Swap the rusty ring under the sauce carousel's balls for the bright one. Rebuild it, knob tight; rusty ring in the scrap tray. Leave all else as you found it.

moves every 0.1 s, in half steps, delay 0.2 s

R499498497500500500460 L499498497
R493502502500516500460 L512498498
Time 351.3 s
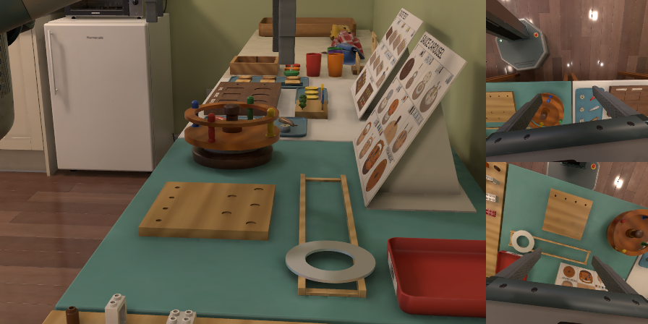C518 R516544524500600500498500600128e486490446 L450538635500600500498500600128e371479668

R486508507500540500460 L533498498
R478516517500574500465e493480512 L565498500
R471522523500602500500e489470517 L592498500
R465524529500622500500 L601498501
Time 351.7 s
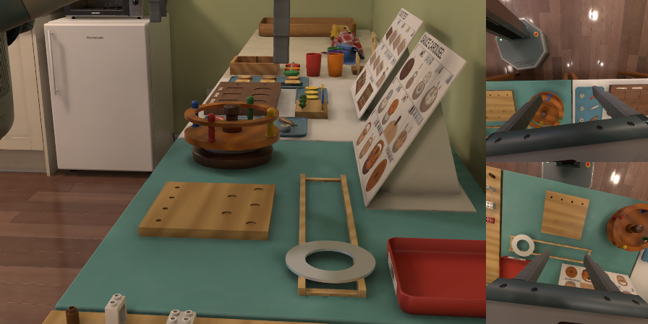C518 R515545525500600500510500599072e486489446 L453538635500600500498500600128e373478667

R462528530500630500500 L592498500
R462528530501634498500 L569498499
R460528531503638499500 L539498498
R459528533503640499500e486468529
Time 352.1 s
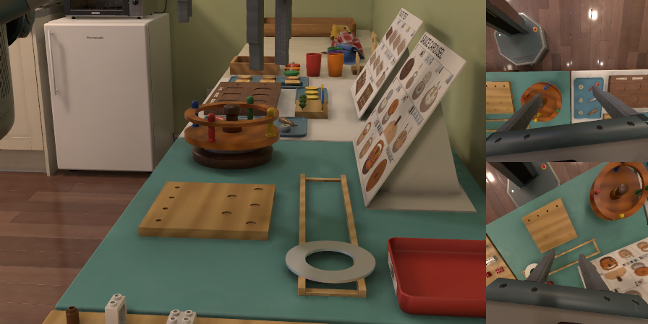C518 R510549530500600499571501571060e484484449 L468538635499600500498500600128e387471663

R459528533502642501500e482464534
R460530531500642500500
R460530531500642500500
R460530531500642500500
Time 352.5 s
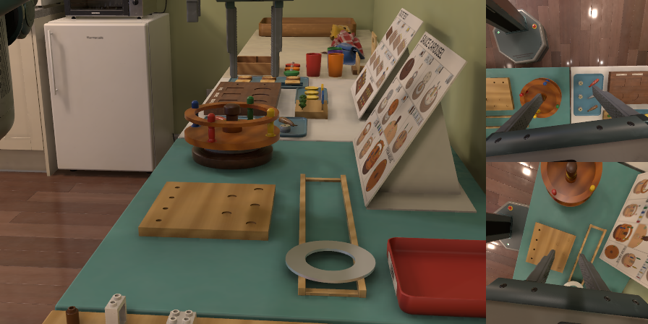C518 R504554536500600500600500498060e481479453 L472538635500600500498500600128e391469662

R461530532502642501500
R461530532503642499500e471460551
R460530531501640498500e465456557
R460528531501640498500e460454564
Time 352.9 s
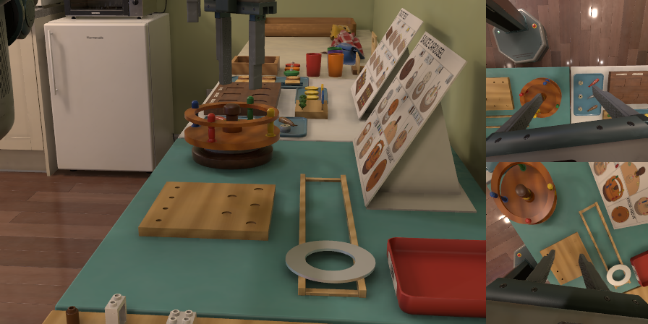C518 R498560541500600500567500426060e478473460 L472538635500600500498500600128e391469662

R459528533500642500500e458458567
R461530534502642501500e454460572
R461530532502642501500
R465528529500632500500e458472569
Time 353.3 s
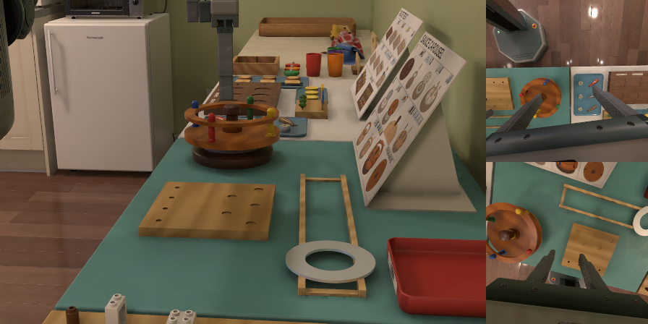C518 R491565547500600500493500400060e471465470 L472538635500600500498500600128e391469662

R469522524500614500500e479494548
R476516518500584500500e493504529
R486510509500550500500e500508515
hold
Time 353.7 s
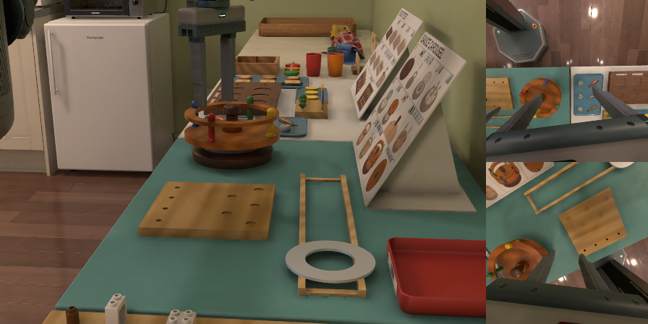C518 R486570552500600500428500431060e464460481 L472538636500600500498500600128e391469662

hold
hold
hold
hold
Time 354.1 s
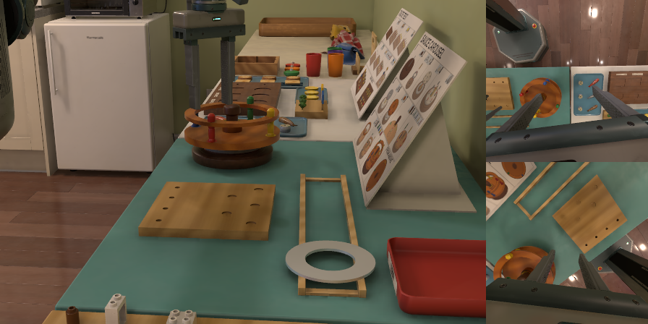C518 R485571553500600500418500442060e464460482 L472538635500600500498500600128e391469662

hold
R497496497 L497496497
L495494496
R495496496
R497496497
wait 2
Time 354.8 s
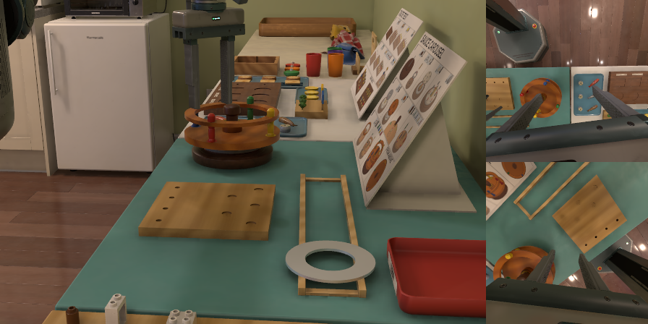C518 R484571553500600500418500442060e464460482 L472538635500600500498500600128e391469662

hold
B500502500
B502510500
B505522500
B508535499
R500502506500500500500 B511545499
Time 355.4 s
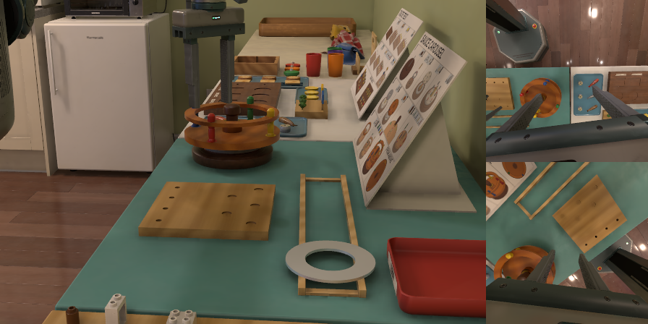C518 R484570554500600500418500442060e464460484 L472538636500600500498500600128e391469663

B512551500
B512554500
B512553499
B511549499
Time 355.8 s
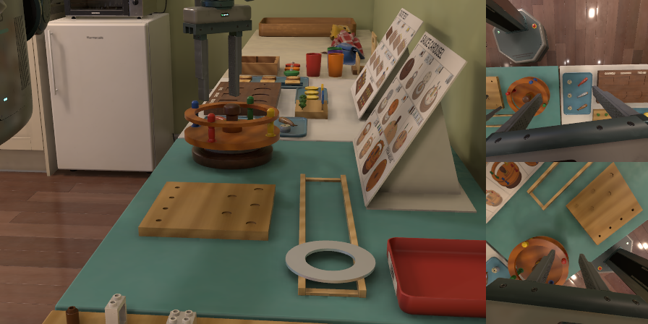C518 R489571573500600500418500442060e468460502 L476538655500600500498500600128e395469681

B509541500
B507531500
B504518500
hold
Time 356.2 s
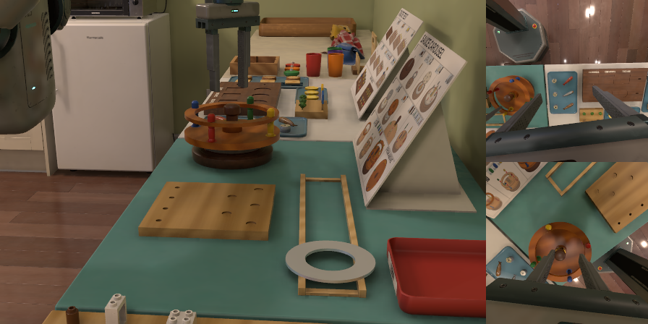C518 R493571594500600500418500442060e472460522 L480538676500600500498500600128e399468702

hold
hold
hold
hold
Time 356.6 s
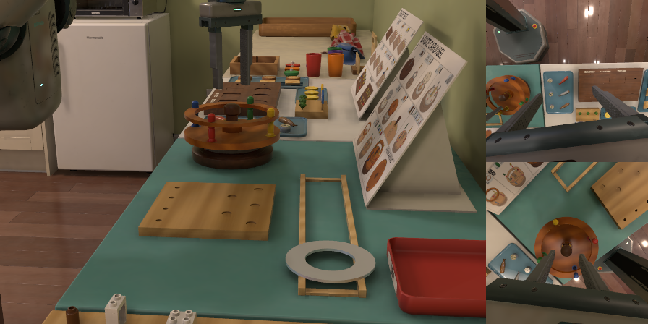C518 R494570597500600500418500442060e473460526 L481538680500600500498500600128e400468707

hold
hold
hold
hold
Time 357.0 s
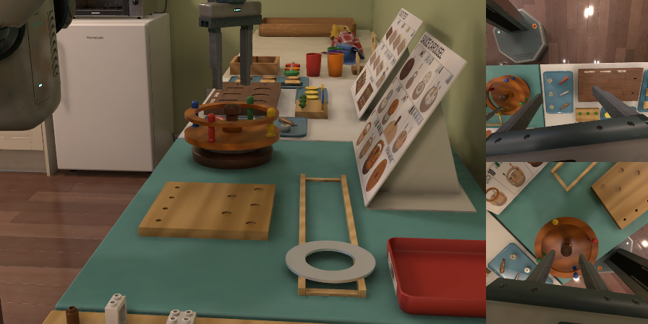C518 R494571598500600500418500442060e473460527 L481538680500600500498500600128e400469707

hold
hold
R499516502
R499534504
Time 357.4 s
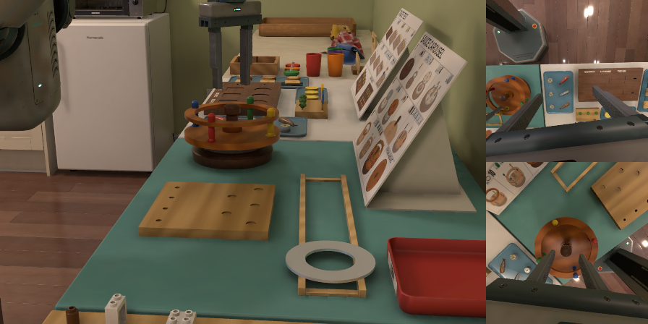C518 R494571598500600500418500442060e473460527 L481538680500600500498500600128e400469707

R499556504e529544514
R499566502e537554510
R498568499e535552510
R496560499e530548510
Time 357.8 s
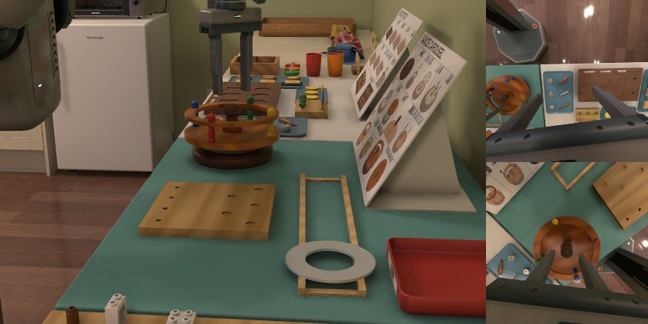C518 R494575598500600500418500442060e474463528 L481538680500600500498500600128e400469707

R496540499e521534506
hold
hold
R499498497500500500460
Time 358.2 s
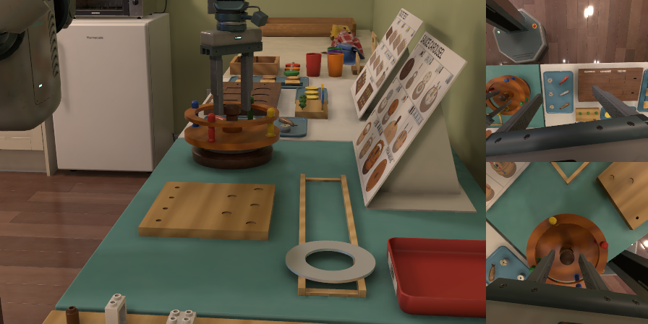C518 R494586599500600500418500442060e480470529 L481538680500600500498500600128e400469707

R499498497500500500460
R499498497500500500460
R498498499500500500490
R498498499500500500490
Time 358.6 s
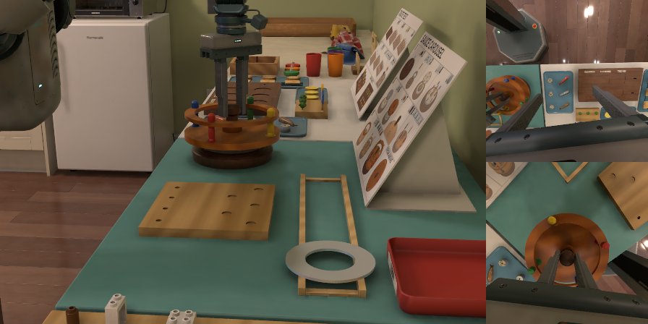C518 R494586598500600500418500442034e480471529 L481538680500600500498500600128e400469707

R498498499500500500490
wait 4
R498498499500454500500
R498498499500410500500
R498498499500374500500
R498498499502362501500
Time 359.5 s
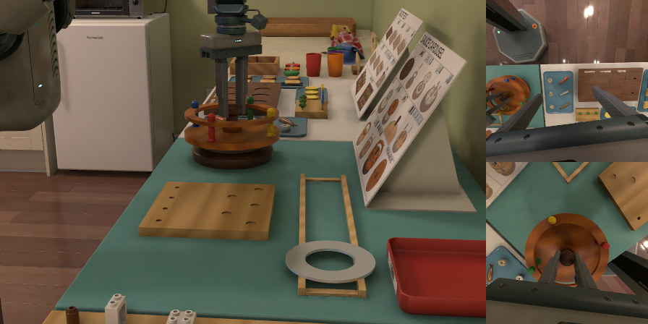C518 R494586598500600500421500439034e480471529 L481538680500600500498500600128e400469707

R498498499502358501500
R499498497502358501500
R499498497500358500500
R497498497500358500500
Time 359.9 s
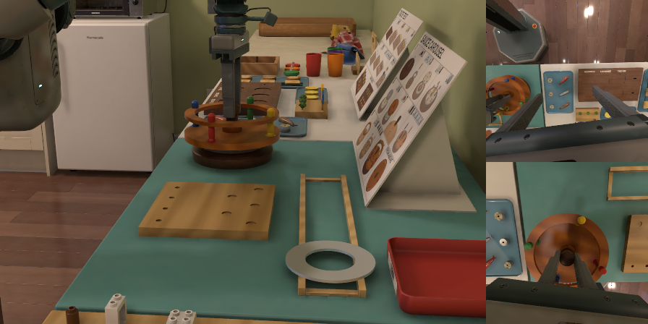C518 R494586599500600500484500401034e486479524 L481538680500600500498500600128e400469707

R497498497500358500500
R497498497500358500500e523548485
R497498497499358502500
R499498497499358502500
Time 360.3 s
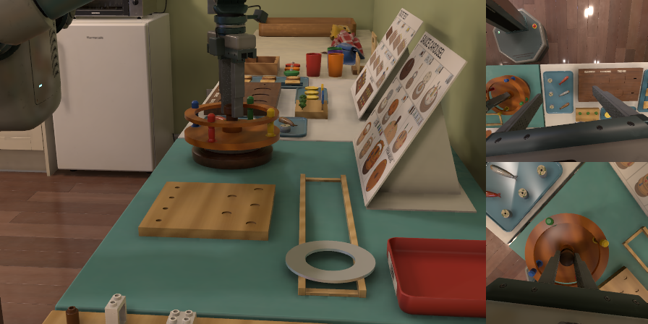C518 R494586599500600500561500421034e491487519 L481538680500600500498500600128e400469707

R499498497499358502500e514538491
R499498497500358500500
R499498497500358500500
R499498497500358500500
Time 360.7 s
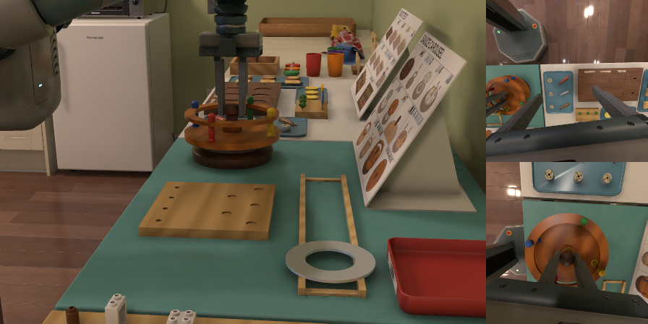C518 R494586599500600500599500490034e494494517 L481538680500600500498500600128e400469707

R499498497500358500500
R499498497500356500500
R499498497500356500500
R499498497500358500500e507528498
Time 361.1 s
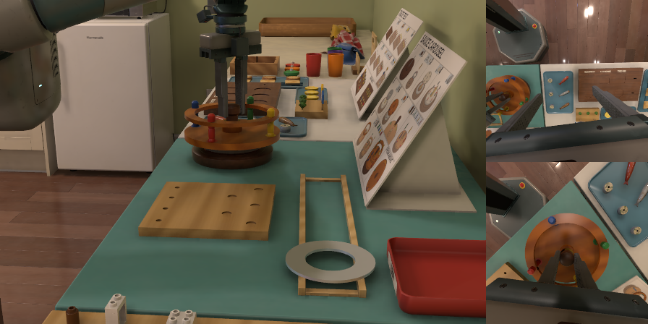C518 R494586599500600500575500566034e496500516 L481538680500600500498500600128e400469707

R499498497500358500500
R499498497500358500500
R499498497500358500500
R499498497500358500500
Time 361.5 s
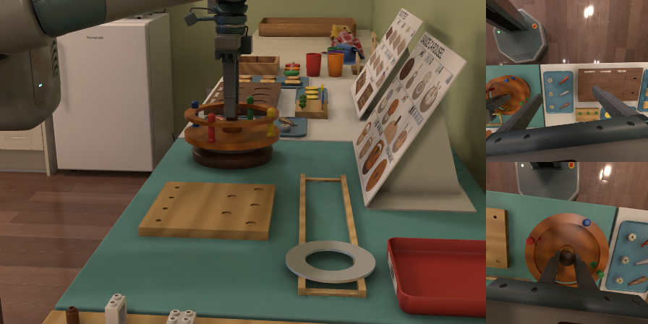C518 R493586599500600500504500600034e498505514 L481538680500600500498500600128e400468707

R499498497500358500500
R499498497500364500500e502518505
R499498497500402500500
hold
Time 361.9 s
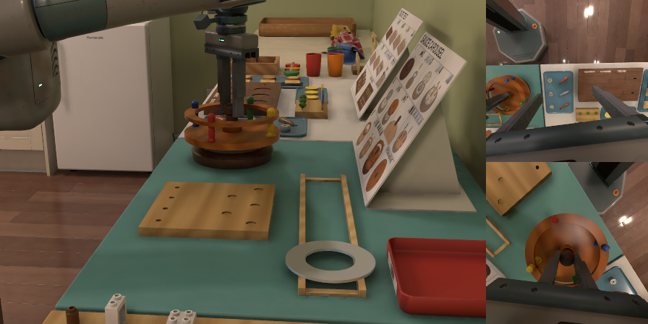C518 R494586599500600500430500571034e499509514 L481538680500600500498500600128e400469707

hold
hold
hold
hold
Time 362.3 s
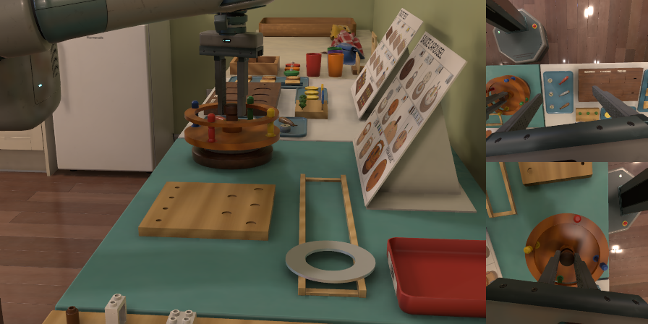C518 R494586598500600500407500536034e499510514 L481538680500600500498500600128e400469707

R498498499500500500510
hold
R498498499
hold
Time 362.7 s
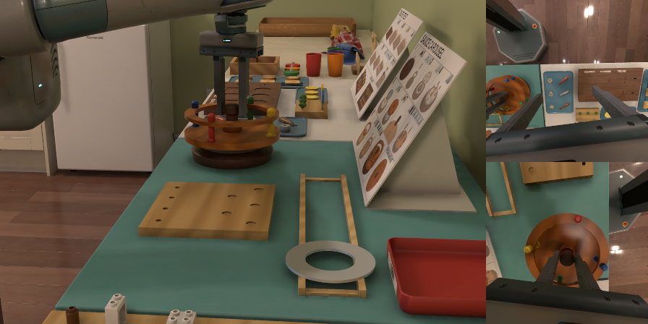C518 R494586598500600500406500535044e499510514 L481538680500600500498500600128e400469707

R496498499500524500500
R496498499500564500500
R499498497500604500500
R499498497500626500500
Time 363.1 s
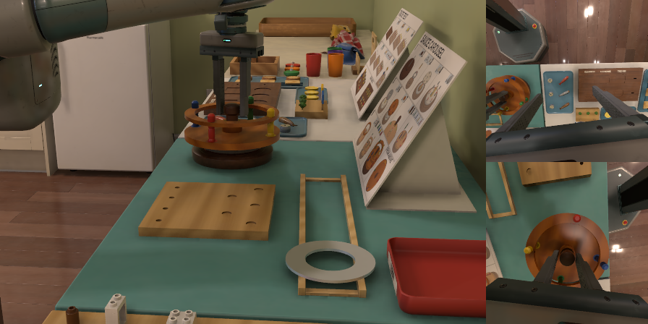C518 R494586599500600500409500541044e499510514 L481538680500600500498500600128e400469707

R499498497500634500500
R499498497500636500500e494476509
R498498499500636500500
R498498499500636500500
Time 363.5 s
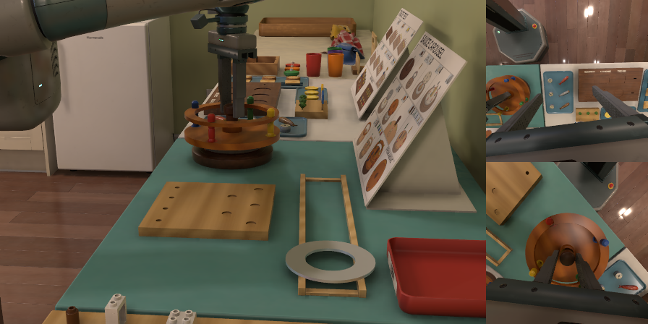C518 R494586598500600500457500590044e499508514 L481538680500600500498500600128e400469707

R496498499500636500500
R499498497500636500500
R497498497500636500500e491470505
R499498497500636500500
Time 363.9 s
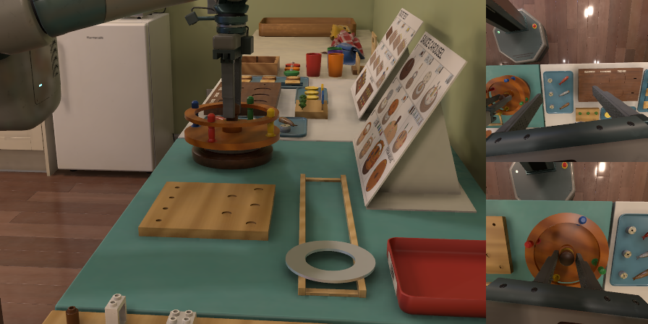C518 R494586599500600500533500594044e498504515 L481538680500600500498500600128e400469707

R498496499500636500500
R498498499500636500500
R499498497500636500500
R499498497500638500500
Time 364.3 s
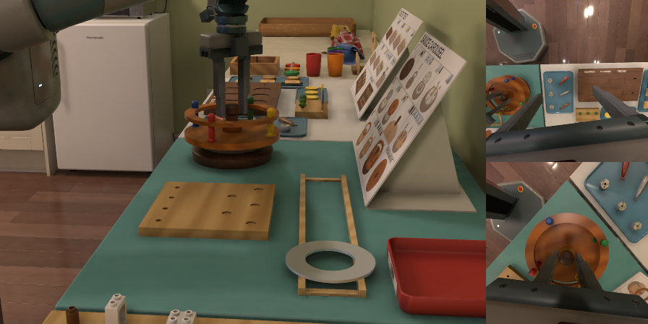C518 R494586599500600500590500544044e496499516 L481538680500600500498500600128e400469707

R499496497501638498500e484460513
R496498499501636498500
R496496499501636498500
R496498499500636500500
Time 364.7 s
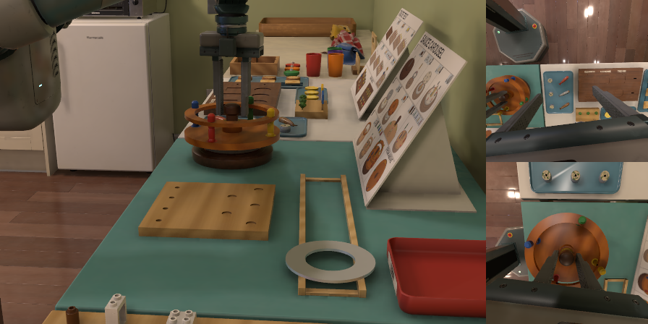C518 R494586599500600500594500467044e494494517 L481538680500600500498500600128e400469707

R499498497500636500500
R501498498500636500500e479460522
R499498497500636500500
R499498497500636500500
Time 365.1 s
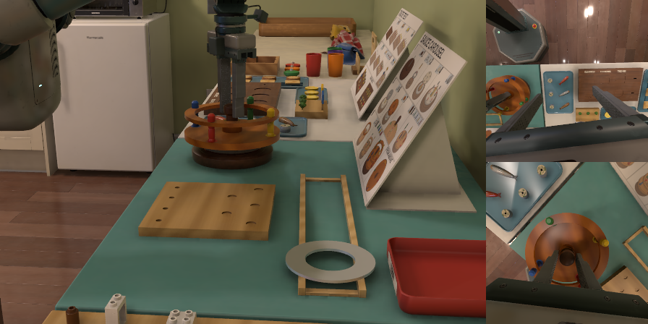C518 R494586599500600500544500410044e491487520 L481538680500600500498500600128e400469707

R499498497500636500500
R499498497500638500500
R498496499500638500500
R498496499500636500500
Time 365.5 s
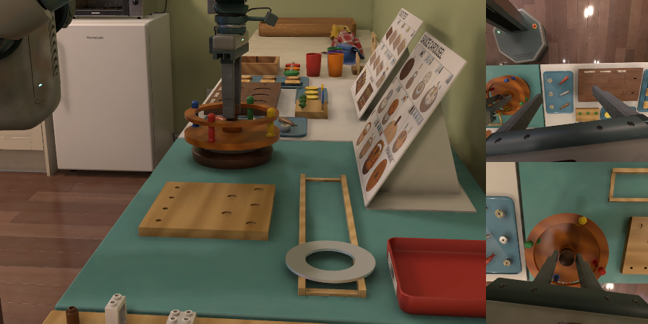C518 R494586599500600500467500405044e487479523 L481538680500600500498500600128e400468707

R499496497500612500500
R499498497500570500500
hold
R499498497500510500500
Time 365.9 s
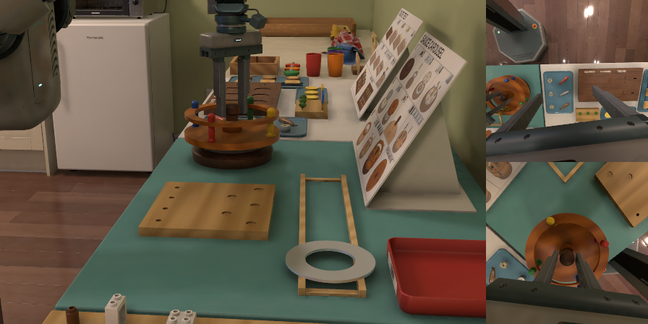C518 R494586599500600500413500451044e481472528 L481538680500600500498500600128e400468707

R499498497500502500460
R498498499500500500460
R496498499501500498460
R498498499501500498490
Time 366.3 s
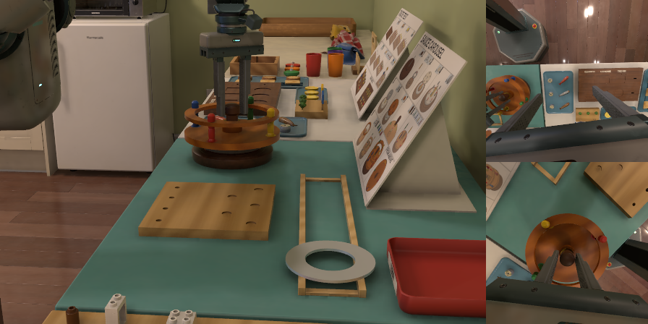C518 R494586598499600500409499458035e480470529 L481538680500600500498500600128e400468707

R498498499501476498490
R498498499501432498490
R498498499500390500500
R498498499500368500500
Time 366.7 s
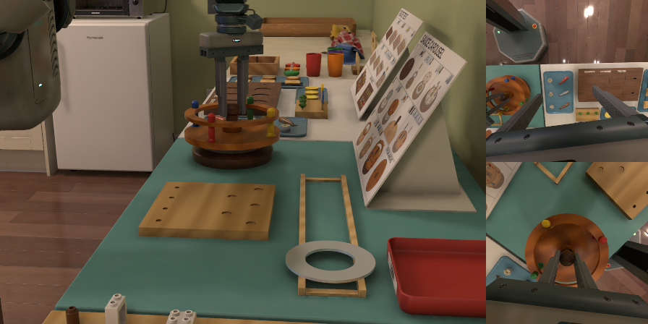C518 R494586598500600500412500452034e480471529 L481538680500600500498500600128e400468707

R498498499502360501500
R496498499502358501500
R496498499502356501500e532552474
R496498499502356501500
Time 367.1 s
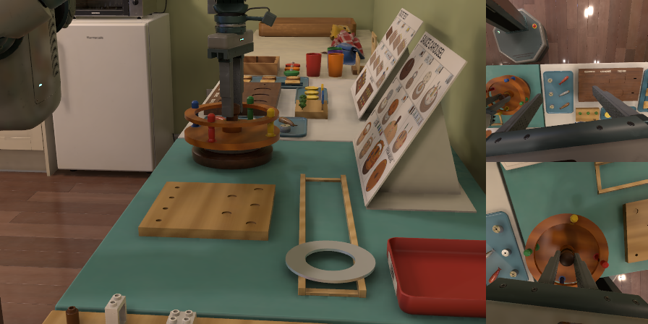C518 R494586599500600499467500406034e485477525 L481538680500600500498500600128e400468707

R496498499502356501500
R497498497499358502500
R497498497499358502500
R497498497499358502500
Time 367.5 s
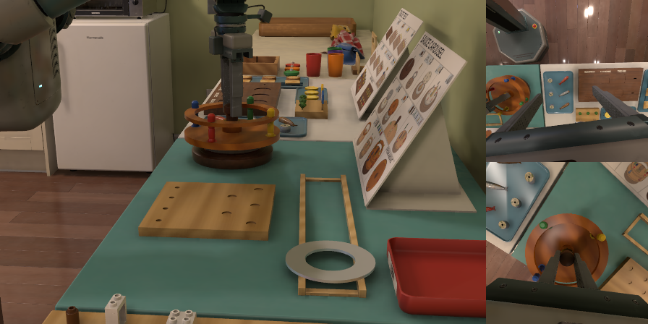C518 R494586599501600500547500412034e490485520 L481538680500600500498500600128e400469707

R497498497500356500500e518542488
R497498497500356500500
R497498497500356500500
R498498495500356500500
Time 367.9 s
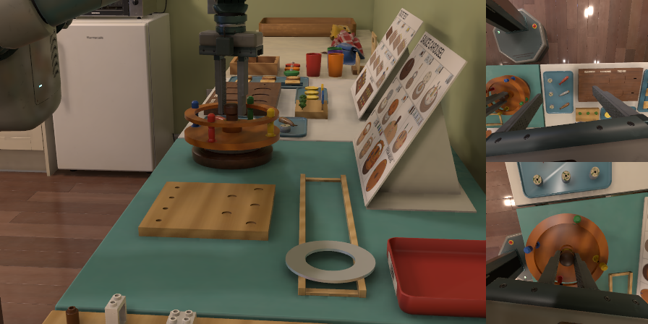C518 R494586599500600500597500474034e494492518 L481538680500600500498500600128e400469707

R500498496500356500500
R500498496500358500500e510534496
R500498496500358500500
R500498496500358500500
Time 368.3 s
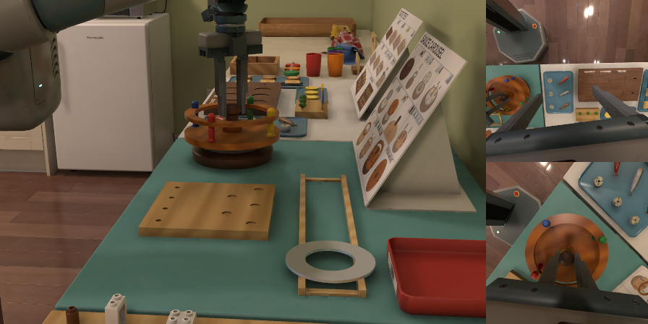C518 R493586599500600500584500553034e496499516 L481538680500600500498500600128e400469707

R500498496500356500500
R501498496498356499500
R501498498498356499500e504524500
R501498498500358500500
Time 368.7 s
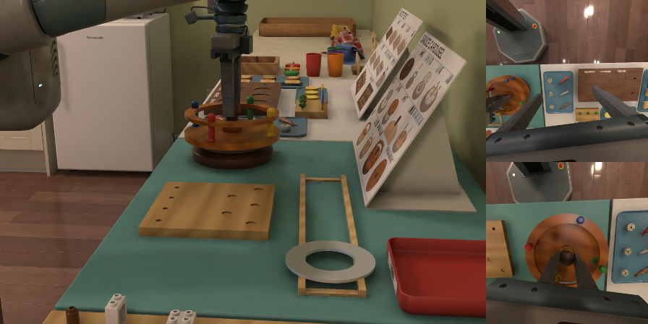C518 R493586599500600500519500598034e498504514 L481538680500600500498500600128e400469707

R501498498500358500500
R501498498501358498500
R501498498501356498500
R501498498501356498500e503520503
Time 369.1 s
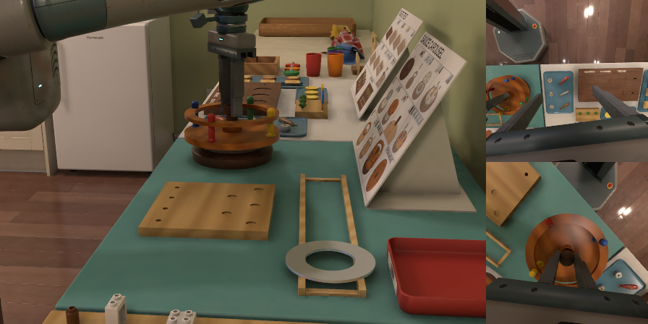C518 R493586598499600500441500581034e499508514 L481538680500600500498500600128e400469707

R500498500501380498500
R500498500501424498500
hold
hold
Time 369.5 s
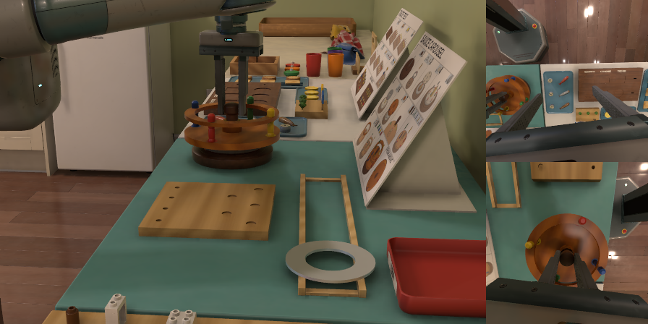C518 R494586598500600500402500518034e499512514 L481538680500600500498500600128e400469707

hold
hold
R498498499501500498510
hold
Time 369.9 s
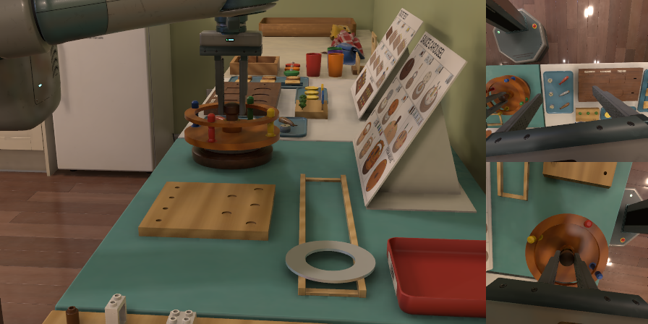C518 R494586598500600500400500509034e499512514 L481538680500600500498500600128e400469707

hold
hold
R499498497500508500500
R499498497500546500500
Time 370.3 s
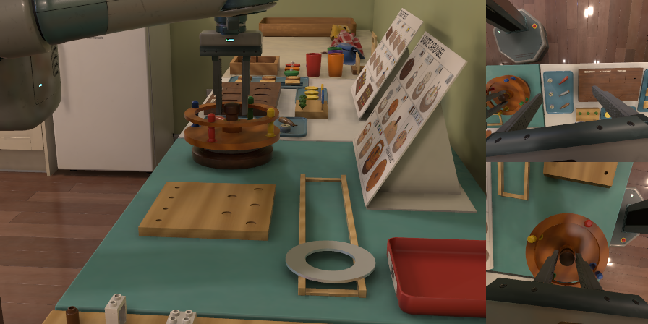C518 R494586599500600500400500509044e499512514 L481538680500600500498500600128e400469707

R499498497500590500500
R498498499500624500500e496482505
R498498499500638500500
R498498499500642500500
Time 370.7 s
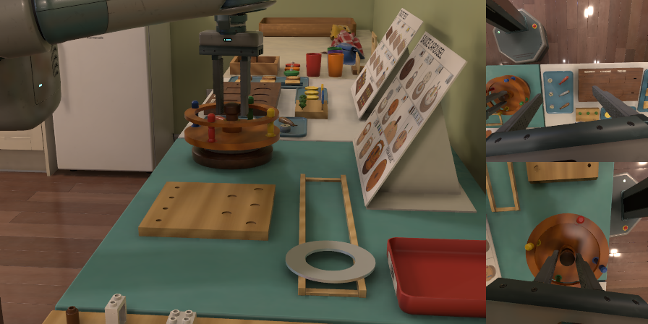C518 R494586598500600500407500538044e499511514 L481538680500600500498500600128e400469707

R496498499502644501500
R499498497500644500500e495476502
R497498497500644500500
R498498499500642500500
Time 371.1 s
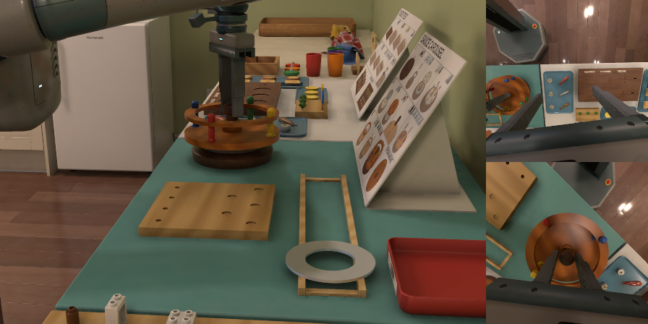C518 R494586599500600500464500593044e498508514 L481538680500600500498500600128e400469707

R498498499500642500500
R498498499500644500500
R499498497500644500500e491470505
R499498497501644498500
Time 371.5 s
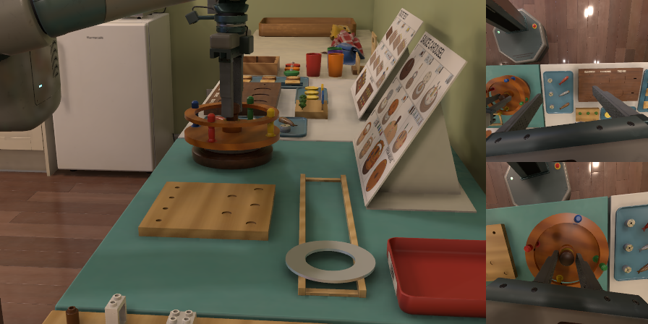C518 R494586599500600500544500590044e497503515 L481538680500600500498500600128e400469707

R497498497501642498500
R497498497501642498500
R499498497500644500500
R498498499502644501500e487464512
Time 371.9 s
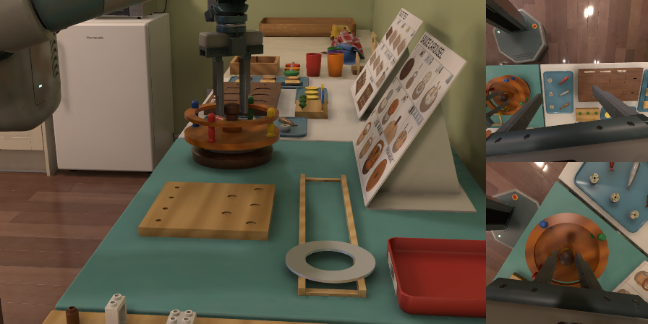C518 R494586599500600500596500529044e496498516 L481538680500600500498500600128e400469707

R498498499500644500500
R498496499500642500500
R499498497500642500500
R499496497501644498500
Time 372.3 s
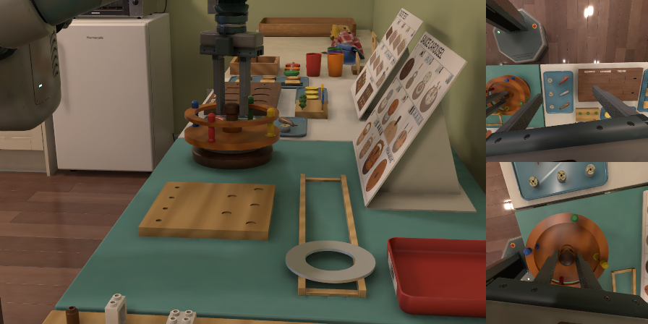C518 R494586599500600500586500449044e494492518 L481538680500600500498500600128e400469707

R499498497501644498500
R499498497500644500500
R498498499500642500500e472454528
R498498499500642500500
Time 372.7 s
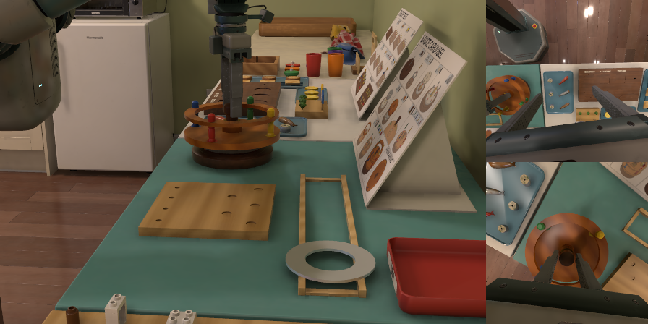C518 R494586599500600500521500402044e491485520 L481538680500600500498500600128e400469707

R498496499500642500500
R499498497500644500500
R499498497500636500500
R499498497500598500500
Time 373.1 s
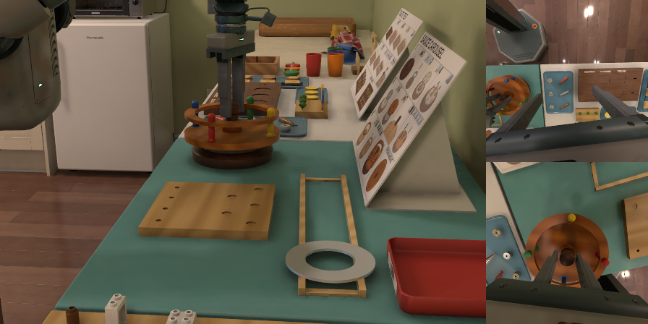C518 R494586599500600500443500418044e485477524 L481538680500600500498500600128e400468707

R499498497500554500500
hold
R499498497500504500460
R496498499500500500460
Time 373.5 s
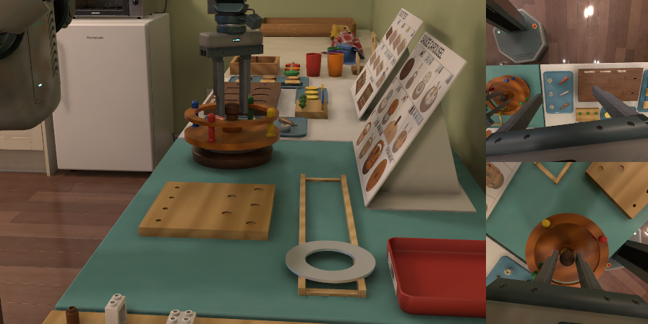C518 R494586599500600500409500458044e481471529 L481538680500600500498500600128e400468707

R498498499501500498490
R498498499500500500490
R498498499500492500490
R498498499500454500500
R498498499500410500500
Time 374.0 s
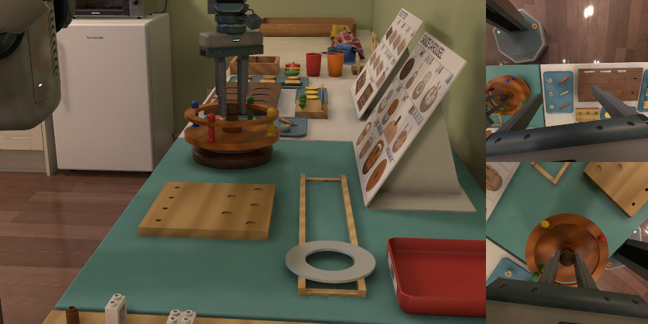C518 R494586598500600500409500459034e480471529 L481538680500600500498500600128e400468707

R498496499500376500500
R498496499502362501500
R496496499502358501500
R496498499502356501500
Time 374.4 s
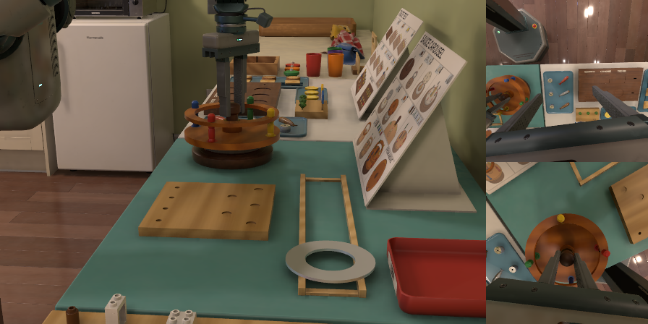C518 R494586598500600499440500420034e484475526 L481538680500600500498500600128e400468707

R496498499502356501500
R496498499500356500500
R496496499500358500500
R497496497499358502500e521546485
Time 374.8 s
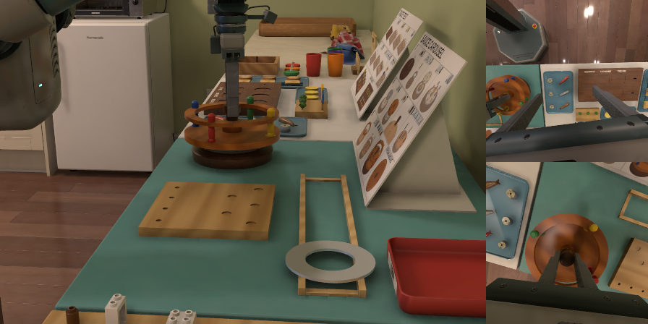C518 R494586599500600500518500402034e489483521 L481538680500600500498500600128e400469707

R497496497499358502500
R497496497499356502500
R497496497500356500500
R497496497500356500500
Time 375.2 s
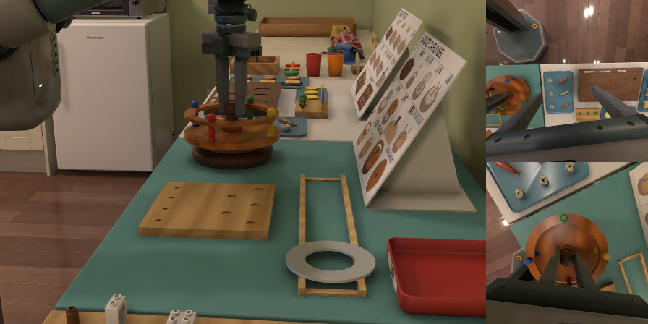C518 R494586599500600500584500446034e493490518 L481538680500600500498500600128e400469707

R497496497500358500500e512536492
R498496495499358502500
R500498496500356500500
R500498496500356500500
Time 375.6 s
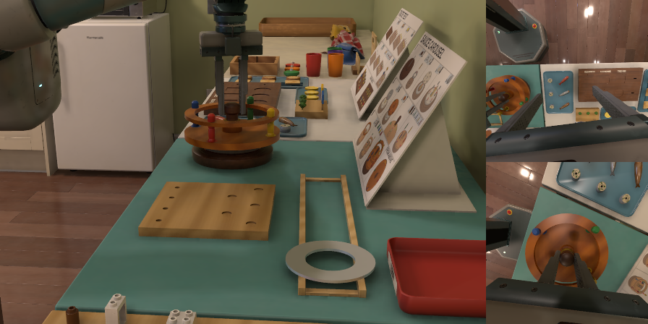C518 R494586599500600500597500524034e496497516 L481538680500600500498500600128e400469707

R500498496500356500500e508528497
R500498496500358500500
R499498497500358500500
R499498497498358499500
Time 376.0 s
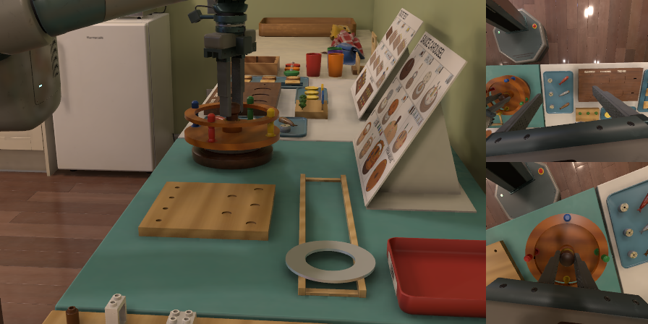C518 R493586599500600500548500588034e497503515 L481538680500600500498500600128e400469707

R501498498500356500500
R501496498500356500500
R501496498500356500500
R501496498501356498500e503518503
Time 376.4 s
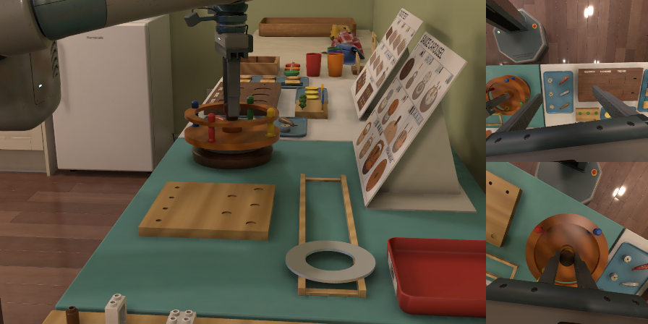C518 R493586599500600500468500595034e498507514 L481538680500600500498500600128e400469707

R501498498501356498500
R501498498501364498500
R500498500501402498500
hold
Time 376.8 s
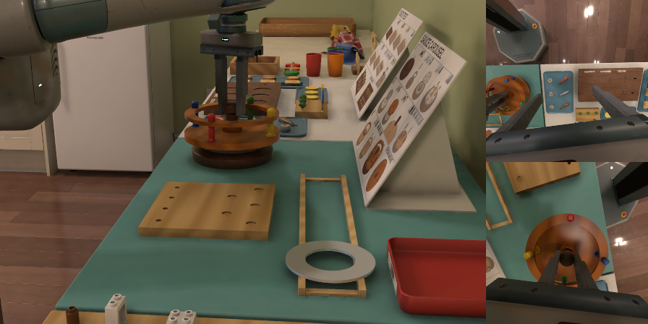C518 R494586598499600500409500541034e499511514 L481538680500600500498500600128e400468707

R498498499
hold
hold
hold
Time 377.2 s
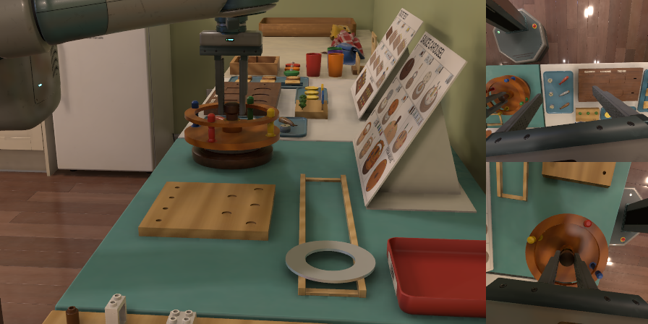C518 R494586598500600500400500510034e499512514 L481538680500600500498500600128e400468707

R498498499500500500510
hold
hold
hold
R499498497501524498500
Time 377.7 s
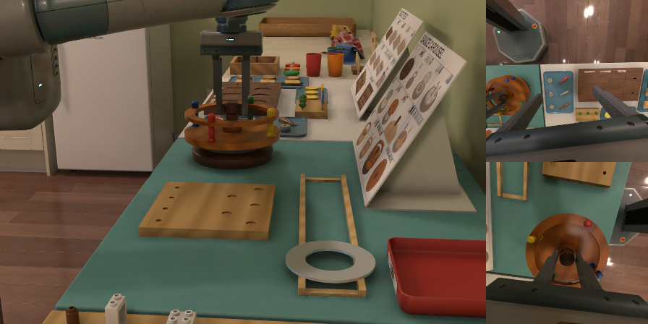C518 R494586599499600500400500510044e499512514 L481538680500600500498500600128e400469707

R499498497501568498500
R499498497501608498500
R498498499500632500500e496480505
R498498499500640500500
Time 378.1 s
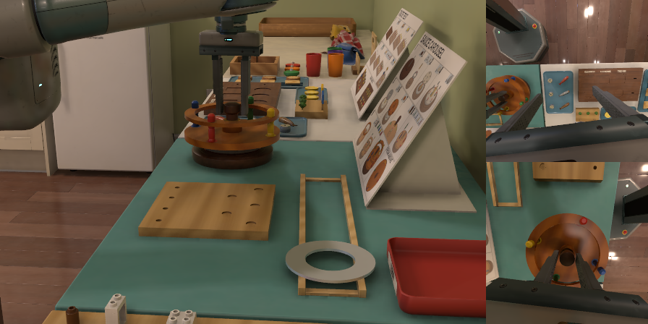C518 R494586598500600500405500530044e499512514 L481538680500600500498500600128e400469707

R498498499500642500500
R496496499502642501500
R499498497500644500500
R499498497500644500500e494476504
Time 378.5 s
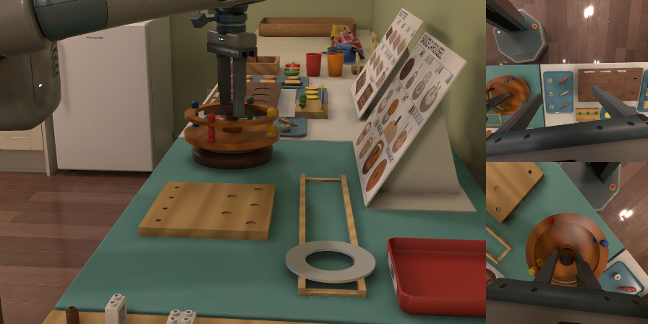C518 R494586599500600500455500589044e499508514 L481538680500600500498500600128e400469707

R498498499500644500500
R496498499500642500500
R496498499500642500500
R499498497500642500500
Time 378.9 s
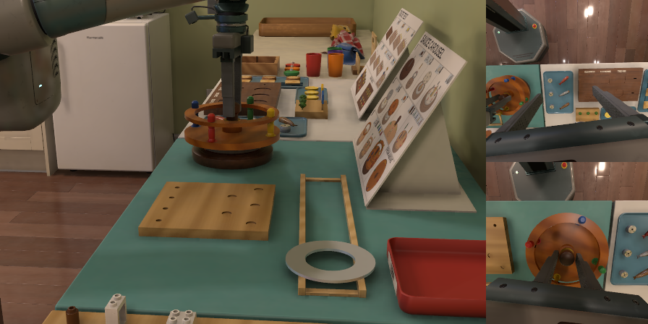C518 R494586599500600499535501594044e498504515 L481538680500600500498500600128e400469707

R499498497501644498500e491468507
R499498497501644498500
R497496497501644498500
R499496497500642500500
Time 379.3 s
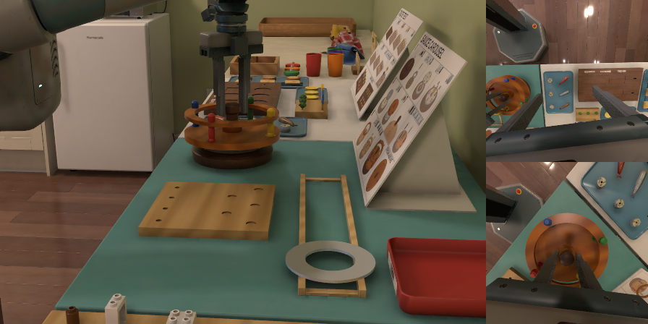C518 R494586599500600499592500539044e497500516 L481538680500600500498500600128e400469707

R499498497502642501500e486464514
R499498497500642500500
R498498499501644498500
R498498499500644500500
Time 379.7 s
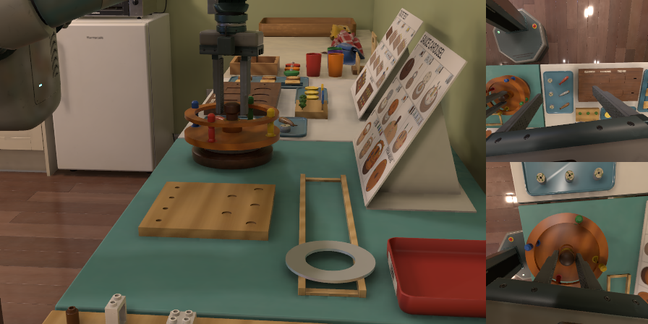C518 R494586598500600500591500459044e495494517 L481538680500600500498500600128e400469707

R498498499501644498500
R499498497500642500500
R499498497500642500500
R499496497500642500500e470452527
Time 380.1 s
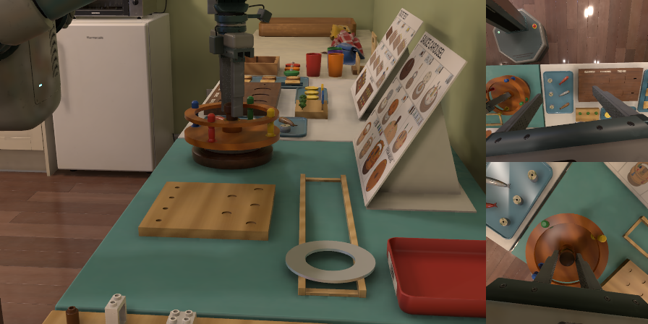C518 R494586599500600500531500405044e491487519 L481538680500600500498500600128e400469707

R496496499500644500500
R498496499500644500500
R498498499500644500500
R499498497500618500500
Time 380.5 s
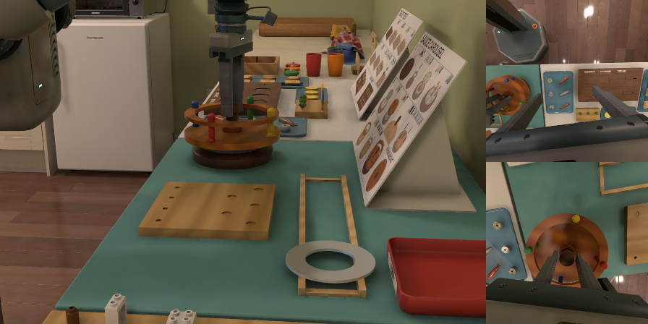C518 R494586599500600500452500412044e487479523 L481538680500600500498500600128e400469707

R499498497500574500500
R499498497
hold
R499498497501502498460
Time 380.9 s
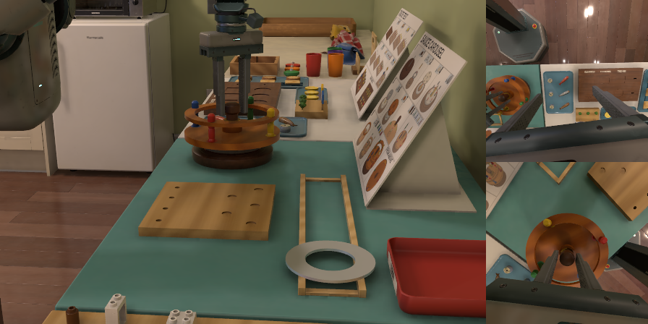C518 R494586599500600500410500456044e481472528 L481538680500600500498500600128e400469707

R499498497501500498460
R499498497500500500460
R499498497500500500490
R499498497500476500490
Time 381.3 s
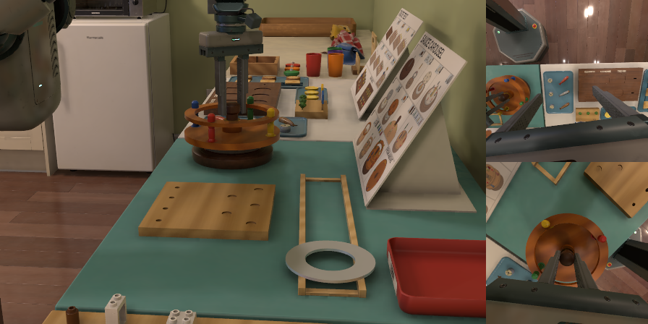C518 R494586599500600500409500458034e481471528 L481538680500600500498500600128e400469707

R498498499500432500490
R498498499500390500500
R498498499500368500500
R498498499500360500500
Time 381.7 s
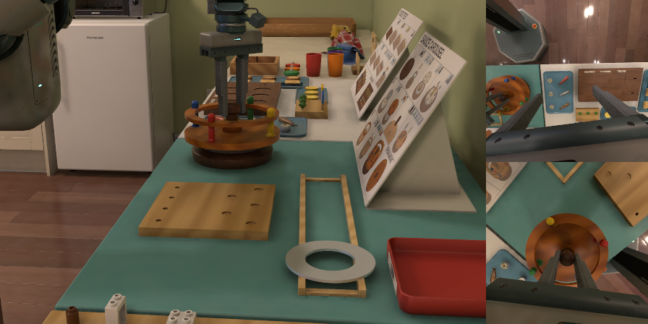C518 R494586599500600500420500440034e482473527 L481538680500600500498500600128e400469707

R499498497500358500500
R499498497502358501500
R499498497502358501500
R499498497500356500500
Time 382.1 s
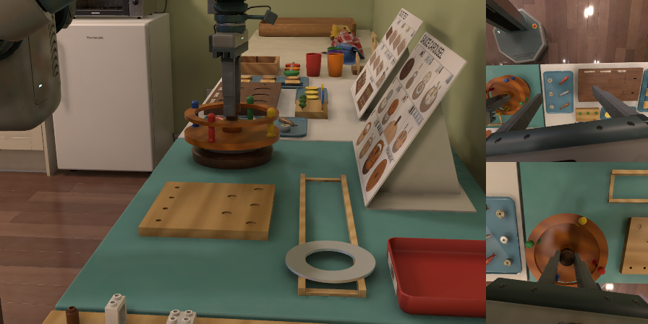C518 R494586599500600500487500401034e488481522 L481538680500600500498500600128e400469707

R499498497500356500500
R499498497500356500500
R499498497500358500500e517542490
R499498497500358500500
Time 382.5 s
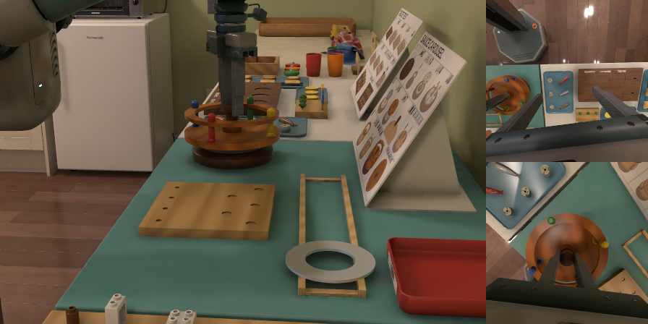C518 R494586599500600500564500423034e492489518 L481538680500600500498500600128e400469707

R499498497500358500500
R499498497500356500500
R499498497500356500500
R499498497500356500500e510532497
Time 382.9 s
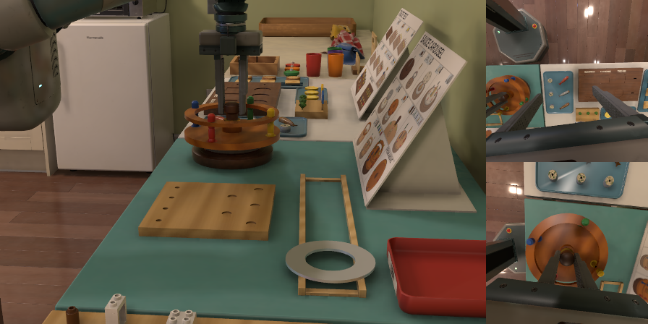C518 R494586599500600500600500494034e495496516 L481538680500600500498500600128e400469707

R499498497500356500500
R499498497500356500500
R499498497500358500500
R499498497500358500500
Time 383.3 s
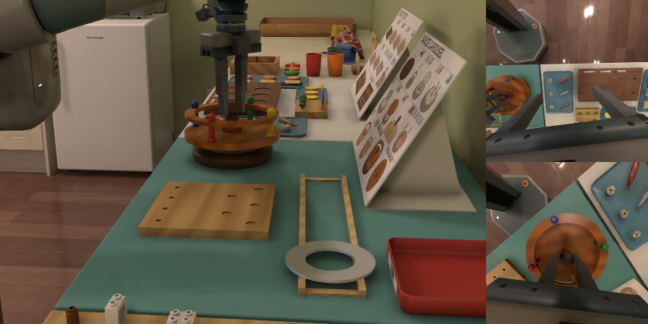C518 R494585599500600500572500570034e497501515 L481538680500600500498500600128e400468707

R499498497500358500500
R499498497500356500500e504522501
R499498497500356500500
R499498497500356500500
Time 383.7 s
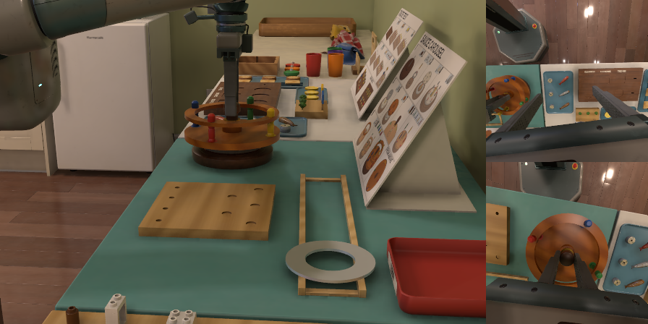C518 R494585599500600500498500600034e498506514 L481538680500600500498500600128e400468707

R499498497501356498500
R499498497501356498500
R499498497501356498500
R499498497500382500500
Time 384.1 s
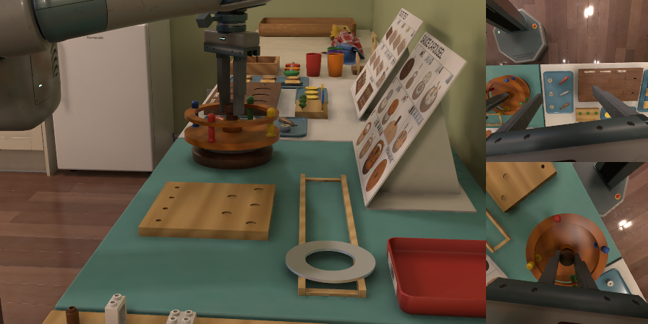C518 R494585599500600500425500567034e499510514 L481538680500600500498500600128e400469707

R499498497500426500500
R499498497500466500500
hold
hold
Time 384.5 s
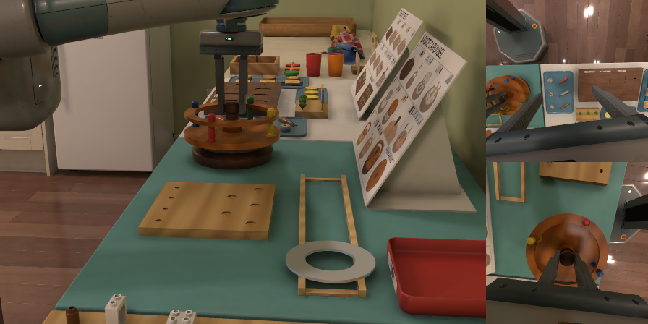C518 R494585599500600500401500512034e499513514 L481538680500600500498500600128e400469707

hold
R499498497500500500510
hold
hold
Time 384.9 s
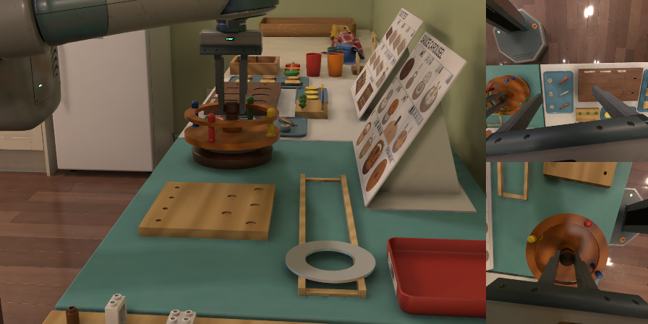C518 R494585599500600500400500509034e499513514 L481538680500600500498500600128e400469707

hold
R496498499500508500500
R496498499500546500500e498488506
R498498499500590500500
R498498499500622500500
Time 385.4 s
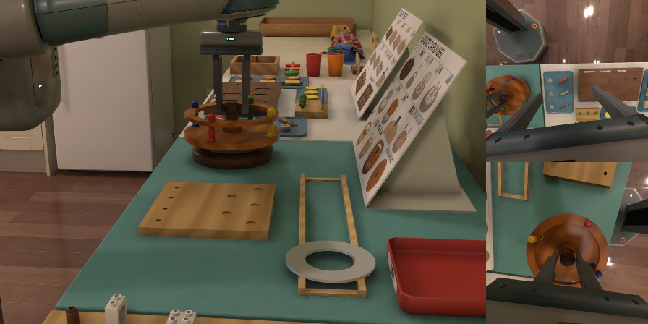C518 R494585598500600500400500510044e499513514 L481538680500600500498500600128e400469707

R498498499501636498500
R498498499500640500500
R496498499500642500500
R498498499500642500500e495476502
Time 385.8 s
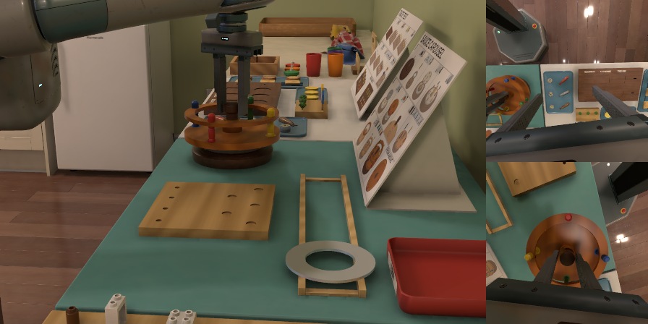C518 R494585599500600500422500563044e499510514 L481538680500600500498500600128e400469707

R499498497500642500500
R499498497500644500500
R496498499500644500500
R499498497500642500500
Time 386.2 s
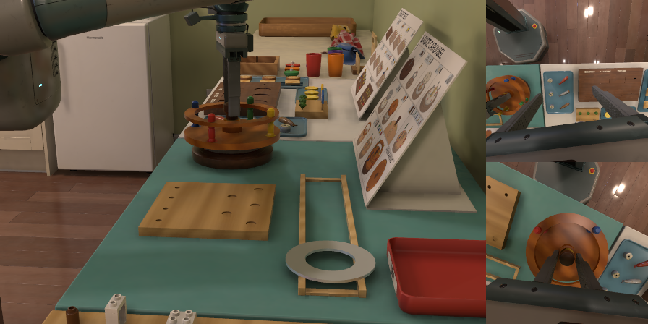C518 R494586599500600500493500600044e498506514 L481538680500600500498500600128e400469707

R498498499500642500500e493474508
R498496499501642498500
R499496497501642498500
R497498497501642498500
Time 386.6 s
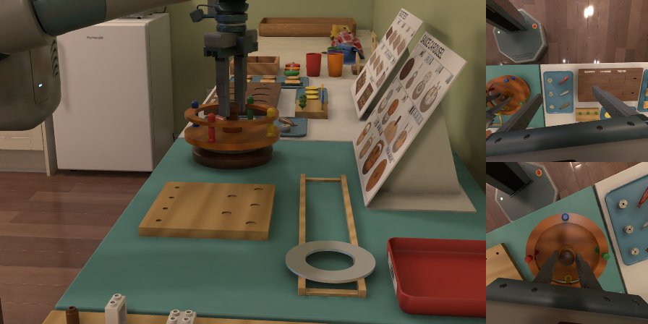C518 R494586599500600500568501573044e497502515 L481538680500600500498500600128e400469707

R499498497502642501500e489466506
R499498497502644501500
R499498497500636500500
R498498499500598500500
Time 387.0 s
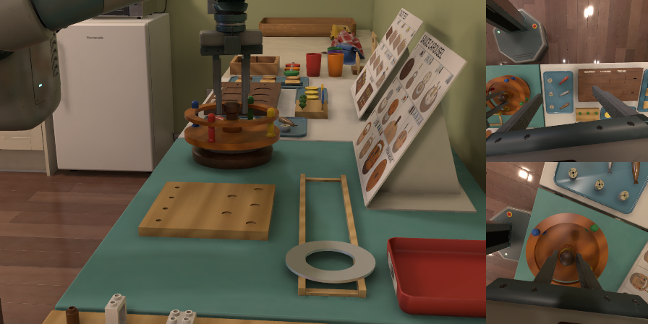C518 R494585599500600500600500501044e496497516 L481538680500600500498500600128e400469707

hold
hold
R497498497500506500460
R497498497500502500460
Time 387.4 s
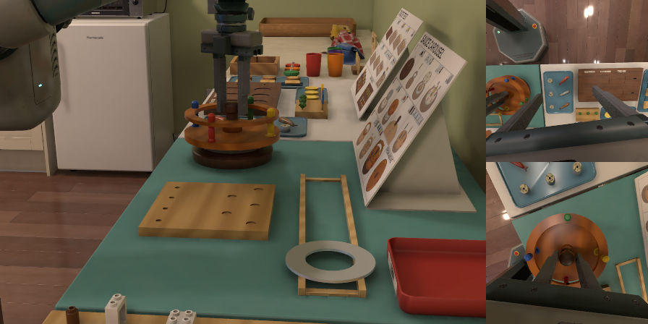C518 R494585599500600500582500443044e494492517 L481538680500600500498500600128e400469707

R497498497500500500460
hold
R499498497500492500500
R499498497500454500500
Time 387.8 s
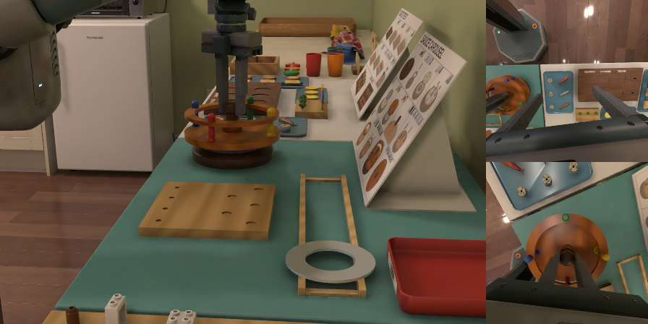C518 R494585599500600500580500441034e494492517 L481538680500600500498500600128e400469707

R499498497500410500500
R499498497500376500500
R499498497500360500500
R499498497500356500500e511536494
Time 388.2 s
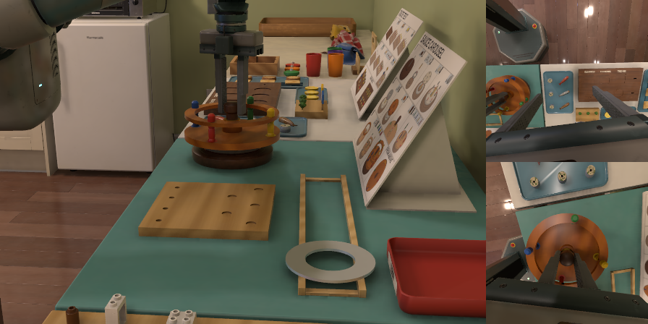C518 R494585599500600500595500467034e494494517 L481538680500600500498500600128e400469707

R499498497500356500500
R499498497500356500500
R499498497500356500500
R499498497500354500500
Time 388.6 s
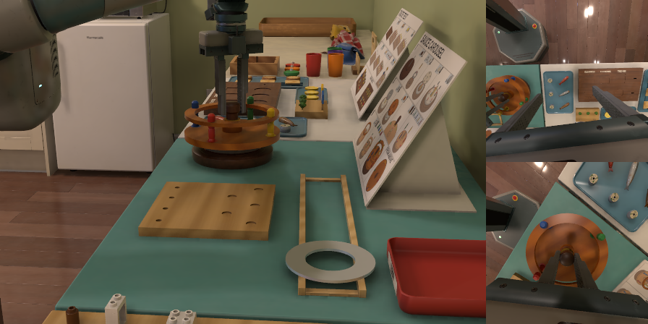C518 R494585599500600500588500547034e496500516 L481538680500600500498500600128e400469707

R499498497500354500500e506528500
R499498497500356500500
R499498497500356500500
R499498497500356500500
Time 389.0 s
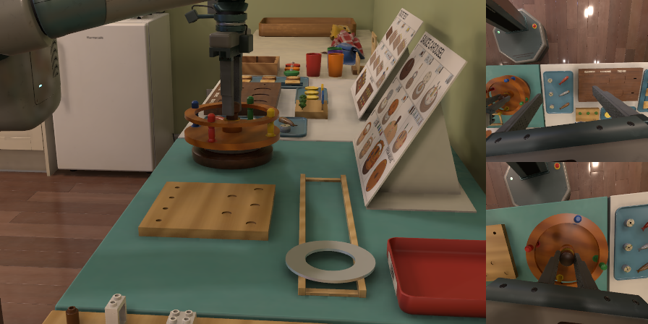C518 R494585599500600500525500597034e498505515 L481538680500600500498500600128e400469707

R499498497500362500500
R499496497500394500500
R499496497500430500500
R498494499500458500500e499498502
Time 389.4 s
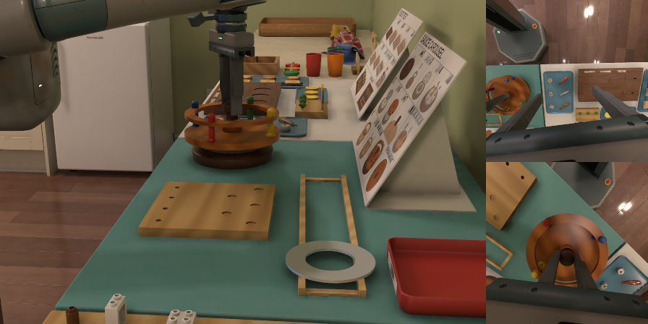C518 R494585598500600500447500585034e499509514 L481538680500600500498500600128e400469707

R498496499500472500500
R498496499500482500500
hold
hold
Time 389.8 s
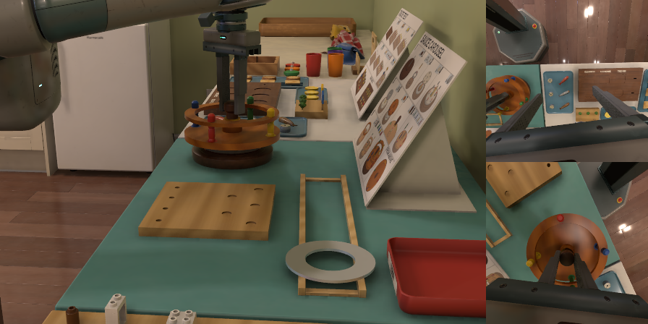C518 R494585599500600500427500568034e499510514 L481538680500600500498500600128e400469707

hold
hold
R499480497
R500462496500502500500
R511432494500508500500
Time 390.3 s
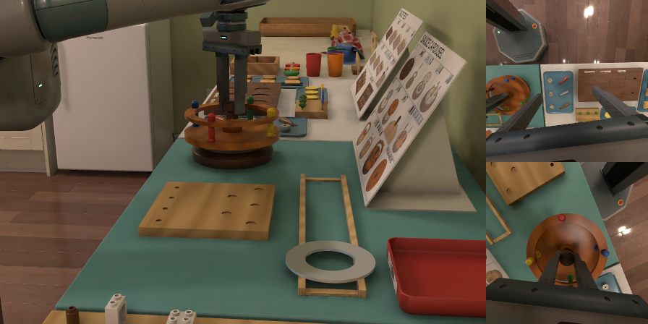C518 R494585599500600500425500566034e499510514 L481538680500600500498500600128e400469707

R529416488500520500500
R563430476500544500500
R599458462500568500500
R624482452500584500500
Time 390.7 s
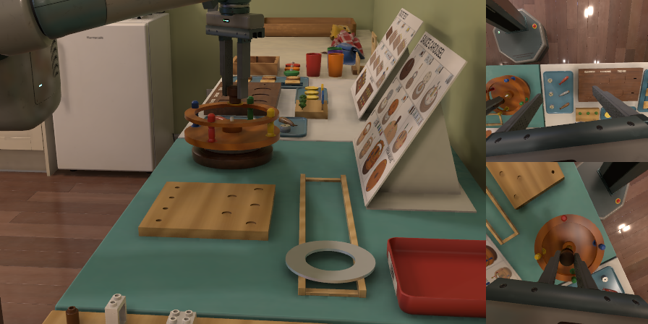C518 R497574598500600500430500571034e498505513 L481538680500600500498500600128e400469707

R636494451501590498500
R638500449501592498500
R631510453499588497500
R603544461499570497500
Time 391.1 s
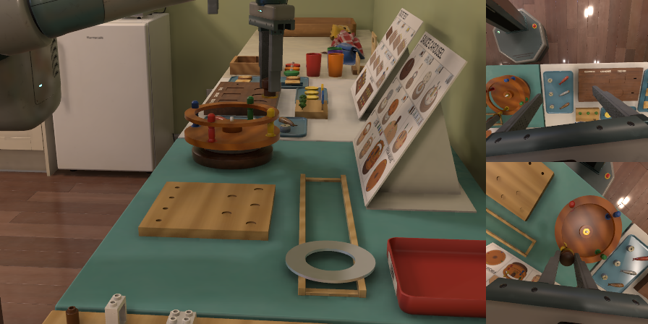C518 R517571590499600500469500595034e498503508 L481538680500600500498500600128e400469707

R569586473499546497500e508550501
R534622484501524498500e511564500
R514636493e510576502
R501624496501504498500e509572506
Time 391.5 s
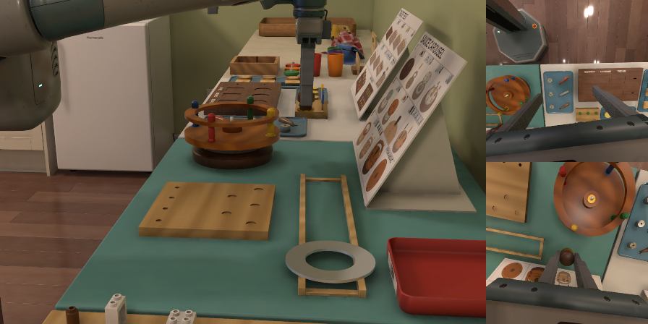C518 R533580585499600500507500600034e499507507 L481538680500600500498500600128e400469707

R498600499
R496562499
hold
hold
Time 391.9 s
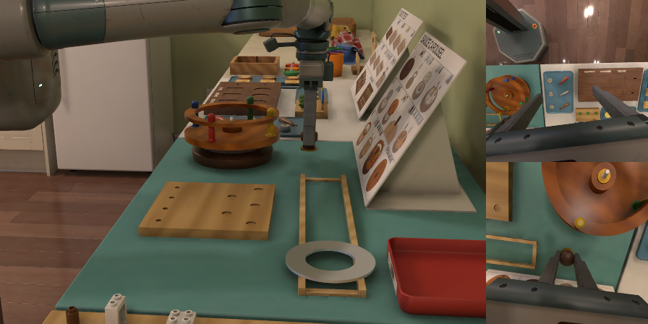C518 R534600584499600500510500600034e501518507 L481538680500600500498500600128e400469707

hold
hold
R499512497
R499524497
R498528499
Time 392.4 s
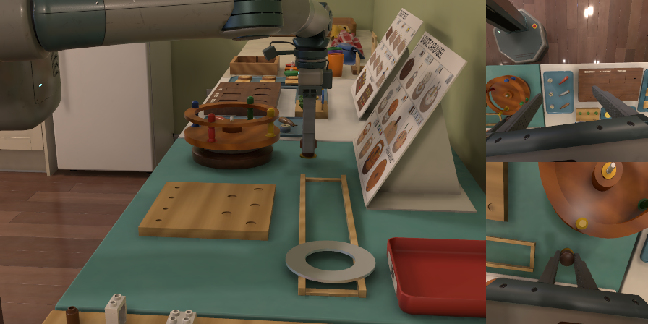C518 R534602584500600500510500600034e501520507 L481538680500600500498500600128e400469707

R498522499500500500526
R498512499
hold
hold
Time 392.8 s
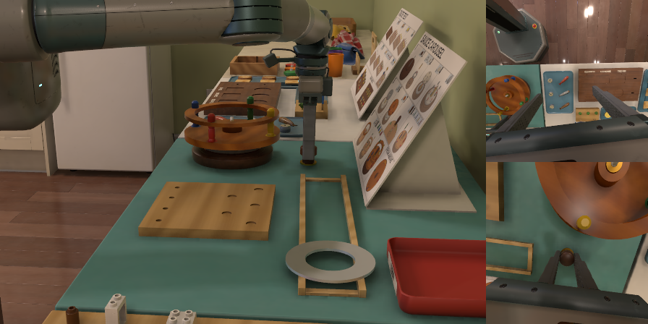C518 R534606584500600500510500600034e501523507 L481538680500600500498500600128e400469707

hold
hold
R499474497
R499446497
R499408497
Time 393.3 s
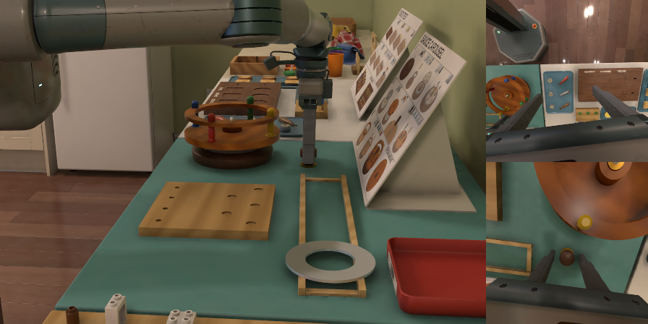C518 R534607584500600500510500600060e501524507 L481538680500600500498500600128e400469707

R496384500
R489370500
R476372506500500500505
R444404517
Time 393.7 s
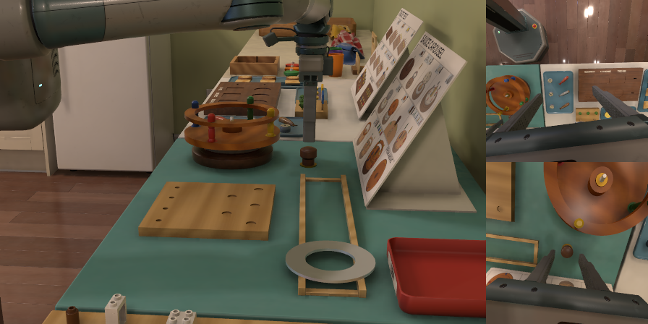C518 R534593584500600500510500600060e501517506 L481538680500600500498500600128e400469707

R408440530
R382472537e492468514
R372486542e491470522
R367490542
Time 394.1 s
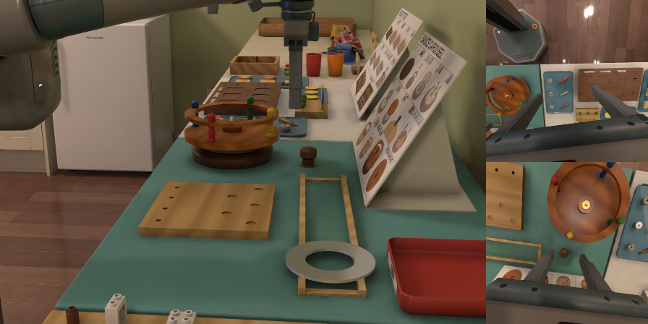C518 R525578588500600500510500600065e499506506 L481538680500600500498500600128e400469707

R369494543
R384500538
R405508529
R439512519
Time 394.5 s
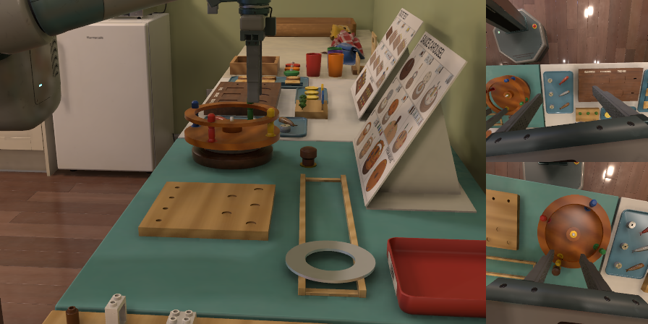C518 R504576595501600500510500600065e498501510 L481538680500600500498500600128e400469707

R469510507
R488506502
hold
R496500499
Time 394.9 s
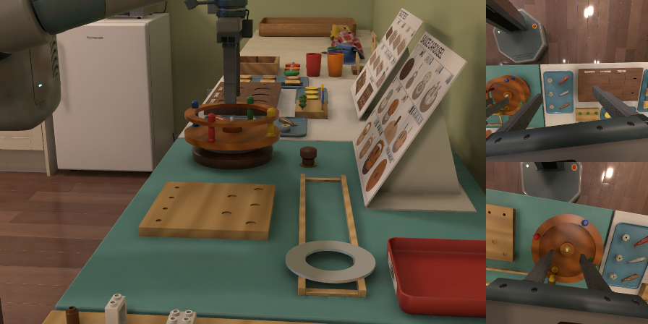C518 R494578599500600500510500600065e497501514 L481538680500600500498500600128e400469707

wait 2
R497518497
R496538499
R496560499
R498568499
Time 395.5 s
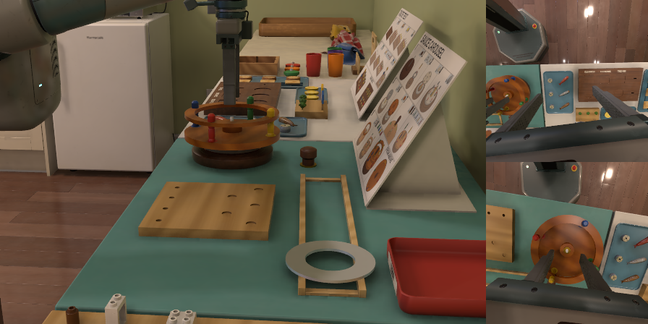C518 R494579599500600500510500600065e497501514 L481538680500600500498500600128e400469707

R498568499
R499560497
R498540499
hold
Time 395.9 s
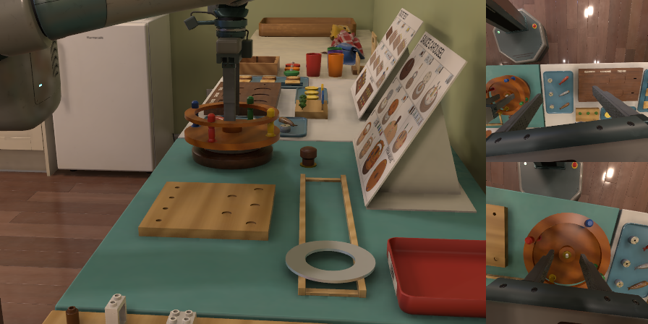C518 R494590599500600500510500600065e498508515 L481538680500600500498500600128e400469707

hold
R499500497501500498460
R499498497501500498460
R499498497500500500460
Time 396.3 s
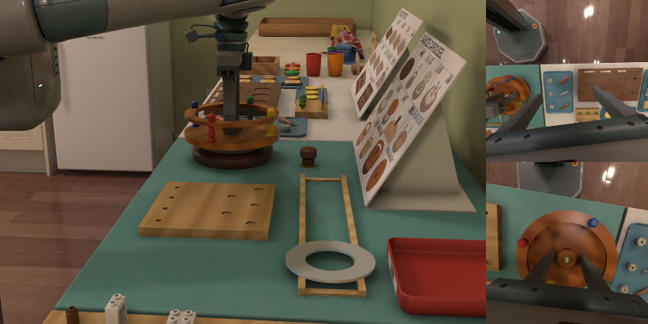C518 R493595599500600500510500600065e499511515 L481538680500600500498500600128e400469707

R499498497500500500490
R498498499500500500490
R498498499500500500490
hold
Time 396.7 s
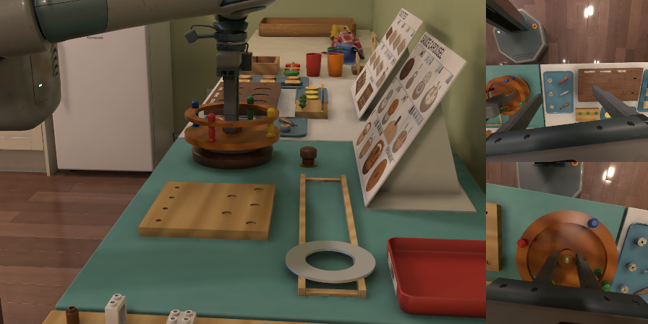C518 R494595599500600500510500600043e499511515 L481538680500600500498500600128e400469707

hold
hold
hold
R497480497
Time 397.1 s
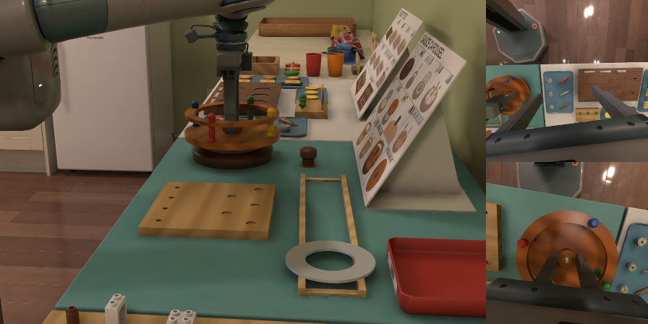C518 R494595599500600500510500600043e499511515 L481538680500600500498500600128e400469707

R497462497
R499440497
R498430495e493456491
R495424474
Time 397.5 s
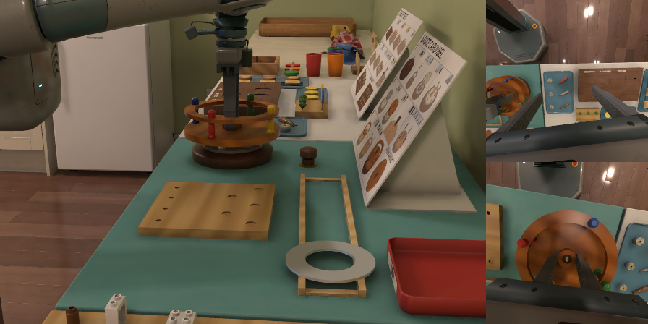C518 R493592599500600500510500600043e499510515 L481538680500600500498500600128e400469707

R493428448
R492448413
R487474385
R485494369
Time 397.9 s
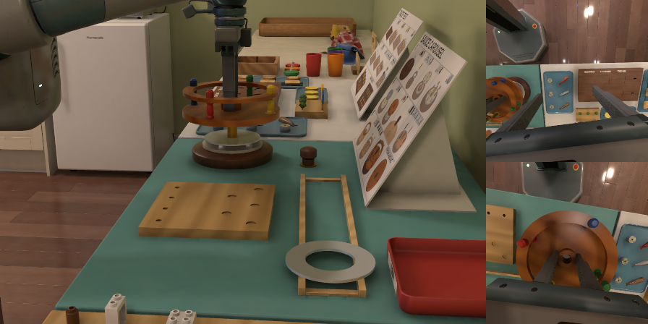C518 R493581594500600500510500600043e498503511 L481538680500600500498500600128e400469707

R485502363e497500372
R486504361e490500369
R486504361e482500370
R484506362e477506368
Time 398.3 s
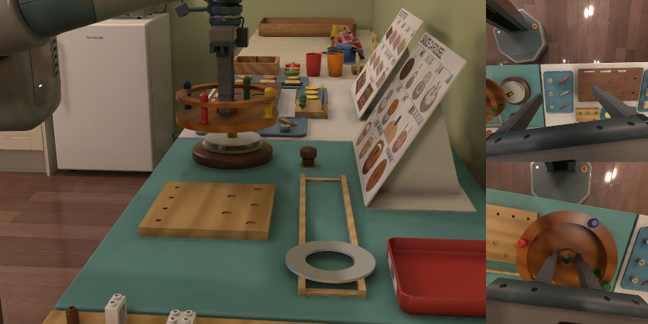C518 R491580573500600500510500600043e498500492 L481538680500600500498500600128e400469707

R484506362e470508370
R484506360e461510364
R486506361e453512363
R485508363e445514366
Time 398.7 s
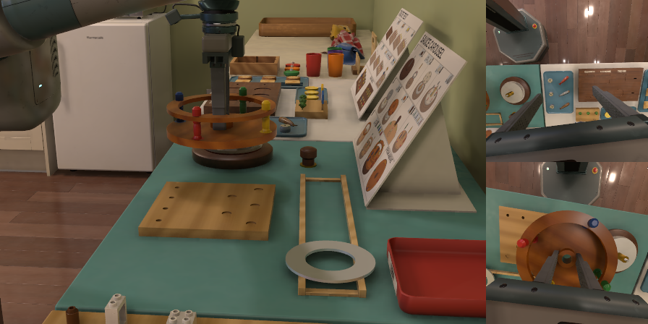C518 R489581551500600500510500600043e494501469 L481538680500600500498500600128e400469707

R486518367e441524371
R486544383e447542389
R489570403e457554412
R492580439e478554448
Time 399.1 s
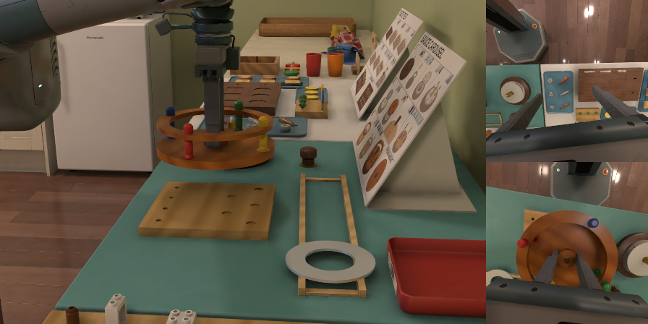C518 R487584528500600500510500600043e486503447 L481538680500600500498500600128e400469707

R494574467
R496548488
hold
hold
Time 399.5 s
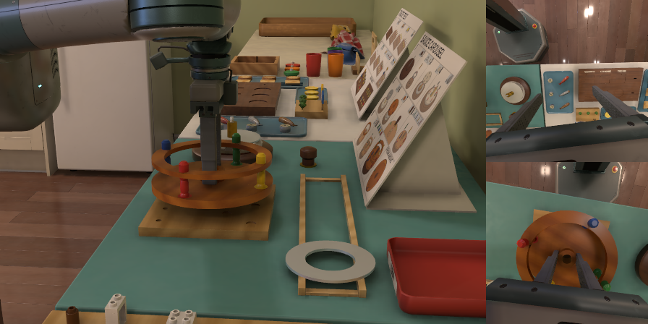C518 R486596518500600500510500600043e481512435 L481538680500600500498500600128e400469707

hold
hold
R498510499
R497524501
R496528500
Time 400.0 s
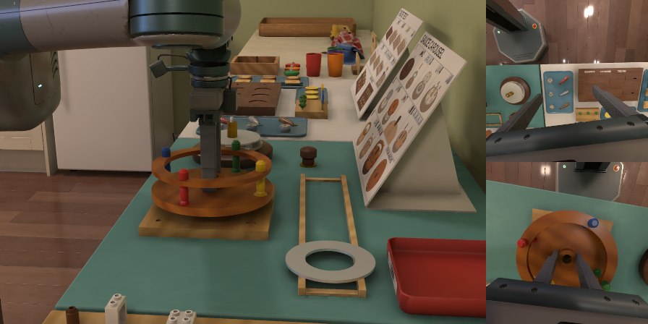C518 R486598518500600500510500600043e481514435 L481538680500600500498500600128e400469707

R496524499501500498521
R498514499
hold
R498502499
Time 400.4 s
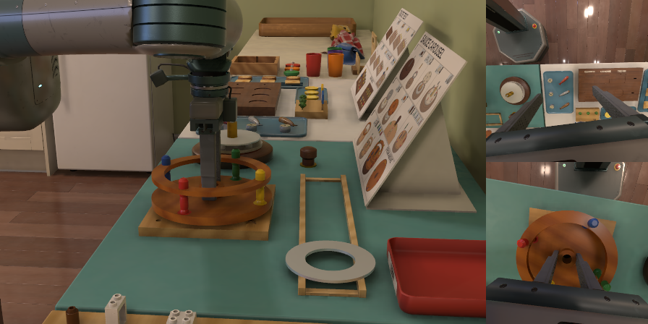C518 R486603518500600500510500600055e481517436 L481538680500600500498500600128e400469707

hold
hold
R498474499
R498444499
R499404504e490436498
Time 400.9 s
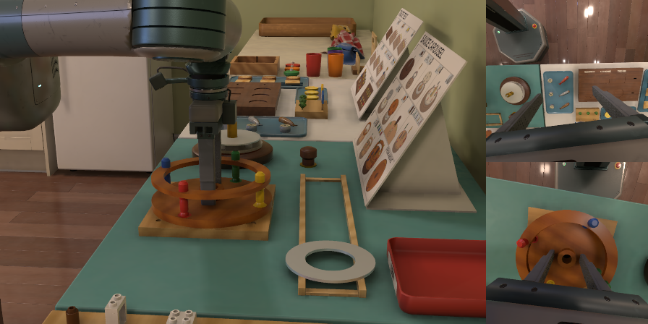C518 R486603518500600500510500600064e481518435 L481538680500600500498500600128e400469707

R499384513500500500540e492422510
R502400550500500500540e518430548
R507432591499500502540e546450591
R511466625499500502523e565468625
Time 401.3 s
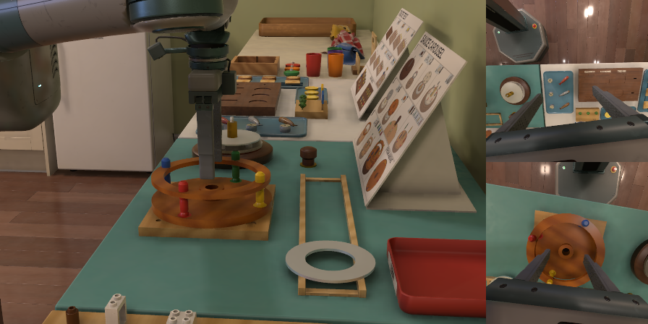C518 R486589520501600500510500600100e480509435 L481538680500600500498500600128e400469707

R513484641e567480641
R512492644e560488646
R510494644e551494647
R510496644e542498644
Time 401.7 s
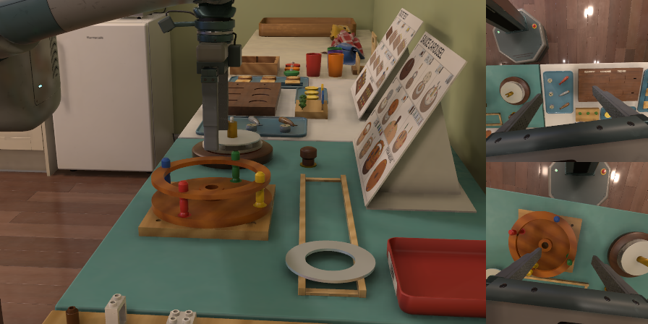C518 R488582540500600499510501600127e489502453 L481538680500600500498500600128e400469707

R510496644e533500644
R511496646e525504643
R511496646e517506642
R512496644e508508643
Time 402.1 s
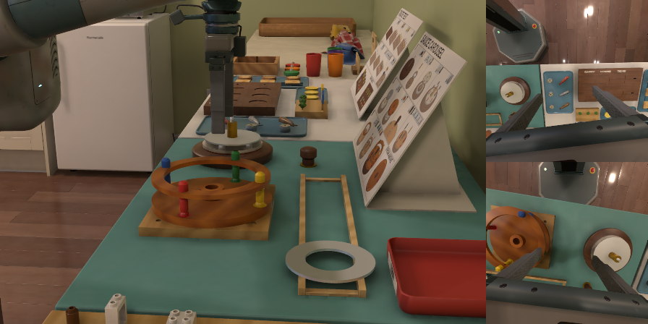C518 R490582564500600499510501600127e496501478 L481538680500600500498500600128e400469707

R511498640e501510634
R511508625e496518623
R510518601e495522599
R505520564
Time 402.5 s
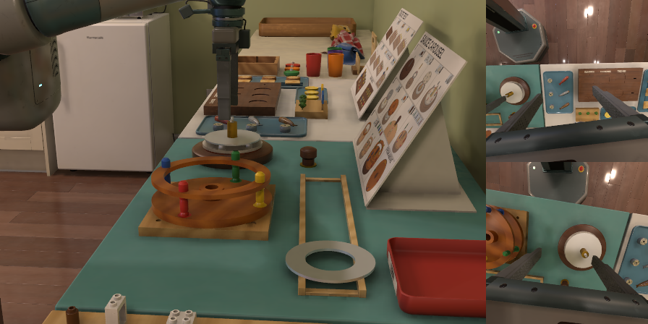C518 R492582588499600499510501600127e498501502 L481538680500600500498500600128e400469707

R503516529
hold
hold
hold
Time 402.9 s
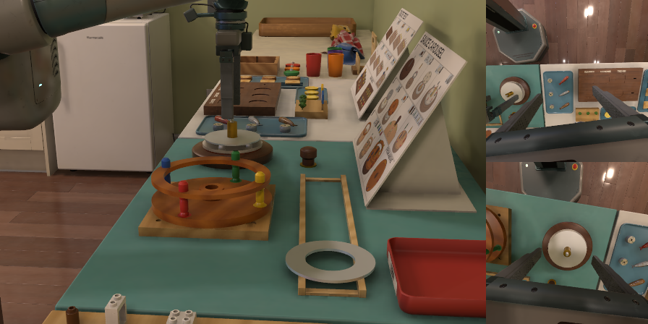C518 R493585599500600499510501600127e498504515 L481538680500600500498500600128e400468707

R498500499
hold
hold
hold
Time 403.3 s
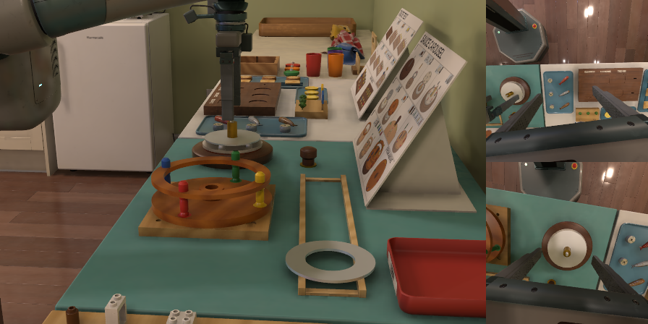C518 R493585599500600500510500600127e498505515 L481538680500600500498500600128e400469707

R499514497
R499534497
R499554497
R498564499
R498560499
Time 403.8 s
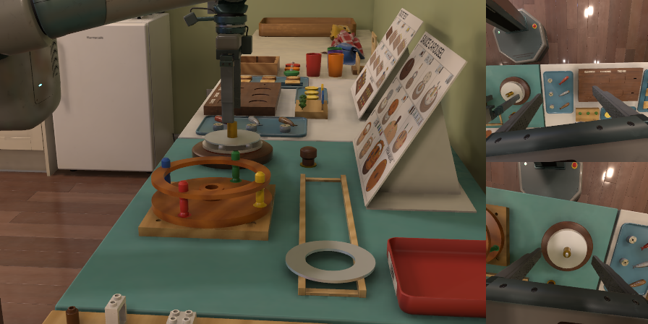C518 R494587599500600500510500600127e498506515 L481538680500600500498500600128e400469707

R499548497
R499532497
R499520497
R499510497
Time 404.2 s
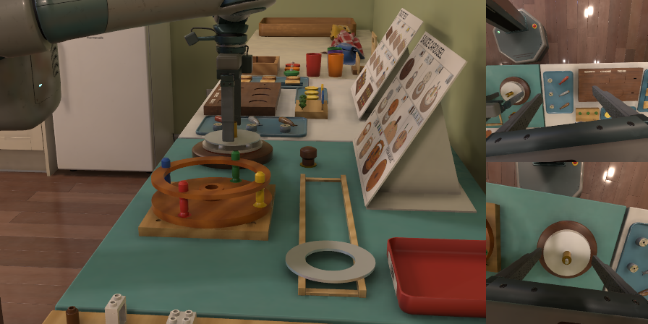C518 R494597599500600500510500600127e499512516 L481538680500600500498500600128e400469707

R498504499
hold
R498498499500500500460
R499498497500500500460
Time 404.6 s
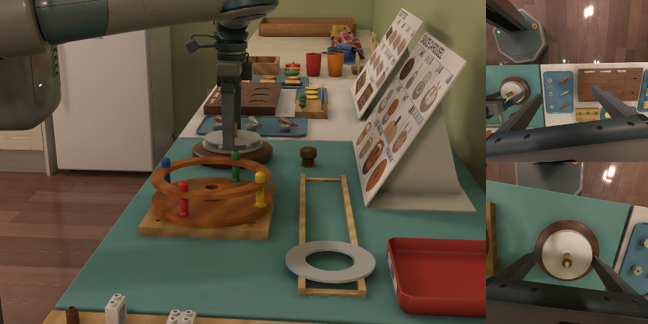C518 R494600599500600500510500600127e499514516 L481538680500600500498500600128e400469707

R499498497500500500460
R499498497502500501490
R498498499500500500490
R498498499500500500490
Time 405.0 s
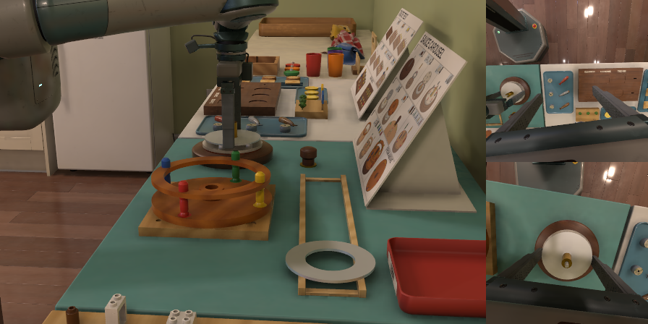C518 R494600599500600500510500600123e499514516 L481538680500600500498500600128e400469707

hold
hold
hold
hold
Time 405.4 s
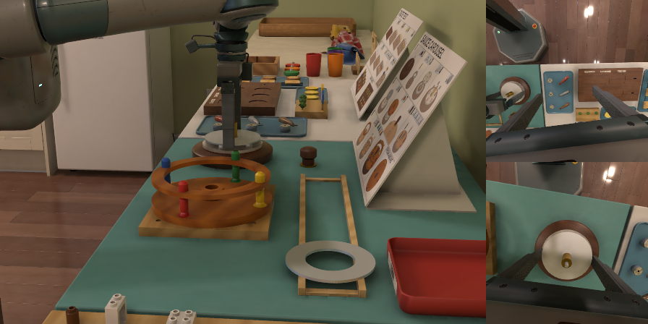C518 R494600599500600500510500600123e499514516 L481538680500600500498500600128e400469707

R499478497
R499460497
R499438497
R498428495
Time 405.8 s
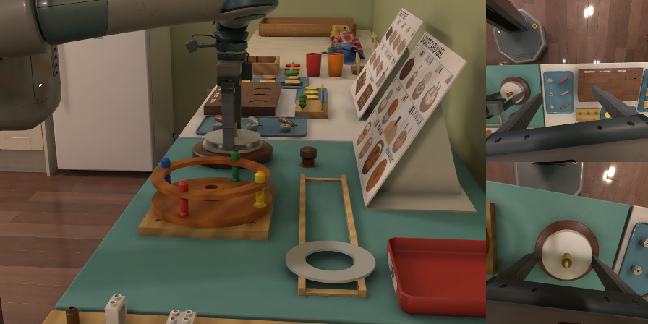C518 R494599599500600500510500600123e499514516 L481538680500600500498500600128e400469707

R507422477
R517426451
R532446418e502466419
R542468390
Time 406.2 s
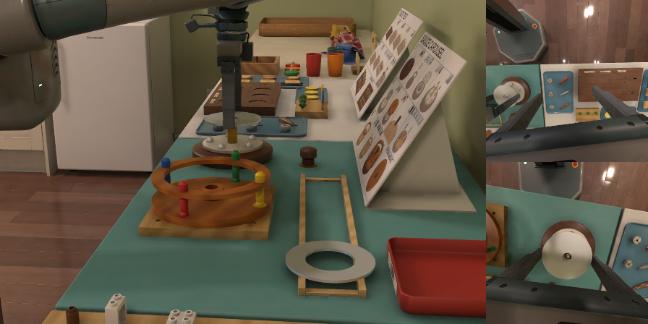C518 R494588597500600500510500600123e499508514 L481538680500600500498500600128e400469707

R548488373500500500500
R551496365
R551500365
R551502365
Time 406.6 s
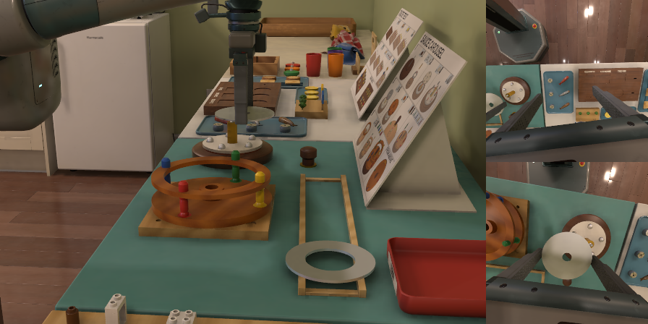C518 R501583580500600500510500600123e499504498 L481538680500600500498500600128e400469707

R551502365e481508380
R553502366e475508383
R553500366e471510388
R553500366e467510392
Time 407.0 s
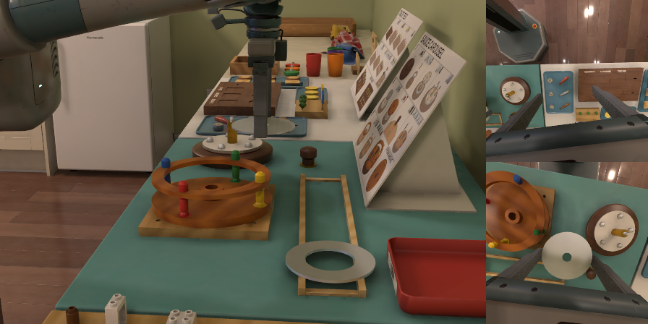C518 R510584557500600500509500600123e497505476 L481538680500600500498500600128e400469707

R551502365e464510400
R551502365
R551500365
R551502365
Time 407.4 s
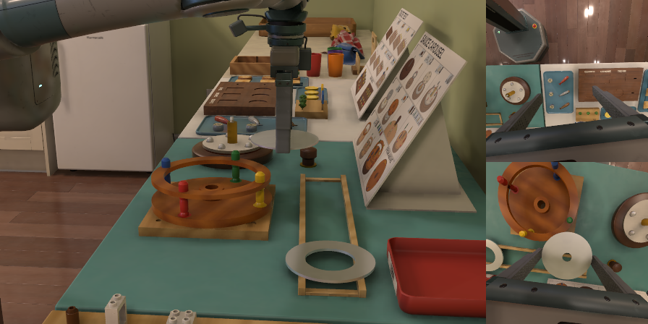C518 R519585535500600500509500600123e492507458 L481538680500600500498500600128e400469707

R553508366
R551518372e461520431
R543550392e471532448
R531580417e484544466
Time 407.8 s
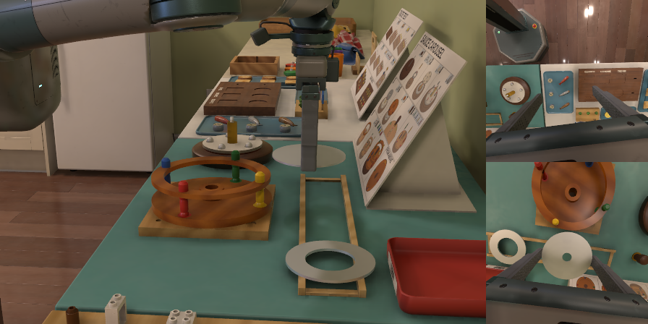C518 R528586514500600500509500600123e485510442 L481538680500600500498500600128e400469707

R517594451e496552483
R507586477e503546497
R500556494
R498526499
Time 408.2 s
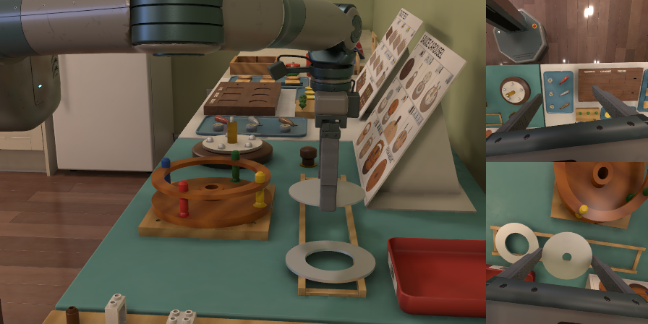C518 R534599501499600500510500600123e481516435 L481538680500600500498500600128e400469707

hold
hold
hold
hold
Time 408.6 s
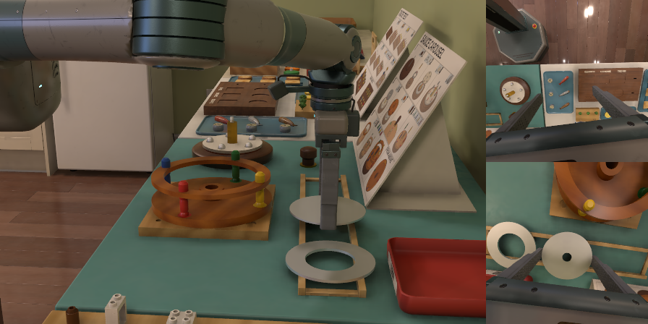C518 R534604500500600500510500600123e481520435 L481538680500600500498500600128e400469707

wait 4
R497510501
R497522501
R496528500
R498524499500500500510
R498514499
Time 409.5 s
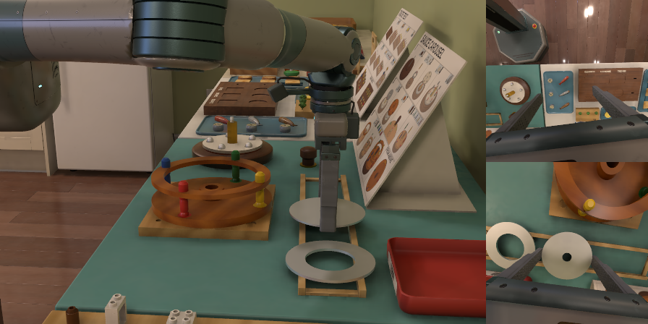C518 R534606500500600500510500600123e482521435 L481538680500600500498500600128e400469707

hold
hold
hold
hold
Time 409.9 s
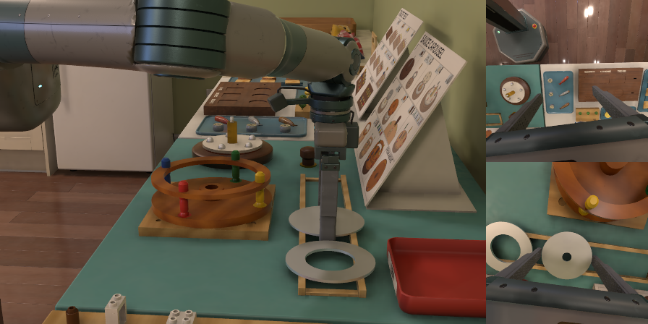C518 R534609501500600500510500600128e482523436 L481538680500600500498500600128e400469707

R498482499
R498462499
R498428499
R496402505
R487392527e503442514
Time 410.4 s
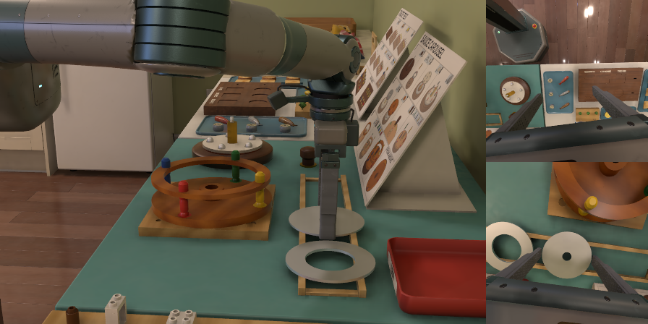C518 R534607501500600500510500600128e482522435 L481538680500600500498500600128e400469707

R477398558500500500460
R467428590500500500460
R458458610500500500460
R453480623500500500460
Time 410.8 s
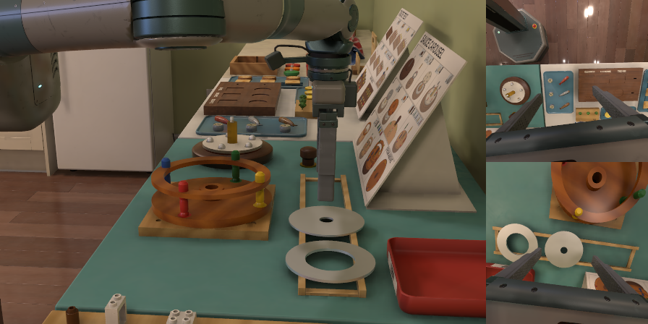C518 R532591504500600500510500600117e482513437 L481538680500600500498500600128e400469707

R452488627502498501460e543482586
R452492627502500501480
R452494627
R452496627
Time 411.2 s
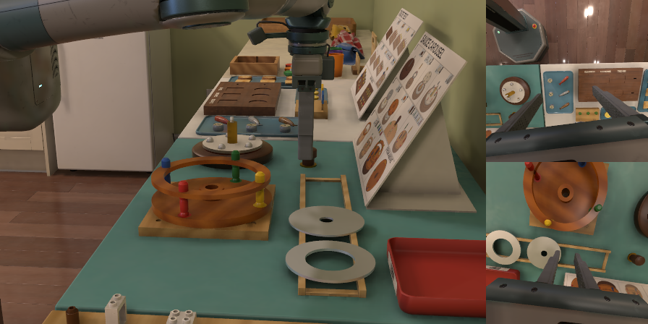C518 R526585524500600500510500600036e488509448 L481538680500600500498500600128e400469707

R452496627
R452494627
R451494629e527490616
R451494629
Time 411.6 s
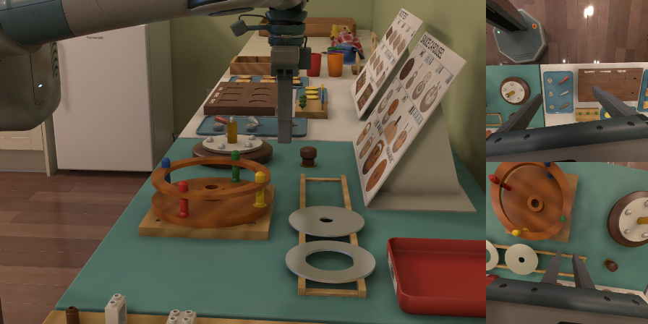C518 R518585545500600500510500600028e494507464 L481538680500600500498500600128e400469707

R451494629
R452494627
R454496626
R458500610
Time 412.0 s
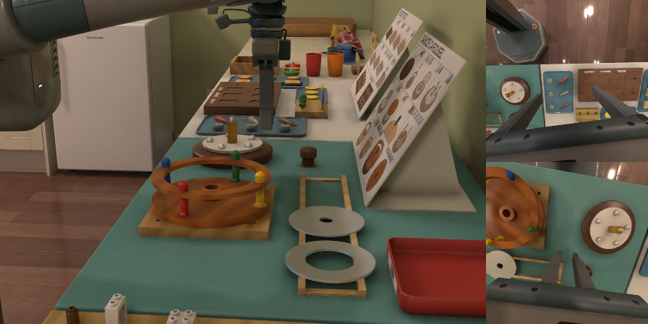C518 R510584567500600500510500600028e498505484 L481538680500600500498500600128e400469707

R466504592
R477506558
R487506527
R495504507
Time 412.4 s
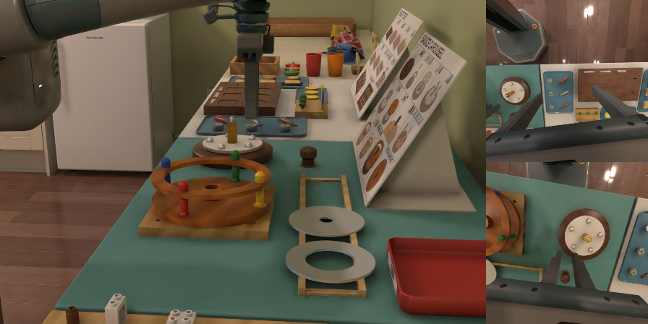C518 R504584586500600500510500600028e499506502 L481538680500600500498500600128e400469707

hold
hold
hold
R498522499
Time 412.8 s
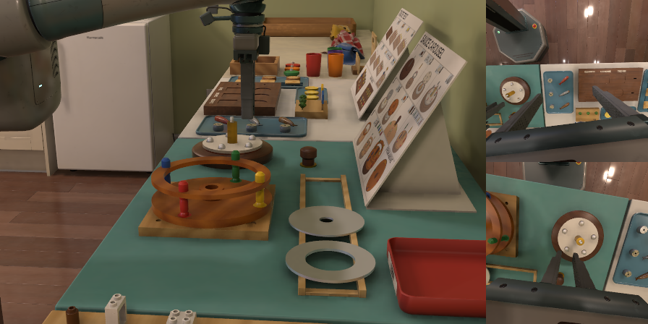C518 R502585590500600500510500600028e499506505 L481538680500600500498500600128e400469707

R498546499
R499572497e506540511
R499580497
R499568497
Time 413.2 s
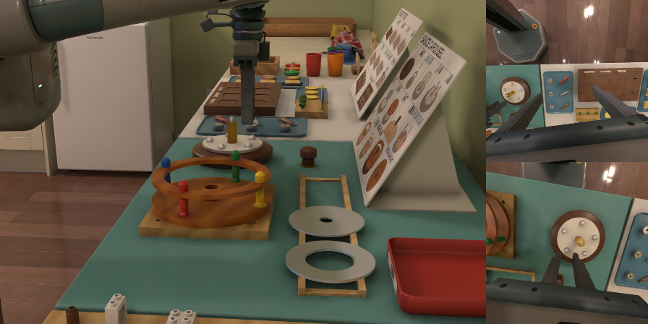C518 R502590590500600500510500600028e500508506 L481538680500600500498500600128e400469707

R496548499
R498524499
R498510499
hold
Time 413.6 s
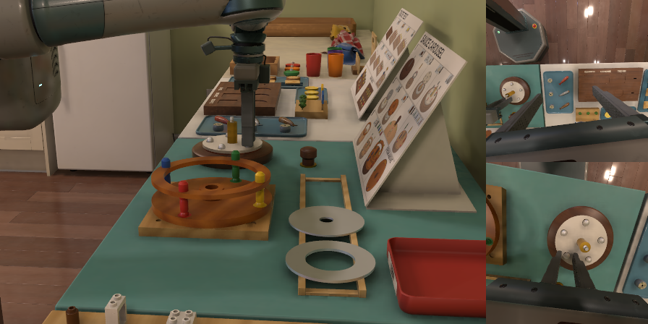C518 R502601590500600500510500600028e500515507 L481538680500600500498500600128e400469707

R499500497500500500472
hold
hold
hold
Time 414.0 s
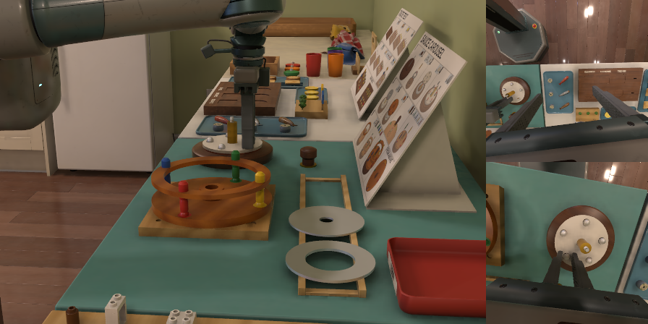C518 R502602590500600500510500600015e501516507 L481538680500600500498500600128e400469707

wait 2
R500472496
R503450488
R520440456
R536452420
R550470389
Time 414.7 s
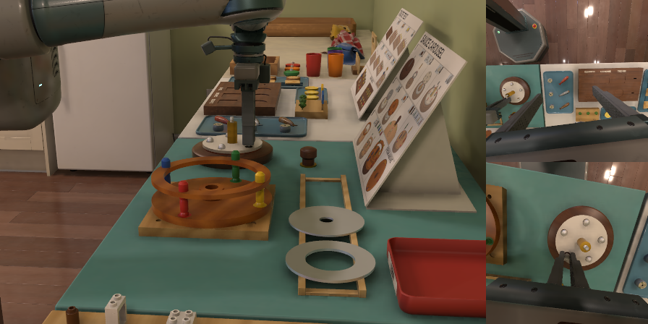C518 R503599590500600500510500600014e500514506 L481538680500600500498500600128e400469707

R556486374
R559494368e490498389
R560498369
R560498369
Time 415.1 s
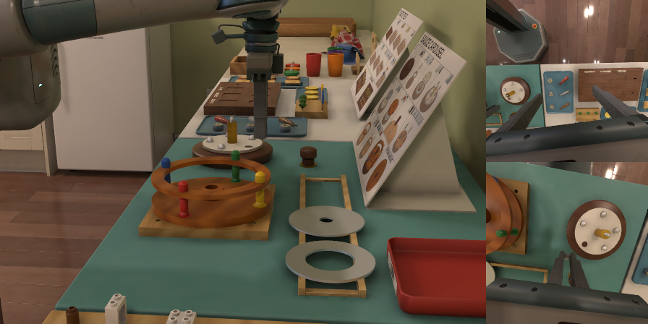C518 R510593574500600501510499600014e500511490 L481538680500600500498500600128e400469707

R561498367
R561498367
R560502369
R556516376e474516419
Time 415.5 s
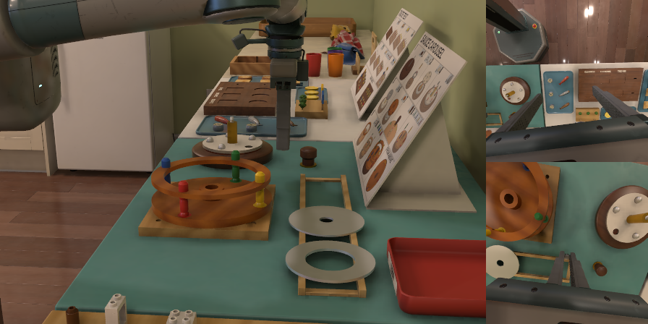C518 R520592553500600501510499600014e497511472 L481538680500600500498500600128e400469707

R550536389e477522433
R535566423
R517588457
R506580485
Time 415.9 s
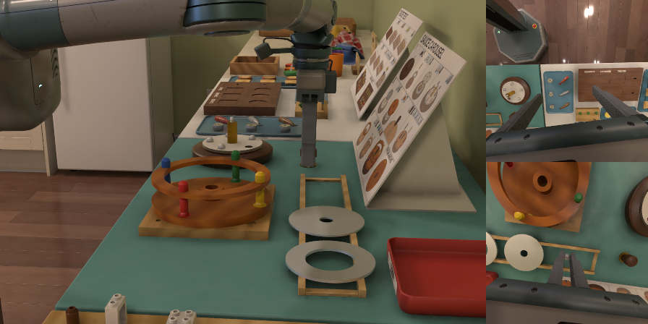C518 R530595532499600501510499600014e493514457 L481538680500600500498500600128e400469707

R500558496499498497514
R498528499
hold
hold
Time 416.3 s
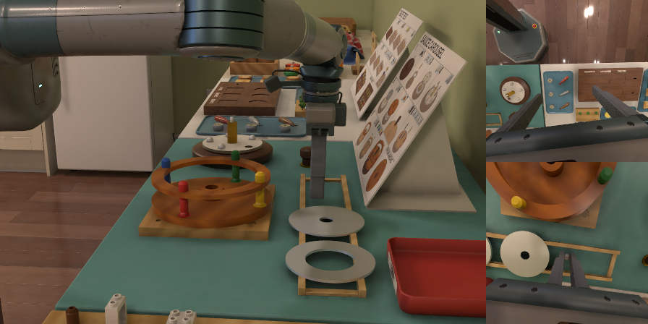C518 R533608527500600500510500600022e492521455 L481538680500600500498500600128e400469707

hold
hold
R497474501
R491450507
R472434534
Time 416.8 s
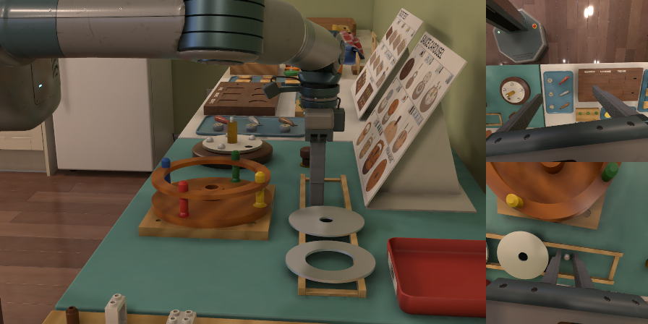C518 R532609527500600500509500600028e493522455 L481538680500600500498500600128e400469707

R450436562
R430448589e517464554
R423456601e521466571
R417464607e522472575
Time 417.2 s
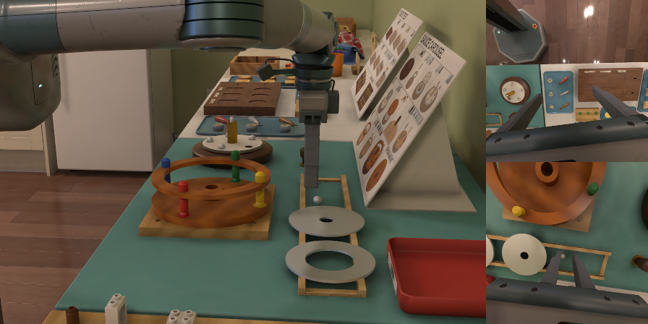C518 R529601532501600500509500600028e493517456 L481538680500600500498500600128e400469707

R417466607e522474586
R415468606e519476587
R417468607e517476593
R416468609e514476600
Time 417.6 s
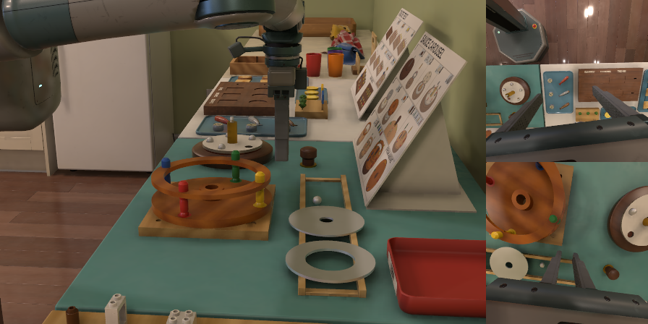C518 R516594549501600500509500600028e496511468 L481538680500600500498500600128e400469707

R416466609
R414468608
R418468605
R426476595
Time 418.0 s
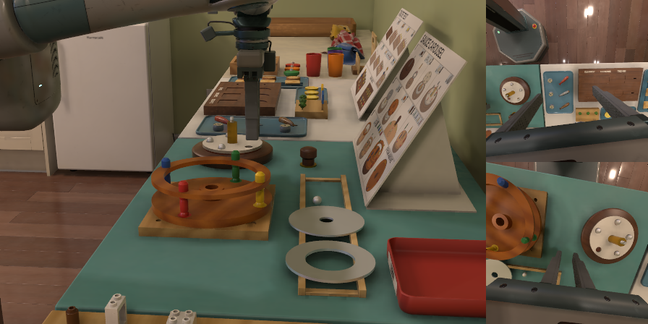C518 R503589568501600499509500600028e499507484 L481538680500600500498500600128e400469707

R439484579
R459494550
R477500525
R491504507
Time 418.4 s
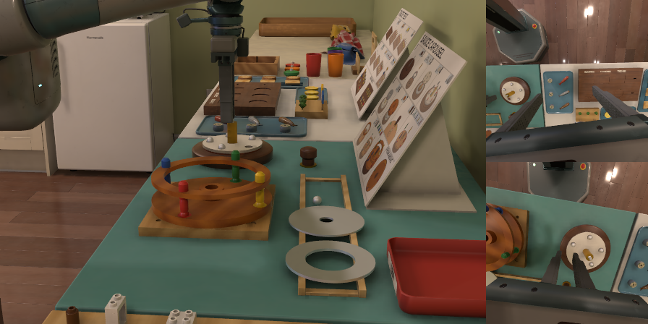C518 R491585584501600499509501600028e499504501 L481538680500600500498500600128e400469707

hold
hold
hold
hold
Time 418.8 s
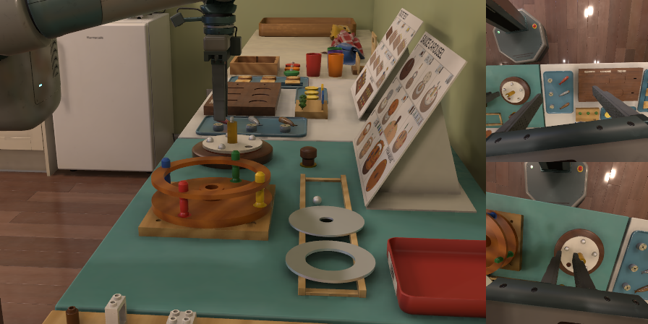C518 R488585588500600500509500600028e499504505 L481538680500600500498500600128e400469707

R499520497
R500546496
R500570496
R499578497e507546509
R498568499
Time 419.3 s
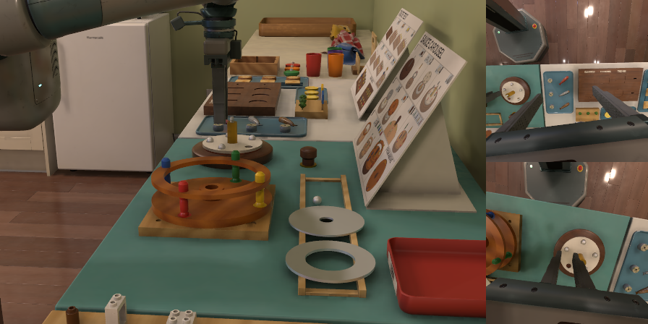C518 R488589588500600500509500600028e499506505 L481538680500600500498500600128e400469707

R498548499
hold
R499510497
R499502497
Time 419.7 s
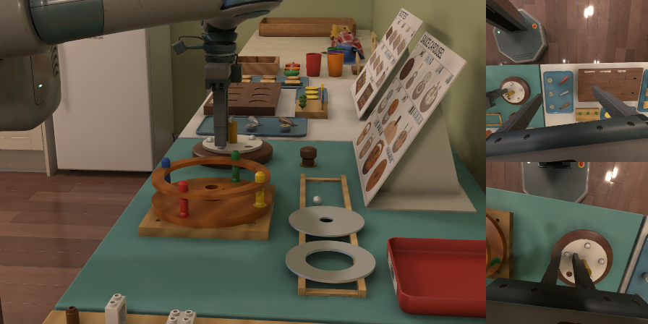C518 R488600588500600500509500600028e500512506 L481538680500600500498500600128e400469707

R499500497500500500472
hold
hold
hold
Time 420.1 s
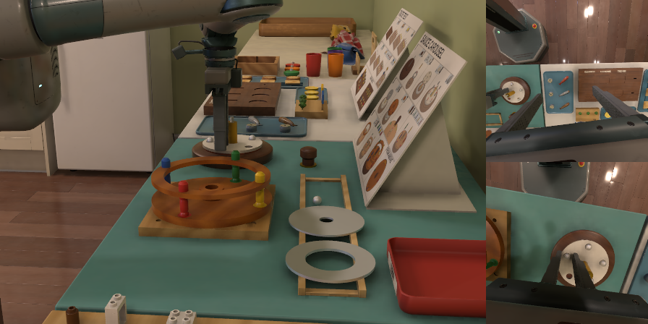C518 R488602587500600500509500600024e500513506 L481538680500600500498500600128e400469707

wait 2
R501472496
R508450490
R537446467
R567460440
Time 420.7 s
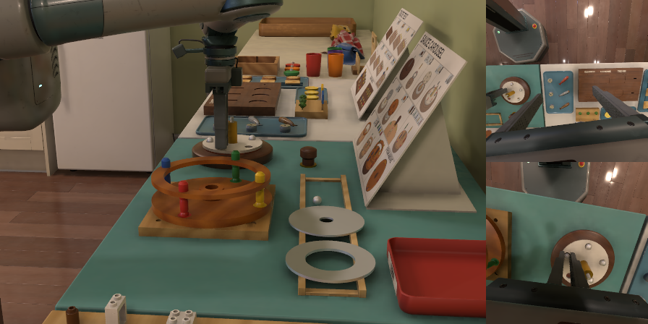C518 R488600587500600500509500600014e500513506 L481538680500600500498500600128e400469707

R594480419
R606492411
R608500407
R608502407e494508422
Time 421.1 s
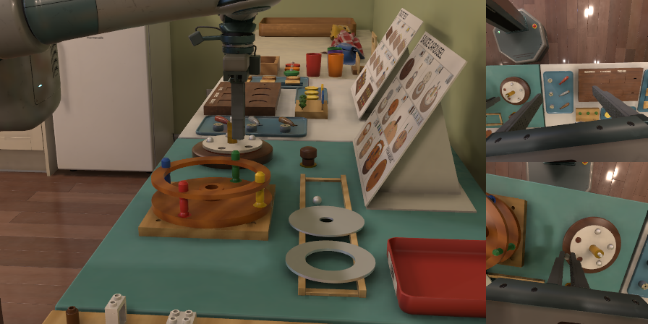C518 R500594578500600500509500600014e500510496 L481538680500600500498500600128e400469707

R608504407e493510431
R608506407e492512434
R607512409e493520446
R601524413e495526457
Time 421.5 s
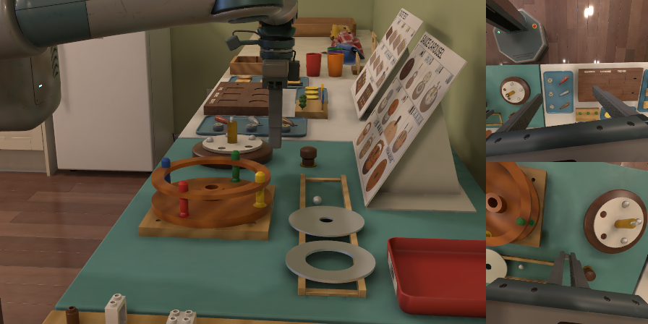C518 R518594563499600500509500600014e499511483 L481538680500600500498500600128e400469707

R575552435
R543576461
R517576483
R504554495501500498514
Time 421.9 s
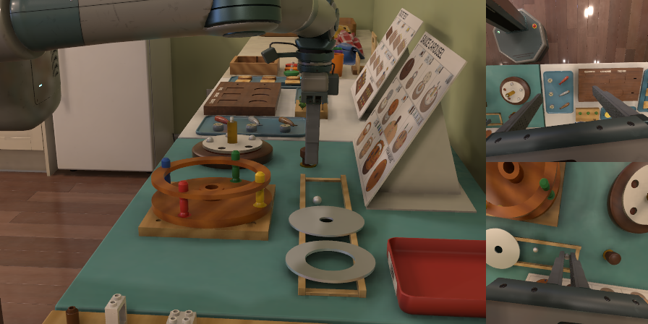C518 R533600550499600500509500600014e498515474 L481538680500600500498500600128e400469707

R498528499
hold
hold
hold
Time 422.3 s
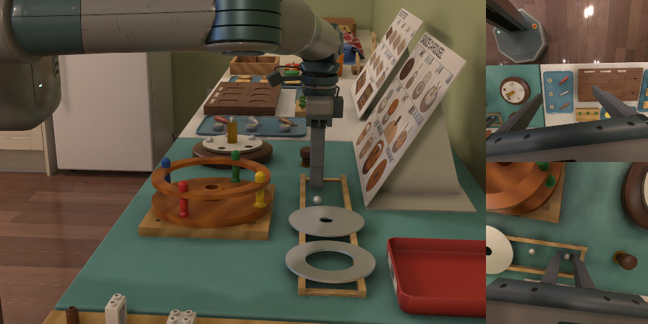C518 R535609549500600500509500600028e499522474 L481538680500600500498500600128e400469707

hold
R498472499
R497446503
R483424526
R467420556
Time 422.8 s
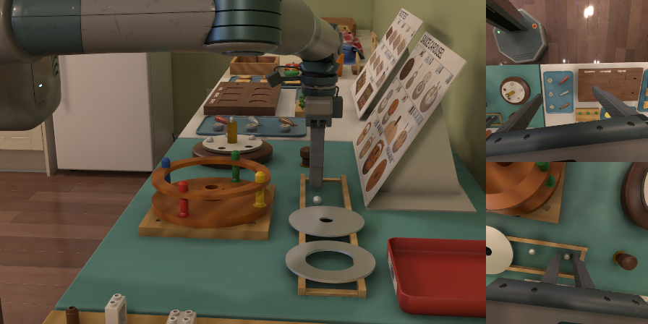C518 R535607549500600500509500600028e499522474 L481538680500600500498500600128e400469707

R449432590
R438448607e509466585
R432460617e507470595
R431464621
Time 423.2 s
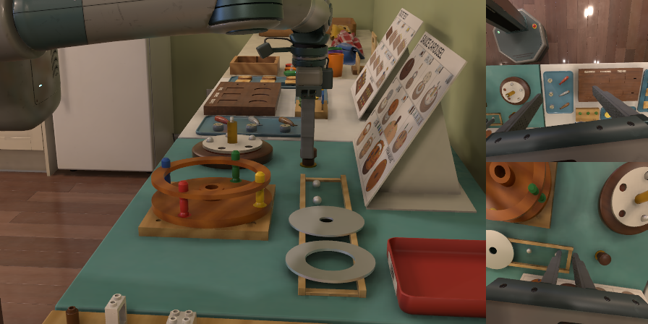C518 R530596559500600500509500600028e499515478 L481538680500600500498500600128e400469707

R431466621
R429468620
R431468621
R431468619
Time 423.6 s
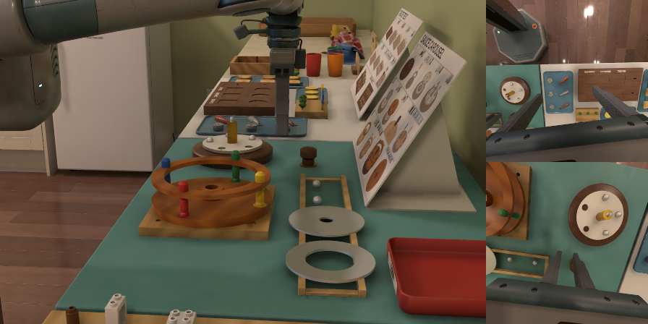C518 R518590579500600500509500600028e500510495 L481538680500600500498500600128e400469707

R438474609
R447482591
R464492559
R480500529
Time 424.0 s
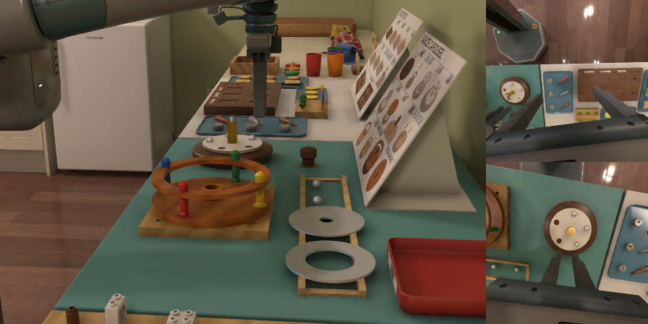C518 R508585599500600500509500600028e499507513 L481538680500600500498500600128e400469707

R493504508
hold
hold
hold
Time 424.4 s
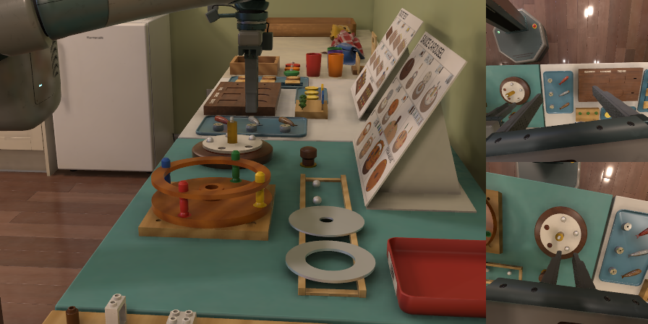C518 R505585604500600500509500600028e497507520 L481538680500600500498500600128e400469707

hold
R498520499
R498546499
R498570499e504538512
R498578499
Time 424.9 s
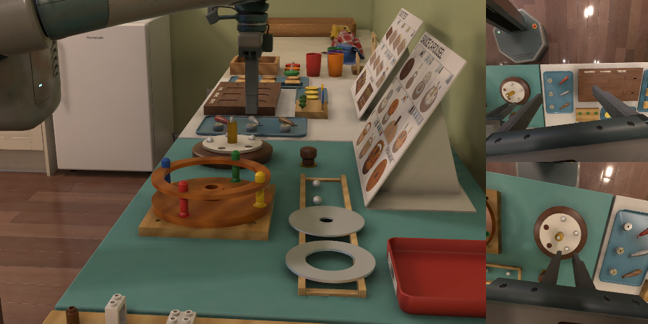C518 R505587605500600500509500600028e497508520 L481538680500600500498500600128e400469707

R499566497
R496548499
R497526497
hold
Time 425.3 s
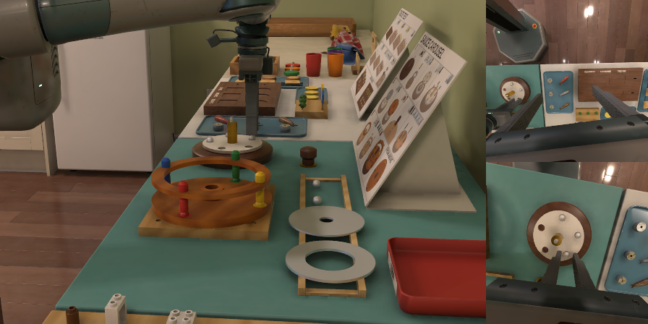C518 R505599605500600500509500600028e498514521 L481538680500600500498500600128e400469707

hold
R498498499500500500472
hold
hold
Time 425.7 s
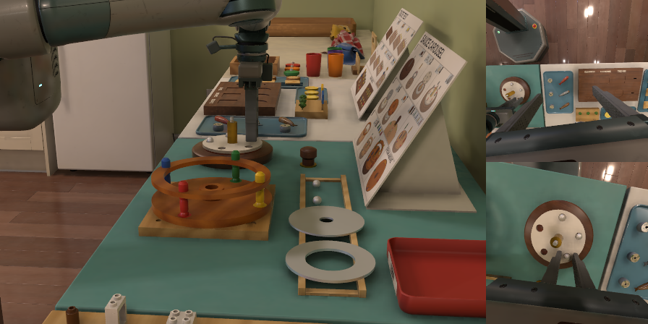C518 R505602604500600500509500600028e498516521 L481538680500600500498500600128e400469707

hold
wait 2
R500470494
R504448484
R519440452
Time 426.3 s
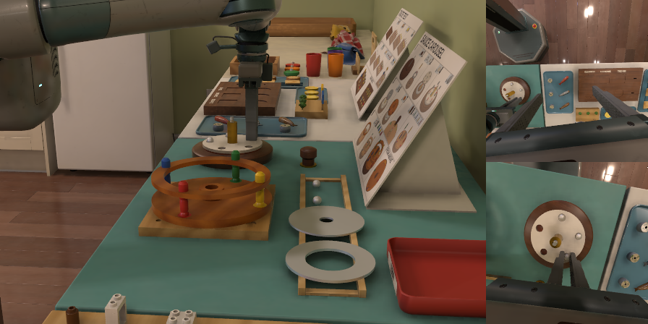C518 R504602605500600500509500600014e498516521 L481538680500600500498500600128e400469707

R534452414
R549470382
R555486367
R556494363
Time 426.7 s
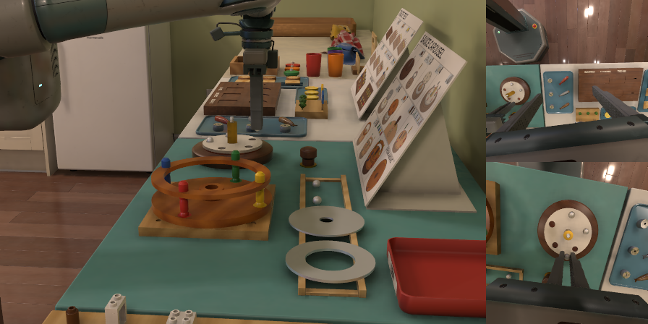C518 R508593596500600500509500600014e499512515 L481538680500600500498500600128e400469707

R556498363
R556498363e494498386
R556500363
R557498361
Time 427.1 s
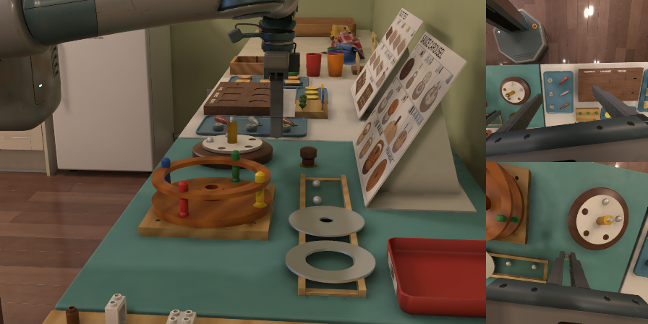C518 R518592574500600501509499600014e500511494 L481538680500600500498500600128e400469707

R556500363
R554514369
R549532382
R533566416e489536451
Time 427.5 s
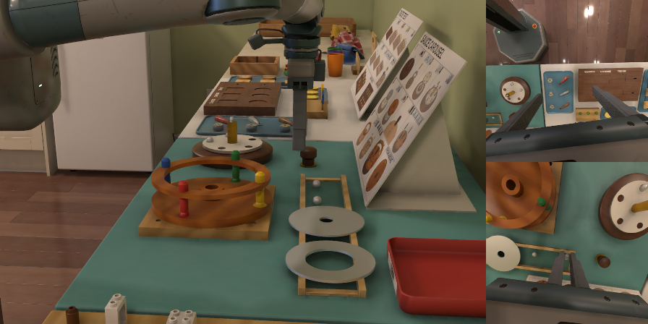C518 R528592551500600501509499600014e498511475 L481538680500600500498500600128e400469707

R518590454e499550480
R506584481
R500558494499500497514
R499530497
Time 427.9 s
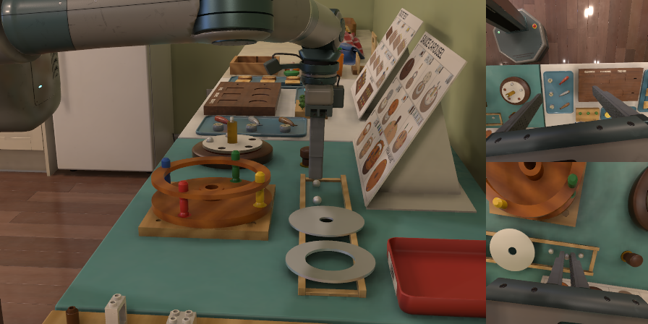C518 R533603538499600500509500600014e496517464 L481538680500600500498500600128e400469707

hold
hold
R498498499
hold
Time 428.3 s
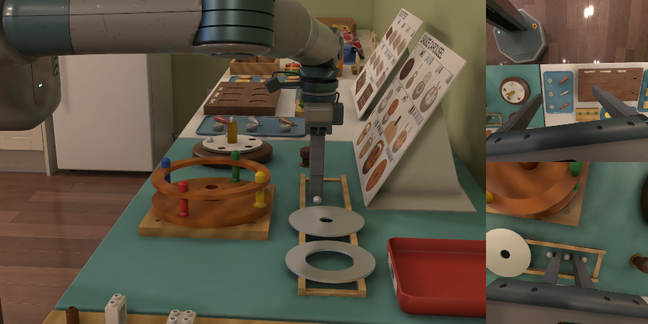C518 R533609538500600500509500600028e496521464 L481538680500600500498500600128e400469707

hold
R498470499
R498442499
R494404504
R487384512
R464388537
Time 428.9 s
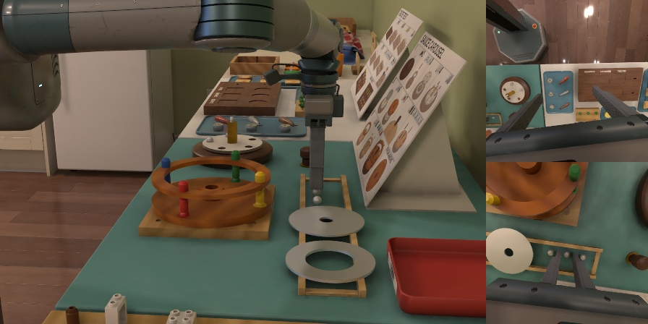C518 R533604538500600500509500600028e496519464 L481538680500600500498500600128e400469707

R442410565e503444540
R420446589e509456559
R410470602
R406488607
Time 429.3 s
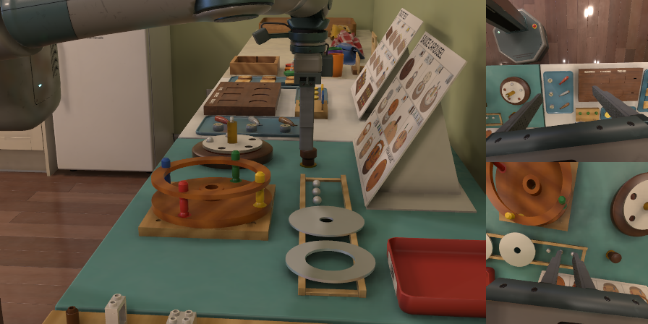C518 R527587545501600500509500600028e495509466 L481538680500600500498500600128e400469707

R405492609
R403494610
R403494610
R402494612e506488605
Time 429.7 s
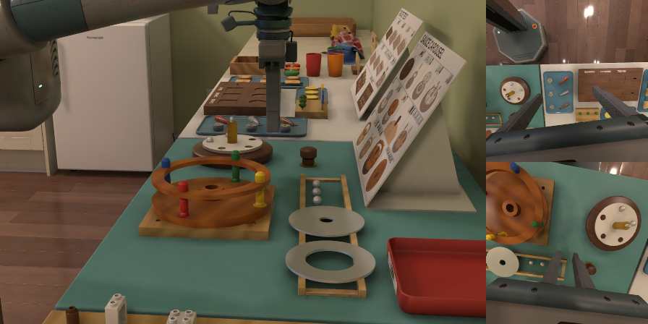C518 R513585563501600499509500600028e497505479 L481538680500600500498500600128e400469707

R403496610e501488610
R403496610e496488614
R405496609502500501500e491492615
R413500599
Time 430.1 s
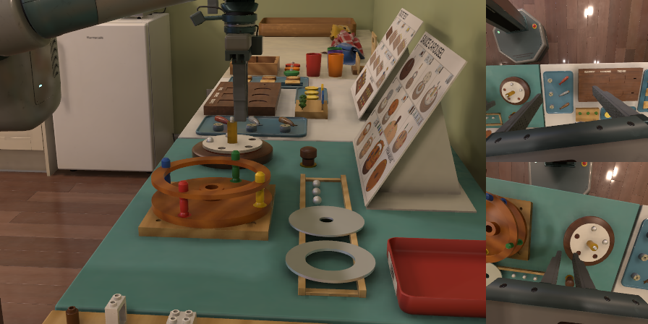C518 R497584582501600499509501600028e499502496 L481538680500600500498500600128e400469707

R426502583
R449506553
R472508528
hold
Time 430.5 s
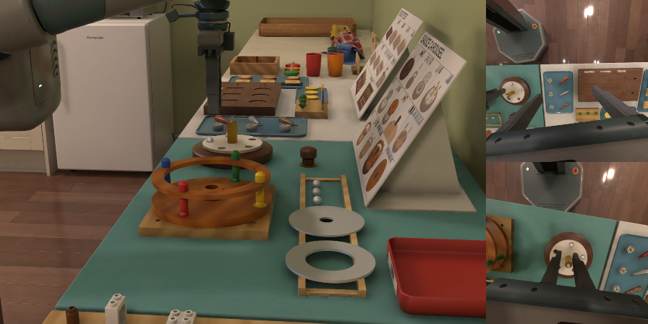C518 R483584598500600499509500600028e497501514 L481538680500600500498500600128e400469707

hold
hold
hold
R499522497
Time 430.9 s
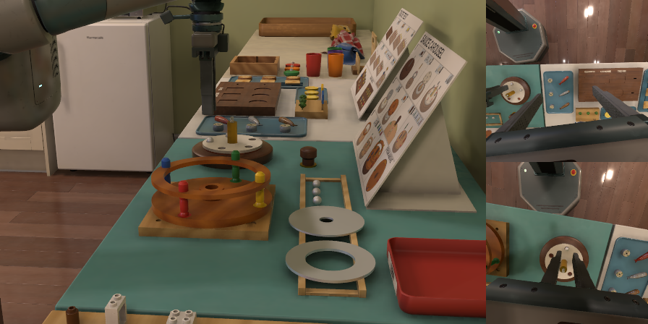C518 R481585601500600500509500600028e496502519 L481538680500600500498500600128e400469707

R499546497
R499572497
R499580497
R499568497
R499548497
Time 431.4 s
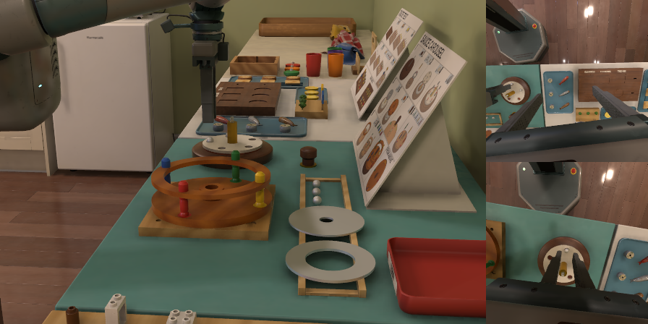C518 R481592601500600500509500600028e497506519 L481538680500600500498500600128e400469707

R499524497
R498510499
hold
R498500499500500500472
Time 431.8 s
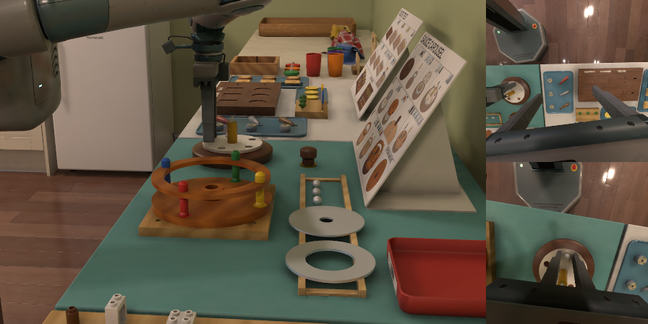C518 R481601600500600500509500600028e498512520 L481538680500600500498500600128e400469707

hold
hold
hold
hold
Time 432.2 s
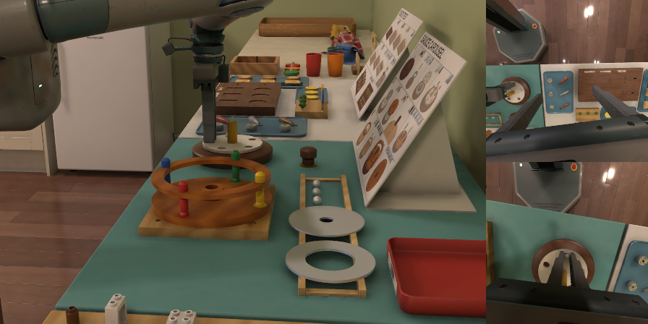C518 R481602601500600500509500600014e498512520 L481538680500600500498500600128e400469707

hold
R499472497
R500442496
R507406488e494440478
R517392474
R543414446
R567448419
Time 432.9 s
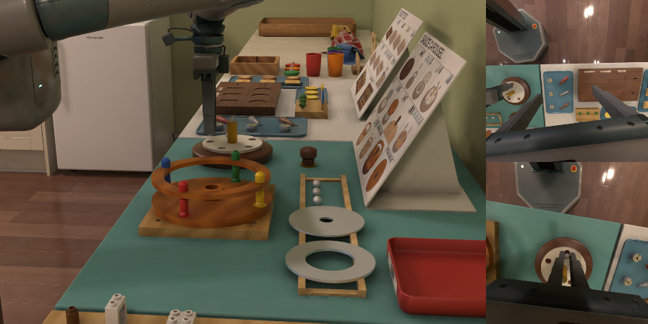C518 R482594600500600500509500600014e498507519 L481538680500600500498500600128e400469707

R586478396
R594492389
R595498385
R594498387e499508394
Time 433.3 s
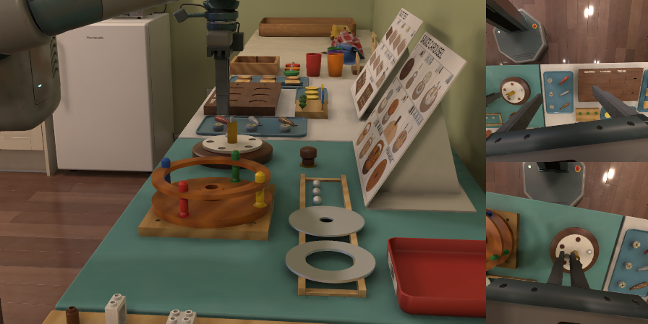C518 R491583589500600500509500600014e498501505 L481538680500600500498500600128e400469707

R594498387e495510399
R594498387e492512406
R594500387e489514409
R595500385e486514415
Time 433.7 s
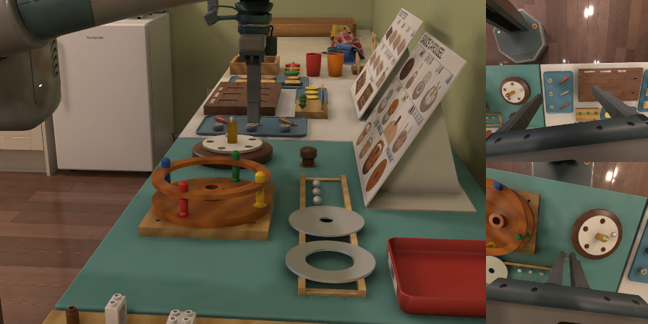C518 R507583571500600500509500600014e498503487 L481538680500600500498500600128e400469707

R594498387e485514423
R594498387e484512431
R594504387
R588516393
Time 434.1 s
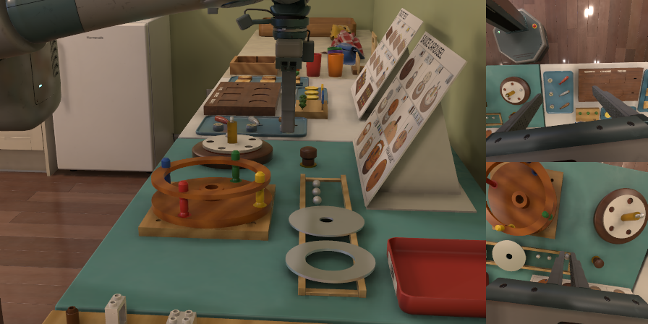C518 R523583552500600500509500600014e496505472 L481538680500600500498500600128e400469707

R567552419
R540592447
R518618475
R506622490
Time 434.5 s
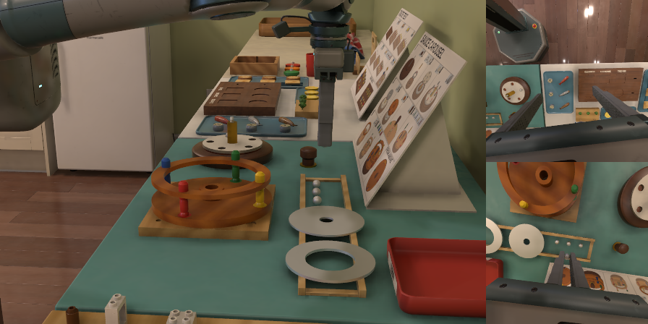C518 R538586535499600500509500600014e494509462 L481538680500600500498500600128e400469707

R499594497
R498562499501500498514
hold
hold
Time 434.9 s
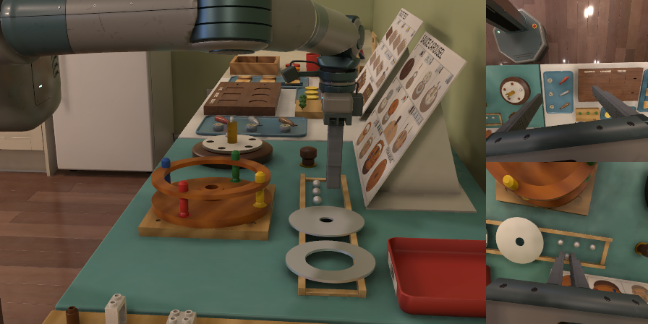C518 R540605532500600500509500600014e495520462 L481538680500600500498500600128e400469707

hold
hold
hold
R498476499
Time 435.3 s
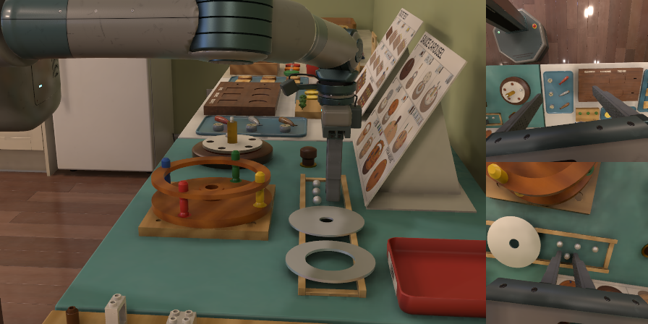C518 R540609532500600500509500600028e495523462 L481538680500600500498500600128e400469707

R498448499e499470502
R498412499e494446498
R495388502
R483380521
R469388546
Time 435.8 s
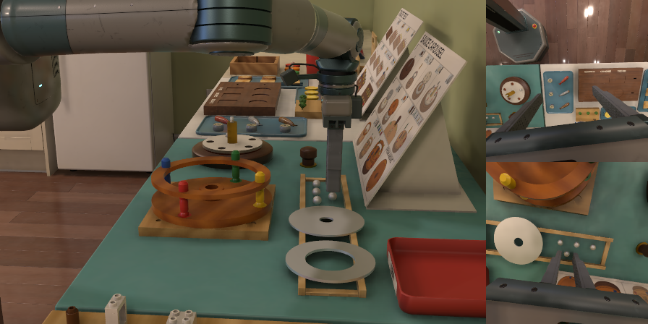C518 R541603532500600500509500600028e495518461 L481538680500600500498500600128e400469707

R451422575
R438454596
R429480608
R426492611e518486580
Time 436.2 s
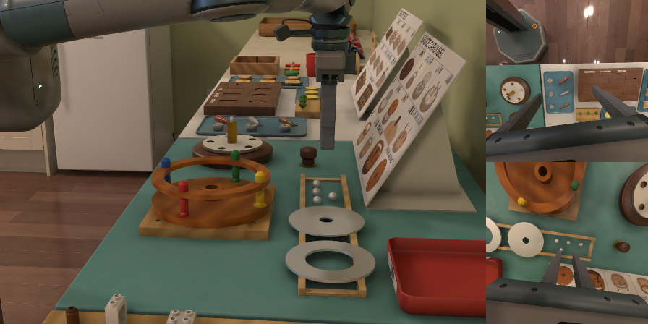C518 R537585538501600500509500600028e495508464 L481538680500600500498500600128e400469707

R425498614e516488586
R425498614e514490589
R425498614e512494595
R425498614e509494598
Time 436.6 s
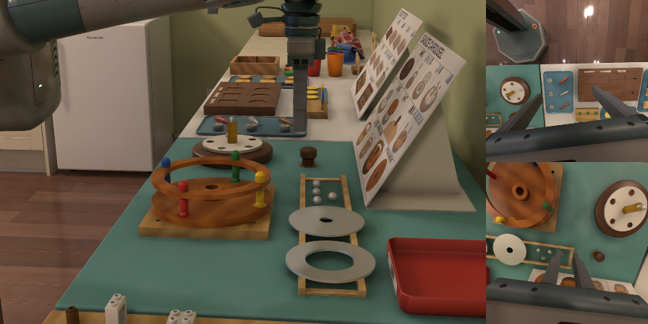C518 R525582557500600500509500600028e497505477 L481538680500600500498500600128e400469707

R425498614e504494603
R425498614
R426498615
R426498615
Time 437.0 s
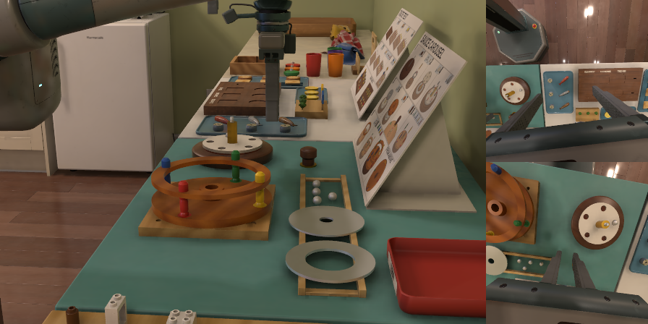C518 R513583576500600500509500600028e499503493 L481538680500600500498500600128e400469707

R425500614
R426500611
R436506597
R448512578
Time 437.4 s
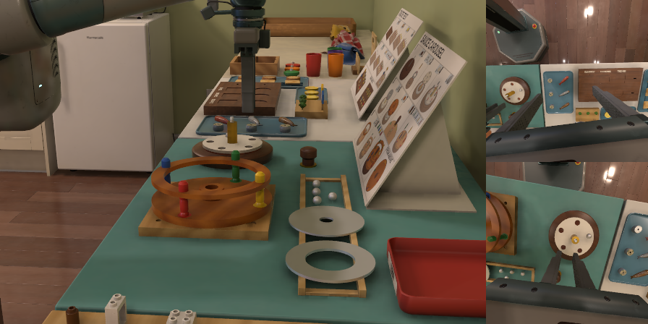C518 R501583596500600499509501600028e498503512 L481538680500600500498500600128e400469707

R467516550
R482512523
hold
R496502499
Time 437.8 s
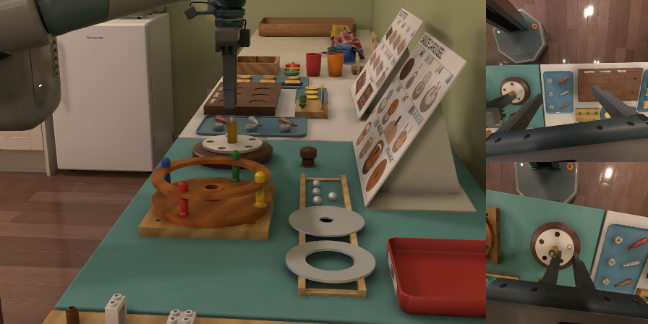C518 R492584610500600499509501600028e495504526 L481538680500600500498500600128e400469707

hold
hold
hold
R499522497
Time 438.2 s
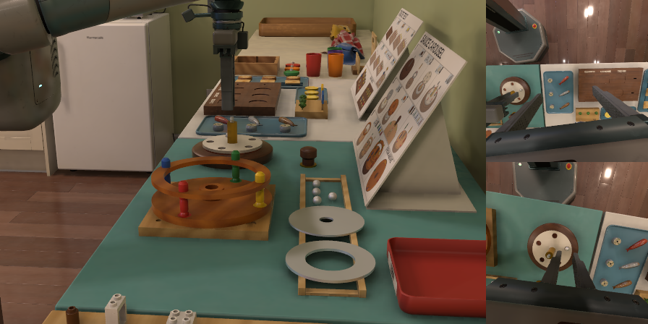C518 R491586611500600500509500600028e495505527 L481538680500600500498500600128e400469707

R499546497
R499570497e504540510
R500578500e504546510
R498568499e503536510
R498548499e502528505
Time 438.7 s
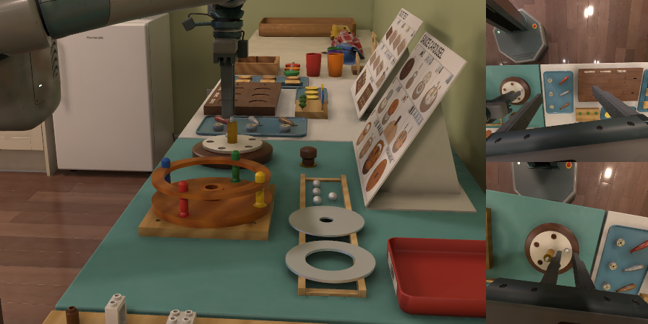C518 R492592611500600500509500600028e496509527 L481538680500600500498500600128e400469707

R498524499e501518503
R497510497e501514503
Re500504500
R499498497500500500472
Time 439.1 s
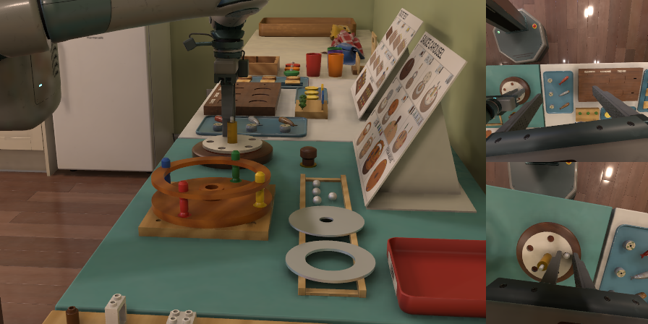C518 R492601611500600500509500600028e496513528 L481538680500600500498500600128e400469707

hold
hold
hold
hold
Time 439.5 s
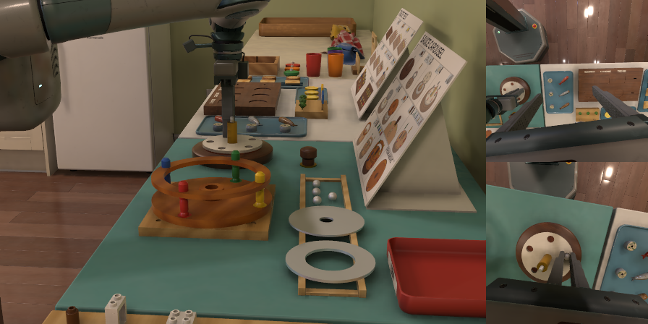C518 R492602611500600500509500600014e496514528 L481538680500600500498500600128e400469707

hold
R498472499
R499442497
R500402496
R505382487
R528398457
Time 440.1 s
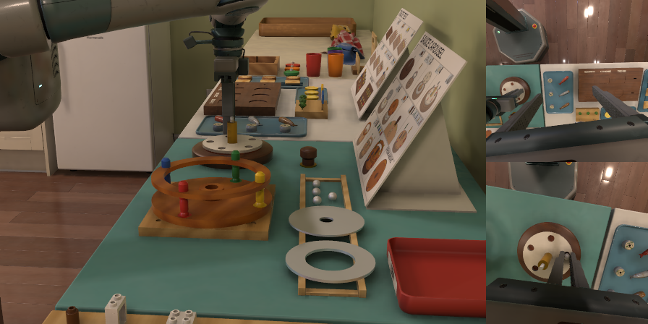C518 R492598611500600500509500600014e496512528 L481538680500600500498500600128e400469707

R552430424
R574466396
R583486382
R585496379
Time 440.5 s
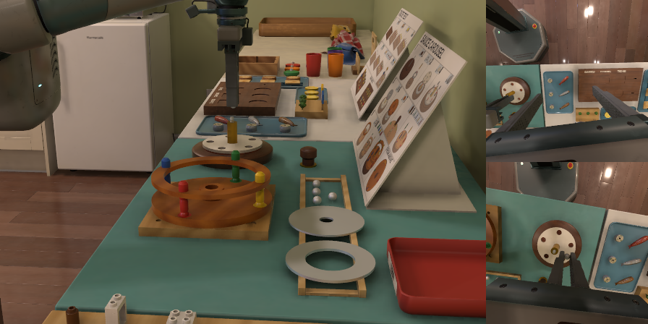C518 R495582606500600500509500600014e496503521 L481538680500600500498500600128e400469707

R584498380e509504396
R584498380
R584498380
R586498379
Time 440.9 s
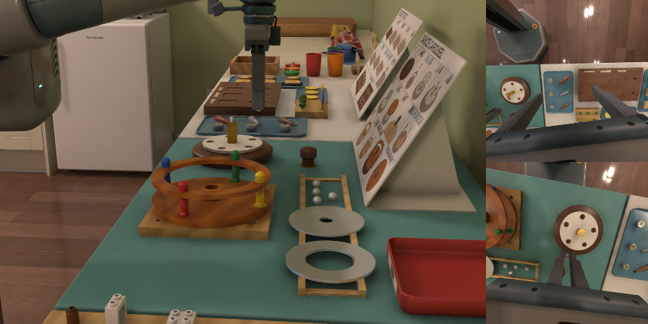C518 R510580586500600500509500600014e499503502 L481538680500600500498500600128e400469707

R587498378
R585498377
R584500380
R580514385e492518434
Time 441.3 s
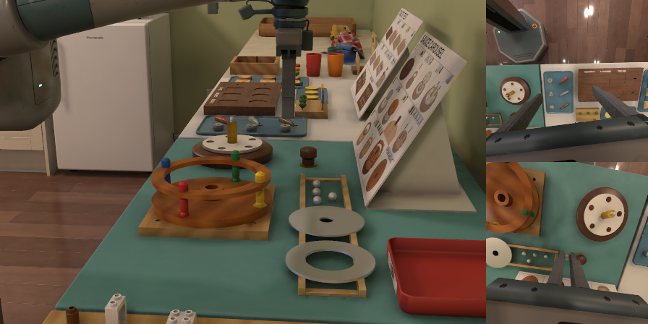C518 R524580567500600500509500600014e499505486 L481538680500600500498500600128e400469707

R574532396e493528446
R551570426e499542465
R527606459
R508626484
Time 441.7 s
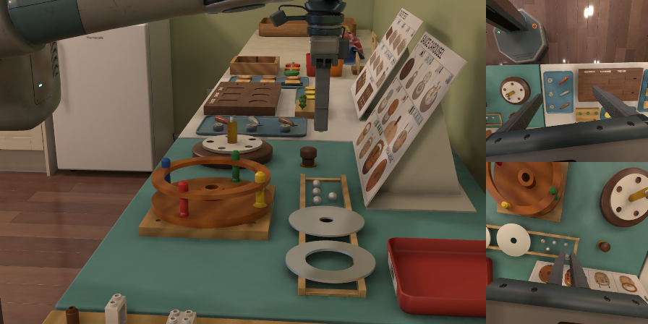C518 R538582548499600500509500600014e497508473 L481538680500600500498500600128e400469707

R502624494
R499594497
R498562499501500498514
R498528499
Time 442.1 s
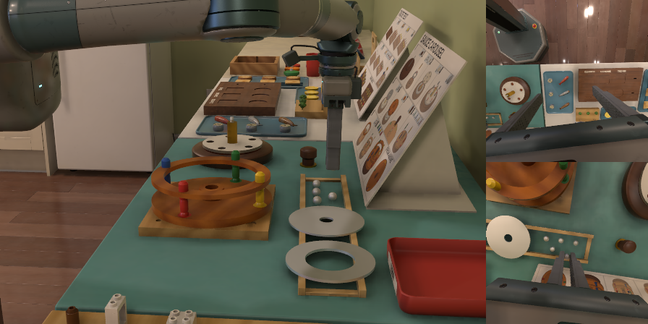C518 R542601543499600500509500600014e498518471 L481538680500600500498500600128e400469707

hold
hold
hold
hold
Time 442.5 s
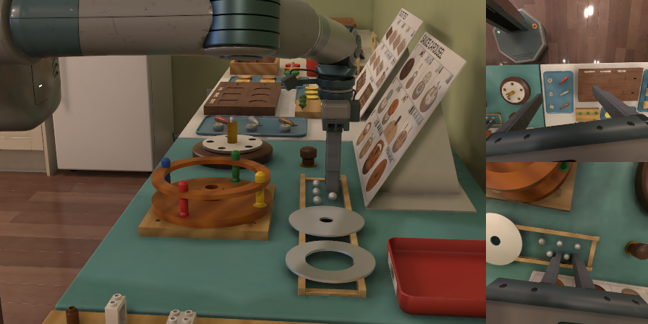C518 R542609543500600500509500600028e498523472 L481538680500600500498500600128e400469707

R499474497
R496446499
R491408507
R477390519500500500540
R453396542500498500540e497436518
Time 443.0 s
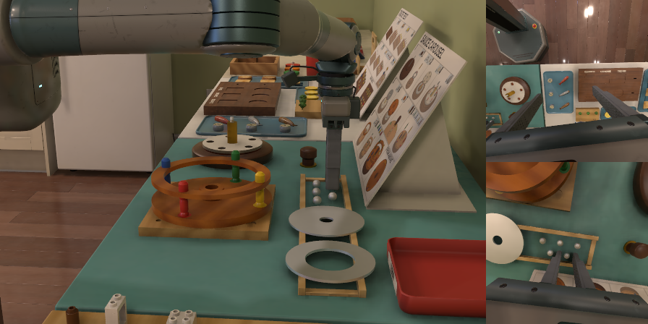C518 R542606543500600500509500600028e498521471 L481538680500600500498500600128e400469707

R429422564500498500540e500446532
R411450583500496500540e504458549
R401472592499496502540
R398482595501496503529
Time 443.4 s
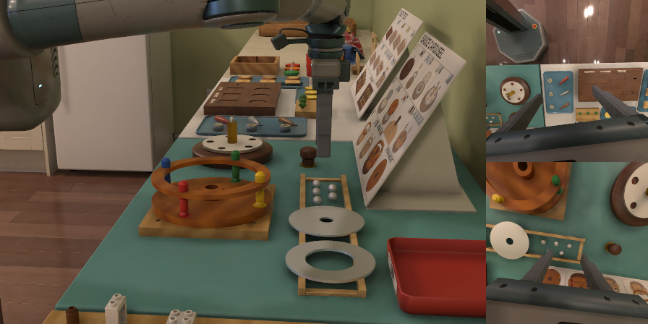C518 R536590549501600500509500600069e498511473 L481538680500600500498500600128e400469707

R398488595501496503500
R398488595502496501500
R395488596
R394486598500496500500
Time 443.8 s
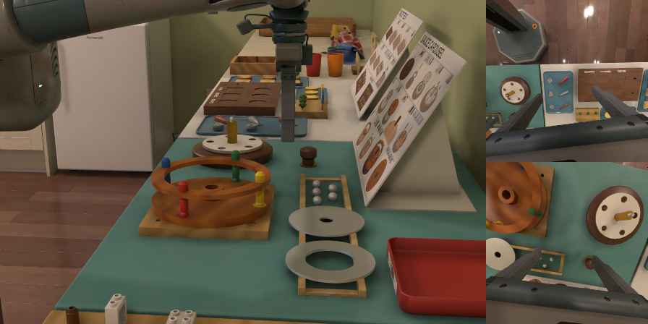C518 R520586564500600500506500600128e499507483 L481538680500600500498500600128e400469707

R394488598
R395488596500496500500e494484601
R398490595502496501500e491486600
R409494584502496501500e489490593
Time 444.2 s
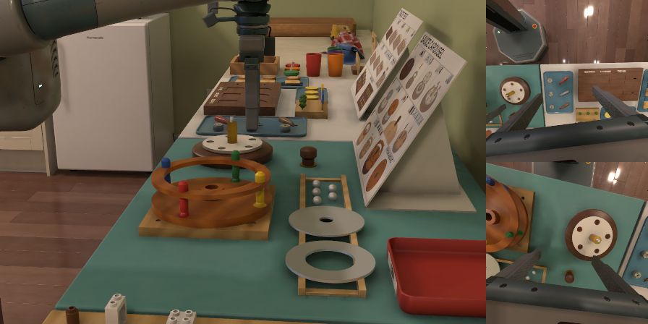C518 R503584581501600500504500600128e499504497 L481538680500600500498500600128e400469707

R423502570
R450508545
R474510522
hold
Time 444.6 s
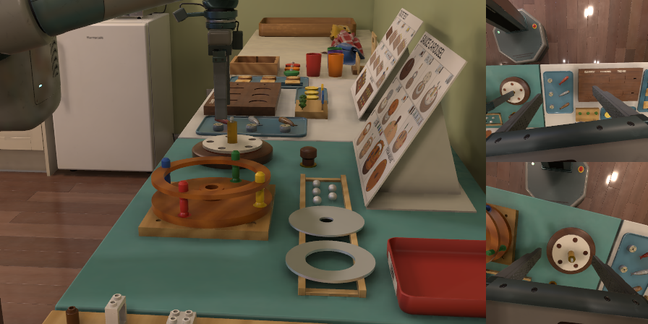C518 R487584596501600500503500600128e497502513 L481538680500600500498500600128e400469707

hold
hold
hold
R498518499
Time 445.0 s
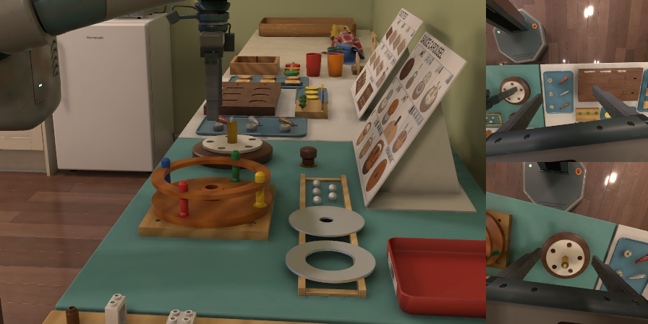C518 R484585599500600500502500600128e497503516 L481538680500600500498500600128e400468707

R499540497
R497564497
R497574497
R496576499
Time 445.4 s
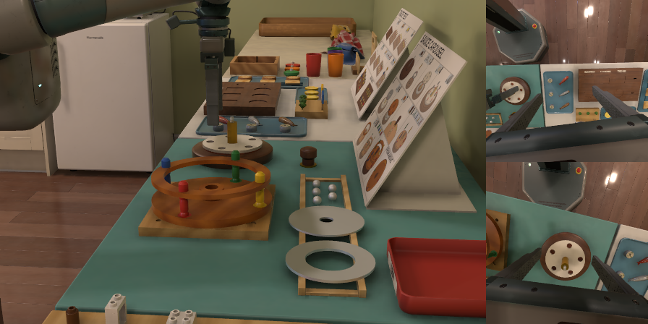C518 R484589599500600500502500600128e497504516 L481538680500600500498500600128e400469707

R498568499
R503548499
R509528499
R514510497
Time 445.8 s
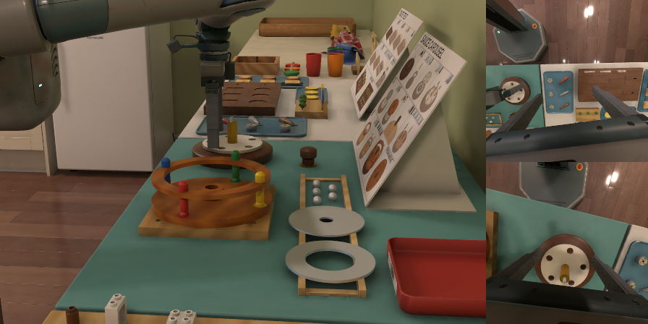C518 R484601599500600500502500600128e499512517 L481538680500600500498500600128e400469707

R514502497
hold
hold
R501498498
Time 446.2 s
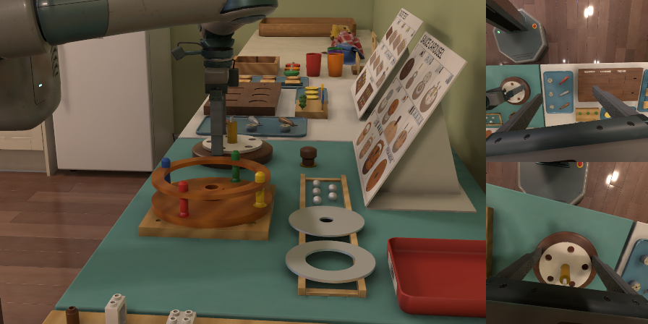C518 R487604599500600500502500600128e499515517 L481538680500600500498500600128e400469707

R501498498500500500491
hold
hold
hold
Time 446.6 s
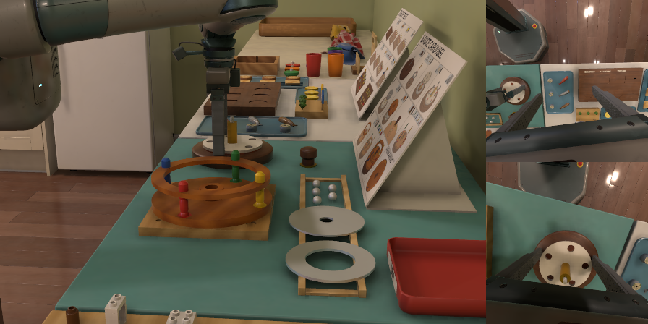C518 R487604599500600500502500600127e499515517 L481538680500600500498500600128e400469707

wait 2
R496488499
R496476499
R498456499
R498442499
R498430499e493454495
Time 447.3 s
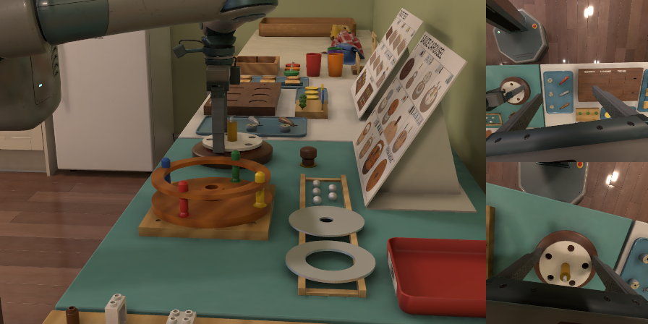C518 R487602599500600500502500600127e499514517 L481538680500600500498500600128e400469707

R500426496
R506424479
R515424456
R531444422
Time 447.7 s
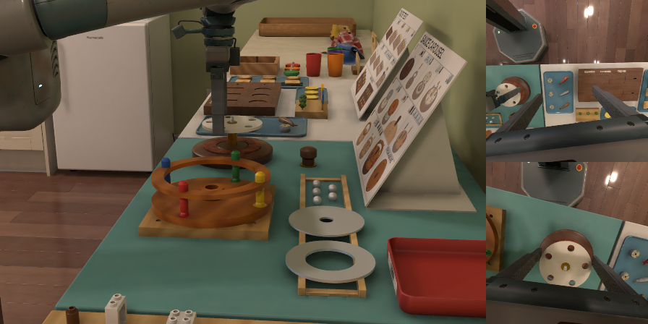C518 R487591599500600500502500600127e498507516 L481538680500600500498500600128e400469707

R540466393500502500500
R550488374
R551498365500504500500e500502371
R551502365e493502372
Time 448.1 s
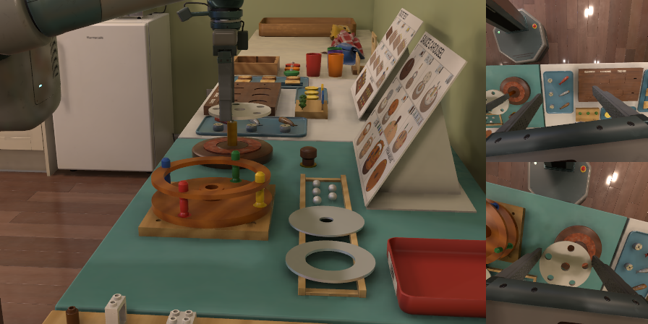C518 R492582586500600501503499600127e498502504 L481538680500600500498500600128e400469707

R551500365
R553500366498502499500
R553500366497504501500
R553502366
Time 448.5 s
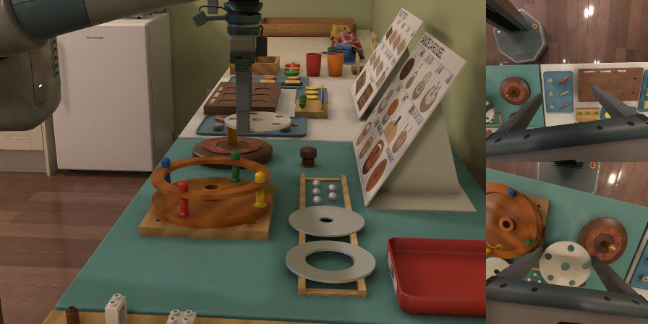C518 R501583564500600501504499600127e497502482 L481538680500600500498500600128e400469707

R551502365498504499500e466514385
R552502364e460510389
R552500364501504498500e456510394
R554500364e455514402
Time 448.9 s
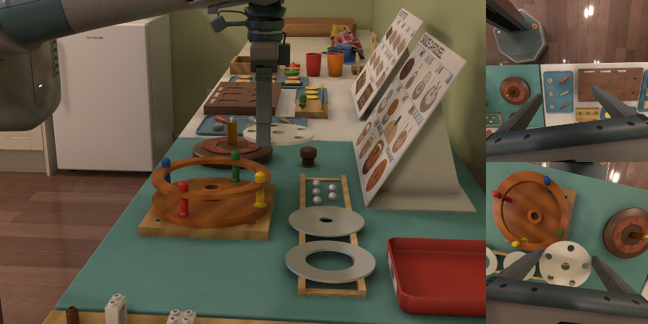C518 R510583542500600500506500600127e493505462 L481538680500600500498500600128e400469707

R553502366500504500500e455518411
R553508366e456520420
R551520372498502499500e458524427
R542550390498502499500e467536442
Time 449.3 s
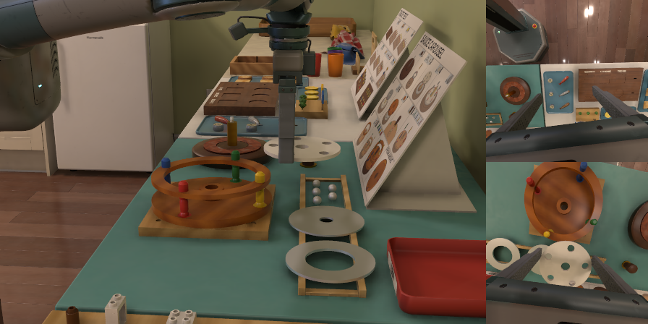C518 R520584520500600501508499600127e485507444 L481538680500600500498500600128e400469707

R531582417e482550463
R518594449498502499500e496552483
R509586478e502546494
R501556492
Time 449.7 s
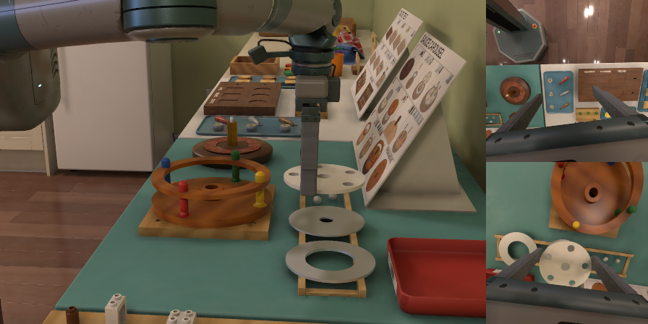C518 R526593503499600500509500600127e479512433 L481538680500600500498500600128e400469707

hold
R498506499
hold
hold
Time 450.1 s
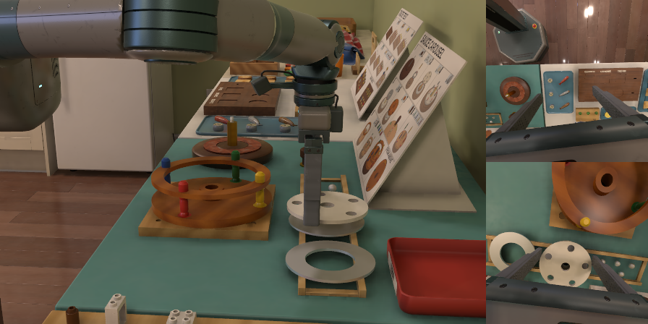C518 R527602501500600500509500600127e479518433 L481538680500600500498500600128e400469707

hold
R498512499
R498524499
R496530499
R498524499501500498510
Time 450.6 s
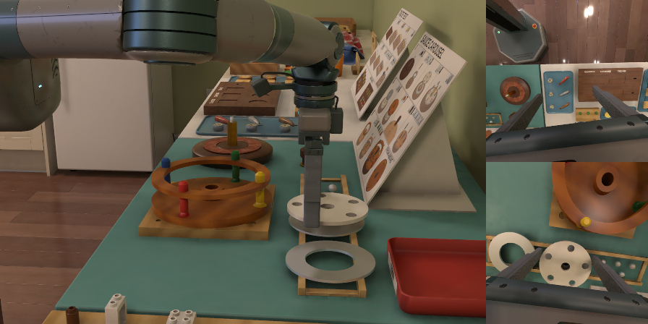C518 R527604501500600500509500600127e479518433 L481538680500600500498500600128e400469707

R498514499
hold
R498500499500500500500
hold
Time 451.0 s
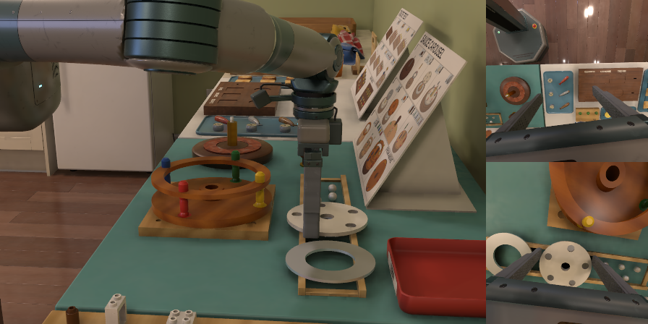C518 R527607501500600500509500600128e480521433 L481538680500600500498500600128e400469707

hold
hold
hold
R492484499
R487466499
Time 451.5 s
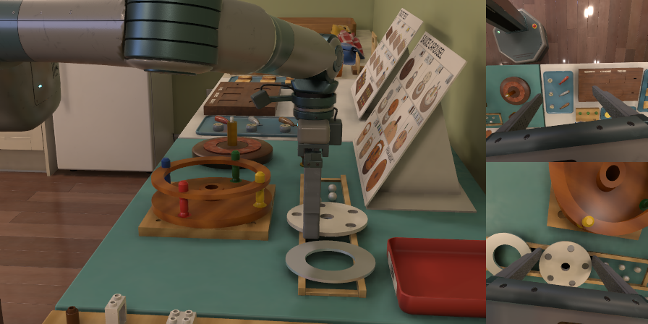C518 R527608501500600500509500600128e480521433 L481538680500600500498500600128e400469707

R487430499
R490400504e494450500
R485386526e501438513
R475392552500498500500
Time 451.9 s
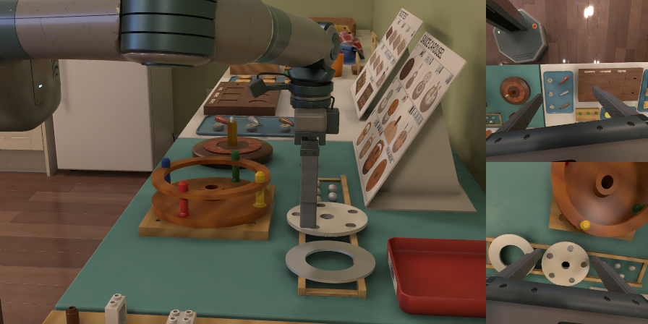C518 R526601501500600500509500600128e479519432 L481538680500600500498500600128e400469707

R462424584500496500500
R454454605500494500500
R448480619499494502500
R447490623499494502500e549482588
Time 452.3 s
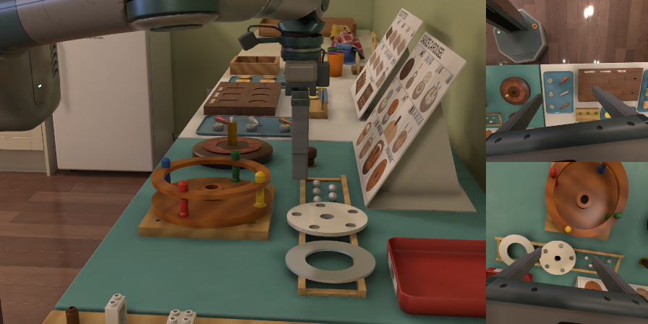C518 R522585510501600500508500600128e480509435 L481538680500600500498500600128e400469707

R445496627502494501500e549486595
R446496625502494501500e545482599
R444498624502494501500
R446496625
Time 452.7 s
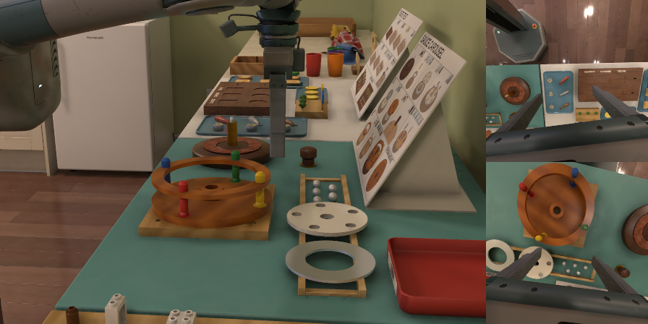C518 R514583531500600500505500600128e487505449 L481538680500600500498500600128e400469707

R446498625502494501500
R446498625
R444496624502494501500
R444496624500494500500e520492622
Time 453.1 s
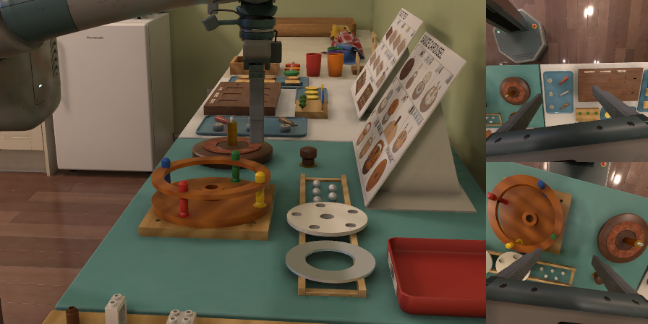C518 R505583552500600500502500600128e494503466 L481538680500600500498500600128e400469707

R444496624500494500500e514490628
R445496627501494498500
R445496627503494499500
R447498623503494499500
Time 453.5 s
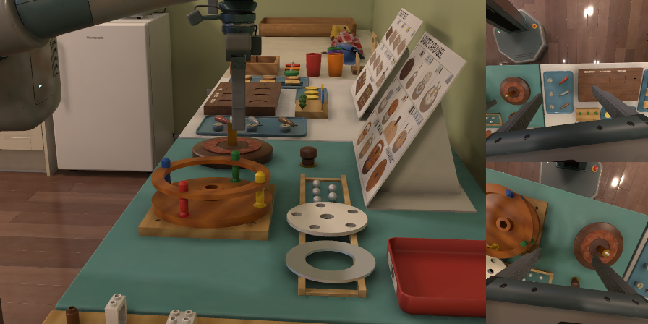C518 R496583573500600499499501600128e498502487 L481538680500600500498500600128e400469707

R453504608
R462510586502496501500
R474512554
R486510525
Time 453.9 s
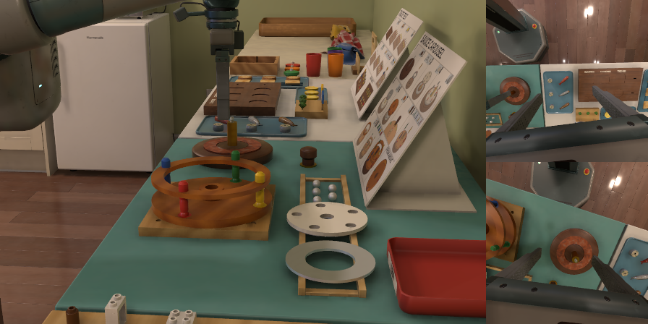C518 R488583593500600499496501600128e498502508 L481538680500600500498500600128e400469707

hold
hold
R498500499
hold
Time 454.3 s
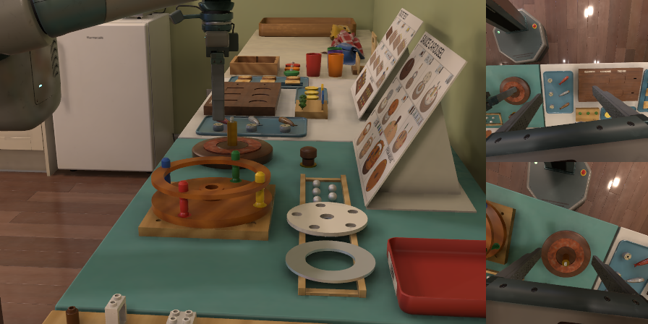C518 R486585598500600500495500600128e498504515 L481538680500600500498500600128e400469707

R498498499
hold
R498508499
R498528499
R498550499
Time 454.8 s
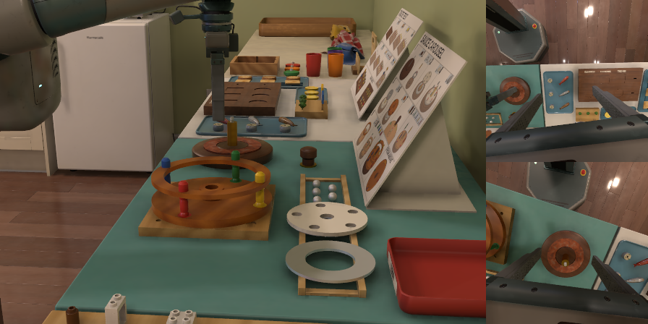C518 R486585598500600500495500600128e498504515 L481538680500600500498500600128e400469707

R498568499e505536509
R499574497
R498576499
R501564498
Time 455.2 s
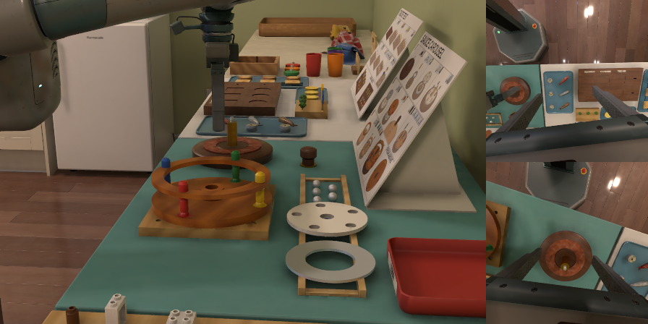C518 R486592598500600500495500600128e498508516 L481538680500600500498500600128e400469707

R503544499
R513522499
R524508499
R530500499
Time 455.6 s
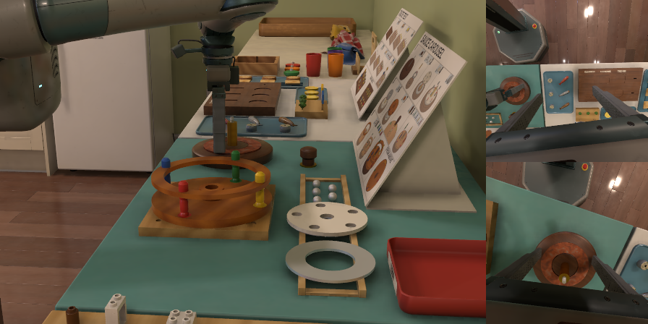C518 R486603598499600500495500600128e499514517 L481538680500600500498500600128e400469707

R526498500
R520498499
hold
R503498499
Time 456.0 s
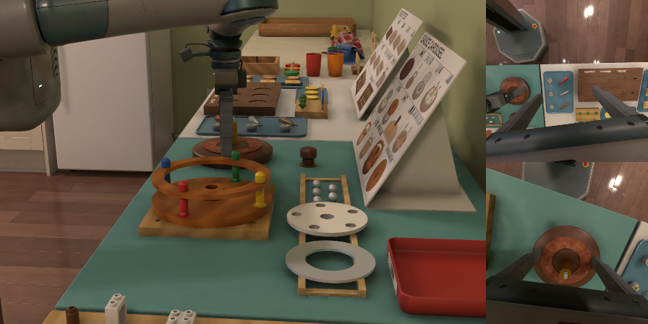C518 R491604599500600500495500600128e499516517 L481538680500600500498500600128e400469707

hold
R498498499501500498460
R498498499501500498460
R498498499500500500460
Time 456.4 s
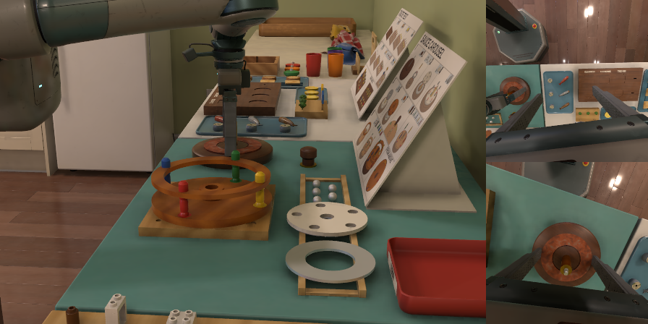C518 R492604599500600500495500600128e499516516 L481538680500600500498500600128e400469707

R498498499500500500490
R498498499500500500490
R498498499500500500490
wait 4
R499480497
R499458497
R499418497
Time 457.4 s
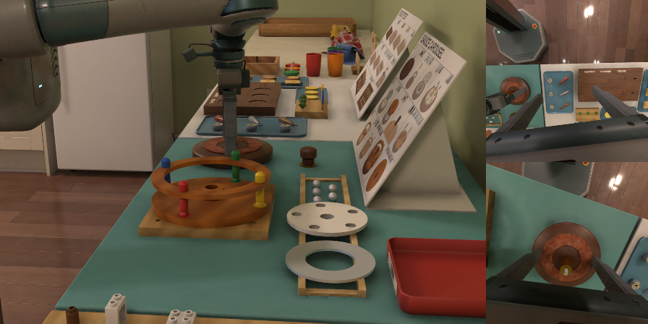C518 R492604599500600500495500600126e499516516 L481538680500600500498500600128e400469707

R500390494
R509376478
R520386454500502500500
R540420421
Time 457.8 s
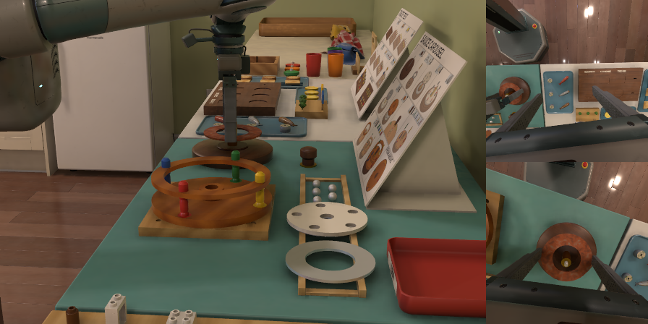C518 R492594599500600500495500600126e499510515 L481538680500600500498500600128e400469707

R555458395500504500500e503476396
R565484375500504500500
R567494369500506500500
R568496368498506499500
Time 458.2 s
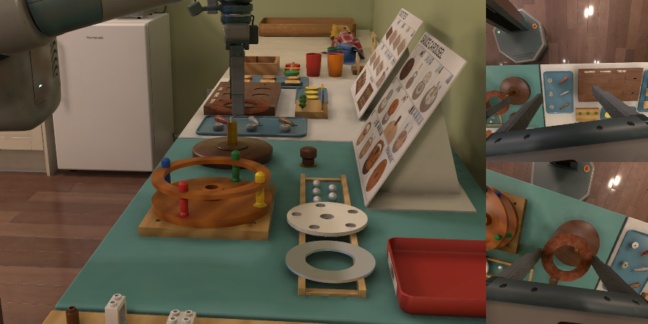C518 R498580588500600500496500600126e498502503 L481538680500600500498500600128e400469707

R568498368498506499500
R568498368498506499500e484508388
R568498368e479508391
R568496368500506500500e476508398
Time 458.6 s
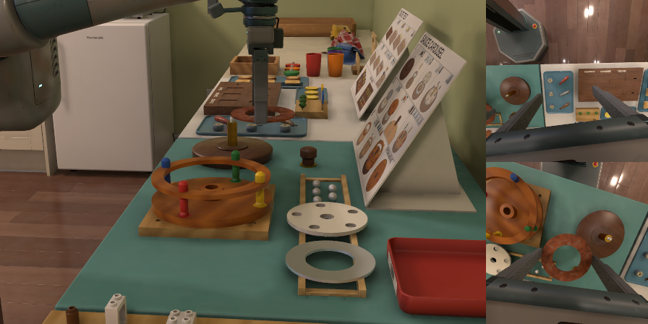C518 R509579567500600501499499600126e498502483 L481538680500600500498500600128e400469707

R568496368e474512404
R568496368500506500500e471512409
R568498368498506499500
R568496368499506497500
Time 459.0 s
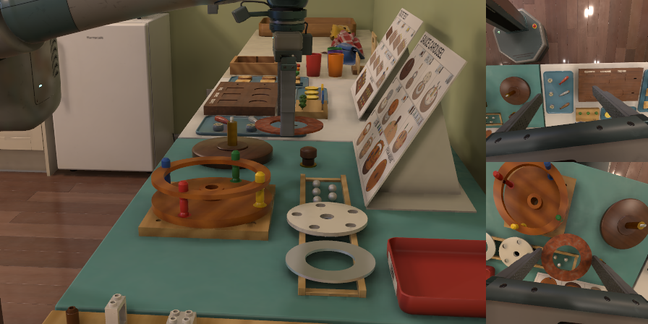C518 R521579545500600501502499600126e494504464 L481538680500600500498500600128e400469707

R568496368499506497500
R568496368
R568498368500506500500
R568498368e475510454
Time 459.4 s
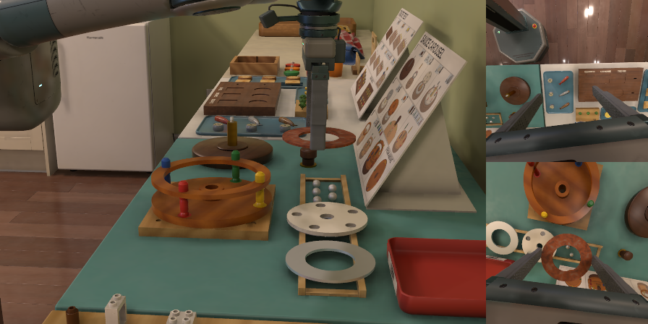C518 R532579523500600500505500600126e488506450 L481538680500600500498500600128e400469707

R568498368498506499500
R568496368
R568496368499506497500
R568498368499506497500
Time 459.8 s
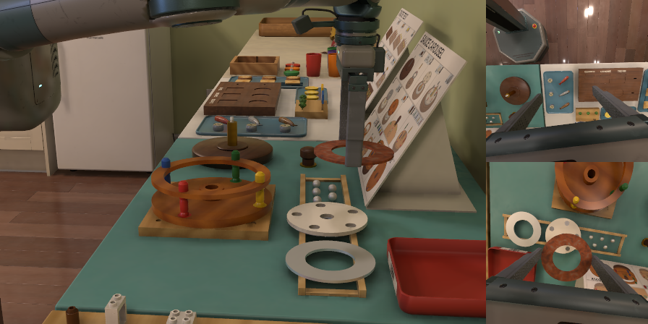C518 R544580502499600501508499600126e484508441 L481538680500600500498500600128e400469707

R568498368498506499500
R568496368498506499500
R569496370
R568502372499506497500
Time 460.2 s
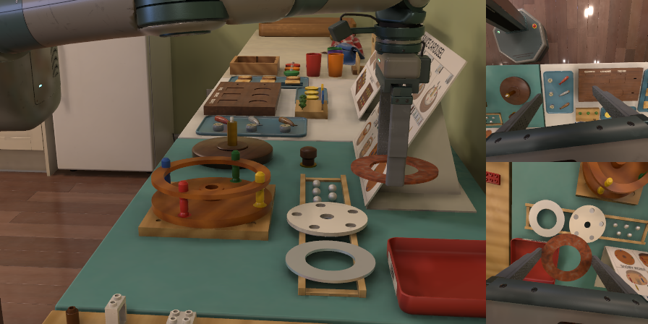C518 R556580480499600501511499599126e482511437 L481538680500600500498500600128e400469707

R563516379
R547554409499504497500
R528592445
R513606477
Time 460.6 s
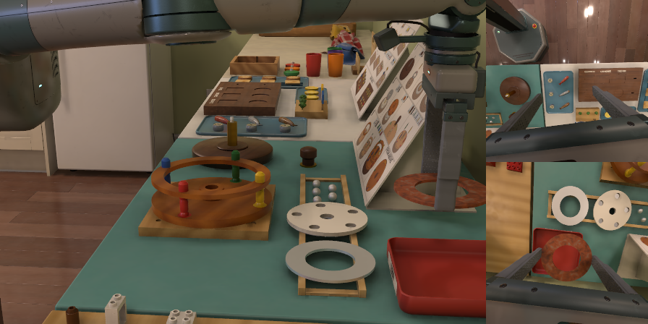C518 R567580458499600501514499599126e484514440 L481538680500600500498500600128e400469707

R505594493e510544513
R500560500e507528509
hold
hold
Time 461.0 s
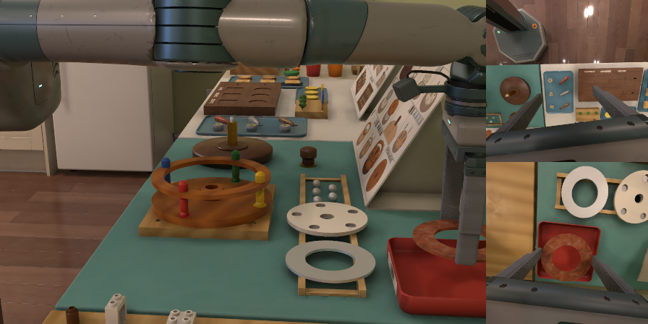C518 R571596451500600501515499599126e486522442 L481538680500600500498500600128e400469707

hold
hold
R500510500
R502524501
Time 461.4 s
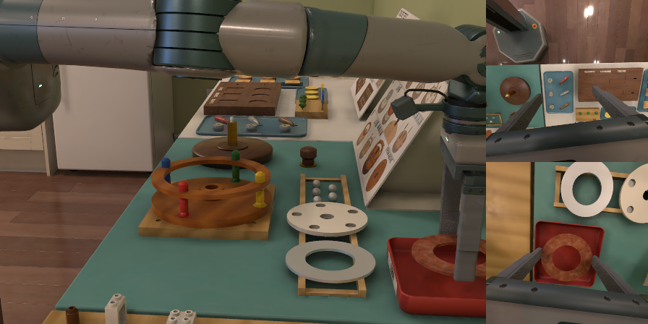C518 R571600451500600500515500599126e486524442 L481538680500600500498500600128e400469707

R502540501
R500546500
R498540499
R498530499500500500510
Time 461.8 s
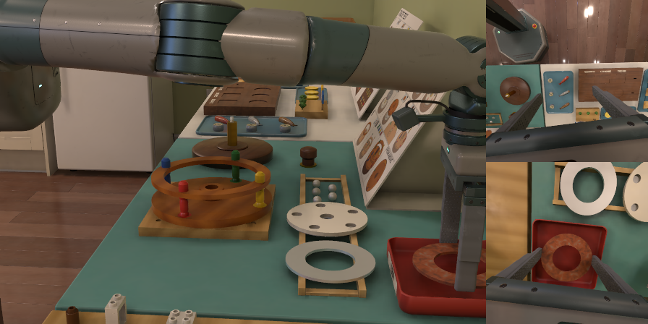C518 R572605451500600501514500599126e487526443 L481538680500600500498500600128e400469707

hold
hold
hold
hold
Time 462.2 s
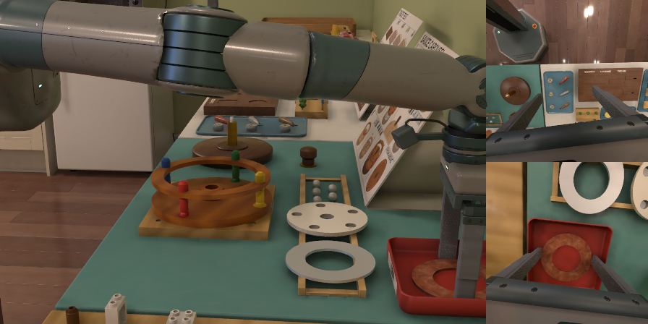C518 R572610451500600500515500599128e487529444 L481538680500600500498500600128e400469707

R496480499
R491460501
R468438509500504500500
R437430518500506500500
R404442526500508500500
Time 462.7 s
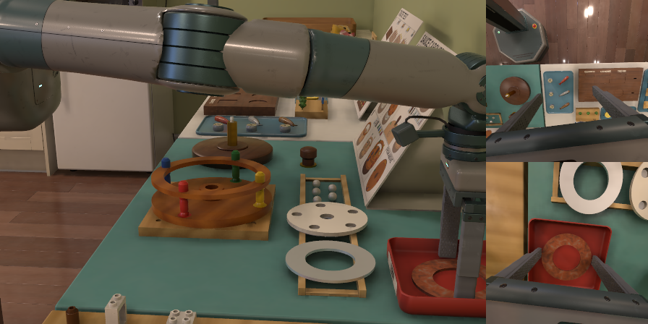C518 R571608451500600500515500599128e487528444 L481538680500600500498500600128e400469707

R375462532500510500500
R360478537500510500500e417472405
R355484541502512501500
R353486541501512503500
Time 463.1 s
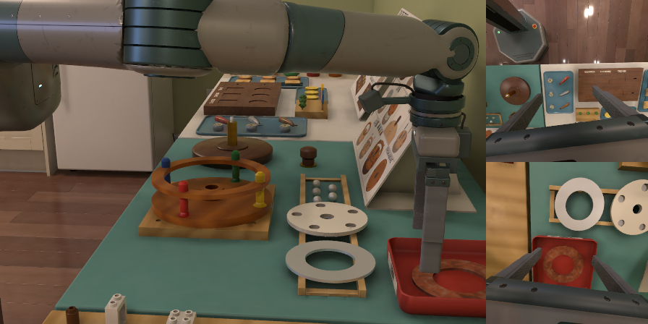C518 R559598455501600500519500598128e477521430 L481538680500600500498500600128e400469707

R357490540503512503500
R377508533503510503500
R404528526503508503500
R440534517
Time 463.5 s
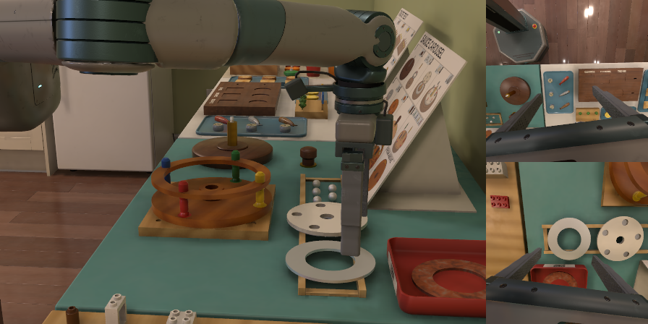C518 R536596462501600499525500597128e464518416 L481538680500600500498500600128e400469707

R468528509
hold
hold
hold
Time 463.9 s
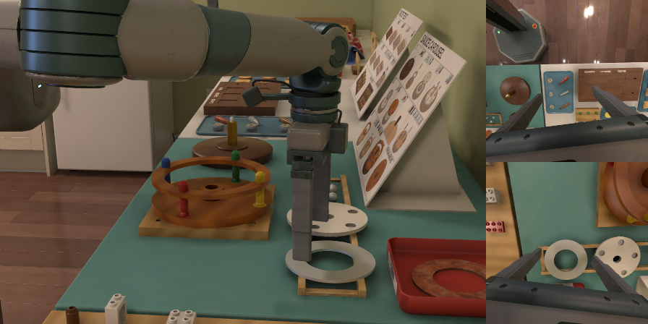C518 R524600465501600500528500596128e458520412 L481538680500600500498500600128e400469707

hold
R498520499e507502505
R500538500
R502542501
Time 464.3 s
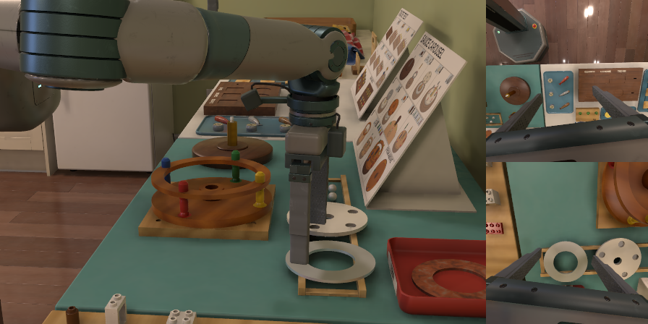C518 R523601466500600500529500596128e458520411 L481538680500600500498500600128e400469707

R504532500
R517518494
R530506490
R532500491
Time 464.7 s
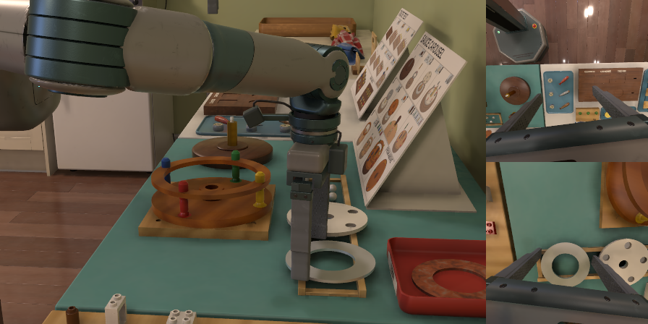C518 R524607465500600500529500596128e459522412 L481538680500600500498500600128e400469707

R524500492
hold
R506498496
hold
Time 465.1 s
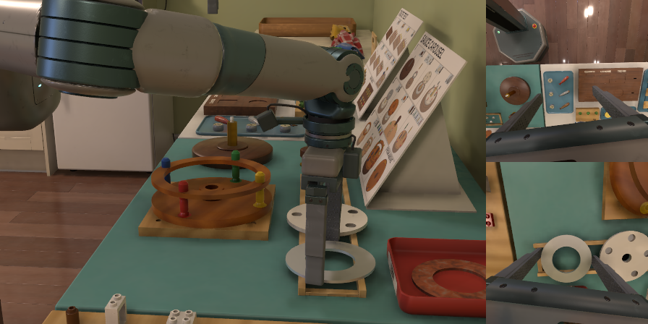C518 R528608464499600500529500596128e462523414 L481538680500600500498500600128e400469707

R500498500498500499460
R499498502498500499460
R497498501500500500460
R498498499500500500490
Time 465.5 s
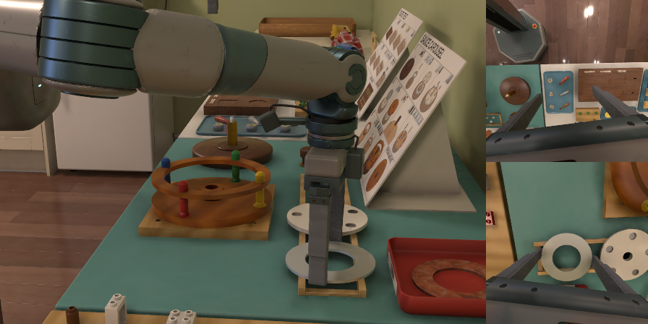C518 R529608464500600500529500596125e462523414 L481538680500600500498500600128e400469707

R498498499500500500490
R498498499500500500490
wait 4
R498480499
R497458501
R499420504
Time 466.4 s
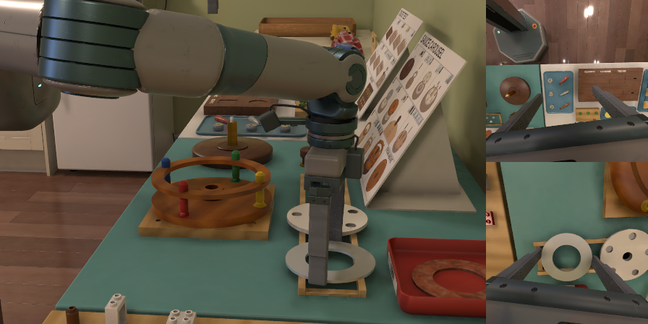C518 R529608464500600500529500596125e462523414 L481538680500600500498500600128e400469707

R495392513
R488388542498498499500e506448511
R476404577500496500500e524452527
R467436610500494500500e538462539
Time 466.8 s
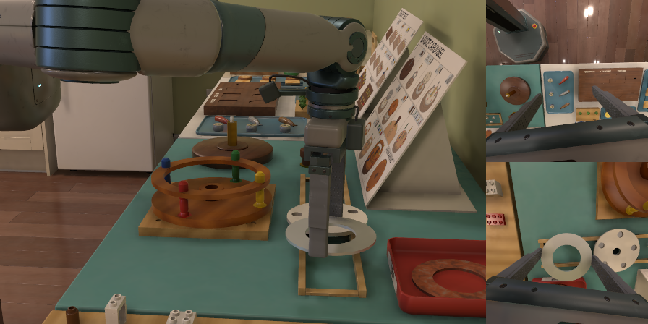C518 R529596465500600500529500596125e461519414 L481538680500600500498500600128e400469707

R463464627500494500500e549472550
R461484637500494500500
R460490639500494500500
R459492641502494501500
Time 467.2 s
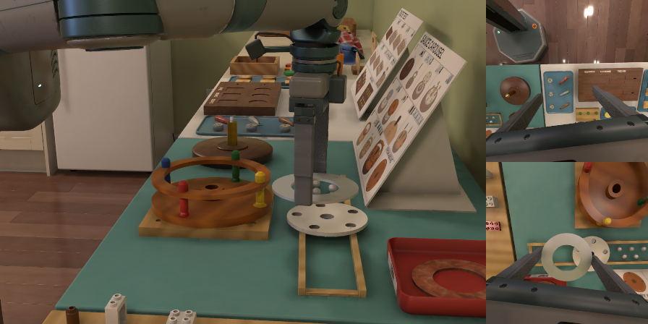C518 R524586483500600500526500597125e466512419 L481538680500600500498500600128e400469707

R457492640502494501500e563484579
R457494640502494501500e563482585
R457494640500494500500
R460494639500494500500
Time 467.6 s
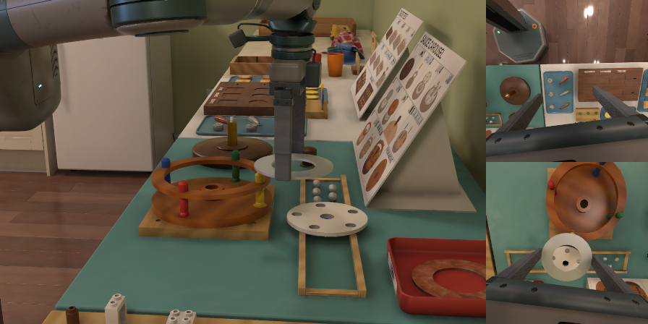C518 R518585506500600500523500597125e476510430 L481538680500600500498500600128e400469707

R459492641503494499500
R460492639503494499500e555488612
R458494638502494501500e551488617
R458494638502494501500e546486624
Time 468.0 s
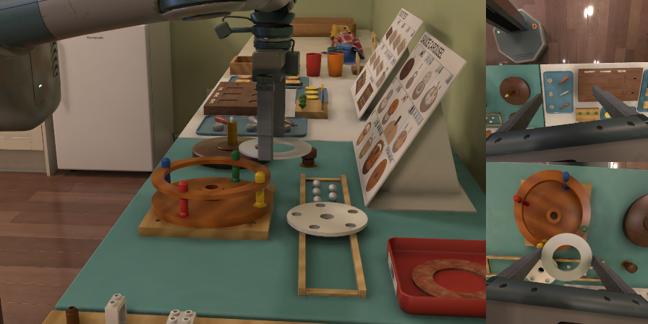C518 R511584530500600499519501598125e487507446 L481538680500600500498500600128e400469707

R458492638502494501500
R458492638501494498500
R458492638501494498500
R458494638501494498500
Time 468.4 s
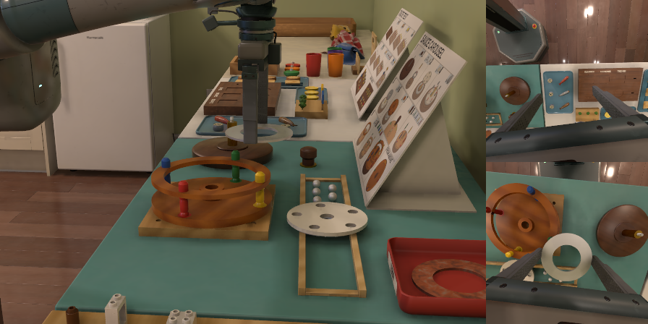C518 R505584553500600500516500599125e495504467 L481538680500600500498500600128e400469707

R459494641502494501500e514498639
R457494640502494501500
R459494636502494501500
R463502621503494499500
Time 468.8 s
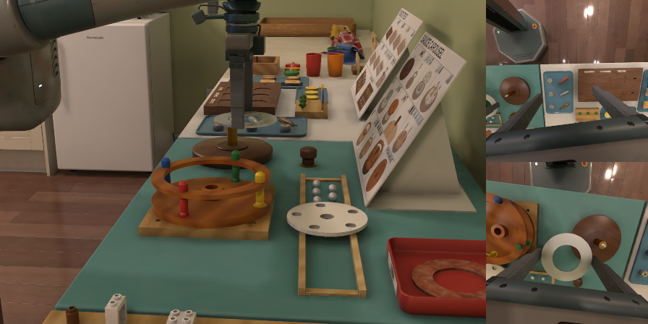C518 R499583576500600499513501599125e499504490 L481538680500600500498500600128e400469707

R468508601
R479512565
R489510532
hold
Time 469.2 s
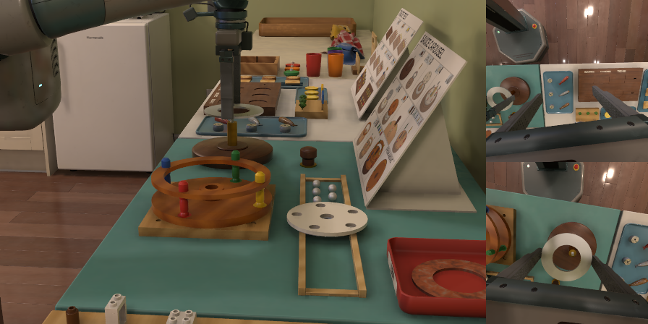C518 R493584596500600500510500599125e498504511 L481538680500600500498500600128e400469707

hold
hold
hold
R498518499
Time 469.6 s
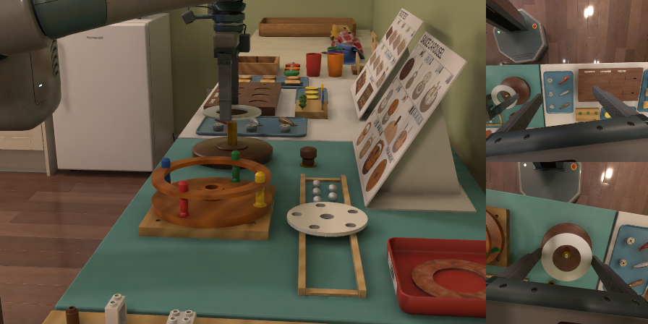C518 R492585599500600500510500600125e498506514 L481538680500600500498500600128e400468707

R498540499
R497564497
R499574497
R497572497
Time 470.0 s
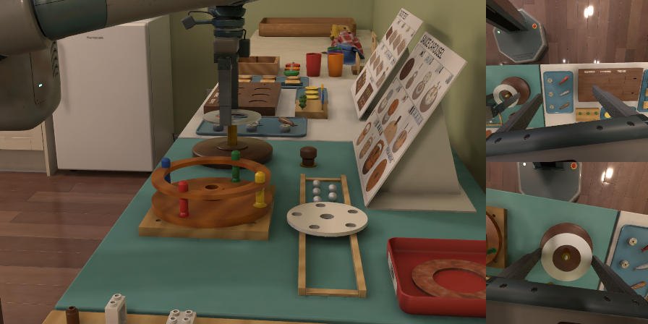C518 R492589599500600500510500600125e498508515 L481538680500600500498500600128e400469707

R499564497e503534510
R498546499e502526507
R498528499
R496512499
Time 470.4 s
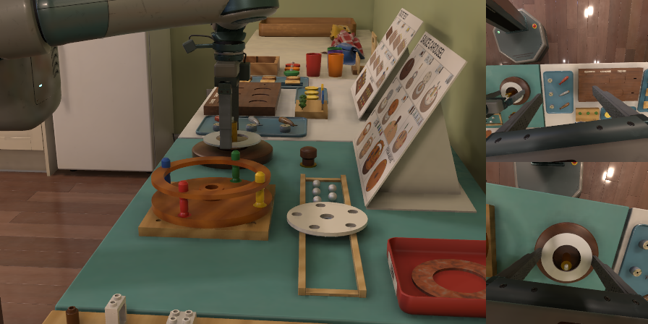C518 R492602599500600500510500600125e499515516 L481538680500600500498500600128e400469707

hold
hold
R499498497
hold
hold
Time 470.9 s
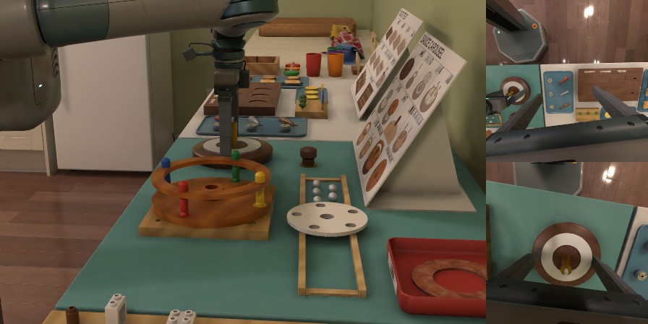C518 R492604599500600500510500600125e499517516 L481538680500600500498500600128e400469707

R499500497500498500510
hold
R499490497
R498472499
R499442497
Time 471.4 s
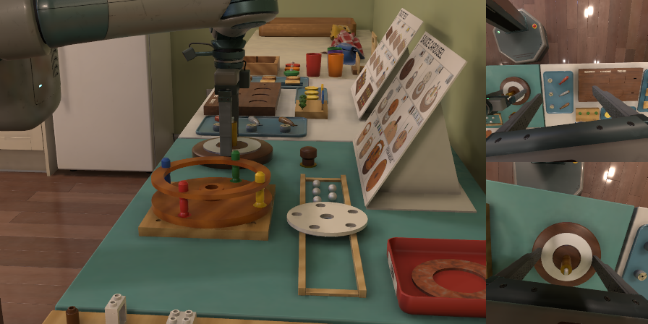C518 R492604599500600500509500600128e499517516 L481538680500600500498500600128e400469707

R500406494
R507392472
R517396440
R527424405
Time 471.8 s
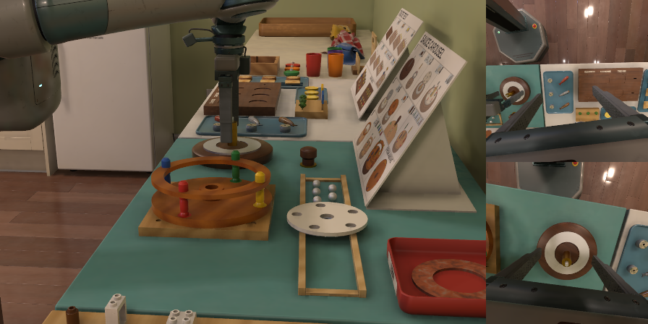C518 R493594598500600500509500600128e499512515 L481538680500600500498500600128e400469707

R536454381e501472382
R540480365e499486373
R542494362
R544498361
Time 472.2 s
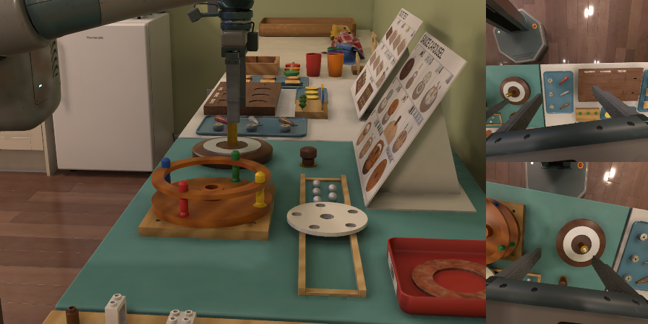C518 R497583583500600500509500600128e499504501 L481538680500600500498500600128e400469707

R544498361
R544498361
R543498360e471508379
R543500360e464504380
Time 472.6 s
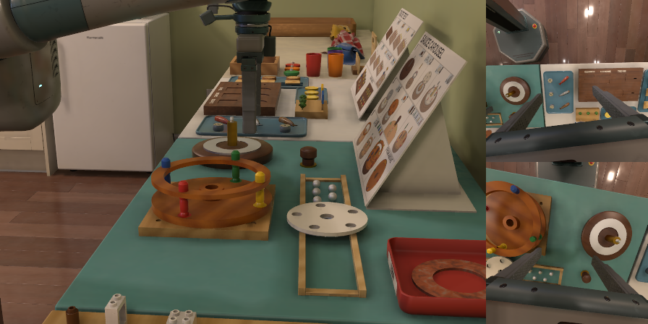C518 R505582561500600501509499600128e497504479 L481538680500600500498500600128e400469707

R543498360
R543498360
R543498360
R544500361
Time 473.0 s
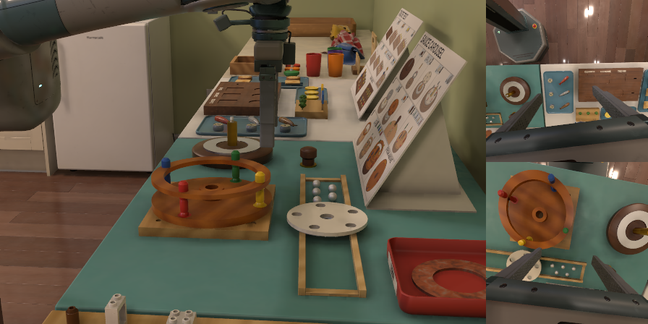C518 R512582538500600501509499600128e492505458 L481538680500600500498500600128e400469707

R544502361
R541522370e454524421
R535552385e461534435
R525580415e475542456
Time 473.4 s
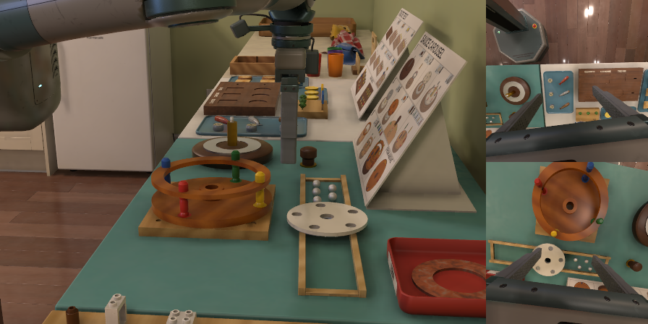C518 R520583515500600501509499600128e483508440 L481538680500600500498500600128e400469707

R516592448
R507580477
R501554492
R499528497
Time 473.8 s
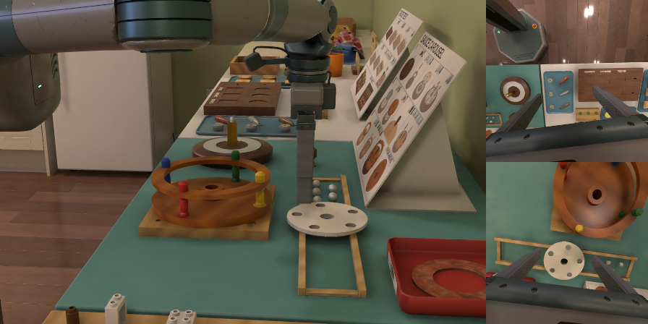C518 R524595501499600500509500600128e478515431 L481538680500600500498500600128e400469707

hold
hold
hold
hold
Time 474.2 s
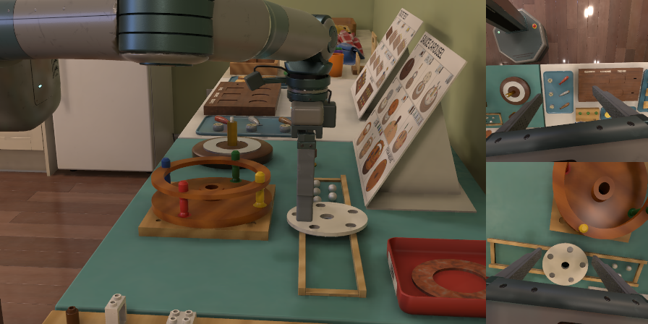C518 R524601501500600500509500600128e478518431 L481538680500600500498500600128e400469707

R498516499
R497530501
R498538499
R500534500
R507522498
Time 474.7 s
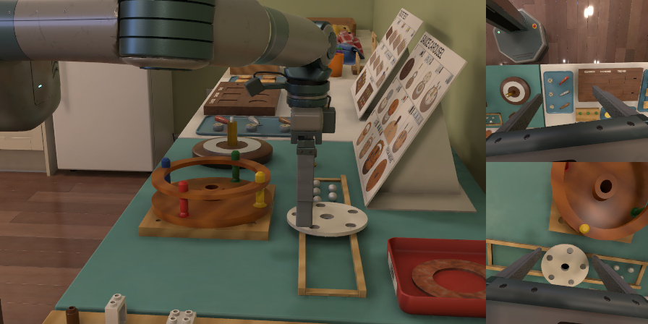C518 R524604501500600500509500600128e478520431 L481538680500600500498500600128e400469707

R512512498
R516504498
R514500497
R510498497
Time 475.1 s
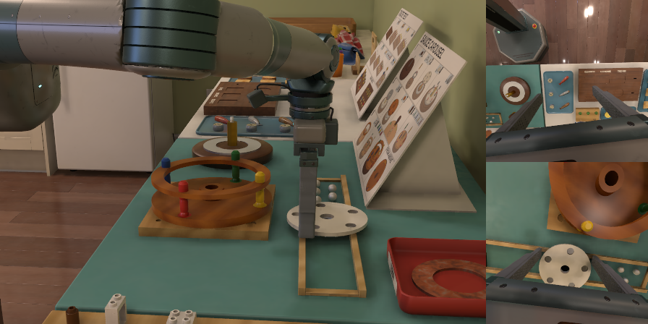C518 R526608501500600500509500600128e479522432 L481538680500600500498500600128e400469707

hold
hold
R500498500501500498491
hold
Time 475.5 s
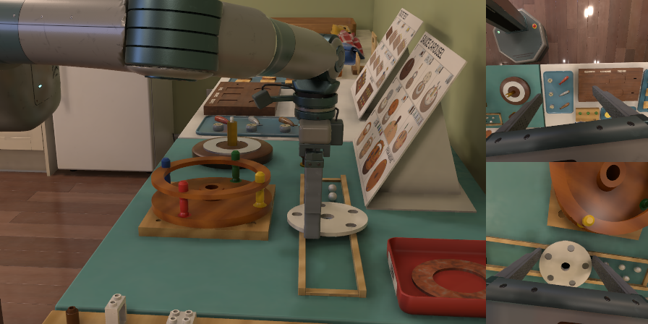C518 R528608501500600500509500600128e480522433 L481538680500600500498500600128e400469707

R498498499
hold
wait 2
R498482499
R498462499
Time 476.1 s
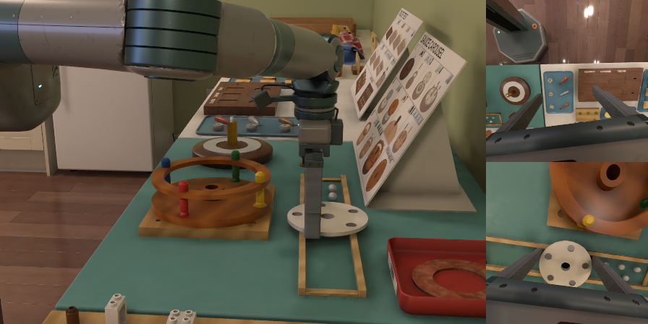C518 R528608501500600500509500600127e480522433 L481538680500600500498500600128e400469707

R497428501
R494402509e500450506
R483394532e506442517
R472402560e516440534
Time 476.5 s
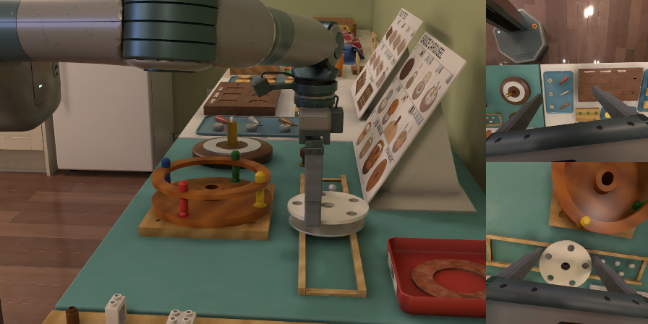C518 R528601501500600500509500600127e479520432 L481538680500600500498500600128e400469707

R460432590
R453460608
R448482619
R446490625
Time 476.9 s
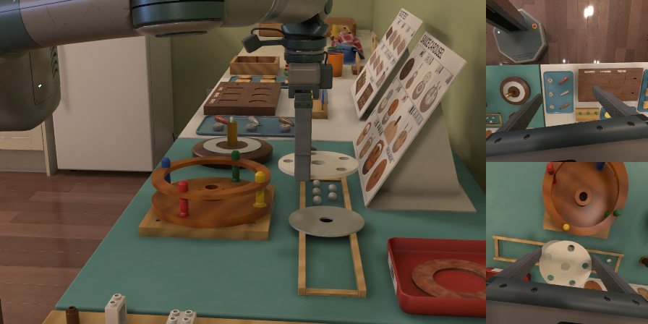C518 R523586512501600500509500600127e481511436 L481538680500600500498500600128e400469707

R445494627
R445494627e545486599
R446494625e542486607
R444494624e537486607
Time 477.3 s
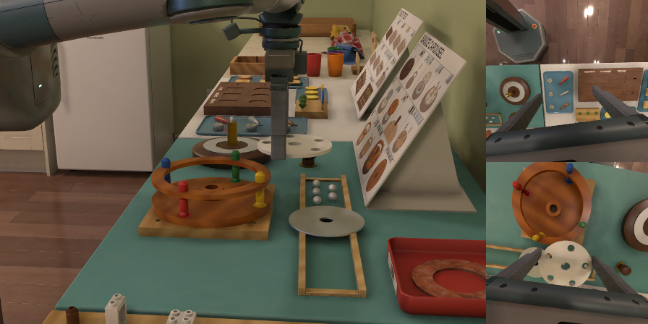C518 R515585532500600500509500600127e489508450 L481538680500600500498500600128e400469707

R444496624e533490612
R444496624
R444496624
R444494626
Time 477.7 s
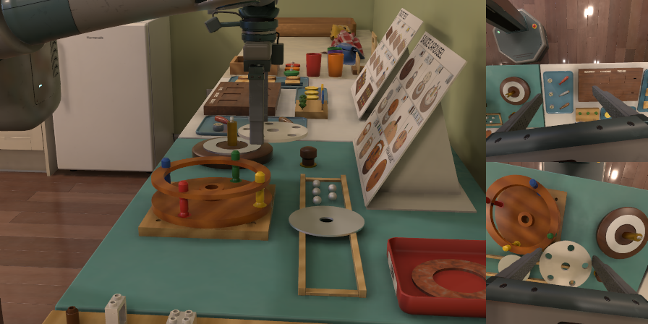C518 R506584553500600500509500600127e495505468 L481538680500600500498500600128e400469707

R444494626
R444494626
R446496625e500494629
R448498621
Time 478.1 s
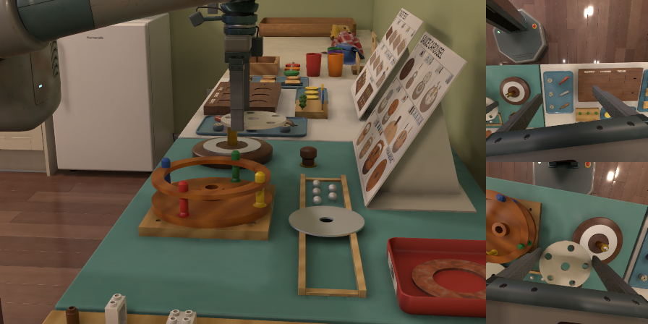C518 R497584575500600500509500600127e499504488 L481538680500600500498500600128e400469707

R454502606
R462510586
R475512552
R486512525
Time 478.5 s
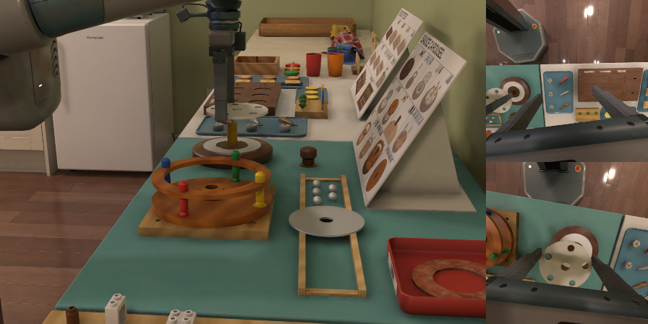C518 R489584594500600499509501600127e498504509 L481538680500600500498500600128e400469707

hold
hold
hold
hold
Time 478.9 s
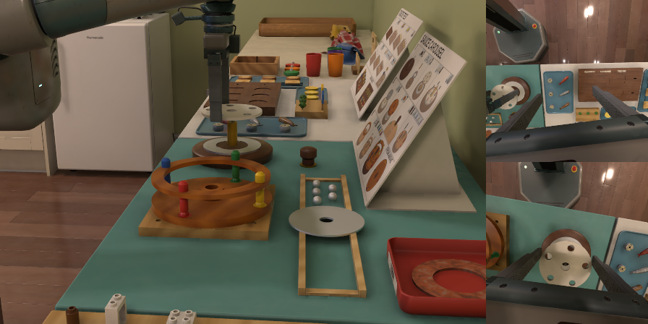C518 R487586599500600500509500600127e498505516 L481538680500600500498500600128e400469707

R498500499502500507500
R501502498500500515500
R503504497503500525500
R503506497503500531500
R501508498503500531500
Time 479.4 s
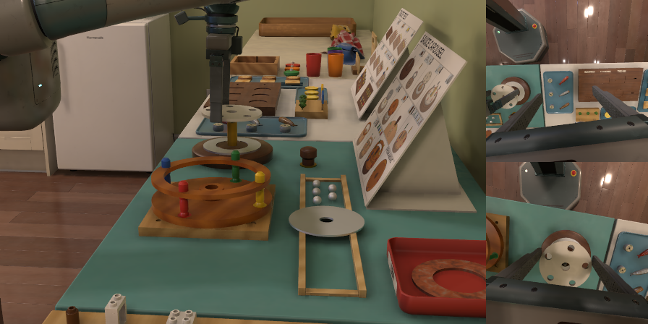C518 R487586599495600500509500600127e498507515 L481538680500600500498500600128e400469707

R501506498502500527500
R501508498
R498508499
R494506498
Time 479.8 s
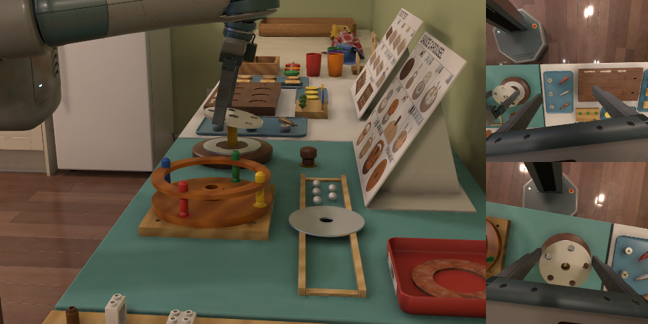C518 R488588599478598502509500600127e500514513 L481538680500600500498500600128e400469707

R492504499
R492504499500500494500
R494504498500500485500
R496508499499500476500
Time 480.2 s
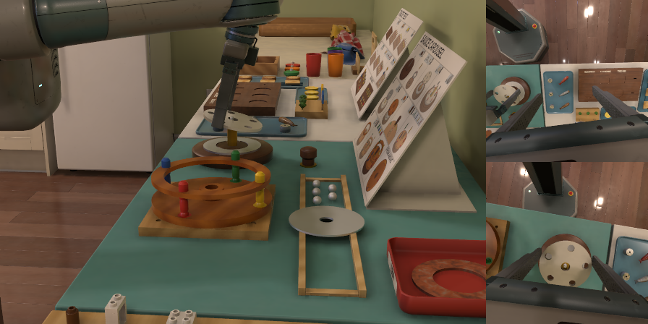C518 R487589599477597502509500600127e500516513 L481538680500600500498500600128e400469707

R496508499497500469500
R496508499497500469500
R498506499498500473500
R501506498
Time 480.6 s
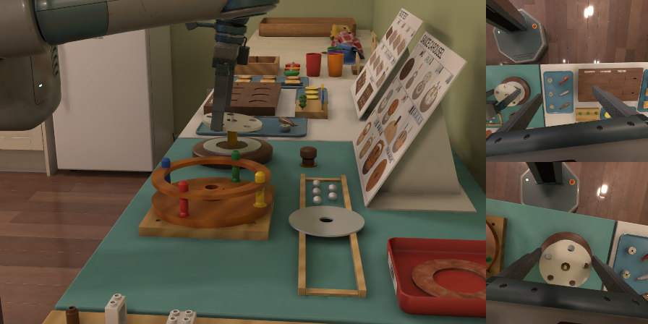C518 R487591599490600501509500600127e499513514 L481538680500600500498500600128e400469707

R501508498499500491500e496490509
hold
R499502497
hold
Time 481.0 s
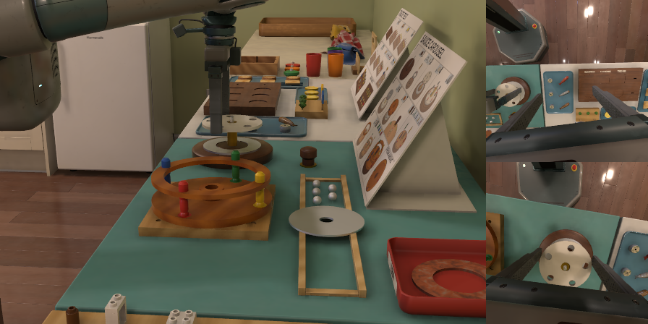C518 R487592599500600500509500600127e498509516 L481538680500600500498500600128e400469707

hold
hold
R498510499
R498522499
R498532499
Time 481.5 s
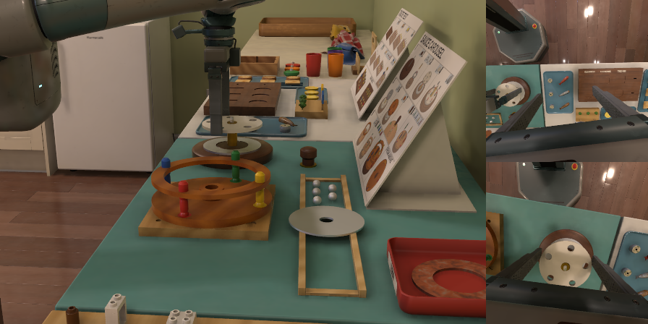C518 R487593599500600500509500600127e498509517 L481538680500600500498500600128e400469707

R499536497
R499538497
R497538497
R498530499
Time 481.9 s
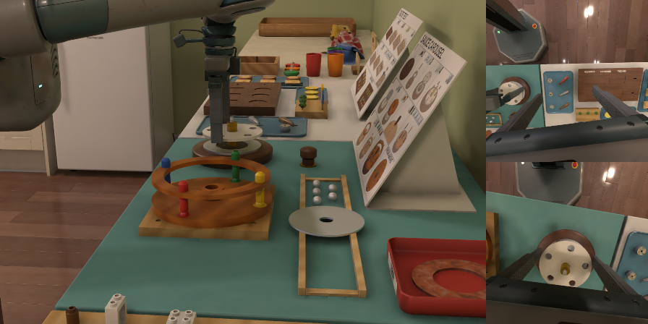C518 R487598599500600500509500600127e499512517 L481538680500600500498500600128e400469707

R498520499500500500510
R498510499
hold
hold
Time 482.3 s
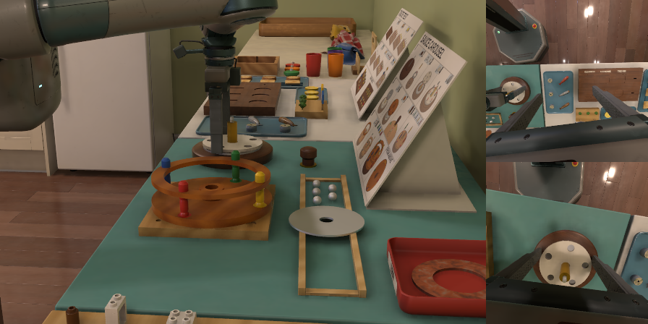C518 R487603599500600500509500600128e499515518 L481538680500600500498500600128e400469707

hold
hold
R492484499
R487466499
R488430497
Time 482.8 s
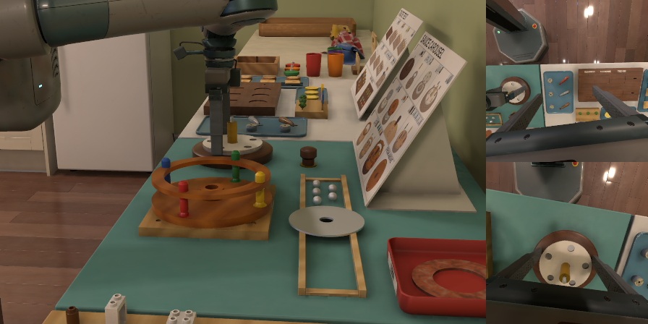C518 R487604599500600500509500600128e499516518 L481538680500600500498500600128e400469707

R499400491
R523392470
R546402449500500500460
R568436426500500500460
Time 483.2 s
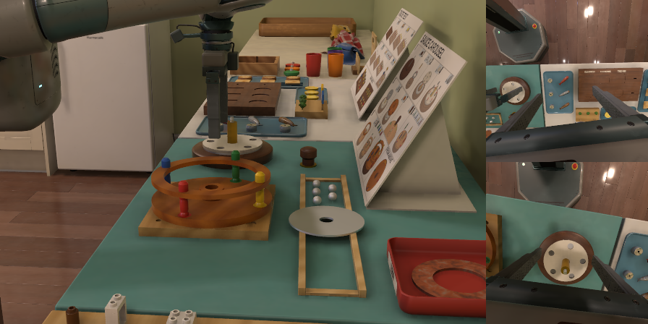C518 R486592599500600500509500600128e498510517 L481538680500600500498500600128e400469707

R583464410500500500460e506486410
R590486402500500500460e505500405
R594494399500502500460e503504406
R594498399500500500477
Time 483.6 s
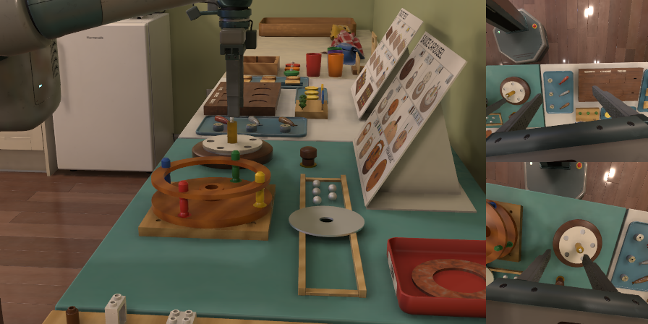C518 R498582587500600500509500600066e499504505 L481538680500600500498500600128e400469707

R594500399
R594500399
R594500399
R594506399
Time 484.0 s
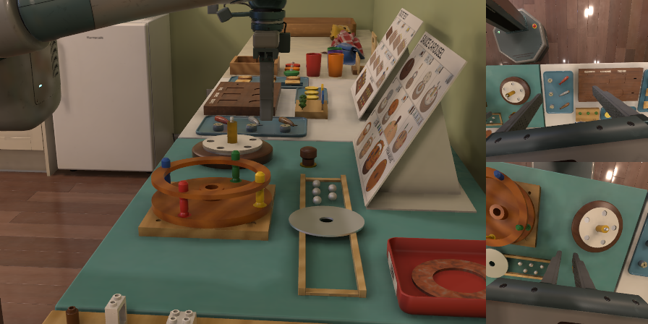C518 R514582571500600501509500600028e499505489 L481538680500600500498500600128e400469707

R590518404
R572552421
R553582442
R531596465e504554489
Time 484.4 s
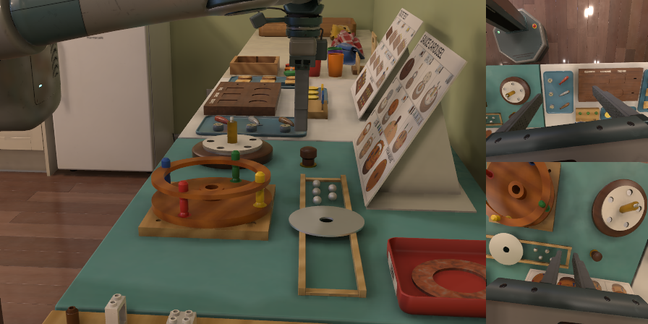C518 R529584555500600501509500600028e498508477 L481538680500600500498500600128e400469707

R513590484
R503562493
R499534497
R498512499
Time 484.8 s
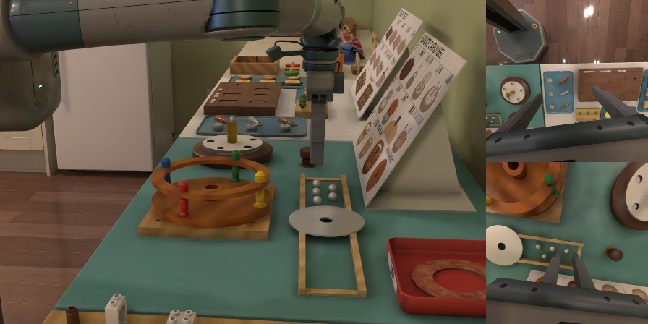C518 R535599549499600500509500600028e498517473 L481538680500600500498500600128e400469707

hold
hold
hold
R499514497
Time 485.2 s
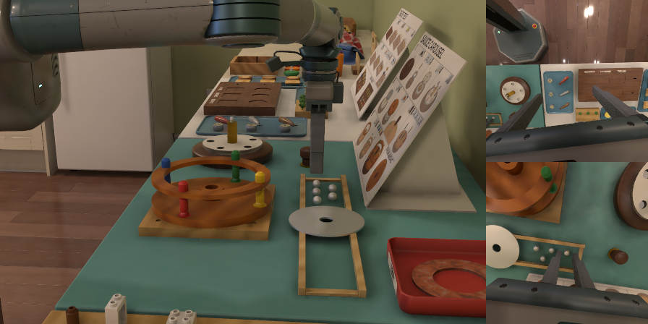C518 R535602549500600500509500600028e498519473 L481538680500600500498500600128e400469707

R499528497
R499540497
R499540497
R498528499
R498516499
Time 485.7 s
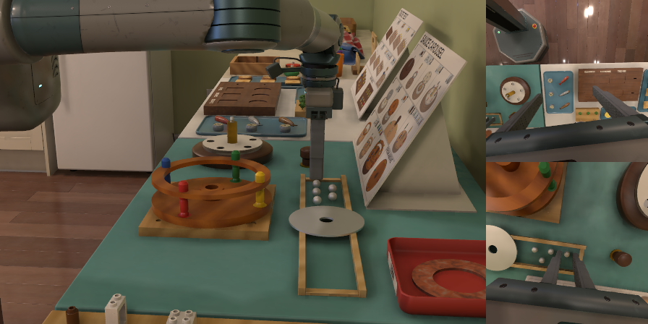C518 R535606549500600500509500600028e499521473 L481538680500600500498500600128e400469707

hold
R498500499500500500472
hold
hold
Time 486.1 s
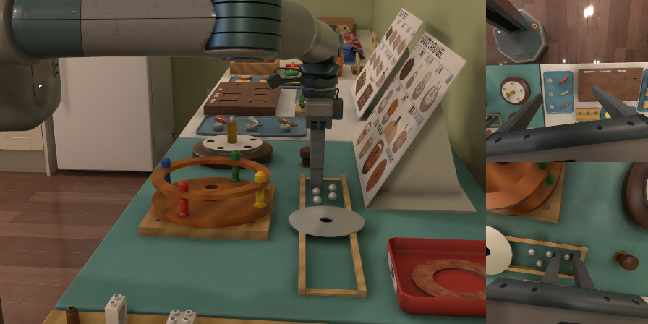C518 R535610549500600500509500600028e499524474 L481538680500600500498500600128e400469707

hold
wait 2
R499472497
R499444497
R498404499
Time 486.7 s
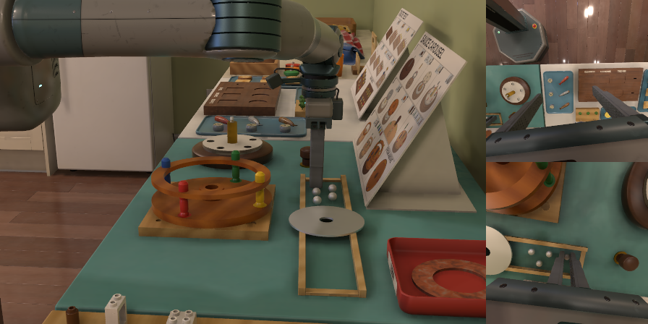C518 R535610549500600500509500600014e499524474 L481538680500600500498500600128e400469707

R491382505
R479378526
R461392549e499434536
R443426579
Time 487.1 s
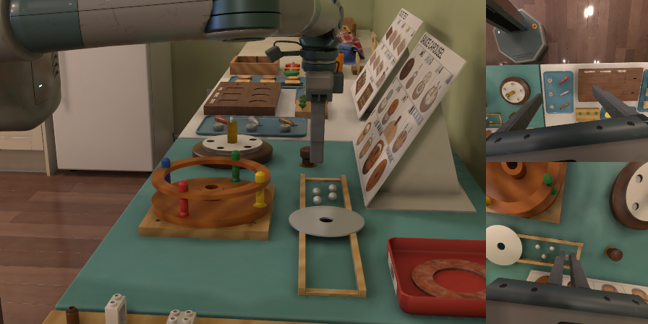C518 R534595550500600500509500600014e498517473 L481538680500600500498500600128e400469707

R429458599
R420484610
R418494614
R418498616
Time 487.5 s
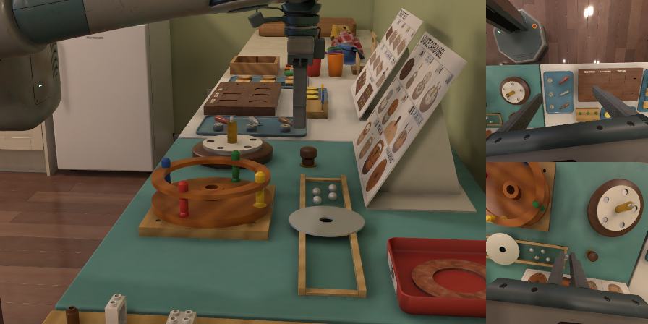C518 R525583563500600500509500600014e498508481 L481538680500600500498500600128e400469707

R416498615
R415498617e496492608
R416498615
R418498616
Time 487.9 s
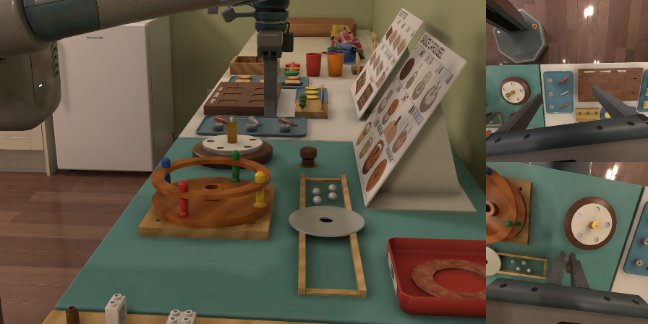C518 R512583582500600499509501600014e500507497 L481538680500600500498500600128e400469707

R419500612
R427502602
R438506585
R459508555
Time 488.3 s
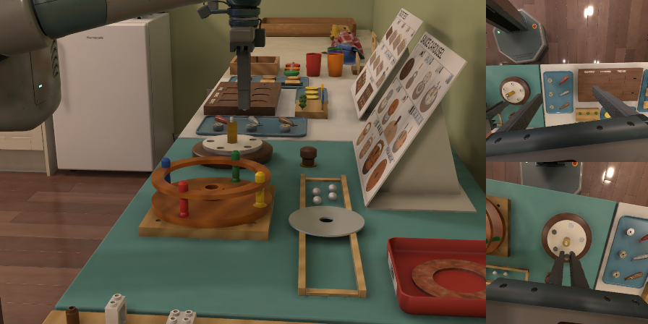C518 R499583602500600499509501600014e498505515 L481538680500600500498500600128e400469707

R477508525
R491506507
hold
hold
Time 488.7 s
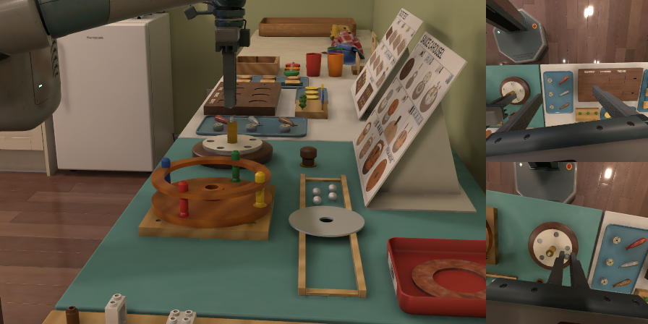C518 R492584611500600500509500600014e495506526 L481538680500600500498500600128e400469707

hold
R498514499
R498532499
R498552499
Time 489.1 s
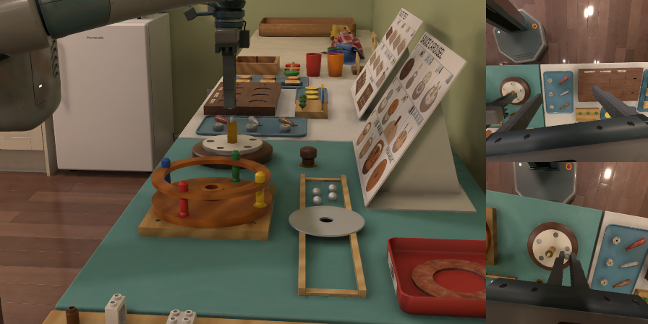C518 R492585611500600500509500600014e495507527 L481538680500600500498500600128e400469707

R498562499
R498566499
R498560499
R496546499
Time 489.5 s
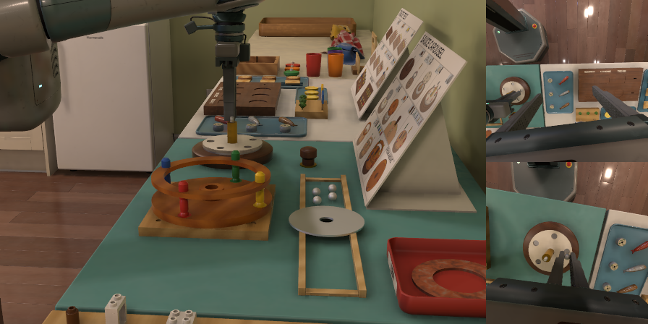C518 R492593611500600500509500600014e496511527 L481538680500600500498500600128e400469707

R499530497501500498514
hold
hold
R498500499
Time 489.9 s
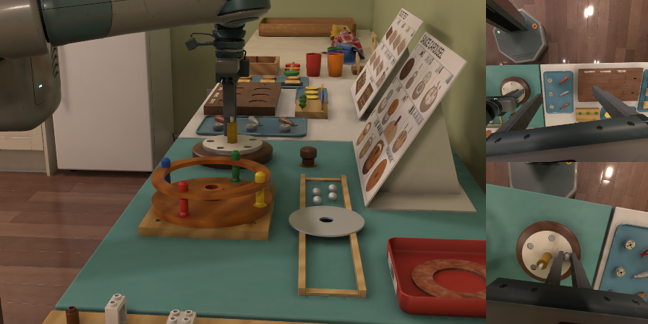C518 R492601611500600500509500600028e497516528 L481538680500600500498500600128e400469707

hold
hold
hold
R497472497
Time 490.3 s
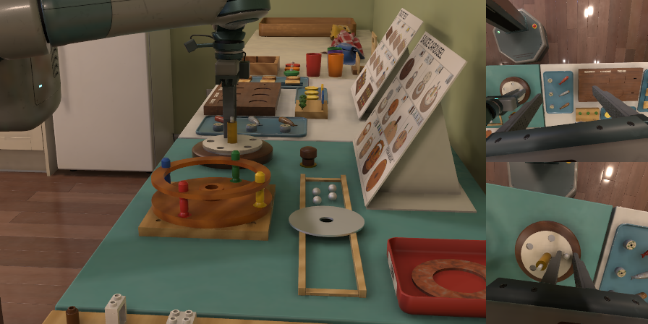C518 R492602612500600500509500600028e497517528 L481538680500600500498500600128e400469707

R497442497
R499402497e493440495
R502382490
R519392462
R538420427
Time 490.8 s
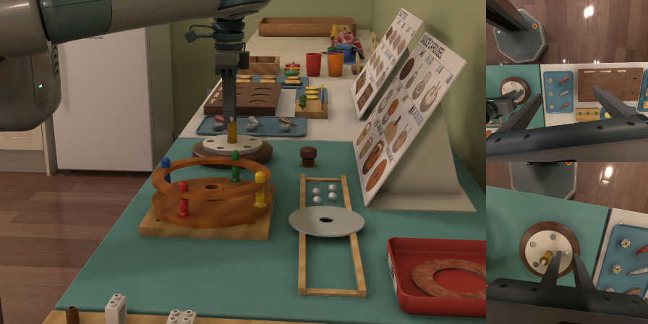C518 R492594611500600500509500600028e496512527 L481538680500600500498500600128e400469707

R556456395
R565478379
R568492372
R568496372
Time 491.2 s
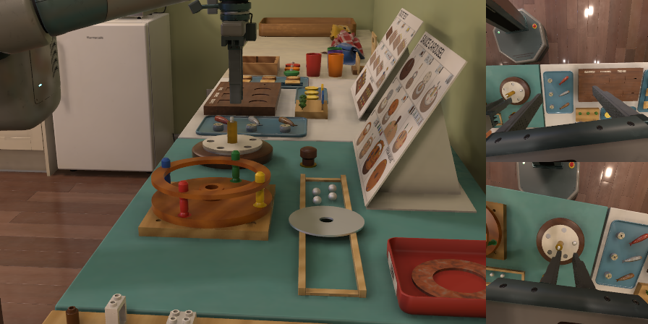C518 R497580602501600500509500600028e497503517 L481538680500600500498500600128e400468707

R570498373e504504387
R570500371e499504390
R570500371
R569498370
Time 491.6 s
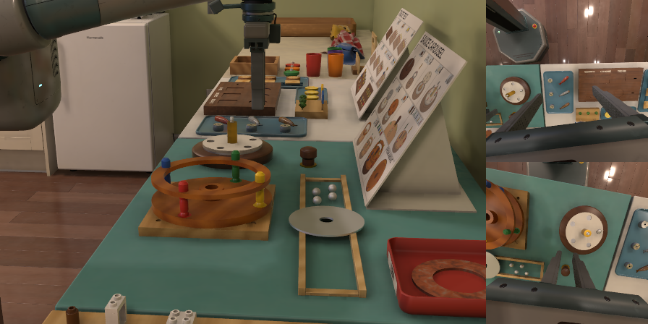C518 R509579581500600501509499600028e499504497 L481538680500600500498500600128e400469707

R569498370
R570500371
R570506373
R564520381
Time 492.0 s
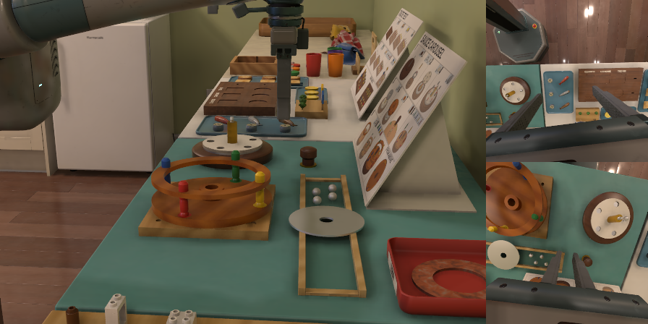C518 R521579560500600501509499600028e498505478 L481538680500600500498500600128e400469707

R546556411e491538447
R528594446e498550471
R511612477
R504604491
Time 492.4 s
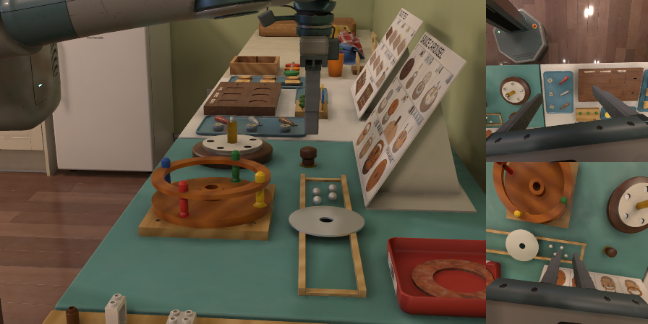C518 R532582541500600501509499600028e495509464 L481538680500600500498500600128e400469707

R500574496
R497542497
R496516499
hold
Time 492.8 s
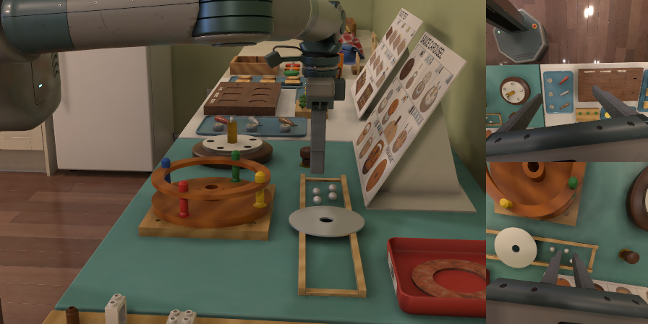C518 R534600538500600500509500600028e496518463 L481538680500600500498500600128e400469707

R498500499
hold
hold
R499514497
R499528497
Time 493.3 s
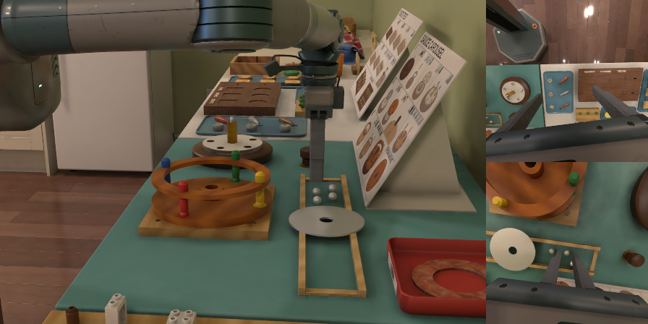C518 R533602538500600500509500600028e496519463 L481538680500600500498500600128e400469707

R499540497
R501540498
R498528499
R498514499
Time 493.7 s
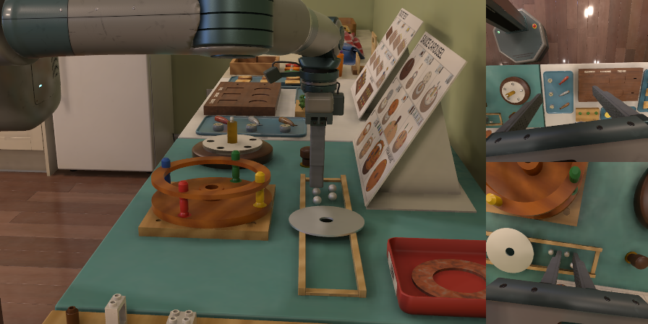C518 R534606538500600500509500600028e496522463 L481538680500600500498500600128e400469707

hold
R498500499500500500472
hold
hold
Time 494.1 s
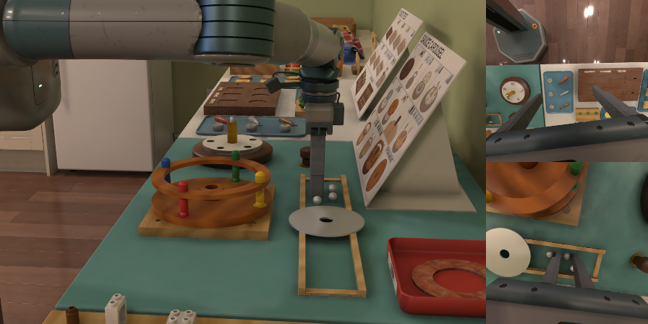C518 R534609538500600500509500600028e496524464 L481538680500600500498500600128e400469707

hold
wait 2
R499472497
R496444499
R491408507
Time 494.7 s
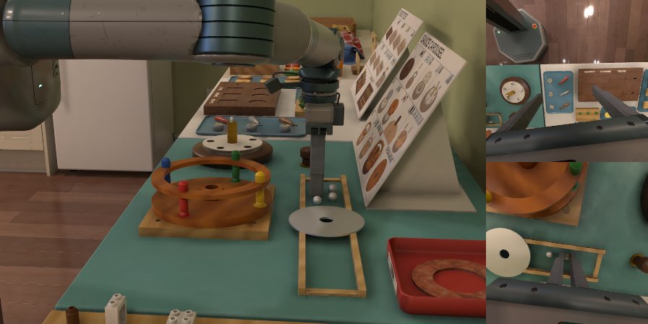C518 R534609538500600500509500600014e496524464 L481538680500600500498500600128e400469707

R479392520
R457408550e503444529
R433438577e510456551
R416466598
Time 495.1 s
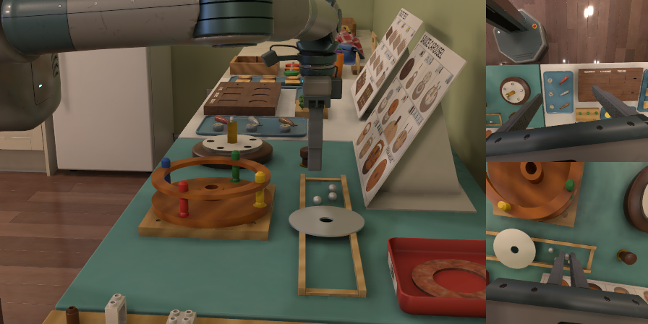C518 R532595540501600500509500600014e496517463 L481538680500600500498500600128e400469707

R409476606
R405482609
R406482607
R406482607
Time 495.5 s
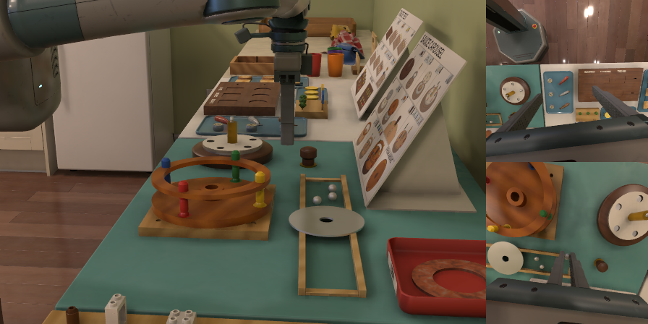C518 R519589556501600499509500600014e497511473 L481538680500600500498500600128e400469707

R408482608
R407482610e504482605
R405482609e499480611
R405482609
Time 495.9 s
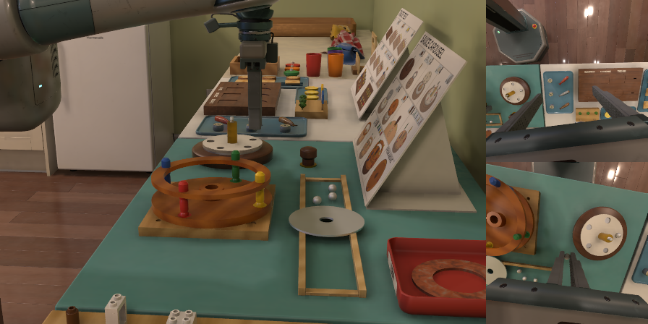C518 R504586574500600499509500600014e499508488 L481538680500600500498500600128e400469707

R407484605
R417488596
R430494580
R453500553
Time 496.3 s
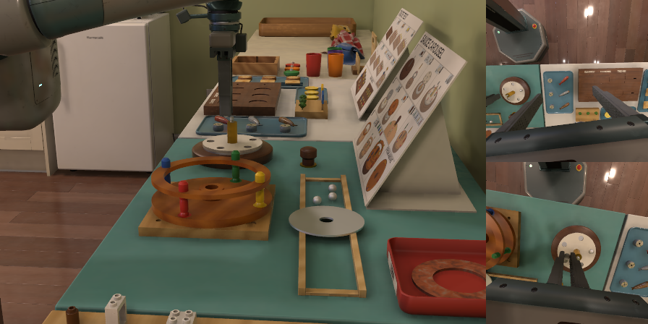C518 R489584593500600499509501600014e499505507 L481538680500600500498500600128e400469707

R474506526
hold
hold
hold
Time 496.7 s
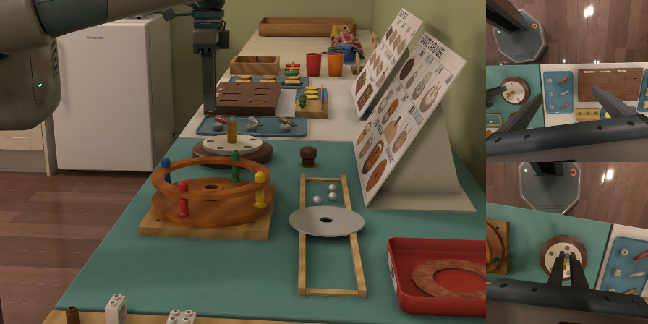C518 R482584602500600500509500600014e497505519 L481538680500600500498500600128e400468707

R499498497
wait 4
R499498497
hold
hold
R498514495
R498532495
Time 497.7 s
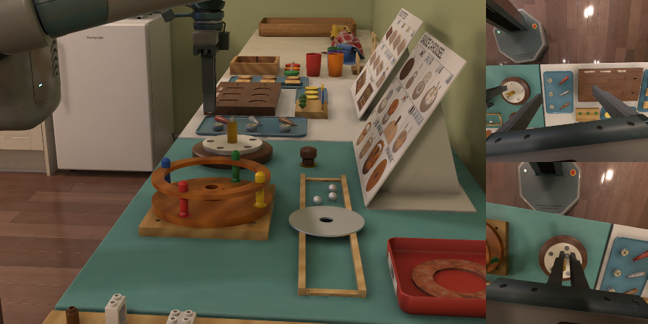C518 R482584602500600500509500600014e497505519 L481538680500600500498500600128e400468707

R498552495
R499564497
R498566499
R498564499
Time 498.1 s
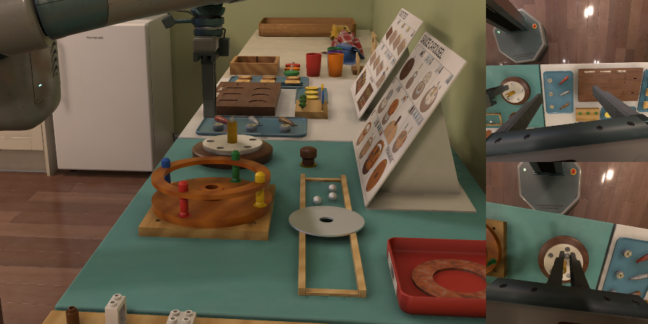C518 R482589601500600500509500600014e498508519 L481538680500600500498500600128e400468707

R498548499
R499532497500502500514
hold
hold
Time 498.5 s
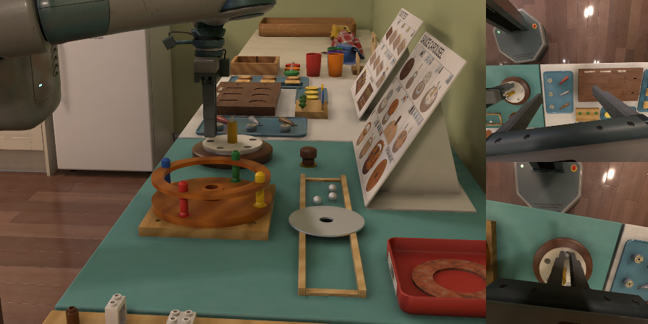C518 R482600601500600500509500600014e498515520 L481538680500600500498500600128e400468707

R498500499
hold
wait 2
R499472497
R500442496e496460494
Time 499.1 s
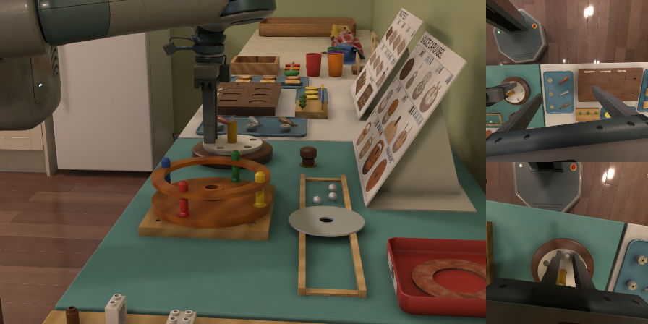C518 R482602601500600500510500600028e499516520 L481538680500600500498500600128e400468707

R512406485
R524392471
R552408445
R576438422
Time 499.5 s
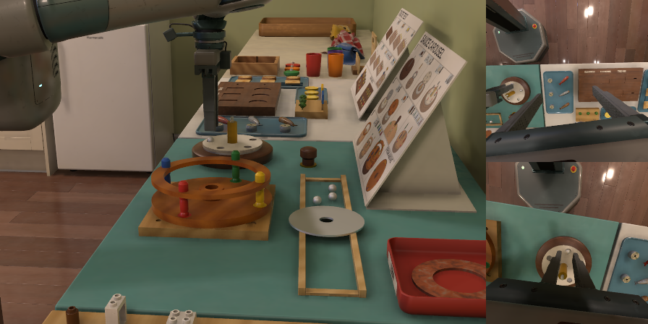C518 R483592600500600500510500600028e498511519 L481538680500600500498500600128e400469707

R594468404
R601486398
R603496397
R604498395
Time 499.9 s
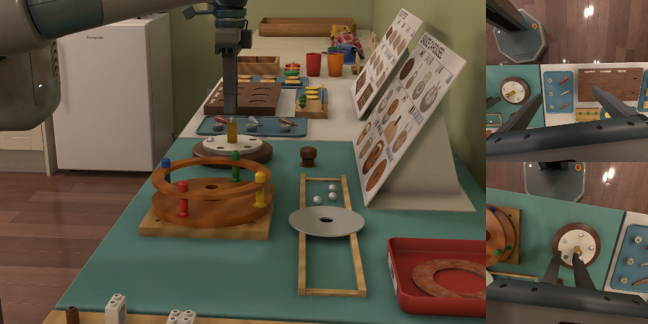C518 R495582588500600500510500600028e499505506 L481538680500600500498500600128e400469707

R604498395501500498500e497508411
R604498395
R604498395
R604500395
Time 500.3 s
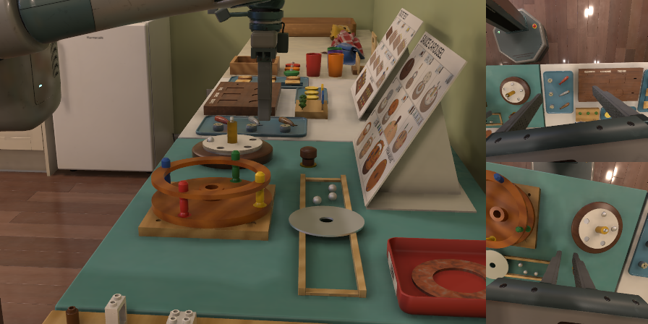C518 R513582571500600500510500600028e499507489 L481538680500600500498500600128e400469707

R604504395
R601512398
R587542412
R569574428
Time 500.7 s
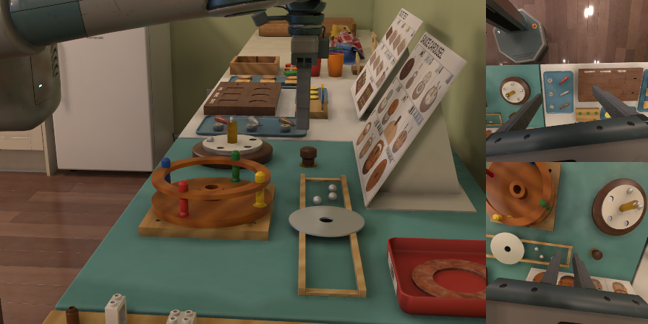C518 R530582554500600501510499600028e498509476 L481538680500600500498500600128e400469707

R542596454
R520596478
R506572491e506538507
R499542497
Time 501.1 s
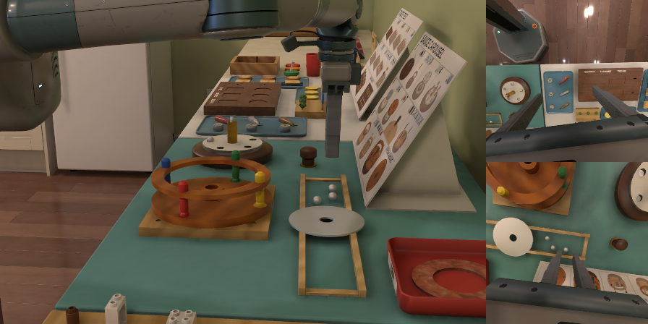C518 R541594543499600501510500600028e497516470 L481538680500600500498500600128e400469707

R498516499
hold
R499502497
hold
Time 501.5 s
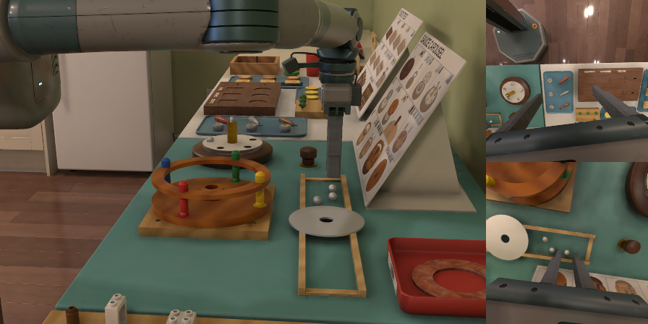C518 R542602543500600500510500600028e498521470 L481538680500600500498500600128e400468707

hold
hold
R498512499
R498526499
R496540499
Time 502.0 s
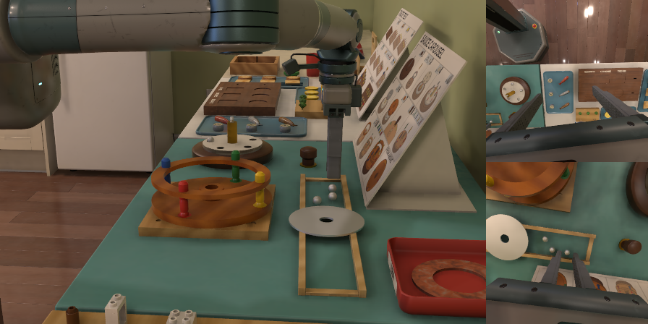C518 R542602543500600500510500600028e498521470 L481538680500600500498500600128e400468707

R498540499
R498528499
hold
hold
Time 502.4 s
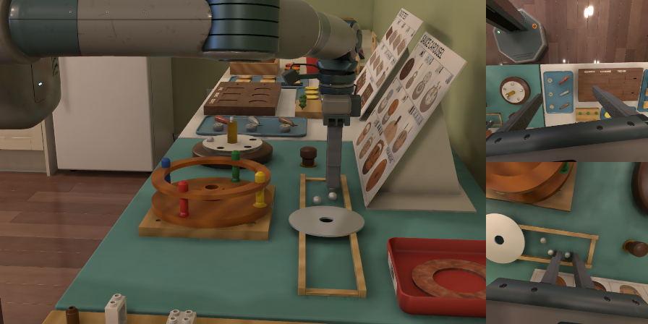C518 R542607543500600500510500600028e498524471 L481538680500600500498500600128e400468707

R498498499500500500472
hold
hold
hold
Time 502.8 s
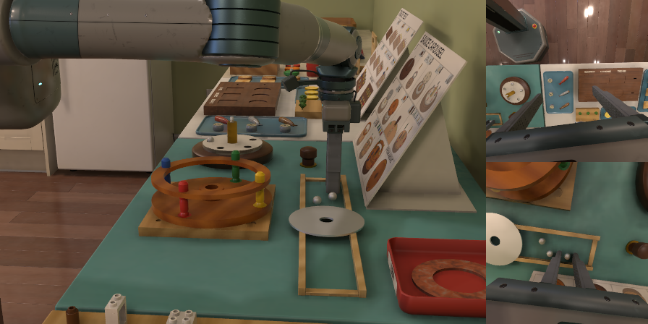C518 R542609543500600500510500600024e498525471 L481538680500600500498500600128e400468707

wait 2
R495476502
R489456513
R475436537
R457432565
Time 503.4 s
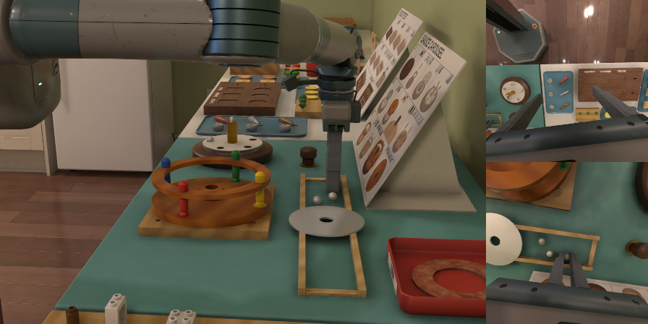C518 R542609543500600500510500600014e498525471 L481538680500600500498500600128e400468707

R443440589
R436450602
R432460606e510474579
R431464608e507474585
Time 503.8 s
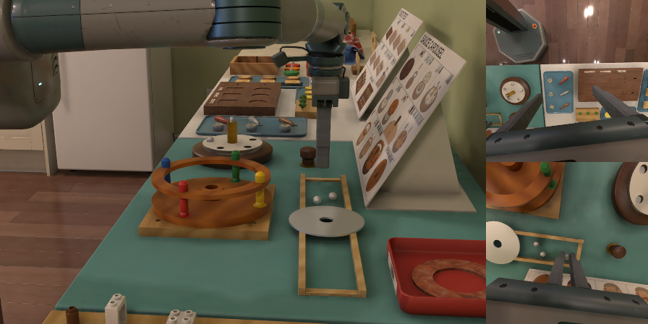C518 R536599552500600500510500600014e499519476 L481538680500600500498500600128e400468707

R429466608e505474590
R431464610
R429464609
R431464610
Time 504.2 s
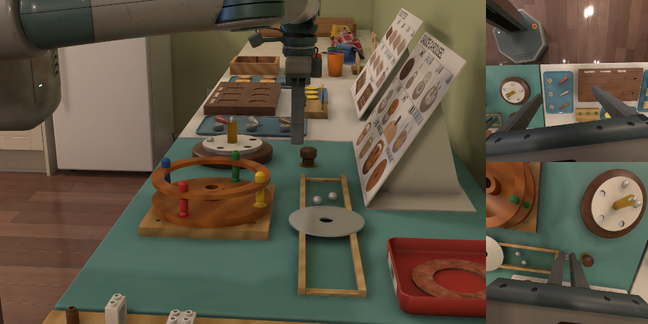C518 R526593570500600500510500600014e500514489 L481538680500600500498500600128e400469707

R431464610
R431466608
R439474594
R450484577
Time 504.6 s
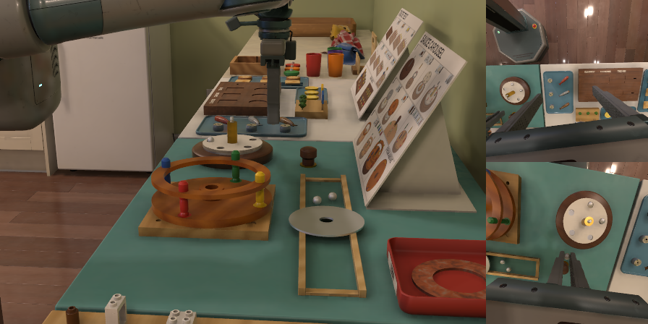C518 R514587589500600500510500600014e500511505 L481538680500600500498500600128e400469707

R468494548
R482500523
R493502506
hold
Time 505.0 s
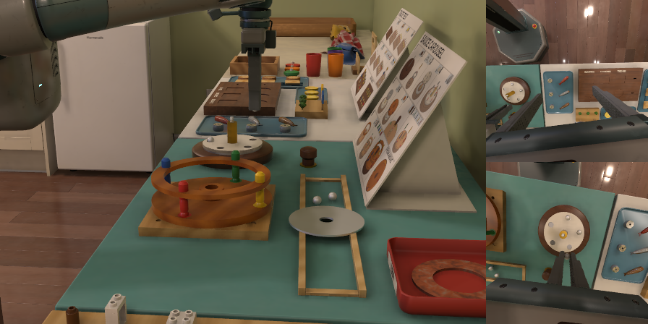C518 R506584603500600500510500600014e498509518 L481538680500600500498500600128e400468707

hold
hold
R498514499
R498532499
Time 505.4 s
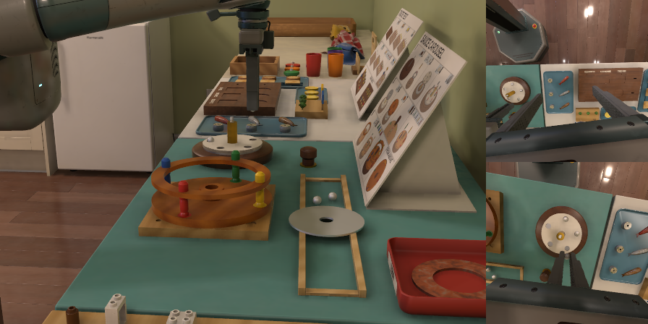C518 R505584604500600500510500600014e498509519 L481538680500600500498500600128e400468707

R498552499
R499564497
R497566497
R497564497
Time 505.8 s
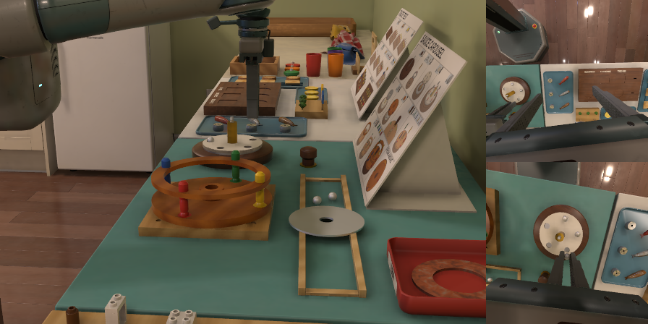C518 R505590604500600500510500600014e498512519 L481538680500600500498500600128e400469707

R498548499
R498532499500500500514
hold
hold
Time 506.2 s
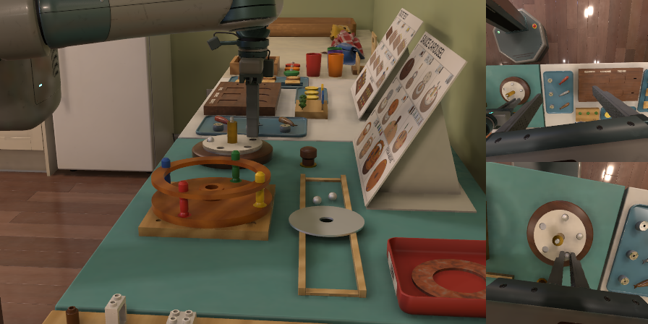C518 R505600604500600500510500600014e499519520 L481538680500600500498500600128e400469707

hold
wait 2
R500472494
R506450485
R522446451
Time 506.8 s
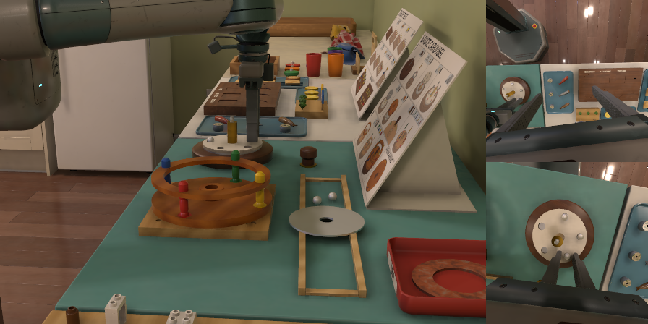C518 R505602604500600500510500600028e499520520 L481538680500600500498500600128e400469707

R539460412
R555480384e512484395
R562494372
R563502368
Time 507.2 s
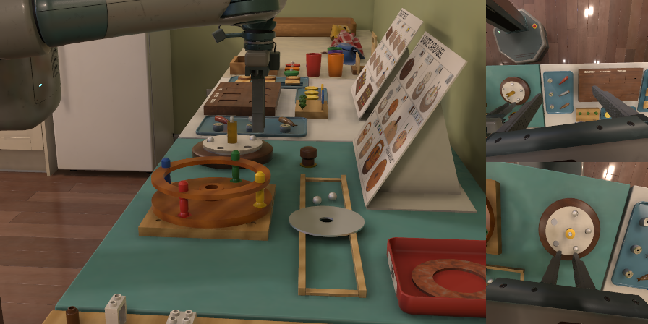C518 R509594595500600500510500600028e500516513 L481538680500600500498500600128e400469707

R561506367
R562506365
R562506365
R564506366
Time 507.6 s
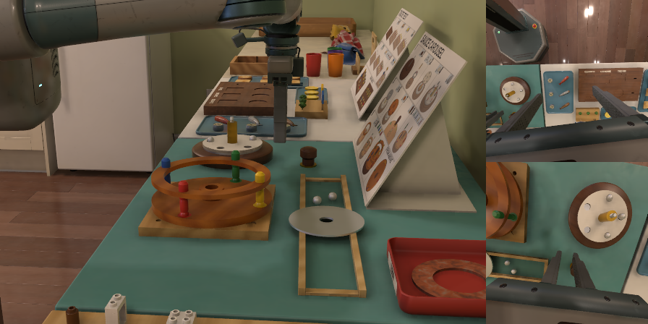C518 R520595574500600500510500600028e501515494 L481538680500600500498500600128e400469707

R564506366
R564506366e480502410
R562508370e477504416
R553518388
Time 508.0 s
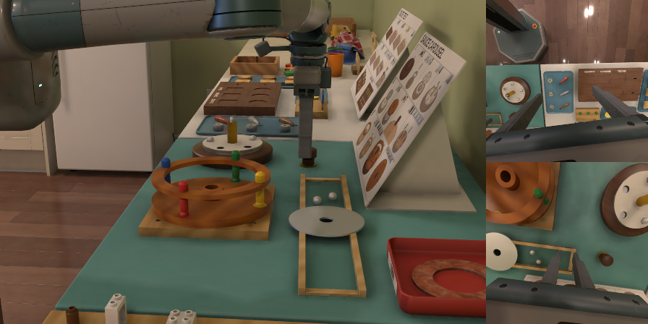C518 R531596552499600500510500600028e499517476 L481538680500600500498500600128e400469707

R540530410
R525532443
R511524472
hold
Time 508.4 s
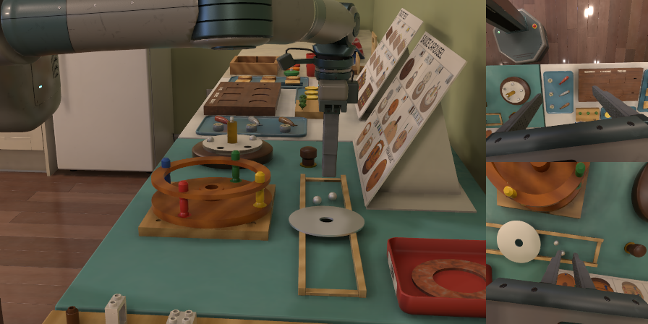C518 R539600534499600500510500600028e495518463 L481538680500600500498500600128e400469707

R499504497
hold
hold
R498512499
R498528499
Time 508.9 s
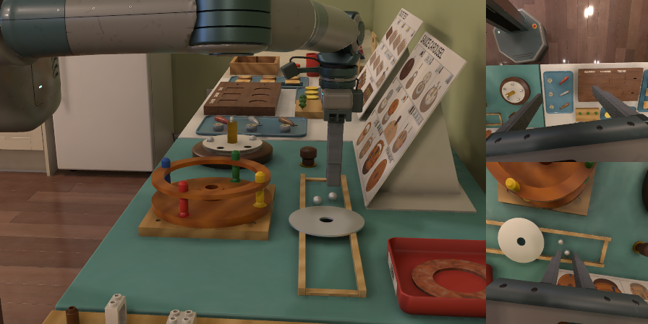C518 R540602532500600500510500600028e495520461 L481538680500600500498500600128e400469707

R496540499
R498540499
R499528497
hold
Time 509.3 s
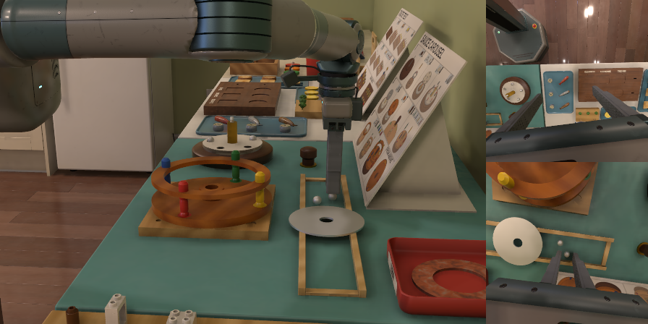C518 R540606532500600500510500600028e495522461 L481538680500600500498500600128e400469707

R499504497
R498500499501500498472
hold
hold
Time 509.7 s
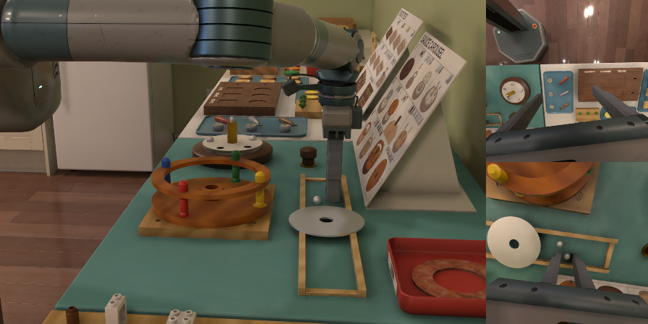C518 R540609532500600500510500600028e495524462 L481538680500600500498500600128e400469707

hold
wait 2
R496472500
R489448506
R466432532
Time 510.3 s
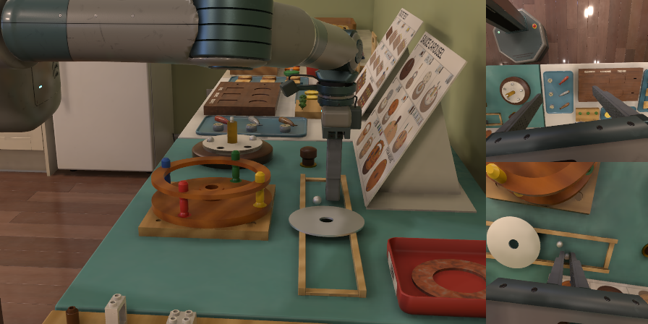C518 R540609532500600500510500600014e495524462 L481538680500600500498500600128e400469707

R438436559
R417446583
R409456593e514466553
R403462597
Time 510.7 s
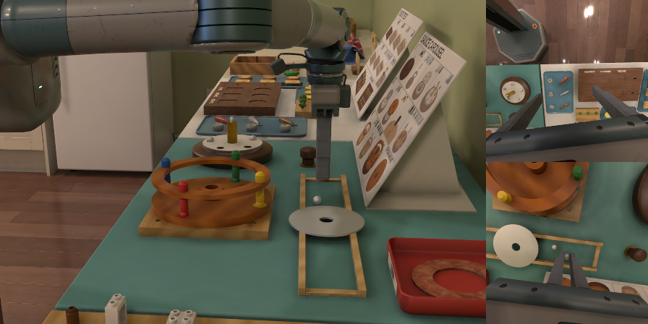C518 R535600538501600500510500600014e495519462 L481538680500600500498500600128e400469707

R401464598
R401466598
R401466598
R403464599
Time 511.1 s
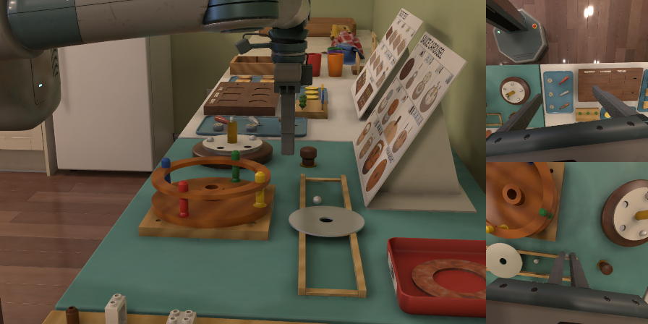C518 R519593555501600500510500600014e498514472 L481538680500600500498500600128e400469707

R400466600
R400466600e504470598
R403466599
R413472588
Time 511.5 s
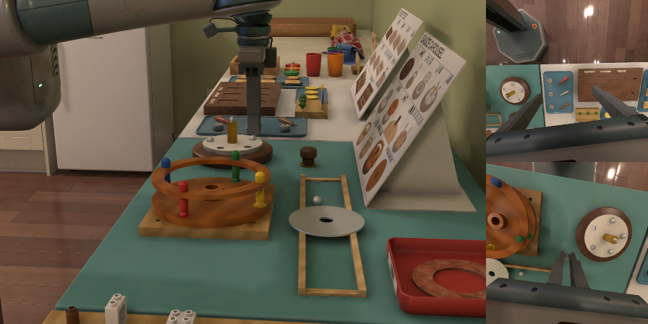C518 R503588571501600500510500600014e499510485 L481538680500600500498500600128e400469707

R426482574
R449492547
R473500524
hold
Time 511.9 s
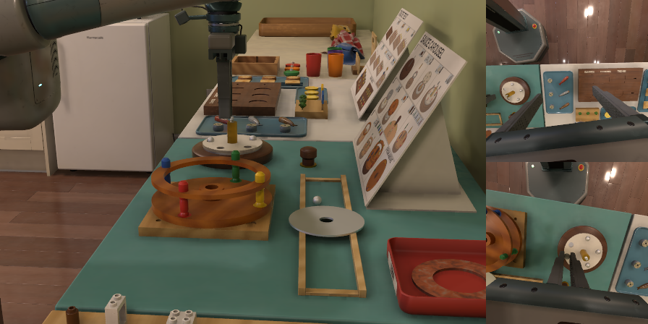C518 R489584586501600500510500600014e499505501 L481538680500600500498500600128e400468707

hold
R499500497
hold
hold
R499516497
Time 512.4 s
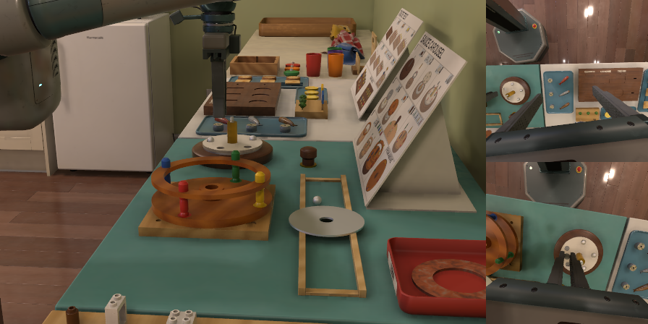C518 R487584588500600500510500600014e499505505 L481538680500600500498500600128e400468707

R498534499
R498554499
R498562499
R499566497
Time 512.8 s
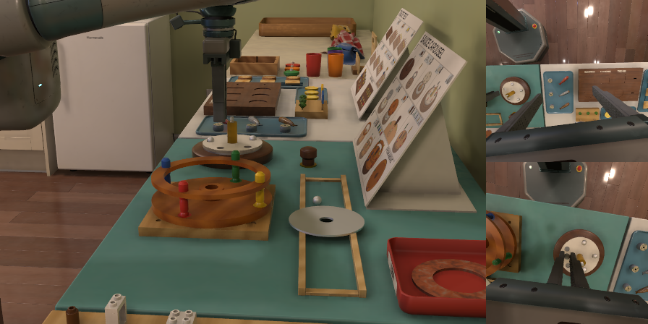C518 R487588588500600500510500600014e499507505 L481538680500600500498500600128e400468707

R497562497
R497548497
R499532497500500500514
R498516499
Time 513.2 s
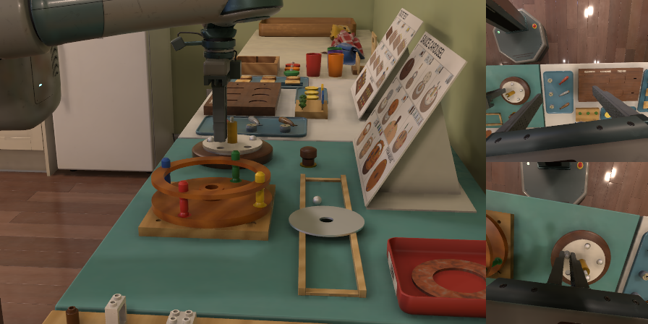C518 R487599588500600500510500600014e500514506 L481538680500600500498500600128e400468707

hold
hold
hold
hold
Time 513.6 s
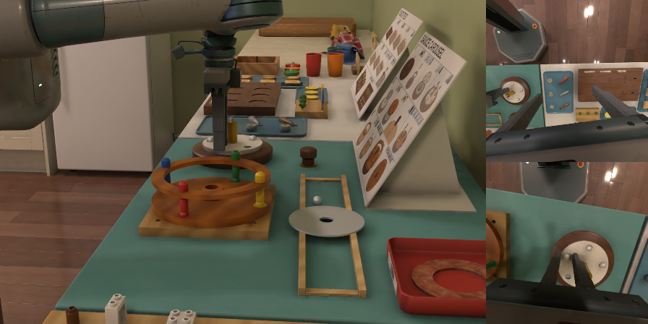C518 R487602588500600500510500600028e501517506 L481538680500600500498500600128e400468707

R500474496
R507452488
R527446459e498464456
R550458427e499472422
R569478401e498490396
R578494389e496502386
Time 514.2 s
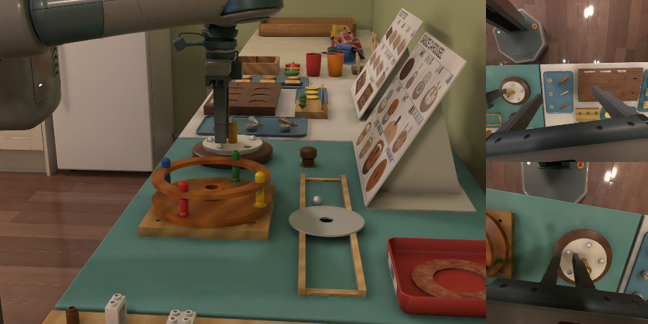C518 R489596586500600500510500600028e500513503 L481538680500600500498500600128e400468707

R582502386e491506391
R584506387
R584504387
R582506384
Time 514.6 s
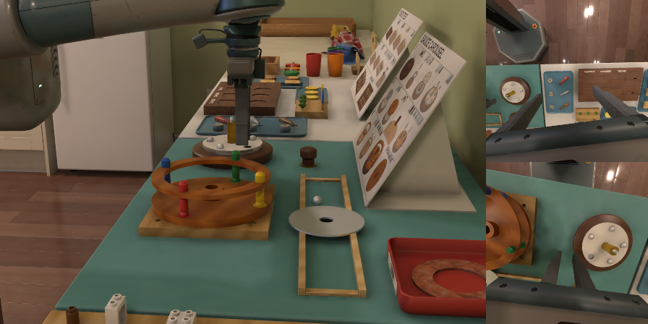C518 R501594569500600500510500600028e500512485 L481538680500600500498500600128e400469707

R582506384
R582506384
R582506384
R581508388
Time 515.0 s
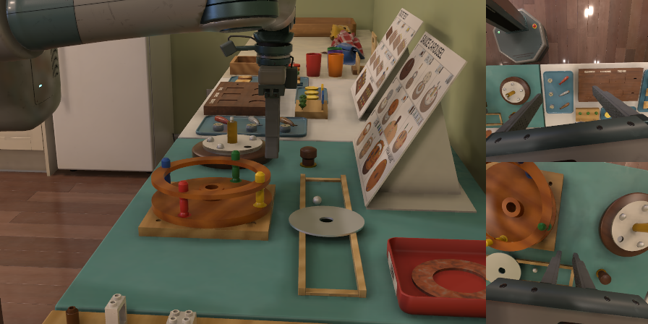C518 R515595551500600500510500600028e497514469 L481538680500600500498500600128e400469707

R568520404e482518448
R550532427e488520465
R528532455e494516483
R514524480
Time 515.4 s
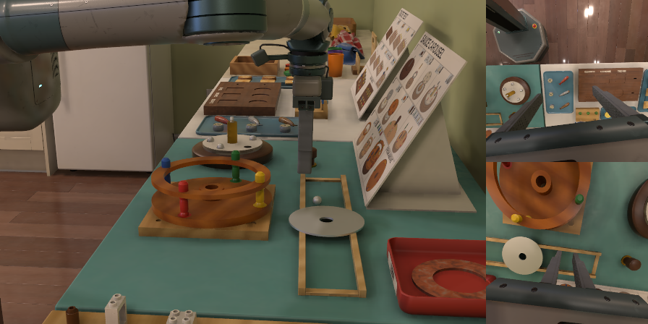C518 R529597533499600500510500600028e493516456 L481538680500600500498500600128e400469707

hold
hold
hold
R497498497
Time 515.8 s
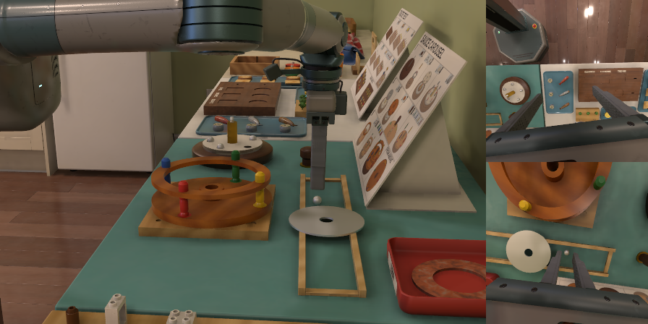C518 R533602527500600500510500600028e492519454 L481538680500600500498500600128e400469707

hold
hold
R498512499
R498526499
R498540499
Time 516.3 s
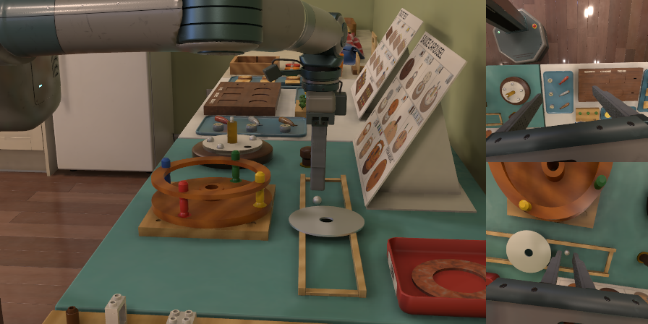C518 R533602527500600500510500600028e492519454 L481538680500600500498500600128e400469707

R499540497
R499530497
hold
hold
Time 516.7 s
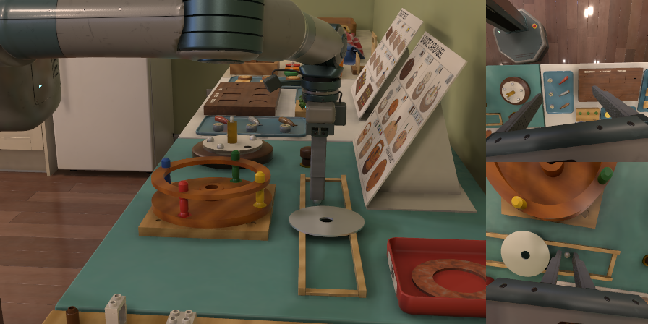C518 R533607527500600500510500600028e492522454 L481538680500600500498500600128e400469707

R496500499500500500472
hold
hold
R498498499
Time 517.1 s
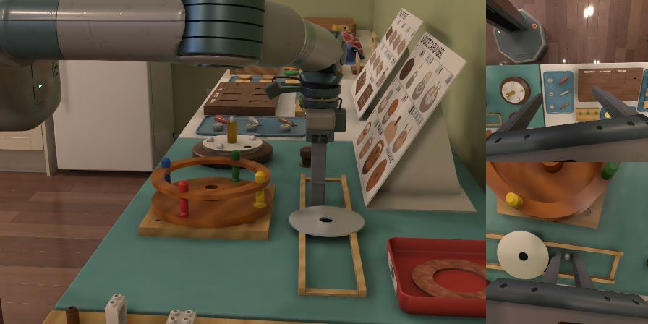C518 R533609527500600500510500600028e493523454 L481538680500600500498500600128e400469707

hold
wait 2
R498476499
R495454507
R480436533
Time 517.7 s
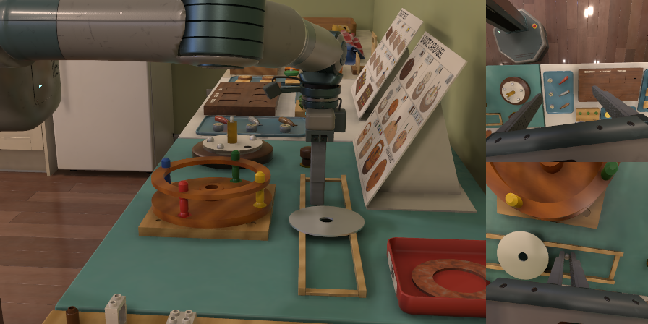C518 R533609527500600500510500600014e493523455 L481538680500600500498500600128e400469707

R466432564
R451440590
R445452605e523466573
R442460613
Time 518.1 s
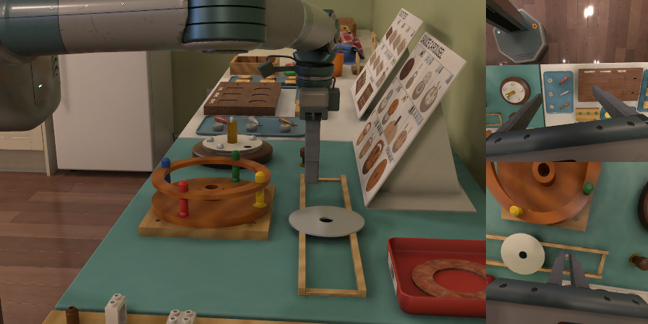C518 R530600534500600500510500600014e493518457 L481538680500600500498500600128e400469707

R440464614
R440466614
R440466614
R440466614
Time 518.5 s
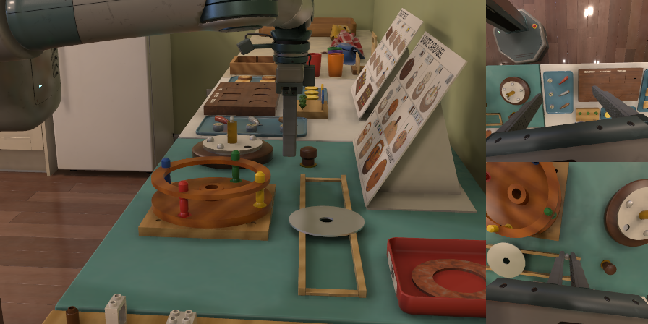C518 R520593552500600499510501600014e497513470 L481538680500600500498500600128e400469707

R440464614
R440464614e504474603
R441466612
R448472598
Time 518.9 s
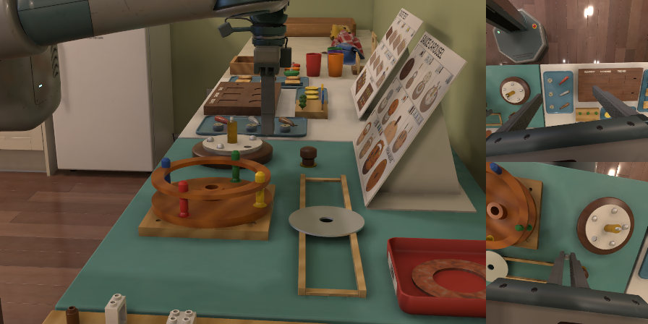C518 R511588572500600499510501600014e500510486 L481538680500600500498500600128e400469707

R458484580
R472494549
R485502522
hold
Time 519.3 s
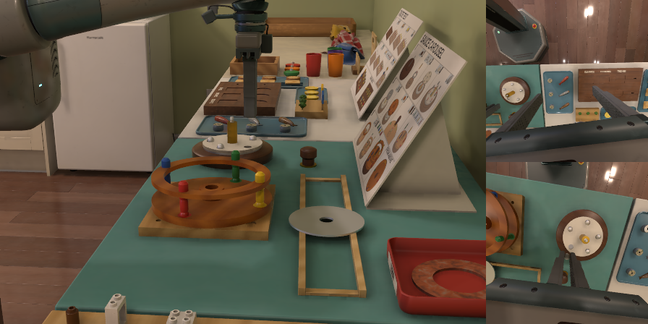C518 R503584588500600499510501600014e499506502 L481538680500600500498500600128e400469707

hold
hold
R498498499
hold
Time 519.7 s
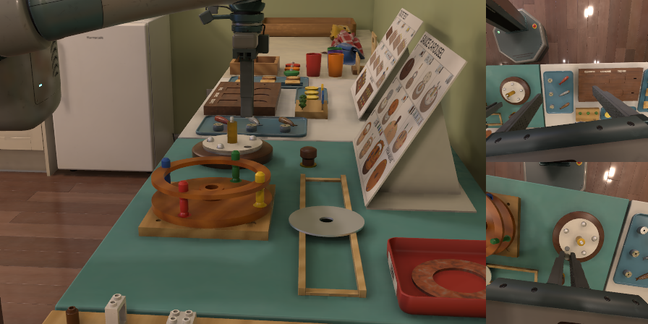C518 R502585589500600500510500600014e499506505 L481538680500600500498500600128e400469707

hold
R498514499
R498532499
R498552499
R499564497
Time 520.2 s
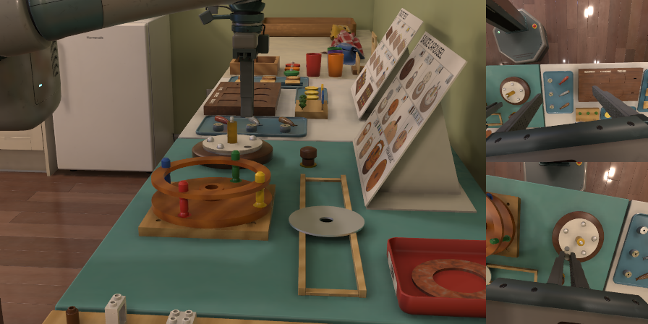C518 R502585590500600500510500600014e499507505 L481538680500600500498500600128e400469707

R499566497
R497562497
R498548499
R498530499501500498514
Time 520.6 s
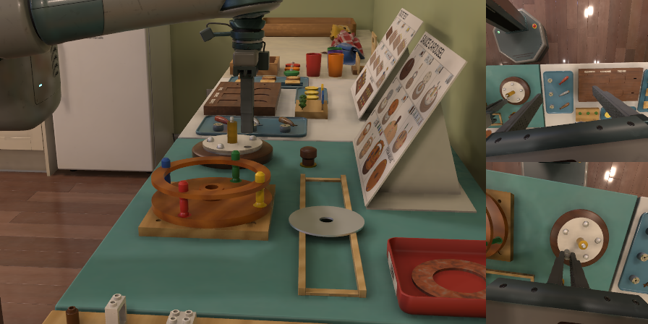C518 R502595590500600500510501600014e500513506 L481538680500600500498500600128e400469707

R499514497
hold
hold
hold
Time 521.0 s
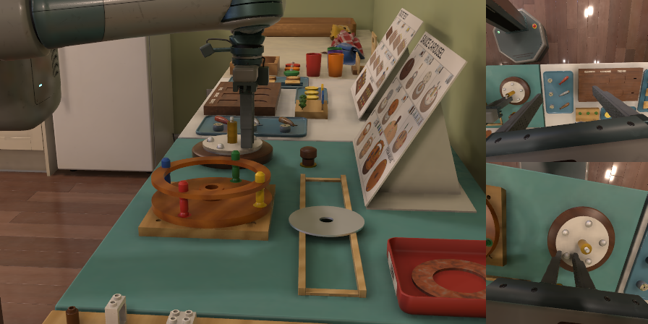C518 R502601590500600500510500600028e501517506 L481538680500600500498500600128e400469707

hold
R498474499
R500446496
R506414481
R512400458500500500540e494440457
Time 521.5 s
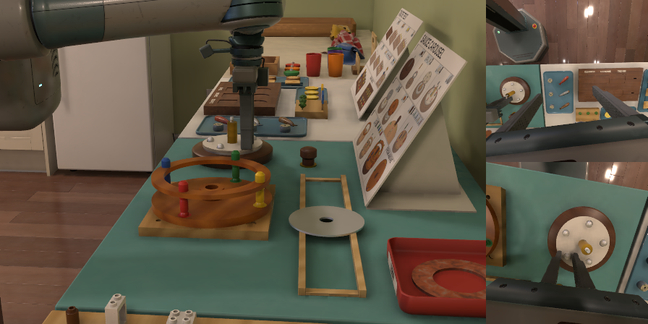C518 R502601589500600500510500600028e501517506 L481538680500600500498500600128e400469707

R524416423500500500540e493448424
R534444393500500500540e493466398
R541472374500500500540e493488383
R546488368499500502540e488500377
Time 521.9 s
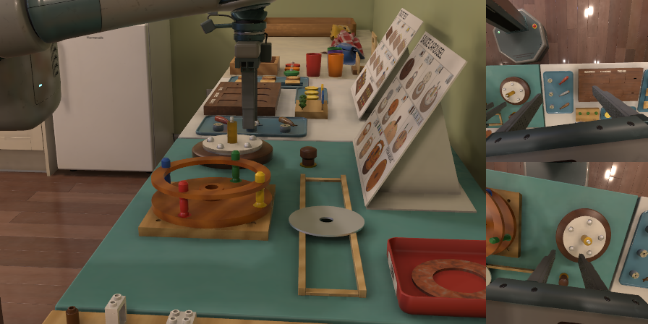C518 R504587584501600500510500600068e500508500 L481538680500600500498500600128e400469707

R547496366499500502519e483504379
R546498363
R546498363
R546498363
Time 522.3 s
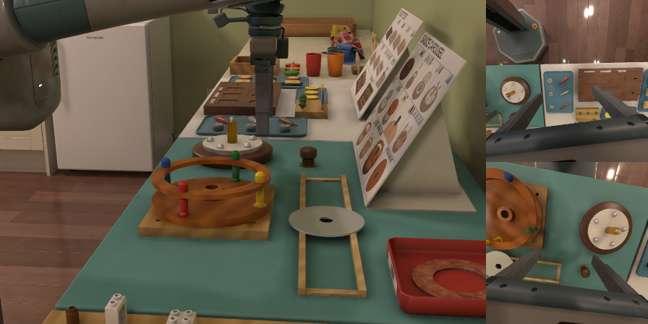C518 R511584563500600500510500600128e498506479 L481538680500600500498500600128e400469707

R546500363
R546500363
R545498365e460508407
R545498365e457506412
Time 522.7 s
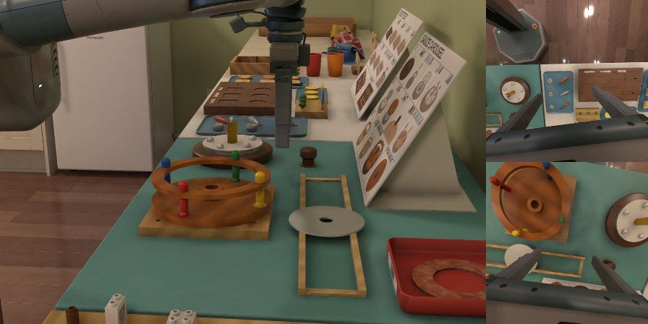C518 R519584541500600500509500600128e493508460 L481538680500600500498500600128e400469707

R545502365e457508418
R544510367e459516425
R540538383e465530437
R532568403e475542454
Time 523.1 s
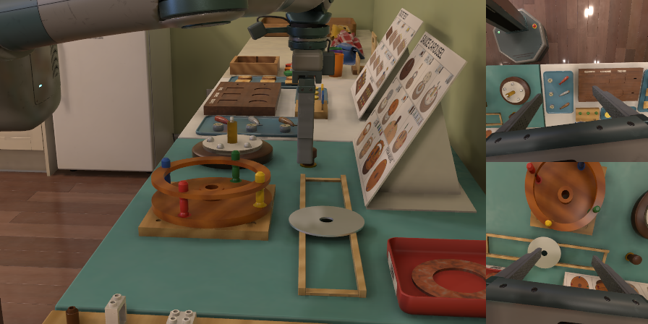C518 R527584518500600500509500600128e486509444 L481538680500600500498500600128e400469707

R521590437
R509590467
R503566488
R499538497
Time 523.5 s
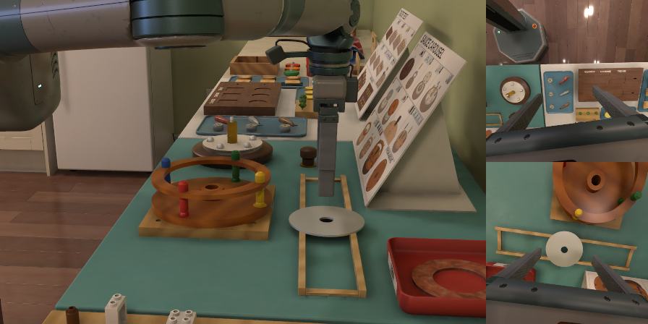C518 R533593501499600500510500600128e481515435 L481538680500600500498500600128e400469707

hold
hold
hold
hold
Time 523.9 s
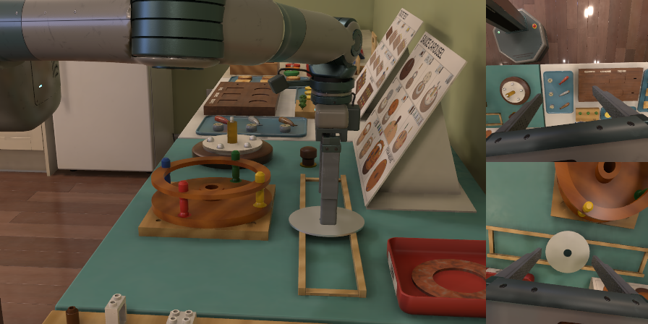C518 R534602500500600500510500600128e481520435 L481538680500600500498500600128e400469707

hold
hold
R497500501
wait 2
R498498499
hold
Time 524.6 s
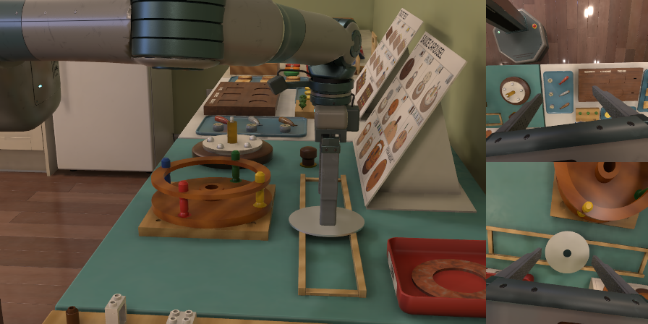C518 R534602500500600500510500600128e481520435 L481538680500600500498500600128e400469707

hold
R498512499
R500526500
R498534499
R500530500
R498522499
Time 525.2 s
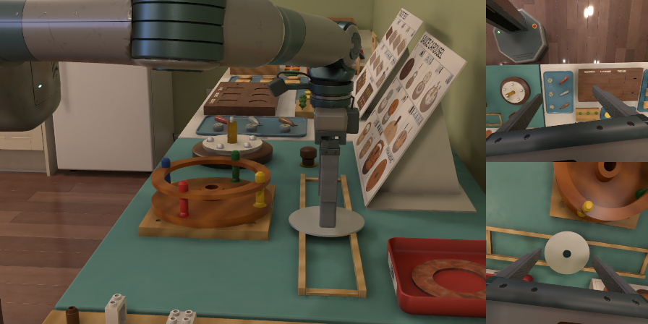C518 R534604501500600500510500600128e481521435 L481538680500600500498500600128e400469707

R498514499
hold
hold
R499500497
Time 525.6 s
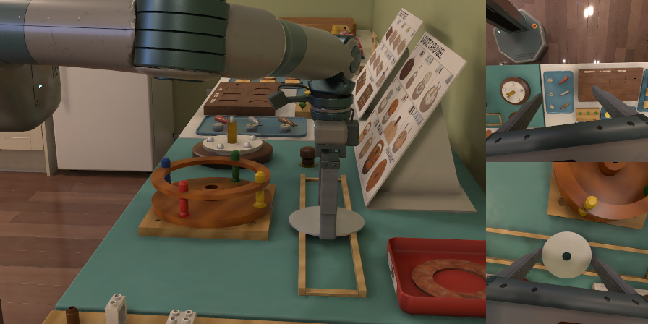C518 R534608501500600500510500600128e482523435 L481538680500600500498500600128e400469707

R499500497501500498460
R498500499501500498460
R498498499500500500460
R498498499500500500490
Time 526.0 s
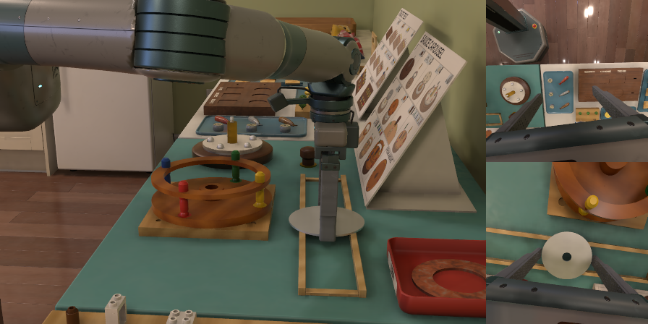C518 R534609500500600500510500600126e482524435 L481538680500600500498500600128e400469707

R498498499500500500490
R498498499500500500490
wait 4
R498482499
R498462499
R498426499
R495396502e496446500
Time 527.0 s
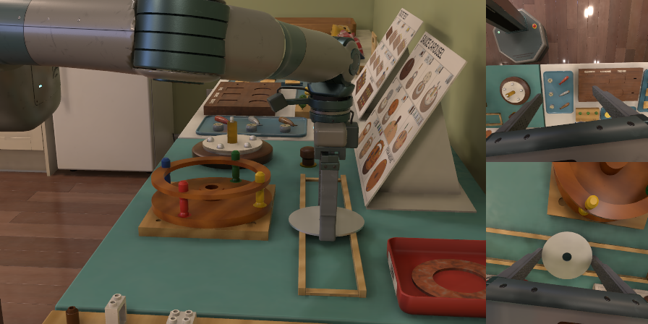C518 R534609500500600500510500600123e482524435 L481538680500600500498500600128e400469707

R489380523e499436508
R479386548e509438525
R466416581e521454540
R454450605e533470558
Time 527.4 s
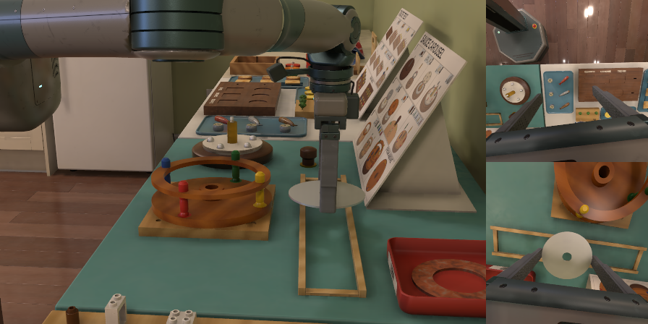C518 R533594501500600500510500600123e481516435 L481538680500600500498500600128e400469707

R448476619e540480572
R446488625e542486579
R445494627e542486585
R443496628
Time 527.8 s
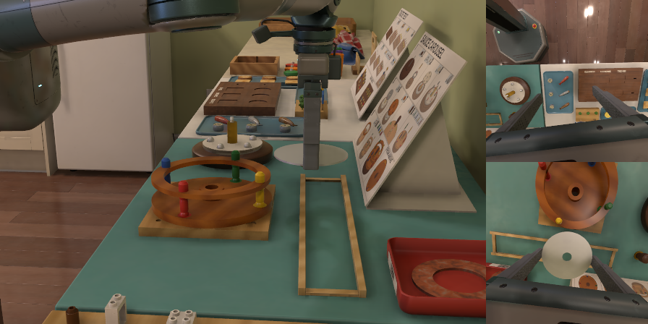C518 R527584517500600499510501600123e485510443 L481538680500600500498500600128e400469707

R443496628
R443496628
R445496629
R445496627e529494611
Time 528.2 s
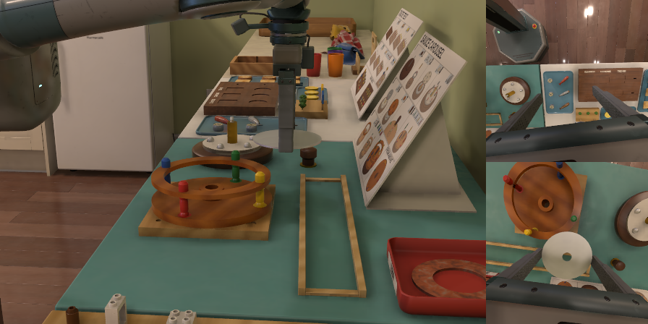C518 R518583538500600499510501600123e492507458 L481538680500600500498500600128e400469707

R445496627e525492617
R445496627e519492620
R443496628e514494622
R443496628e509498624
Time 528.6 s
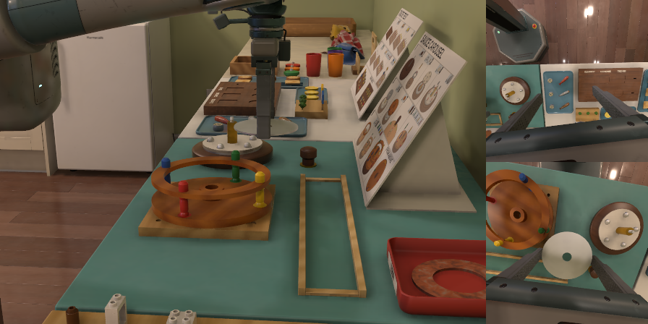C518 R510583560500600499510501600123e497506477 L481538680500600500498500600128e400469707

R444496626e503498624
R446498625e497504626
R452504610e493504609
R460512590
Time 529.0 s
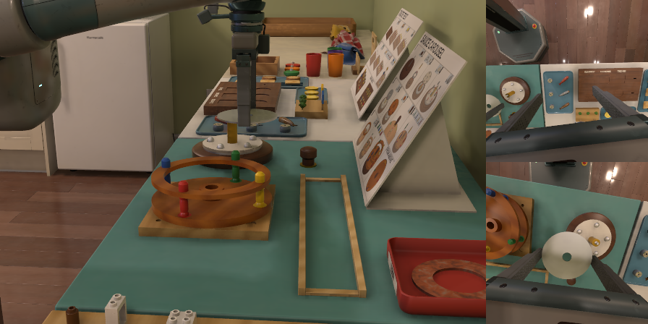C518 R501583581500600499510501600123e499505497 L481538680500600500498500600128e400469707

R474512554
R485510526
R495504507
hold
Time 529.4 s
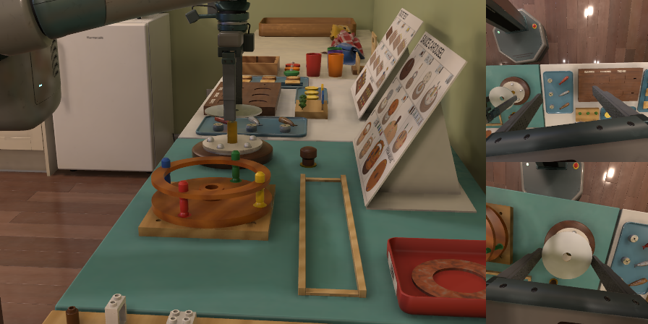C518 R494585598500600499510501600123e498506514 L481538680500600500498500600128e400469707

hold
hold
R498502499502500505500
R499506497502500512500
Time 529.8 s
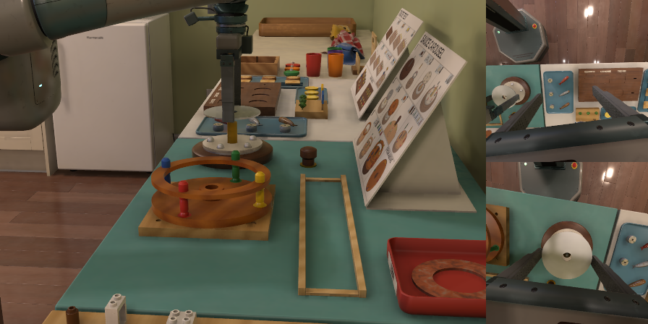C518 R494586599500600500510500600123e498506515 L481538680500600500498500600128e400469707

R500510496503500520500
R501514496502500527500
R501512498502500527500
R500512500503500520500
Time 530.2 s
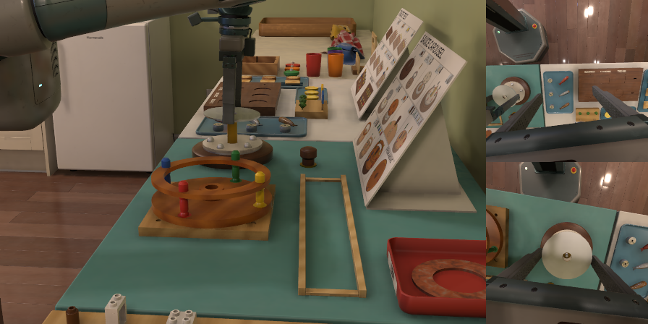C518 R494587599494600500510500600123e499509514 L481538680500600500498500600128e400469707

R499510497502500512500
R497510497
R494506498
R492502499
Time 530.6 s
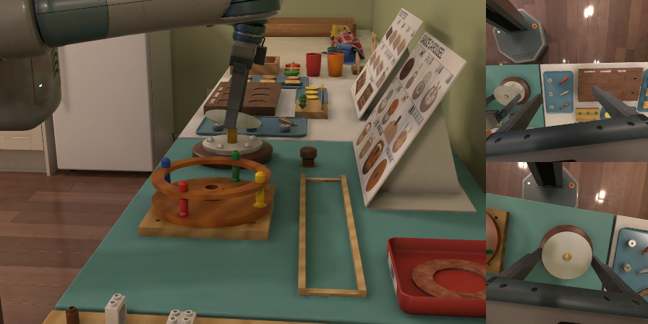C518 R494590599481598502510500600123e500516513 L481538680500600500498500600128e400469707

R492500499500500496500
R494498498500500489500
R497498497499500480500
R499500497498500473500
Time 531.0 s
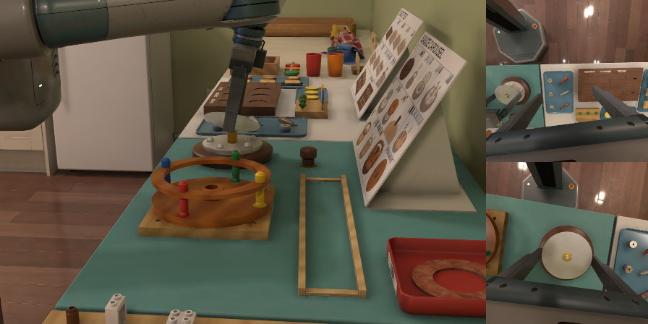C518 R493591599481598502510500600123e500516513 L481538680500600500498500600128e400469707

R498500499498500473500
R498500499498500478500
R499502497
R501504498
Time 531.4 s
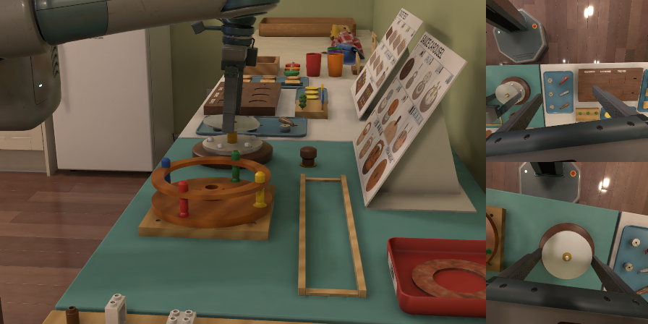C518 R493592599494600501510500600123e499512514 L481538680500600500498500600128e400469707

R501504498
hold
hold
hold
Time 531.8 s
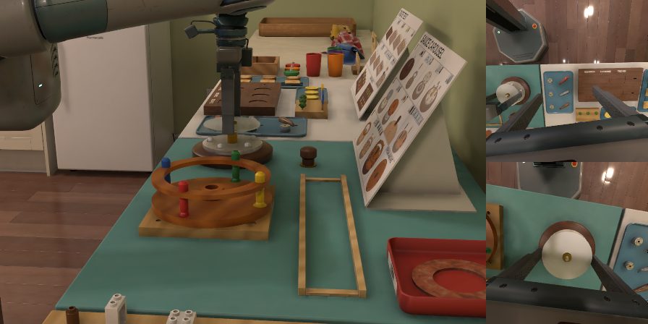C518 R494593599500600500510500600123e499511514 L481538680500600500498500600128e400469707

R496508499
R497518497
R497530497
R499530497
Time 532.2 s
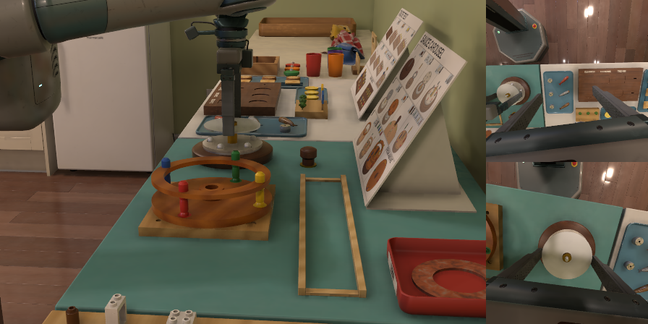C518 R493594599500600500510500600123e499511515 L481538680500600500498500600128e400469707

R498526499
R498520499501500498510
hold
hold
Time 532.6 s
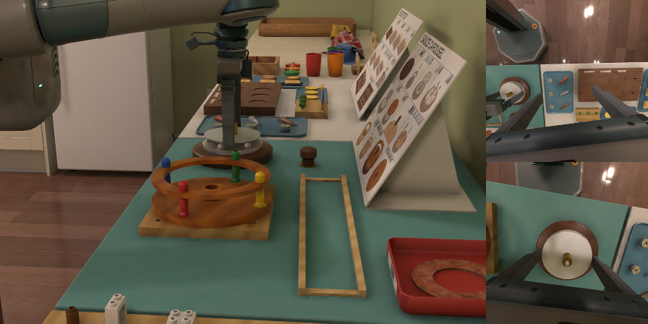C518 R494599599500600500509500600124e499515515 L481538680500600500498500600128e400469707

hold
hold
R499482497
R498462495
R498428484
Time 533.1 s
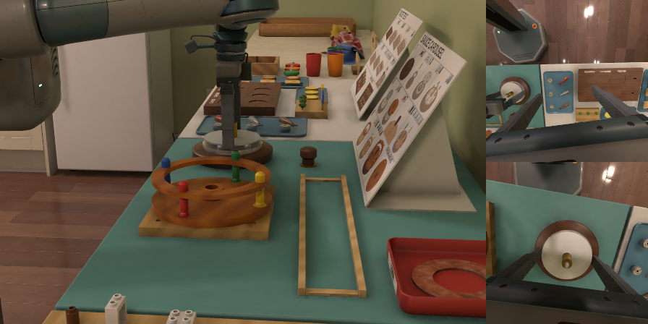C518 R493600599500600501509499600128e499515515 L481538680500600500498500600128e400469707

R494408465500500500460e495440468
R491414430500500500460e498442435
R487436396499500502460e500454403
R486464372499500502473e500472382
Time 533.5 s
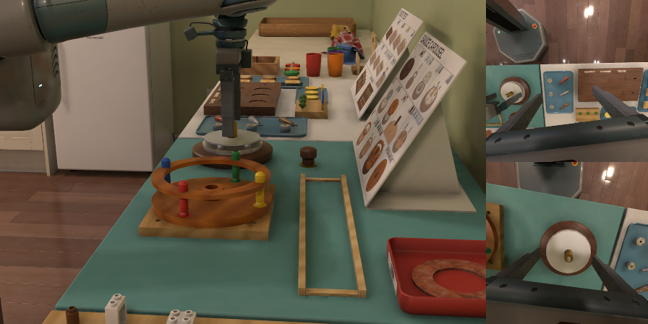C518 R493591597500600501509499600123e499510512 L481538680500600500498500600128e400469707

R486482361
R486494357
R484496356
R484496356
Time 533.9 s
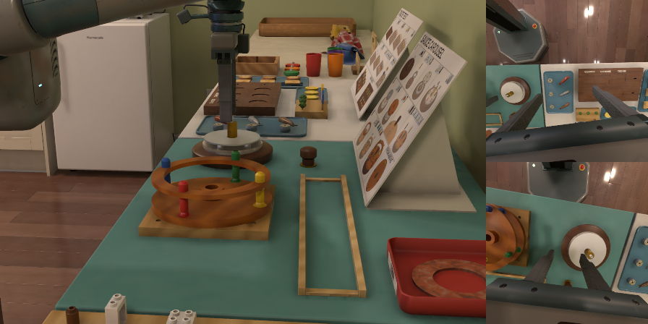C518 R492583578500600501510499600065e499503494 L481538680500600500498500600128e400469707

R484496356e467498360
R485498354e458500361
R485498354e449502362
R484498356e442508363
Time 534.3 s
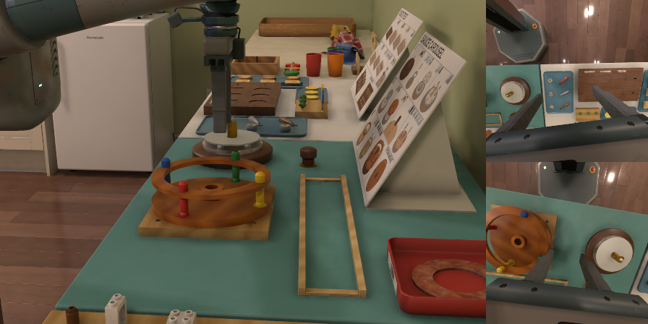C518 R489582555500600501509499600065e495503470 L481538680500600500498500600128e400469707

R484500360e435512365
R485508376
R487518398
R492520434
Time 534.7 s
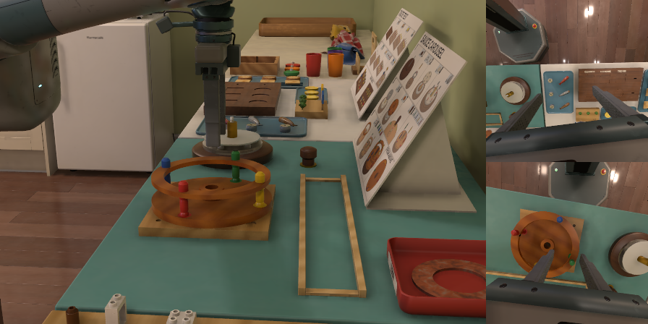C518 R487582532500600501509499600065e486503447 L481538680500600500498500600128e400469707

R496516466
R498508488
hold
hold
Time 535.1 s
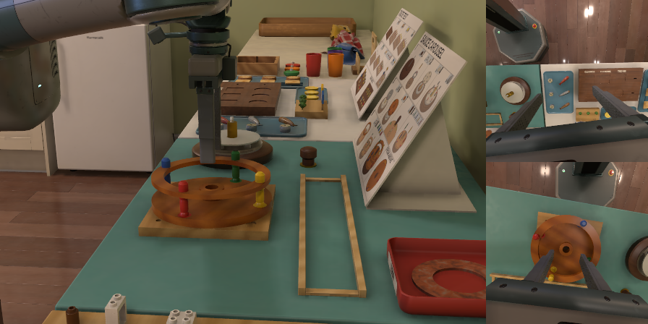C518 R486585518500600501509499600065e479507434 L481538680500600500498500600128e400469707

hold
R498520499
R498542499
R496564499
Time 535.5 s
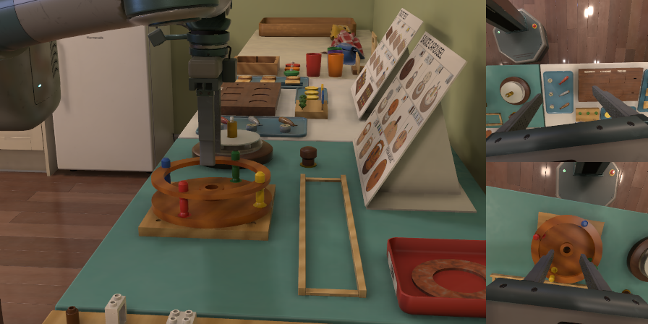C518 R486586518500600500509500600065e479507434 L481538680500600500498500600128e400469707

R498574499e511544504
R499574497e509542504
R499564497
R498542499
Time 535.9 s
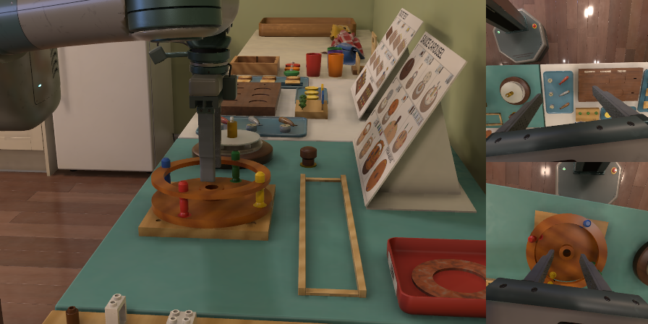C518 R486594518500600500510500600065e480513435 L481538680500600500498500600128e400469707

hold
R498506499
R498500499501500498460
R499500497500500500460
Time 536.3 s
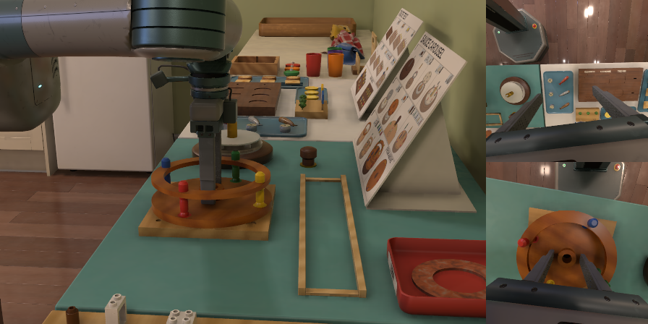C518 R486603518500600500509500600065e481518435 L481538680500600500498500600128e400469707

R499500497500500500460
R498500499500500500490
R498500499500500500490
R498500499500500500490
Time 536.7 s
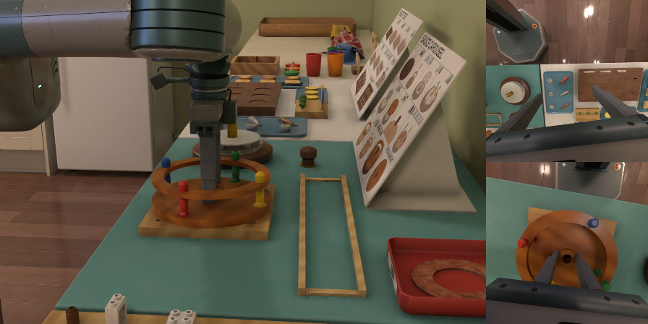C518 R486603518500600500509500600043e481518435 L481538680500600500498500600128e400469707

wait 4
R499480497
R498458499
R499420504
R499390514
R503386546e514426540
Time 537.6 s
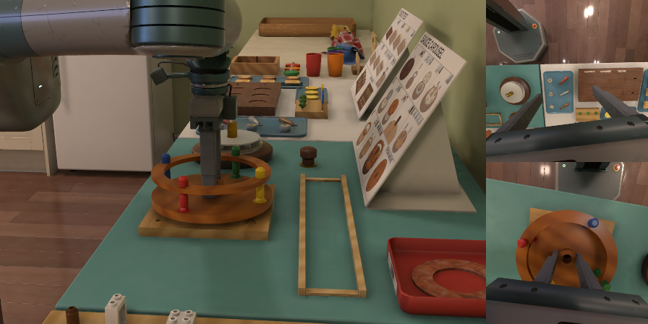C518 R486600518500600500509500600043e481517435 L481538680500600500498500600128e400469707

R507402580e536430579
R511436614e555446616
R512464634e562466636
R510484644e561482645
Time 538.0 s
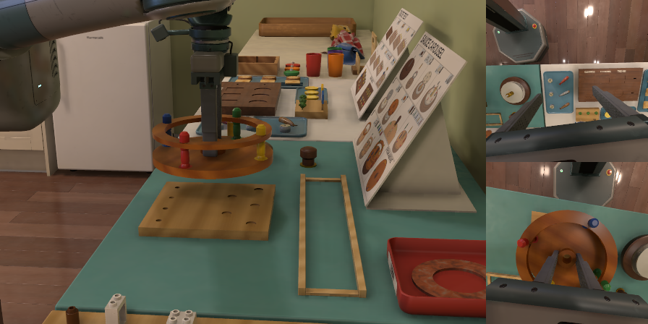C518 R486583527500600500510500600043e483506440 L481538680500600500498500600128e400469707

R511490646e553492648
R511492646e543494646
R511492646e534498647
R511492646e525496643
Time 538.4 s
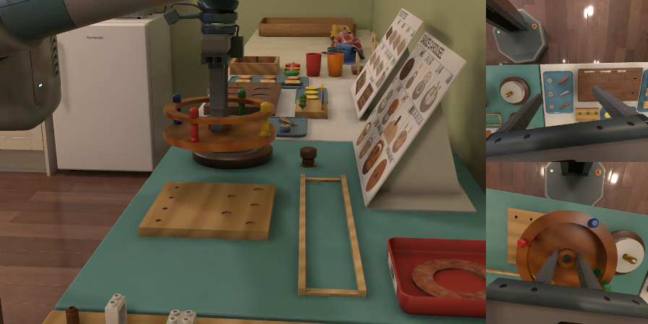C518 R489580550499600499510501600043e493501464 L481538680500600500498500600128e400469707

R511492646
R512492644
R512494643
R511500629
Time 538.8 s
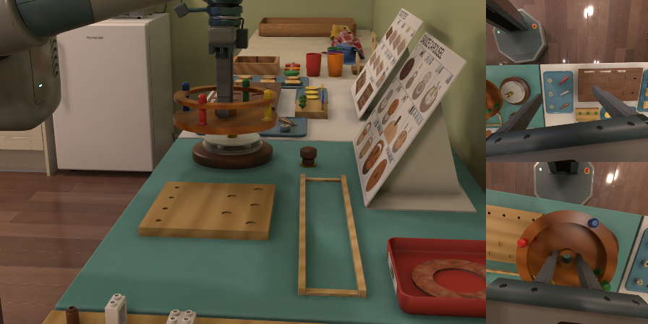C518 R491580575499600499510501600043e498500488 L481538680500600500498500600128e400469707

R509508609
R507510569
R504510534
hold
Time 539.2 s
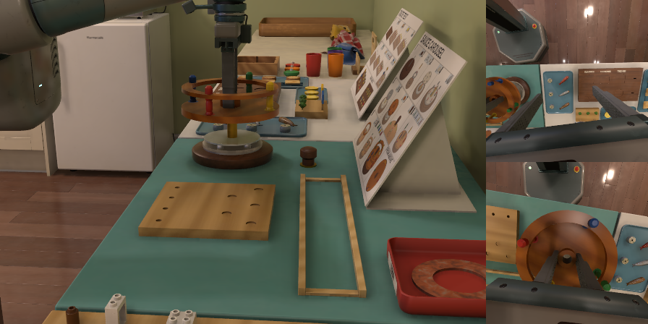C518 R493580596499600499510501600043e498502510 L481538680500600500498500600128e400469707

hold
R499498497
hold
hold
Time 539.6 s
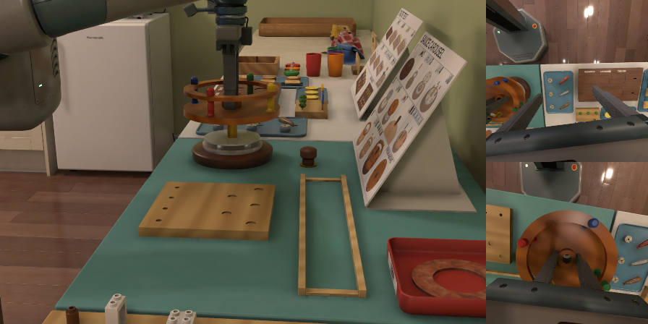C518 R493582599500600500509500600043e498504514 L481538680500600500498500600128e400468707

R499500497500500504500
R501504498502500512500
R503510497503500520500
R505514498502500527500
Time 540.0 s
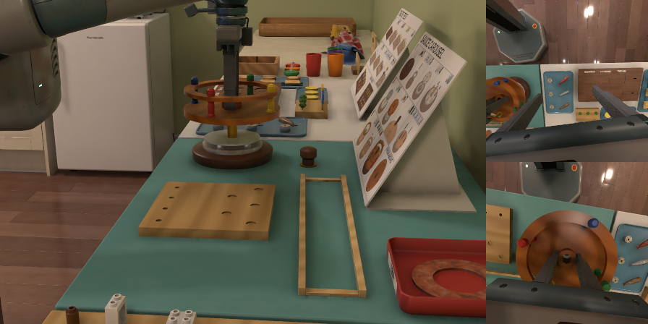C518 R493582599499600500509500600043e498504514 L481538680500600500498500600128e400469707

R505514498503500525500
R505512498503500520500
R501508498
R499508497
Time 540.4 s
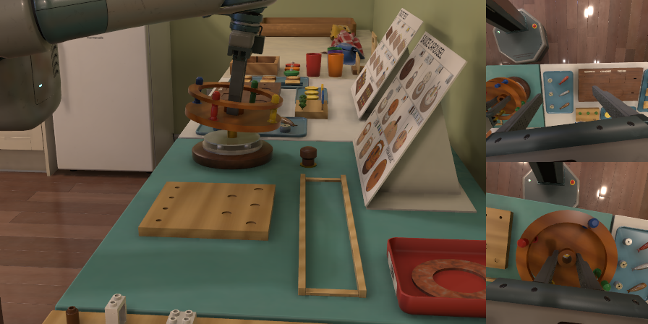C518 R495585599484599501509500600043e499511513 L481538680500600500498500600128e400469707

R494504498
R492502499
R492498499500500496500e498490506
R492498499500500489500
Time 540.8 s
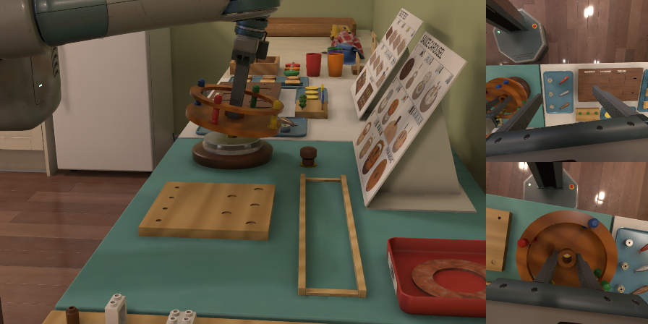C518 R495587599481598502509500600043e500514513 L481538680500600500498500600128e400469707

R494498500499500480500
R494498498497500475500
R494498498497500475500
R494498498497500480500
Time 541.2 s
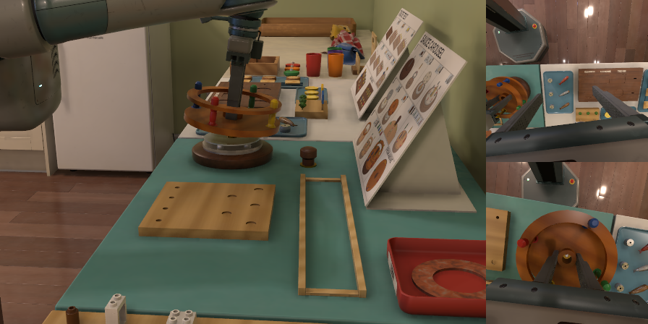C518 R494587599488599501509500600043e499511513 L481538680500600500498500600128e400469707

R498502499499500487500
R499506497
hold
hold
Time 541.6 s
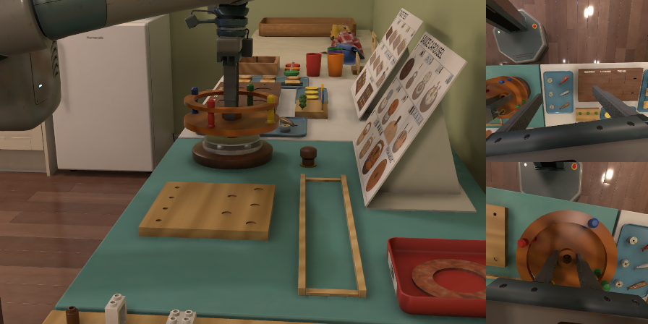C518 R493588599499600500510500600043e498507515 L481538680500600500498500600128e400469707

hold
hold
R498506499
R498516499
R498526499
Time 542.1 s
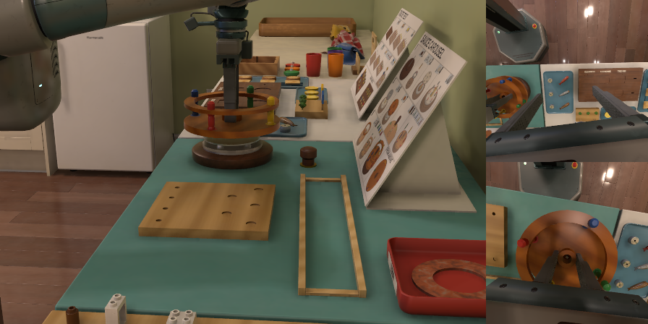C518 R493589599500600500509500600043e498507515 L481538680500600500498500600128e400469707

R499528497
R499522497
R497518497501500498521
hold
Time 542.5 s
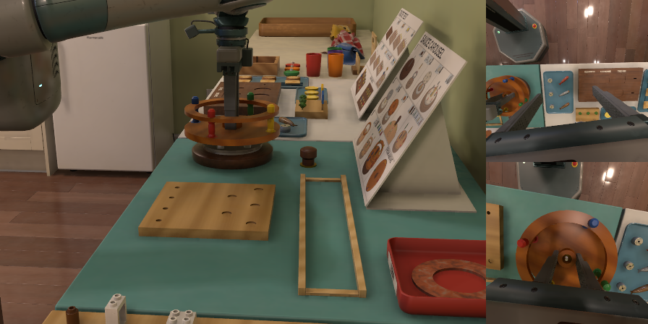C518 R494593599500600500509500600043e499510515 L481538680500600500498500600128e400469707

hold
hold
hold
hold
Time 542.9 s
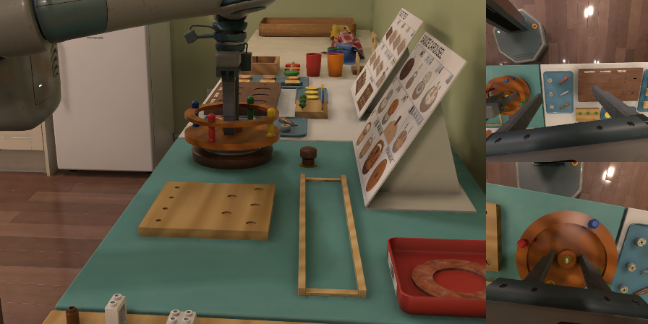C518 R493595599500600500509500600064e499511515 L481538680500600500498500600128e400469707

hold
hold
R498474499
R498446499
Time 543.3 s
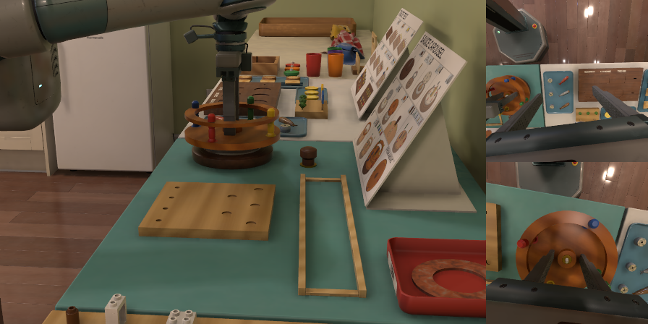C518 R493595599500600500509500600064e499511515 L481538680500600500498500600128e400469707

R501408498
R507386494
R534392485e490442483
R569418473500500500495
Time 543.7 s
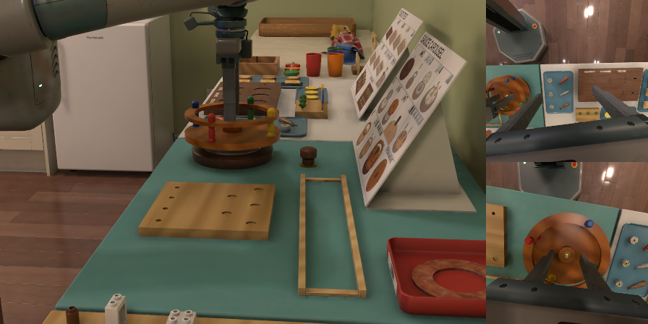C518 R494586599500600500509500600064e498507515 L481538680500600500498500600128e400469707

R602452461
R619478455
R627492451
R629500452
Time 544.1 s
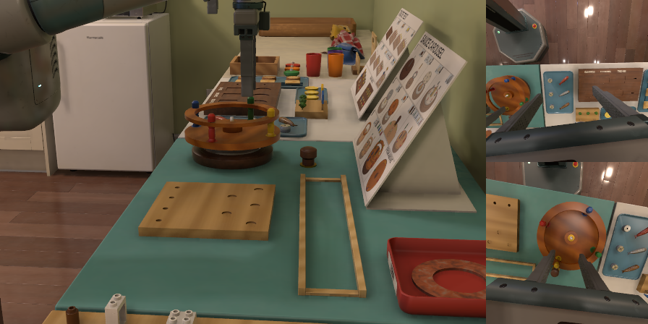C518 R505573595500600500509500600059e497500510 L481538680500600500498500600128e400469707

R624514454
R611534458
R579572469
R542602480
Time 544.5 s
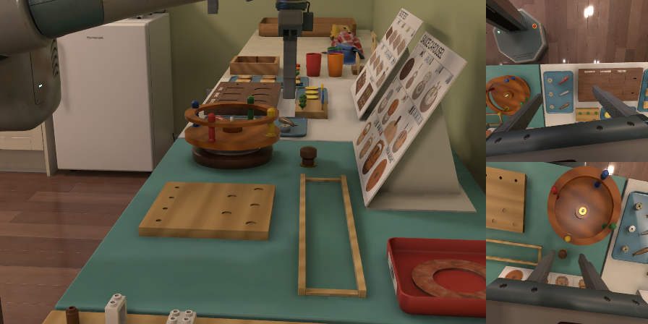C518 R526574587499600501509500600059e499504506 L481538680500600500498500600128e400469707

R514612493e510562508
R501600496
R498568499
R498540499
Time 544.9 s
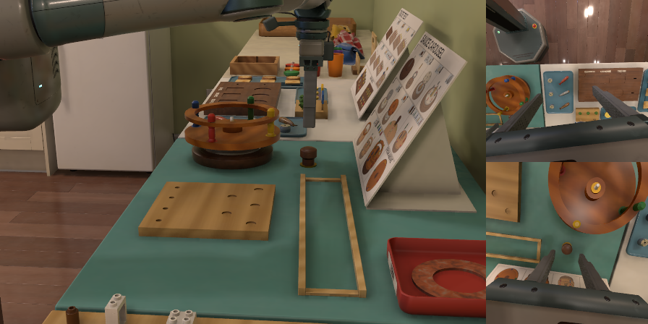C518 R534590584500600500510500600059e500513506 L481538680500600500498500600128e400469707

hold
R499504497500500500500
R499500497
hold
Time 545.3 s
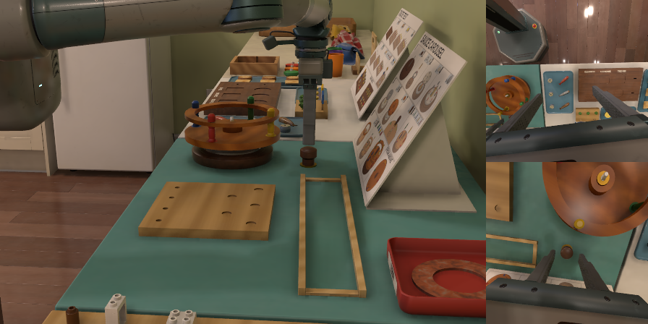C518 R534597584500600500509500600059e501518506 L481538680500600500498500600128e400469707

hold
R496518499
R496536499
R497552497
R499552497
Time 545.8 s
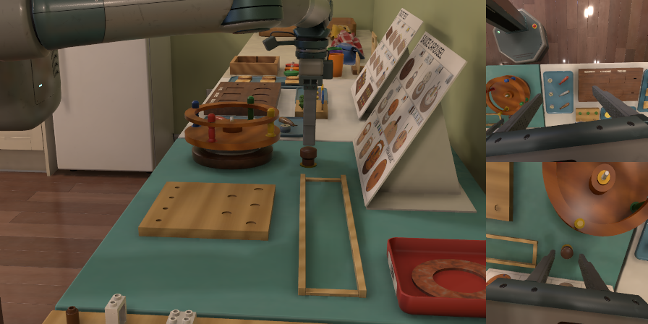C518 R534598584500600500510500600059e501518507 L481538680500600500498500600128e400469707

R499538497
R498520499
hold
R496500499500500500460
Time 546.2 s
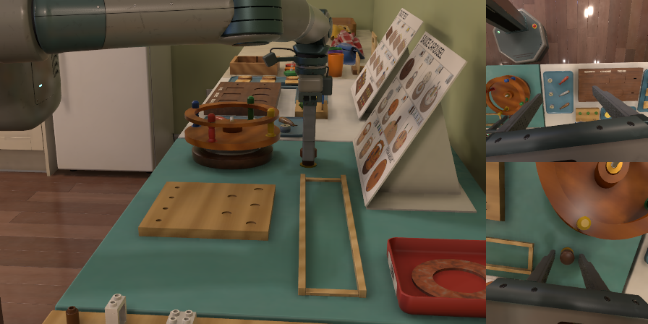C518 R534606584500600500510500600059e501523507 L481538680500600500498500600128e400469707

R496498499500500500460
R496498499500500500460
R499498497500500500465
hold
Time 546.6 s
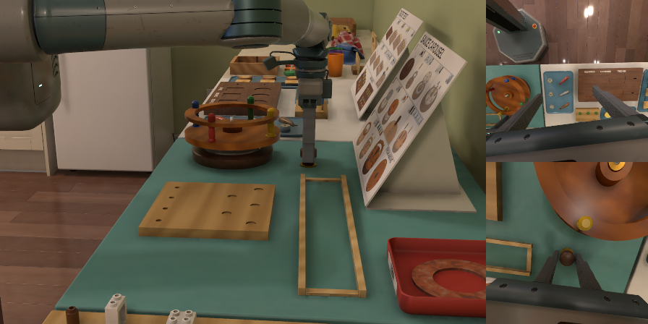C518 R534607584500600500510500600034e501524507 L481538680500600500498500600128e400469707

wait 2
R498480499
R498460499
R498422499
R499392497
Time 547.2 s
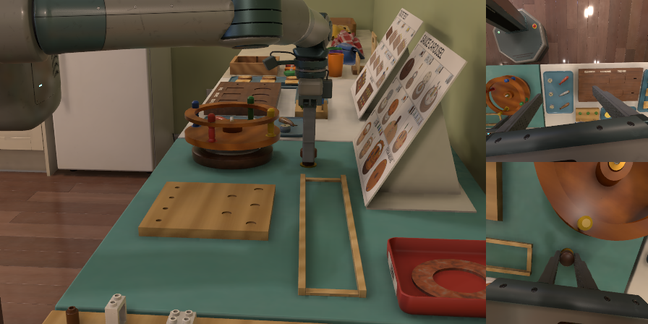C518 R534607584500600500510500600034e501524507 L481538680500600500498500600128e400469707

R497370497
R496360499500498500500
R489358500500492500500
R479362505500480500500
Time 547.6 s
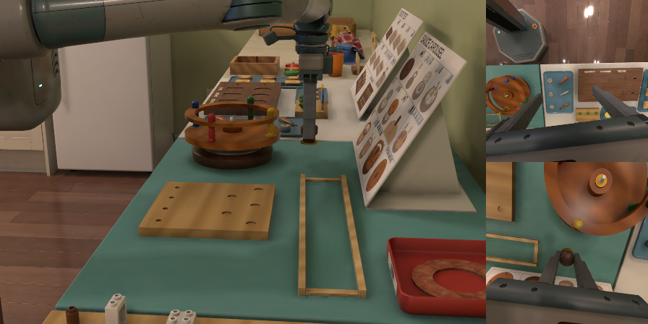C518 R534592584500600500509500600034e501515506 L481538680500600500498500600128e400469707

R447386515500450500500e486438507
R414416526500416500500e488452508
R386452537500388500500e492472514
R374476541499372502500
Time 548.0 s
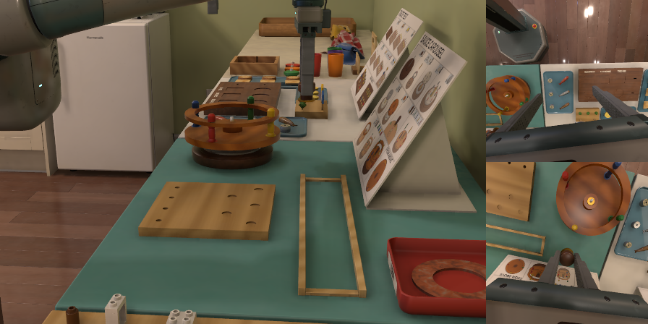C518 R531569585500600500498500600034e498503506 L481538680500600500498500600128e400469707

R366494544499366502500
R369506543499366502500
R381536539500380500500
R401566532500402500500
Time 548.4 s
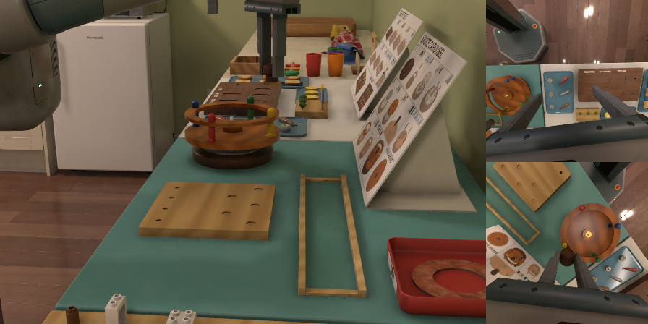C518 R512564592500600500436500576034e497499508 L481538680500600500498500600128e400469707

R434586519500436500500
R464588509499466502500
R485566500
R494538500
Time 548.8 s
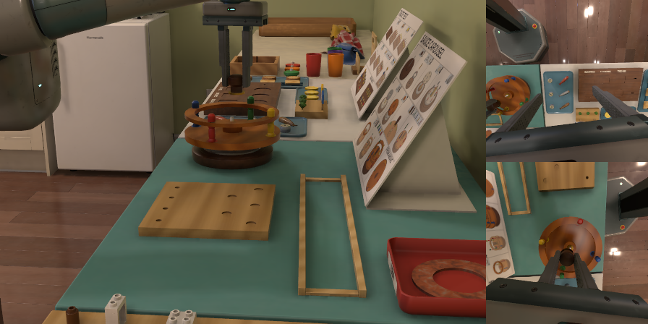C518 R495572598501600500404501526034e498506513 L481538680500600500498500600128e400469707

R496516499
hold
hold
hold
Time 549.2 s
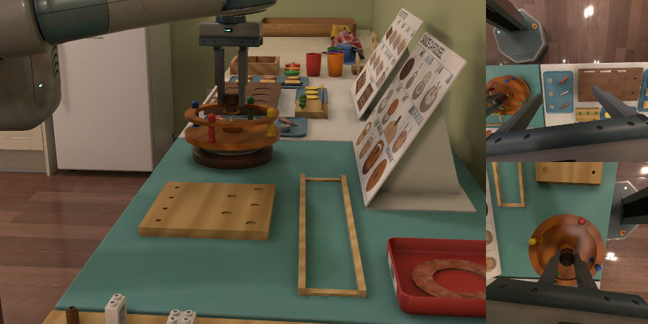C518 R493581599500600500402500521034e499512514 L481538680500600500498500600128e400469707

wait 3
R499496497
hold
hold
R499500497
R497506497
R497510497
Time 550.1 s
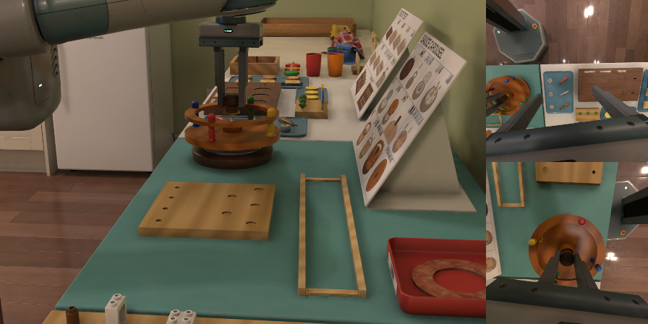C518 R494581599500600500402500521034e499512514 L481538680500600500498500600128e400469707

R497512497
R499512497
R498512499
R498512499
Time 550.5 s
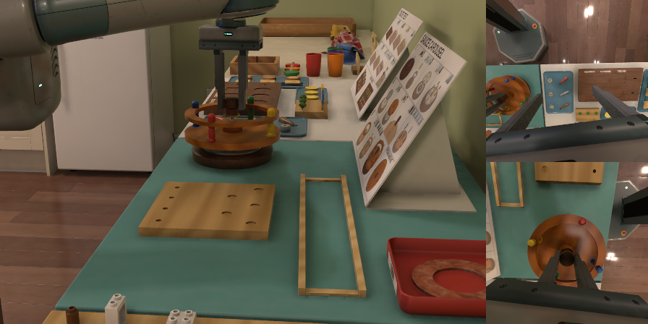C518 R494583598500600500402500521034e499513514 L481538680500600500498500600128e400469707

R498508499
hold
hold
hold
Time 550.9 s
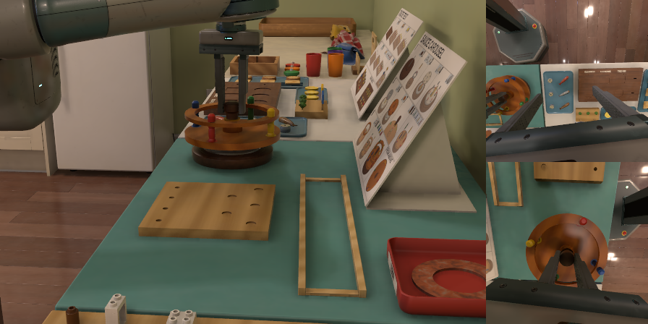C518 R494585598500600499402500521034e500514514 L481538680500600500498500600128e400469707

R499500497503544499500e499488497
R499500497503588499500
R499500497500624500500
R499500497500636500500
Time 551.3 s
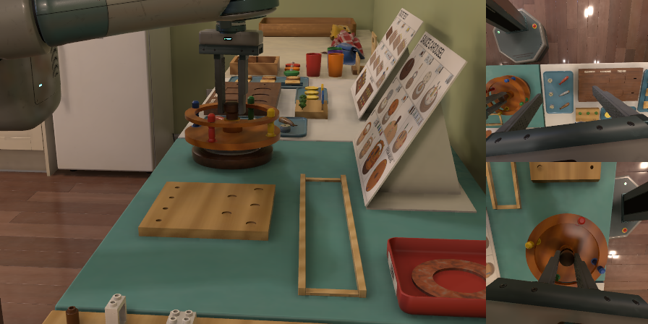C518 R494585598500600500405500532034e499514514 L481538680500600500498500600128e400469707

R499500497500638500500
R499500497500640500500
R499500497500640500500
R499500497500640500500
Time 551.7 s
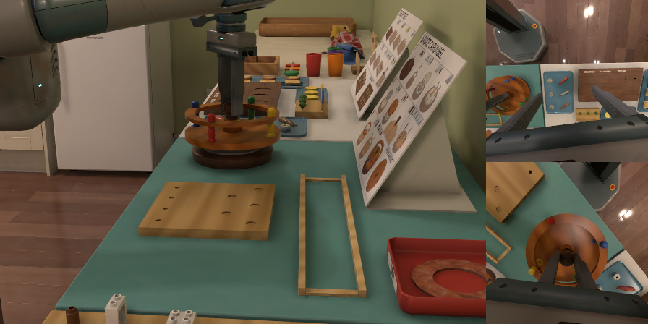C518 R493585599500600500454500589034e499511514 L481538680500600500498500600128e400469707

R499500497500640500500e495480507
R499500497500640500500
R499500497500640500500
R499500497500640500500
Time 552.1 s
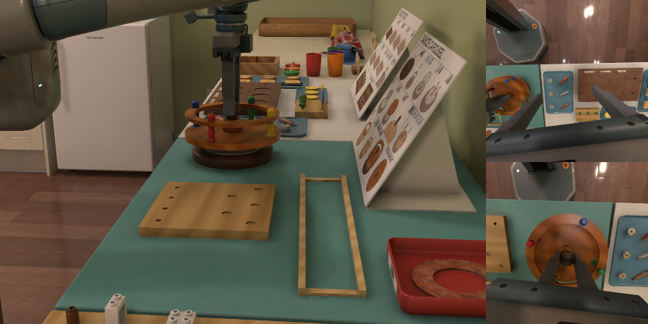C518 R493585599500600500532500595034e499508514 L481538680500600500498500600128e400469707

R500500496500640500500e493474506
R500500496500640500500
R498500495500640500500
R498500495500640500500
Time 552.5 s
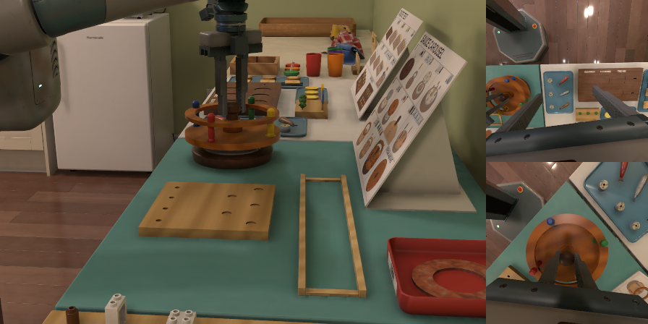C518 R494585599500600500590500543034e498504515 L481538680500600500498500600128e400469707

R498500495500640500500
R498500495500642500500e489468513
R498500495500642500500
R497500497500640500500
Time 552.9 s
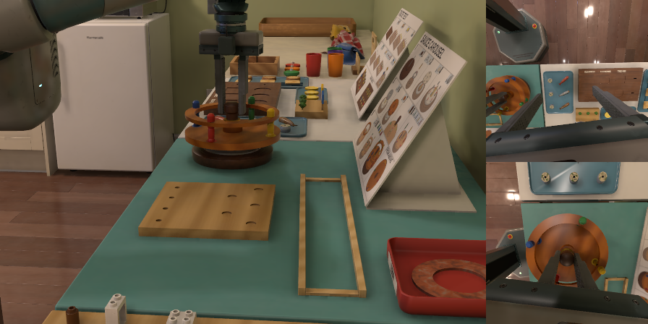C518 R494585599500600501594500465034e496499515 L481538680500600500498500600128e400469707

R497500497500640500500
R497500497500640500500
R497500497500640500500e482462519
R497500497500640500500
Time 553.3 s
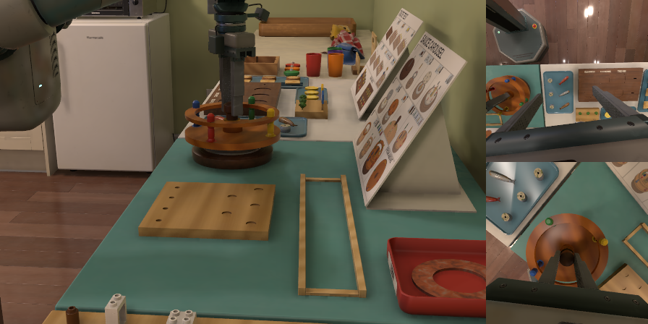C518 R494586599500600500539500408034e494493517 L481538680500600500498500600128e400469707

R497500497500640500500
R497500497500640500500
R497500497500640500500
R497500497500632500500
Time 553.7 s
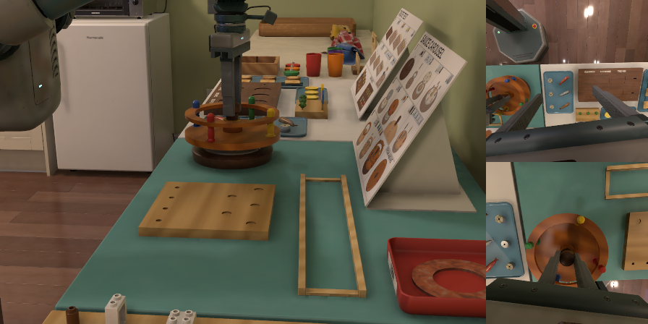C518 R494586599500600500461500408034e491486519 L481538680500600500498500600128e400469707

R497500497500596500500
hold
R497500497500520500500
hold
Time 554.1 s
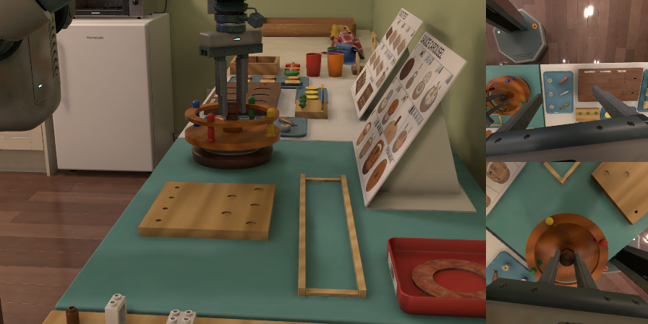C518 R494586598500600500412500453034e487479523 L481538680500600500498500600128e400469707

hold
hold
R499498497
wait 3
R499498497500500500500
hold
hold
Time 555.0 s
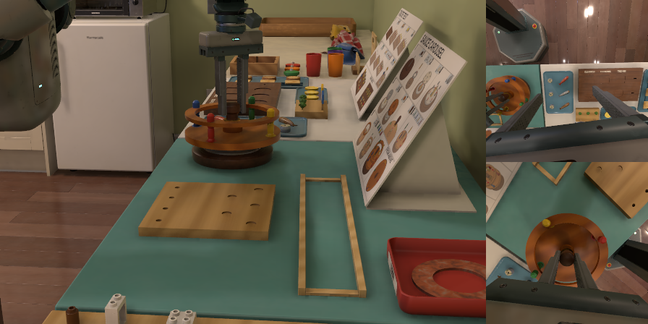C518 R494586598500600500409500458034e486479523 L481538680500600500498500600128e400469707

hold
R499498497500500500510
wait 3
R496498499500498500500
R496498499500492500500
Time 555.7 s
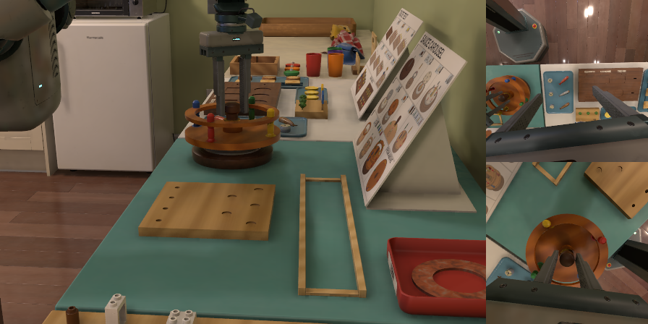C518 R494586598500600500409500458044e487479523 L481538680500600500498500600128e400469707

R496498499500486500500
R498498499500482500500
R498498499500472500500
R498498499500438500500
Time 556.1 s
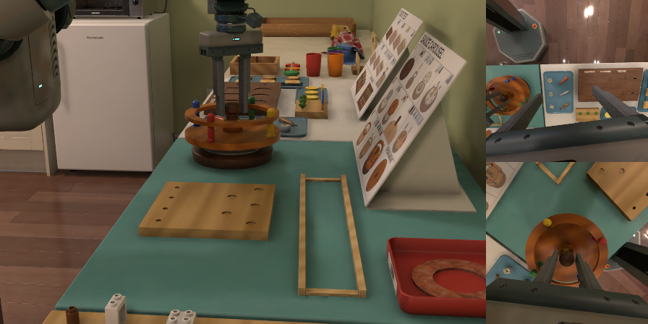C518 R494586598500600500412500453044e487479523 L481538680500600500498500600128e400469707

R499498497500404500500
R499498497500378500500
R499498497501368498500
R498498499503366499500
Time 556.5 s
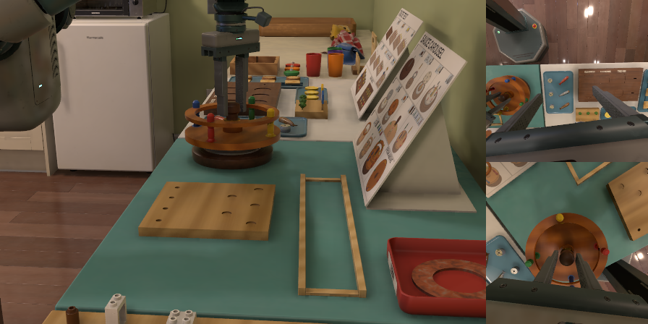C518 R494585599500600500435500424044e489482521 L481538680500600500498500600128e400469707

R496500499500364500500
R499500497500364500500
R499498497500364500500
R498498499500364500500
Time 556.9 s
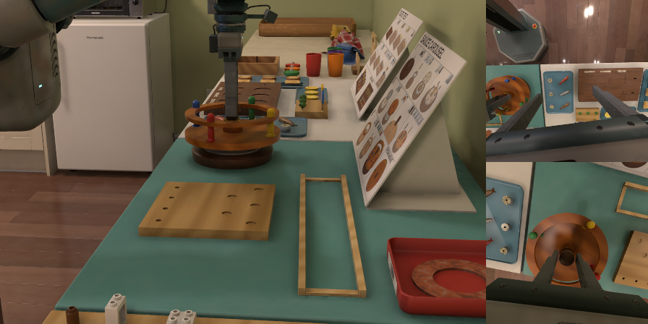C518 R494585598500600500507500400044e493489518 L481538680500600500498500600128e400469707

R498498499500364500500e512536496
R498498499500364500500
R499498497500364500500
R497498497500364500500
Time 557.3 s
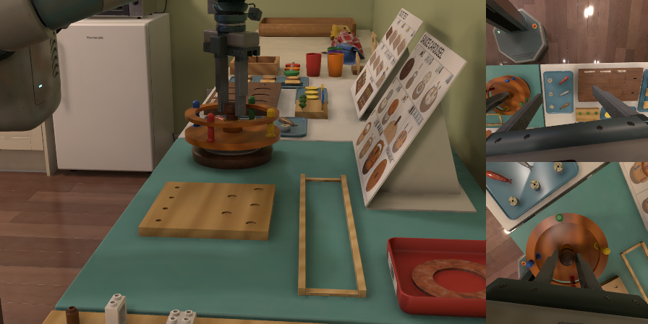C518 R494585599500600500575500434044e495496516 L481538680500600500498500600128e400469707

R497498497500364500500
R497500497500364500500
R498500499500364500500e506528500
R498500499500364500500
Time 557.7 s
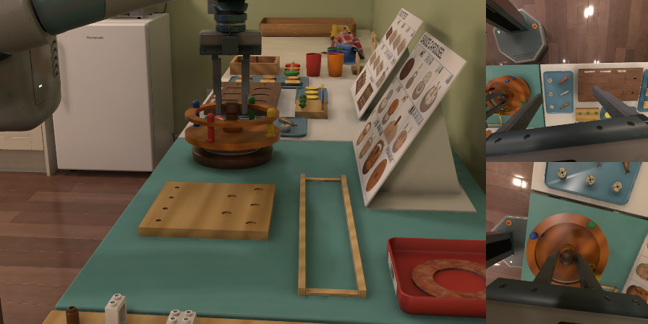C518 R494585598500600500600500506044e497501515 L481538680500600500498500600128e400469707

R498498499500364500500
R498498499500364500500
R499498497500364500500
R499498497500364500500
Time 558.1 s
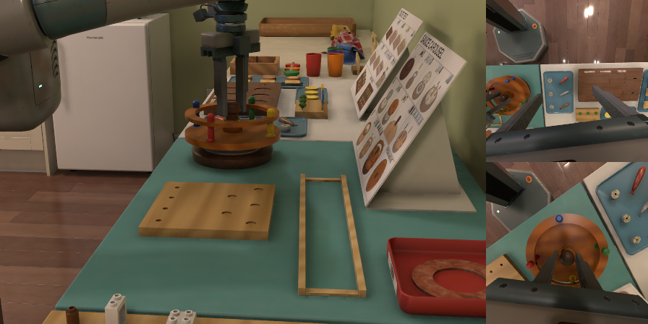C518 R494586599500600500566500575044e498506514 L481538680500600500498500600128e400469707

R499498497500364500500e503518503
R499498497500364500500
R498498499500364500500
R496498499500364500500
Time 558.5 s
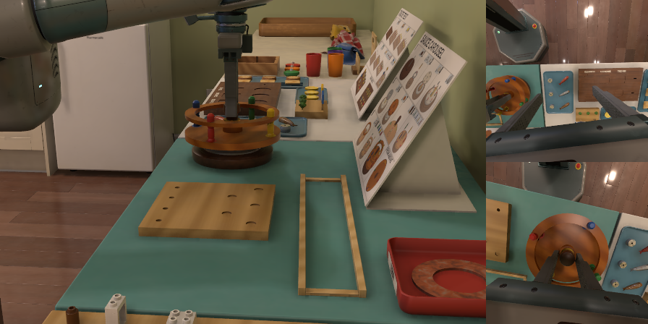C518 R494586598500600500494500600044e499510514 L481538680500600500498500600128e400469707

R499498497500364500500
R499498497501364498500
R499498497501374498500
R497500497500412500500
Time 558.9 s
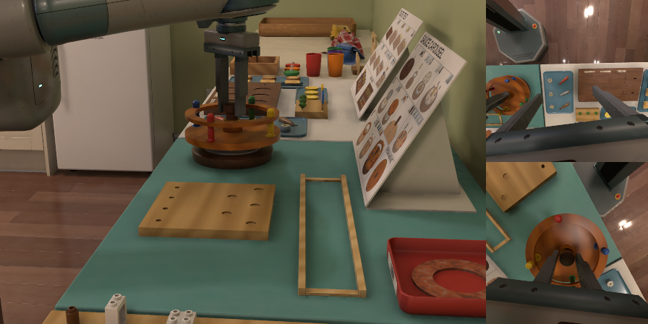C518 R494585599500600500426500567044e499513514 L481538680500600500498500600128e400469707

R498498499500454500500
R498498499
R498498499501496498460
R499498497500500500460
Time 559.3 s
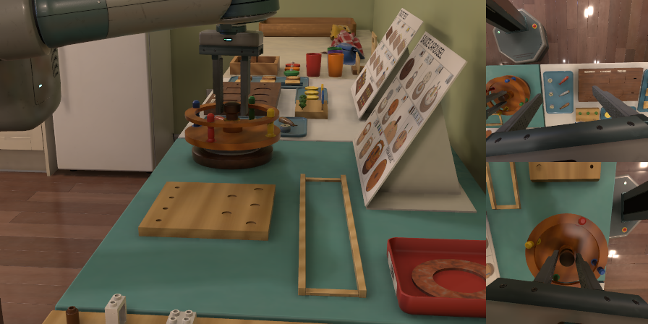C518 R494586598500600500403500525044e500515513 L481538680500600500498500600128e400469707

R499498497500500500465
hold
R499498497500510500500
R499498497500550500500
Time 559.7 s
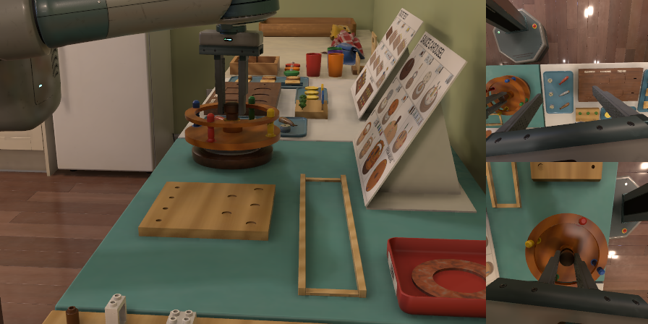C518 R494586598500600500403500524034e500515513 L481538680500600500498500600128e400469707

R499498497500594500500e497484507
R499498497500626500500
R499498497500638500500
R499498497500642500500
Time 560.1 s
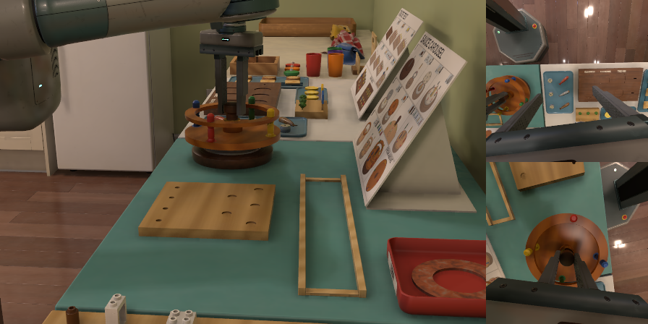C518 R494586598500600500415500553034e500514513 L481538680500600500498500600128e400469707

R499498497500644500500
R499498497500644500500
R499498497500644500500e495478507
R499498497500644500500
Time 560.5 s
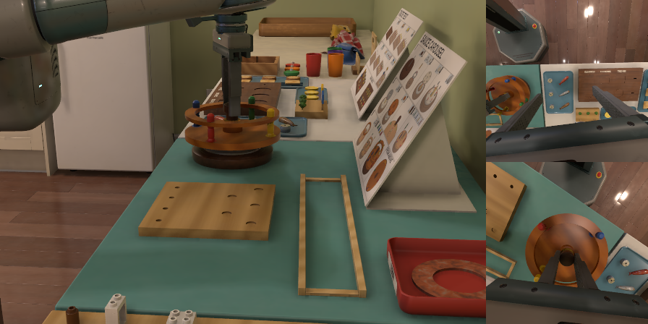C518 R494586599500600500481500598034e499511514 L481538680500600500498500600128e400469707

R499498497500644500500
R499498497500644500500
R499498497500642500500
R499498497500642500500e493472508
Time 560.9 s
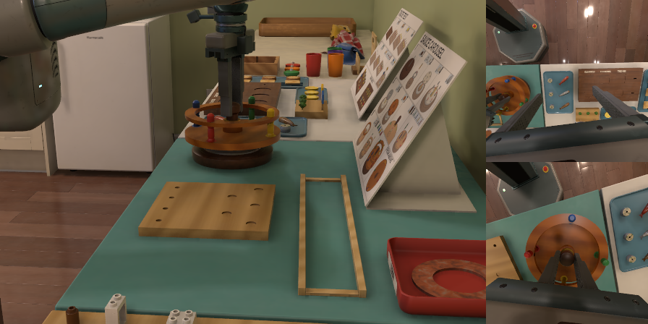C518 R494586599500600500559500581034e498507514 L481538680500600500498500600128e400469707

R499498497500642500500
R497498497500644500500
R497498497500644500500
R497498497500644500500
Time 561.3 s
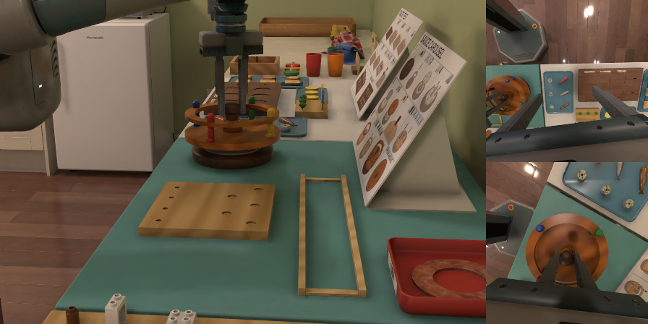C518 R494586599500600500599500512034e497503515 L481538680500600500498500600128e400469707

R497498497500644500500
R497498497500644500500e487466510
R497498497500644500500
R497498497500644500500
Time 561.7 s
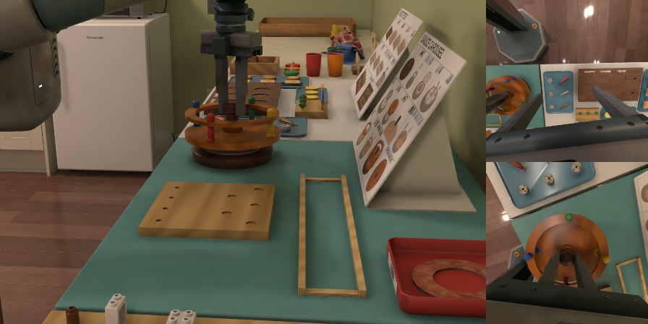C518 R494586599500600500576500435034e496498516 L481538680500600500498500600128e400469707

R497498497500642500500
R497498497500642500500
R497498497500642500500e480458518
R497498497500644500500
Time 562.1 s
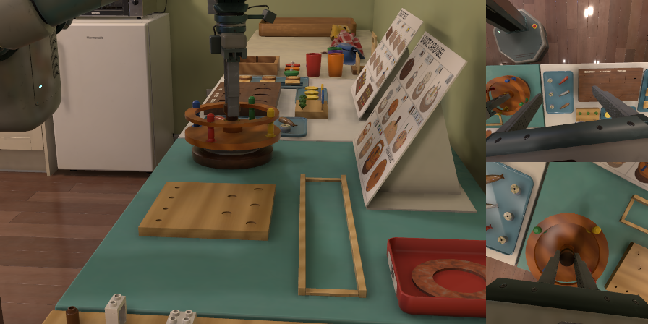C518 R494586599500600500505500400034e494492517 L481538680500600500498500600128e400469707

R497498497500644500500
R497498497500644500500
R497498497500632500500
R497498497500594500500
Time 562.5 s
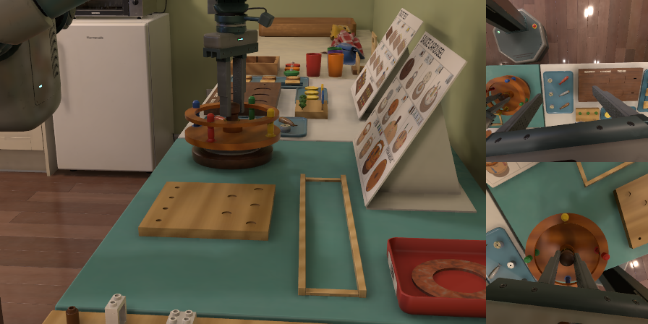C518 R494586598500600500430500429034e490485520 L481538680500600500498500600128e400469707

hold
hold
hold
hold
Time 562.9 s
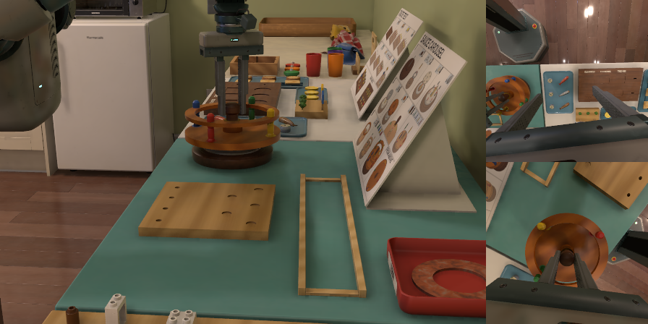C518 R494586598500600500404500472034e487479523 L481538680500600500498500600128e400469707

R499498497500500500510
hold
hold
R498498499501496498500
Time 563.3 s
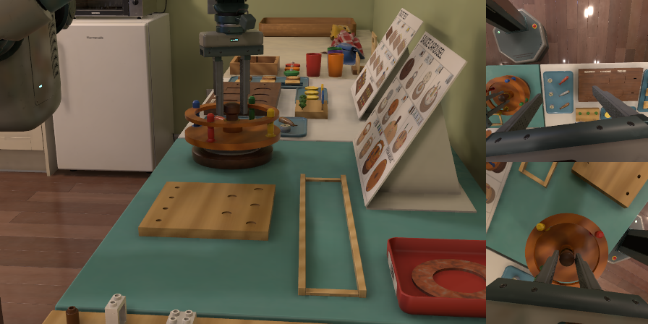C518 R494586598500600500404500473044e486479523 L481538680500600500498500600128e400469707

R498498499501490498500
R498498499500484500500
R498498499500480500500
R499498497500454500500
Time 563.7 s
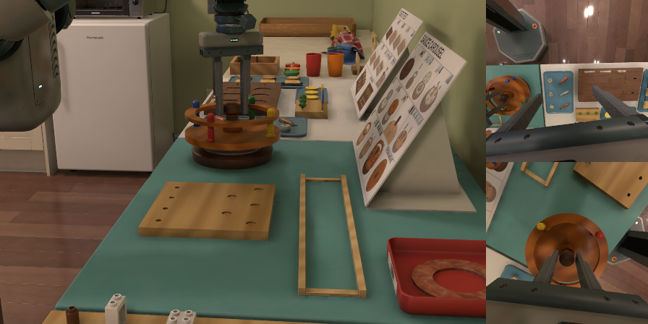C518 R494586598500600500405500470044e486479523 L481538680500600500498500600128e400469707

R498498499500418500500
R497498497500386500500
R499498497500368500500
R499498497500362500500
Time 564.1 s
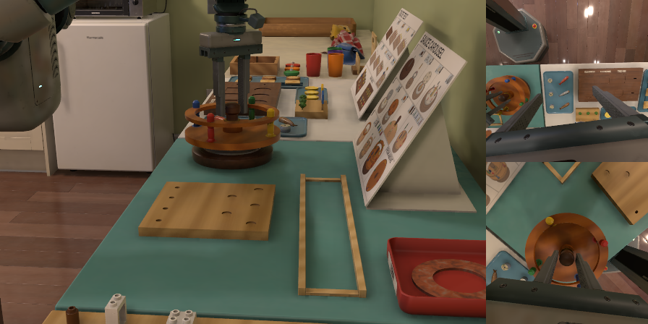C518 R494586598500600500419500442044e488481522 L481538680500600500498500600128e400469707

R498498499501360498500
R498498499501362498500
R497498497501360498500
R499500497500360500500
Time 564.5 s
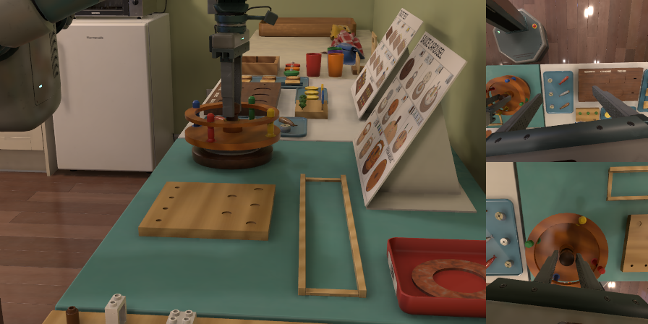C518 R494586599500600500484500401044e492489518 L481538680500600500498500600128e400469707

R499498497500360500500e513536494
R498498499500360500500
R498498499500360500500
R496498499500360500500
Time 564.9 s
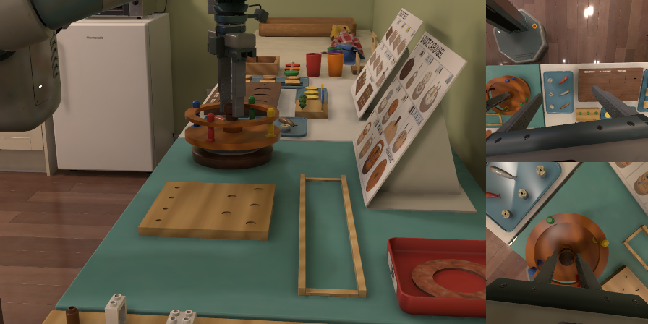C518 R494586598500600500560500420044e495496516 L481538680500600500498500600128e400469707

R499498497500362500500
R499498497500360500500
R499500497500360500500
R498500499500360500500e506528500
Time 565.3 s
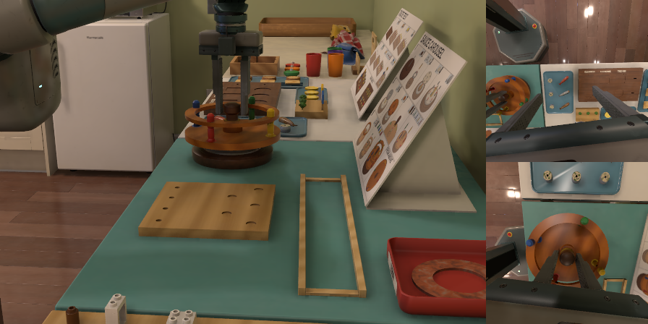C518 R494586598500600500599500487044e497501515 L481538680500600500498500600128e400469707

R498498499500360500500
R498498499500360500500
R497498497500360500500
R497498497500360500500
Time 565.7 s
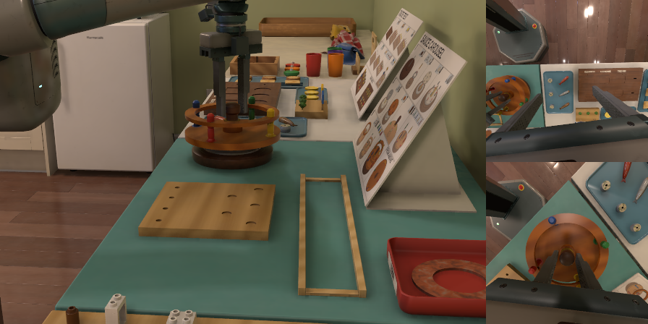C518 R494586599500600500578500563044e498505514 L481538680500600500498500600128e400469707

R499498497500360500500e504520501
R499498497500360500500
R498498499500360500500
R496498499500360500500
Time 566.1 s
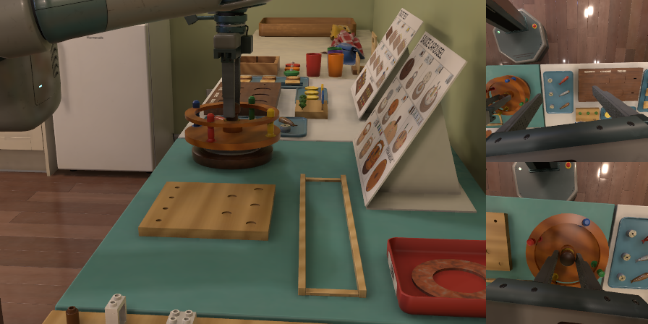C518 R494586598500600500509500600044e499510514 L481538680500600500498500600128e400469707

R499500497500360500500
R499498497501360498500
R498498499501362498500
R496498499500388500500
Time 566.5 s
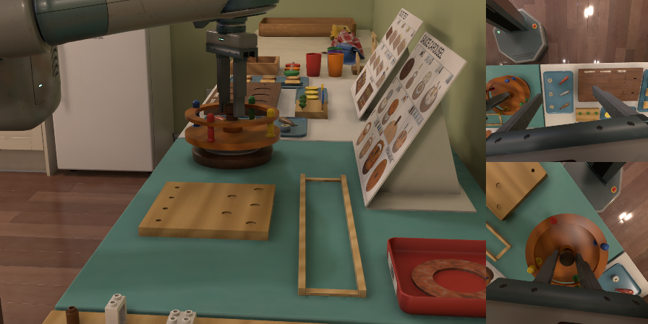C518 R494586598500600500434500575044e499513514 L481538680500600500498500600128e400469707

R498498499500432500500
hold
R499498497501492498460
R499498497500498500460
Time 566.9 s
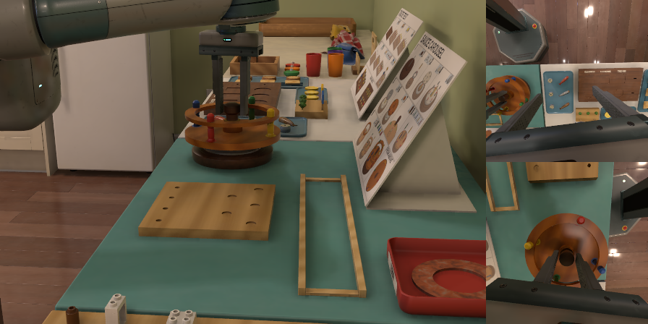C518 R494586599500600500404500527044e500515514 L481538680500600500498500600128e400469707

R499498497500500500460
R499498497500500500490
R499498497500500500490
R499498497500528500490e499492504
R499498497500574500500
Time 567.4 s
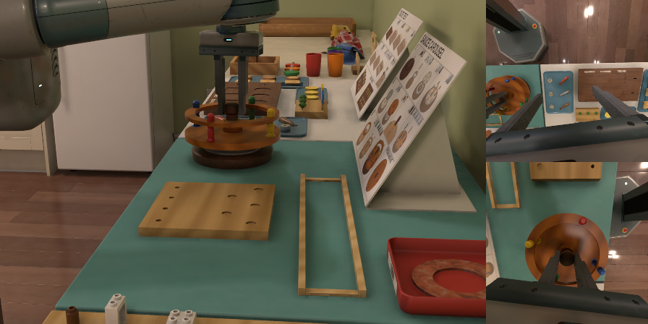C518 R494586598500600500403500525034e500515513 L481538680500600500498500600128e400469707

R499498497500612500500
R499498497500634500500
R499498497500640500500
R499498497500642500500
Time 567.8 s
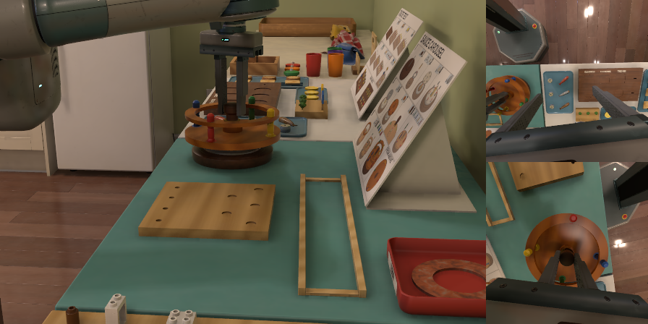C518 R494586599500600500416500554034e500514514 L481538680500600500498500600128e400469707

R499498497500644500500e496480505
R499498497500644500500
R499498497500644500500
R499498497500644500500
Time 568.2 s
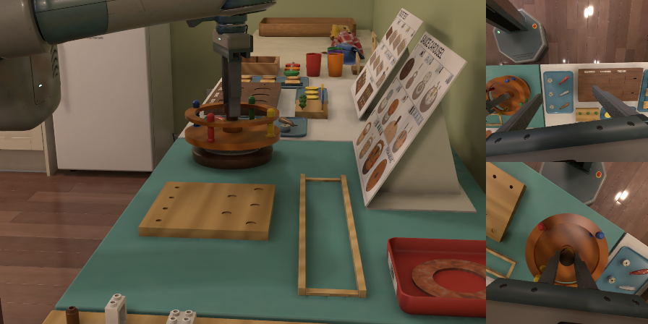C518 R494586599500600500481500598034e499511514 L481538680500600500498500600128e400469707

R499498497500644500500
R499498497500644500500e494474504
R499498497500642500500
R499498497500642500500
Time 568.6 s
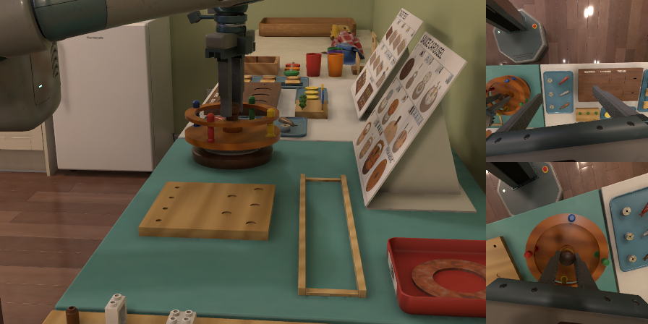C518 R494586599500600500560500580034e498508514 L481538680500600500498500600128e400469707

R499498497500642500500
R497498497500644500500
R497498497500644500500
R497498497500644500500e489466511
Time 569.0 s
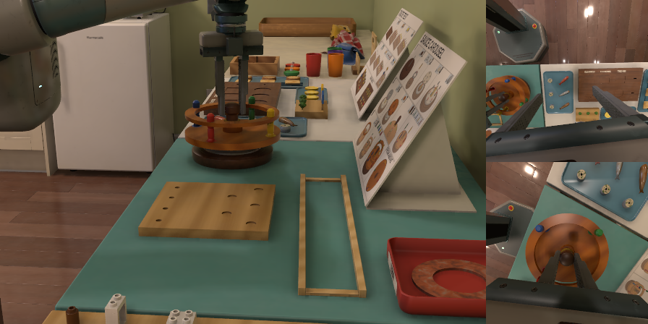C518 R494586599500600500599500511034e497503515 L481538680500600500498500600128e400469707

R497498497500644500500
R497498497500644500500
R497498497500644500500
R497498497500642500500
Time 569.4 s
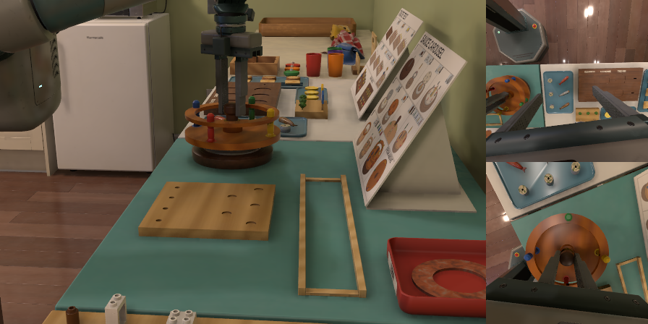C518 R494586599500600500576500435034e496498516 L481538680500600500498500600128e400469707

R497498497500642500500
R497498497500644500500
R497498497500644500500e479458520
R497498497500644500500
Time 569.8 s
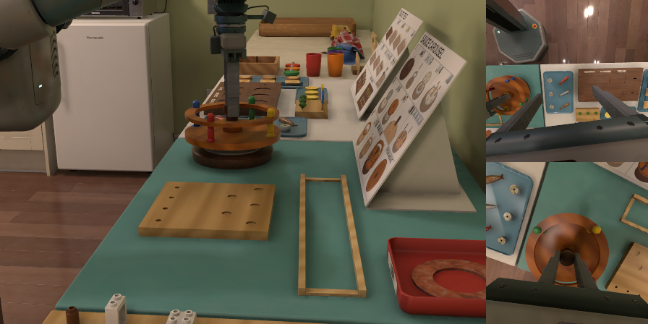C518 R494586599500600500504500400034e494492517 L481538680500600500498500600128e400469707

R497498497500644500500
R497498497500642500500
R497498497500614500500
R499498497500570500500
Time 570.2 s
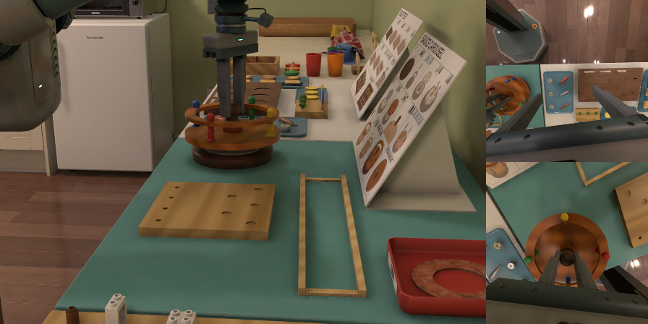C518 R494586599500600500429500430034e490485520 L481538680500600500498500600128e400469707

hold
hold
hold
hold
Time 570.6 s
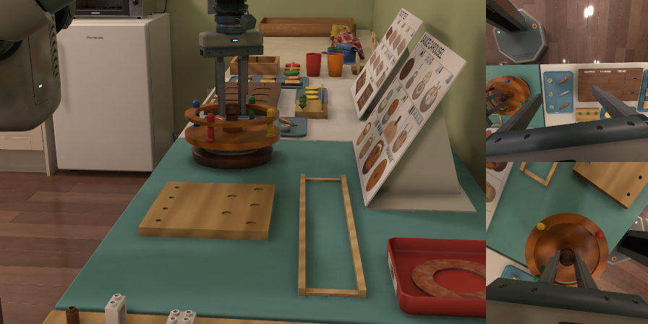C518 R494586598500600500404500472034e487480522 L481538680500600500498500600128e400469707

R499498497500500500510
hold
hold
R496498499
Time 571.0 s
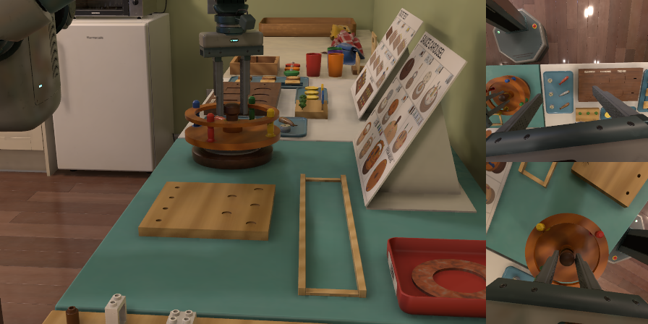C518 R494586598500600500404500473044e487480522 L481538680500600500498500600128e400469707

hold
R496498499500492500500
R498498499500486500500
R499498497500482500500
R499498497501472498500
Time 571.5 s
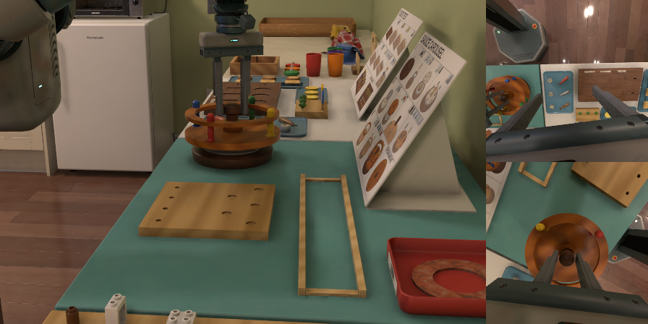C518 R494586598500600500404500472044e487480522 L481538680500600500498500600128e400469707

R499498497501438498500
R498498499500400500500
R498498499500374500500
R499500497500364500500
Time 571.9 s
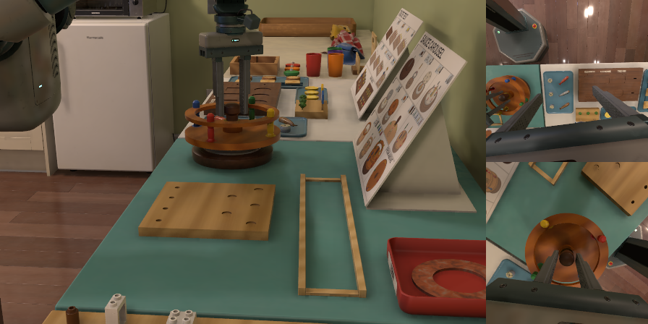C518 R494586598500600500410500456044e488481522 L481538680500600500498500600128e400469707

R497498497500362500500
R497498497500360500500
R498498499500360500500
R498500499501360498500
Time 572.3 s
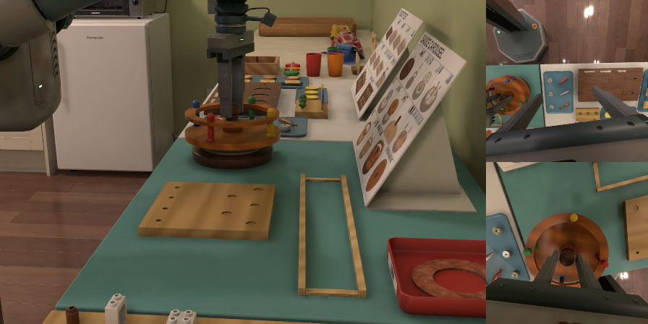C518 R494586598500600500463500407044e492489518 L481538680500600500498500600128e400469707

R498498499501360498500
R499498497500360500500e511532494
R499498497500360500500
R499498497500360500500
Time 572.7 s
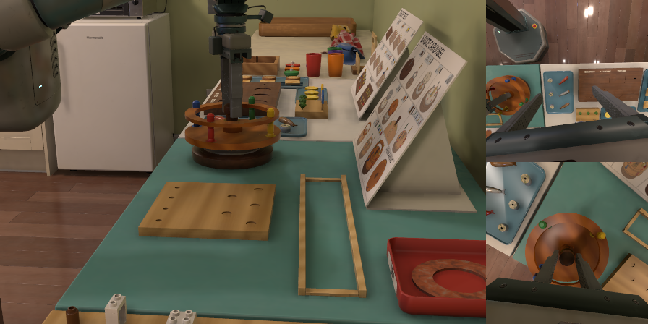C518 R493586598500600500542500409044e495496516 L481538680500600500498500600128e400469707

R498498499500360500500
R498498499500358500500
R498498499500360500500
R499500497500360500500
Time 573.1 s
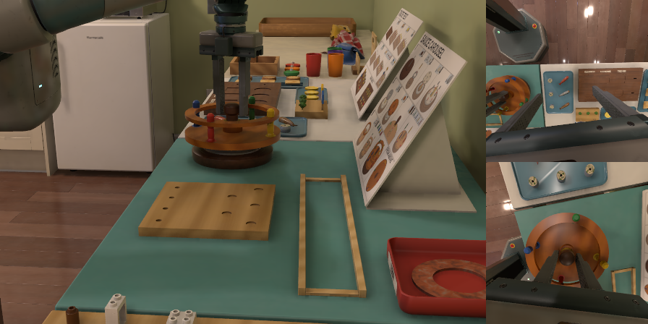C518 R494586598500600500595500467044e497501515 L481538680500600500498500600128e400469707

R497500497500360500500
R496498499500358500500e504522500
R498498499500358500500
R498498499500360500500
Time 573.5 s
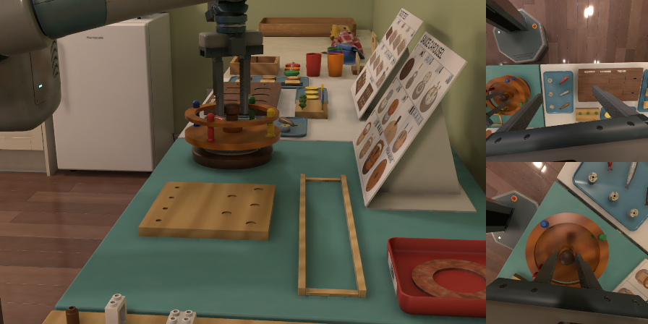C518 R494586598500600500589500546044e498506514 L481538680500600500498500600128e400469707

R499498497500360500500
R499498497500360500500
R499498497500360500500
R498498499500360500500
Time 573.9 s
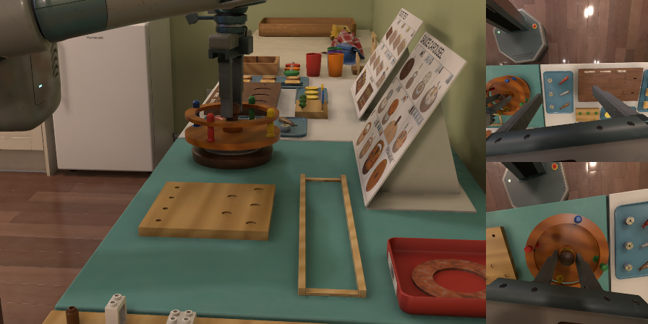C518 R494586599500600500528500596044e499509514 L481538680500600500498500600128e400469707

R499500497501360498500e502514501
R498498499501360498500
R497498497500360500500
R497498497500370500500
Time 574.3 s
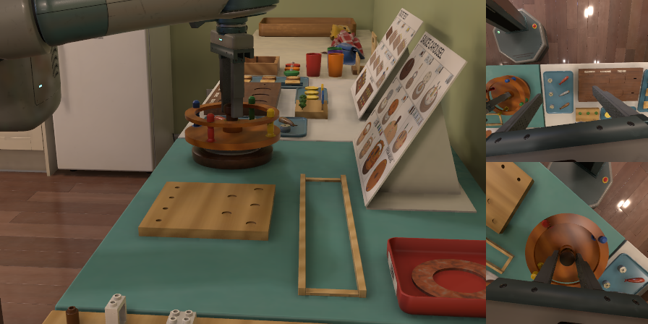C518 R494586598500600500450500587044e499513514 L481538680500600500498500600128e400469707

R499498497500408500500
hold
hold
R498498499501496498460
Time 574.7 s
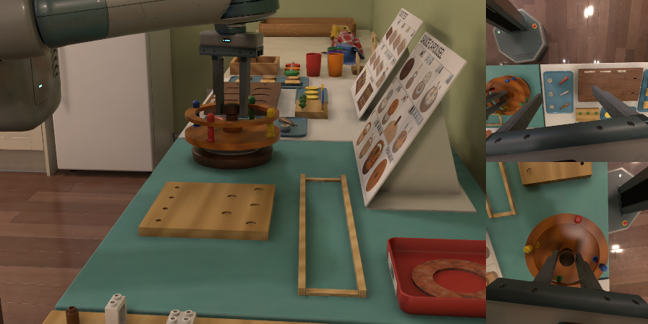C518 R494586598500600500405500532044e500515513 L481538680500600500498500600128e400469707

R498498499501498498460
R499498497500500500465
hold
R499498497500510500500
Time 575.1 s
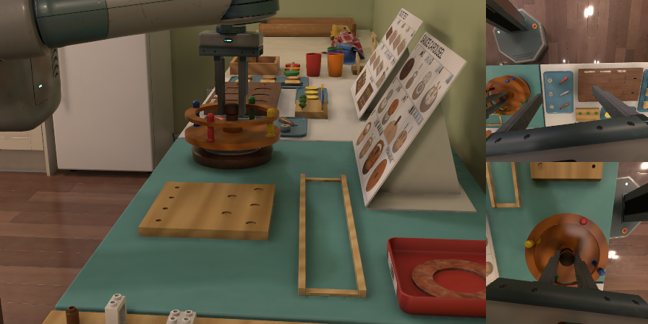C518 R494586598500600500403500524034e500515513 L481538680500600500498500600128e400469707

R499498497500550500500
R499498497500594500500
R499498497500626500500
R499498497500638500500
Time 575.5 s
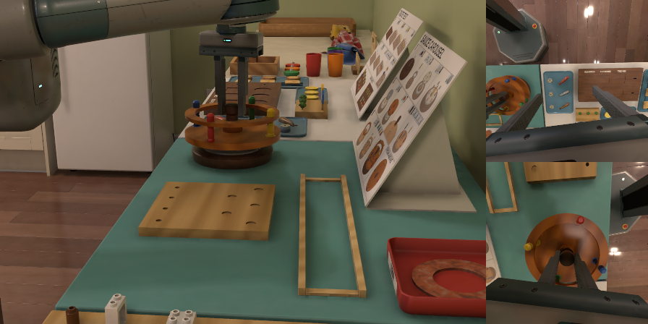C518 R494586598500600500407500538034e500515513 L481538680500600500498500600128e400469707

R499498497500642500500e497478503
R499498497500644500500
R499498497500644500500
R499498497500644500500
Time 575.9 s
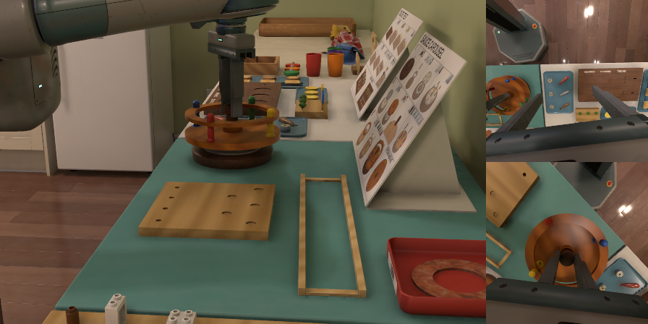C518 R493586599500600500461500592034e499513513 L481538680500600500498500600128e400469707

R499498497500642500500
R499498497500642500500
R499498497500644500500
R499498497500644500500e494474504
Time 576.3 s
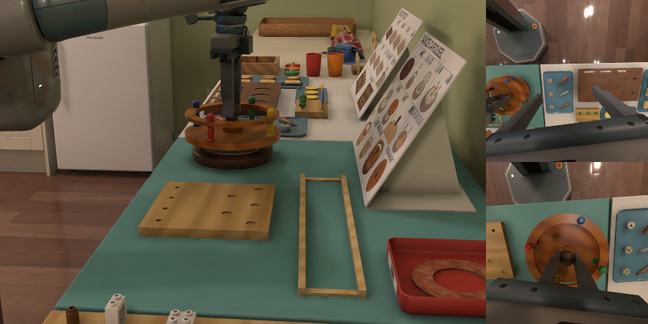C518 R493586599500600500540500591034e499509514 L481538680500600500498500600128e400469707

R500498496500644500500
R500498496500644500500
R500498496500644500500
R498498495500644500500
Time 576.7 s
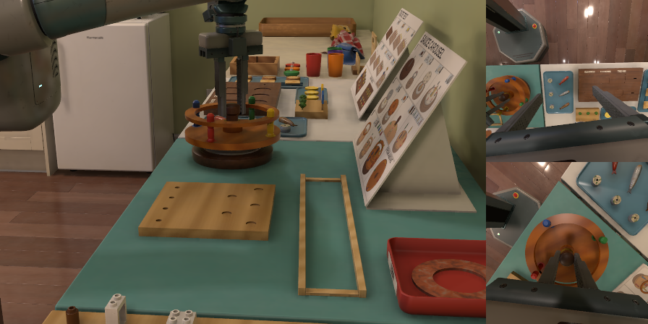C518 R494586599500600500595500532034e498505514 L481538680500600500498500600128e400469707

R498498495500644500500
R497498497500642500500e489468511
R497498497499642502500
R497498497499644502500
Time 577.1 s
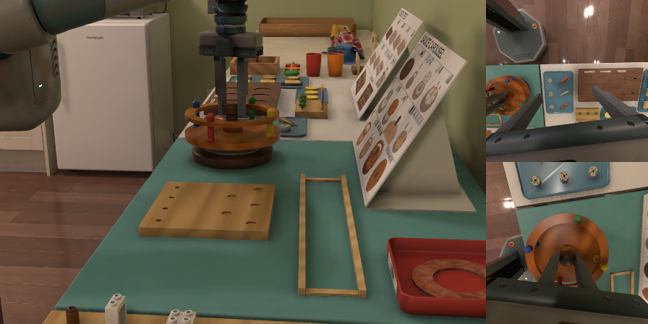C518 R494586599501600500588500452034e497501515 L481538680500600500498500600128e400469707

R497498497500644500500
R497498497500644500500
R497498497500642500500
R497498497500644500500e483460517
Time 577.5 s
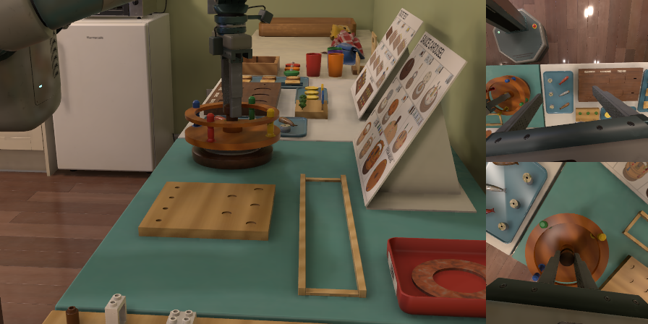C518 R494586599500600500525500403034e495495517 L481538680500600500498500600128e400469707

R497498497500644500500
R497498497500644500500
R497498497500642500500
R497498497500632500500
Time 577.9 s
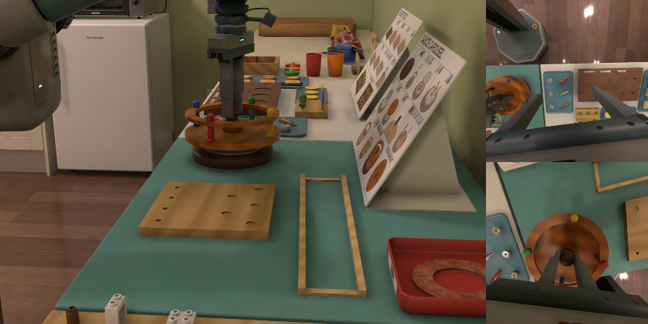C518 R494586598500600500446500416034e492489519 L481538680500600500498500600128e400469707

R497498497500592500500
R498498499500550500500
hold
hold
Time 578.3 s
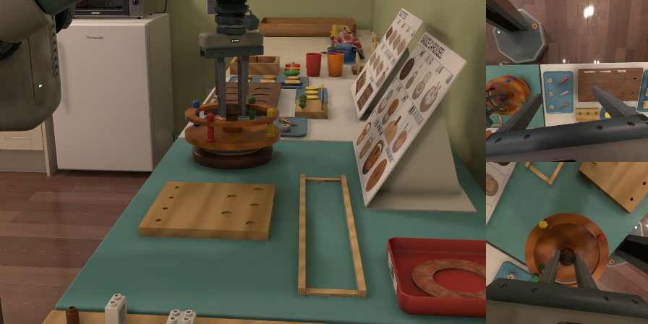C518 R494586598500600500405500468034e489482521 L481538680500600500498500600128e400469707

hold
R499498497500500500510
hold
hold
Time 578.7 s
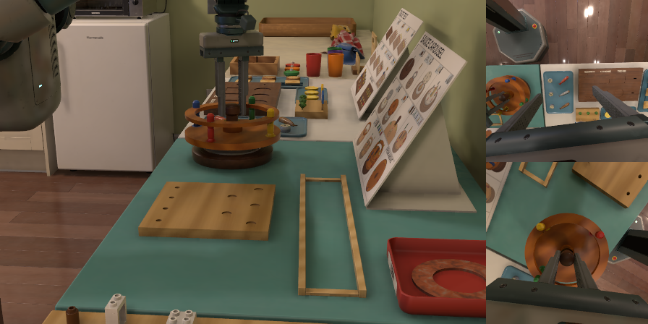C518 R494586598500600500404500472034e488481522 L481538680500600500498500600128e400469707

R499498497501496498500
R496498499501490498500
R496498499500484500500
R498498499500480500500
R499498497500454500500
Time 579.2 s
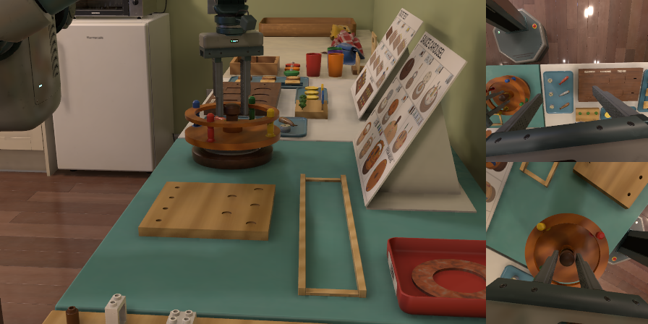C518 R494586598500600500405500470044e488481522 L481538680500600500498500600128e400469707

R499498497500416500500
R497498497500384500500
R498498499500366500500
R498500499500360500500
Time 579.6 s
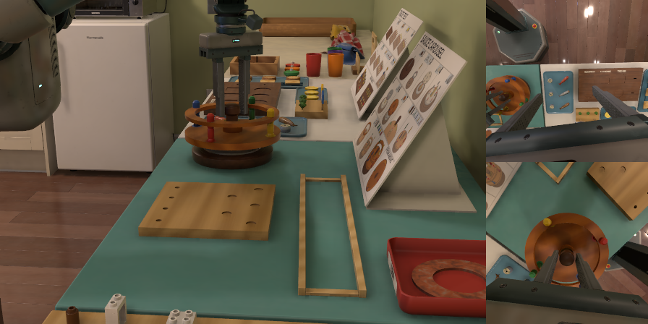C518 R494586598500600500414500448044e490484520 L481538680500600500498500600128e400469707

R498498499501358498500
R499498497501358498500
R499498497501358498500
R499500497500358500500
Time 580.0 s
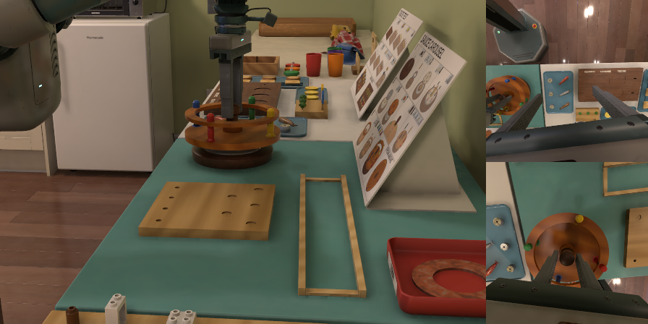C518 R494586599500600500476500403044e493491518 L481538680500600500498500600128e400469707

R498498499500358500500e510534496
R498500499500358500500
R499498497500358500500
R497498497500356500500
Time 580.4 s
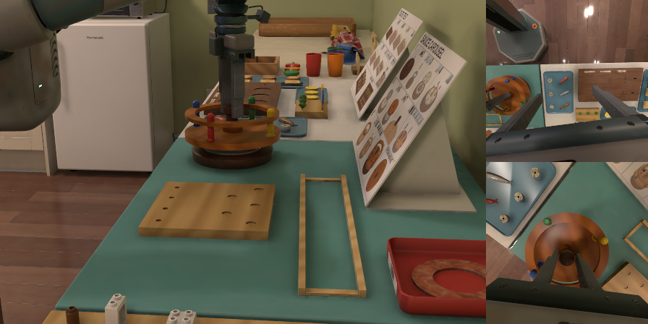C518 R494586598500600500554500416044e496498516 L481538680500600500498500600128e400469707

R499498497500356500500
R499498497500356500500
R498498499500358500500
R498498499500358500500e505522498
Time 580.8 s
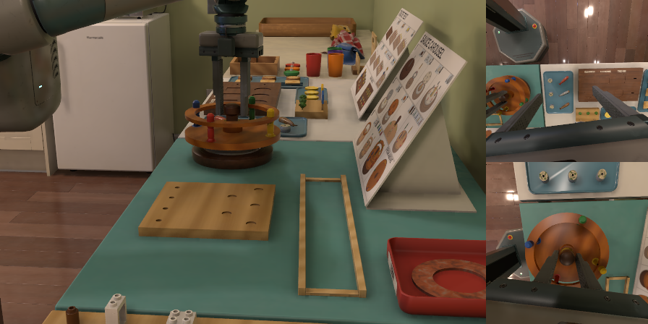C518 R494586598500600500598500483044e497503515 L481538680500600500498500600128e400469707

R496498499500358500500
R497498497500386500500
R497498497500430500500
R498498499
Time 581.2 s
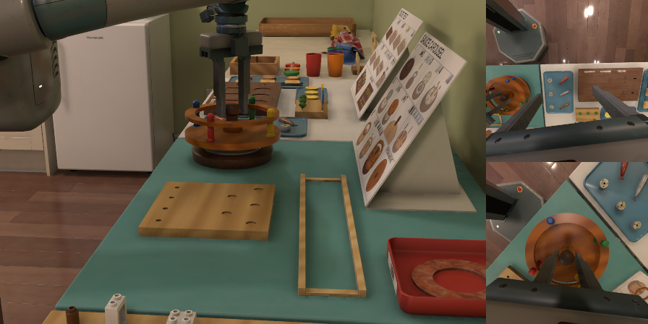C518 R494586598500600500580500560044e498507514 L481538680500600500498500600128e400469707

R498498499500490500460
R498500499500498500460
R497500497500500500465
hold
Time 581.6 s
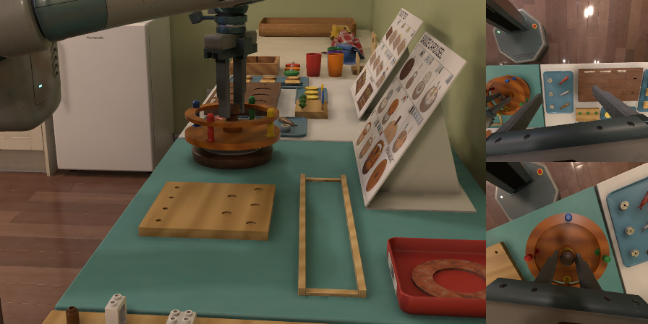C518 R494586599500600500558500581034e499508514 L481538680500600500498500600128e400469707

hold
R497500497500528500500
R497500497500572500500
R497500497500612500500
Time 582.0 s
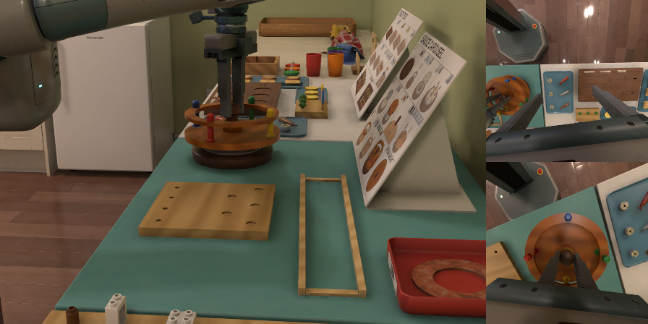C518 R494586599500600500558500581034e499508514 L481538680500600500498500600128e400469707

R497500497500634500500
R497500497500640500500e493474506
R497500497500642500500
R499500497500642500500
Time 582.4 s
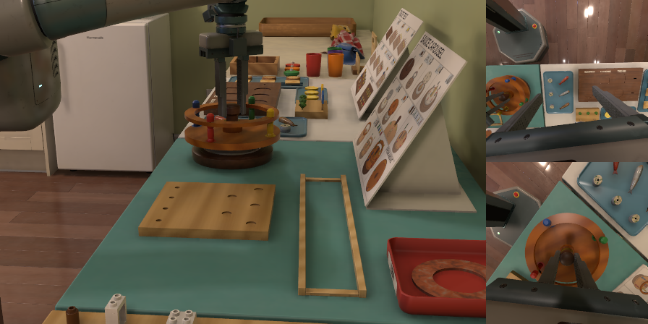C518 R494586599500600500594500533034e498506514 L481538680500600500498500600128e400469707

R499500497500642500500
R499500497500642500500
R499500497500642500500
R499500497500624500500
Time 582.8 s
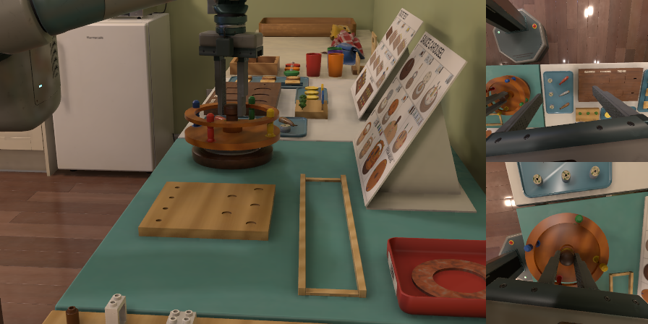C518 R494586599500600500589500455034e497501515 L481538680500600500498500600128e400469707

R499500497500596500500
R499500497500570500500
R499500497500556500500e493482506
R499498497500550500500
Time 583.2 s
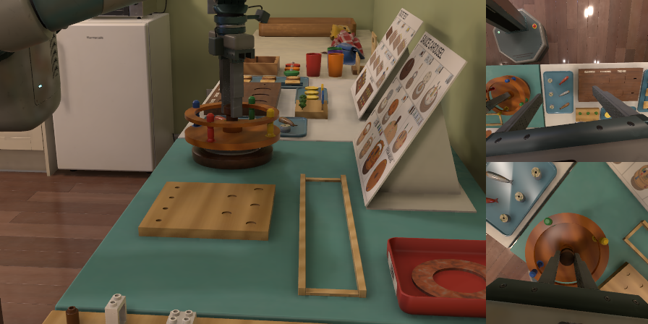C518 R494586599500600500542500409034e496497516 L481538680500600500498500600128e400469707

R499498497500548500500
R499498497500548500500
R499498497500548500500
R499498497500540500500
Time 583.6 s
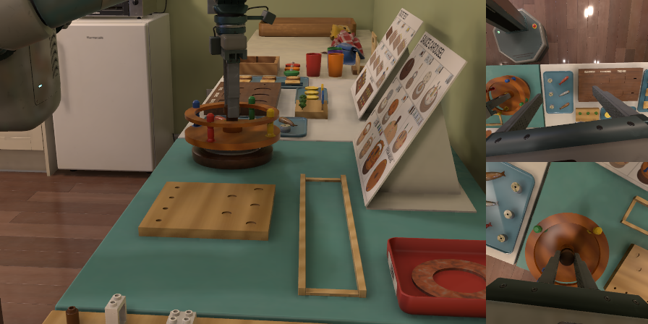C518 R494586599500600500514500401034e495494517 L481538680500600500498500600128e400469707

hold
hold
hold
hold
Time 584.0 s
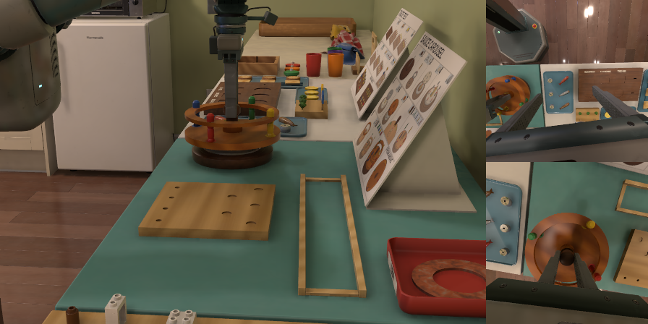C518 R494586599500600500494500400034e494493517 L481538680500600500498500600128e400469707

R499498497500504500536
hold
hold
hold
R496494499
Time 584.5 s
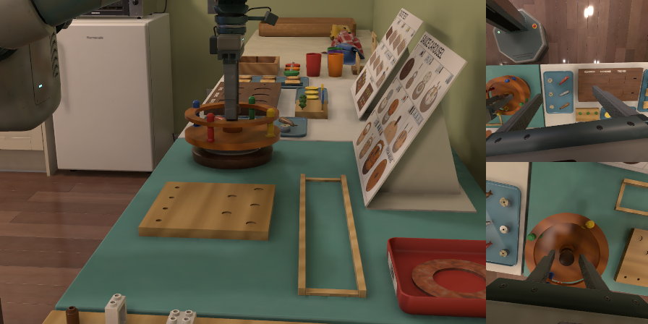C518 R494586598500600500493500400070e494493517 L481538680500600500498500600128e400469707

R496474499
R497446497
R495412496
R489386489
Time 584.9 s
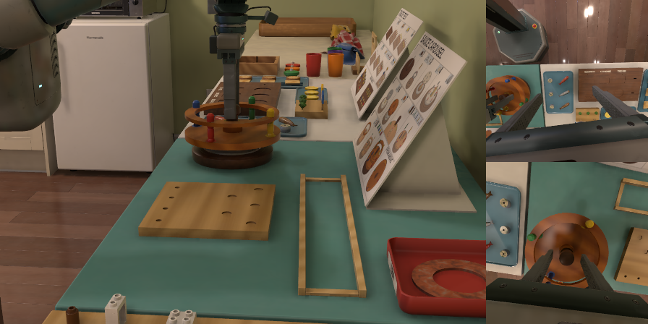C518 R494585598500600500492500400070e494492517 L481538680500600500498500600128e400469707

R475378475
R460380459500500500540
R445392444500500500540
R437404436500500500540
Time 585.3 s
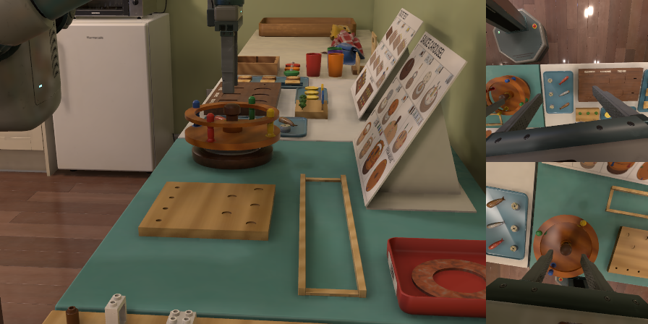C518 R492569597500600500492500400070e491483514 L481538680500600500498500600128e400469707

R440422440500500500522
R451440450
R468464468
hold
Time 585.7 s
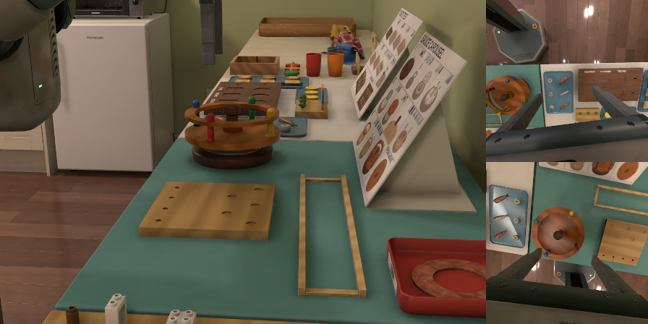C518 R483553588501600501492501400128e486472504 L481538680500600500498500600128e400469707

hold
hold
hold
hold
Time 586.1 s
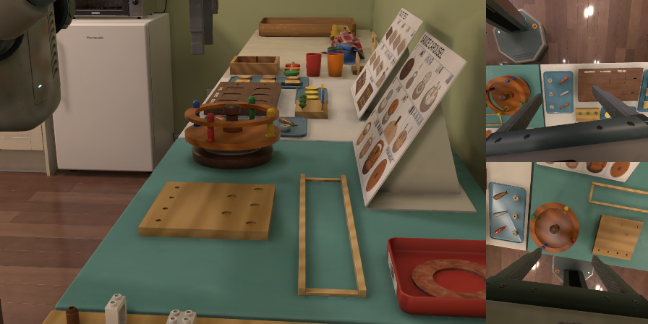C518 R479549584501600500492500400128e484469500 L481538680500600500498500600128e400469707

hold
hold
hold
hold
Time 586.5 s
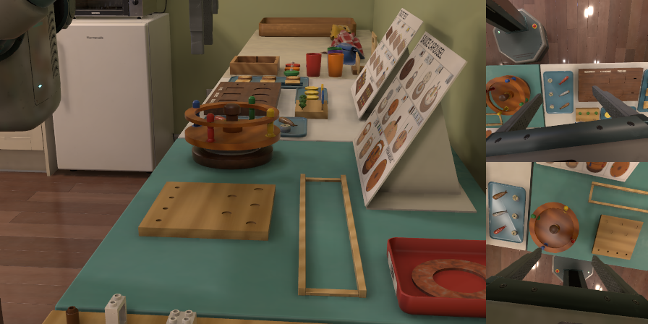C518 R479548584500600500492500400128e484469500 L481538680500600500498500600128e400469707

hold
hold
hold
hold
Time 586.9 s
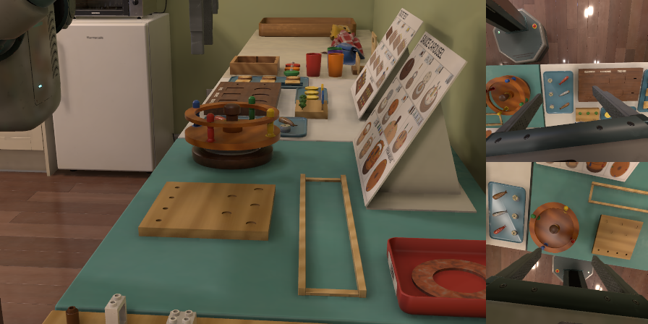C518 R479549584500600500492500400128e484469500 L481538680500600500498500600128e400469707

done
